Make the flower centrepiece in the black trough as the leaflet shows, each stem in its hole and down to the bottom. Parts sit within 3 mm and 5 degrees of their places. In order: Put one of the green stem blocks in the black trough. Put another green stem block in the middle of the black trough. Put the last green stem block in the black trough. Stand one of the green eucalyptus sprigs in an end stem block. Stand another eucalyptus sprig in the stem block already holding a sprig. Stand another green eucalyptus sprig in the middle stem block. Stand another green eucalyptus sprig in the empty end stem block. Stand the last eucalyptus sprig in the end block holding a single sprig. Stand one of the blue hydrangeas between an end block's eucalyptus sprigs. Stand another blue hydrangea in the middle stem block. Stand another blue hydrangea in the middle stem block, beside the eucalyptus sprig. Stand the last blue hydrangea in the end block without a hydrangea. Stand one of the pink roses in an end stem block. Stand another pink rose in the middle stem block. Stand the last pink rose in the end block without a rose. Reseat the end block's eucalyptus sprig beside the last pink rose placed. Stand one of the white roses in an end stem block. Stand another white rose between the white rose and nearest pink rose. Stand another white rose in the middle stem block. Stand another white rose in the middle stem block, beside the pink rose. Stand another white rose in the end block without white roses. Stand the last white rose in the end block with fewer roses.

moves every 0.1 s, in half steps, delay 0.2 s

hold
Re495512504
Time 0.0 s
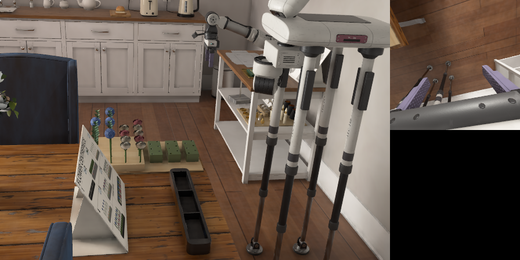C523 R529653827500600500488500599110e613627828

Re485534511
Re478546515
Re481538511
hold
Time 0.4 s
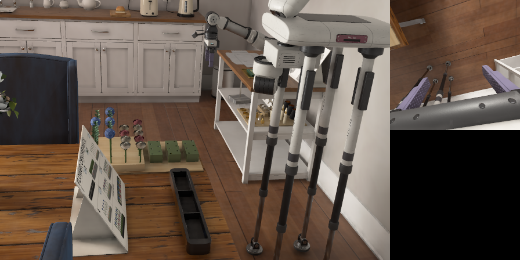C523 R529653827500600500488501599110e611633830

hold
hold
hold
hold
B502505500
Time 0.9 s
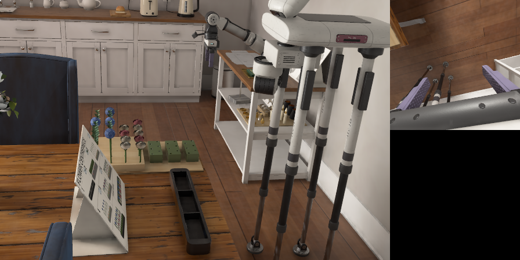C523 R529653827500600500488500599110e610635831

B504512500
B507521500
B509528500
B511534500
B513538500
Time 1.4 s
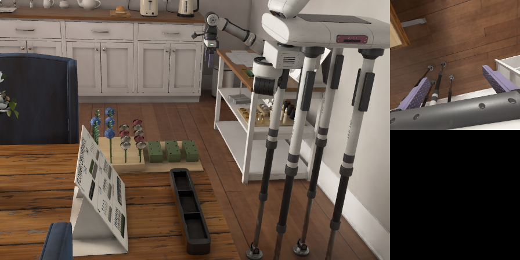C523 R528653821500600499488501599110e608635823

B514540501
B514540501
B513538500
B511534500
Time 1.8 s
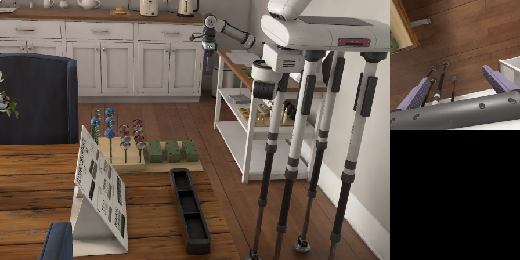C523 R525653804500600500488500599110e604635806

B509529500
B507522500
B505514500
hold
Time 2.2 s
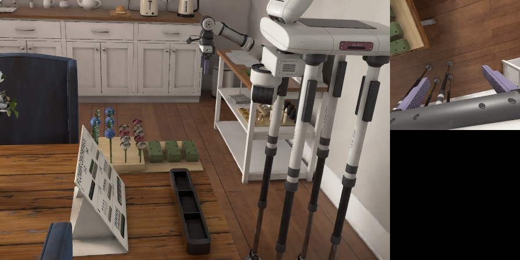C523 R522653790500600500488500599110e602635793

hold
hold
hold
hold
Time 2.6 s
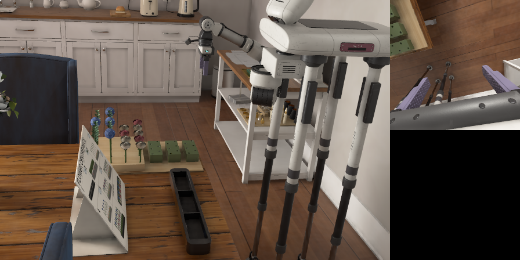C523 R521653788500600500488500599110e602635792

R497516479500488500460e511484495
R494532459500474500500e520470491
R491544442500466500500e521462488
R489548439500464500500e512460488
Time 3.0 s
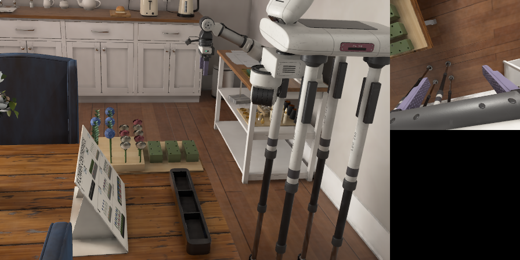C523 R521656785500600500482500598110e603632791

R489552434500462500500e508464489
R489550434498460501500e497478495
R491550434498460501500e486504504
R490550436498462501500e474520510
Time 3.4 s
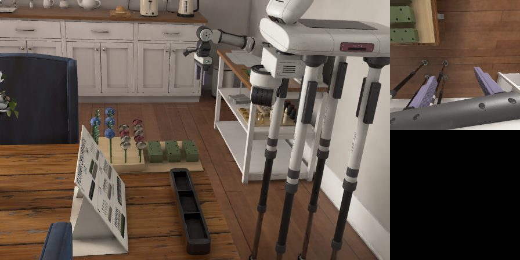C523 R519666772501600500457500590070e605625789

R490552436500462500500
R489550434500462500500
R489550434500460500500
R487550435498460501500
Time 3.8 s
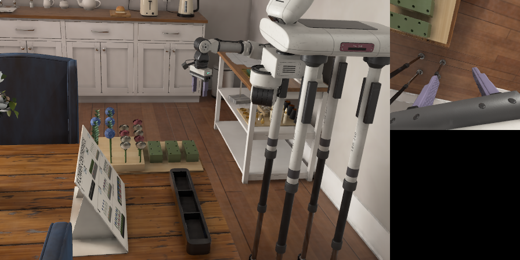C523 R516678757501600500431500573070e598629792

R489550434498462501500e453522509
R489550434500462500500e448516507
R490550436501460502500e444520504
R489550434500460500500e441526506
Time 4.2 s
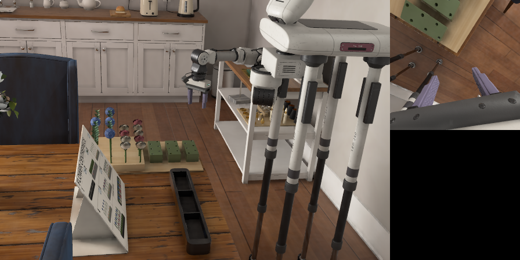C523 R514687745500600500415500553070e588634794

R489550434500462500500e435524502
R489550434500462500500e434522500
R490550436498462501500e433524494
R490550436498462501500
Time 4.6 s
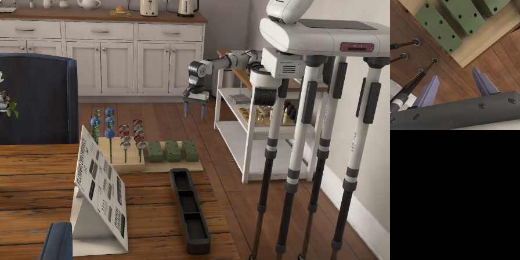C523 R512697732500600500404500528070e575639794

R489550434498460501500
R490548436501462502500
R491544442501466502500
R491536453500472500500
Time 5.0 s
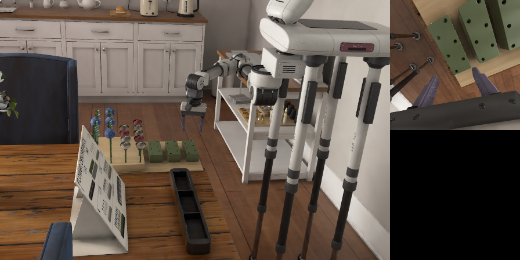C523 R509708718500600500400500500070e559645791

R495520471500484500500
hold
R500500500
hold
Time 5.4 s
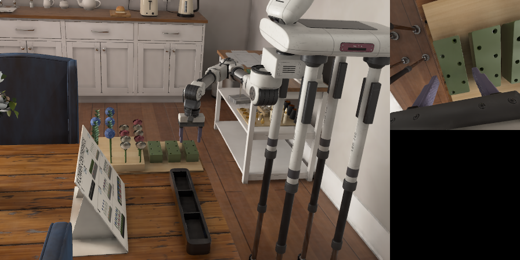C523 R508714710500600500401500483070e551648789

hold
hold
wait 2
R499500503
hold
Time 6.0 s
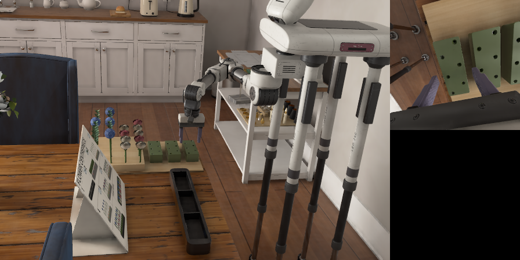C523 R508714710500600500401500483070e551648789

R500500500
hold
R502508499
R505524497499500498500
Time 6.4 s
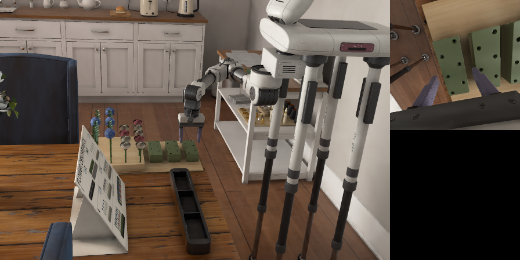C523 R508714711500600500401500483070e552648789

R505536497
R501540497
R500530500e496508497
R502514499
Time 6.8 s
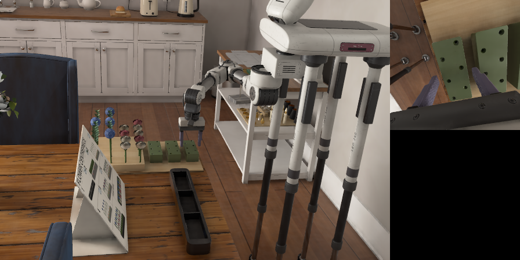C523 R509720710501600500401501483070e551651789

hold
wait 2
R500500500500500500460
R500500500500500500460
R500500500500500500460
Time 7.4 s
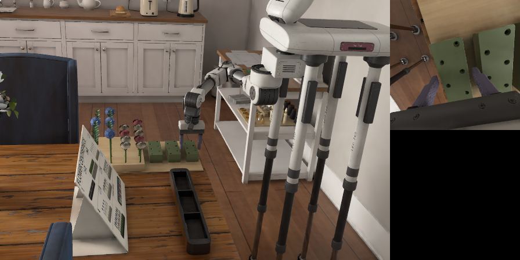C523 R509722710500600500401500483070e551651789

hold
hold
R500500500500500500460
R498500501500500500490
R498500501500500500490
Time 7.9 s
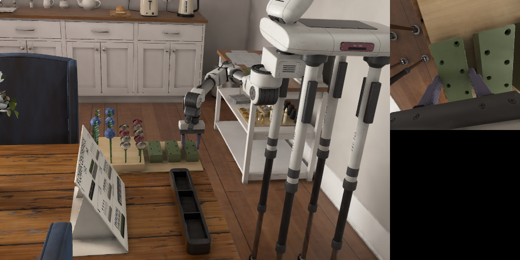C523 R509722710501600500401501483056e551651789

R500486500500500500490
R500462500
R499434498
R498410496
R497412484
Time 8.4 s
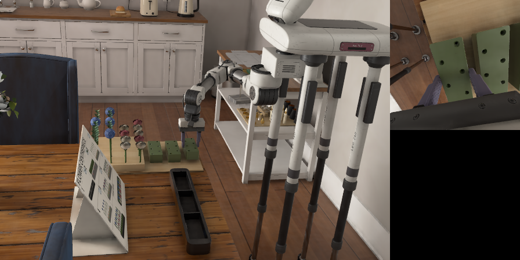C523 R509713710501600500401501483056e551648789

R496434467e466464483
R491462442e437472470
R486484418e412482453
R485496401
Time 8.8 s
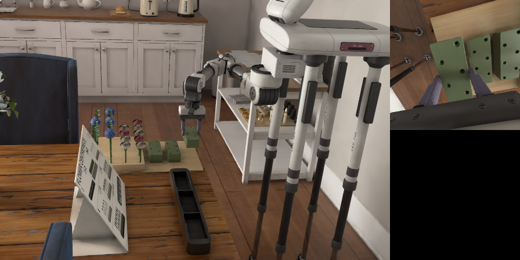C523 R508702703501600500401501484056e544641786

R483502393
R482502391
R484504390e405500410
R485504392e415498403
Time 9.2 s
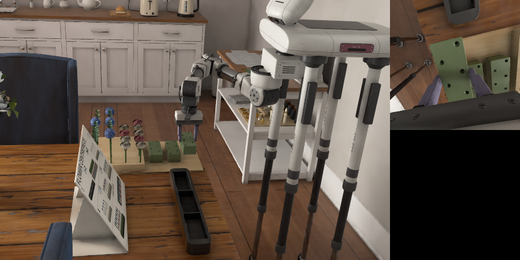C523 R504702682501600500401501484056e522640770

R483502393e425498400
R482502391e434502401
R482502391e442504395
R484502390e450504393
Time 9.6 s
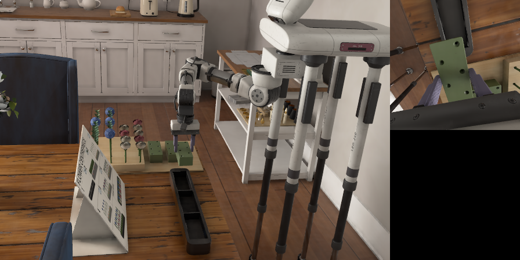C523 R500704660501600501401501484056e506640749

R482502391e459504398
R483502393e467506396
R483502393e474508397
R485502406e483504406
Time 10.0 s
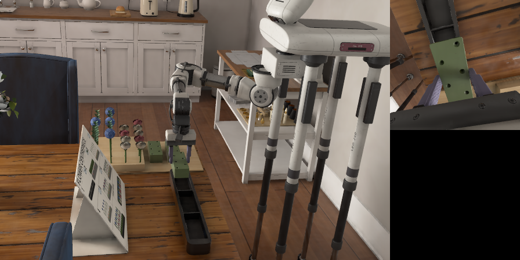C523 R496705637501600501401501484056e496642727

R487500424e490502427
R491498453e496500458
R495496480e499500483
Re500498500
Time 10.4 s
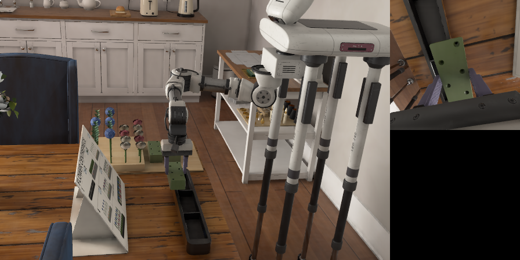C523 R494706621501600501401501483056e494643711

hold
hold
R510500522497500499500
R520504543496500500500
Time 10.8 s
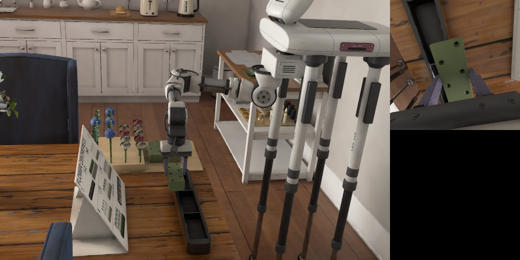C523 R494706621500600500401500483056e494643711

R527508562495500498500
R529510566495500498500e513504576
R524512555495500498500
R518514538
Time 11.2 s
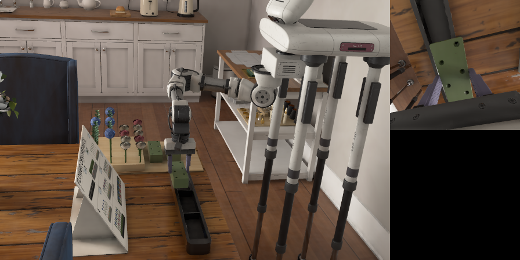C523 R499709632501600496401501484056e495645724

R508520518
R503524507
R500514504
R500504504
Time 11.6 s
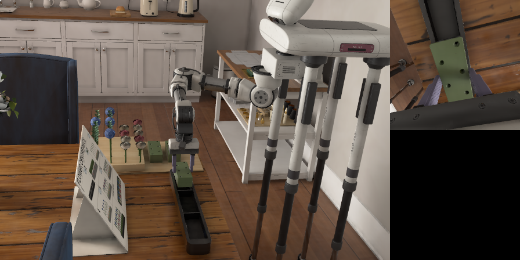C523 R501713637501600495401501483056e497647729

R499500503505500502500
R500502500510500502500
R502508499
R502512499504500500500
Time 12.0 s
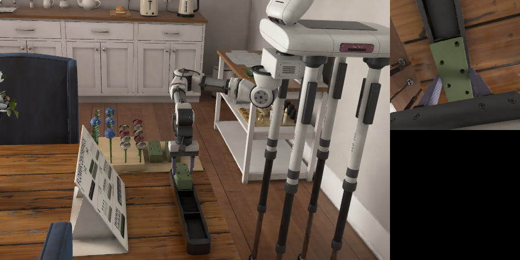C523 R501715637501600498401501484056e496647728

R503518501
R503522501
R503518501e498506501
R504510503500500500500
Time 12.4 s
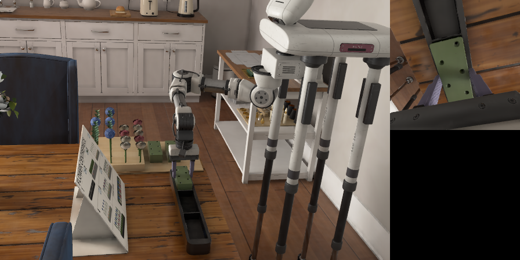C523 R501720637500600500401501484056e496649726

hold
R502500504
hold
hold
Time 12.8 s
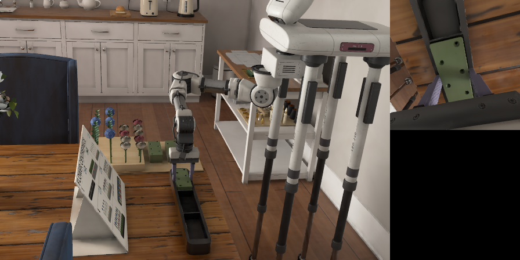C523 R501721637500600500401500484056e496649726

R504502503500500500514
hold
hold
hold
R500500500
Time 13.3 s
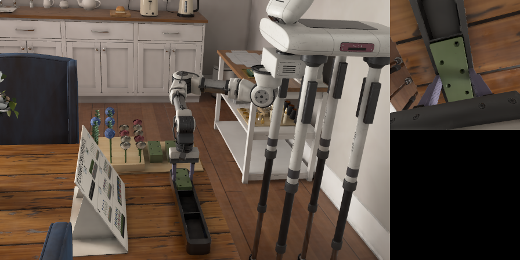C523 R502721637500600500401500483067e496649726

hold
R500484500
R499458503
R497442512e505464515
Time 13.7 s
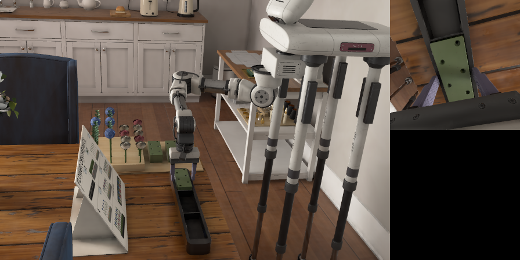C523 R502719637500600500401500484070e496649726

R495444527
R490460553
R484482580
R480498600e540498600
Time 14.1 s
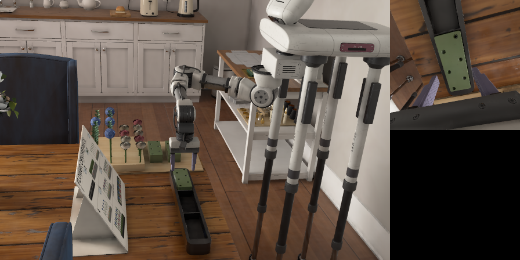C523 R500709643500600500401500483070e498643733

R478506609e550498602
R478508614e560496605
R479510616e568502603
R477508617e573502596
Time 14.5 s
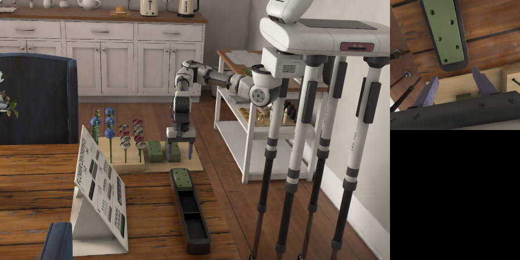C523 R496710668500600500401500483070e508643754

R477508617e577496585
R479510616
R478508614
R479506602
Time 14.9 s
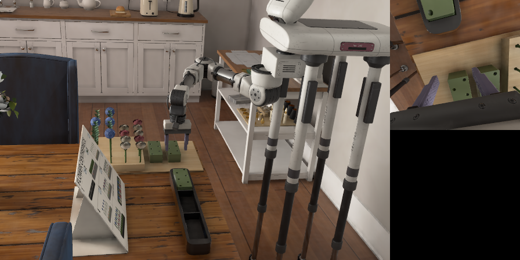C523 R492712689501600500401500483070e525643773

R483506583e559496541
R490504553
R496500524
hold
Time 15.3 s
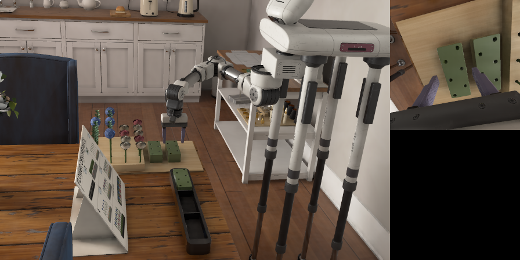C523 R489713706501600499401501483070e537643782

hold
hold
hold
R499520498
R499540498502502499500
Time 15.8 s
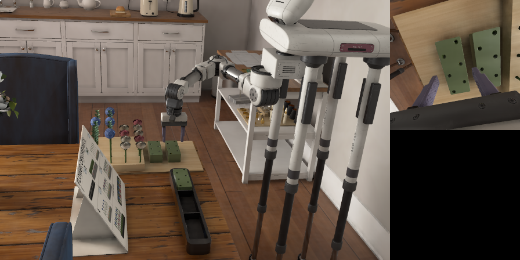C523 R489713707501600500401500484070e538643782

R499548498
R500542500
R501526502
hold
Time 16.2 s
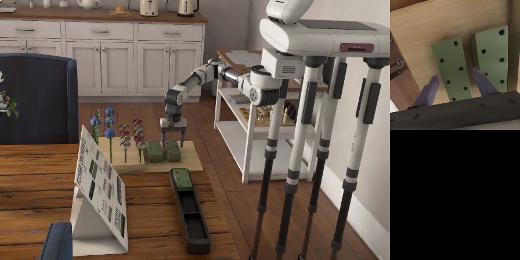C523 R489721707501600501401501484070e536648781

hold
hold
R500500500498500501460
R500500500498500501460
R500500500500500500460
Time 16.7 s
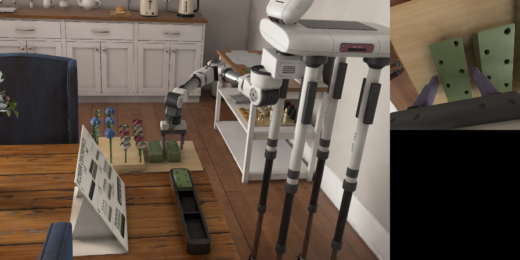C523 R489722707501600500401501484070e536648782

hold
R500500500500500500460
R500500500500500500490
R500484500500500500490
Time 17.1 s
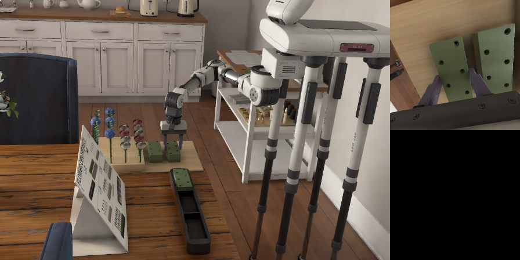C523 R489722707501600500401501484056e537648782

R500456500500500500490e503472501
R498426496e502454499
R501406493
R503414479
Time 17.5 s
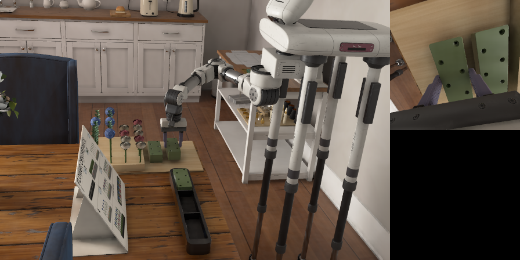C523 R489715707501600500401501484056e537644782

R504436456
R506464429e450480464
R510486403e431484446
R510498389e420492432
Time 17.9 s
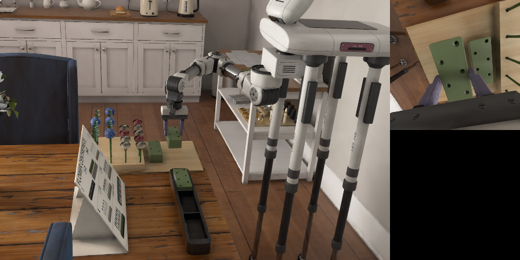C523 R490702698501600500401501485056e531637777

R512502384e416500420
R512502384e420502414
R512502384e426502409
R510502385e433502403
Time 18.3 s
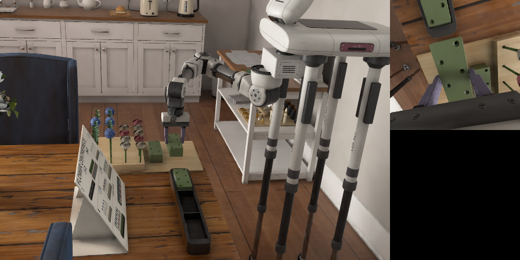C523 R492702675501600501401501485056e514637761

R509502383e439498394
R511500382e447500390
R514500383e456500391
R512500384e464502389
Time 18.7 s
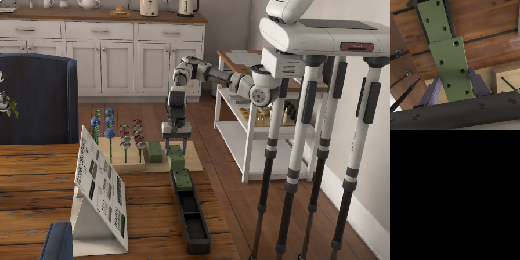C523 R494704651501600501401501484056e501637739

R510500385e471506386
R509500383e479506388
R512500384e487506387
R512502384e495506385
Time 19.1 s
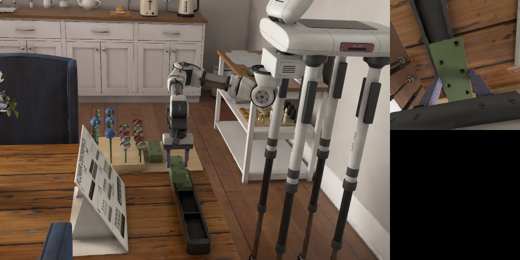C523 R496704626501600501401501485056e495638716

R512500384e502508386
R509500383e510508385
R510500385e517510386
R509500396e521512399
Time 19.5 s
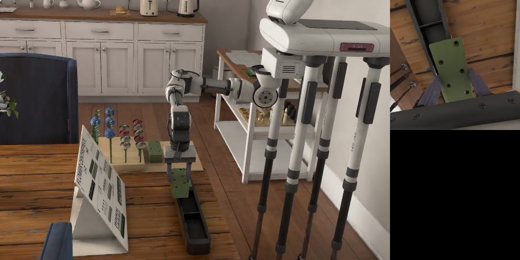C523 R498706602501600501401501484056e495640691

R506498418e522508419
R502498448e517500450
R501496478
R498494496
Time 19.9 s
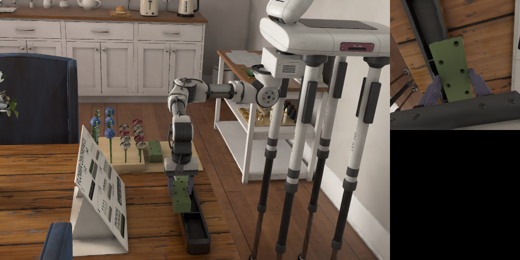C523 R499707585501600501401501484056e499642674

hold
hold
R510500522498500501500
R520504543496500500500
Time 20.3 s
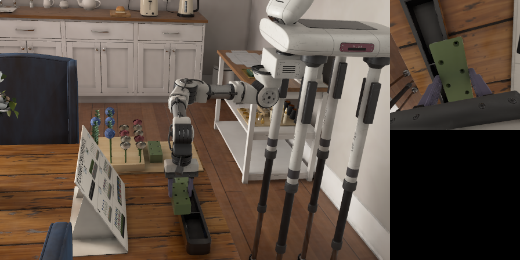C523 R499706584501600501401501484056e499642674

R529508562495500498500
R530510565495500498500
R525514554495500498500e487502561
R518516538
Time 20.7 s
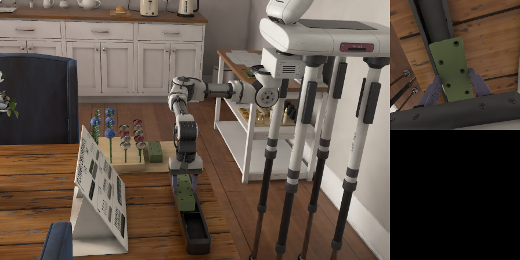C523 R504709595501600497401500484056e495643686

R509520520
R503522507
R500514504
R500504504
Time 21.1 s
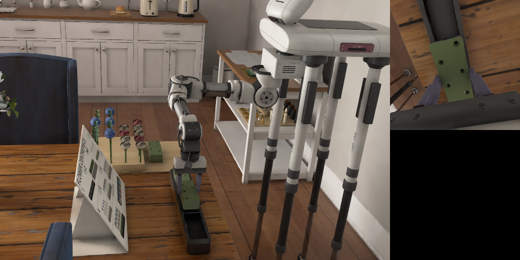C523 R507714600502600496401501484056e494645691

R500500504505500502500
R500502500510500502500
R502508499510500502500
R502512499
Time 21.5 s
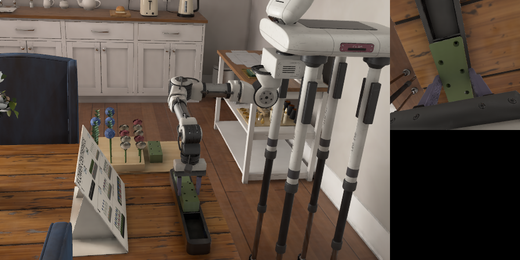C523 R507715600501600499401501484056e495645690

R503518501
R503520501
R503518501e500504500
R502512504e500500500
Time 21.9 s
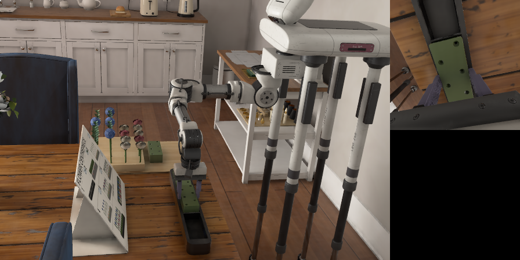C523 R507719600500600501401500484056e495647688

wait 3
R501502502500500500534
hold
hold
R501502502
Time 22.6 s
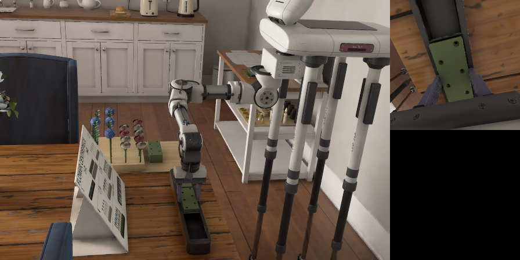C523 R507721600500600500401500484056e495647688

hold
hold
R500486500
R500462500
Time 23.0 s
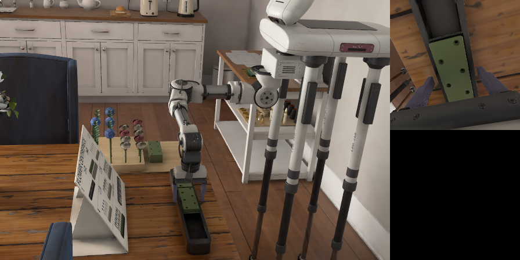C523 R507721600500600500401500484090e495648688

R497446508
R493444523e498466523
R485456544e495470546
R478476566e494484567
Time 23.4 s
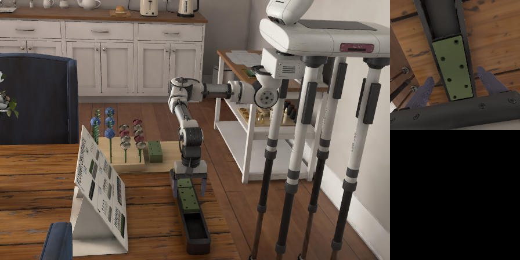C523 R507713602500600500401500484090e495643691

R469494585e495494588
R465502596e499494598
R463504601e505494601
R464504603e511500603
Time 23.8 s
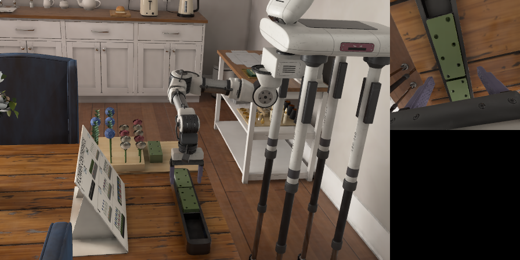C523 R502709616500600500401500484090e494640708

R464504603e517500602
R464504603e523500602
R465506605e530496597
R465504605e534498592
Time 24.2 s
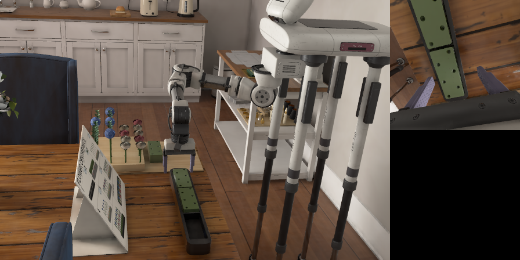C523 R495710637500600500401500484090e497640729

R464504603e540498594
R464504603e544502590
R462506604e548500584
R464506603e550496574
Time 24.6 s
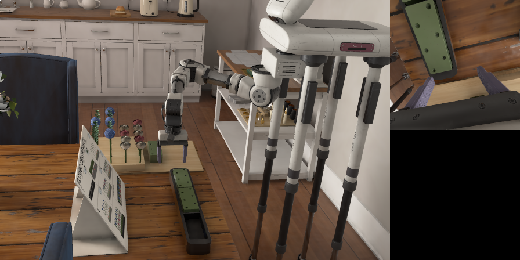C523 R488711659500600500401500484090e505640749

R464504603e553494570
R464504603e553500566
R464504603e552502560
R464506603e551502553
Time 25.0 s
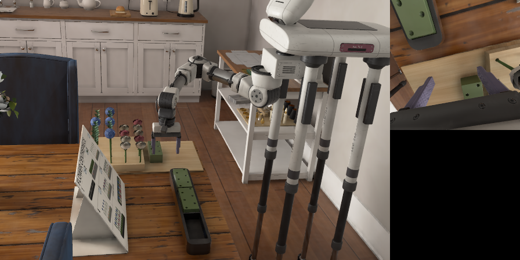C523 R481712680500600500401500484090e517640764

R468504592e544504541
R474502572e534502530
R484502545e522498518
Re507500506
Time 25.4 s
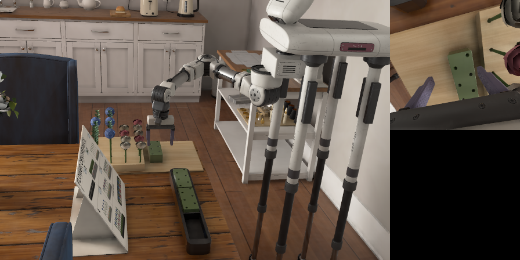C523 R474713700501600500401501484090e526640774

R497500504
hold
R500500500
R500510500
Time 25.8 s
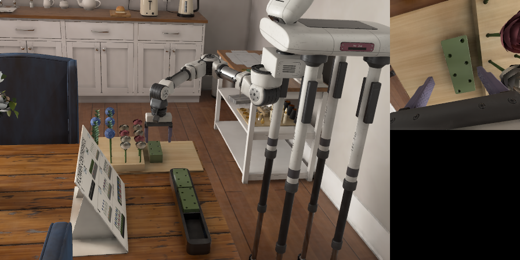C523 R472713704501600500401501484090e527640774

R500528500
R500542500
R502546499
R500534500
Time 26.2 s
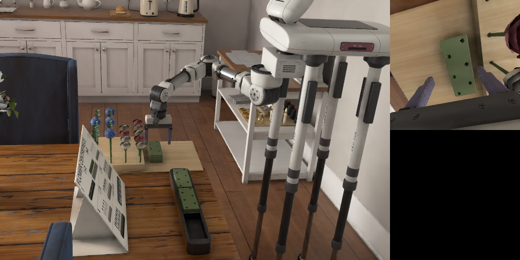C523 R472718704501600500401501484090e527643774

R500518500
hold
hold
hold
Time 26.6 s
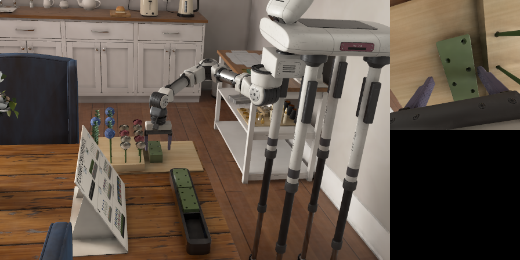C523 R473722704501600500401501484090e526646774

R500500500500500500460
R500500500500500500460
R500500500500500500460
hold
R500500500500500500460
R502500499500500500460
R502500499500500500460
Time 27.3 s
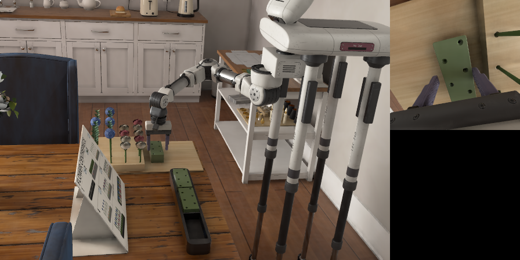C523 R472722704501600500401501484056e526646774

R502500499500500500490
R500484500500498500490e499486498
R500456500500498500490e502472499
R499426498e504456498
R501404493
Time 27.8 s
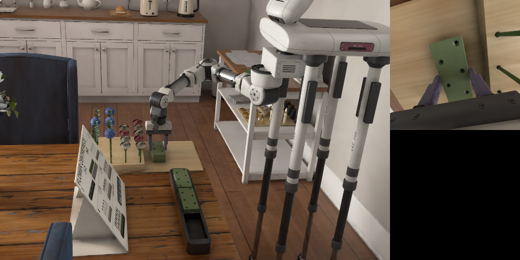C523 R473721704501600500401501484056e526644774

R505410478
R510434456
R515466429e463482462
R520486405e449486449
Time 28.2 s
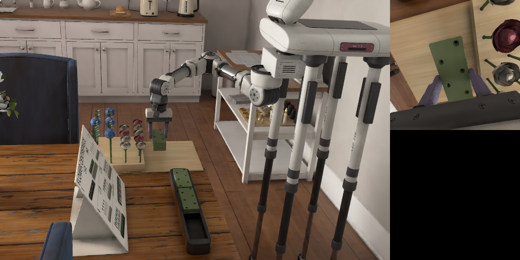C523 R473704701501600500401501484056e526636773

R524498391e442492437
R526500386e438500429
R526500386e440502424
R525500384e442498414
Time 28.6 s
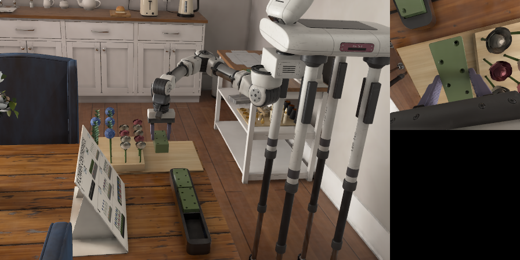C523 R478702679501600500401501484056e514634760

R525502384e447498410
R525500384e452500406
R526500386e457504403
R525498387e463504396
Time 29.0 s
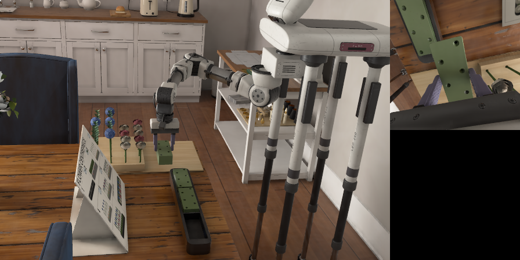C523 R482703658501600501401501484056e502634742

R524498385e469502395
R526500386e475506390
R526500386e482506391
R526502386e490506388
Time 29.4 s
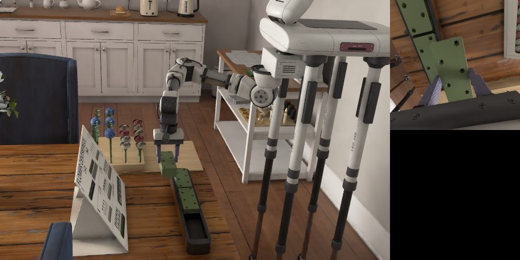C523 R488703631501600501401501484056e496635720

R525500384e497506389
R526500386e504508386
R526498386e511510387
R525498387e518512388
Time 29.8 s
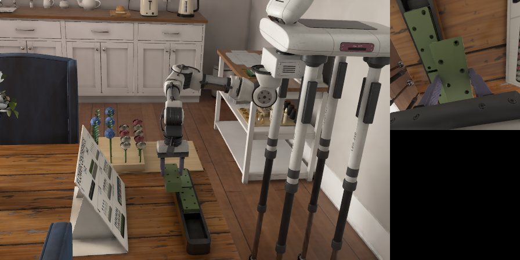C523 R492705610501600501401501484056e494637696

R524500385e527508388
R524500385e535510386
R525500384e544514387
R526498386e553514387
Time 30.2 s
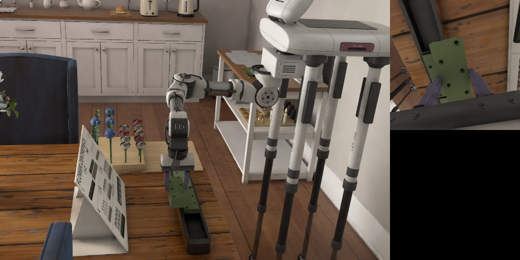C523 R497706586501600501401501484056e500640672

R525500387e566510385
R522498386e581512380
R521498398e587514393
R517496417e585518407
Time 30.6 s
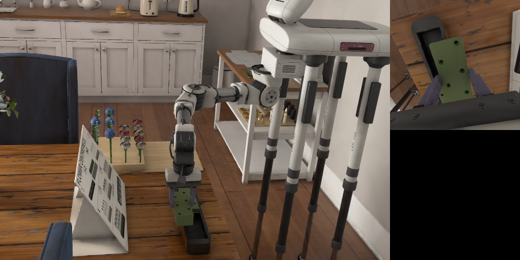C523 R502706562501600501401501484056e513643648

R509496447e564510439
R502496477e532502470
Re506500493
hold
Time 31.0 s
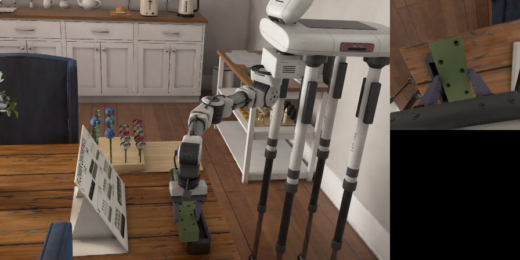C523 R506707547500600501401500484056e527646634

hold
hold
R509498520497502499500
R520502543e433490564
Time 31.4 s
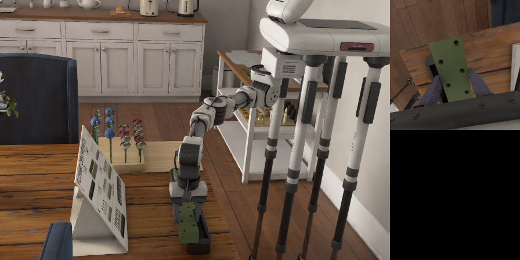C523 R505707547500600501401500484056e526646634

R528506564495500498500e418486585
R531508567495500498500e430486586
R527512558495500498500
R520516539
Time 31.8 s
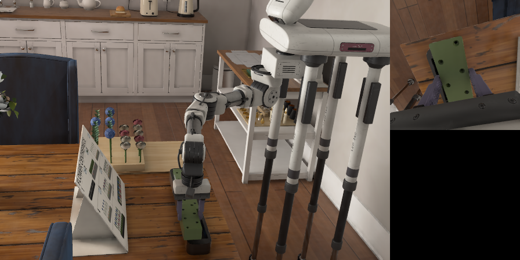C523 R509708556500600497401500484056e512644650

R509522520499500498500
R504524509
R501514506
R500502504
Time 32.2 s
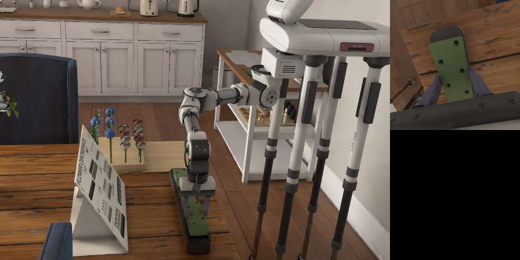C523 R513713563501600496401500484056e508646655

R499498503505500502500
R500502500510500502500
R502508499
R503512501
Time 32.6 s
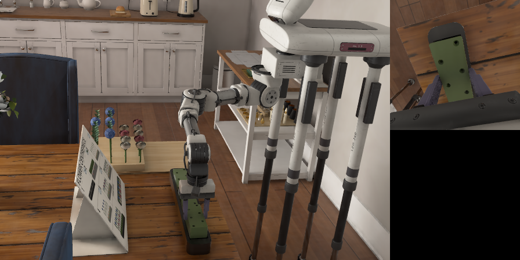C523 R513715563501600498401500484056e509646654

R503518501500500500500
R503522501e503504496
R501518502
R502510504
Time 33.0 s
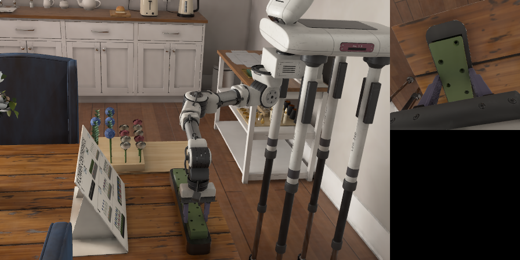C523 R513719563500600500401500484056e510648653

hold
hold
R502502504502500499514
hold
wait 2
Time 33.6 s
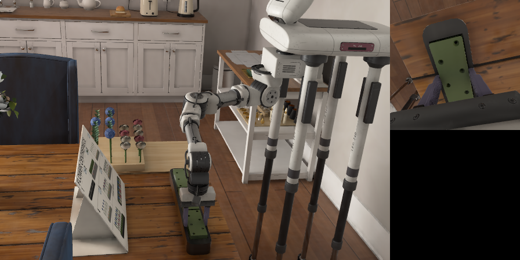C523 R513721563500600500401500484056e510649653

hold
hold
R500496500
R500474500
R498448501
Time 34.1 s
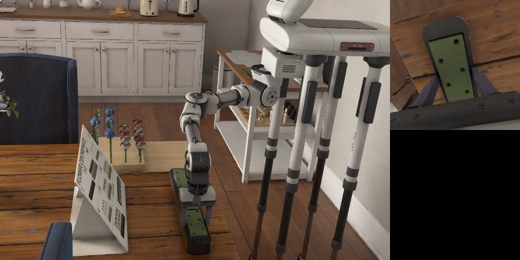C523 R513721564500600501401501484070e510649653

R490436511498502501500
R481438526498506501500
R462448551498510501500e468464559
R446458569497512499500e461464578
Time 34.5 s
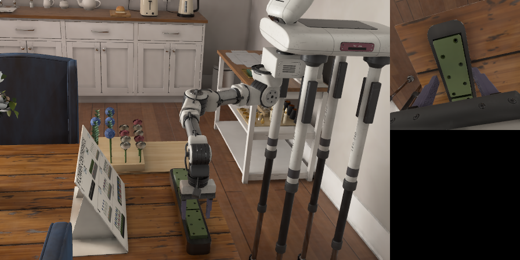C523 R512711565500600500401500485070e507643656

R436462581496514500500
R435460583496514500500
R434460586496514500500
R432462587496514500500e476476595
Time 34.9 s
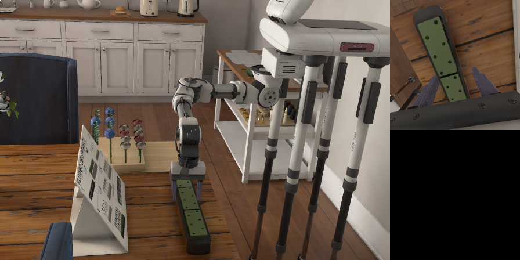C523 R501702580500600497400499494070e499637674

R432462587496514502500e482476594
R434462586496514502500e489476589
R434460586496516500500e493480589
R434462586496516500500e498482585
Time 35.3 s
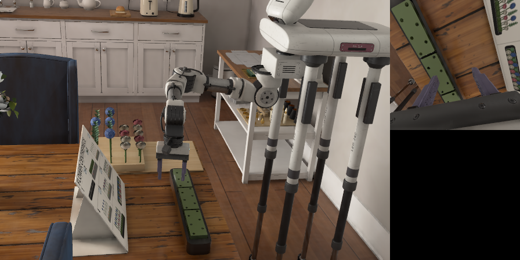C523 R488694598498600493400498504070e495632694

R433460584496514500500e502486585
R433462584496514502500e506486579
R432462587496514502500e509486575
R432464587496516500500e511488572
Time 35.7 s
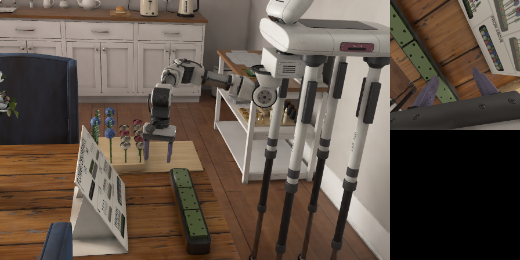C523 R474686616497599490401499515070e496629711

R432466587496516500500e513492567
R432470587496516502500e514498564
R431476588495514503500e515500559
R429482588494514501500e515502555
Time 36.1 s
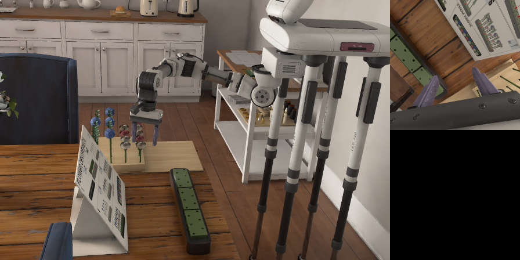C523 R460678634495599487403499526070e498628726

R430490590496516500500e517502550
R430496590496516500500e514508544
R428502591496516502500e511514539
R428506591495516503500e510514535
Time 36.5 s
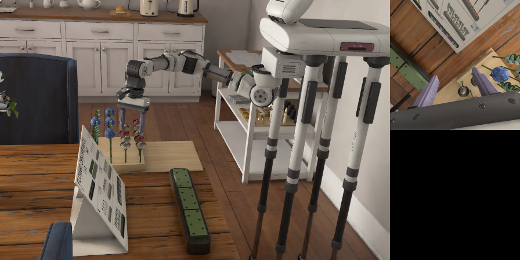C523 R446675652493598484407499536070e502628736

R430512590495516503500e511516533
R432516587495516503500e508518527
R445518572496512502500e503516516
R458516553498510501500
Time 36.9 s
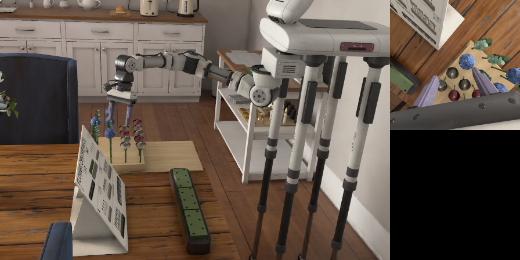C523 R432677671490598481412500547070e504632743

R478510528
hold
hold
hold
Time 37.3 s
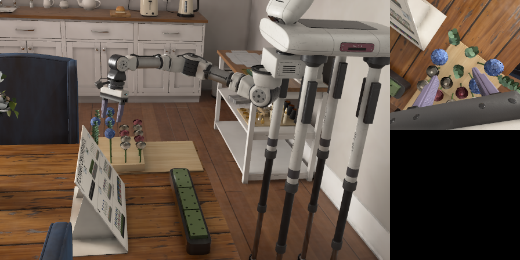C523 R424679681489597480414501552070e504634744

R500500500
R500502500500500500470
R498514501
R496528502
R496538502498498501500
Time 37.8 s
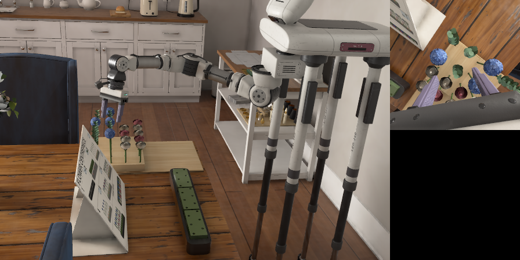C523 R424680681488597480414500552070e504634744

R498540501
R500538500500500500500
R500532500e501506502
R500520500e501502502
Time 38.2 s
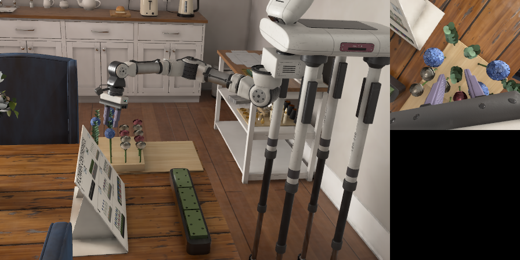C523 R424688681488597479414501551040e504639745

hold
hold
hold
R500500500500500500496
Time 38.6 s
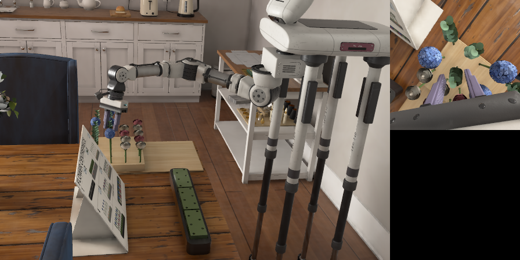C523 R424691681488597480414500551040e504640746

hold
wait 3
R500500500500500500496
hold
R500500500500500500496
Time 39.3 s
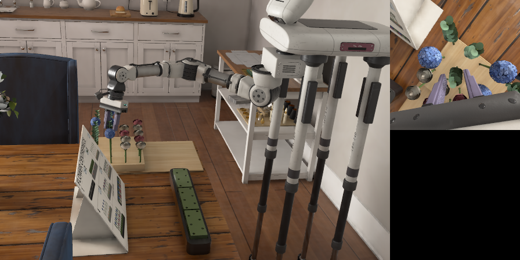C523 R424691681488597480414500551032e504640746

hold
R500500500500500500496
hold
hold
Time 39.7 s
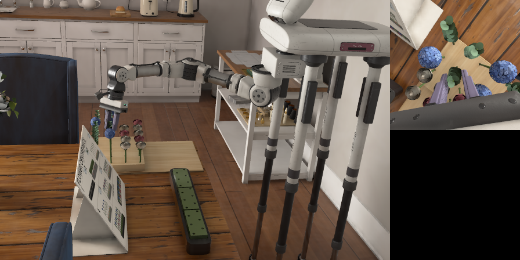C523 R424691681488597480414500551027e504640746

R500496500500500500506
R502476499
R501450497
R499420498
R500400500e501448484
R505390497e506440484
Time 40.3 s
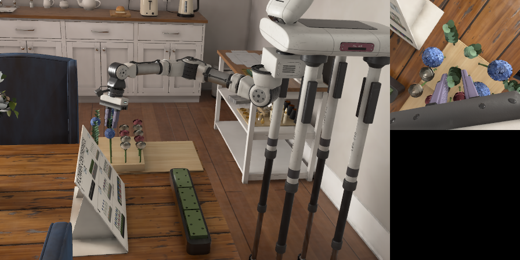C523 R424684681488597480414500551027e504636745

R511390490e507442481
R528408474e507454486
R547432458e508462494
R568462442e511472504
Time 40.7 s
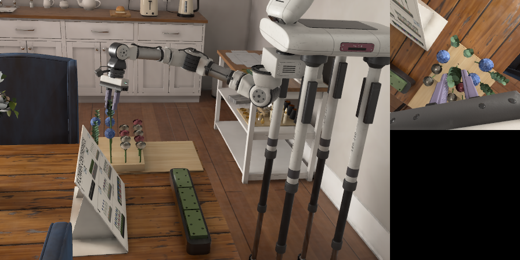C523 R426660679488597479414500551027e505624741

R580482430e509480505
R586496424e509484505
R587500422e505486497
R586502420e501484488
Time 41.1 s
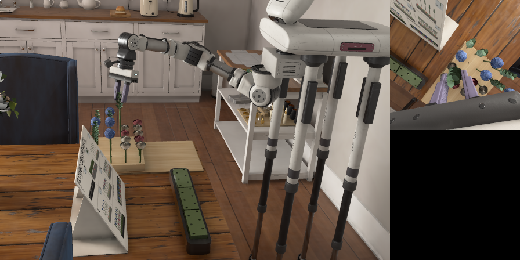C523 R440654667488597480414500551027e507619742

R585502416e494490478
R581504414e481512469
R578508411e476516458
R572510409e480502448
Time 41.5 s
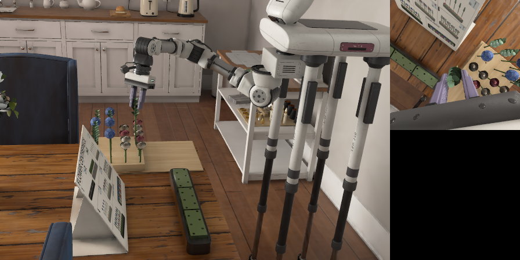C523 R457655650488597480414500551027e506618738

R569510406e483492440
R564512402e484492432
R561514399
R556516399e478520415
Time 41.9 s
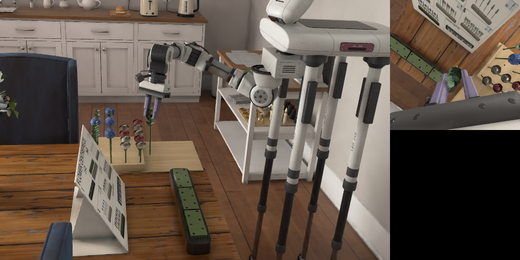C523 R472657631488597480414500551027e501617725

R554516398
R556516397
R556516397
R556516397e505500403
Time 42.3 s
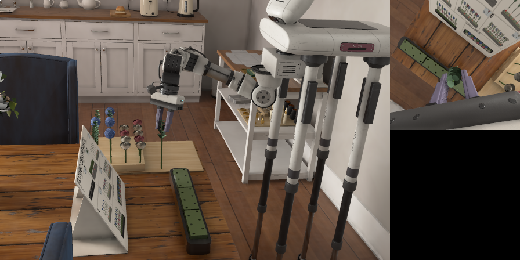C523 R483660609488597480414500551027e498620706

R554516398e512498404
R554514398e517500404
R554516398e522506401
R553516396e529508401
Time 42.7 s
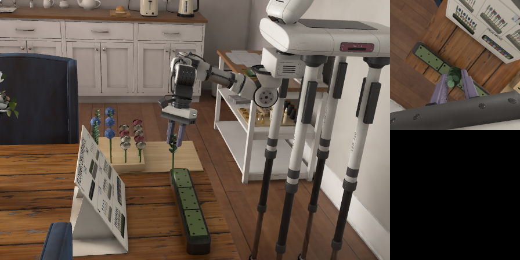C523 R494663588488597480414500551027e500620686

R554518398e535510400
R554516398e542512401
R553516400e549514402
R547518412e549514415
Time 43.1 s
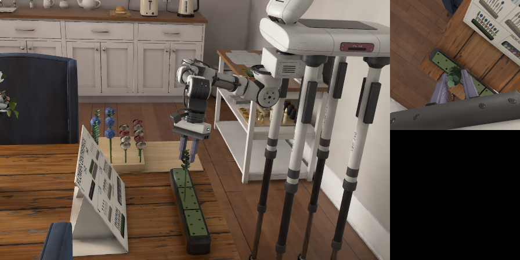C523 R505667566488597480414500551027e507622664

R537524428e542516434
R521534455
R510540478
R503528492
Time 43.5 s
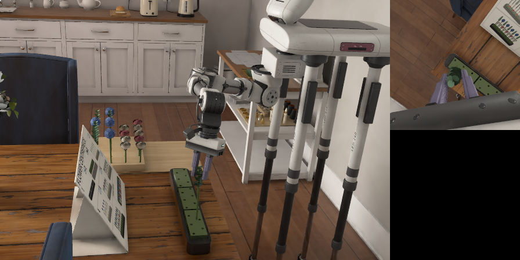C523 R514671549488597480414500551027e516626649

hold
hold
hold
R487504501498500501500
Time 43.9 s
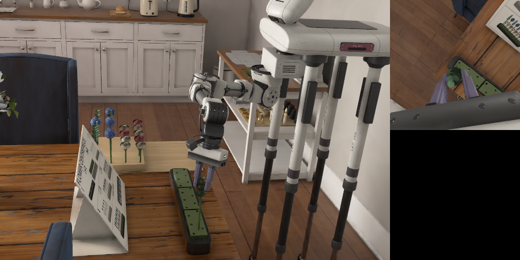C523 R515676547488597480414500551027e516628649

R476510500496500502500
R478518499
R491522500
R500522500
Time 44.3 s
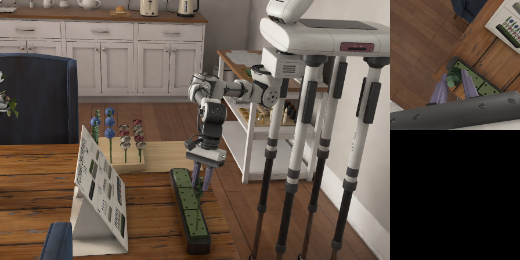C523 R512677547487597479414500551027e514629650

R500520500
R499524498
R499528498502500499500e502508495
R498528496504500498500
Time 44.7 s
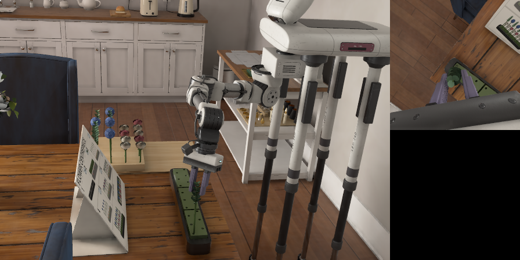C523 R511682547487597478414500551027e514632650

R497522495504500498500
R498514496
hold
hold
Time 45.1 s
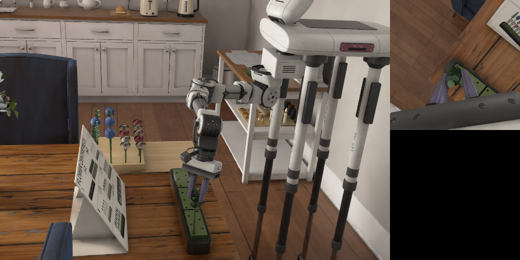C523 R511687547488597481414500551027e515633648

hold
R498500501500500500513
hold
hold
R500500500
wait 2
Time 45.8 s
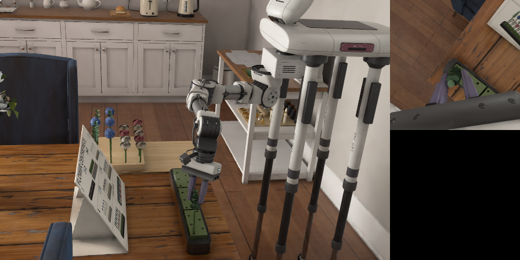C523 R511687547488597480414500551039e515634648

R500484500
R500456500
R498436505
R491430518e499464512
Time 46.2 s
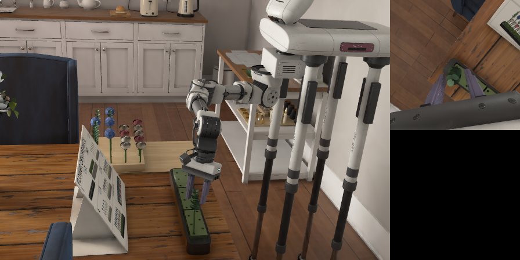C523 R511685547488597481414500551040e515632648

R478442537e483464534
R464466561e465472558
R453488579
R446500592
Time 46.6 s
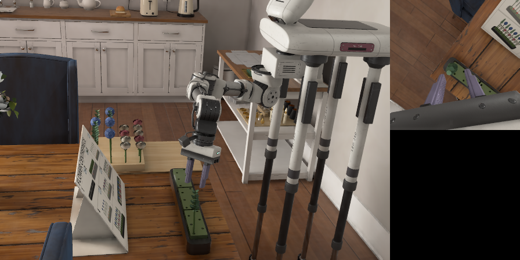C523 R507672554488597480414500551040e512625655

R443504600e450498601
R442506602e457498602
R442504602e465498600
R443506600e471502599
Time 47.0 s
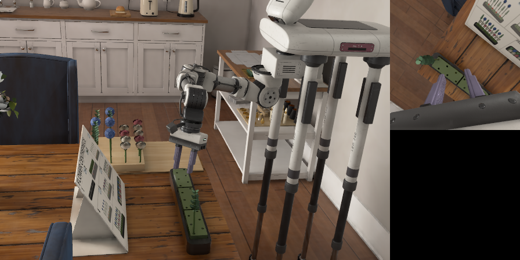C523 R497672571488597480414500551040e502625675

R441506600e478504599
R443506600e484506598
R443506600e489508595
R443506600e495508593
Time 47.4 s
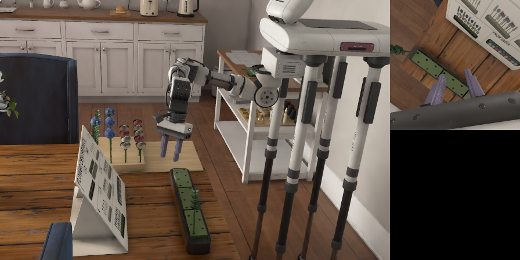C523 R485673592488597480414500551040e497625696

R441506600e499510593
R441504600e505512590
R441504600e508510584
R442506602e512512583
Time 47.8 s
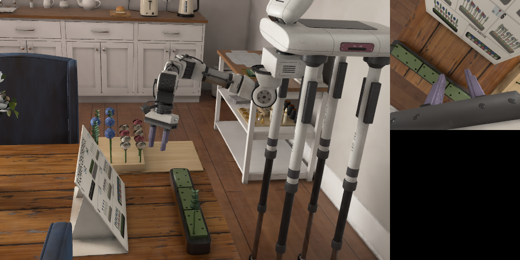C523 R473674613488597480414500551040e497627715

R441506600500500500500e515514579
R443506600e518516576
R443504600e519516569
R441504600e520514561
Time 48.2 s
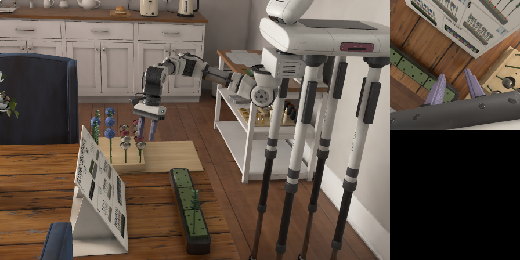C523 R462676634488597480414500551040e500630732

R441506600e523512558
R442506602e523512553
R442506602e523510549
R443504600
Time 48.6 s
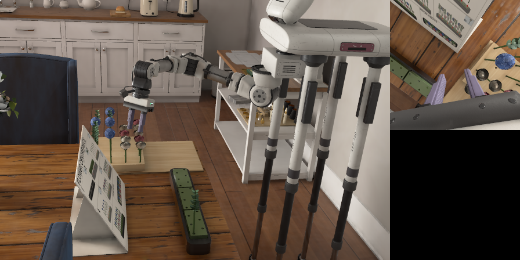C523 R448677658488597479414501551040e504633744

R443506600
R441506600e516510530
R441504600e513506523
R444504601e511506519
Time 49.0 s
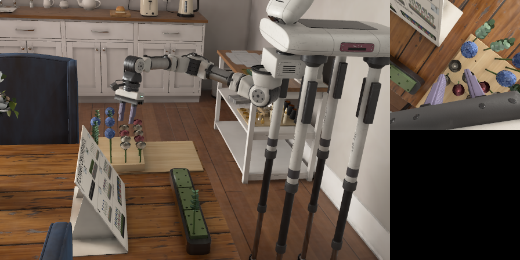C523 R438678676489597479414501551040e508636752

R443506600e505508511
R441506600e503508505
R447504589e503506501
R459504572e496504495
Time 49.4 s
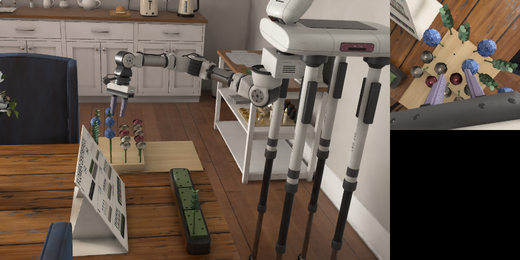C523 R425679700489597479414501551040e509637754

R475502545e498502496
R489500518e499500498
Re500498500
R500500500
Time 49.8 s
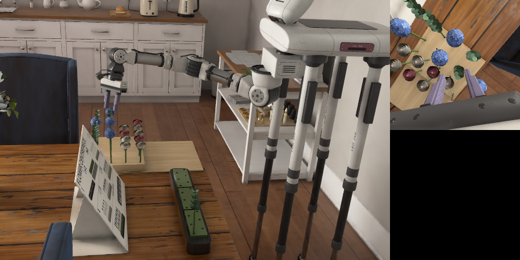C523 R419679710489597479414501551040e509638754

hold
hold
R500514500
R500528500498500501500
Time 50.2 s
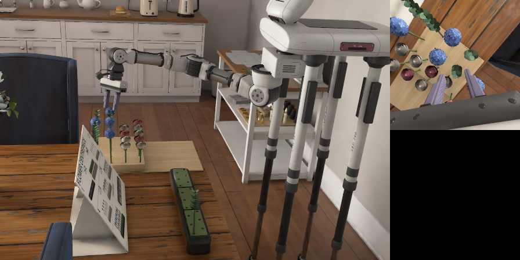C523 R419679711489597480414501551040e509638754

R500540500
R500540500
R500536500
R499532498
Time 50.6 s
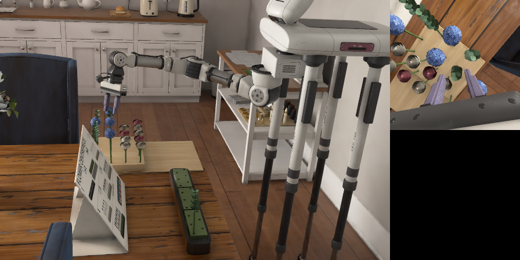C523 R419685711488597479414501551040e509642755

R500520500
hold
R500500500
hold
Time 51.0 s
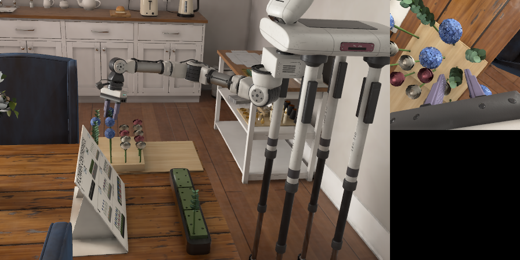C523 R419691711488597479414501551040e509645756

hold
hold
R500500500500500500496
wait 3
R500500500500500500496
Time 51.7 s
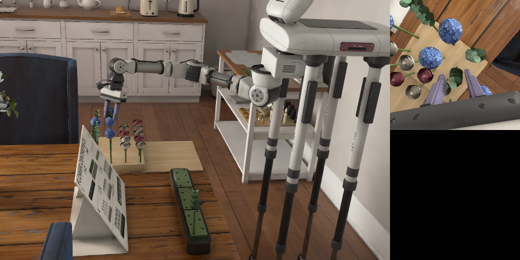C523 R419691710488597479414501551036e509645755

hold
R500500500500500500496
hold
R500500500500500500496
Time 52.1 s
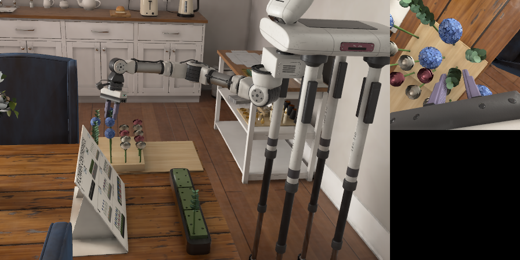C523 R419691710488597479414501551028e509645755

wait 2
R500500500500500500506
R500488500e499484498
R500466500
R500436500
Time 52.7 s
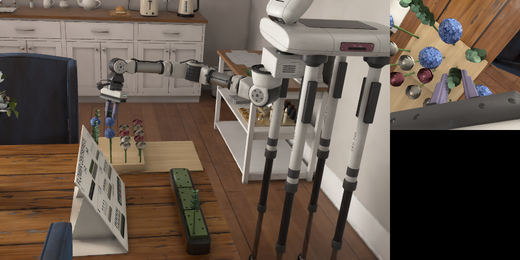C523 R419691710488597479414501551027e509644755

R502412499
R504396498
R505392496e497440479
R516400486e502444486
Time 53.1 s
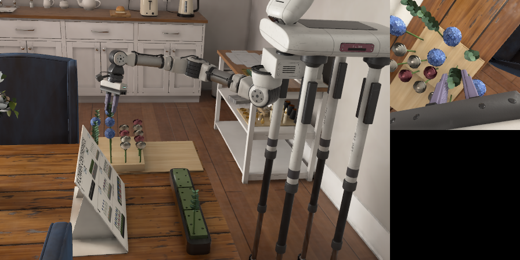C523 R419676710488597479414501551027e509636753

R530418470e509454496
R551444454
R569468439
R580486430
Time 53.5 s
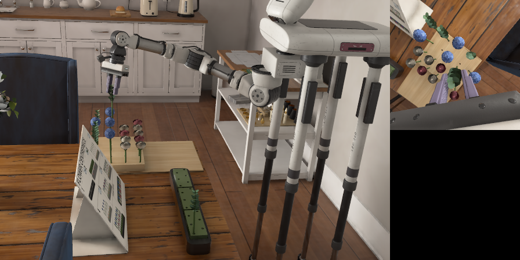C523 R423657706488597479414500551027e510626752

R583496424e519488522
R583500422
R583502422
R581504418499500498500
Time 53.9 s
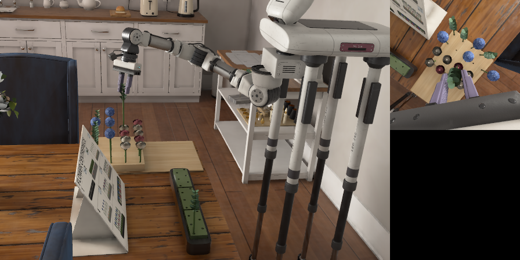C523 R439654691487597479414500551027e514624757

R577506415e498486490
R575506410e490484478
R570508410e487484473
R567510407e481486465
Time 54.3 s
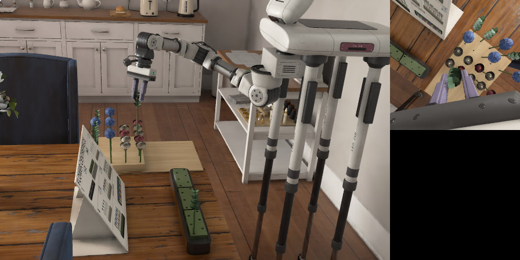C523 R456655674488597480414500551027e514622755

R562512407e477486456
R558512402e473486446
R555514401e473484438
R555514399
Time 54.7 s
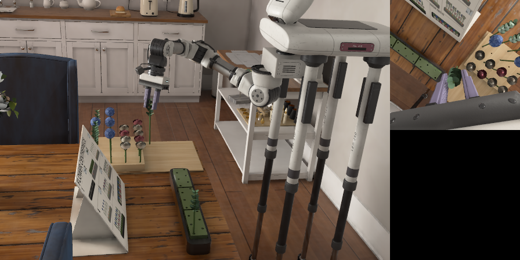C523 R469657655488597480414500551027e509619746

R553514400e465508426
R550514399e462520418
R550516399
R551516401
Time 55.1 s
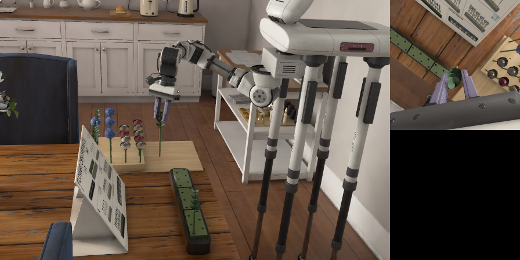C523 R480660634488597480414500551027e502619731

R553516400
R550516399e492492407
R552516399e497490404
R552514399e501494402
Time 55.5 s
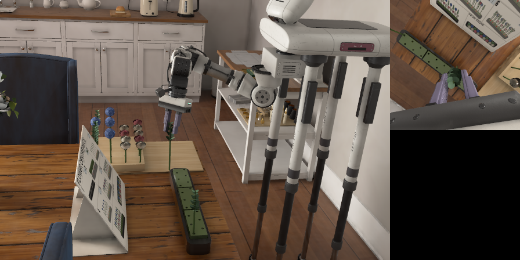C523 R490663613488597480414500551027e499619711

R553514400e505500398
R551516401e511504400
R551514401e517504399
R545516408e519508409
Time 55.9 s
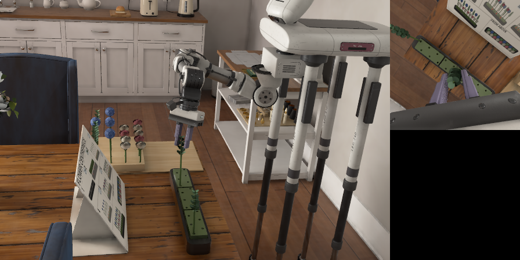C523 R501667592488597480414500551027e500618690

R539520422e521508422
R528528447
R515536471
R506534489
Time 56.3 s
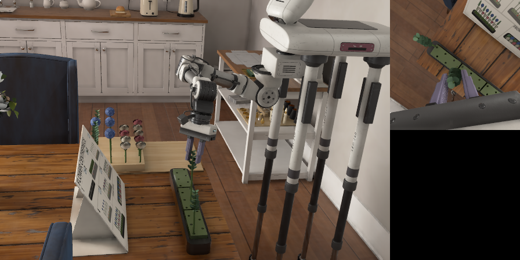C523 R510671574488597480414500551027e504620674

R501520497
hold
hold
R487504500498500501500
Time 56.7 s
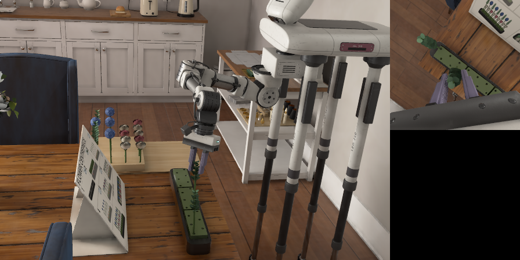C523 R511676572488597479414500551027e503623673

R476510500
R478516501498500501500
R491522500
R498522501
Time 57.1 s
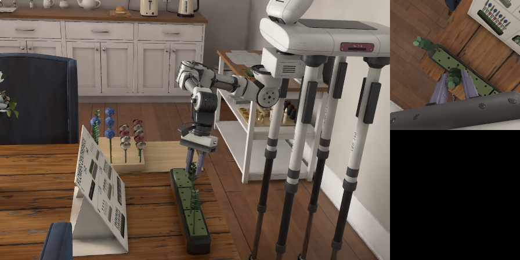C523 R507678572487597478414500551027e502624674

R500522500
R499524498e499504498
R498528496502500499500
R498526496504500498500
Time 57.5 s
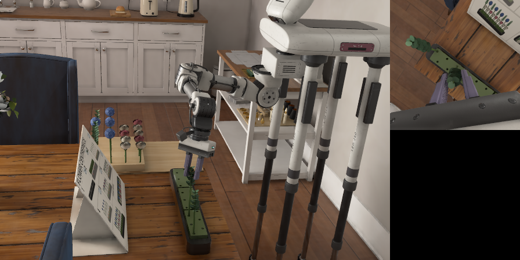C523 R507683572487597478414500551027e502626674

R496522497
R497514499502500499500
hold
hold
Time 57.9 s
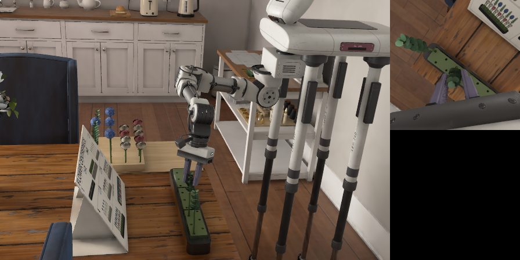C523 R507687571488597480414500551027e502628672

hold
R500500500500500500513
hold
hold
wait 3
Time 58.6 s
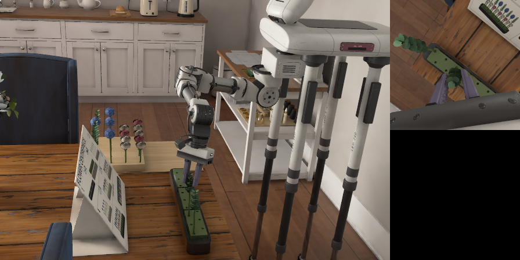C523 R507687571488597480414500551037e502628672

R500484500
R500460500
R495438504
R487432510e507464510
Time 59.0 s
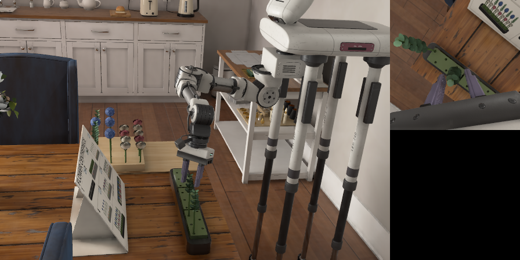C523 R507685571488597480414500551040e502627672

R472444526
R455464541
R439484557
R427500570e479504569
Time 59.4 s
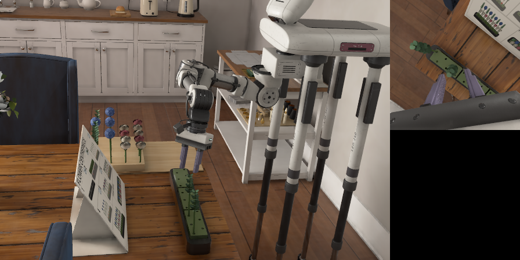C523 R503673575488597480414500551040e502622677

R420506575e480506576
R419508577e484508574
R419508577e487510572
R419508577e490512569
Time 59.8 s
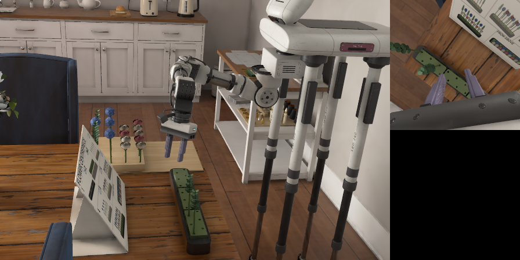C523 R488672589488597480414500551040e498623693

R418506576e493512565
R418506576e496512562
R419508577e498512558
R421508577
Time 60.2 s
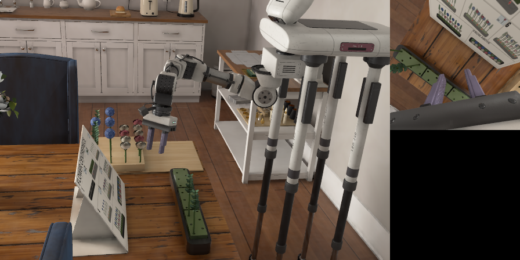C523 R471674605488597480414500551040e496625706

R421508577
R418506576
R417506578e503510539
R419508577e503510534
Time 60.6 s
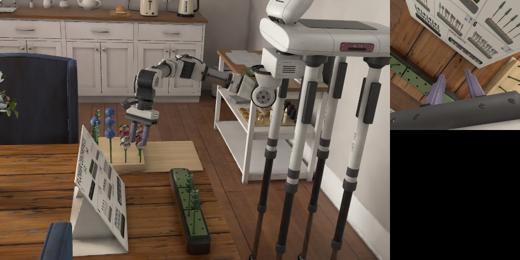C523 R455675621489597480414501551040e496629717

R419506577e501512526
R419508577e500514520
R418508576e503512516
R419508577e499512507
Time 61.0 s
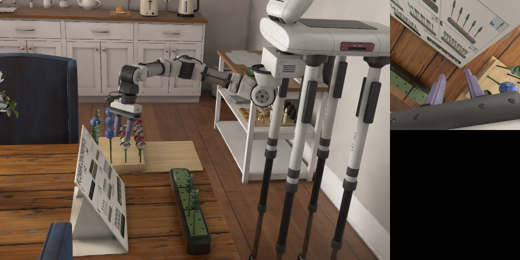C523 R438677638489597480414501551040e497632723

R420506575e501510502
R420506575e499510494
R429506566e499510487
R443504553e496506482
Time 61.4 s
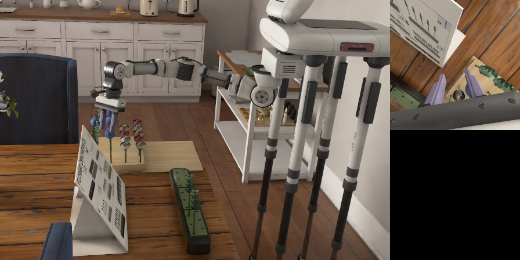C523 R422678654489597480414501551040e496634723

R463502535
hold
hold
R500500500
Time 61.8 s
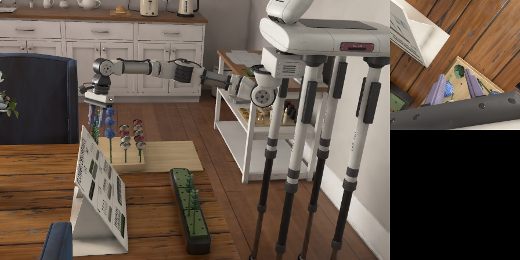C523 R412679664489597480414501551040e496635720

hold
R500508500498500501500
R500522500
R498534501
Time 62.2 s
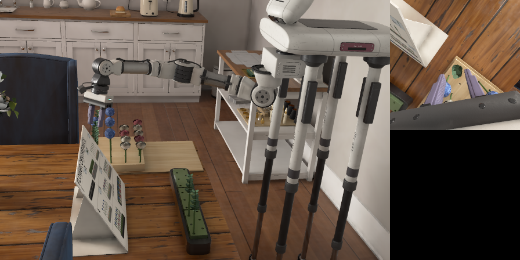C523 R412680664488597479414501551040e496635720

R499540498
R500540500
R500536500
R500526500
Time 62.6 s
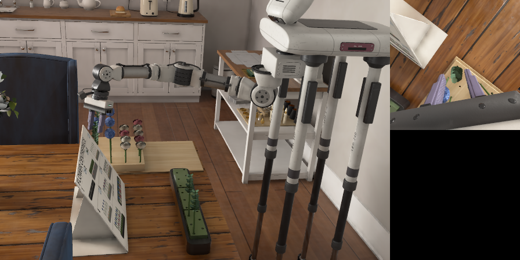C523 R411687664488597479414501551040e495640722

R500514500
hold
hold
hold
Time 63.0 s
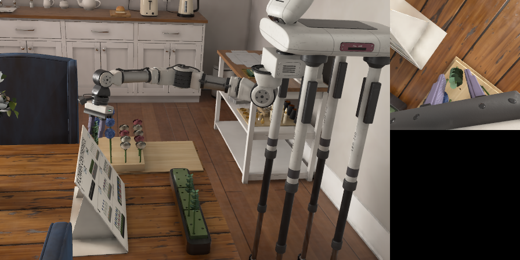C523 R411691664488597479414501551040e495642722

R500500500500500500496
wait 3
R500500500500500500496
hold
R500500500500500500496
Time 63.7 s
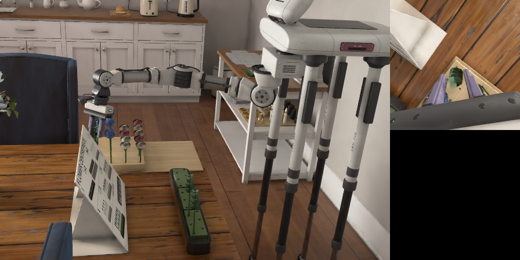C523 R411691664488597479414501551032e495642722

hold
R500500500500500500496
hold
hold
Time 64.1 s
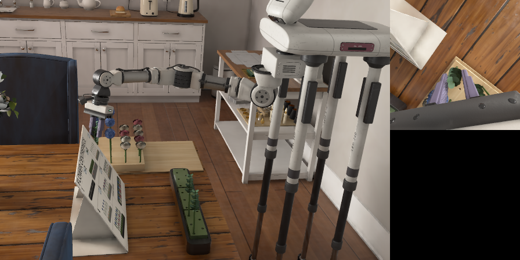C523 R411691664488597479414501551028e495642722

R500500500500500500506
R500488500
R500466500e503476496
R502444499
R505434497
R517442490
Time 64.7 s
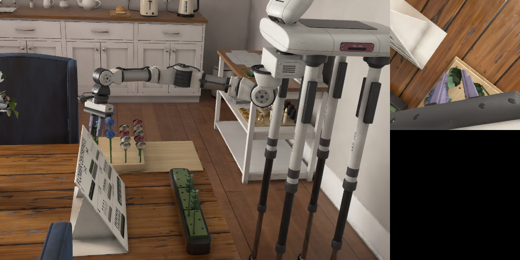C523 R411686664488597479414501551027e496638722

R535462481
R559478470
R581488460e514482544
R594490452
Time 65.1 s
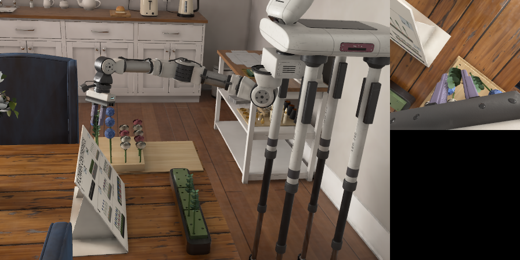C523 R418676660488597479414500551027e497634725

R600490449
R602492448e512482525
R600492449
R601492446
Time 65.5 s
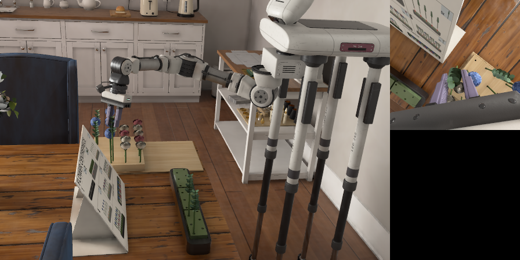C523 R436674651487597479414500551027e500630733

R601492446
R600492449e504478494
R600490449
R599490447
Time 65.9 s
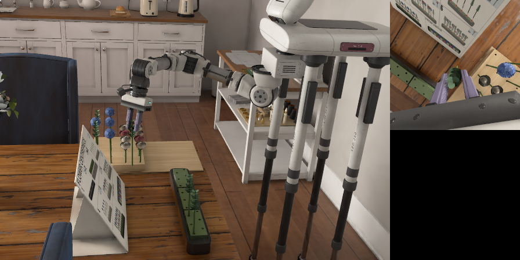C523 R456672640488597479414500551027e501626733

R596492442
R593494439e497474460
R590496434
R585496427500500500500
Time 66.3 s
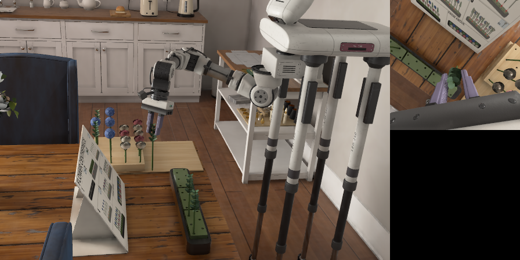C523 R476670629488597479414500551027e501622728

R580498421
R575500419e489500419
R571500416e488514413
R563502422
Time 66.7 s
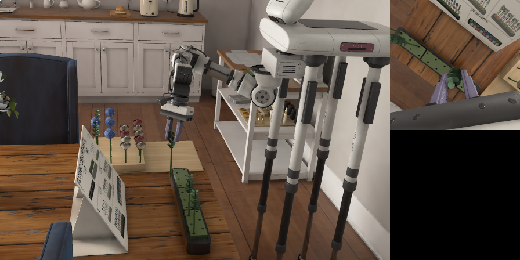C523 R493670613488597480414500551027e499619713

R552510436
R535520457
R518532478
R507532490
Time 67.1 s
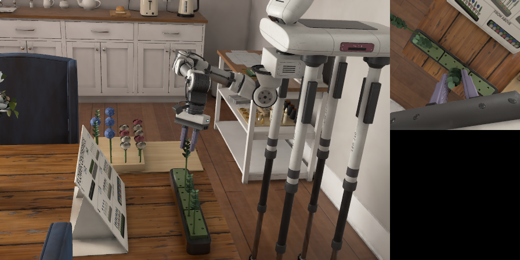C523 R505671598487597480414500551027e498621698

hold
hold
hold
hold
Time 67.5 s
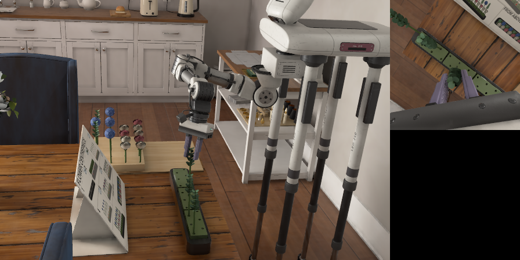C523 R507676596488597479414500551027e497623697

R487504501
R478510499498500501500
R480518500
R491522500e498506505
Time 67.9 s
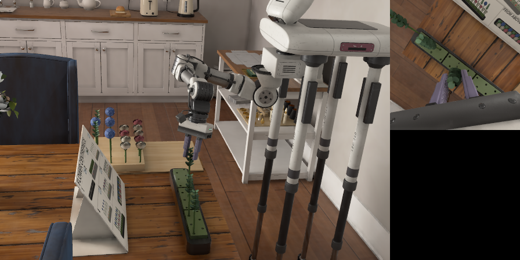C523 R505677596487597479414500551027e497624697

R498522501
R498522501
R499524498
R498528496502500499500
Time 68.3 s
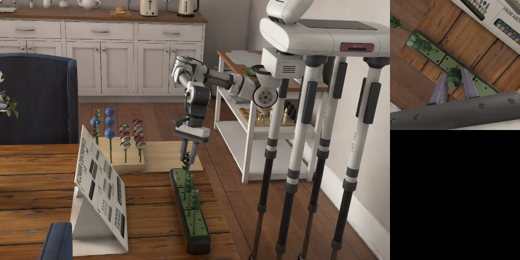C523 R503681597487597479414500551027e496626698

R498528496504500498500
R496522497503500496500
R498512496
hold
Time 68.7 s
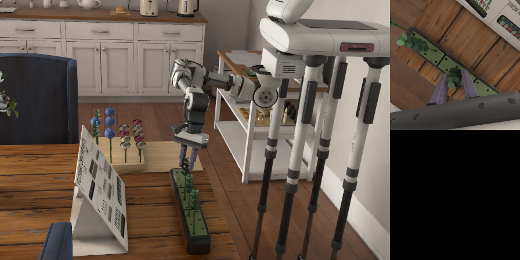C523 R503687596488597480414500551027e496629696

hold
R500500500500500500500
R500500500500500500513
hold
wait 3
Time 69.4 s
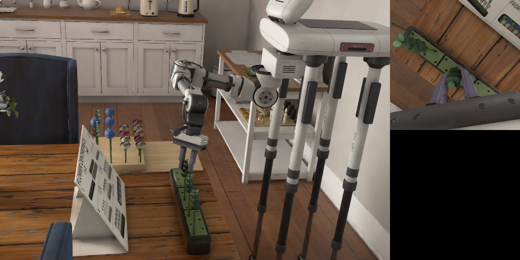C523 R503687596489597481414500551027e496629696

hold
R500496500
R500472500e504482500
R499446503e507470501
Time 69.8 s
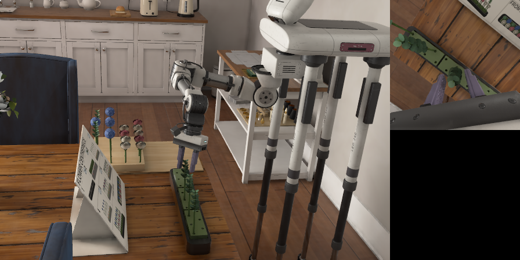C523 R503687596489597480414500551040e496629696

R491432509e507468510
R478436519e506472522
R459454535
R442476551
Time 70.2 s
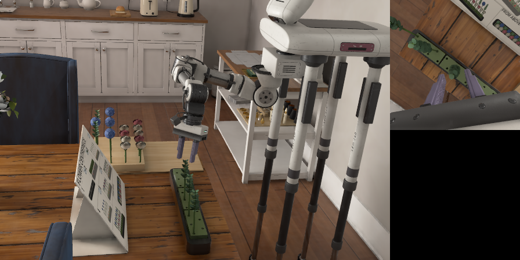C523 R501675597489597480414500551040e497623698

R426496563
R416504570e498514572
R413508574e502512570
R414508576e504514566
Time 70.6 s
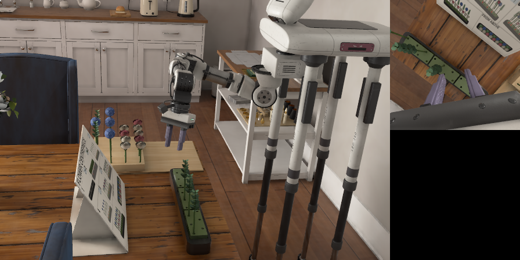C523 R487672610489597480414501551040e497625711

R414508576e505520564
R414508576e507518557
R414508576e507514548
R413508574e508516545
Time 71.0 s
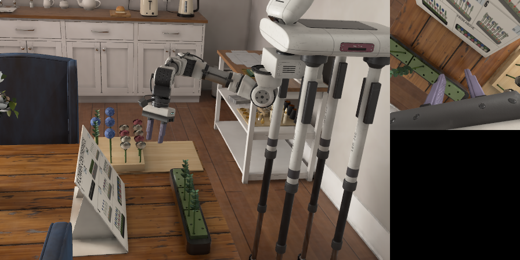C523 R469674626489597480414501551040e498628724

R413506574e507518539
R414508576e507516534
R414508576e506516528
R413508574499500503500e507510523
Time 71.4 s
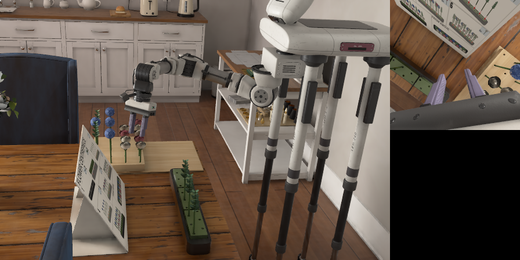C523 R449676643489597480414501551040e499632732

R413506574
R414506576
R414508576
R413508574
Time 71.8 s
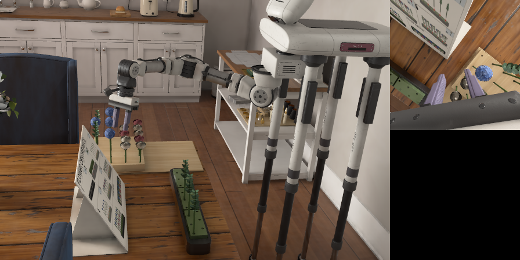C523 R431677659489597479414501551040e500635735

R415506573e494504483
R418506569e492500473
R430506559
R448506544
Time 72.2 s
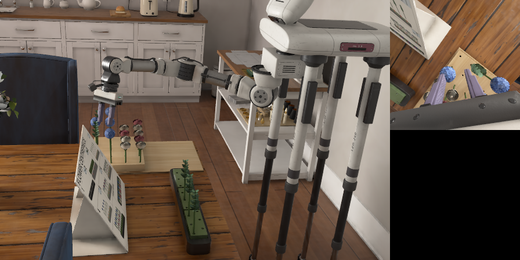C523 R416678673489597479414501551040e498636731

R472502524
R490500507
hold
hold
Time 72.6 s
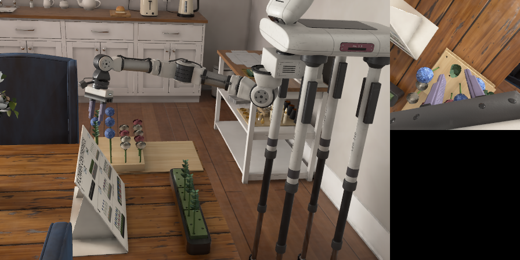C523 R409679679489597479414501551040e497637727

hold
R500514500
R500530500
R500540500
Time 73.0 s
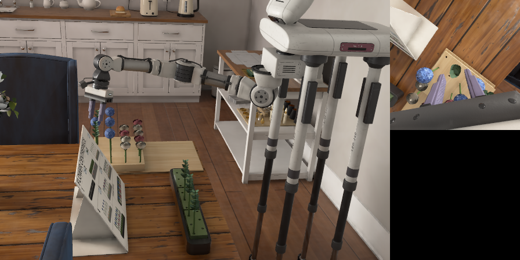C523 R409680679488597480414500551040e497637728

R498540501
R500538500
R500532500
R500520500
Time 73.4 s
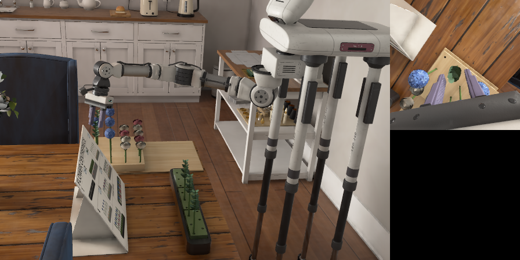C523 R409688679488597480414500551040e497642729

hold
hold
hold
R499498498500500500496
hold
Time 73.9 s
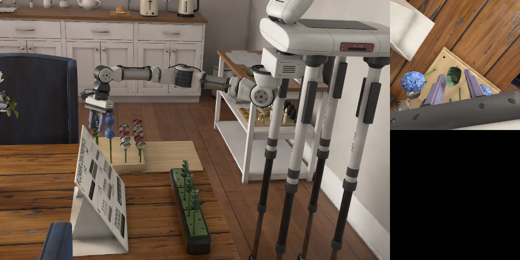C523 R409691679488597480414500551040e497643729

R500500500
R500500500500500500496
hold
R500500500500500500496
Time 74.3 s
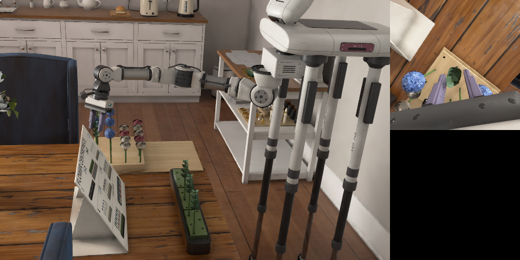C523 R409691679488597480414500551032e497643729

hold
R500500500500500500496
hold
hold
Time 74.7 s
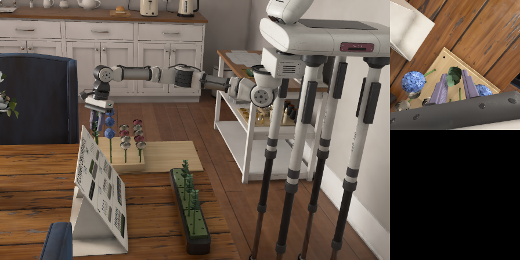C523 R409691679488597480414501551027e497643729

R500488500500500500496e503486501
R500464500
R500434500
R502410499
R500394500
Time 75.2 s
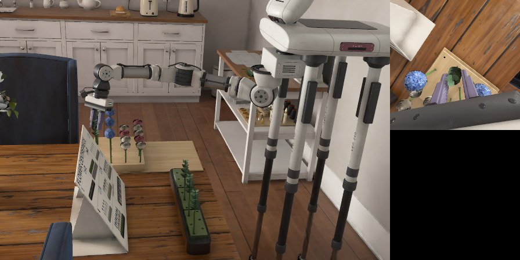C523 R409686679488597480414501551027e497639728

R500386500e506438466
R506386499
R516392497
R539410493
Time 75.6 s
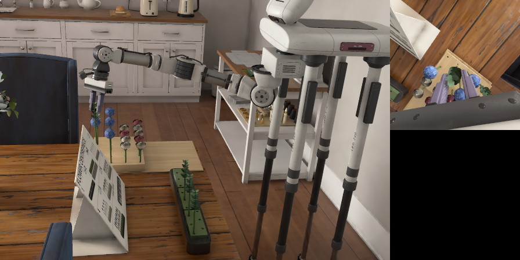C523 R409664679488597479414501551027e498627722

R563434488e525466553
R586460486e529476581
R604482482e533490590
R616496479e537496589
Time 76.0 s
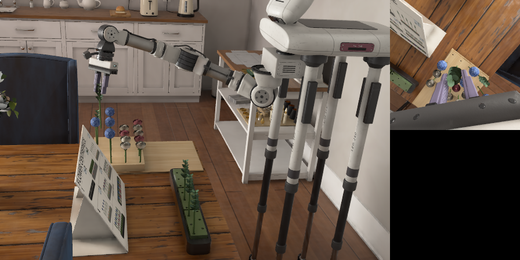C523 R418647677488597480414500551027e502620730

R618502478e536498576
R616504474e530498559
R615508468e526500547
R612514461e523496536
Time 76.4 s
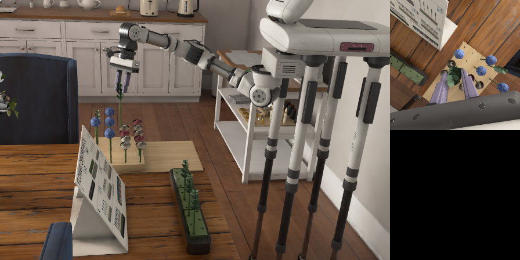C523 R442645672487597480414499551027e509619746

R609518454e518494525
R603524447e507498510
R599530438e498498496
R591534431e492494484
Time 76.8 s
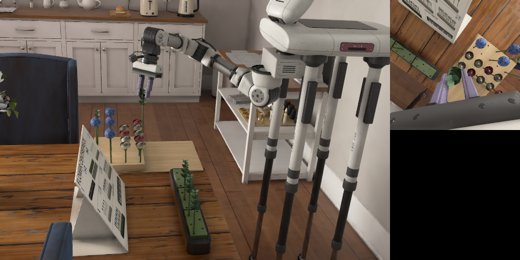C523 R464648664487597480414500551027e513618751

R583538424e486492469
R577542420e476500458
R572544418e460524443
R569546415e457530436
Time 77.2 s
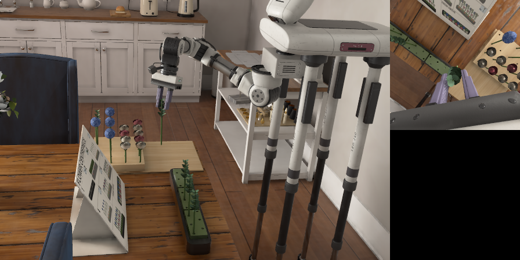C523 R482655649488597480414500551027e510616745

R566546414e464514428
R561546418e473502429
R555544428e479500432
R542548447e485504449
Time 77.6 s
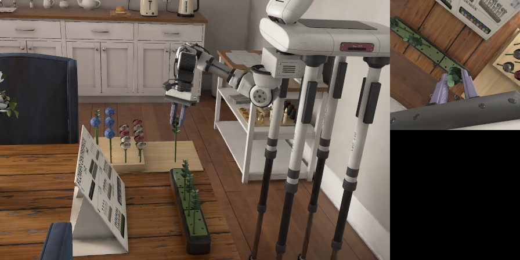C523 R496665631488597480414500551027e502620730

R523550469
R510540489
R503520496
hold
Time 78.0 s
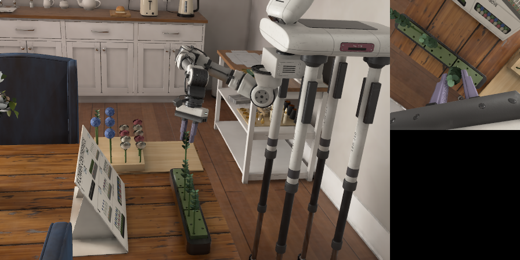C523 R503675622488597480414500551027e499622723

hold
hold
R486502498
R473506495
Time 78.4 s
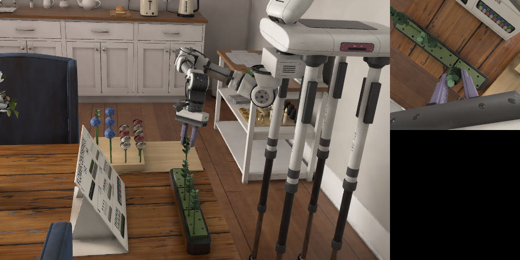C523 R503676621488597480414500551027e499622723

R476514496
R488522497
R496522500
R499522498
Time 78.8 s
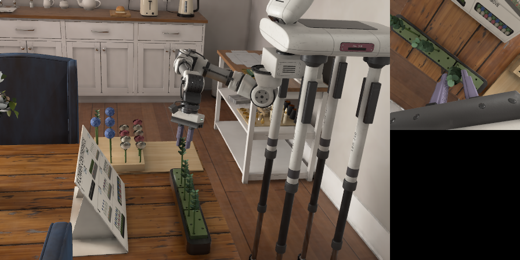C523 R499679621488597480414500551027e498624722

R499524498
R499528498e498506496
R496528497502500499500
R496522497504500498500
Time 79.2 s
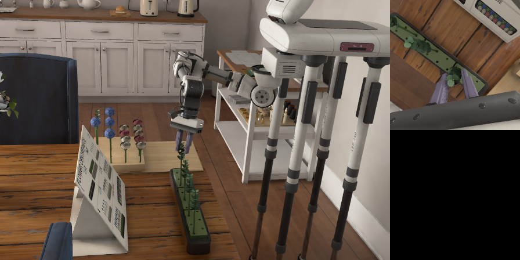C523 R499684620488597480414500551027e498626722

R498514496
hold
hold
R500504500
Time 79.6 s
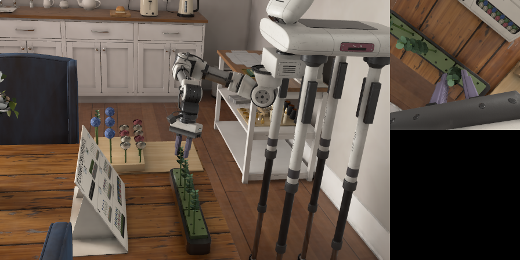C523 R499687620489598481414500551027e497627720

R500504500501500497513
hold
hold
hold
R500494500
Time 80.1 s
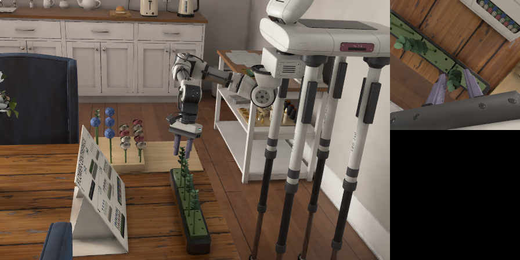C523 R499687620490598482414501551040e497628720

R500470500
R498444501
R489430510e511468508
R477434522e513470518
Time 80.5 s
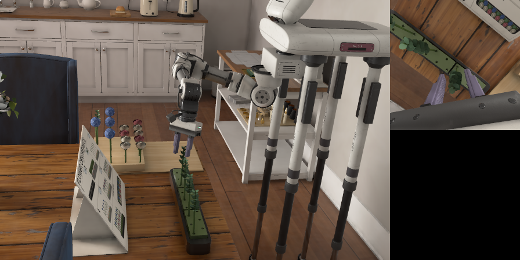C523 R498681620490598482414501551040e498626720

R457456540
R440480557
R424498569498500501500
R416504575e516520568
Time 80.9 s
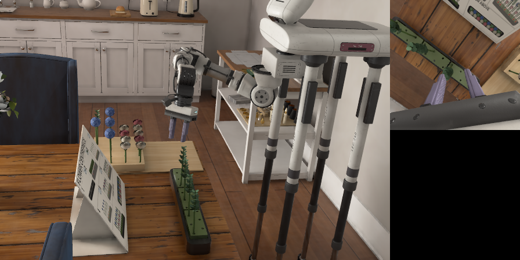C523 R491672627490598482414501551040e500623728

R413508578e518516562
R414508580e518520558
R414508580e517522550
R414508580501502502500e515520542
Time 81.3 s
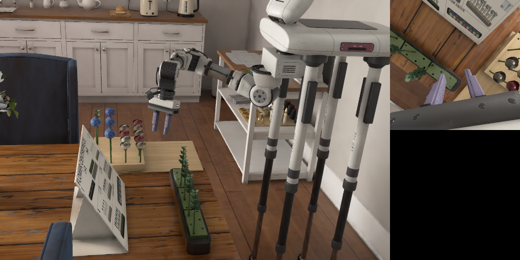C523 R473673643490598480414501551040e504627741

R413508578e514518535
R413508578e511520528
R413508578498500501500e508518523
R414506580e506514517
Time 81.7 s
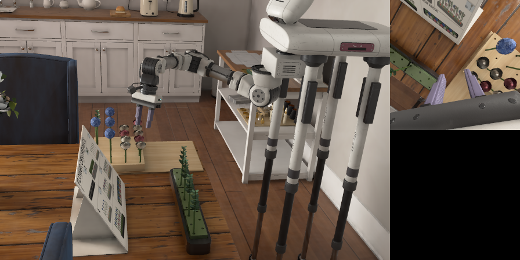C523 R455675660489598481414501552040e506632748

R414508580e506510513
R416508579
R413508578
R413506578
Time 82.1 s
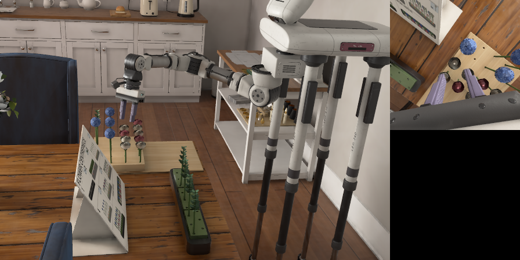C523 R438676677489597480414501551040e507635751

R413506578
R415506577499500503500e486502475
R413508578
R416506575
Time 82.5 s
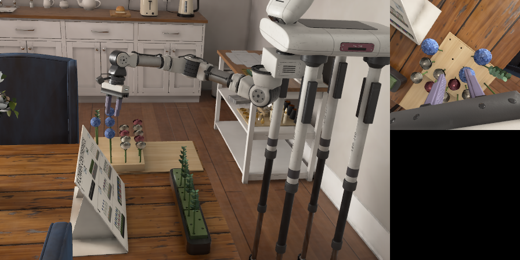C523 R420678694489597479414502551040e505637747

R429506562
R446504545
R470502525
hold
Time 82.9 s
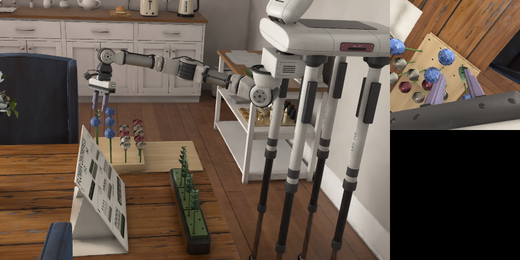C523 R406679707489597478414502551040e500638736

hold
R499498498
R499500498
R499514498
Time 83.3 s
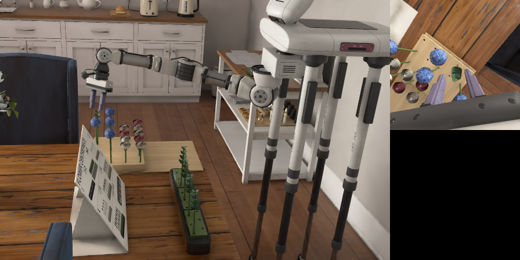C523 R404679708488597479414501551040e499637734

R499528498
R500538500
R502540499
R500538500
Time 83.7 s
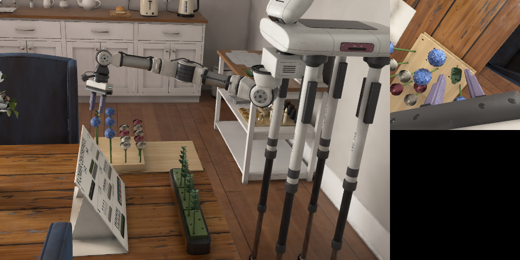C523 R404684708488597479414501551040e499640735

R499532498e500510504
R500520500
hold
hold
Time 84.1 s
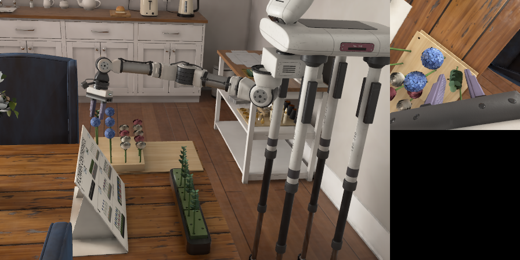C523 R404690708488597479414501551040e499643736

hold
R500500500500500500496
hold
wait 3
R500500500500500500496
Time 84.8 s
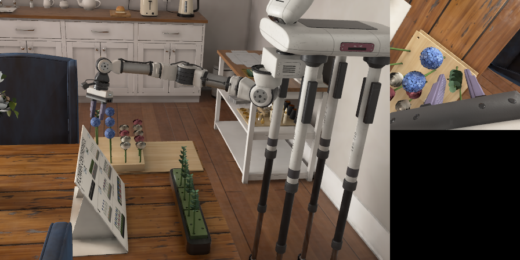C523 R404690708488597479414501551036e499643737

hold
R500500500500500500496
hold
R500500500500500500496
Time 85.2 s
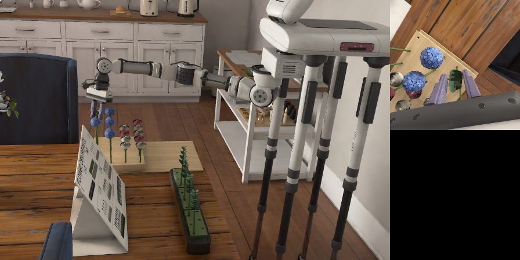C523 R404690708488597479414501551027e499643737

hold
R500500500500500500496
R500496500
R500478500
R500454500
R500426500
R500406500
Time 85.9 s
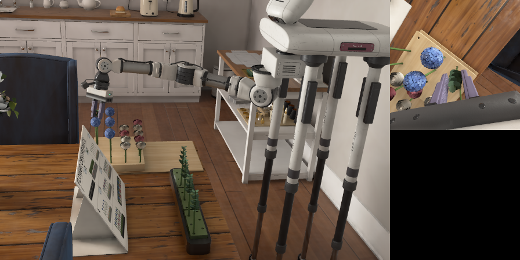C523 R404687708488597479414501551027e499641736

R501392497
R501390497
R507392497
R518400496
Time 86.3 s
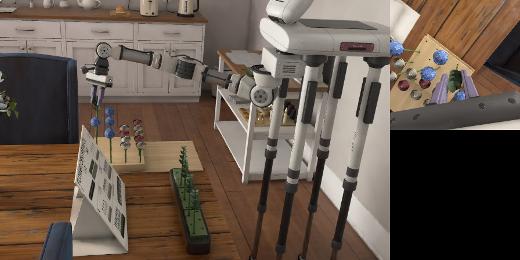C523 R404668708488597479414501551027e498630728

R534420493e519456526
R550442490e529470571
R568466486500500500500e538486599
R584482481e545496607
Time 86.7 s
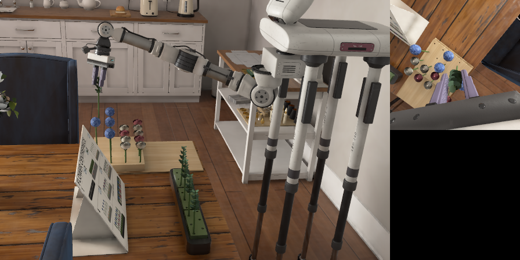C523 R409649707488597480414500552027e502621731

R599494476e551500604
R607498474e551504591
R611502473e552504579
R609504469e548502566
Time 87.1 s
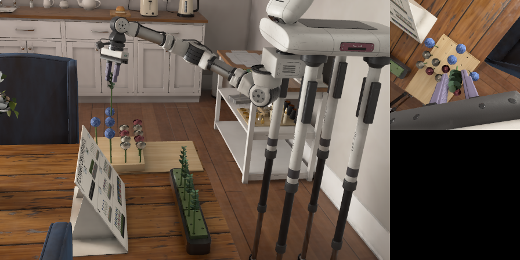C523 R427645702487597480414499552027e512620752

R608508463e542502553
R606512457e538502544
R602518450500500500500e531502534
R597522444e522502523
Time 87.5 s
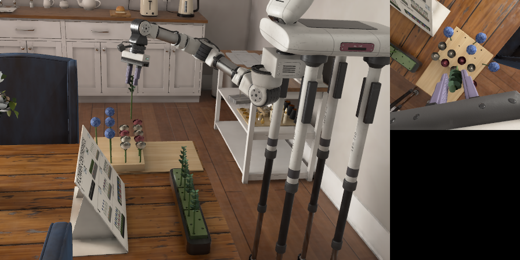C523 R449646695487597480414499552027e521620763

R592526437e512500512
R585530432e502502504
R580534425e491498491
R573538420e483498483
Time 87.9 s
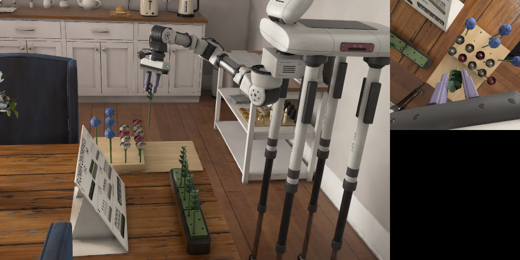C523 R470651682486597480415498552027e524620766

R569540417e478490473
R564540415e472490464
R562540416e467492458
R562542416e466488450
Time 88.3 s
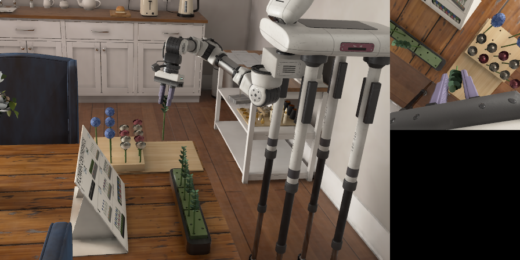C523 R483658667487597480415499552027e520618760

R558542422e460502448
R550542432e454526449
R538544449497500499500e462534460
R521546470497498499500
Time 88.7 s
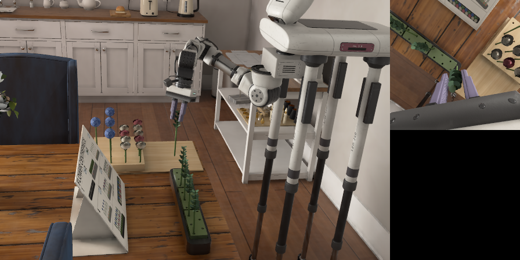C523 R496668648487597480414499552027e511619750

R509538487
R503520496
hold
R500500500
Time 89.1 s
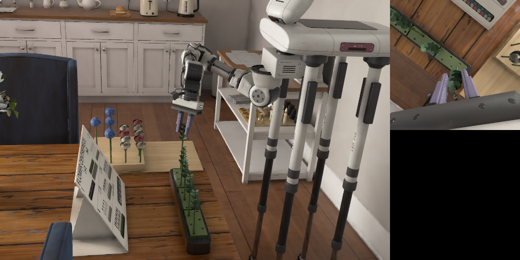C523 R499675644487597479414500551027e508623747

hold
R494502501
R481504502504500498500
R475510503
R481520502
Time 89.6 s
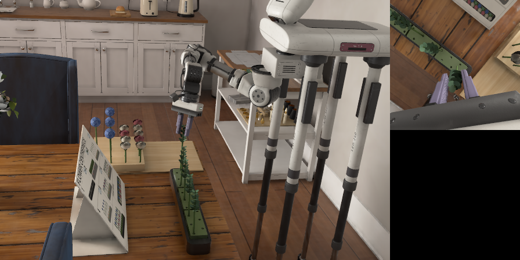C523 R497676644488597480414500551027e508624746

R492524502
R498522501
R499520498
R499526498502500499500e496504495
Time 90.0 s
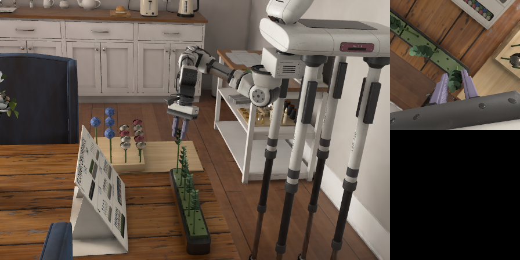C523 R495680645488597480414500551027e507626746

R499528498503500496500e495504494
R496526497503502496500
R496520495504502498500
R498510496502500499500
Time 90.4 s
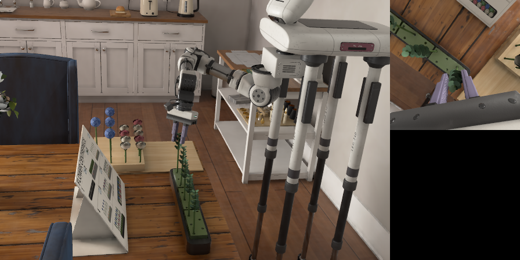C523 R495685644490598482414500551027e506627745

hold
hold
hold
hold
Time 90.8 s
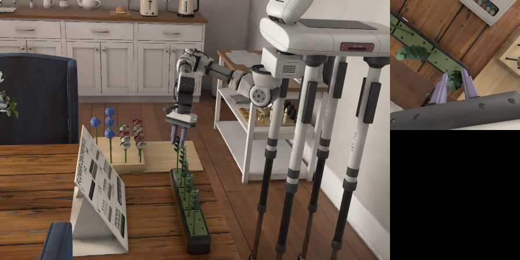C523 R494687644490598483414500551027e505628744

R500500500500500500526
hold
hold
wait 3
R500490500
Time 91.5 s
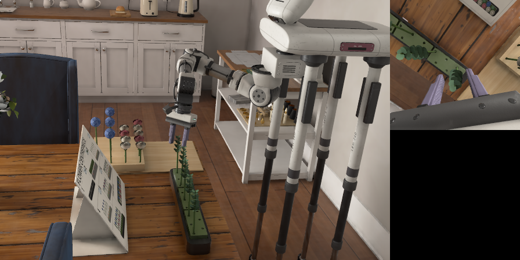C523 R494687644490598483414500551053e505628744

R500466500
R495446503
R486442504e510472502
R467452511
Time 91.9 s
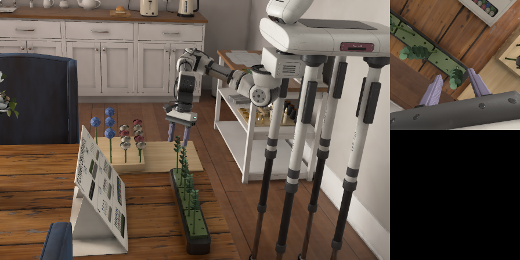C523 R494682644490598483414500551053e506626744

R444470517500498500500
R421480524500496500500
R405486529500496500500e500514509
R400490531498496501500e500510504
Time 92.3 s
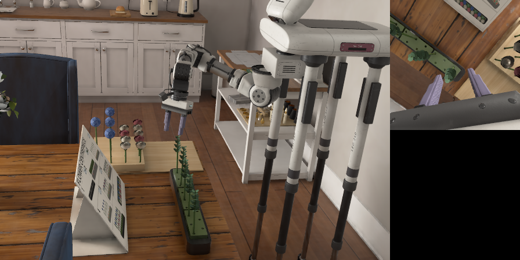C523 R486674647490598482414500551053e507625746

R398494532
R398500532499496503500
R398506532e488520488
R398514532501496502500e489516485
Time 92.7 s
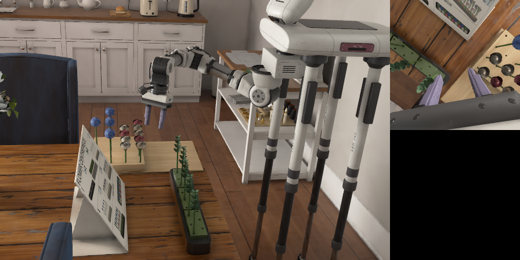C523 R465672653491598481412501548053e506628746

R398520532e486518480
R399526529498496501500e485522476
R402530530
R411528526499496503500
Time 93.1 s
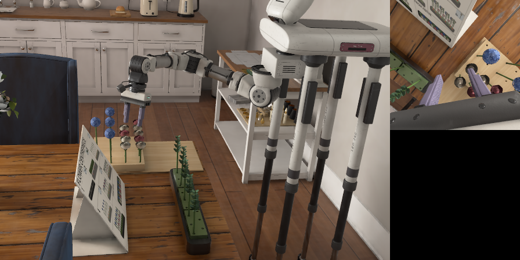C523 R444675660491598481411501546053e503632741

R431522521
R454514515
R478506506
hold
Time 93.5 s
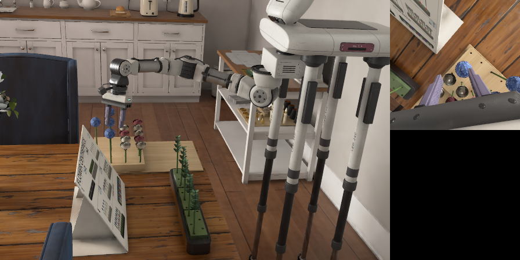C523 R428680666491598480410501544053e500636736

hold
hold
hold
R500520500
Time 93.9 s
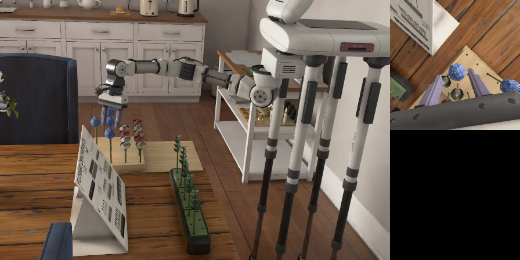C523 R426681666491598480410500544053e500636735

R500542500e501514506
R500554500
R500546500
R500528500
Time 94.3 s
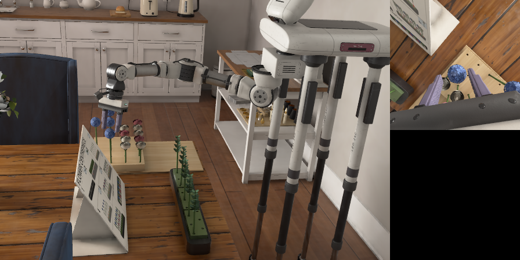C523 R426687666491598480410500544053e500639736

hold
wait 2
R500500500500500500496
hold
hold
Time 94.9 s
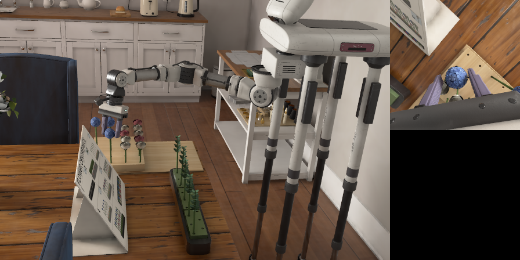C523 R426691666491598480410500544053e500641737

R500500500500500500496
hold
R500500500500500500496
hold
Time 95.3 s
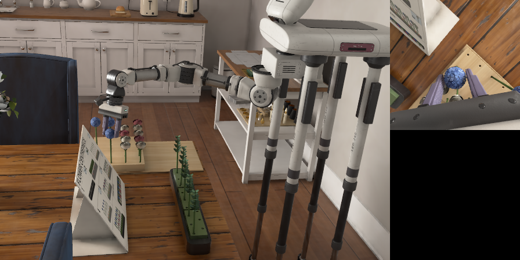C523 R426691666491598480410500544045e500641737

R500500500500500500496
hold
R500500500500500500496
R500486500
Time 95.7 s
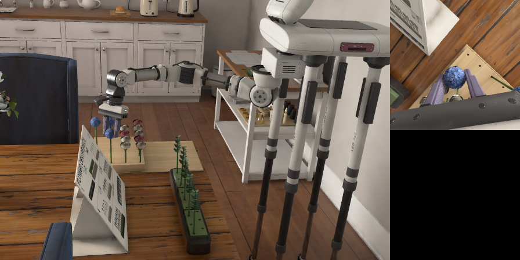C523 R426691666491598480410500544040e500641737

R500464500
R503442496
R506428493e502458490
R517426479
R535434457
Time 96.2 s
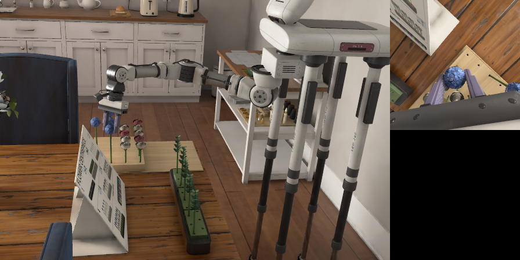C523 R427683666491598480410500544040e500636736

R551444439
R559444428
R564442424e499462470
R565442421e502456466
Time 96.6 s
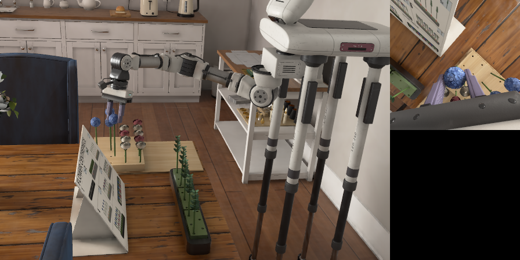C523 R434669656490598480410500544040e500629732

R565442421
R566442423
R566442423
R563442422e504462447
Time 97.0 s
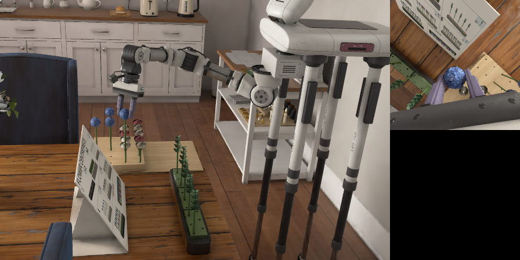C523 R447657640490598480410500544040e500621724

R563442422e507458444
R566442423e508460441
R565444421e504476434
R567448420e501492427
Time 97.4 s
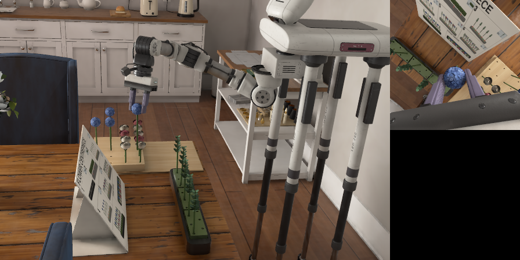C523 R460645624490598480410500544040e501613713

R568454418e507488424
R569460417e514478425
R571466416e520476424
R572474413e522482424
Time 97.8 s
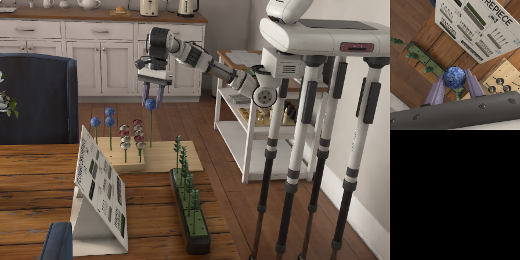C523 R474635607490598480410500544040e502610697

R572482413e525484420
R573486411e525496416
R575494410e525510411
R575504410
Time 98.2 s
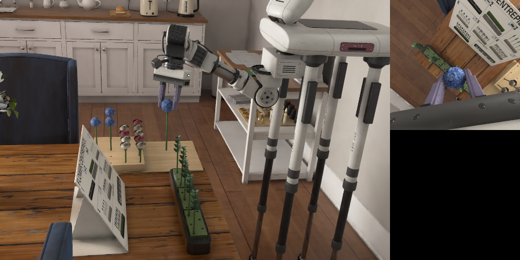C523 R489629589490598481410500544040e507607680

R570520414
R568536420
R560560430
R546582443e505532464
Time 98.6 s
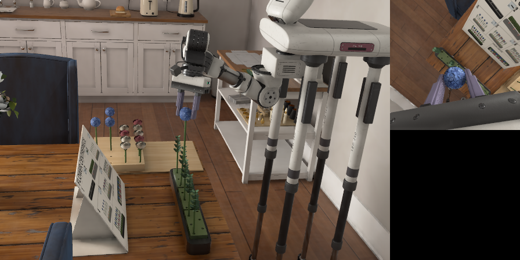C523 R504632570490598481410500544040e513610663

R531602461e492540482
R517610479e480546500
R507614492e474552506
R502614499e473554508
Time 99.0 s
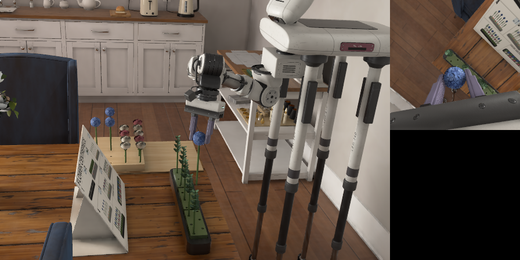C523 R513649560490598481410499544040e513618658

R500602500e478546510
R498582501
R501552502
R500524500
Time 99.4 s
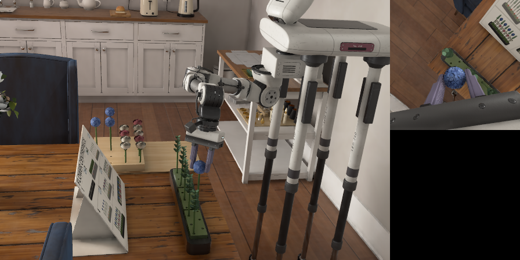C523 R513672559490598480410500544040e508627660

R500504500
hold
hold
hold
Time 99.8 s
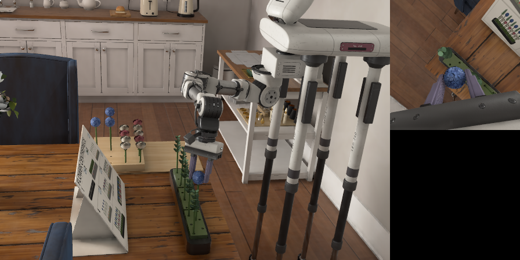C523 R513676559490598480410500544040e508629660

R487504500
R476510500498500501500
R478518499
R490522498
R497522499
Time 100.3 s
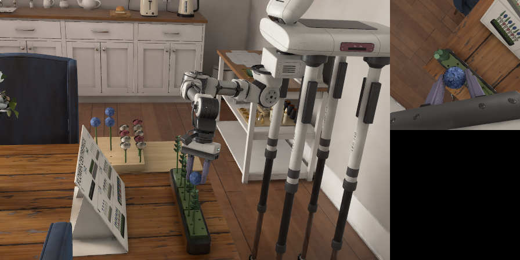C523 R510678559490597480410500544040e507631661

R500520500
R498524501
R499528498
R498528496501500497500e501508493
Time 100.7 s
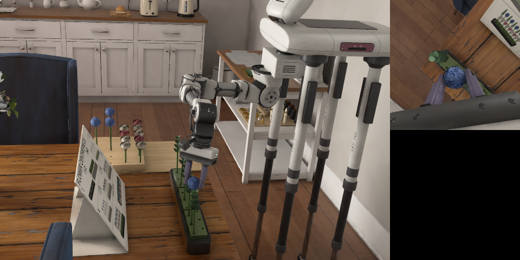C523 R509683559490597479410500544040e506633661

R498522496503500496500
R499512498
R500506500
hold
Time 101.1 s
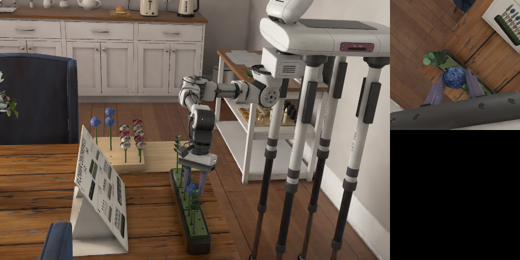C523 R509688559491598481410501544040e506635660

R500500500
R500500500500500500513
hold
hold
hold
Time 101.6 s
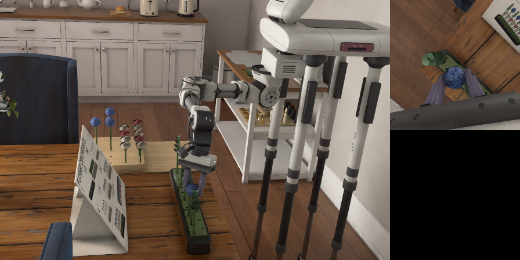C523 R509688559491598481410500544040e506635660

R500494500
R500472500
R498448501
R492440511
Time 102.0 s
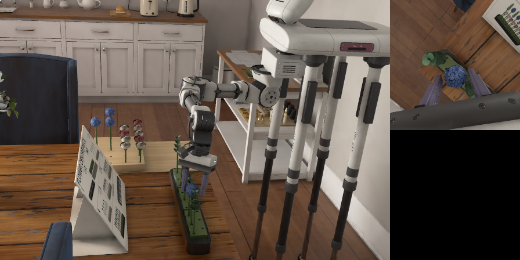C523 R509687559491598481410500544053e507634660

R483446525
R466462551e480476547
R454476572e469482572
R441482587e465488587
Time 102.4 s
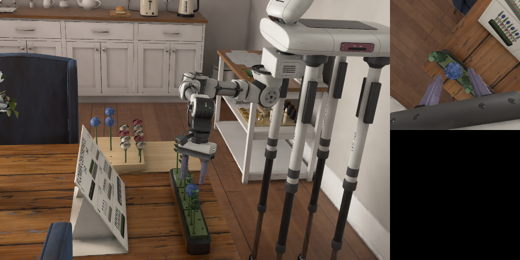C523 R507676562491598481410501544053e505629665

R439484592e468492592
R438488595
R438490595
R437494596e482504590
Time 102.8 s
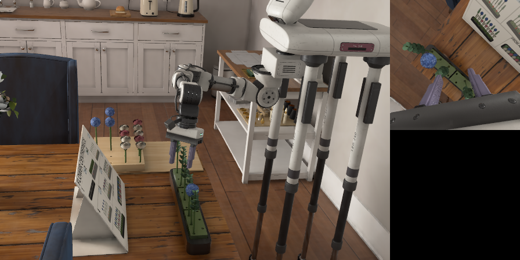C523 R495672580491598480410501544053e498627683

R437496596e489502594
R437502596e492506587
R437506596e496512586
R437508596e500514584
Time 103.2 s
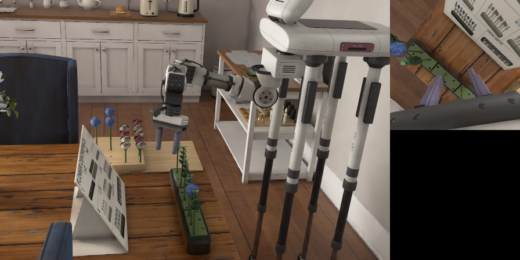C523 R482670600491598480410501544053e496629703

R437510596e504516584
R437512596e508514578
R437512596e511514575
R437510596e512514569
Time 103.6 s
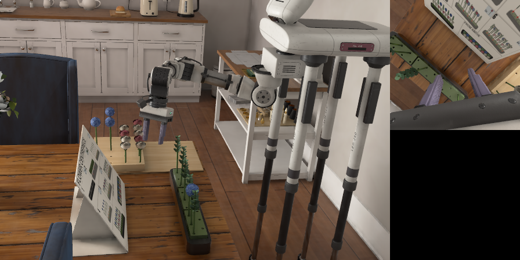C523 R469672620491598480410501544053e496632720

R438510595e515514566
R438512595e517514560
R437510596e517514556
R437510596e517514550
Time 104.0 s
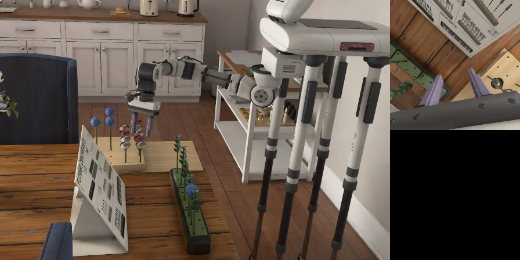C523 R455675643492598480410501544053e499635734

R437510596501500502500e517514545
R437512596e517514541
R437510596e517512536
R438510595500500500500e514510529
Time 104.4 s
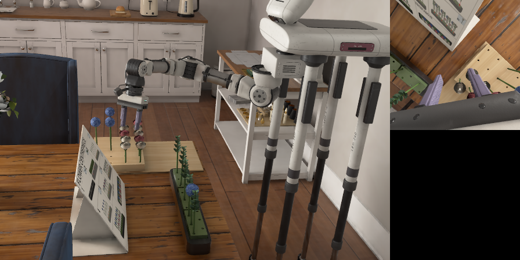C523 R444677660491598480410501544053e503638743

R437510596e510512522
R437510596e507506514
R439510592e508506512
R451508576e502504504
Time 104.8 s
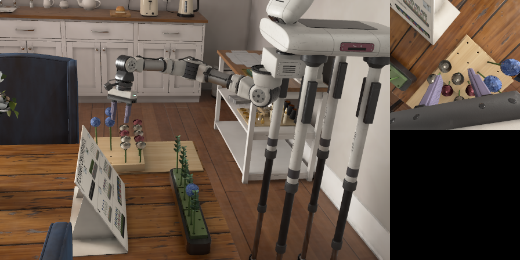C523 R429679683492598480410501543053e505640748

R464506556e500502500
R479504532
hold
hold
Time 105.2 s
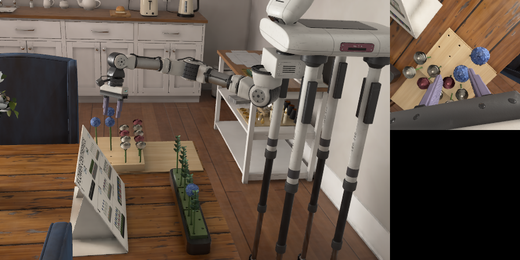C523 R422681695492598480410501543053e505641748

hold
hold
R499520498
R499542498
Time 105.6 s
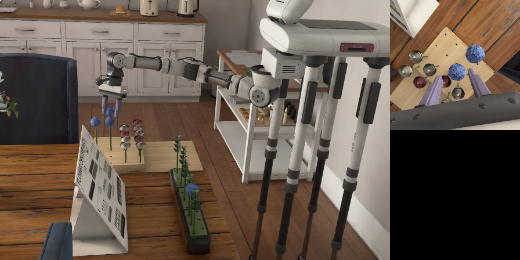C523 R422681696491598480410501544053e505641748

R500554500
R500548500
R500528500
hold
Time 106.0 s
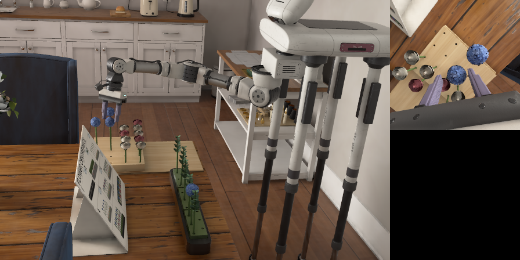C523 R421690695491598480410501543053e505646749

hold
hold
R500500500500500500496
hold
hold
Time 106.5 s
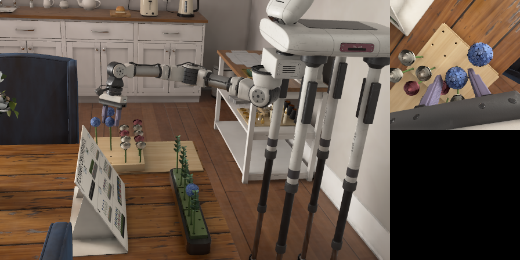C523 R421691695491598480410501544053e505647749

R500500500500500500496
hold
R500500500500500500496
hold
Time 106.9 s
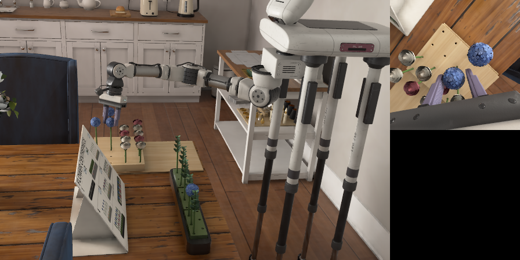C523 R421691695491598480410501544045e505647749

R500500500500500500496
hold
hold
R500488500500500500506
R500466500e502476499
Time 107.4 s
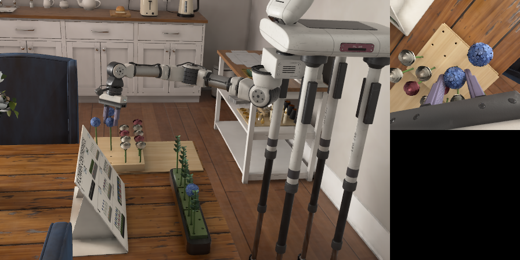C523 R421691695491598480410501544040e505647749

R500436500e503462496
R500412500e499452489
R506400493e500452487
R512400483e501446484
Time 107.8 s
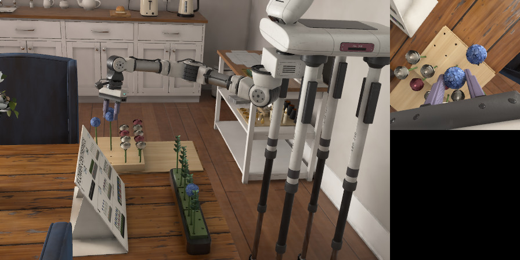C523 R421679696491598480410501544040e505640748

R528410465
R545426446500500500500
R557442429
R563454422e503472492
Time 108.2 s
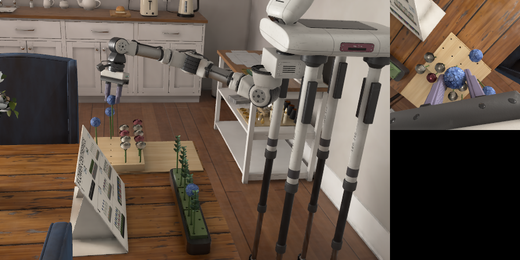C523 R427661689491598480410500544040e505630746

R566458419e501472488
R566458419e498472481
R567458416e498472477
R565458417e497470470
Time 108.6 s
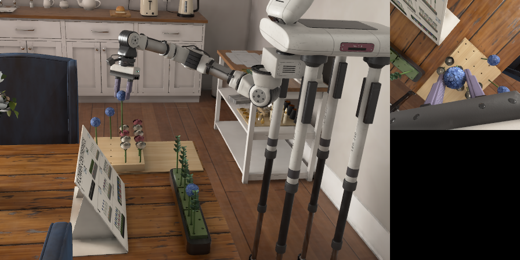C523 R440651672490598480410500544040e506625743

R566458419e496470467
R566456419e496470462
R568458418e496468458
R566460419e496468453
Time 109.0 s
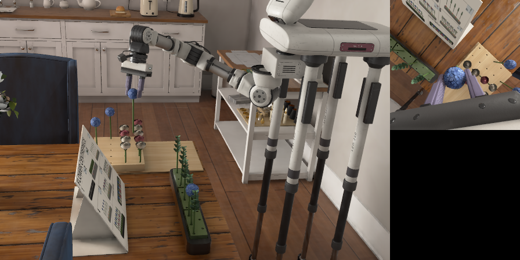C523 R455641653490598480410500544040e505618736

R567462416e496468449
R567464416e497470446
R569468415e500470443
R570474414e501472440
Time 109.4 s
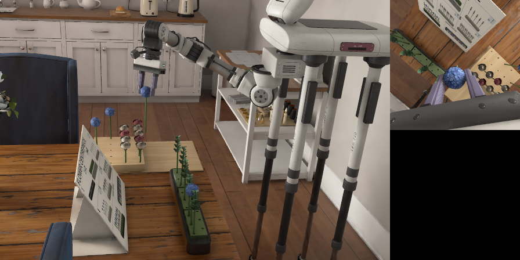C523 R467634638491598480410500544040e504612726

R569480412e494490430
R569484412e489502424
R569490412
R571492412
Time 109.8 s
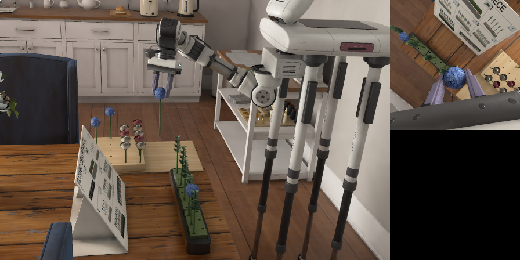C523 R481630619491598480410500544040e503609712

R572498413
R570508414
R567524416e502518420
R562542420
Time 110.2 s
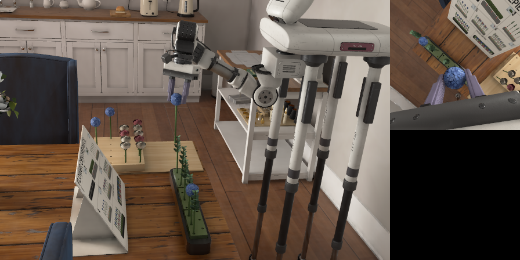C523 R496630601491598481410500544040e504607696

R554564431
R543582447
R530598466e487540482
R516608482e483544497
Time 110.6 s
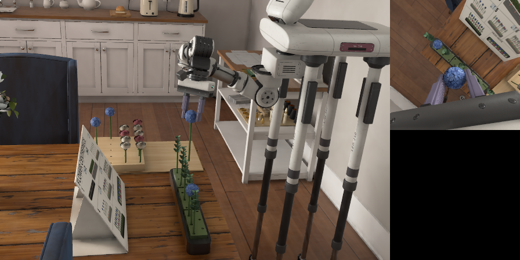C523 R507642587490598481410500544040e503613683

R506612493e480550505
R501612497e480554509
R500600500e484546508
R500580500
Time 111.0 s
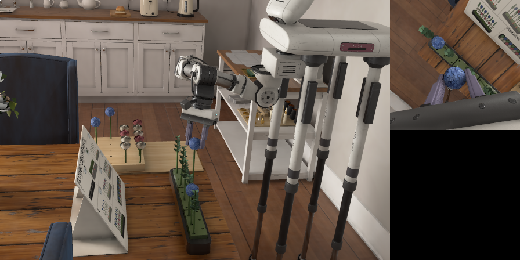C523 R509668584490598480410500544040e500623683

R501550502
R500522500
hold
hold
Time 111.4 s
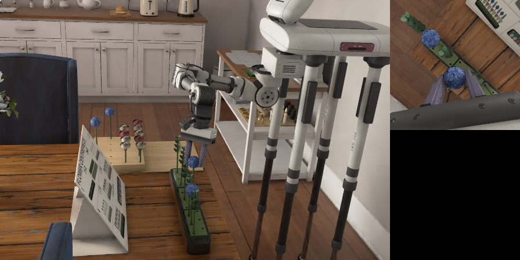C523 R509677584491598480410500544040e498629684

hold
R487504500
R476508500498500501500
R478516499
R489520501
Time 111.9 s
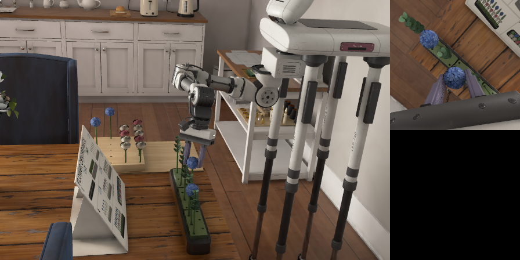C523 R507677584490597480410500544040e498630684

R497522499
R500522500
R499524498e499504503
R499526498
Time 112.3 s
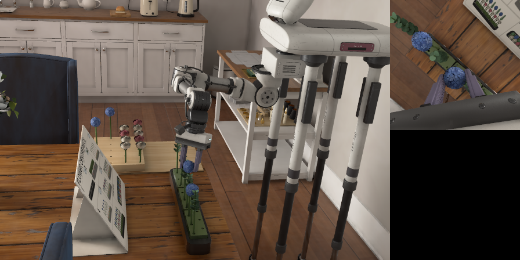C523 R505682584490597480410500544040e497633685

R498526496504500498500
R498524496
R498514496
hold
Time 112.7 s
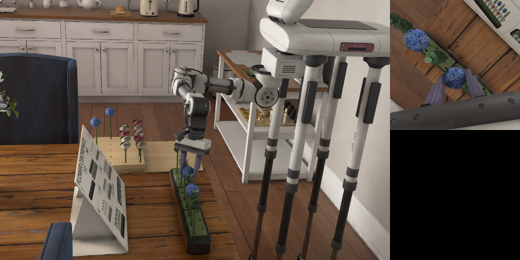C523 R505687583491598481410500544040e497634683

R500500500
hold
R498500501502500499513
hold
R500500500500500500500
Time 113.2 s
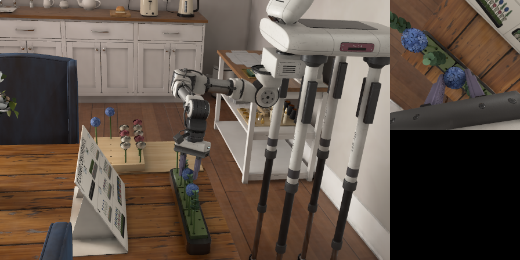C523 R505688583491598481410500544040e497635683

hold
hold
hold
R500496500
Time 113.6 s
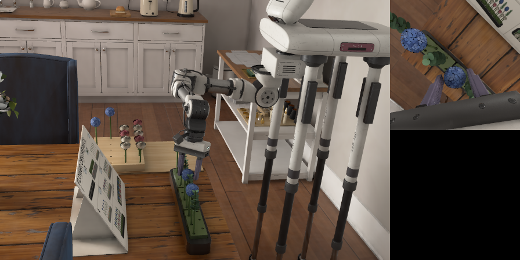C523 R505688583491598481410500544053e497635683

R500472500
R499448503
R493438512
R480446529e499472527
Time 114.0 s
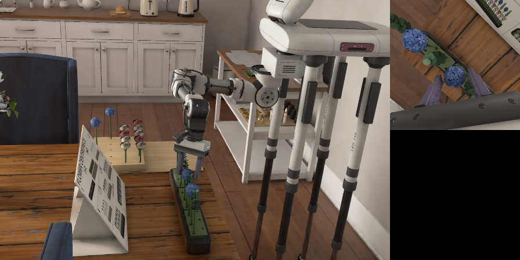C523 R505684583491598481410500544053e497633683

R465462554e493478556
R451476576e490488578
R443482591e489500591
R439484597e494502596
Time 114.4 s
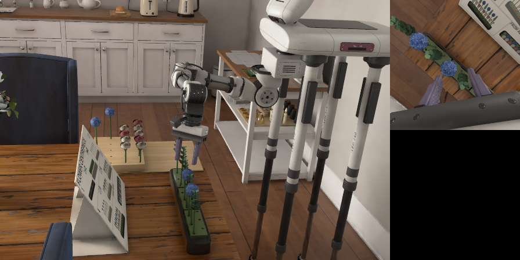C523 R500674591491598481410500544053e496628693

R437488598e498506600
R436490598e503508596
R436494598500500500500e507510591
R436498600e512510587
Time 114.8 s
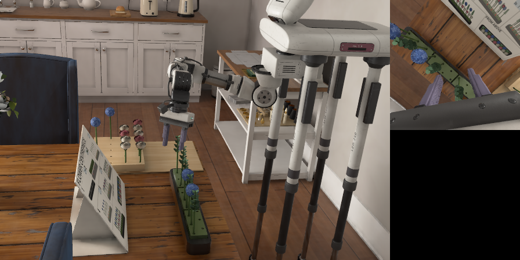C523 R488671611491598481410500544053e496629714

R436504600e516516585
R437506598e518520582
R437508598e520516572
R436510600e523514569
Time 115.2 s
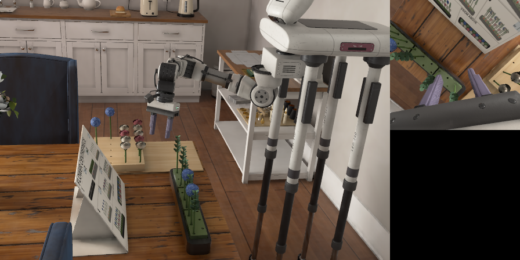C523 R475671632491598480410501543053e499633732

R436510600
R436510598
R437512598e525516554
R437512598e525514550
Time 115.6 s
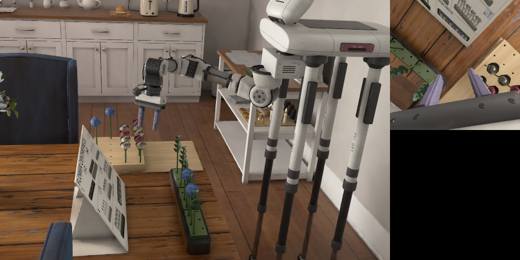C523 R462673653491598480410501543053e504637745

R436510600e526512545
R436510598e521514536
R436510600e519514531
R436510598501500502500e516512525
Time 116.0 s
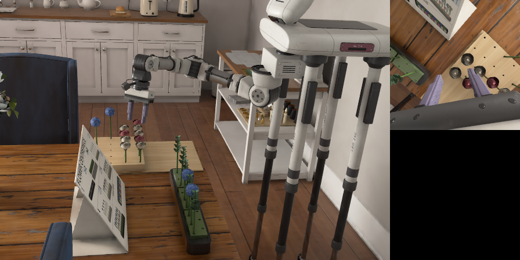C523 R449675673492598480410501543053e509640754

R437510598e514508520
R437512598e508506512
R437510598e505504506
R436510600e500502500
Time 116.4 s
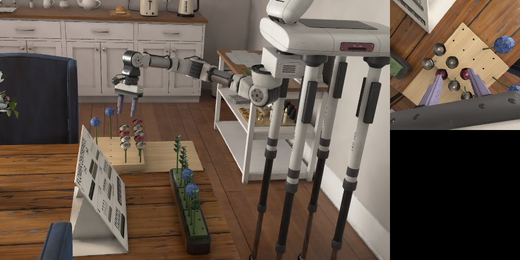C523 R436677694491598480410501543053e511642758

R436510600e497500495
R438510595e488500484
R449508579e486498480
R463506557e490496483
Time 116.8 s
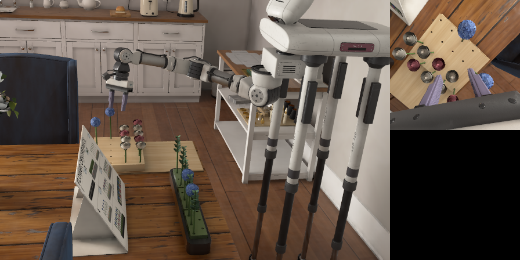C523 R423679715491598480410501543053e510642757

R479502530
hold
R498500501
hold
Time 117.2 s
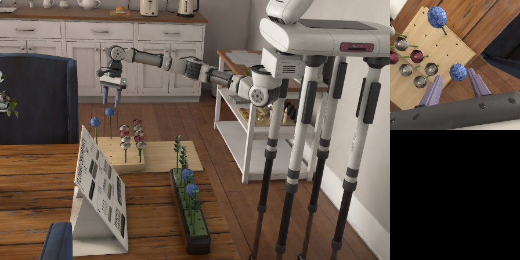C523 R417681725491598480410501543053e508642754

R500502500
R499520498498500501500
R499542498
R500552500
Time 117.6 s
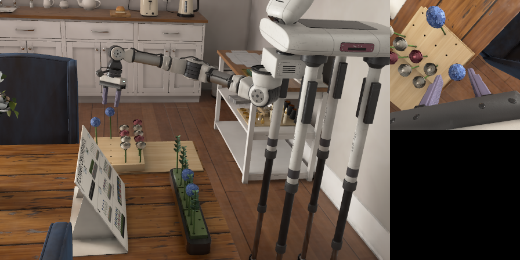C523 R417682725491598480410500543053e509642754

R500546500
R502528499
hold
hold
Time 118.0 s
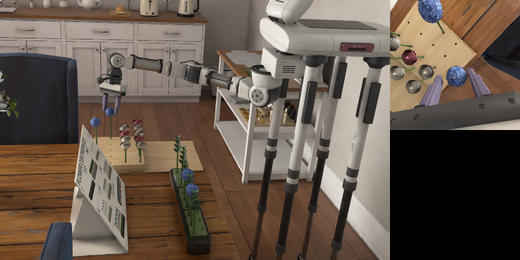C523 R417690725491597480410500543053e509648756

hold
R500500500500500500496
hold
hold
R500500500500500500496
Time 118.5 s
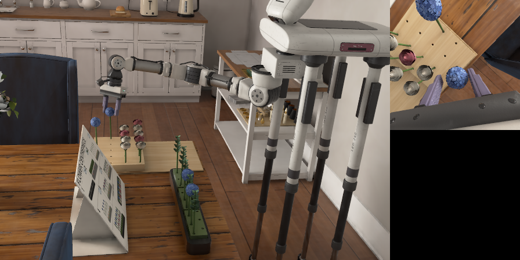C523 R417691725491597480410500543049e509648756

hold
R500500500500500500496
hold
R500500500500500500496
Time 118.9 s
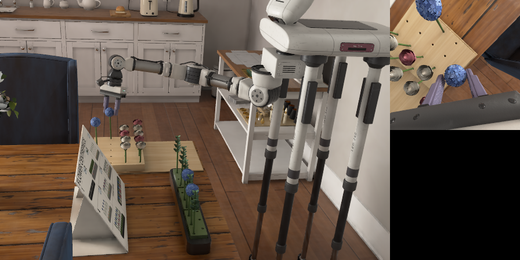C523 R417691725491597480410500543041e509648756

hold
R500500500500500500496
R500486500
R498464501e497476495
R500434500e493458490
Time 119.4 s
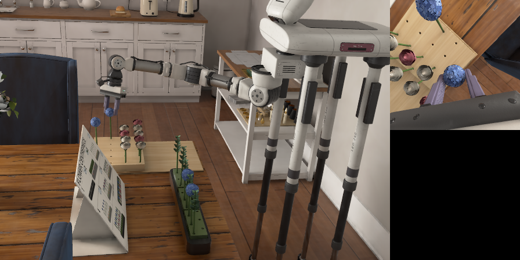C523 R417690725491597479410500543040e509648756

R500410500e496448486
R503394496e491442480
R506390495e497442479
R520400486e505448491
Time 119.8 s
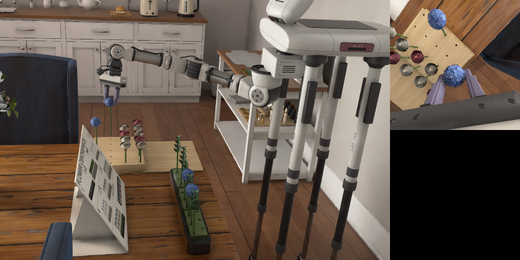C523 R417673725491597479410500543040e508638753

R540418472
R562446458
R580472445
R592490437e537504551
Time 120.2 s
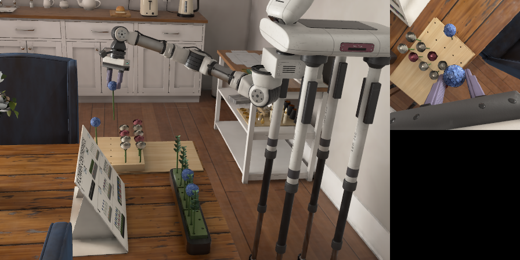C523 R424656720490597480410500543040e511630755

R597498435499500498500e537502547
R598500432
R598502432
R598502432
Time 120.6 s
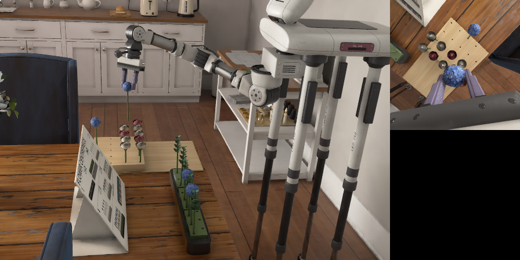C523 R443654706490598480410499544040e519630765

R598502432e519494518
R598500432
R598500432
R598502432
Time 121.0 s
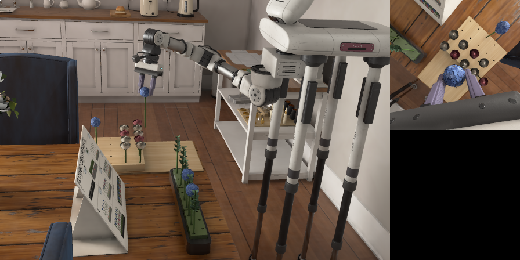C523 R463654692490598480410499544040e523630768

R598502432e500486496
R598502430e498478490
R595502429e489478481
R591504425e480478472
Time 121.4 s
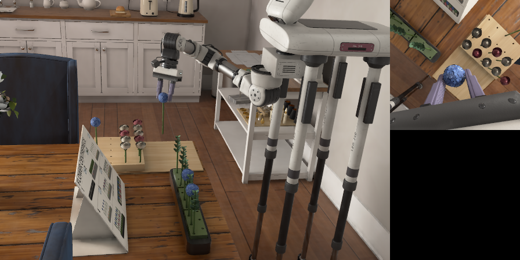C523 R483654678490598480410499544040e523627768

R585508416e472472460
R575514410e465466444
R565518403e459466431
R554522398e455468417
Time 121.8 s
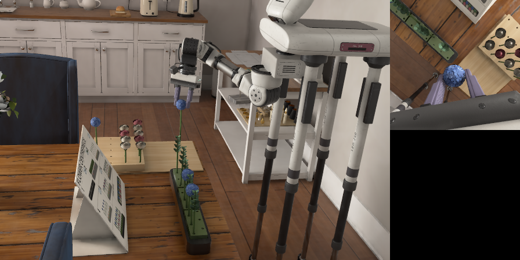C523 R500656661490598480410500544040e518621759

R543526394e444492403
R532528390e438510390
R523530388
R518532388
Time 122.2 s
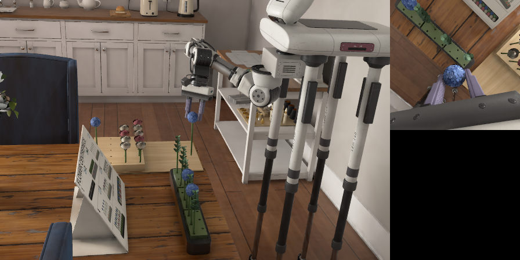C523 R510661640490598481410500544040e506618740

R515532389
R504536401e481500403
R488540417
R472540440
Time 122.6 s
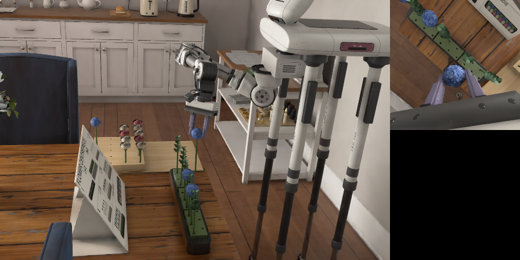C523 R512668617490598481410500544040e500617717

R460538466
R463528486
R480514496
hold
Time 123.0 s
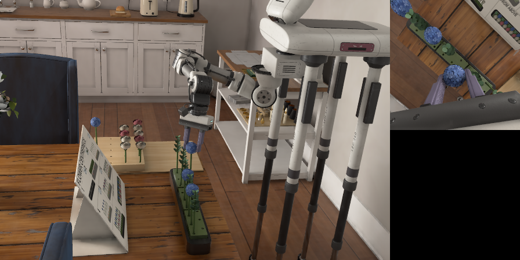C523 R506676609491598480410500543040e497622709

hold
hold
R487504501496500502500
R478510504495500503500
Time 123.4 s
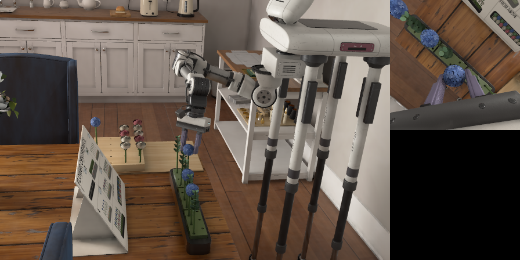C523 R505676609490597480410500544040e497622709

R479518503e498510514
R489522501e499506507
R497522499
R500522500
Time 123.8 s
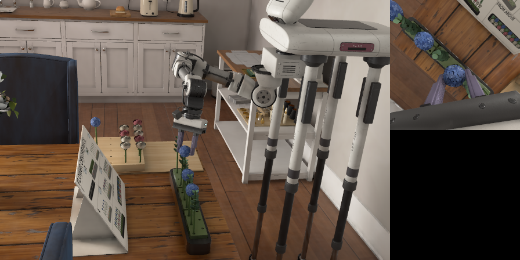C523 R502679609489597478410500543040e497624712

R500524500
R499528498
R498526496502500499500
R498522496504500498500
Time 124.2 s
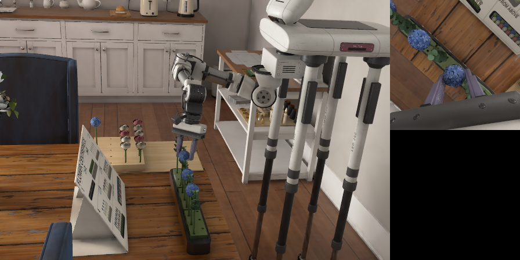C523 R502685609489597478410500544040e496627711

R497512499
hold
R500500500
hold
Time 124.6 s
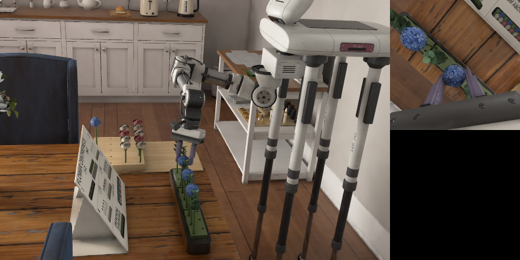C523 R501688609490597479410500544040e496628710

hold
hold
R500500500500500500513
hold
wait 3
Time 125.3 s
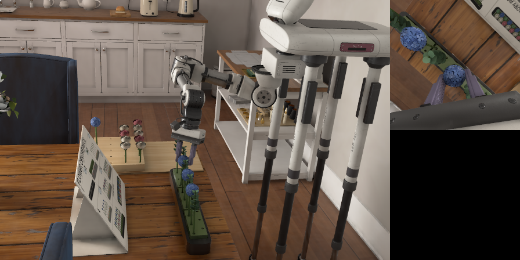C523 R501688609490597479410500544040e496628710

hold
R500486500
R500460500e505476502
R494442505e508470507
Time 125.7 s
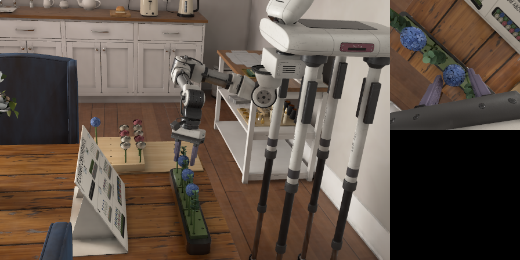C523 R501687609490597479410500544053e496628710

R484442514e509474514
R467458529e506488532
R444474546e506498550
R428488562e506508561
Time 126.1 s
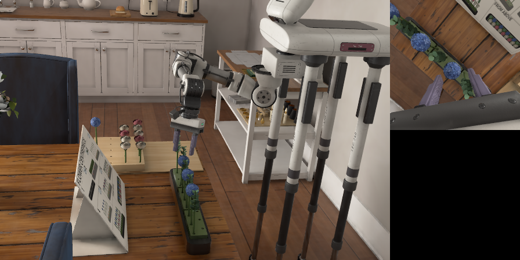C523 R498676611490597479410500544053e498623713

R418492571e509512566
R414492576e511514566
R415492577e512514558
R414492576e512514554
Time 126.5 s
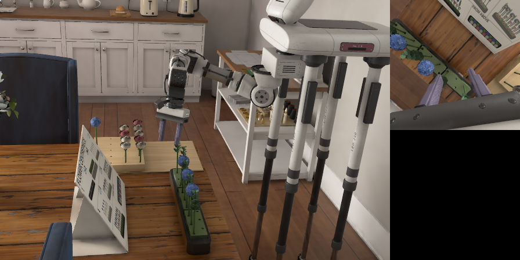C523 R482673626490597479410500543053e499625727

R414494576e512510545
R412496576
R412500576502500499500
R414502576
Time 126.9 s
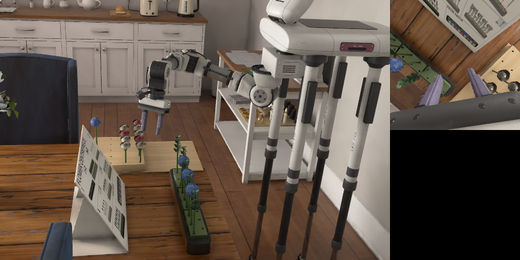C523 R462672644491597479410501543053e502628737

R414504576e509508524
R414506576
R412508576
R414514576
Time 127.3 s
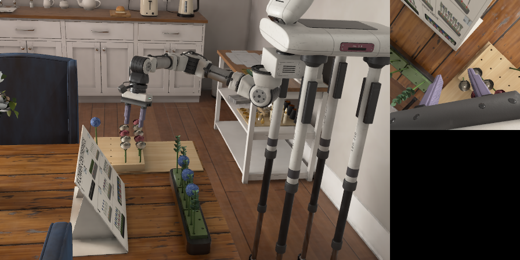C523 R444673660491597479410501543053e503631742

R414516576e498512501
R416516575
R415516573
R415518573
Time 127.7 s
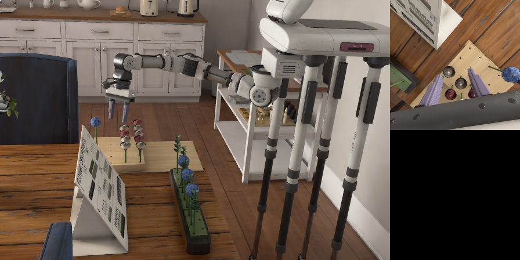C523 R429676674491597479410501543053e503634742

R413518574
R422516565
R438512551
R460508532
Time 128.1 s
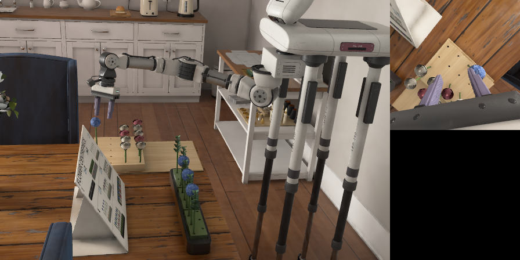C523 R412680689492597479410502543053e499638734

R482502513
R495500503
hold
hold
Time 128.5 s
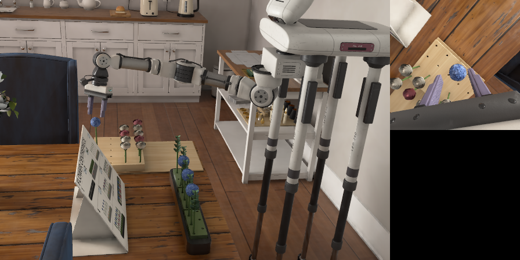C523 R407681693491597480410501543053e498638730

hold
hold
R501498497
hold
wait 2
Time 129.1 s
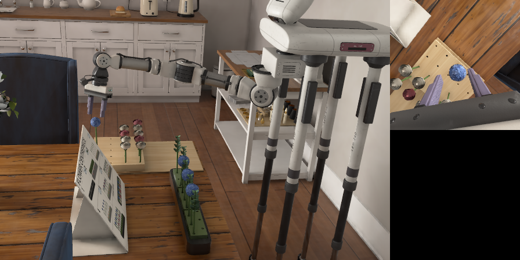C523 R407681693491597480410501543053e498638730

R500522500e503504507
R501542502
R499554503
R500548500
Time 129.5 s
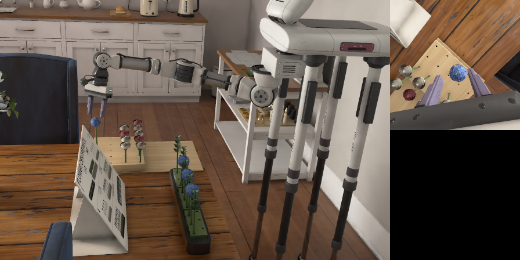C523 R407683693491598480410501543053e498639731

R500530500
R501510502
hold
hold
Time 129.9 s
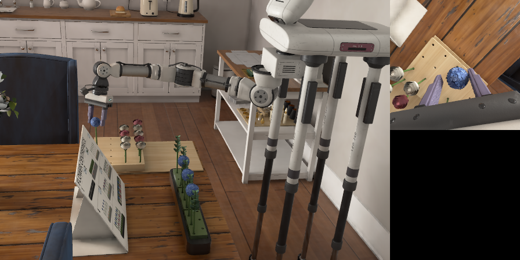C523 R407691693491597480410501543053e498643732

R499500498500500500496
hold
R500500500
R500500500500500500496
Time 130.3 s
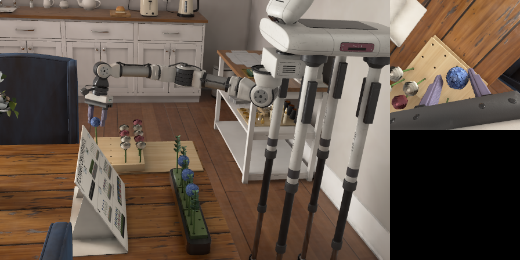C523 R407691693491597480410501543049e498643732

hold
R500500500500500500496
hold
R500500500500500500496
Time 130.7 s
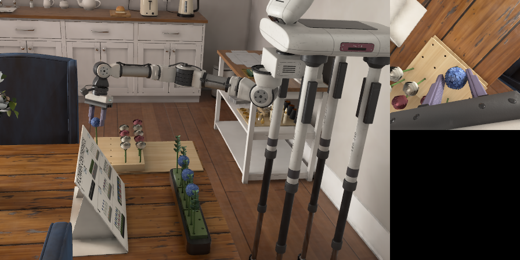C523 R407691693491597480410501543041e498643732

hold
hold
R500496500500500500506
R500478500
R500452500
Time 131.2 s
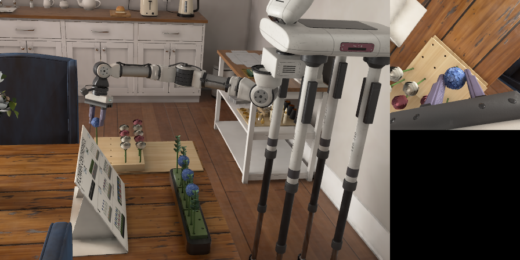C523 R407691693491598480410501543040e498643732

R500424500
R501404502e501446478
R504396500e501442473
R511394495e504442476
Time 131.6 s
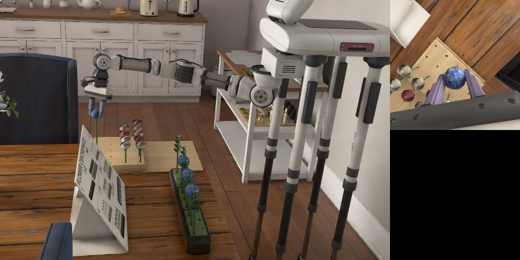C523 R407677693491597480410501543040e498636729

R529410491
R551426485
R574454479
R593476472e537486584
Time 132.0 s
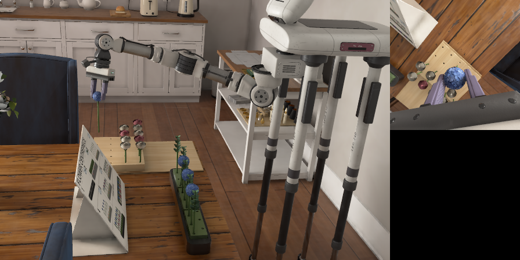C523 R414657691490598480410500544040e500626731

R605494469e539492583
R611498468e539494574
R610500466499500498500e536496563
R610502466e533496551
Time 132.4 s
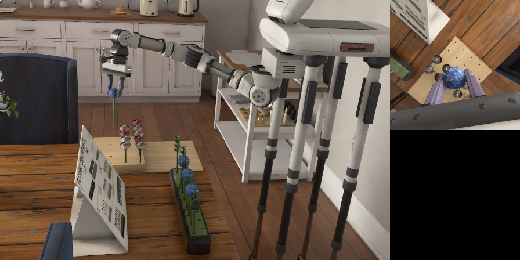C523 R433655685490597480410500544040e508624747

R610502466e532496545
R610500466e529494537
R610500466e528490531
R610500466e525490526
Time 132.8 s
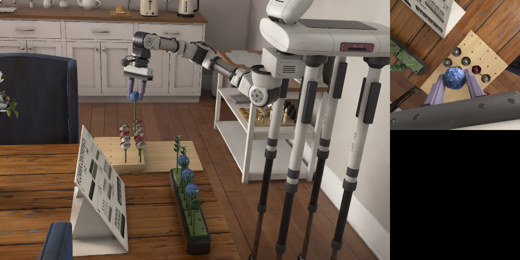C523 R455655678490598480410500544040e515622757

R610502466e524488522
R610502466e518488516
R609502464e516486510
R606504462e509484500
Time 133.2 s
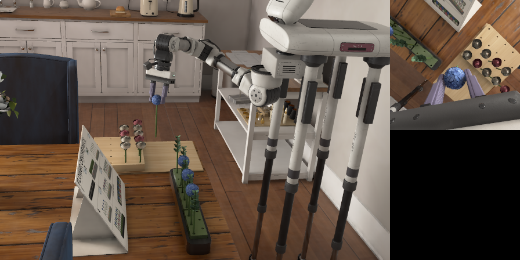C523 R477655671490597480410500544040e520619762

R598512450e499480487
R590522438e472502469
R575532423e451514448
R559540413e446508431
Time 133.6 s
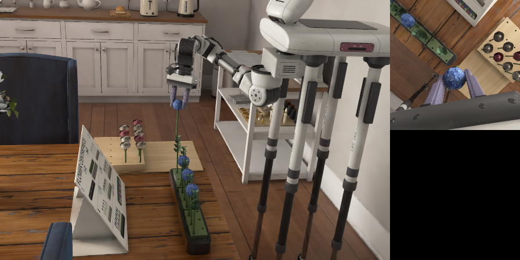C523 R500658659490598480410500544040e519617759

R544548409e451494419
R532548412e457492418
R509550425e463504429
R485550441e470510441
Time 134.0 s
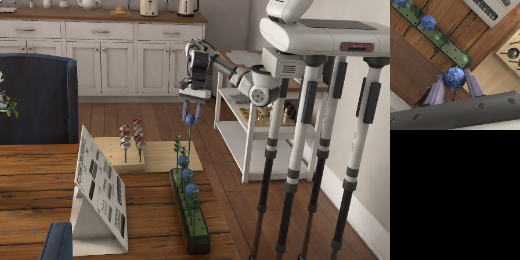C523 R507666643490598481410500544040e509617743

R469546462
R464536479
R474520492
hold
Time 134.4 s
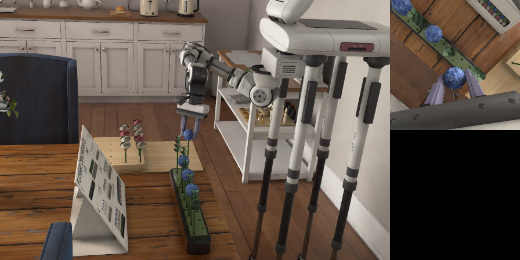C523 R503675634491598480410500544040e504620735

hold
hold
hold
R487502500
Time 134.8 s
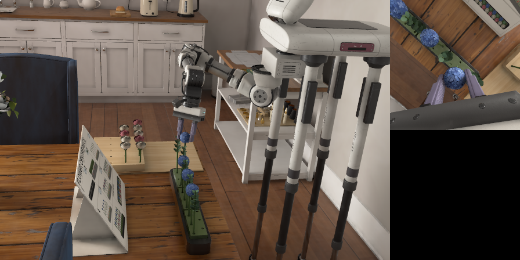C523 R501676633490598480410500544040e503620735

R475508498498500501500
R478516499
R489522501
R496522500
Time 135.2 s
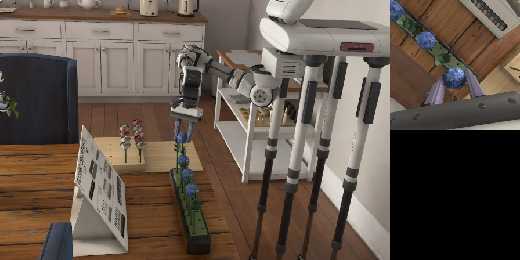C523 R498679633490597479410500544040e503622735

R499522498
R499524498e497506499
R499526498e497506495
R497526499501500497500e497508493
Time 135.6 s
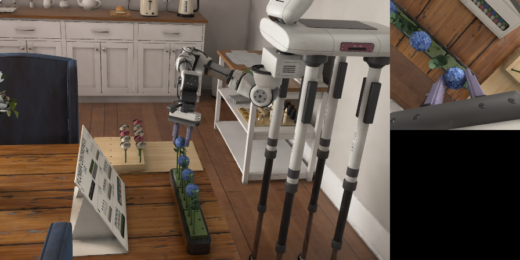C523 R497683633490597479410500544040e502625735

R498524496503500496500
R498514496
hold
hold
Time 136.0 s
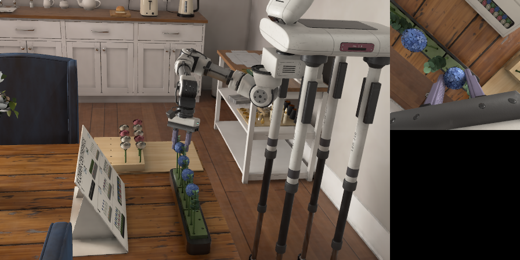C523 R497687632492598481410501544040e501626734

R500500500500500500513
hold
hold
hold
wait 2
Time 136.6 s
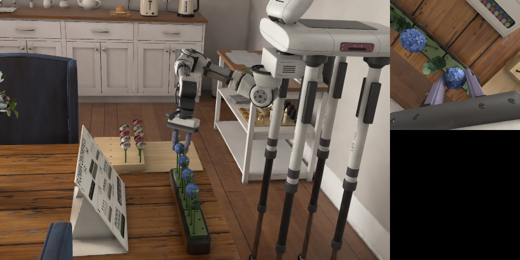C523 R497687632492598481410501544051e501626734

R500496500
R500482500
R500464500
R500448500
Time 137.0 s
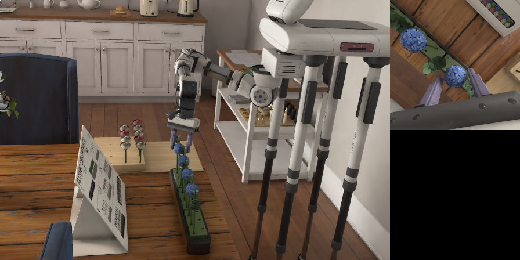C523 R497686632492598481410501544053e501625734

R500438500e509470500
R500444500e509472500
R500458500e506480499
R500478500
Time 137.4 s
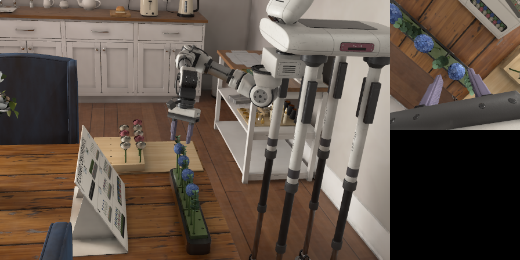C523 R497675632491598481410501544053e503620734

hold
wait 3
B499500500
B492499500
B478499500
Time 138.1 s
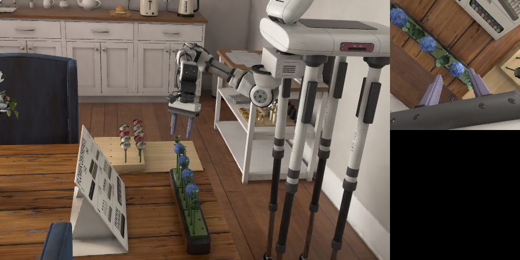C523 R497672632492598481410501544053e503619734

B463499500
B450499500
B442499500
B438498500
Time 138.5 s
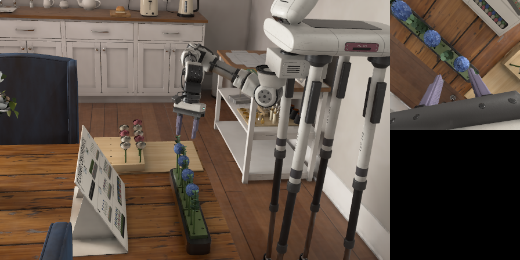C523 R507672634492598481410501544053e516619736

B441498500
B448499500
B459499500
B473499500
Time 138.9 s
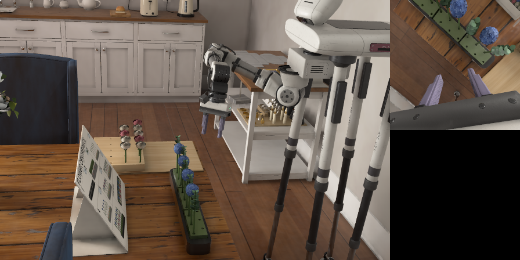C523 R532671638491598481410501544053e541619740

B488500501
hold
hold
hold
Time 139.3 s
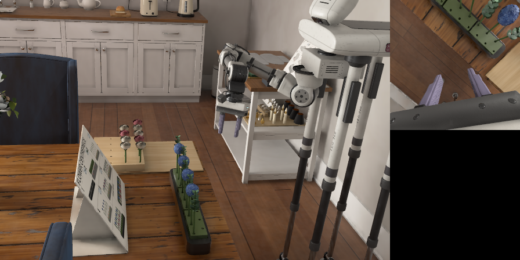C523 R542671639491598481410501544053e548619740

hold
hold
hold
R479510512497506504496
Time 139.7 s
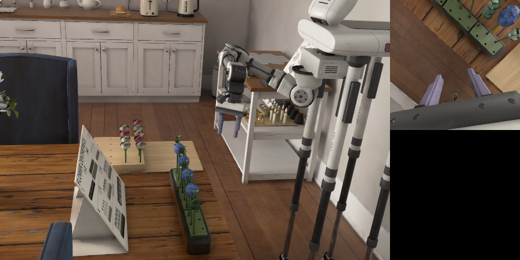C523 R541672639492598481410501544053e547619740

R456520525494514507500
R434532538493522510500
R421540544492526511500e516516548
R414544547491528513500
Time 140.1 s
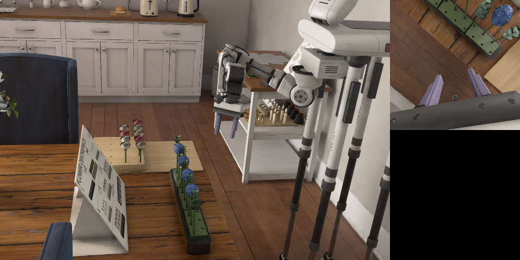C523 R534675643486597479414499551052e549622746

R411542550489530514496
R411542550489530514500
R411542550491528513496e514522535
R410542549492528515500
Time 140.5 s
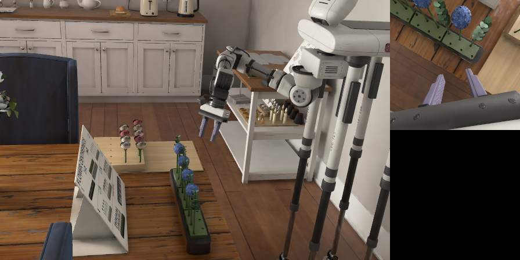C523 R518683652474594477425496566045e552627755

R411542550492530515496
R413542550489530514500
R412542552489528514496e507532521
R412542552491528513500
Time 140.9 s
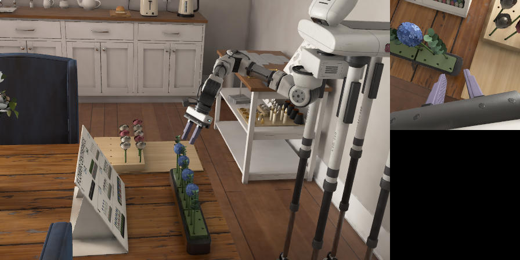C523 R500692663460589478441494581037e554633761

R412542552491530513496
R413542550491530513500
R413542550490528516496e501544506
R414540551490528516500e499542503
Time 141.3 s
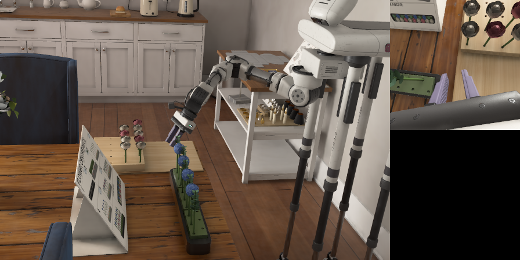C523 R481701674448583481459496591029e555642763

R415538551491528513496e494542496
R431530541492524511500
R452526529495518509496
R474512515
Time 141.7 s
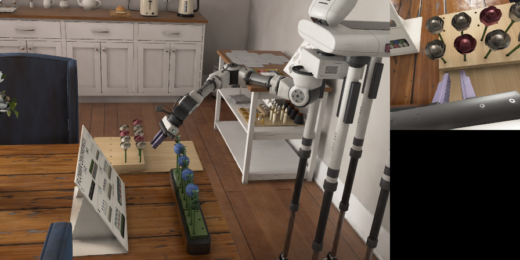C523 R464709684437577487478499598021e554650763

R491504504
hold
hold
R486508498
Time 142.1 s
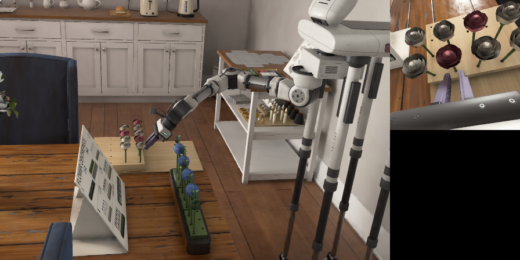C523 R459712687434575490484500599017e553652762

R471518494498500501500
R464524493
R468522493e487512477
R480512496e490504483
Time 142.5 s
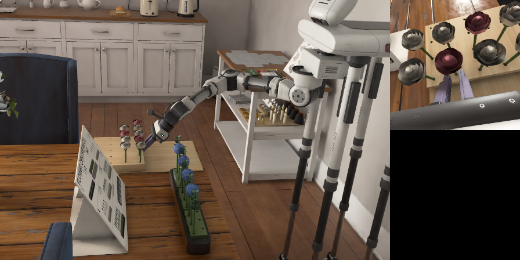C523 R454715686434575489484500599017e552655759

R493504499e494498492
hold
hold
R500498500500500500496
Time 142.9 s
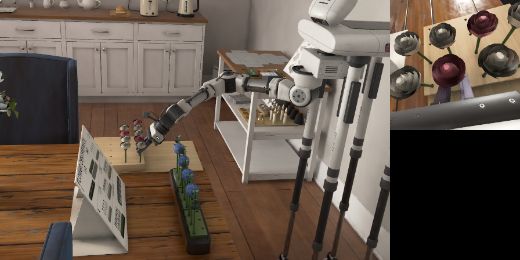C523 R452717686434574489484500599017e550655757

hold
hold
hold
R500500500500500500497
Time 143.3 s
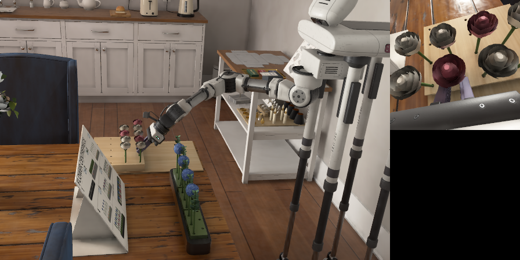C523 R452717686434574489484500599013e550655757

hold
R500500500500500500497
hold
R500500500500500500497
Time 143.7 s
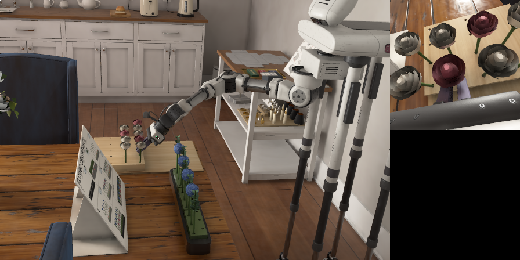C523 R452717686434574489484500599005e550655757

hold
R500496500
R500478500500500500506
R500454500
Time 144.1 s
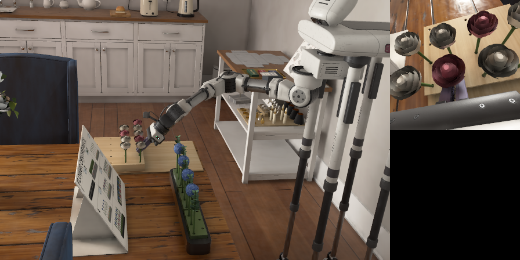C523 R452716686434574489484500599004e550655757

R502430499
R505420497
R518428492e506450508
R536446483e506460508
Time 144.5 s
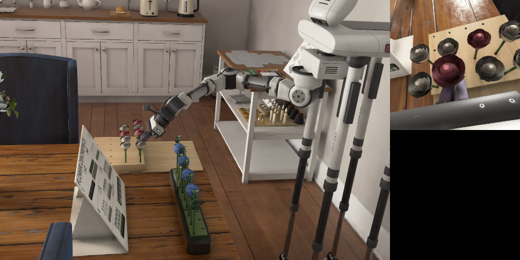C523 R452704686434574489484500599005e551649759

R562468471e507476510
R581486460e507488510
R593496454e506490508
R599496452e505488506
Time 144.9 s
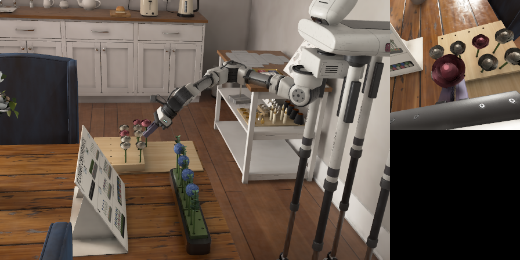C523 R464696680434574489484500599005e553643761

R601494451500500500500e500492500
R599496447e493494490
R595496438500500500500e485494476
R590498432501500502500e476494458
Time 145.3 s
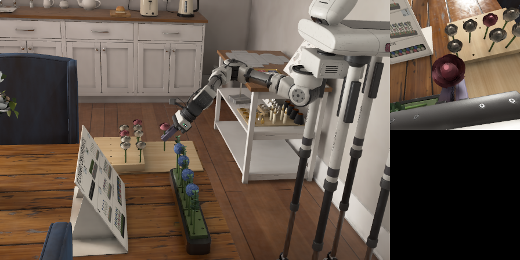C523 R484695670434574489484501599005e553641761

R582496424e469494444
R576496416e464500427
R566498410e461502412
R556500403498500501500e463500402
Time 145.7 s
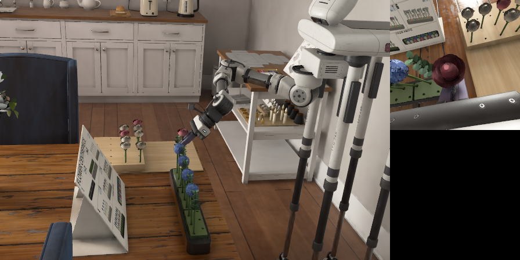C523 R501694654433573489484500599005e547640750

R546500399e467504396
R540498395501500502500e472504387
R533500392501500502500e479502384
R529500392e487508382
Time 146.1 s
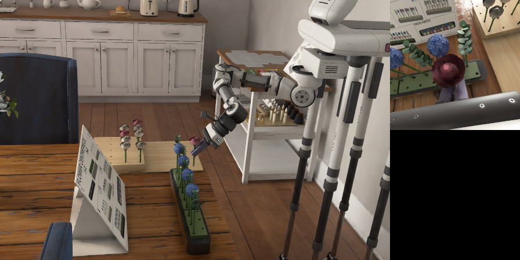C523 R511694634432573489484500599005e540641729

R526500391e495508385
R526498391499500503500e502508386
R528500390e509506392
R529500392e516508393
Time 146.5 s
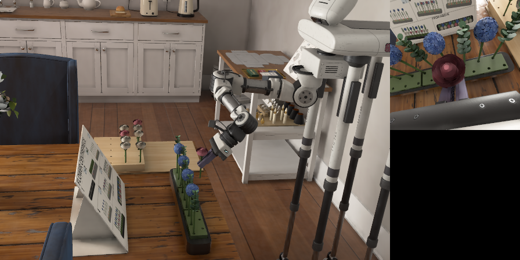C523 R518694608431572490485499599005e538642704

R524500396498498501500e522506397
R518500401499498503500e527504406
R503512417e525508426
R484522437
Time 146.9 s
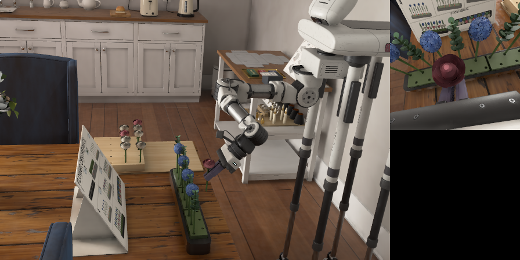C523 R522694587430571490484499599005e542643683

R467528462
R463528482
R475518494
R490506498
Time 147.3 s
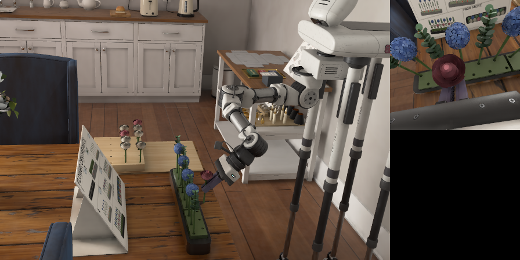C523 R517699580430571489484499599005e545647675

hold
hold
R494512501499500503509
R487522500498500505500
R489528501
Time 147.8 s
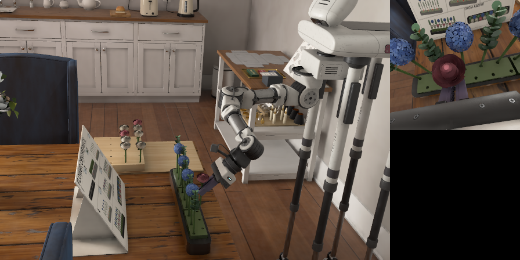C523 R515700579430570489484500599005e545648675

R496526500
R500522500
R499520498501500497500
R497524499502500495500
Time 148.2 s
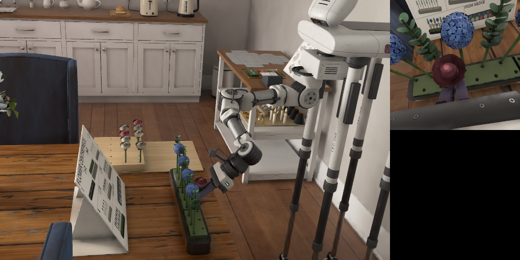C523 R514705580429569488484500599005e545651675

R496530500502500490500e502510495
R498528501505500491500
R500524500504500494500
R500516500
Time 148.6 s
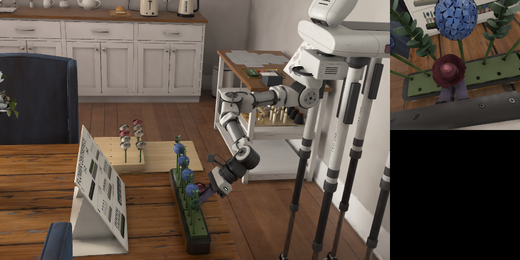C523 R513711579432572490484499599005e546653674

hold
hold
hold
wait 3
R498500501
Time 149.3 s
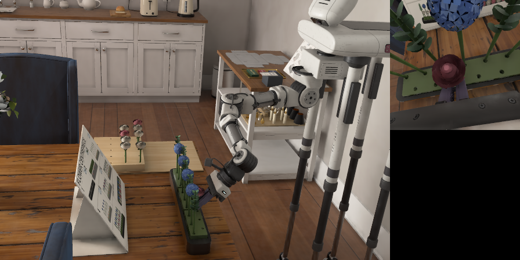C523 R513713579433574490484499599005e546655673

hold
hold
hold
R500500500500500500512
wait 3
R512492501
R533478504
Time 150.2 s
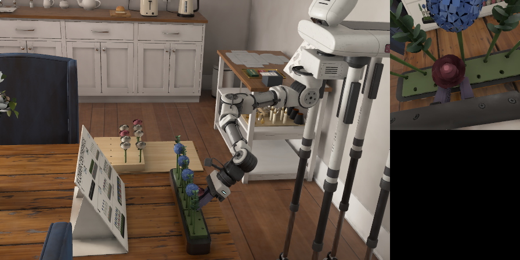C523 R513713579433574490484499599017e546655674

R549466515
R552462526e492474515
R536470545
R514482562
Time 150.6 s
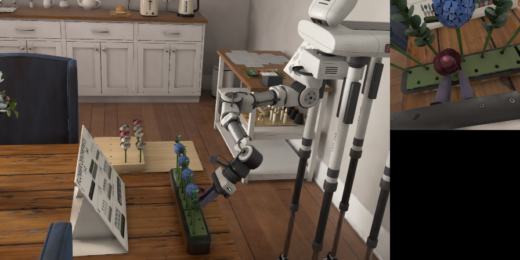C523 R520708581433574490484499599017e545652676

R490494582e471490575
R472502597e473490594
R465504605e476494604
R464506607e483496610
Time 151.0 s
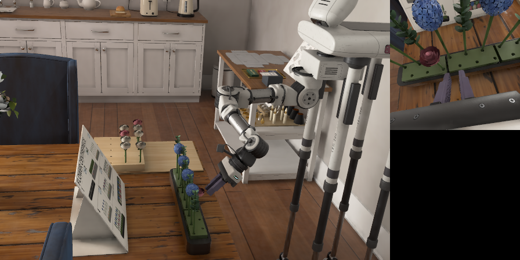C523 R522705595433574490484499599017e540649691

R464506607e490492606
R464508607e497492607
R462504608e504492608
R462506608e511494609
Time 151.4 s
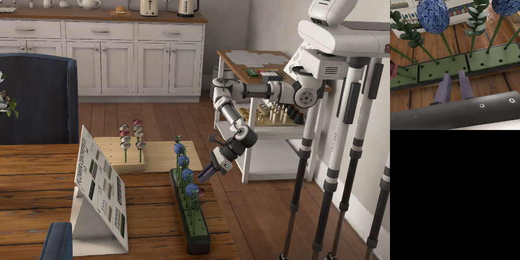C523 R515706617433574490484499599017e538647713

R459504605e518490609
R458508604e524494604
R455504603e530492603
R453506603e537492602
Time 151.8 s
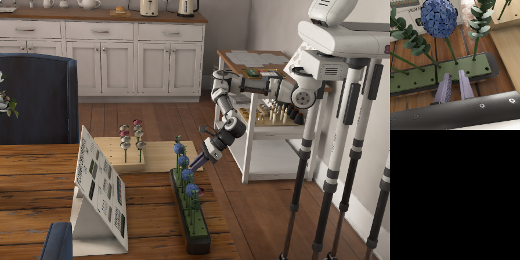C523 R507707640433574490484499599017e541646736

R451504602499500498500e541492593
R449506599e543494583
R446506598e545494578
R444504597e545494567
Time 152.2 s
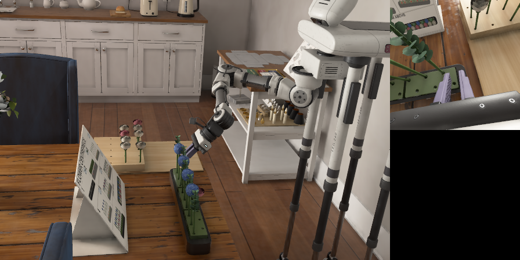C523 R497708661434574490484499599017e550644756

R442502598e545492563
R441506596e543492555
R438506595e540492548
R438506593e532498536
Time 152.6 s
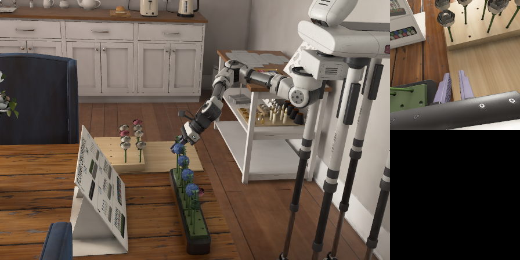C523 R486709681434574490484500599017e559643769

R435502592e530492532
R437506591e524494524
R436504594e520500519
R436502594e516498515
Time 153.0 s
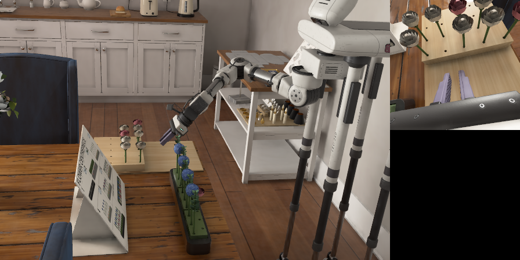C523 R473710700434575490484500599017e565642776

R438506593e511500510
R437504591e504502505
R443502582e501504502
R455502565e500504500
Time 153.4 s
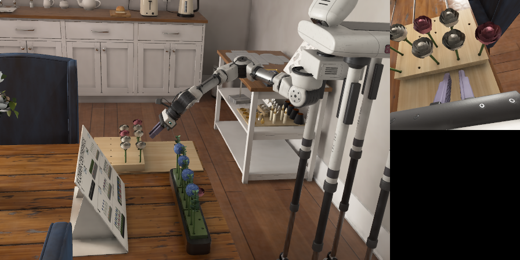C523 R460711720434575490484500599017e568642778

R473502541e496502497
R487502519
R495500504500502500500
hold
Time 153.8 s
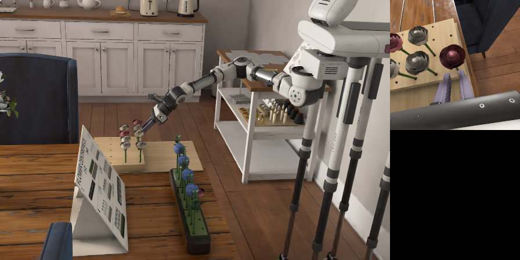C523 R452712732434575489484500599017e567642778

hold
R487510495
R474518492
R467524491497498499500
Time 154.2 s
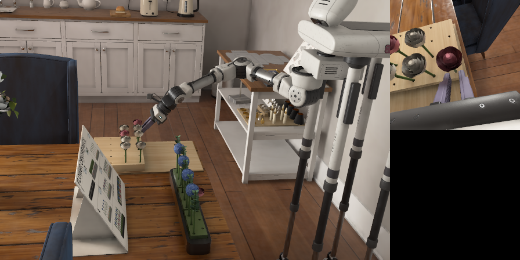C523 R452712732434575490485500599017e566643777

R469522495
R479512497500500500500
hold
hold
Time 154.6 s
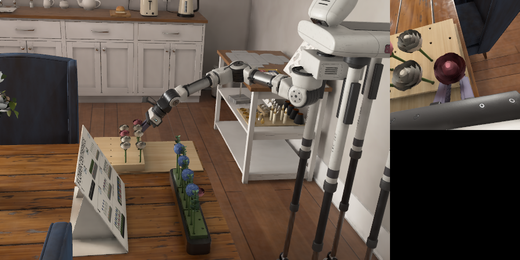C523 R445717730435575488484501599017e562648773

hold
hold
R500500500500500500496
hold
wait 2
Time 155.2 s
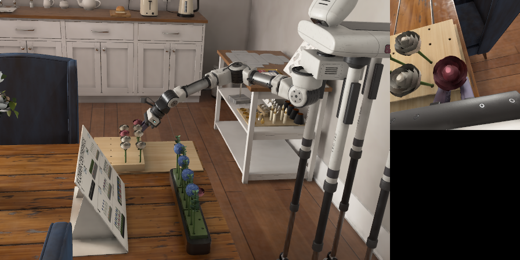C523 R445717730435575489484501599017e562647773

R500500500500500500497
hold
R500500500500500500497
hold
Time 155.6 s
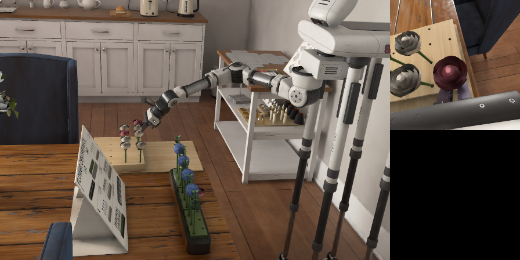C523 R445717730435575489484501599010e562647773

R500500500500500500497
hold
R500496500
R499478498500500500506
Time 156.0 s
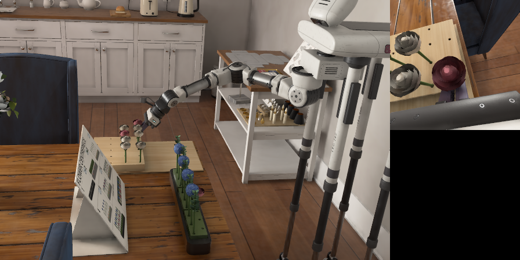C523 R445717730435575489484500599004e562647773

R501456497e503470501
R504438498e506462504
R510434493e512460507
R525450484e519464513
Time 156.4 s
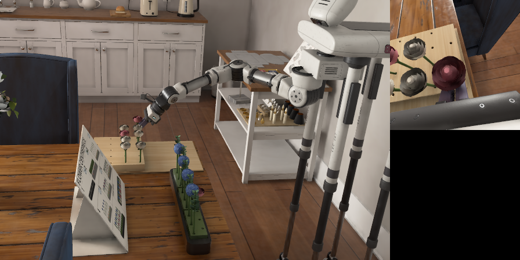C523 R445709730435575489484500599005e563643773

R545468473e523464516
R567480460
R585484449
R593486443499500503500
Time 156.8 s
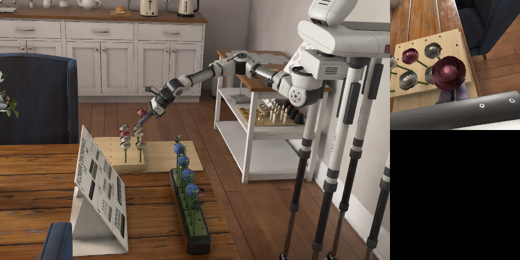C523 R454701725434575489484500599005e567635776

R594486441e528476518
R593486439e524474513
R592486437e513482505
R585486432e504488500
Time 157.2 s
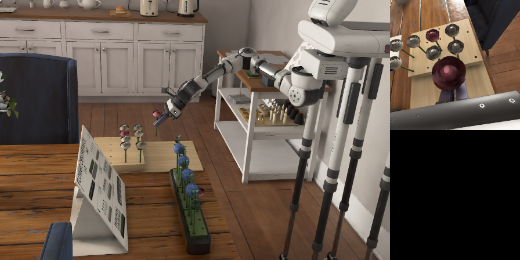C523 R473698713433574489485501599005e573630780

R579488423e490490489
R573490415e476492478
R566492410500500500500e463496469
R555494406e450500455
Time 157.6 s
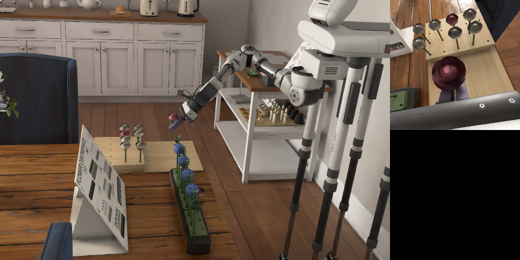C523 R489695697433574489484501599005e572628779

R547496398e441498439
R540498395501500502500e436502428
R532498393e434504420
R524498391e435506413
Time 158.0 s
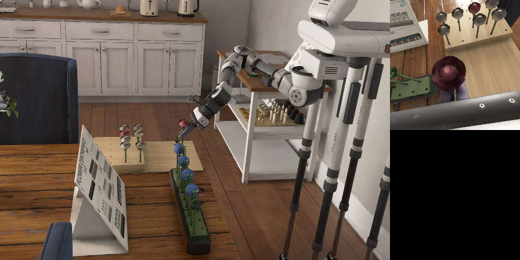C523 R499694676433573489485500599005e560628767

R519498390498500501500e440506404
R519500390e446508399
R517500390499498503500e454508396
R518500392e461510392
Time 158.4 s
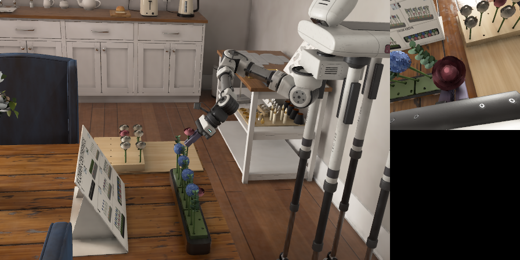C523 R504693654432573489485501599005e548629748

R520500391e468508394
R519500390e474512388
R519498390499500503500e482514389
R520498391e490514388
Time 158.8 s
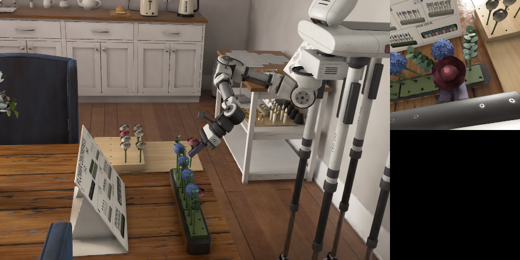C523 R507693631432572489484500599005e541631725

R519500394e497512393
R516506411e502514409
R511514433e504516432
R506526460e503518454
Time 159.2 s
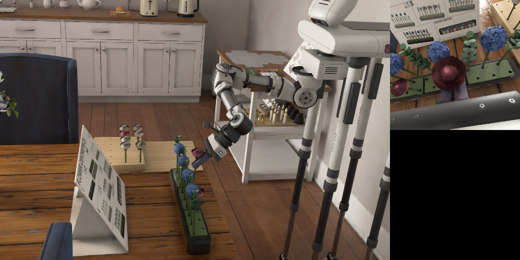C523 R511694610431571489484500599005e539634703

R503534479
R501526493
hold
hold
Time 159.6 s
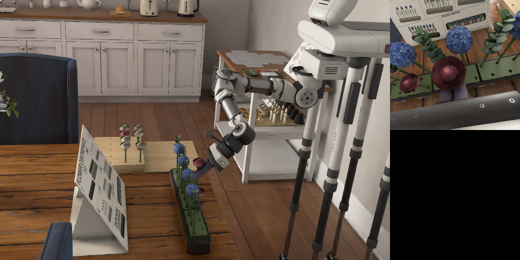C523 R512700604431571489484500599005e539638697

hold
R492510502501500502509
R485522500502500504500
R487528501
R496526500
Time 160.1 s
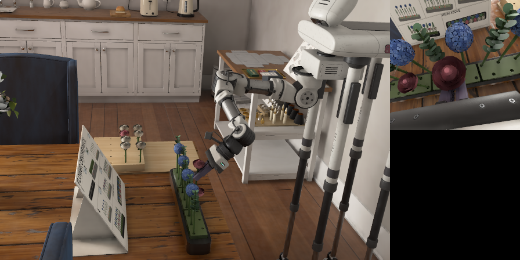C523 R511701604430571489484500599005e539639697

R500522500
R500522500501500497500
R497524499501500493500e500506496
R496530500504500489500
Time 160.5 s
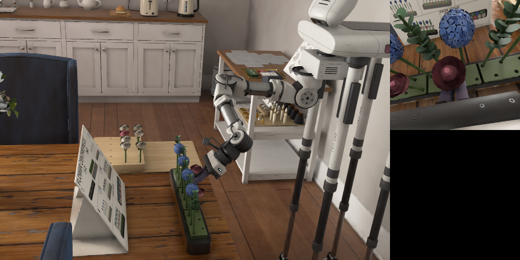C523 R510706604430570489484499599005e539642697

R497528499505500491500
R500526500504500494500
hold
R500506500
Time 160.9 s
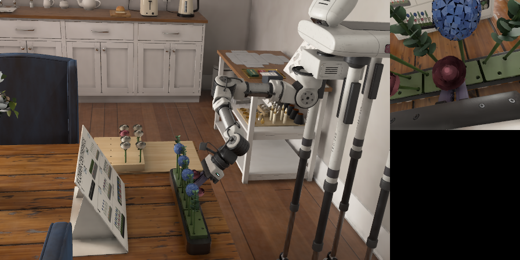C523 R509712604434574491484498599005e539645696

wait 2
R501498502500500500540
R501498502500500500540
R500500500500500500540
R500500500500500500540
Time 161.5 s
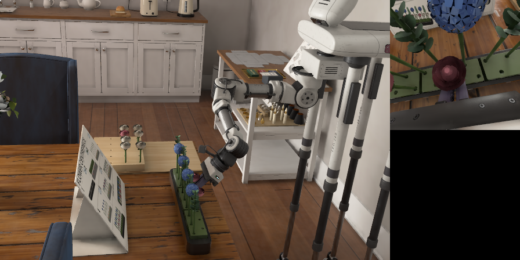C523 R509713604434575491484498599005e539645696

R500500500500500500531
hold
hold
hold
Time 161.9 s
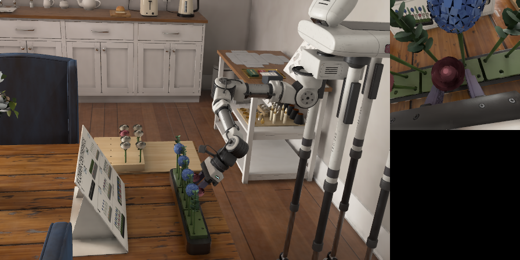C523 R509713604434575491484498599049e539645696

R503498501
R522484505
R544468510e501476506
R563454521e502466508
R565446536e501460522
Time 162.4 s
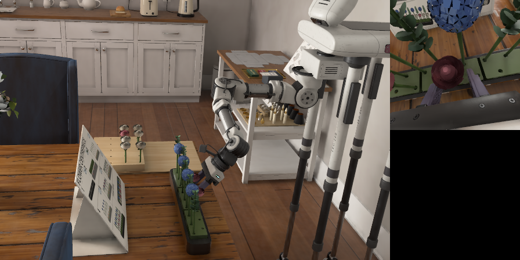C523 R512711605434575491484498599049e539643696

R547446558501500497500
R520454577501502493500
R493462594502502490500e500472599
R474470600502500490500e506474612
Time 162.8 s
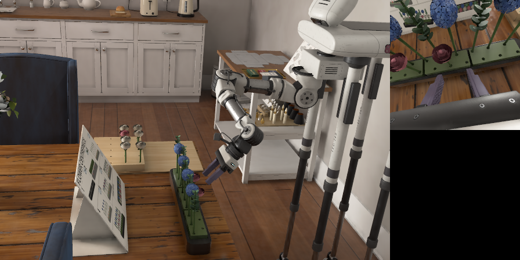C523 R523700613435576491484498599049e539636706

R465474605502500490500e514478615
R460476603502500490500e521484616
R453478602502500490500e527488611
R446480598500500491500e533490604
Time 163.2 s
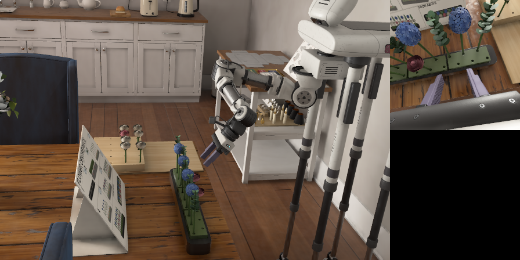C523 R518694634440580492484498599049e541631730

R438486593500502491500e534494592
R431490588501502493500
R422494583501500493500
R417498576501500493500
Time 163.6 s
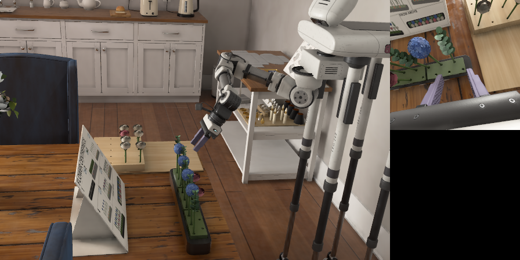C523 R505690656446584492484499599049e548630749

R410502568e517512536
R407506561500500496500e509510520
R404510558502500495500e502516508
R401510557502500495500e499516503
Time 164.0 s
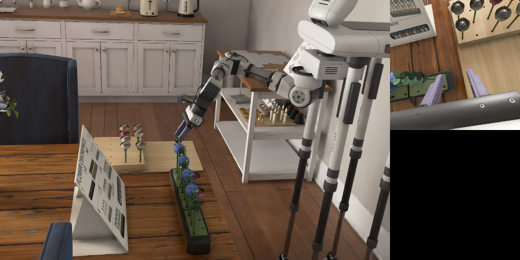C523 R489690669449586493484499599049e552633758

R403510556500500496500e492518493
R403508556500500496500e491520491
R403510556500500496500e484522479
R402510555500500496500e479522470
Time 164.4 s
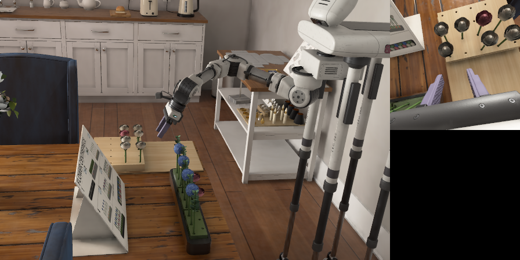C523 R469692682453588493484499599049e551637757

R404510554500500496500e475522461
R407508552500502496500e474522453
R421508544501502497500e475518452
R442506532501500497500
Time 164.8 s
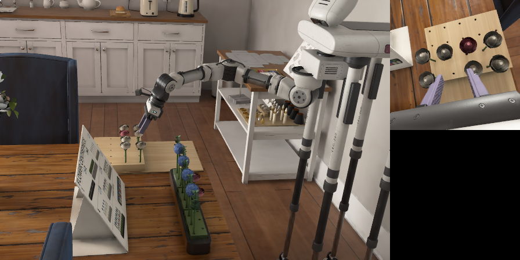C523 R449694693457590493484500599049e546642749

R468502517
hold
hold
hold
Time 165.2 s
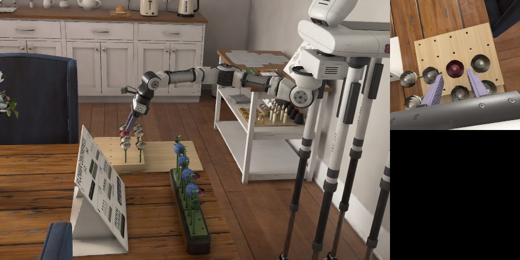C523 R439696699459591493484500599049e544644744

R492516497
R485532496
R482540495
R483534497
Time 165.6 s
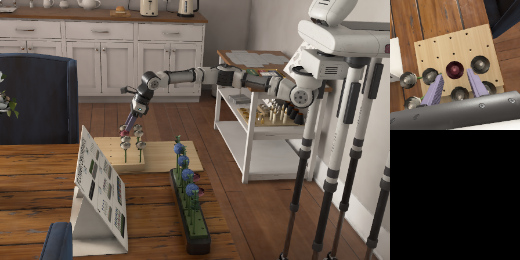C523 R438697699459591493484500599049e543646742

R490520498
R497508499
hold
hold
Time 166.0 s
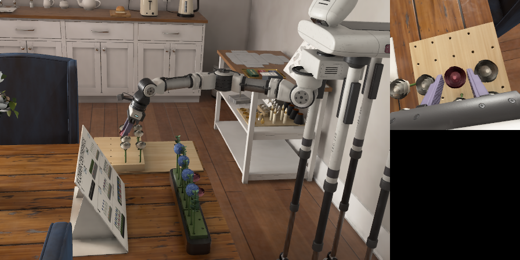C523 R435703699459591493484500599049e542648739

R500500500500500500496
hold
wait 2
R500500500500500500496
hold
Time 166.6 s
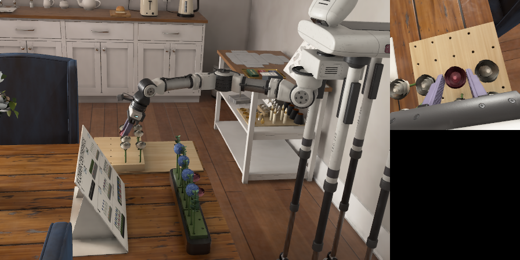C523 R435703698459591493484500599045e542648739

R500500500500500500496
hold
R500496500
R500476500
R500452500500500500496
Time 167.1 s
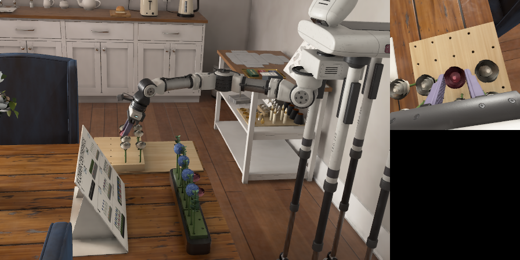C523 R435703698459591493484500599040e542648739

R504436498e503464501
R513436494e505460506
R533452485e512468525
R556472474e518478543
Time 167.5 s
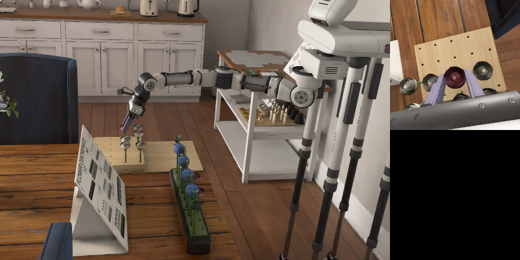C523 R436693698459591493484500599040e542642740

R580486463501500502500e526476556
R596492455e528474555
R605494451e527478549
R607492450e525476539
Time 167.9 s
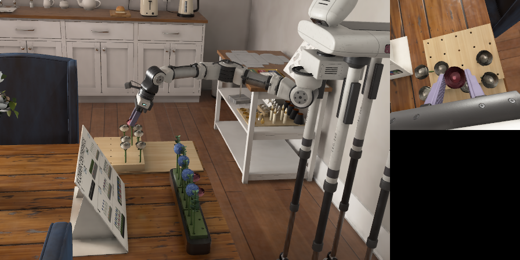C523 R449688692457590494484499599040e547637750

R606494448e520478528
R607494450500500500500e517480523
R607494450498500501500e514480516
R606494448e511478508
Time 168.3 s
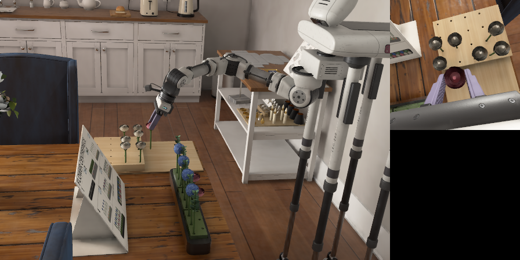C523 R470686682457590494484499599040e552632757

R606492448e507476501
R605492446500500500500e503474492
R599492438
R589492425500500500500
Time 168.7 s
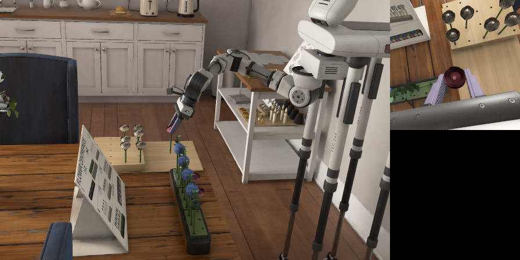C523 R492684671456590493484500599040e554627757

R565490408e470480430
R541488395498500501500
R518488388499500503500
R501488389e468496394
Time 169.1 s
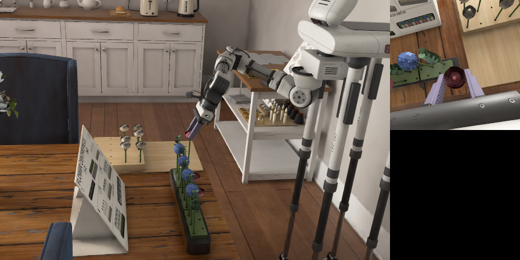C523 R508682655455589494484499599040e548623744

R495494403e477498407
R496504425e484504428
R497522455e489512457
R496534478499500503500
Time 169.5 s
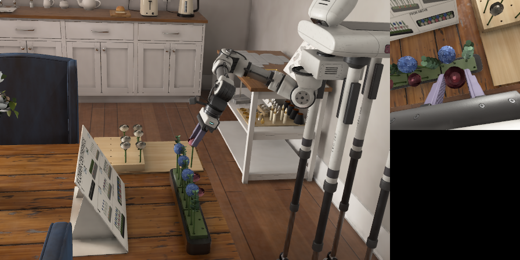C523 R509681633455589494485499599040e543623725

R498526492
hold
hold
hold
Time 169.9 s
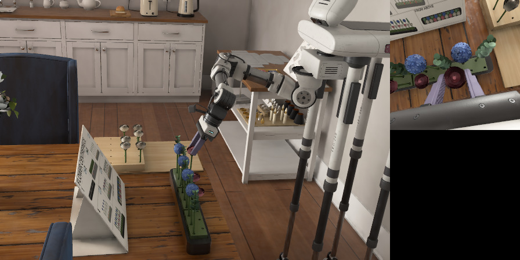C523 R508686629453588493485499599040e541626722

R494514501
R490526502498498501500
R492532502
R496528502498500501500
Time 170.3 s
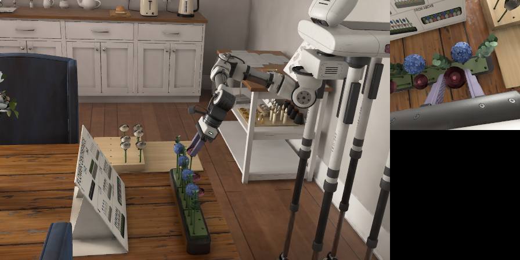C523 R507688629453588493484500599040e541627722

R500524500
R497522499501500497500
R495524498501500493500e497510495
R493528499502500490500e497512488
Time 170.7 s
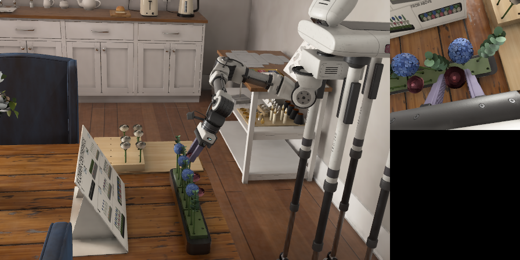C523 R507694629454588492484500599040e540631723

R493526499503500492500
R497524499504500494500
R499514498
hold
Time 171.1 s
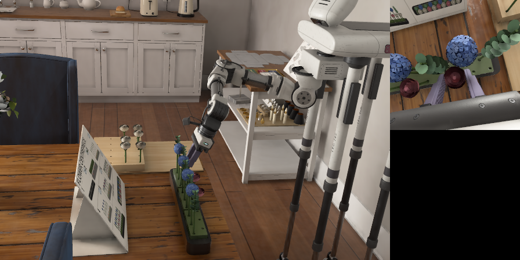C523 R505700629459591494484499599040e540633721

R500500500
hold
R500500500500500500510
R500500500500500500509
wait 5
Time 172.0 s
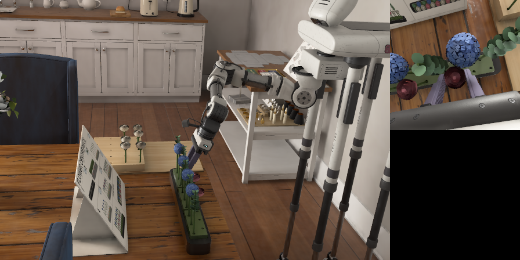C523 R506700628459591494484499599040e539634720

hold
R503496501
R512474503
R520448504
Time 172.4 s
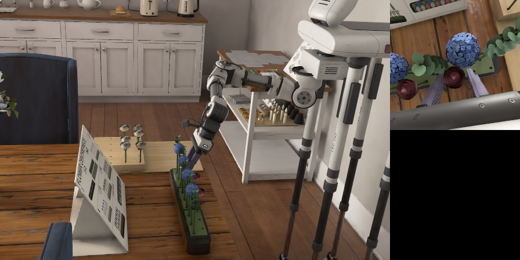C523 R506700629459591494484499599049e539634721

R518428500e510458502
R508420494e511454495
R490424487e508462485
R475436483502498499500
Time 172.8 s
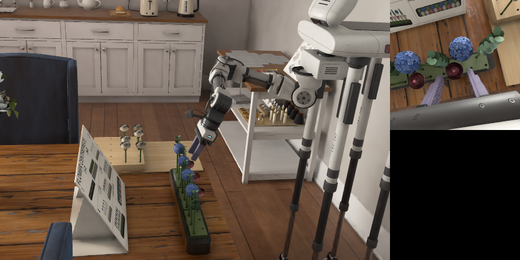C523 R509686629459591494484499599049e541626721

R474460486503488496500
R484480490505476496500
R492490493506468495500
R495494494508464494500
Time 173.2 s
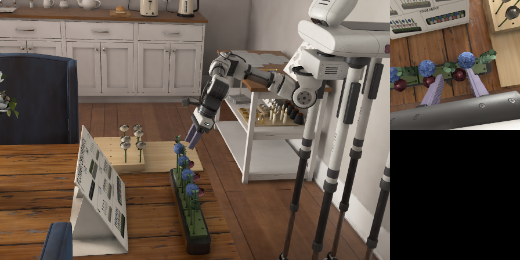C523 R504677626462592493476498597049e542624719

R495496494508462494500
R495496494508462494500e499502498
R496496495507462492500
R496496495507462492500
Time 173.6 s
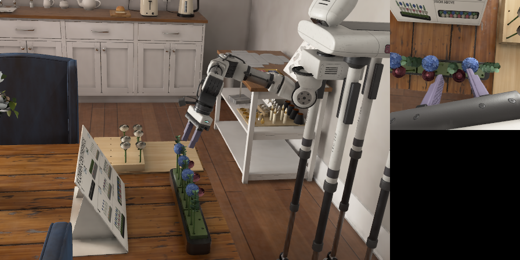C523 R503676624468594489451494587049e541625719

R496498497507462492500
R496498497508464494500
R496498497508464494500
R496496495508462494500e498504486
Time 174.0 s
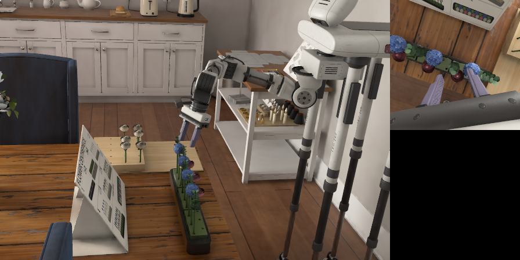C523 R502675624477596486429493570049e541628718

R496498495507462492500
R498498496507462492500
R496498497508462494500
R496496497508464494500
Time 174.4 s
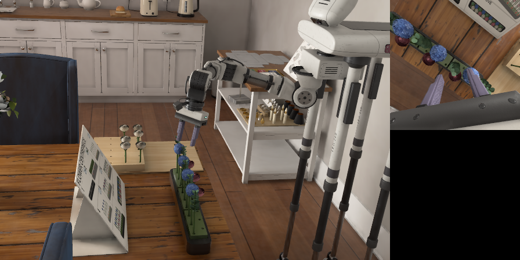C523 R502675623486598487412494548049e540629715

R496496497508464494500e500500476
R496498497508462494500
R496498500508462494500
R497502499507464492500
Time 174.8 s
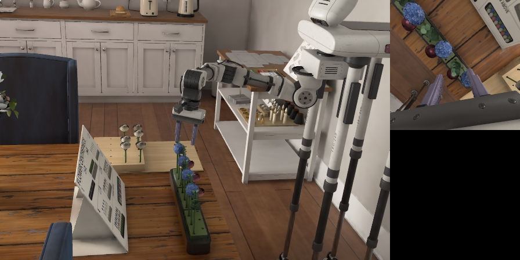C523 R501674622494599490403496522049e540630710

R497508499506474495500
R499514498504484498500
R498512501502492499500
hold
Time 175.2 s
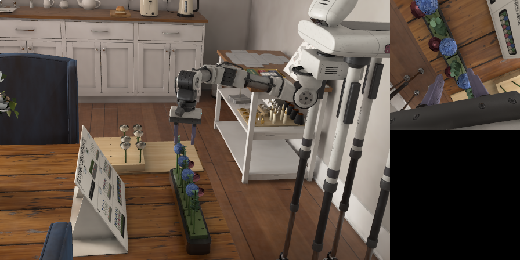C523 R501675622500600493400500503049e539632706

hold
hold
R500500500500500500497
hold
R500508500
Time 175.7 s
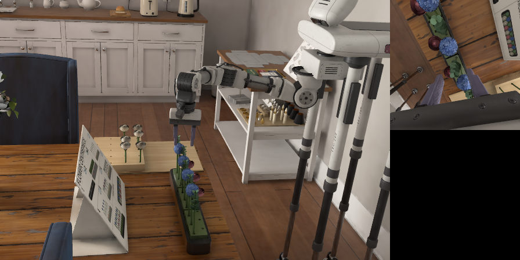C523 R500676622500600493400500501049e539632706

R500522500e499504503
R500534500
R500538500
R500540500
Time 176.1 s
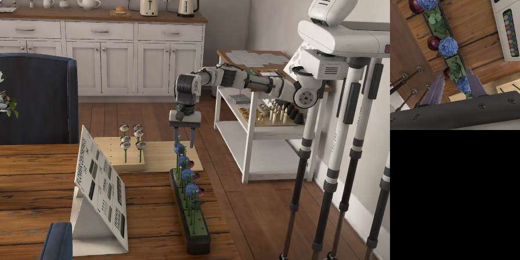C523 R500680622500600494400500501046e539633706

R500536500
R500526500
R500512500
hold
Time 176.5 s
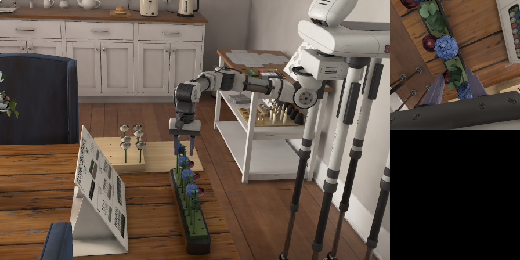C523 R501687622500600493400500501046e539637707

R500500500
hold
R500500500500500500497
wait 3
R500500500500500500497
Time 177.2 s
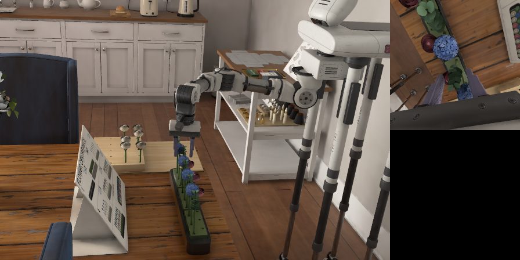C523 R501687622500600493400500501042e538638707

hold
R500500500500500500497
hold
R500500500500500500497
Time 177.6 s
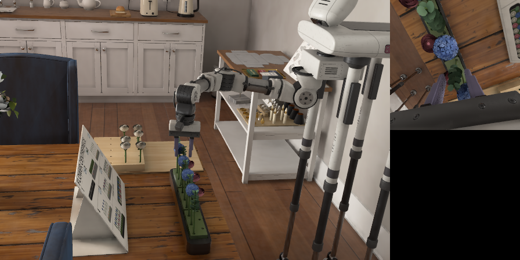C523 R501687622500600493400500501036e538638707

hold
R500500500500500500497
hold
R500500500500500500497
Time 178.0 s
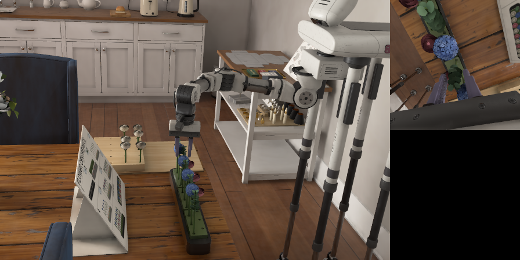C523 R501687622500600493400500501030e538638707

hold
R500500500500500500497
hold
R499500498502500499500
R496500495505500496500
R495500494506500495500
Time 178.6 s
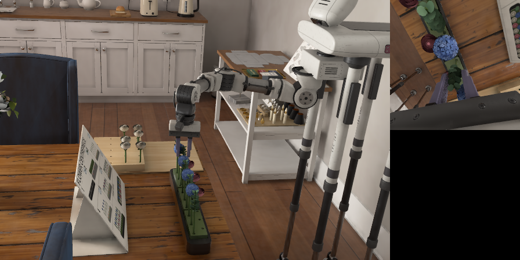C523 R500687622500600494400500501028e538638707

R495500494506500493500
R496500495505500496500
hold
R500500500502500499500
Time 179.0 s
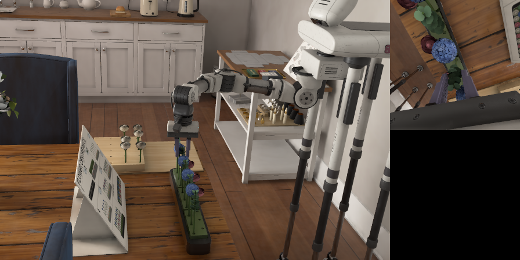C523 R499687621504600497400504501028e539638701

hold
hold
R500500500500500500518
hold
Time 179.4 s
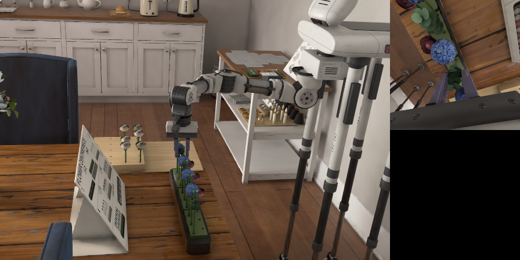C523 R499687621505600498400505501028e539638701

hold
hold
hold
hold
R500486500
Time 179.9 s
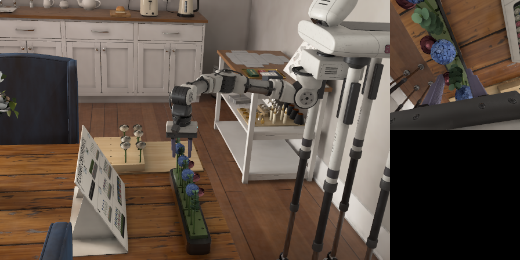C523 R499687621505600498400505501046e539638701

R500462500e504474494
R497446504498502501500
R493446510497506504500
R487460519494514505500
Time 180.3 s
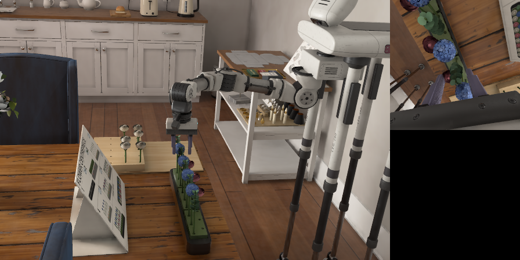C523 R499681621505600498400505502046e540634701

R480476529491524509500
R475488536488530512500
R474492539486532513500
R473494541486532513500e503492567
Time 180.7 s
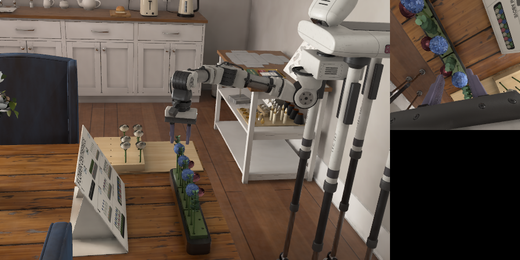C523 R495675627498600492401499517046e539631709

R471496542485532511500
R471494542486532513500
R471494542486534513500
R471494542486534513500
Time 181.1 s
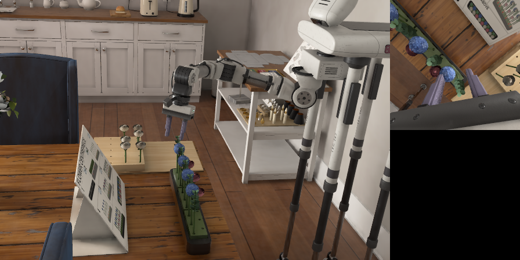C523 R490674635486598484408493540046e540631723

R471496542485532511500e512494554
R473498541486532513500e513496551
R473500541488532512500e514498549
R474502539486532513500
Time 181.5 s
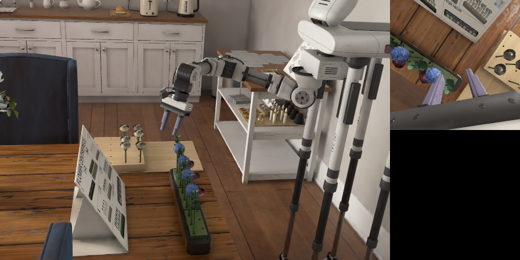C523 R484673644472594480421490561046e543630734

R474504539486532513500
R478508537486532513500
R477512535486532513500
R477518535488530512500
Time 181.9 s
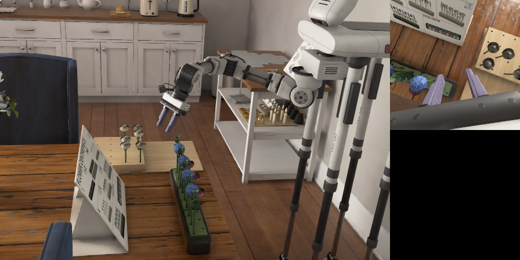C523 R479674652458589479439490578046e545631743

R475528540489528510500e509514529
R474546543489526510500e511520533
R470568549489526510500e509536533
R472586548490526511500e508550532
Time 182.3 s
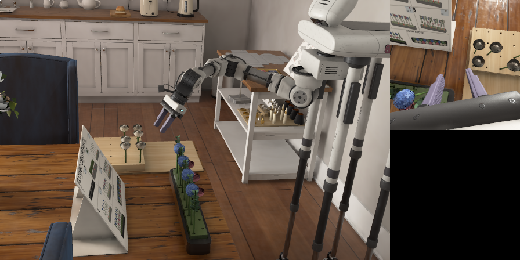C523 R474680660447583482457493590046e548634750

R475596545490526511500e508556527
R476598538489526510500e505562520
R475594532489524510500e501564511
R472578524493520508500
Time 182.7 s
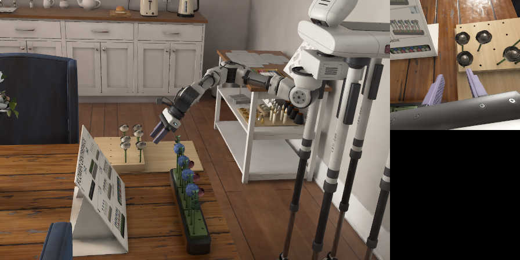C523 R468699670438578487475497597046e549646755

R468562513
R470530503499504503500
R486514498
hold
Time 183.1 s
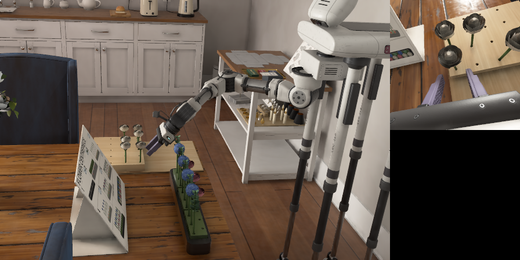C523 R462711673435575490484500599046e548655754

hold
hold
R486510498500500500497
R471520496
R464524495e488508475
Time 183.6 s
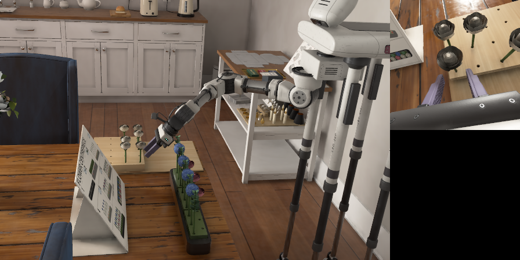C523 R461712672434575490484500599046e548656753

R468520493
R480512496
R495506498500498500497
hold
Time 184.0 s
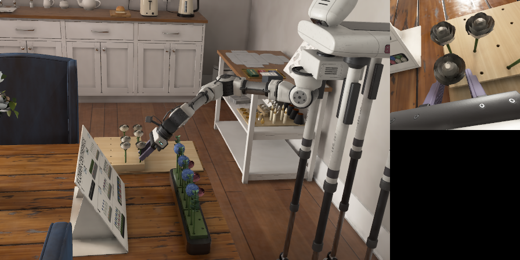C523 R455716671434575490484500599043e546658749

R501498502500500500497
R500500500
R500500500500500500497
hold
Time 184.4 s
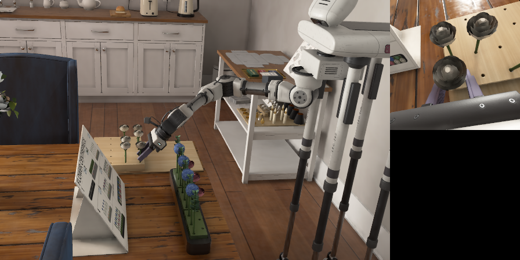C523 R455717671434575490484500599037e546658749

R500500500500500500497
hold
R500500500500500500497
R500500500
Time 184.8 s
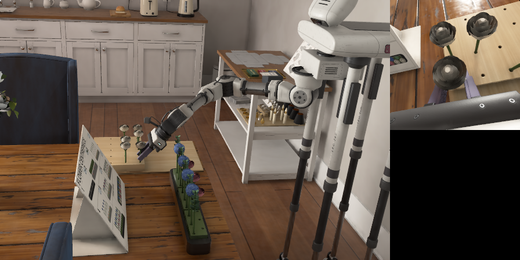C523 R454717671434575490484500599031e546658749

R500500500500500500497
hold
R500500500500500500497
hold
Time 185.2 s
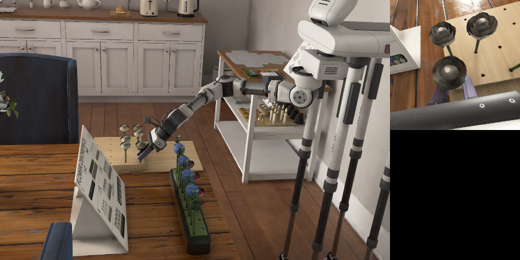C523 R454717671434575489484500599025e546658749

R500500500500500500496
hold
R500500500500500500496
hold
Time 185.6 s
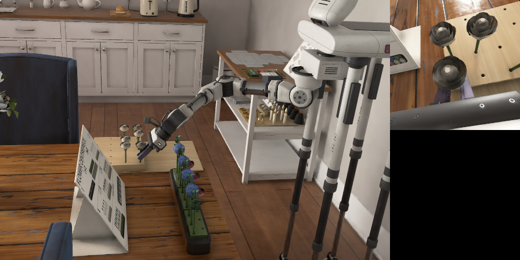C523 R454717671434575489484500599018e546658749

R500500500500500500496
hold
R500500500500500500497
hold
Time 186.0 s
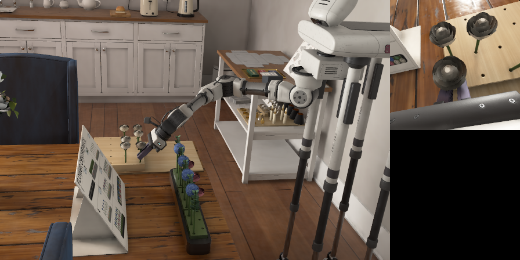C523 R454717671434575489484500599009e546658749

hold
hold
R500490500500500500497
R500468500
R502446499
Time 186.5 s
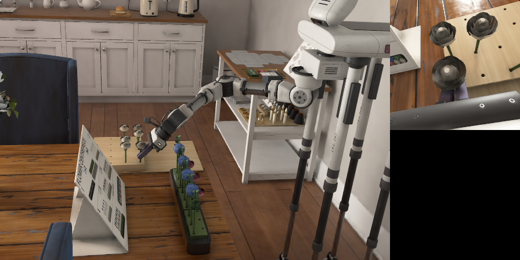C523 R454717671434575489484500599005e546657749

R506432499500500500506e501460506
R519438498e501460511
R542456496e509472520
R569474492e514484529
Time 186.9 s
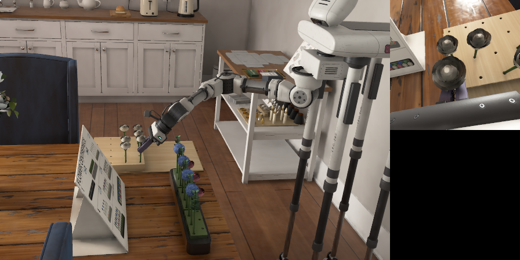C523 R455705671434575490484500599004e546651750

R592482490e517486532
R606484486e518486534
R612486485500500500500e517486527
R611484482498500501500e512484516
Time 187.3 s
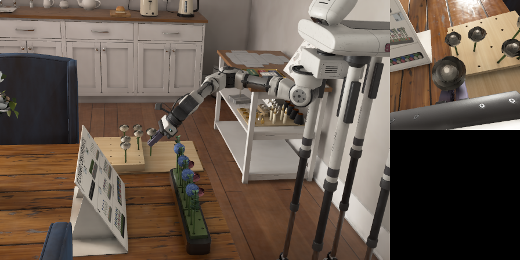C523 R471700669434574489484500599005e550648757

R611490477e506492508
R605484464500500500500e493488486
R601486446501500502500e479490464
R590492429e467496438
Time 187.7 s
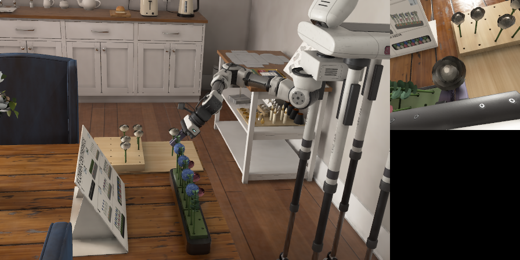C523 R493696665434574489484500599005e551645759

R575494414e459496417
R558496402e457498399
R543496394e460500386
R532500390e467506381
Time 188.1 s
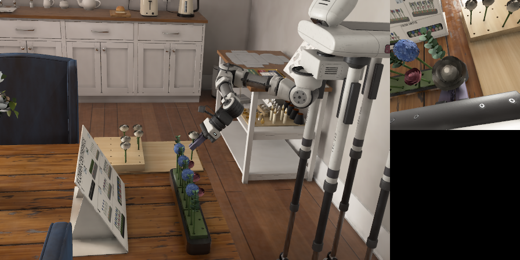C523 R511694650433573489484500599005e543644743

R527502388499500503500e475504381
R523502388e484508381
R520500387e493506382
R520498387e501502385
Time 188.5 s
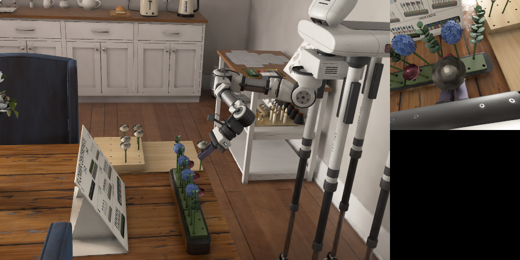C523 R517695627432573489484500599005e538645718

R522500386e509504383
R522500386499500503500e516504389
R523500388e524506390
R521502389e531506395
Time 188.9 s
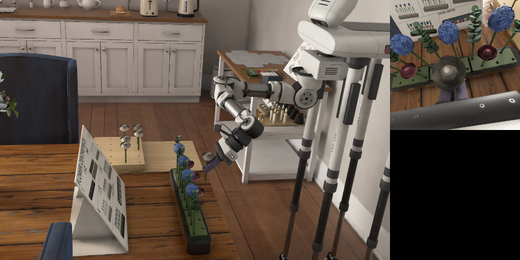C523 R521694603432573490484499599005e539646693

R521500389e537504395
R525502389e545506397
R531500391499498503500e553506396
R533508401e554514408
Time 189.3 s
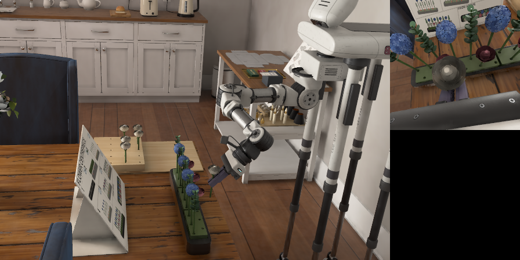C523 R525695580431572490485499599005e547647671

R525506417e549510426
R504510438e535508448
R473514457e525510468
R450516473e514508482
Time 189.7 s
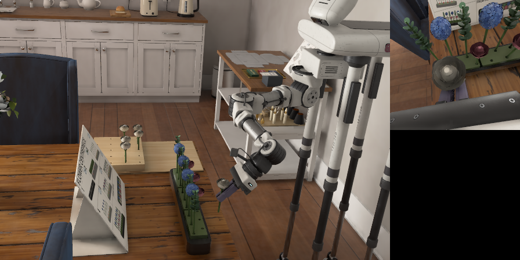C523 R531696561431571490484499599005e558649655

R440516484
R449512491
R471506496
hold
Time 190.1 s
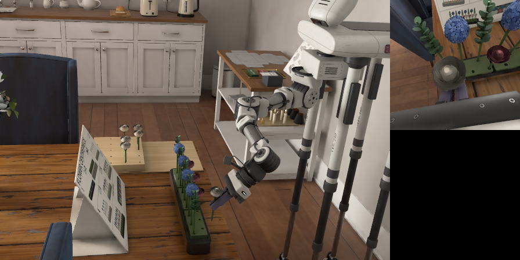C523 R522699556431571490484499599005e560651652

hold
hold
R493512499500500500509
R485522496501500497500
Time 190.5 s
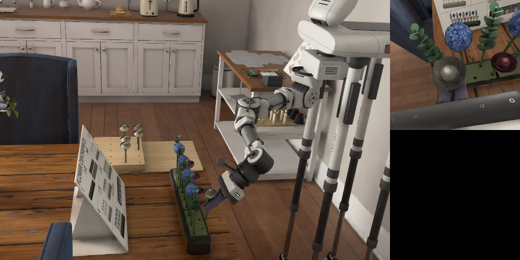C523 R520700555430571489484499599005e560651652

R488528497
R495526498
R500524500
R500520500499500498500
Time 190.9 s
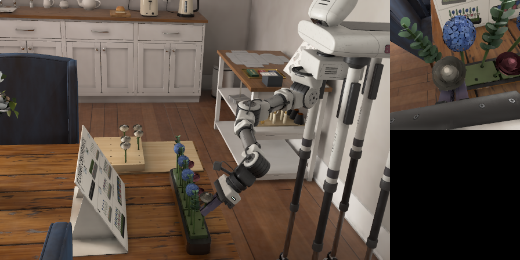C523 R517705555431572489484499599005e561654651

R497522499501500493500
R496528500504500489500
R497530499505500491500
R500526500
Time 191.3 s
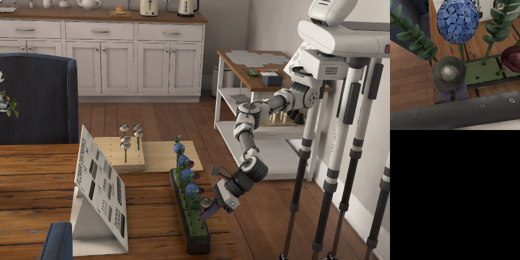C523 R517710555434575490484499599005e562657650

R500516500502500499500
hold
hold
hold
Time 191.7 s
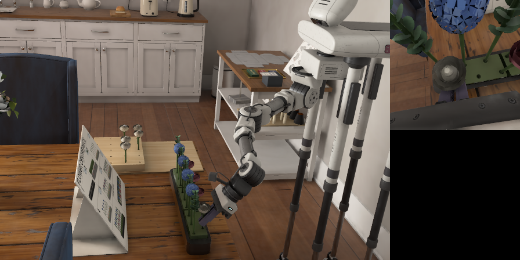C523 R517713555436576491484498599005e563658649

R501500502500500500512
hold
hold
hold
hold
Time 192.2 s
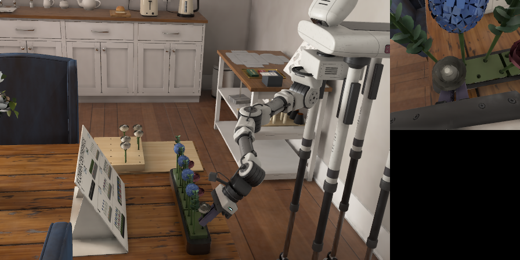C523 R517713555436576491484498599009e563658649

hold
R512490501e497488499
R533476504e492482506
R546468514e482478519
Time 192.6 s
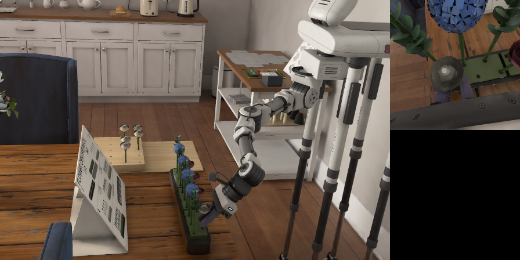C523 R518713555436576491484498599017e563658649

R545472530
R525482554
R506492579
R489500600e438494593
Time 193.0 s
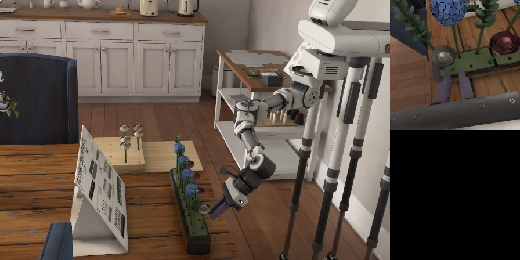C523 R526707561436576491484498599017e557654656

R486504612e440496603
R484504618500502500500e447496604
R485506619e454496610
R483506620e461498615
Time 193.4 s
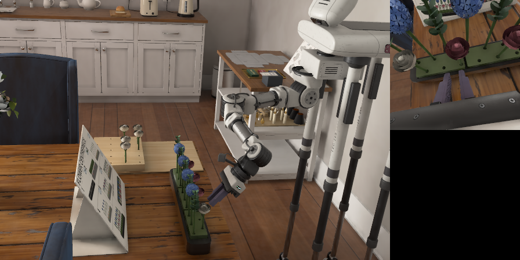C523 R524707582436576491484498599017e545653676

R481504619e470496611
R478506618e478498614
R474506618500500500500e486498617
R468504616e493492622
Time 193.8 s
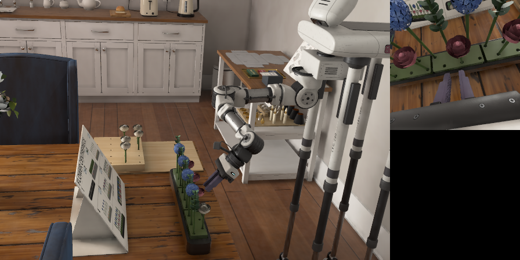C523 R521708607435576491484499599017e538653699

R463506614e502494618
R454504610e509490615
R451502607e518492613
R445506605500502500500e524494612
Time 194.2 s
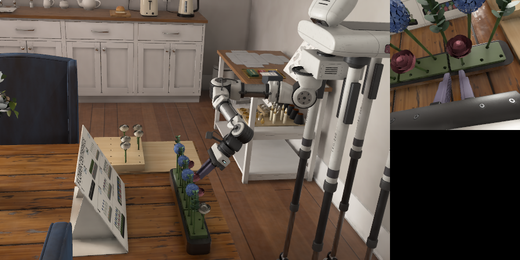C523 R514709630435576490484499599017e538651724

R439504601e529488604
R433506598501500502500e531492596
R427502594e536492587
R423502591e536494578
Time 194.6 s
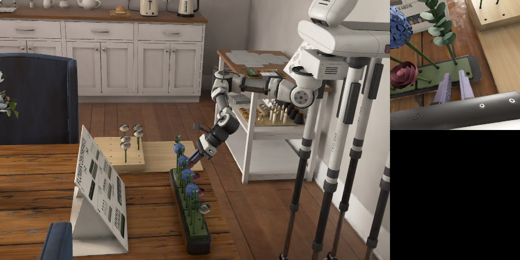C523 R502710652435575490484499599017e544650746

R422502589e537492569
R422504587498500501500e533496557
R419504586
R419504586
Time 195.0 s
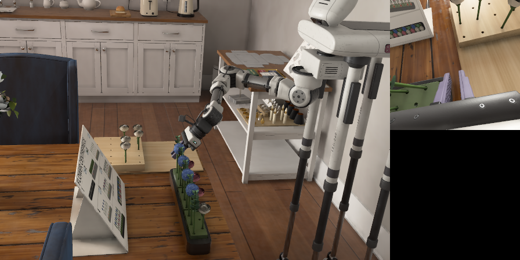C523 R486711670435575490484499599017e552649760

R422504587
R420502588
R419502586
R430502577
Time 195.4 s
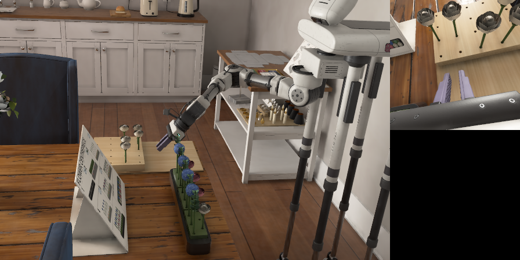C523 R469711689435575490484500599017e557650768

R445502561499500503500
R463500539
R482500519
hold
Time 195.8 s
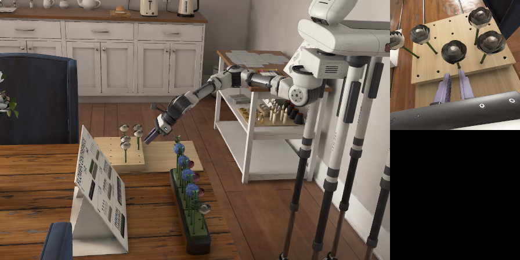C523 R458712702434575489484500599017e559651770

hold
hold
hold
R485510496
R471520494499502498500
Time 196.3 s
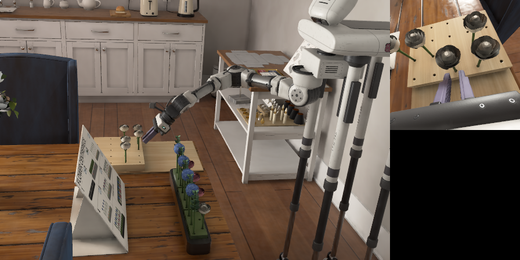C523 R457712702434574489484500599017e559651770

R464526493
R468522493500500500500
R480514496
hold
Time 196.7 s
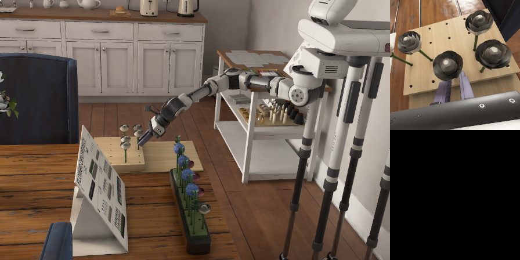C523 R451716701435575489484500599017e556655765

hold
hold
R500500500500500500496
hold
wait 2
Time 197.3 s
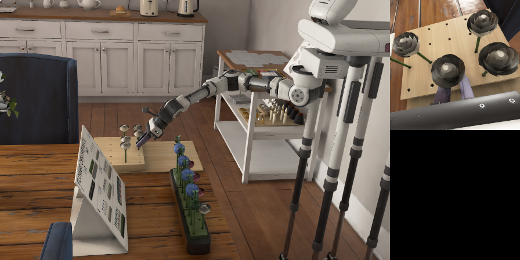C523 R450717701434575489484500599017e555655765

R500500500500500500497
hold
R500500500500500500497
hold
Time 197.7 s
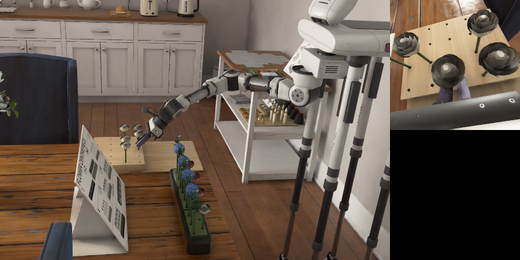C523 R450717701434575489484500599010e555655765

R500500500500500500497
hold
R500486500
R500464500500500500506e498474501
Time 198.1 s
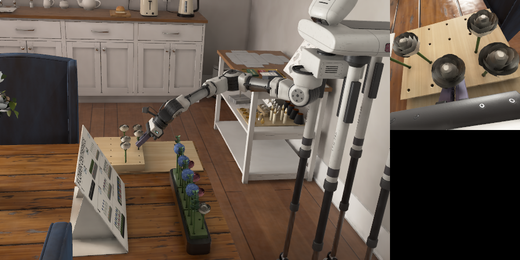C523 R450717701434575489484500599004e555655765

R502444499e499460503
R505434496
R517442490
R536460479
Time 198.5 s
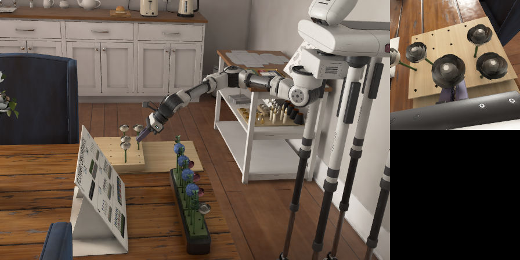C523 R450707700434575489484500599004e556649765

R561478465
R581488451e510486513
R592490446e510482511
R597492444e504488505
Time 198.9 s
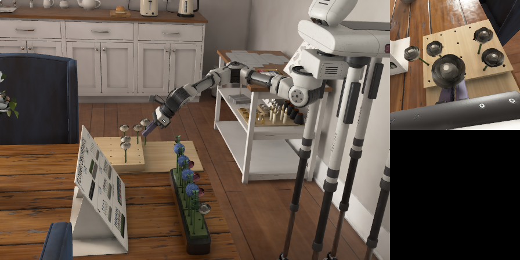C523 R461701694434575489484500599005e558645768

R598494441500500500500e499494498
R596492440e495494494
R594492436e488494484
R589492430500500500500e478496471
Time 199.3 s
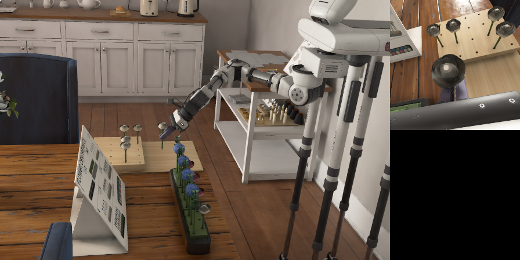C523 R481699682434574490485500599005e558643769

R583494424e469496457
R578494417e461496445
R574496413501500502500e456498430
R565494408e453502414
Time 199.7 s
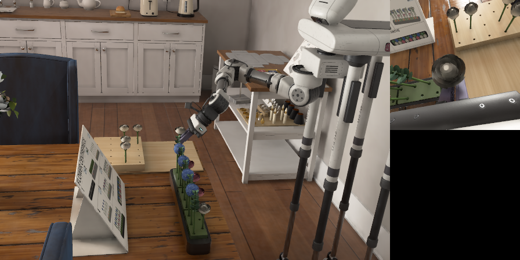C523 R499697666434574489485500599005e552642761

R558498402e453508405
R549496398e457504399
R543498394498500501500e463504392
R538500392e470508384
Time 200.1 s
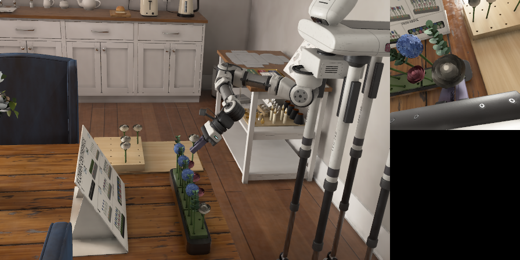C523 R511696646433573490485500599005e543643741

R533500392499500503500e478506382
R532502390e486508381
R531498391e495506381
R531496391e502504386
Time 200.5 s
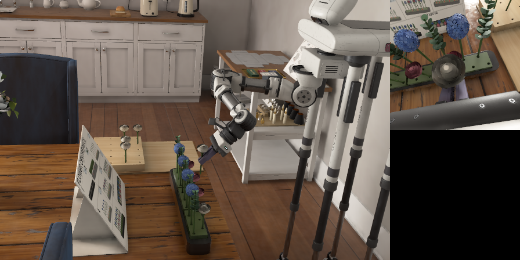C523 R518697624432572490485500599005e538644717

R531500391e510508385
R532500390499498503500e518506388
R531500391e524504391
R531500391e532506390
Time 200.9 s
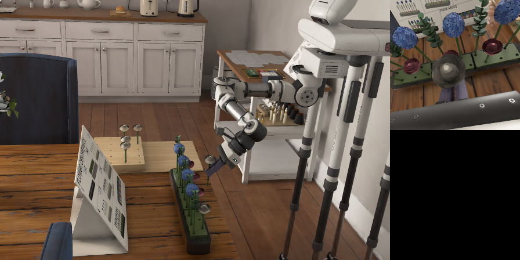C523 R524696601431572490485500599005e539645693

R525496393e537500399
R519504399499500503500
R494508412
R467512429
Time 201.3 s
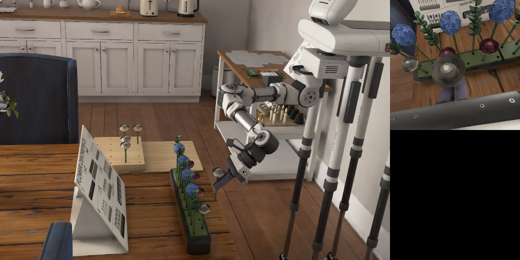C523 R529697579431571490485499599005e547647671

R447514452
R443514473e508504485
R455510488
R477506498
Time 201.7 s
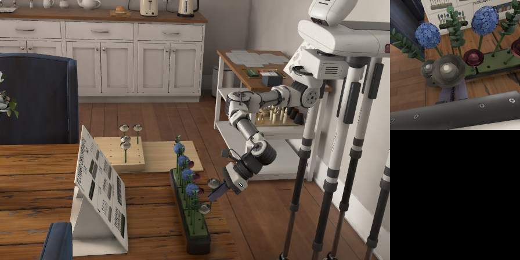C523 R521699567430571490485499599005e552649663

hold
hold
hold
R491510500500500500509
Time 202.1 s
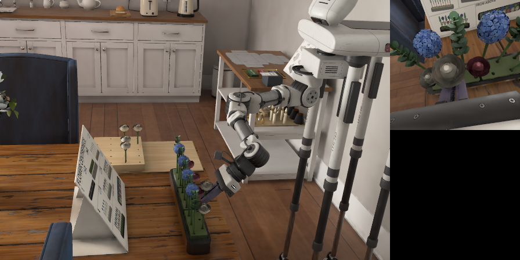C523 R518700567430571489485500599005e552649663

R484522499499498503500
R487528500
R494526501
R498522501
R500520500501500497500
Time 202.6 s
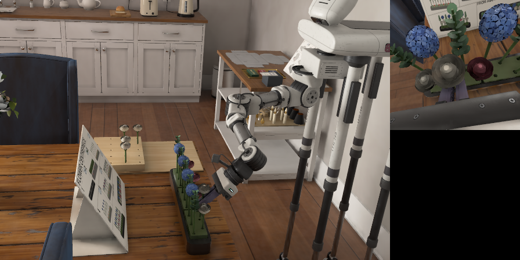C523 R516704567429570489484500599005e552652663

R497524499503500492500
R497530499504500489500
R497530499503500492500
R500524500502500495500e504506494
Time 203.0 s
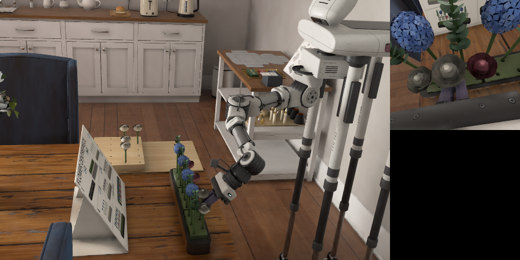C523 R515709567432573490484499599005e552655662

R500514500
R500504500502500499500
hold
hold
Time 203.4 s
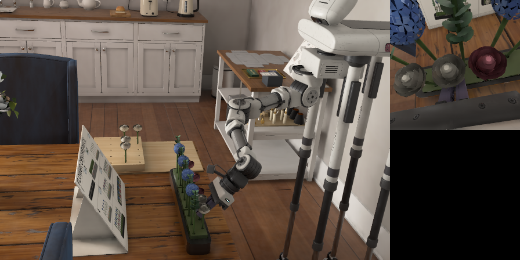C523 R515713567434575490484498599005e553656661

R500500500500500500512
hold
hold
hold
hold
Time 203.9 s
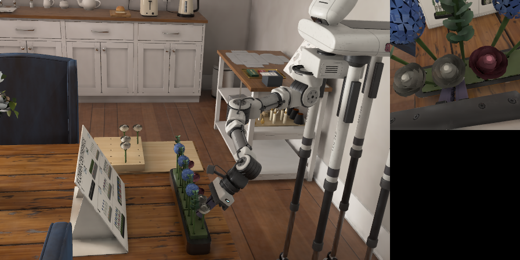C523 R515713567434575491484498599008e553656661

hold
R503498501
R522486505
R540472510
R545468521
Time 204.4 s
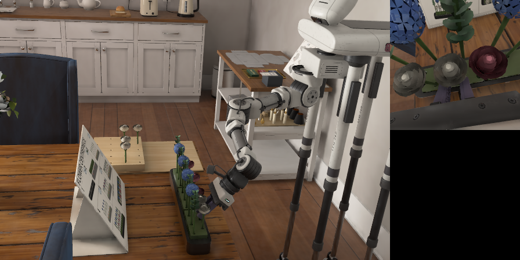C523 R516713567434575491484498599017e553655662

R536474534e482482524
R518486558e471484547
R500496580e462490571
R489502600e457496593
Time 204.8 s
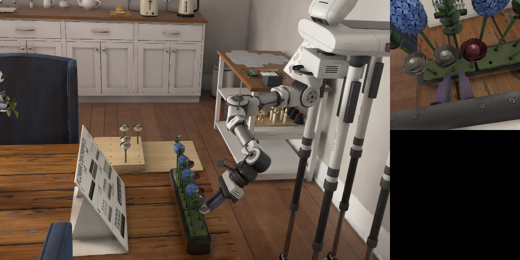C523 R524707572434575491484498599017e549652668

R486504608e460496603
R486506612e465498609
R486504612e472494610
R485504615500502500500e479494607
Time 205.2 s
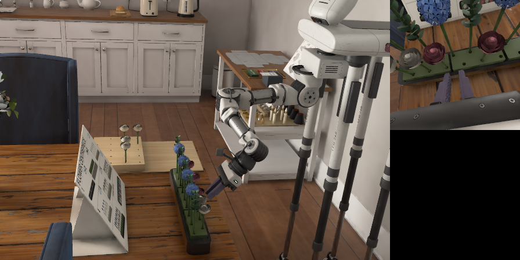C523 R523707593434575490483498599017e541651688

R484506613e486494608
R480506613e492494616
R476502610e500492615
R472506610e508492616
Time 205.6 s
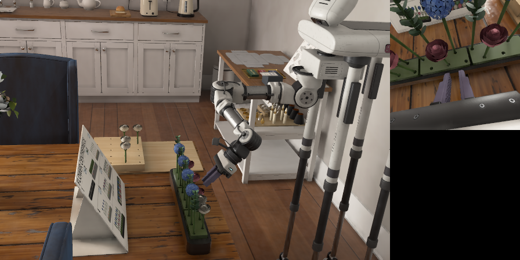C523 R520708616434575490484499599017e538650711

R467504608e514490615
R460504607500500500500e524486612
R456504604e530484607
R450504601e536488607
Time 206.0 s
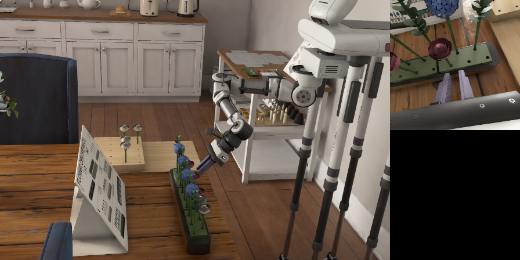C523 R514709639434575490484499599017e541648735

R446504598e541492598
R441504596e544494590
R435502592e544486579
R431502588e541488565
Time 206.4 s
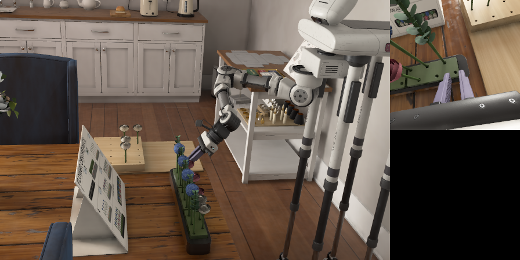C523 R502710662434575490484499599017e549646755

R428504587e540492557
R424504584e536494549
R423500585e532490540
R424502584e529490535
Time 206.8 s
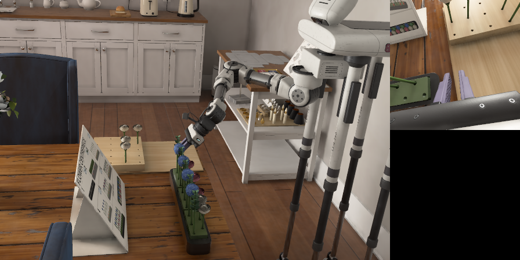C523 R490711678435575490484499599017e557644767

R426504583e523496527
R424502582498500501500e518496520
R424502582e513494514
R426504583
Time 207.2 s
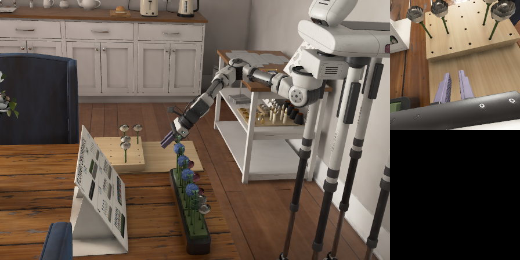C523 R474711695435575490484499599017e562642773

R429502580
R441500567
R455500550
R474500525e496496495
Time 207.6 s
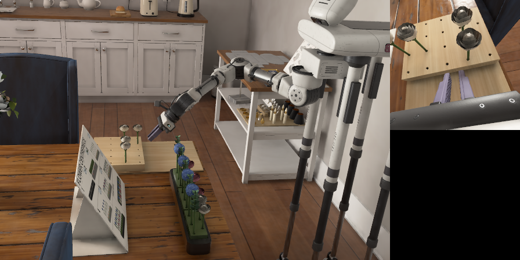C523 R459712712434575489484500599017e563643774

R491500509
hold
hold
hold
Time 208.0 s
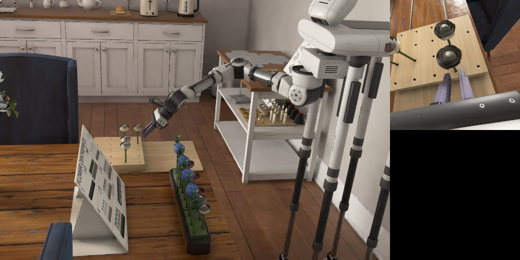C523 R454712717434575489484500599017e563642774

hold
R487512495
R472522493
R465526492
R466520494
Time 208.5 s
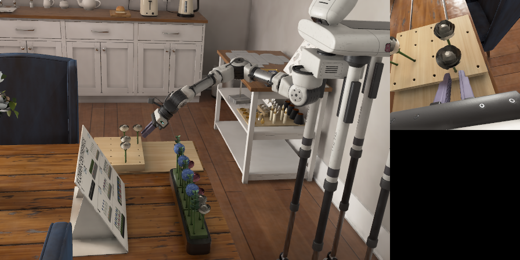C523 R453713717434575489484500599017e561644772

R480512496
hold
R500500500
hold
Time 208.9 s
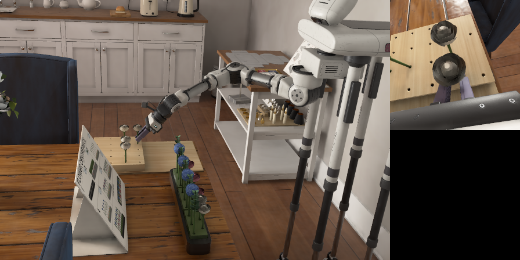C523 R447717716434575489484500599017e558647769

R500500500500500500496
hold
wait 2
R499500498500500500496
R499500498500500500497
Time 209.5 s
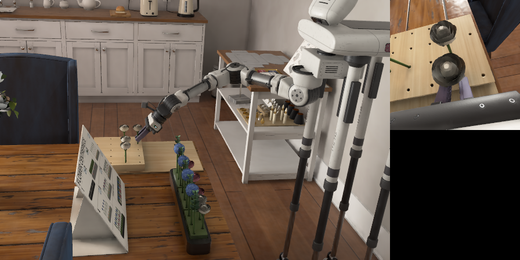C523 R447717716434575489484500599011e558647769

R500500500500500500497
hold
R500500500500500500497
hold
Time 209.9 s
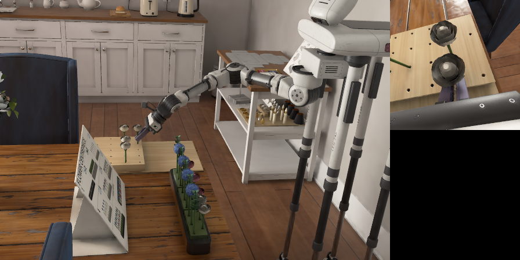C523 R447717716434575489484500599006e558647769

R500496500
R500478500
R500454500e503466501
R504438498500500500506
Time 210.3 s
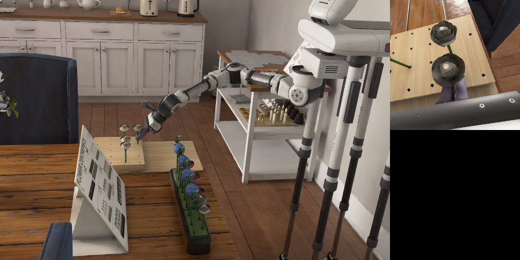C523 R447715716434575489484500599004e559647769

R511434495
R528450485
R547468474e515470513
R572480460e523472520
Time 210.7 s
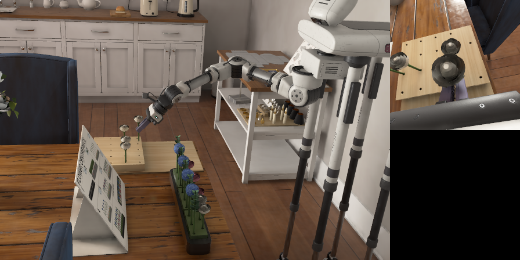C523 R451703713434575489484500599005e561639771

R587484450e522474518
R596486446e522482518
R598486445500500500500e517484512
R596488442e512484507
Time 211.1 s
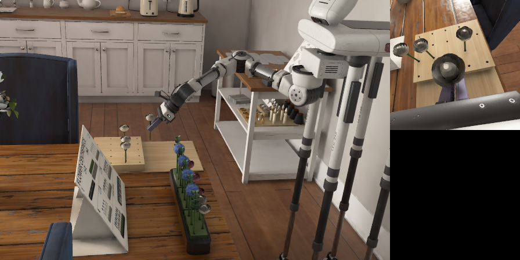C523 R467699705434574490484500599005e565633774

R593488439498500501500e504486498
R590488434e496486491
R585488427e484488479
R579490419500500500500e469494466
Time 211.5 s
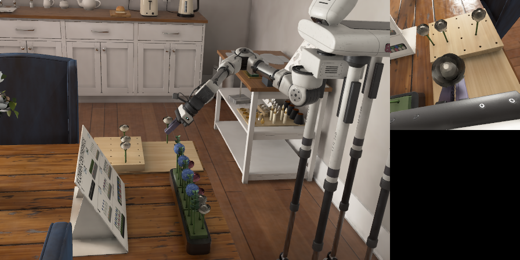C523 R486696692433574489484500599005e567630775

R569492412e456500454
R562494407e448500436
R555496401501500502500e443500425
R547498397e440502409
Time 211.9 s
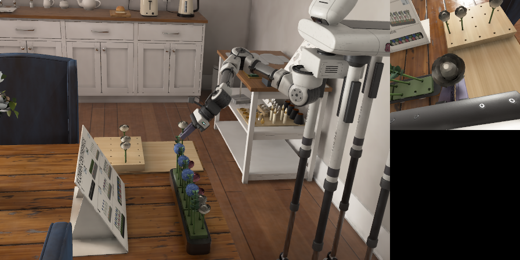C523 R501694674433574489484500599005e559630766

R539498394e442506404
R532500393e447508397
R529500392498500501500e455508393
R528500390499500503500e461508388
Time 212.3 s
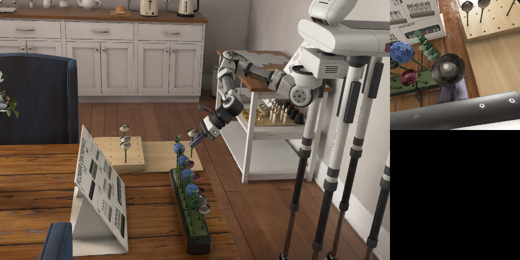C523 R509694652433573490485500599005e547631746

R526498391e469510386
R526498391e477512385
R526498391e486510385
R526500391499498503500e494510384
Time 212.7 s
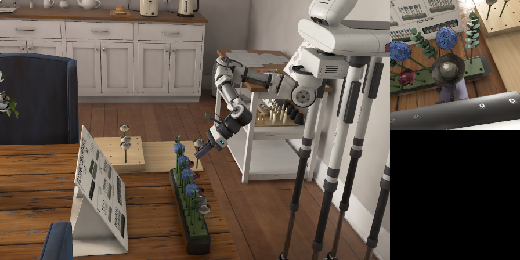C523 R514694630432572490485500599005e540633723

R526500391e501510389
R525500393e507514393
R520502400e513516399
R503512417e514514421
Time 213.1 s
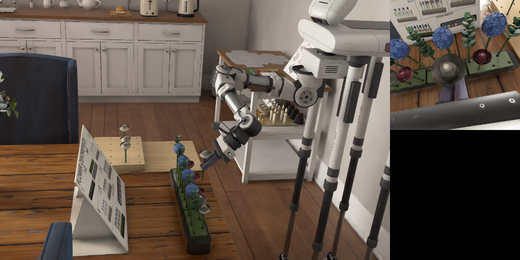C523 R519694607431572489484499599005e539635699

R484522437
R467528462
R462526480498500501500
R474518492
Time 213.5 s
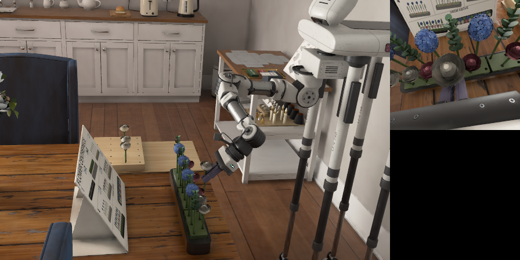C523 R516698593431571489484499599005e542639686

hold
hold
hold
R491510500500500491509
R484522499500500482500
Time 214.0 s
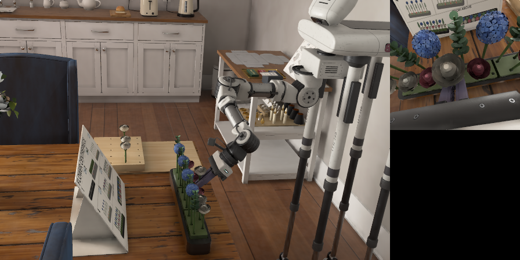C523 R514700592431571489484500599005e542641686

R485528500500500485500
R494526501
R498522501e500508496
R499520498501500497500e501502497
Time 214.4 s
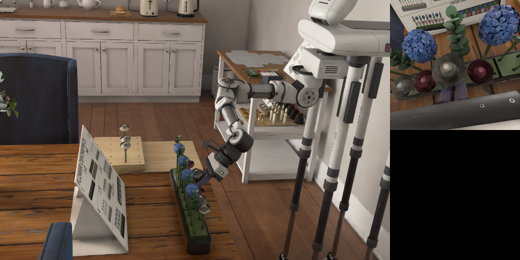C523 R511705592437577489484502599005e541644687

R497528499503500492500
R497538499504500489509
R498538501504500489500
R500532500506500493500
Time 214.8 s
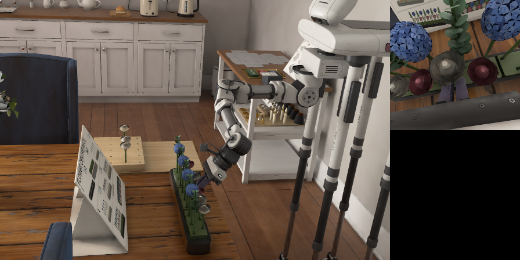C523 R511709592440579490485501599006e541646686

R500518500
hold
hold
hold
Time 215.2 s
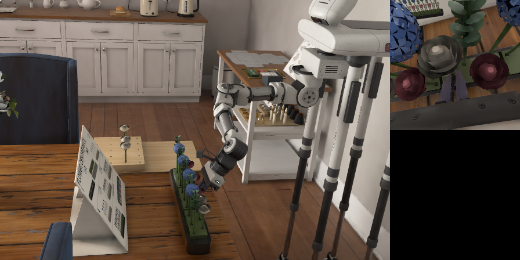C523 R511713592442581492484499599006e541648685

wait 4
R500502500500500500506
hold
R500498500498500505500
R500492500497500512500
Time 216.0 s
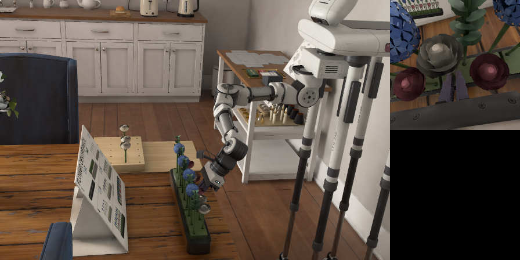C523 R511713592442581491484499599006e541648685

R500490500497500521500
R502490499497500526500e503486492
R501494497498500519500e503490492
hold
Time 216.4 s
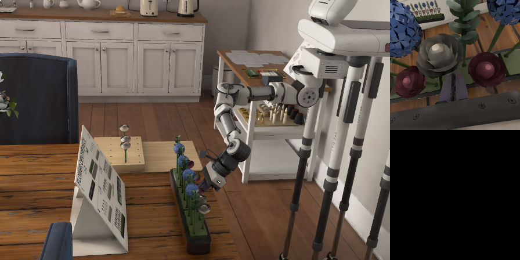C523 R511712592434574490485500599005e542647685

hold
hold
R500506500500500500509
R500512500
R498516501
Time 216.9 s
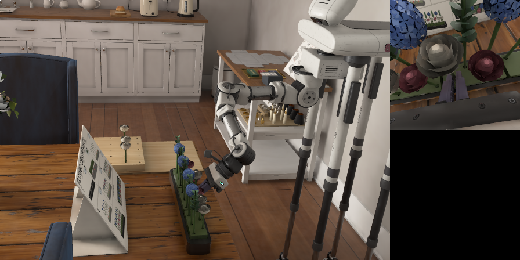C523 R511711592430570490485499599005e542647684

R500514500
R500514500
R500514500
hold
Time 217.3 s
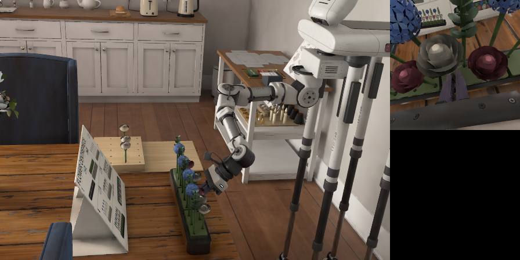C523 R511714592430570490485499599005e542649684

hold
hold
R500500500500500500510
R500500500500500500507
hold
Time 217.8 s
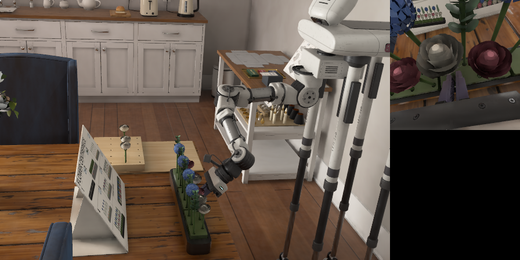C523 R511716592430570489485499599005e542649684

hold
hold
R500494500
R500488500501500497500
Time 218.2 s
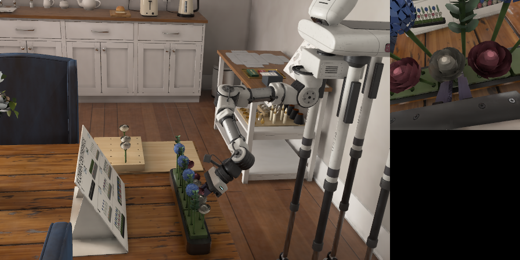C523 R511716592430570489485499599012e542649684

R500484500500500496500
R500486500
hold
R500498500
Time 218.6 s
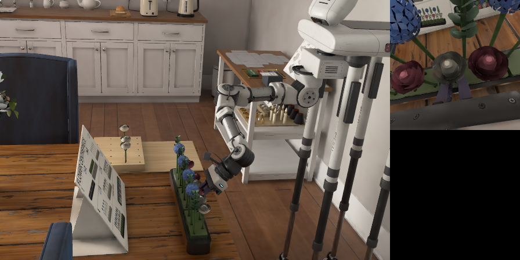C523 R511713592431572489484500599012e542648684

hold
hold
R500500500500500500504
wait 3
R512492503
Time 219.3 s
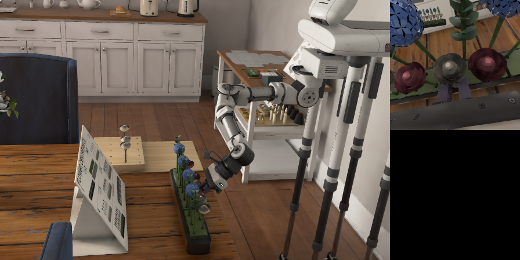C523 R511713592431572489484500599016e542648684

R534478506e500480500
R548468517e498472510
R546466532e494474525
R530478554501500497500e489480547
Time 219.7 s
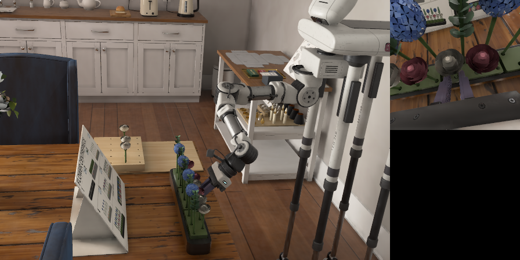C523 R517709593431572489484500599016e541644685

R511484581e485476576
R495492602e484478598
R484496613e488484607
R476498615e494484615
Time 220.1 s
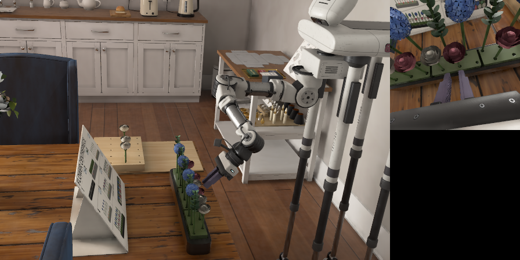C523 R520705608432572489484500599016e539640699

R475500616e502484618
R473498616e511484623
R472498615e520480619
R469500614501500497500e529482619
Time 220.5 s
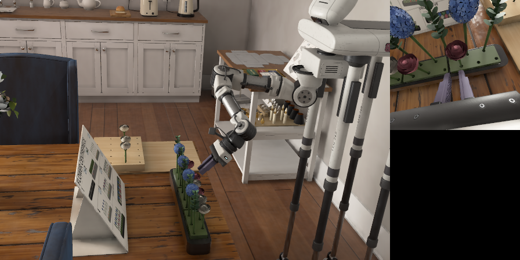C523 R516705632432572489484500599016e539637724

R461500611e536484611
R447502604e541486607
R434504595e541490589
R419508582e536492567
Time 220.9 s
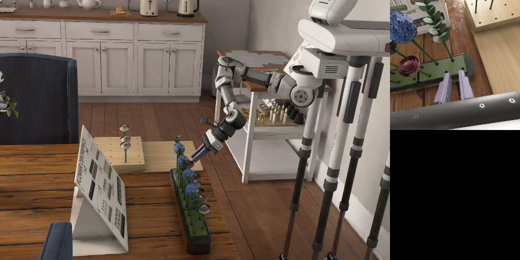C523 R508705655433573489484500599016e546634747

R407510565
R396510546501500497500
R389512527e496508495
R384512512e485510476
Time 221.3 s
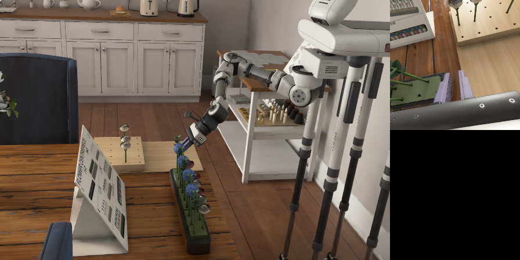C523 R489707669433574489484500599016e552634758

R384512501e477520464
R384514497e473526455
R384514492500500500500e470528446
R397512493e472528445
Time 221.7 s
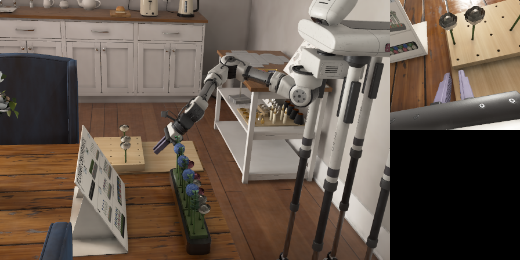C523 R465709671434574490484500599016e548637751

R420510493e478524453
R449506495e487512468
R478504495e495504485
Re497502495
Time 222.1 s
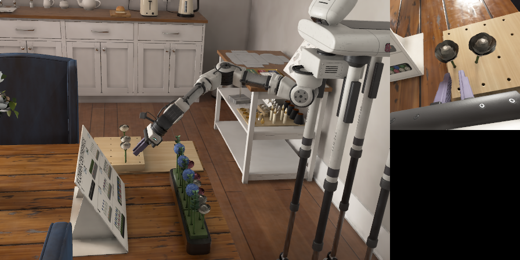C523 R448712671434575490484500599016e543642742

hold
R500500500
R490506498
R478514495
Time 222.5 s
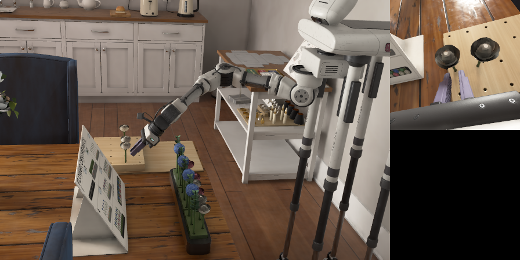C523 R447712670434574490484500599016e543642741

R467522491499500498500
R465526492
R473518495
hold
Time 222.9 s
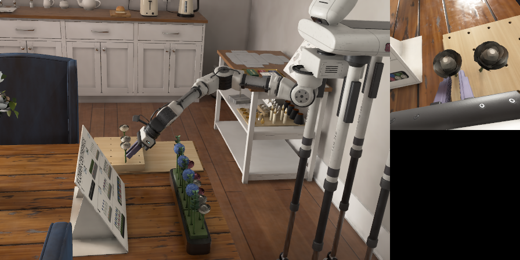C523 R441716669435575489484500599016e541646736

R496500500
hold
hold
R500500500500500500496
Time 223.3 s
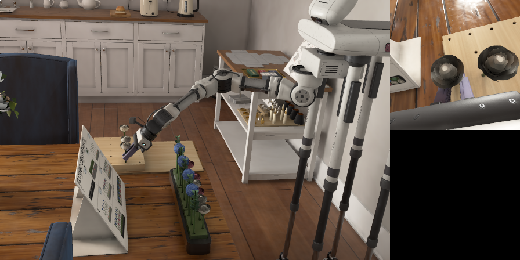C523 R440717669435575489484500599016e541647735

hold
hold
R500500500500500500497
hold
R500500500500500500497
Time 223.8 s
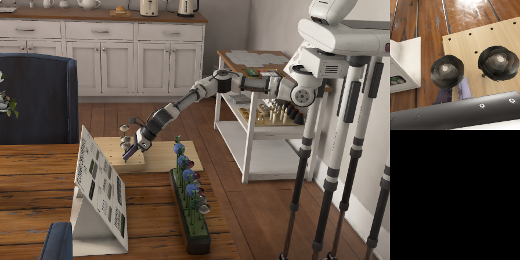C523 R440717669435575489484500599009e541647735

hold
hold
R500488500
R500466500500500500497
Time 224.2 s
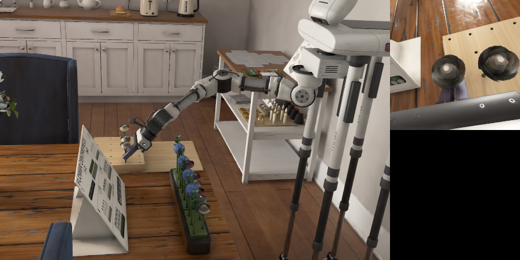C523 R440717669435575489484500599005e541647735

R503446501e503466507
R505434502e503458507
R519442502500500500506e508458516
R540458501e514462531
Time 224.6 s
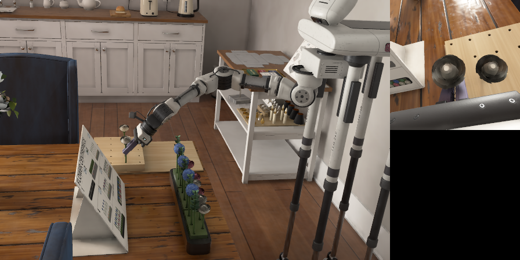C523 R440707669434575490484500599004e541642736

R565476503e517468541
R588484505e525466553
R603486507501500502500e529468557
R609488507e532466554
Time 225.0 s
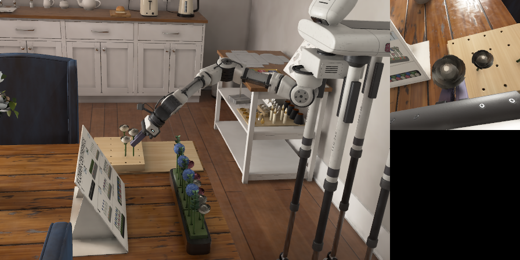C523 R455700670434574489484500599005e545634744

R611488506e531468547
R611488506500500500500e529472544
R609488507e528478540
R610488504e527478534
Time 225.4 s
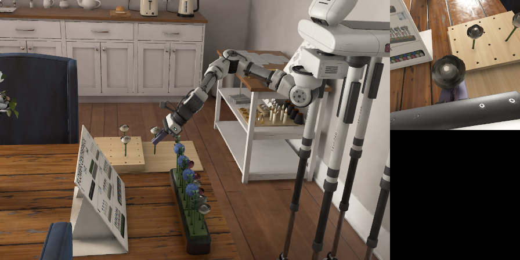C523 R475698671433574489484500599005e552628755

R608490496500500500500e521478521
R605490480e508482503
R597492457499500503500e489488476
R583494432e470496450
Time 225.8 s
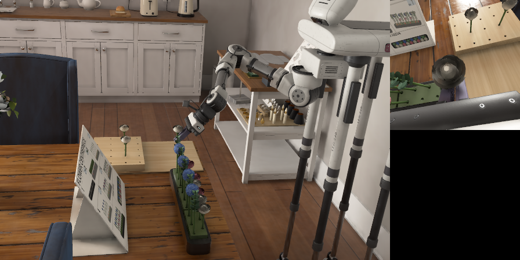C523 R497695670433573489484500599005e556624759

R563498413e456502421
R547500401e452510401
R537502395e454512391
R532502393499500503500e460516386
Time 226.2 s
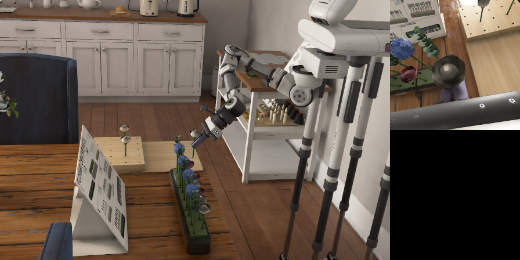C523 R511694653432572489484500599005e548624745

R532502394e469514386
R539504398e477516389
R537506410e486512403
R525508426
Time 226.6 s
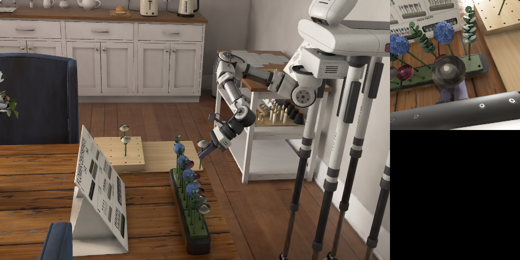C523 R518695631431572489484500599005e541627722

R497512446
R466514461
R448516474e497514488
R444514484e498508496
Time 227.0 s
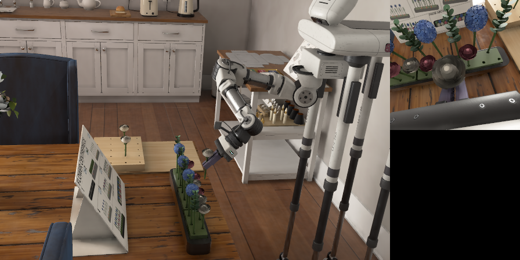C523 R518697619431572489484500599005e539630710

R457512493
R479506497
hold
R500498500501500502500
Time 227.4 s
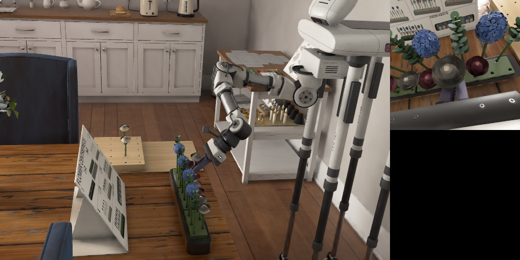C523 R509700617431572489484500599005e539632709

hold
hold
R493510499498500501509
R486522498
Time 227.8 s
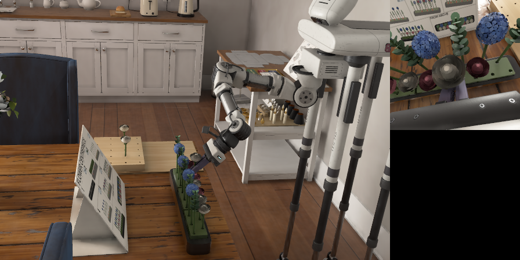C523 R509700617431571489484500599005e539632709

R487528500
R496528500
R500522500
R500520500
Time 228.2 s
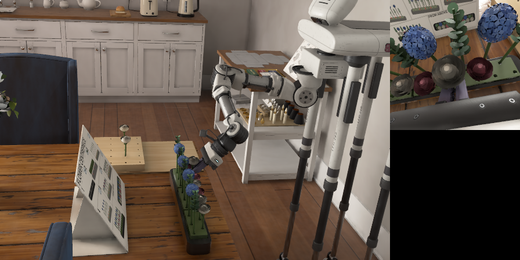C523 R507705617430571489484500599005e539636709

R497524499502500495500e499506494
R497530499504500489500
R497530499504500489500
R500526500504500494500
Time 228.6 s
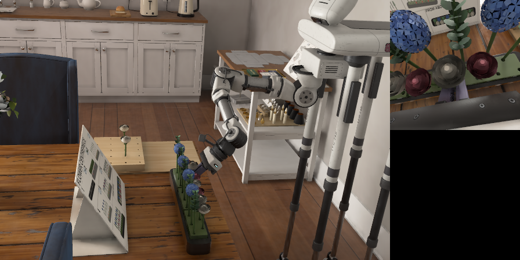C523 R507710616433573490484499599005e538638707

R500514500
hold
hold
R501500502500500500512
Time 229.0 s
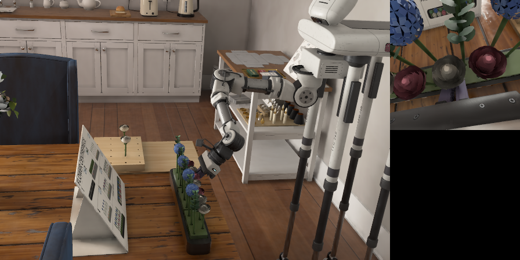C523 R507713616435575491484498599005e538640707

hold
hold
R498500501
hold
hold
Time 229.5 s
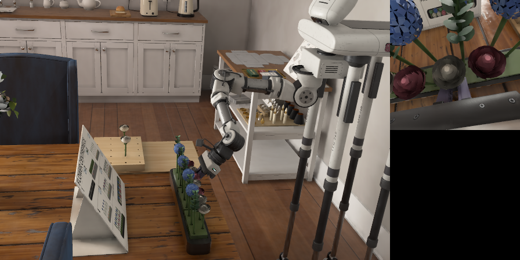C523 R507713617435575491484499599017e538640707

R504498500
R521486503
R539474508e503478505
R544468519e503472512
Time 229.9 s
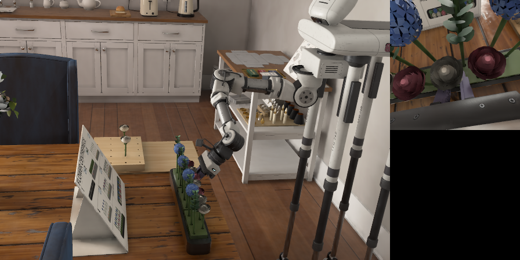C523 R508713617435575491484498599017e538639707

R535474532e503474525
R516484554e502482552
R498496576e504486575
R484502594e510484592
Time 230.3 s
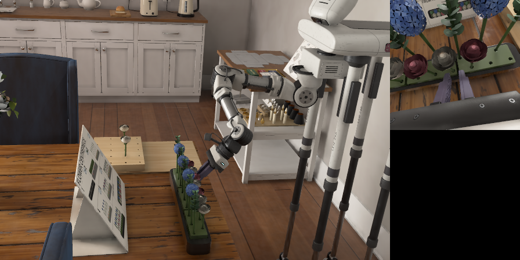C523 R516707621435575491484499599017e539634713

R478502603e517484602
R469502605500500500500e524484608
R459504601e529490604
R442504593e532490591
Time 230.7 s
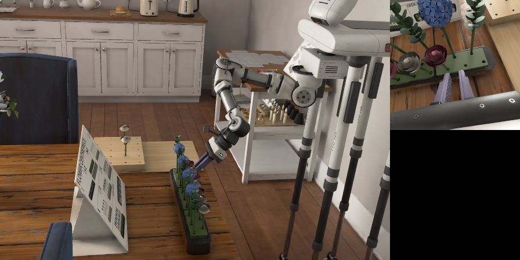C523 R512707641435575490484499599017e542631733

R429504584e532490578
R417502572498500501500e528492560
R409502560e521500545
R403500552e514504529
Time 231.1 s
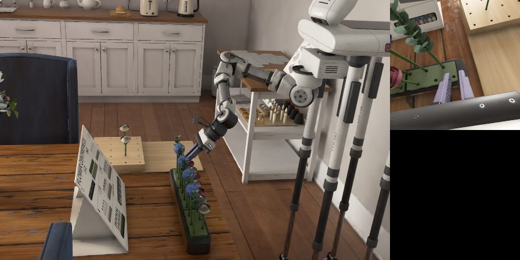C523 R500708660435575490484499599017e548629750

R401502548e508504516
R399502549e504504509
R399502547e500510504
R400500547e497510499
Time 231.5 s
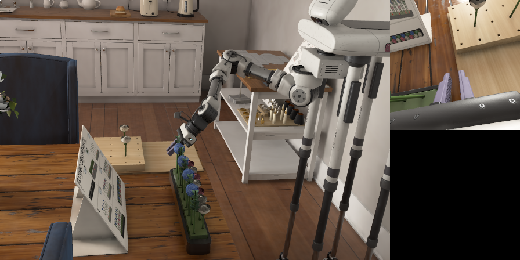C523 R480708671435575490484500599017e550630754

R400500547e496510495
R403504543e489518485
R407508537e487522482
R424514522e485526478
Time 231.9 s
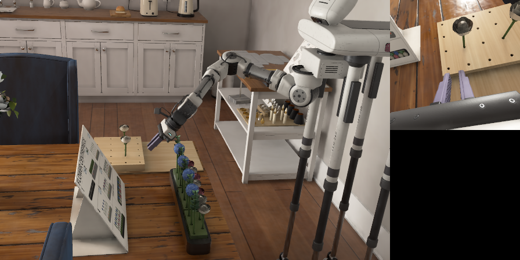C523 R459709681435575490484500599017e549633753

R446518507499500503500e485524476
R473514499
hold
hold
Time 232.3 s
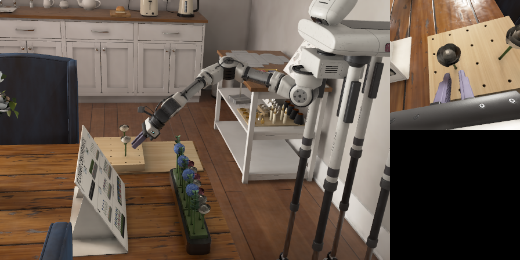C523 R445712685434575489484500599017e546637748

hold
R486510498
R469520495
R464526493499500498500
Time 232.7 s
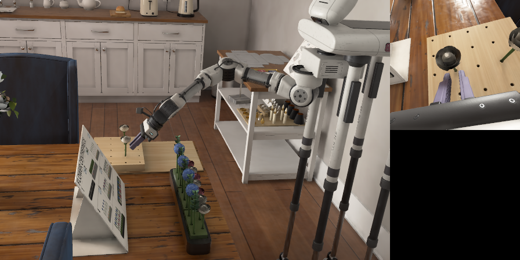C523 R445712685434574489484500599017e546638748

R468522493
R480514496
hold
hold
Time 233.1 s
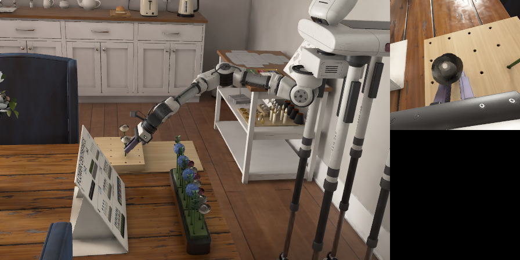C523 R438717684435575489484500599017e543644743

hold
hold
R500500500500500500496
hold
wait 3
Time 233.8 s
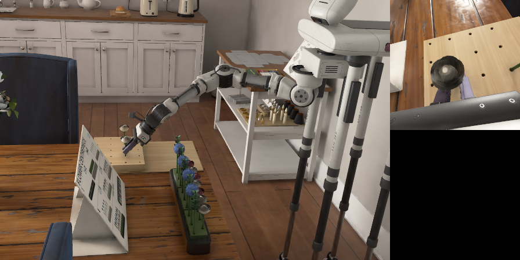C523 R437717684434575489484500599017e543644743

R500500500500500500497
hold
R500500500500500500497
hold
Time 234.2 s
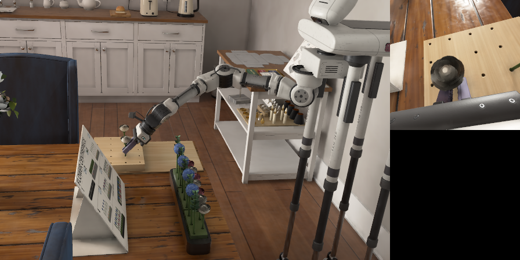C523 R437717684434575489484500599010e543644743

R500500500500500500497
hold
hold
R500496500500500500506
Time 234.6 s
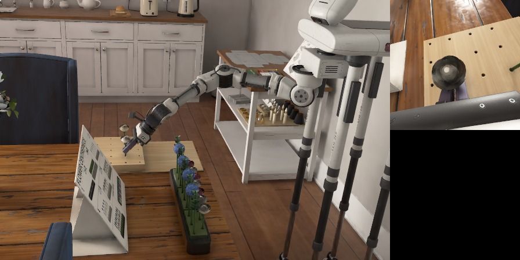C523 R437717684434575489484500599004e543644743

R500478500
R500456500e503468501
R504438498
R509434496
R527448492
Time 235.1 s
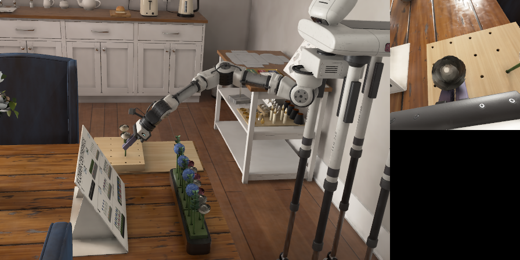C523 R438709684434575489484500599005e544638743

R548468484
R572480475e517460523
R590484467501500502500e519458522
R600486464e521458521
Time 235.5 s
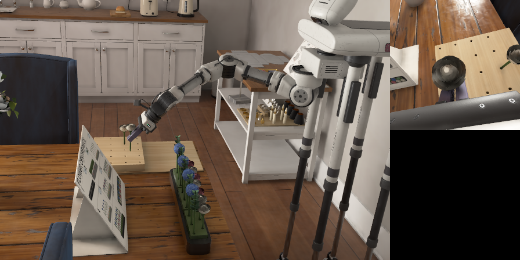C523 R449700680434574489484500599005e547631747

R604488463e517468518
R602486463500500500500e516472515
R604488463
R604488463e507504514
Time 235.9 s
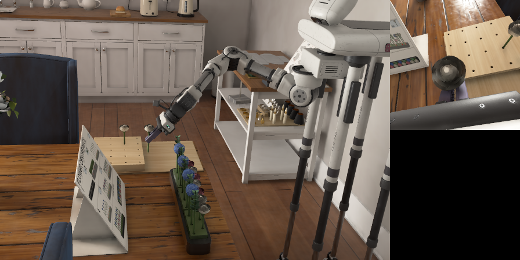C523 R468698673433574489484500599005e551624752

R602486463499500503500e503512512
R600488460e499502498
R598490454e493490481
R592492442e483492464
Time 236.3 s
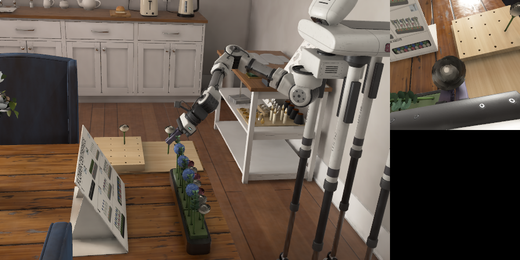C523 R489695665432573489484500599005e552624754

R585494432501500502500e475496446
R573500429499502503500e471500432
R556504432e472504431
R531514444
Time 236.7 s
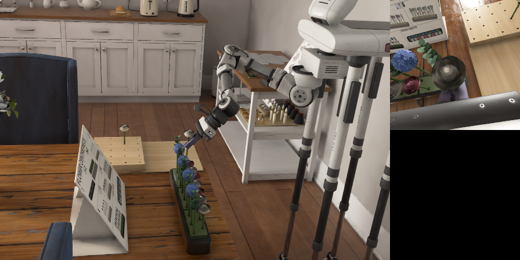C523 R506693652431572489484500599005e548622743

R504522456
R480528472
R468526484
R478518495
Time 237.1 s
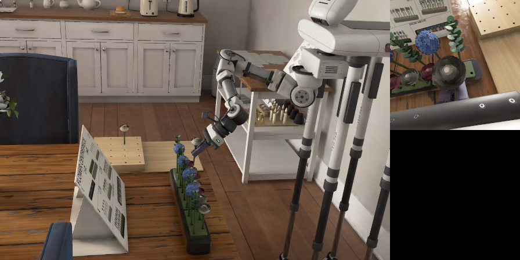C523 R508697642431572489485500599005e543626734

hold
hold
R500500500
R497502499501500502509
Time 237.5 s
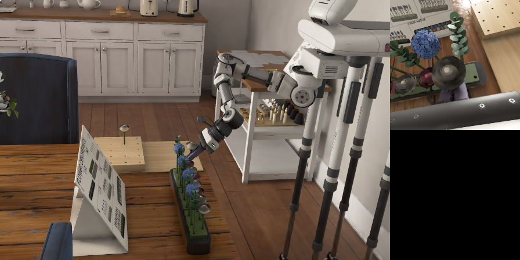C523 R506700641431572489485500599005e543628733

R492512497e497500495
R488520497500498500500
R488526499
R494526501
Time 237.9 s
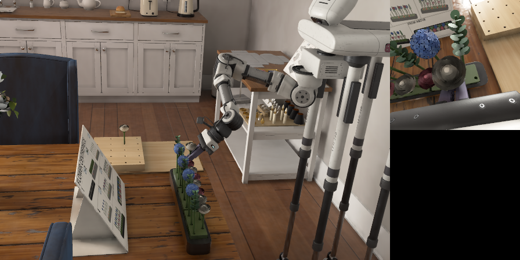C523 R504702641431571489484500599005e542629732

R498522501
R500520500501500497500
R497524499501500493500e497508495
R497530499502500490500e497508493
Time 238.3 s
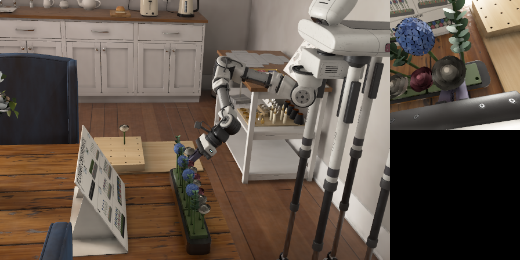C523 R503707641431572489484500599005e541633732

R497528499505500491500
R500524500
R500516500503500496500
hold
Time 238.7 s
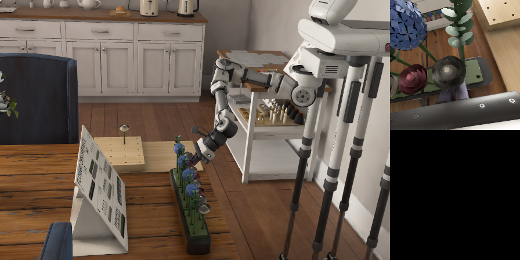C523 R503712641435576491484498599005e541634730

hold
hold
R500498500500500500512
hold
hold
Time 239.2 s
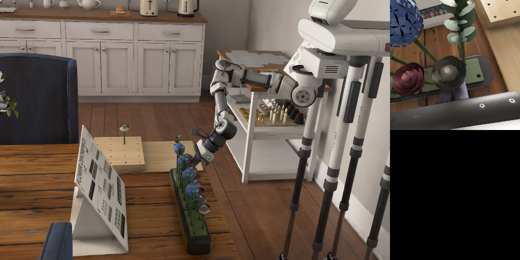C523 R503713641436576491484498599005e541635730

hold
R512492503
R534478506
R543470513e508476512
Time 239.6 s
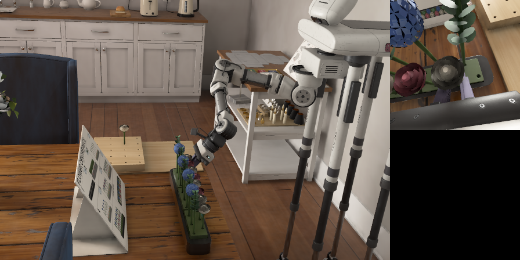C523 R504713641436576491484498599017e541635730

R535472523e510476522
R510482540e514480540
R481494558e519486555
R456502576501500502500e526488570
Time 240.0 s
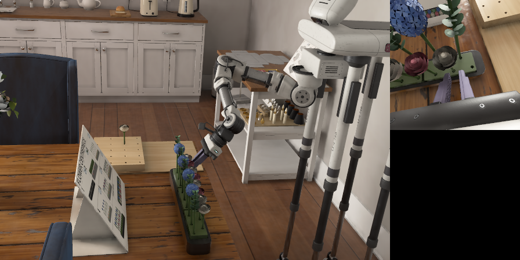C523 R510707646436576491484498599017e543630735

R442506589499500503500e534492581
R435506597e539494583
R430506597e540496576
R427506594e538498566
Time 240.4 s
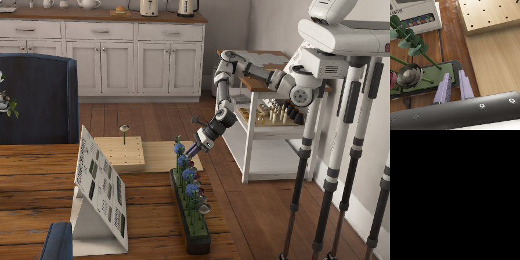C523 R500708663435575490484499599017e549628751

R424508588498500501500e533498553
R418506585e528498542
R414504580e521502530
R409504575e514502520
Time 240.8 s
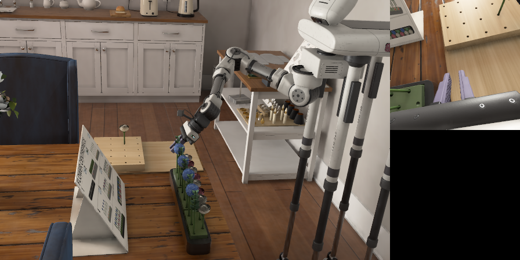C523 R484709682435575490484499599017e556628762

R407504570e503506507
R403506567e497508499
R403506565e492512493
R404504565499500503500e488514488
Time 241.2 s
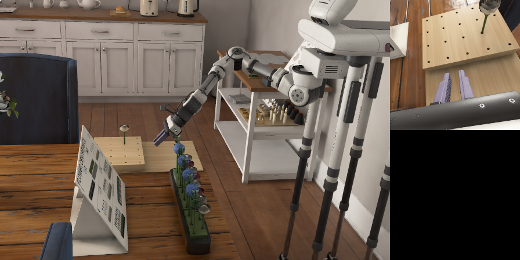C523 R465711697435575490484499599017e558629764

R405504566
R414504558
R432504547
R456502529
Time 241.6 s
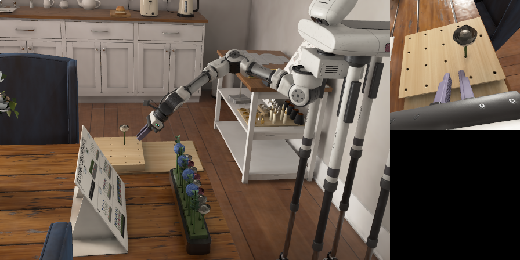C523 R446712711434575489484500599017e554633762

R480500514
hold
hold
hold
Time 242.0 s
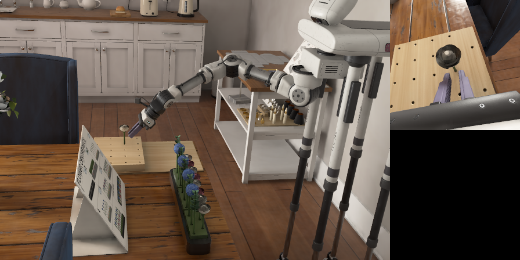C523 R440712715434575489484500599017e553636760

hold
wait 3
R487512495
R471520494e478522473
R463526491499502498500e478528466
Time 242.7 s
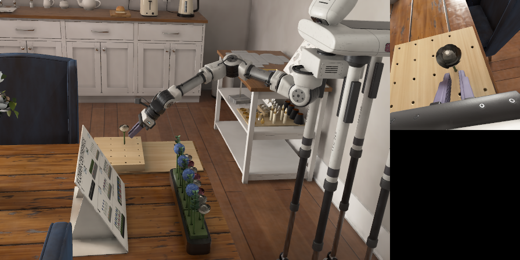C523 R440712715434575489484500599017e552637760

R467522496e479528470
R480514496e489516481
Re497506495
hold
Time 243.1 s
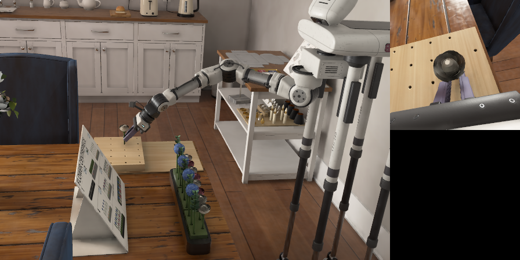C523 R433717713435575490484500599017e548642754

hold
hold
hold
hold
R498498501
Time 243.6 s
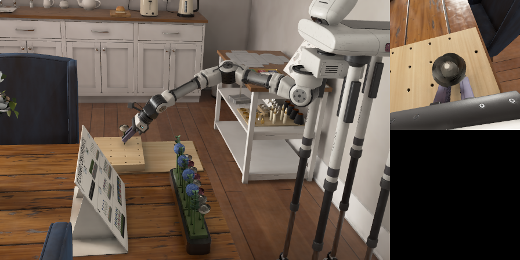C523 R433717713435575490484500599017e548642754

hold
hold
hold
R500500500500500500496
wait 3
R500500500500500500497
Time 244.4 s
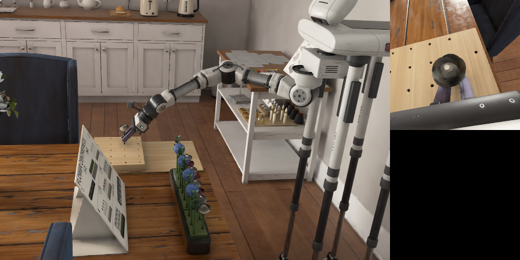C523 R432717713435575490484500599013e548642754

hold
R500500500500500500497
hold
R500500500500500500497
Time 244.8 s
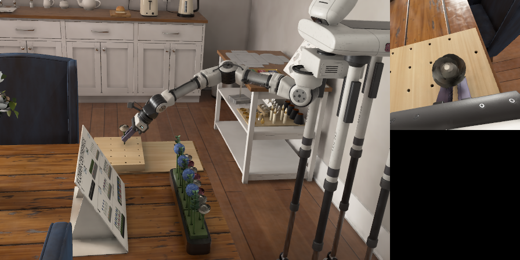C523 R432717713435575490484500599006e548642754

hold
R500488500
R500466500500500500506
R502446499
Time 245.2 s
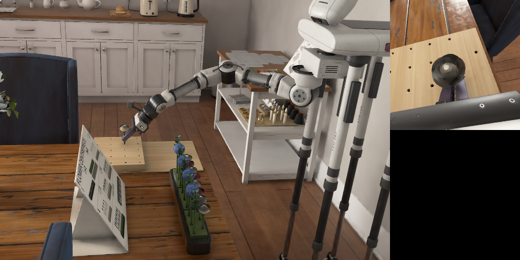C523 R432717713435575490484500599004e548642754

R504436498e510460507
R515442489e510458507
R530460475e515454508
R550478457499498503500
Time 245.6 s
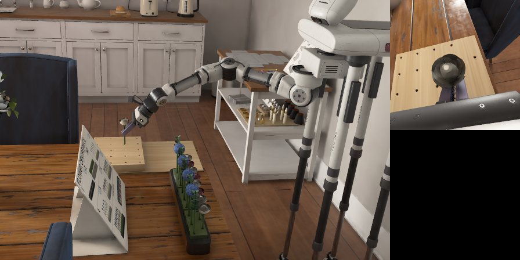C523 R433706713434575490485500599005e550635755

R567486445
R580490434
R584490430e515460504
R586492429500500500500e512478507
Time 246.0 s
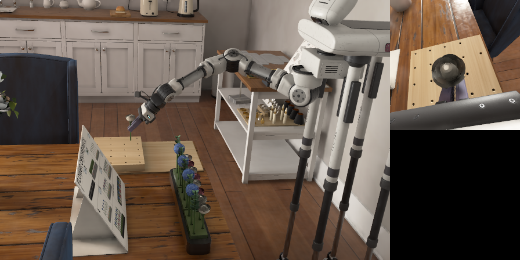C523 R444701704433574489484500599005e554626758

R584492430e509502514
R584490430499500503500e504504509
R582490431e501492497
R584490430e496486486
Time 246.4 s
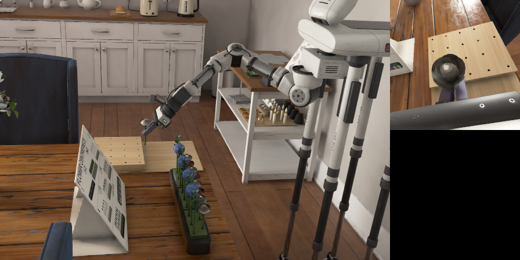C523 R464699687433573489484500599005e556624760

R584492430500500500500e492494484
R584490430e486520489
R584490430499500503500
R582490431
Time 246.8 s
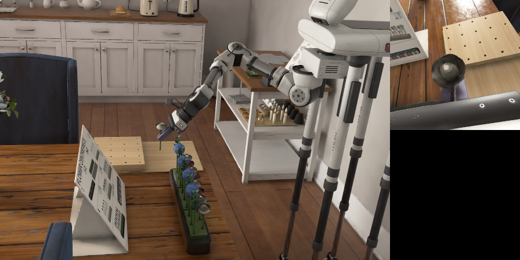C523 R479697674432572489484500599005e554623757

R582490431
R575496438500500500500e478494453
R559504451
R539518466
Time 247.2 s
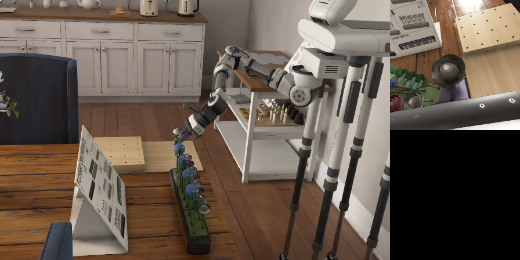C523 R498694658431571489484500599005e550625750

R522532481500500500500
R508530494
R504516498
R500504500
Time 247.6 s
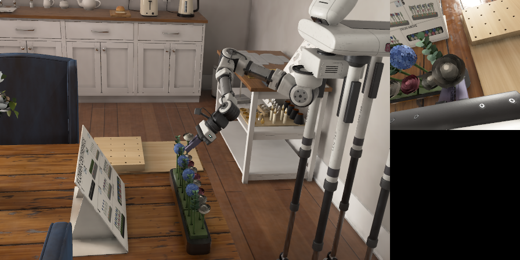C523 R503699654431571489484500599005e547628745

hold
hold
R493512499501500502509
R487522500e495512494
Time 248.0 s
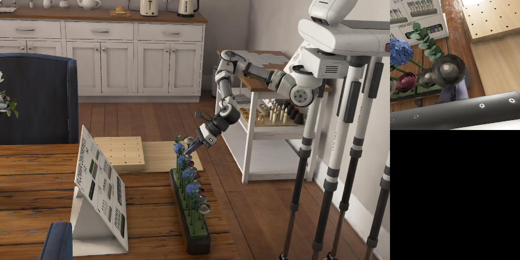C523 R503700654431571489484500599005e547628745

R488528499e495510494
R496526500
R499522498
R500520500
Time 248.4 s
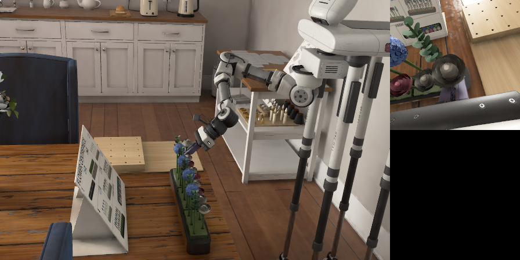C523 R501704653430571489484500599005e546631744

R497524499502500495500
R496528500504500489500
R497528499504500489500
R500524500e497504493
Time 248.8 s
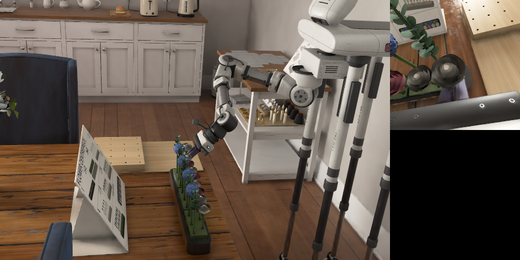C523 R501709653432572490484499599005e545634743

R502516499502500499500e497502493
R500506500502500499500
hold
hold
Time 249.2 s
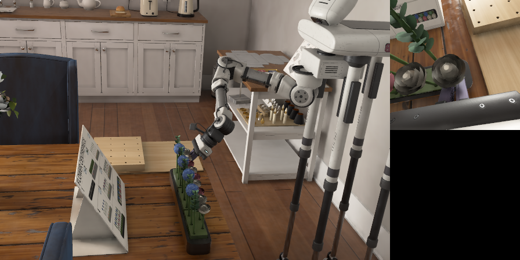C523 R501713653434575491484498599005e544635742

R501500502500500500512
hold
hold
R500500500
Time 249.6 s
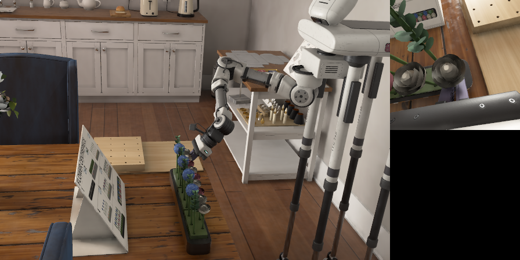C523 R501713653435575491484498599005e544635742

hold
hold
R504496500
R524484504
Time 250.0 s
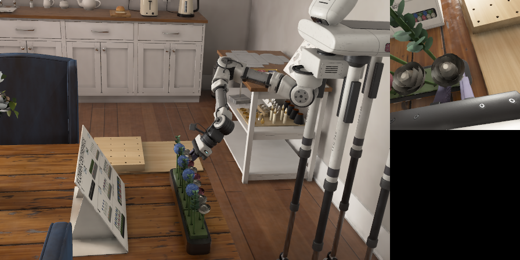C523 R501713653435575491484498599017e544635742

R545468506
R555458501502496499500e510464507
R553452491505488496500
R543452473510478493500
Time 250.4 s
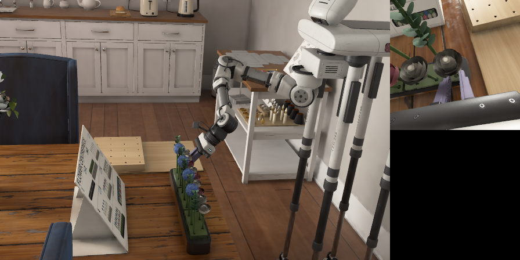C523 R507709654435575491484498599017e545631743

R531454461513470490500
R525456453514466487500
R523456450514466487500e496494486
R523454450514466487500e493500481
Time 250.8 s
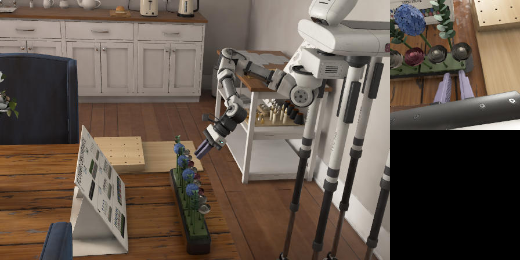C523 R515699648441580486467493594017e547622741

R524456451514464487500
R521454450515464489500
R519454451514464487500
R515458451514466487500
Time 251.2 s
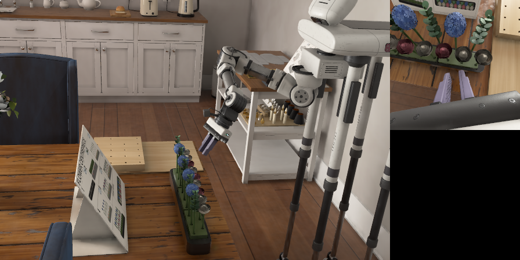C523 R520690638453586481444488582017e546621737

R509462454514466487500
R504466452514464487500
R499470450512464488500e492498449
R489474448513466490500
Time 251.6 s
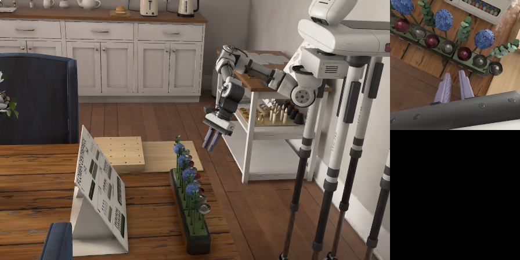C523 R523680626469593480422487561017e544619728

R479476446515466489500
R468482442515464489500
R460486442515464489500
R452492441515466489500
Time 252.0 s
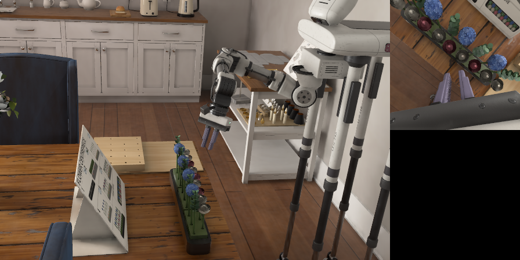C523 R520676617480596482410489542017e542621714

R449494442512466488500
R447496443513466490500e512520393
R449498447513468490500e523514383
R462506460510476493500
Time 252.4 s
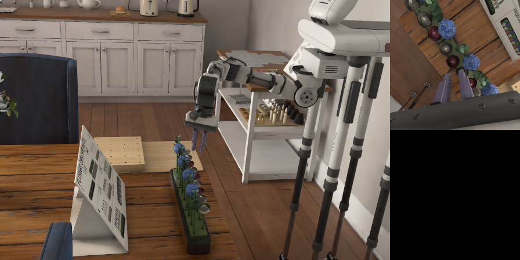C523 R510674605494599488402496517017e542626694

R476516478505486497500
R488514493
hold
hold
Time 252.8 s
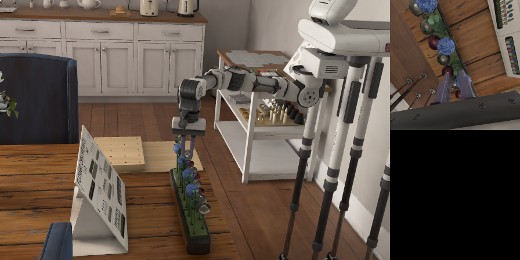C523 R503676598500600494400500501017e545629680

R500500500500500500500
hold
hold
R500500500500500500529
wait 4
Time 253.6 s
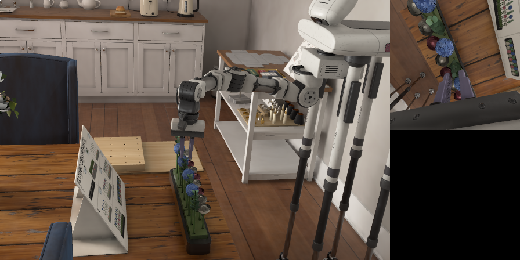C523 R503676598500600494400500501017e545629680

hold
hold
hold
R500502500
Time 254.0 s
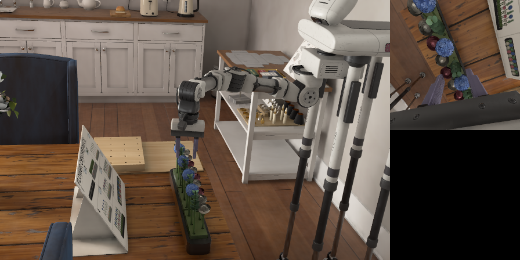C523 R503676598500600494400500501046e545629680

R500514500
R500528500
R500538500
R500540500
R500538500
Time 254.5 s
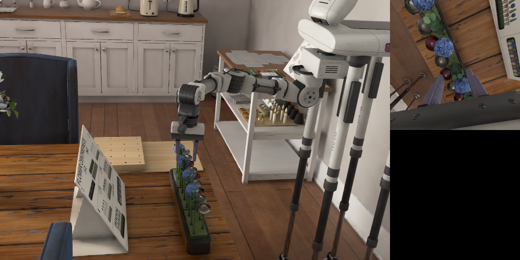C523 R503681598500600494400500501046e545631681

R500534500
R498520501
hold
R500500500
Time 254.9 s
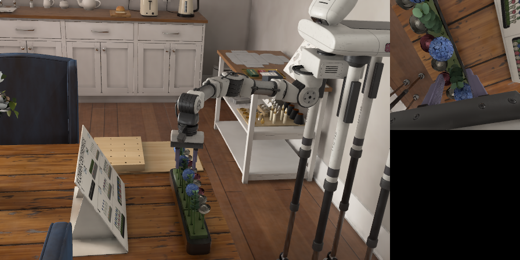C523 R503687598500600494400500501046e544635681

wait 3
R500500500500500500497
hold
hold
R500500500500500500497
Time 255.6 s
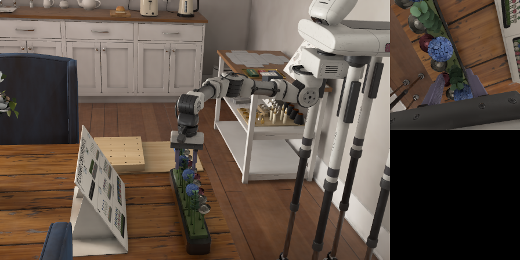C523 R503687598500600494400500501043e544635681

hold
R500500500500500500497
hold
R500500500500500500497
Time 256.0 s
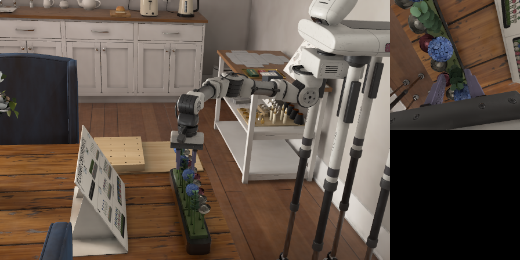C523 R503687598500600494400500501037e544635681

hold
R500500500500500500497
hold
R500500500500500500497
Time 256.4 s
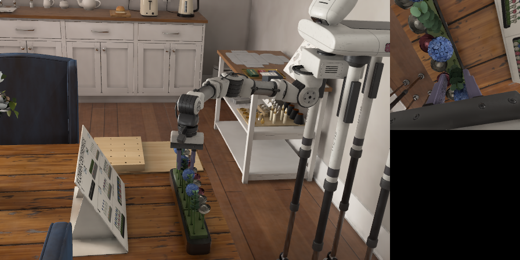C523 R503687598500600494400500501031e544635681

hold
R500500500500500500497
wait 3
R501500497503500501500
R502500495507500501500
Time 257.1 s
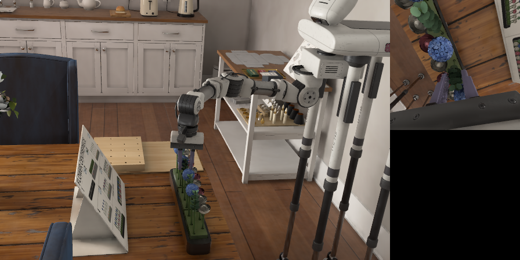C523 R503687598500600494400500501027e544635681

R501500493507500501500
R501500493505500502500
hold
hold
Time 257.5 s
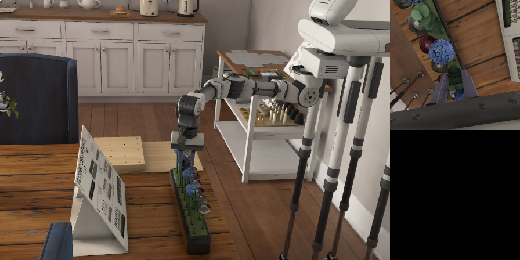C523 R503687596499600498400499501027e545635677

hold
R500500500500500500519
hold
hold
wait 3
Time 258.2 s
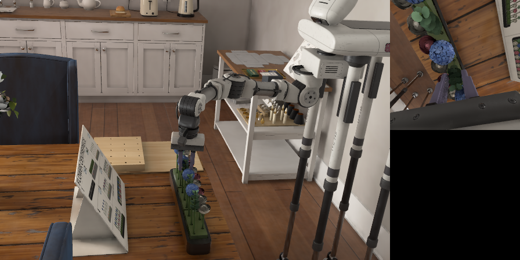C523 R503687596499600498400499501029e545635677

hold
hold
R500484500e504486498
R500458500e507476497
R500434500e512464492
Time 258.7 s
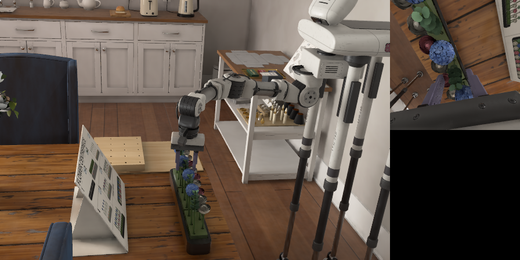C523 R503687596499600498400499501046e546634677

R503426501
R515436500
R539460497
R565482494
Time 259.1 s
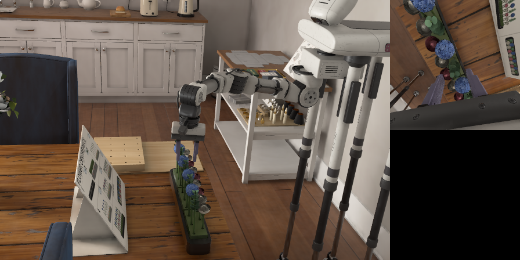C523 R503674596499600498400499501046e548627676

R591494493e491482533
R608498491e495480531
R616500492e498482523
R616502492e500488513
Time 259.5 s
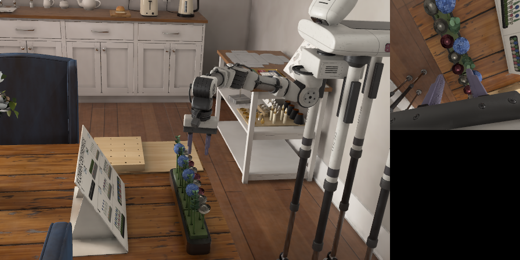C523 R518670595498600498400498501046e546623682

R615500491e503486505
R617500490e505486497
R617500492e508486489
R603500494e509488487
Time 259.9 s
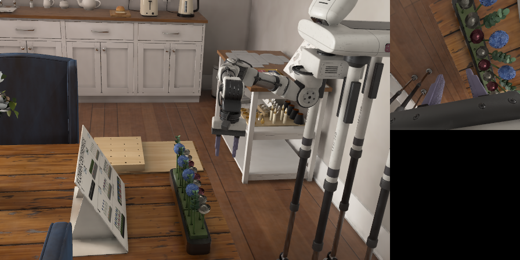C523 R542670593498600498400498501046e547620683

R581500493
R553500495
R525500497
hold
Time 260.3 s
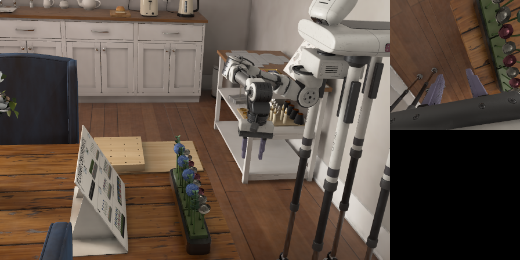C523 R561670591498600498400498501046e549618681

hold
hold
hold
hold
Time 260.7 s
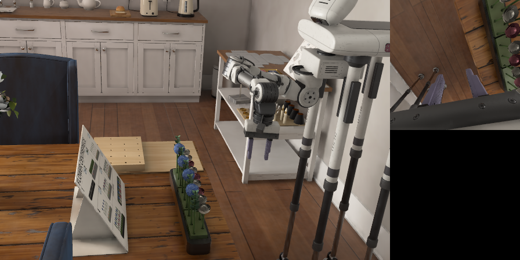C523 R563670591498600498400498501046e549618680

hold
hold
hold
hold
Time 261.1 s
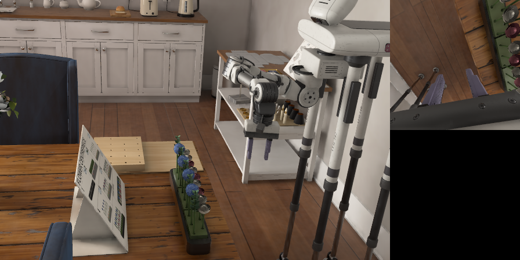C523 R563670591498600498400498501046e549618681

hold
hold
hold
hold
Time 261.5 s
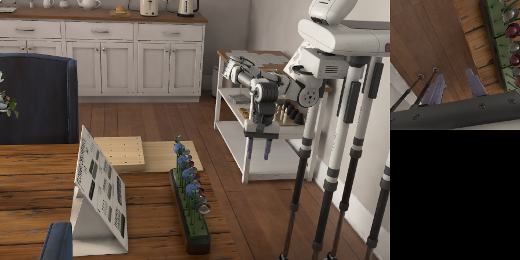C523 R563670591498600498400498501046e549618681

done
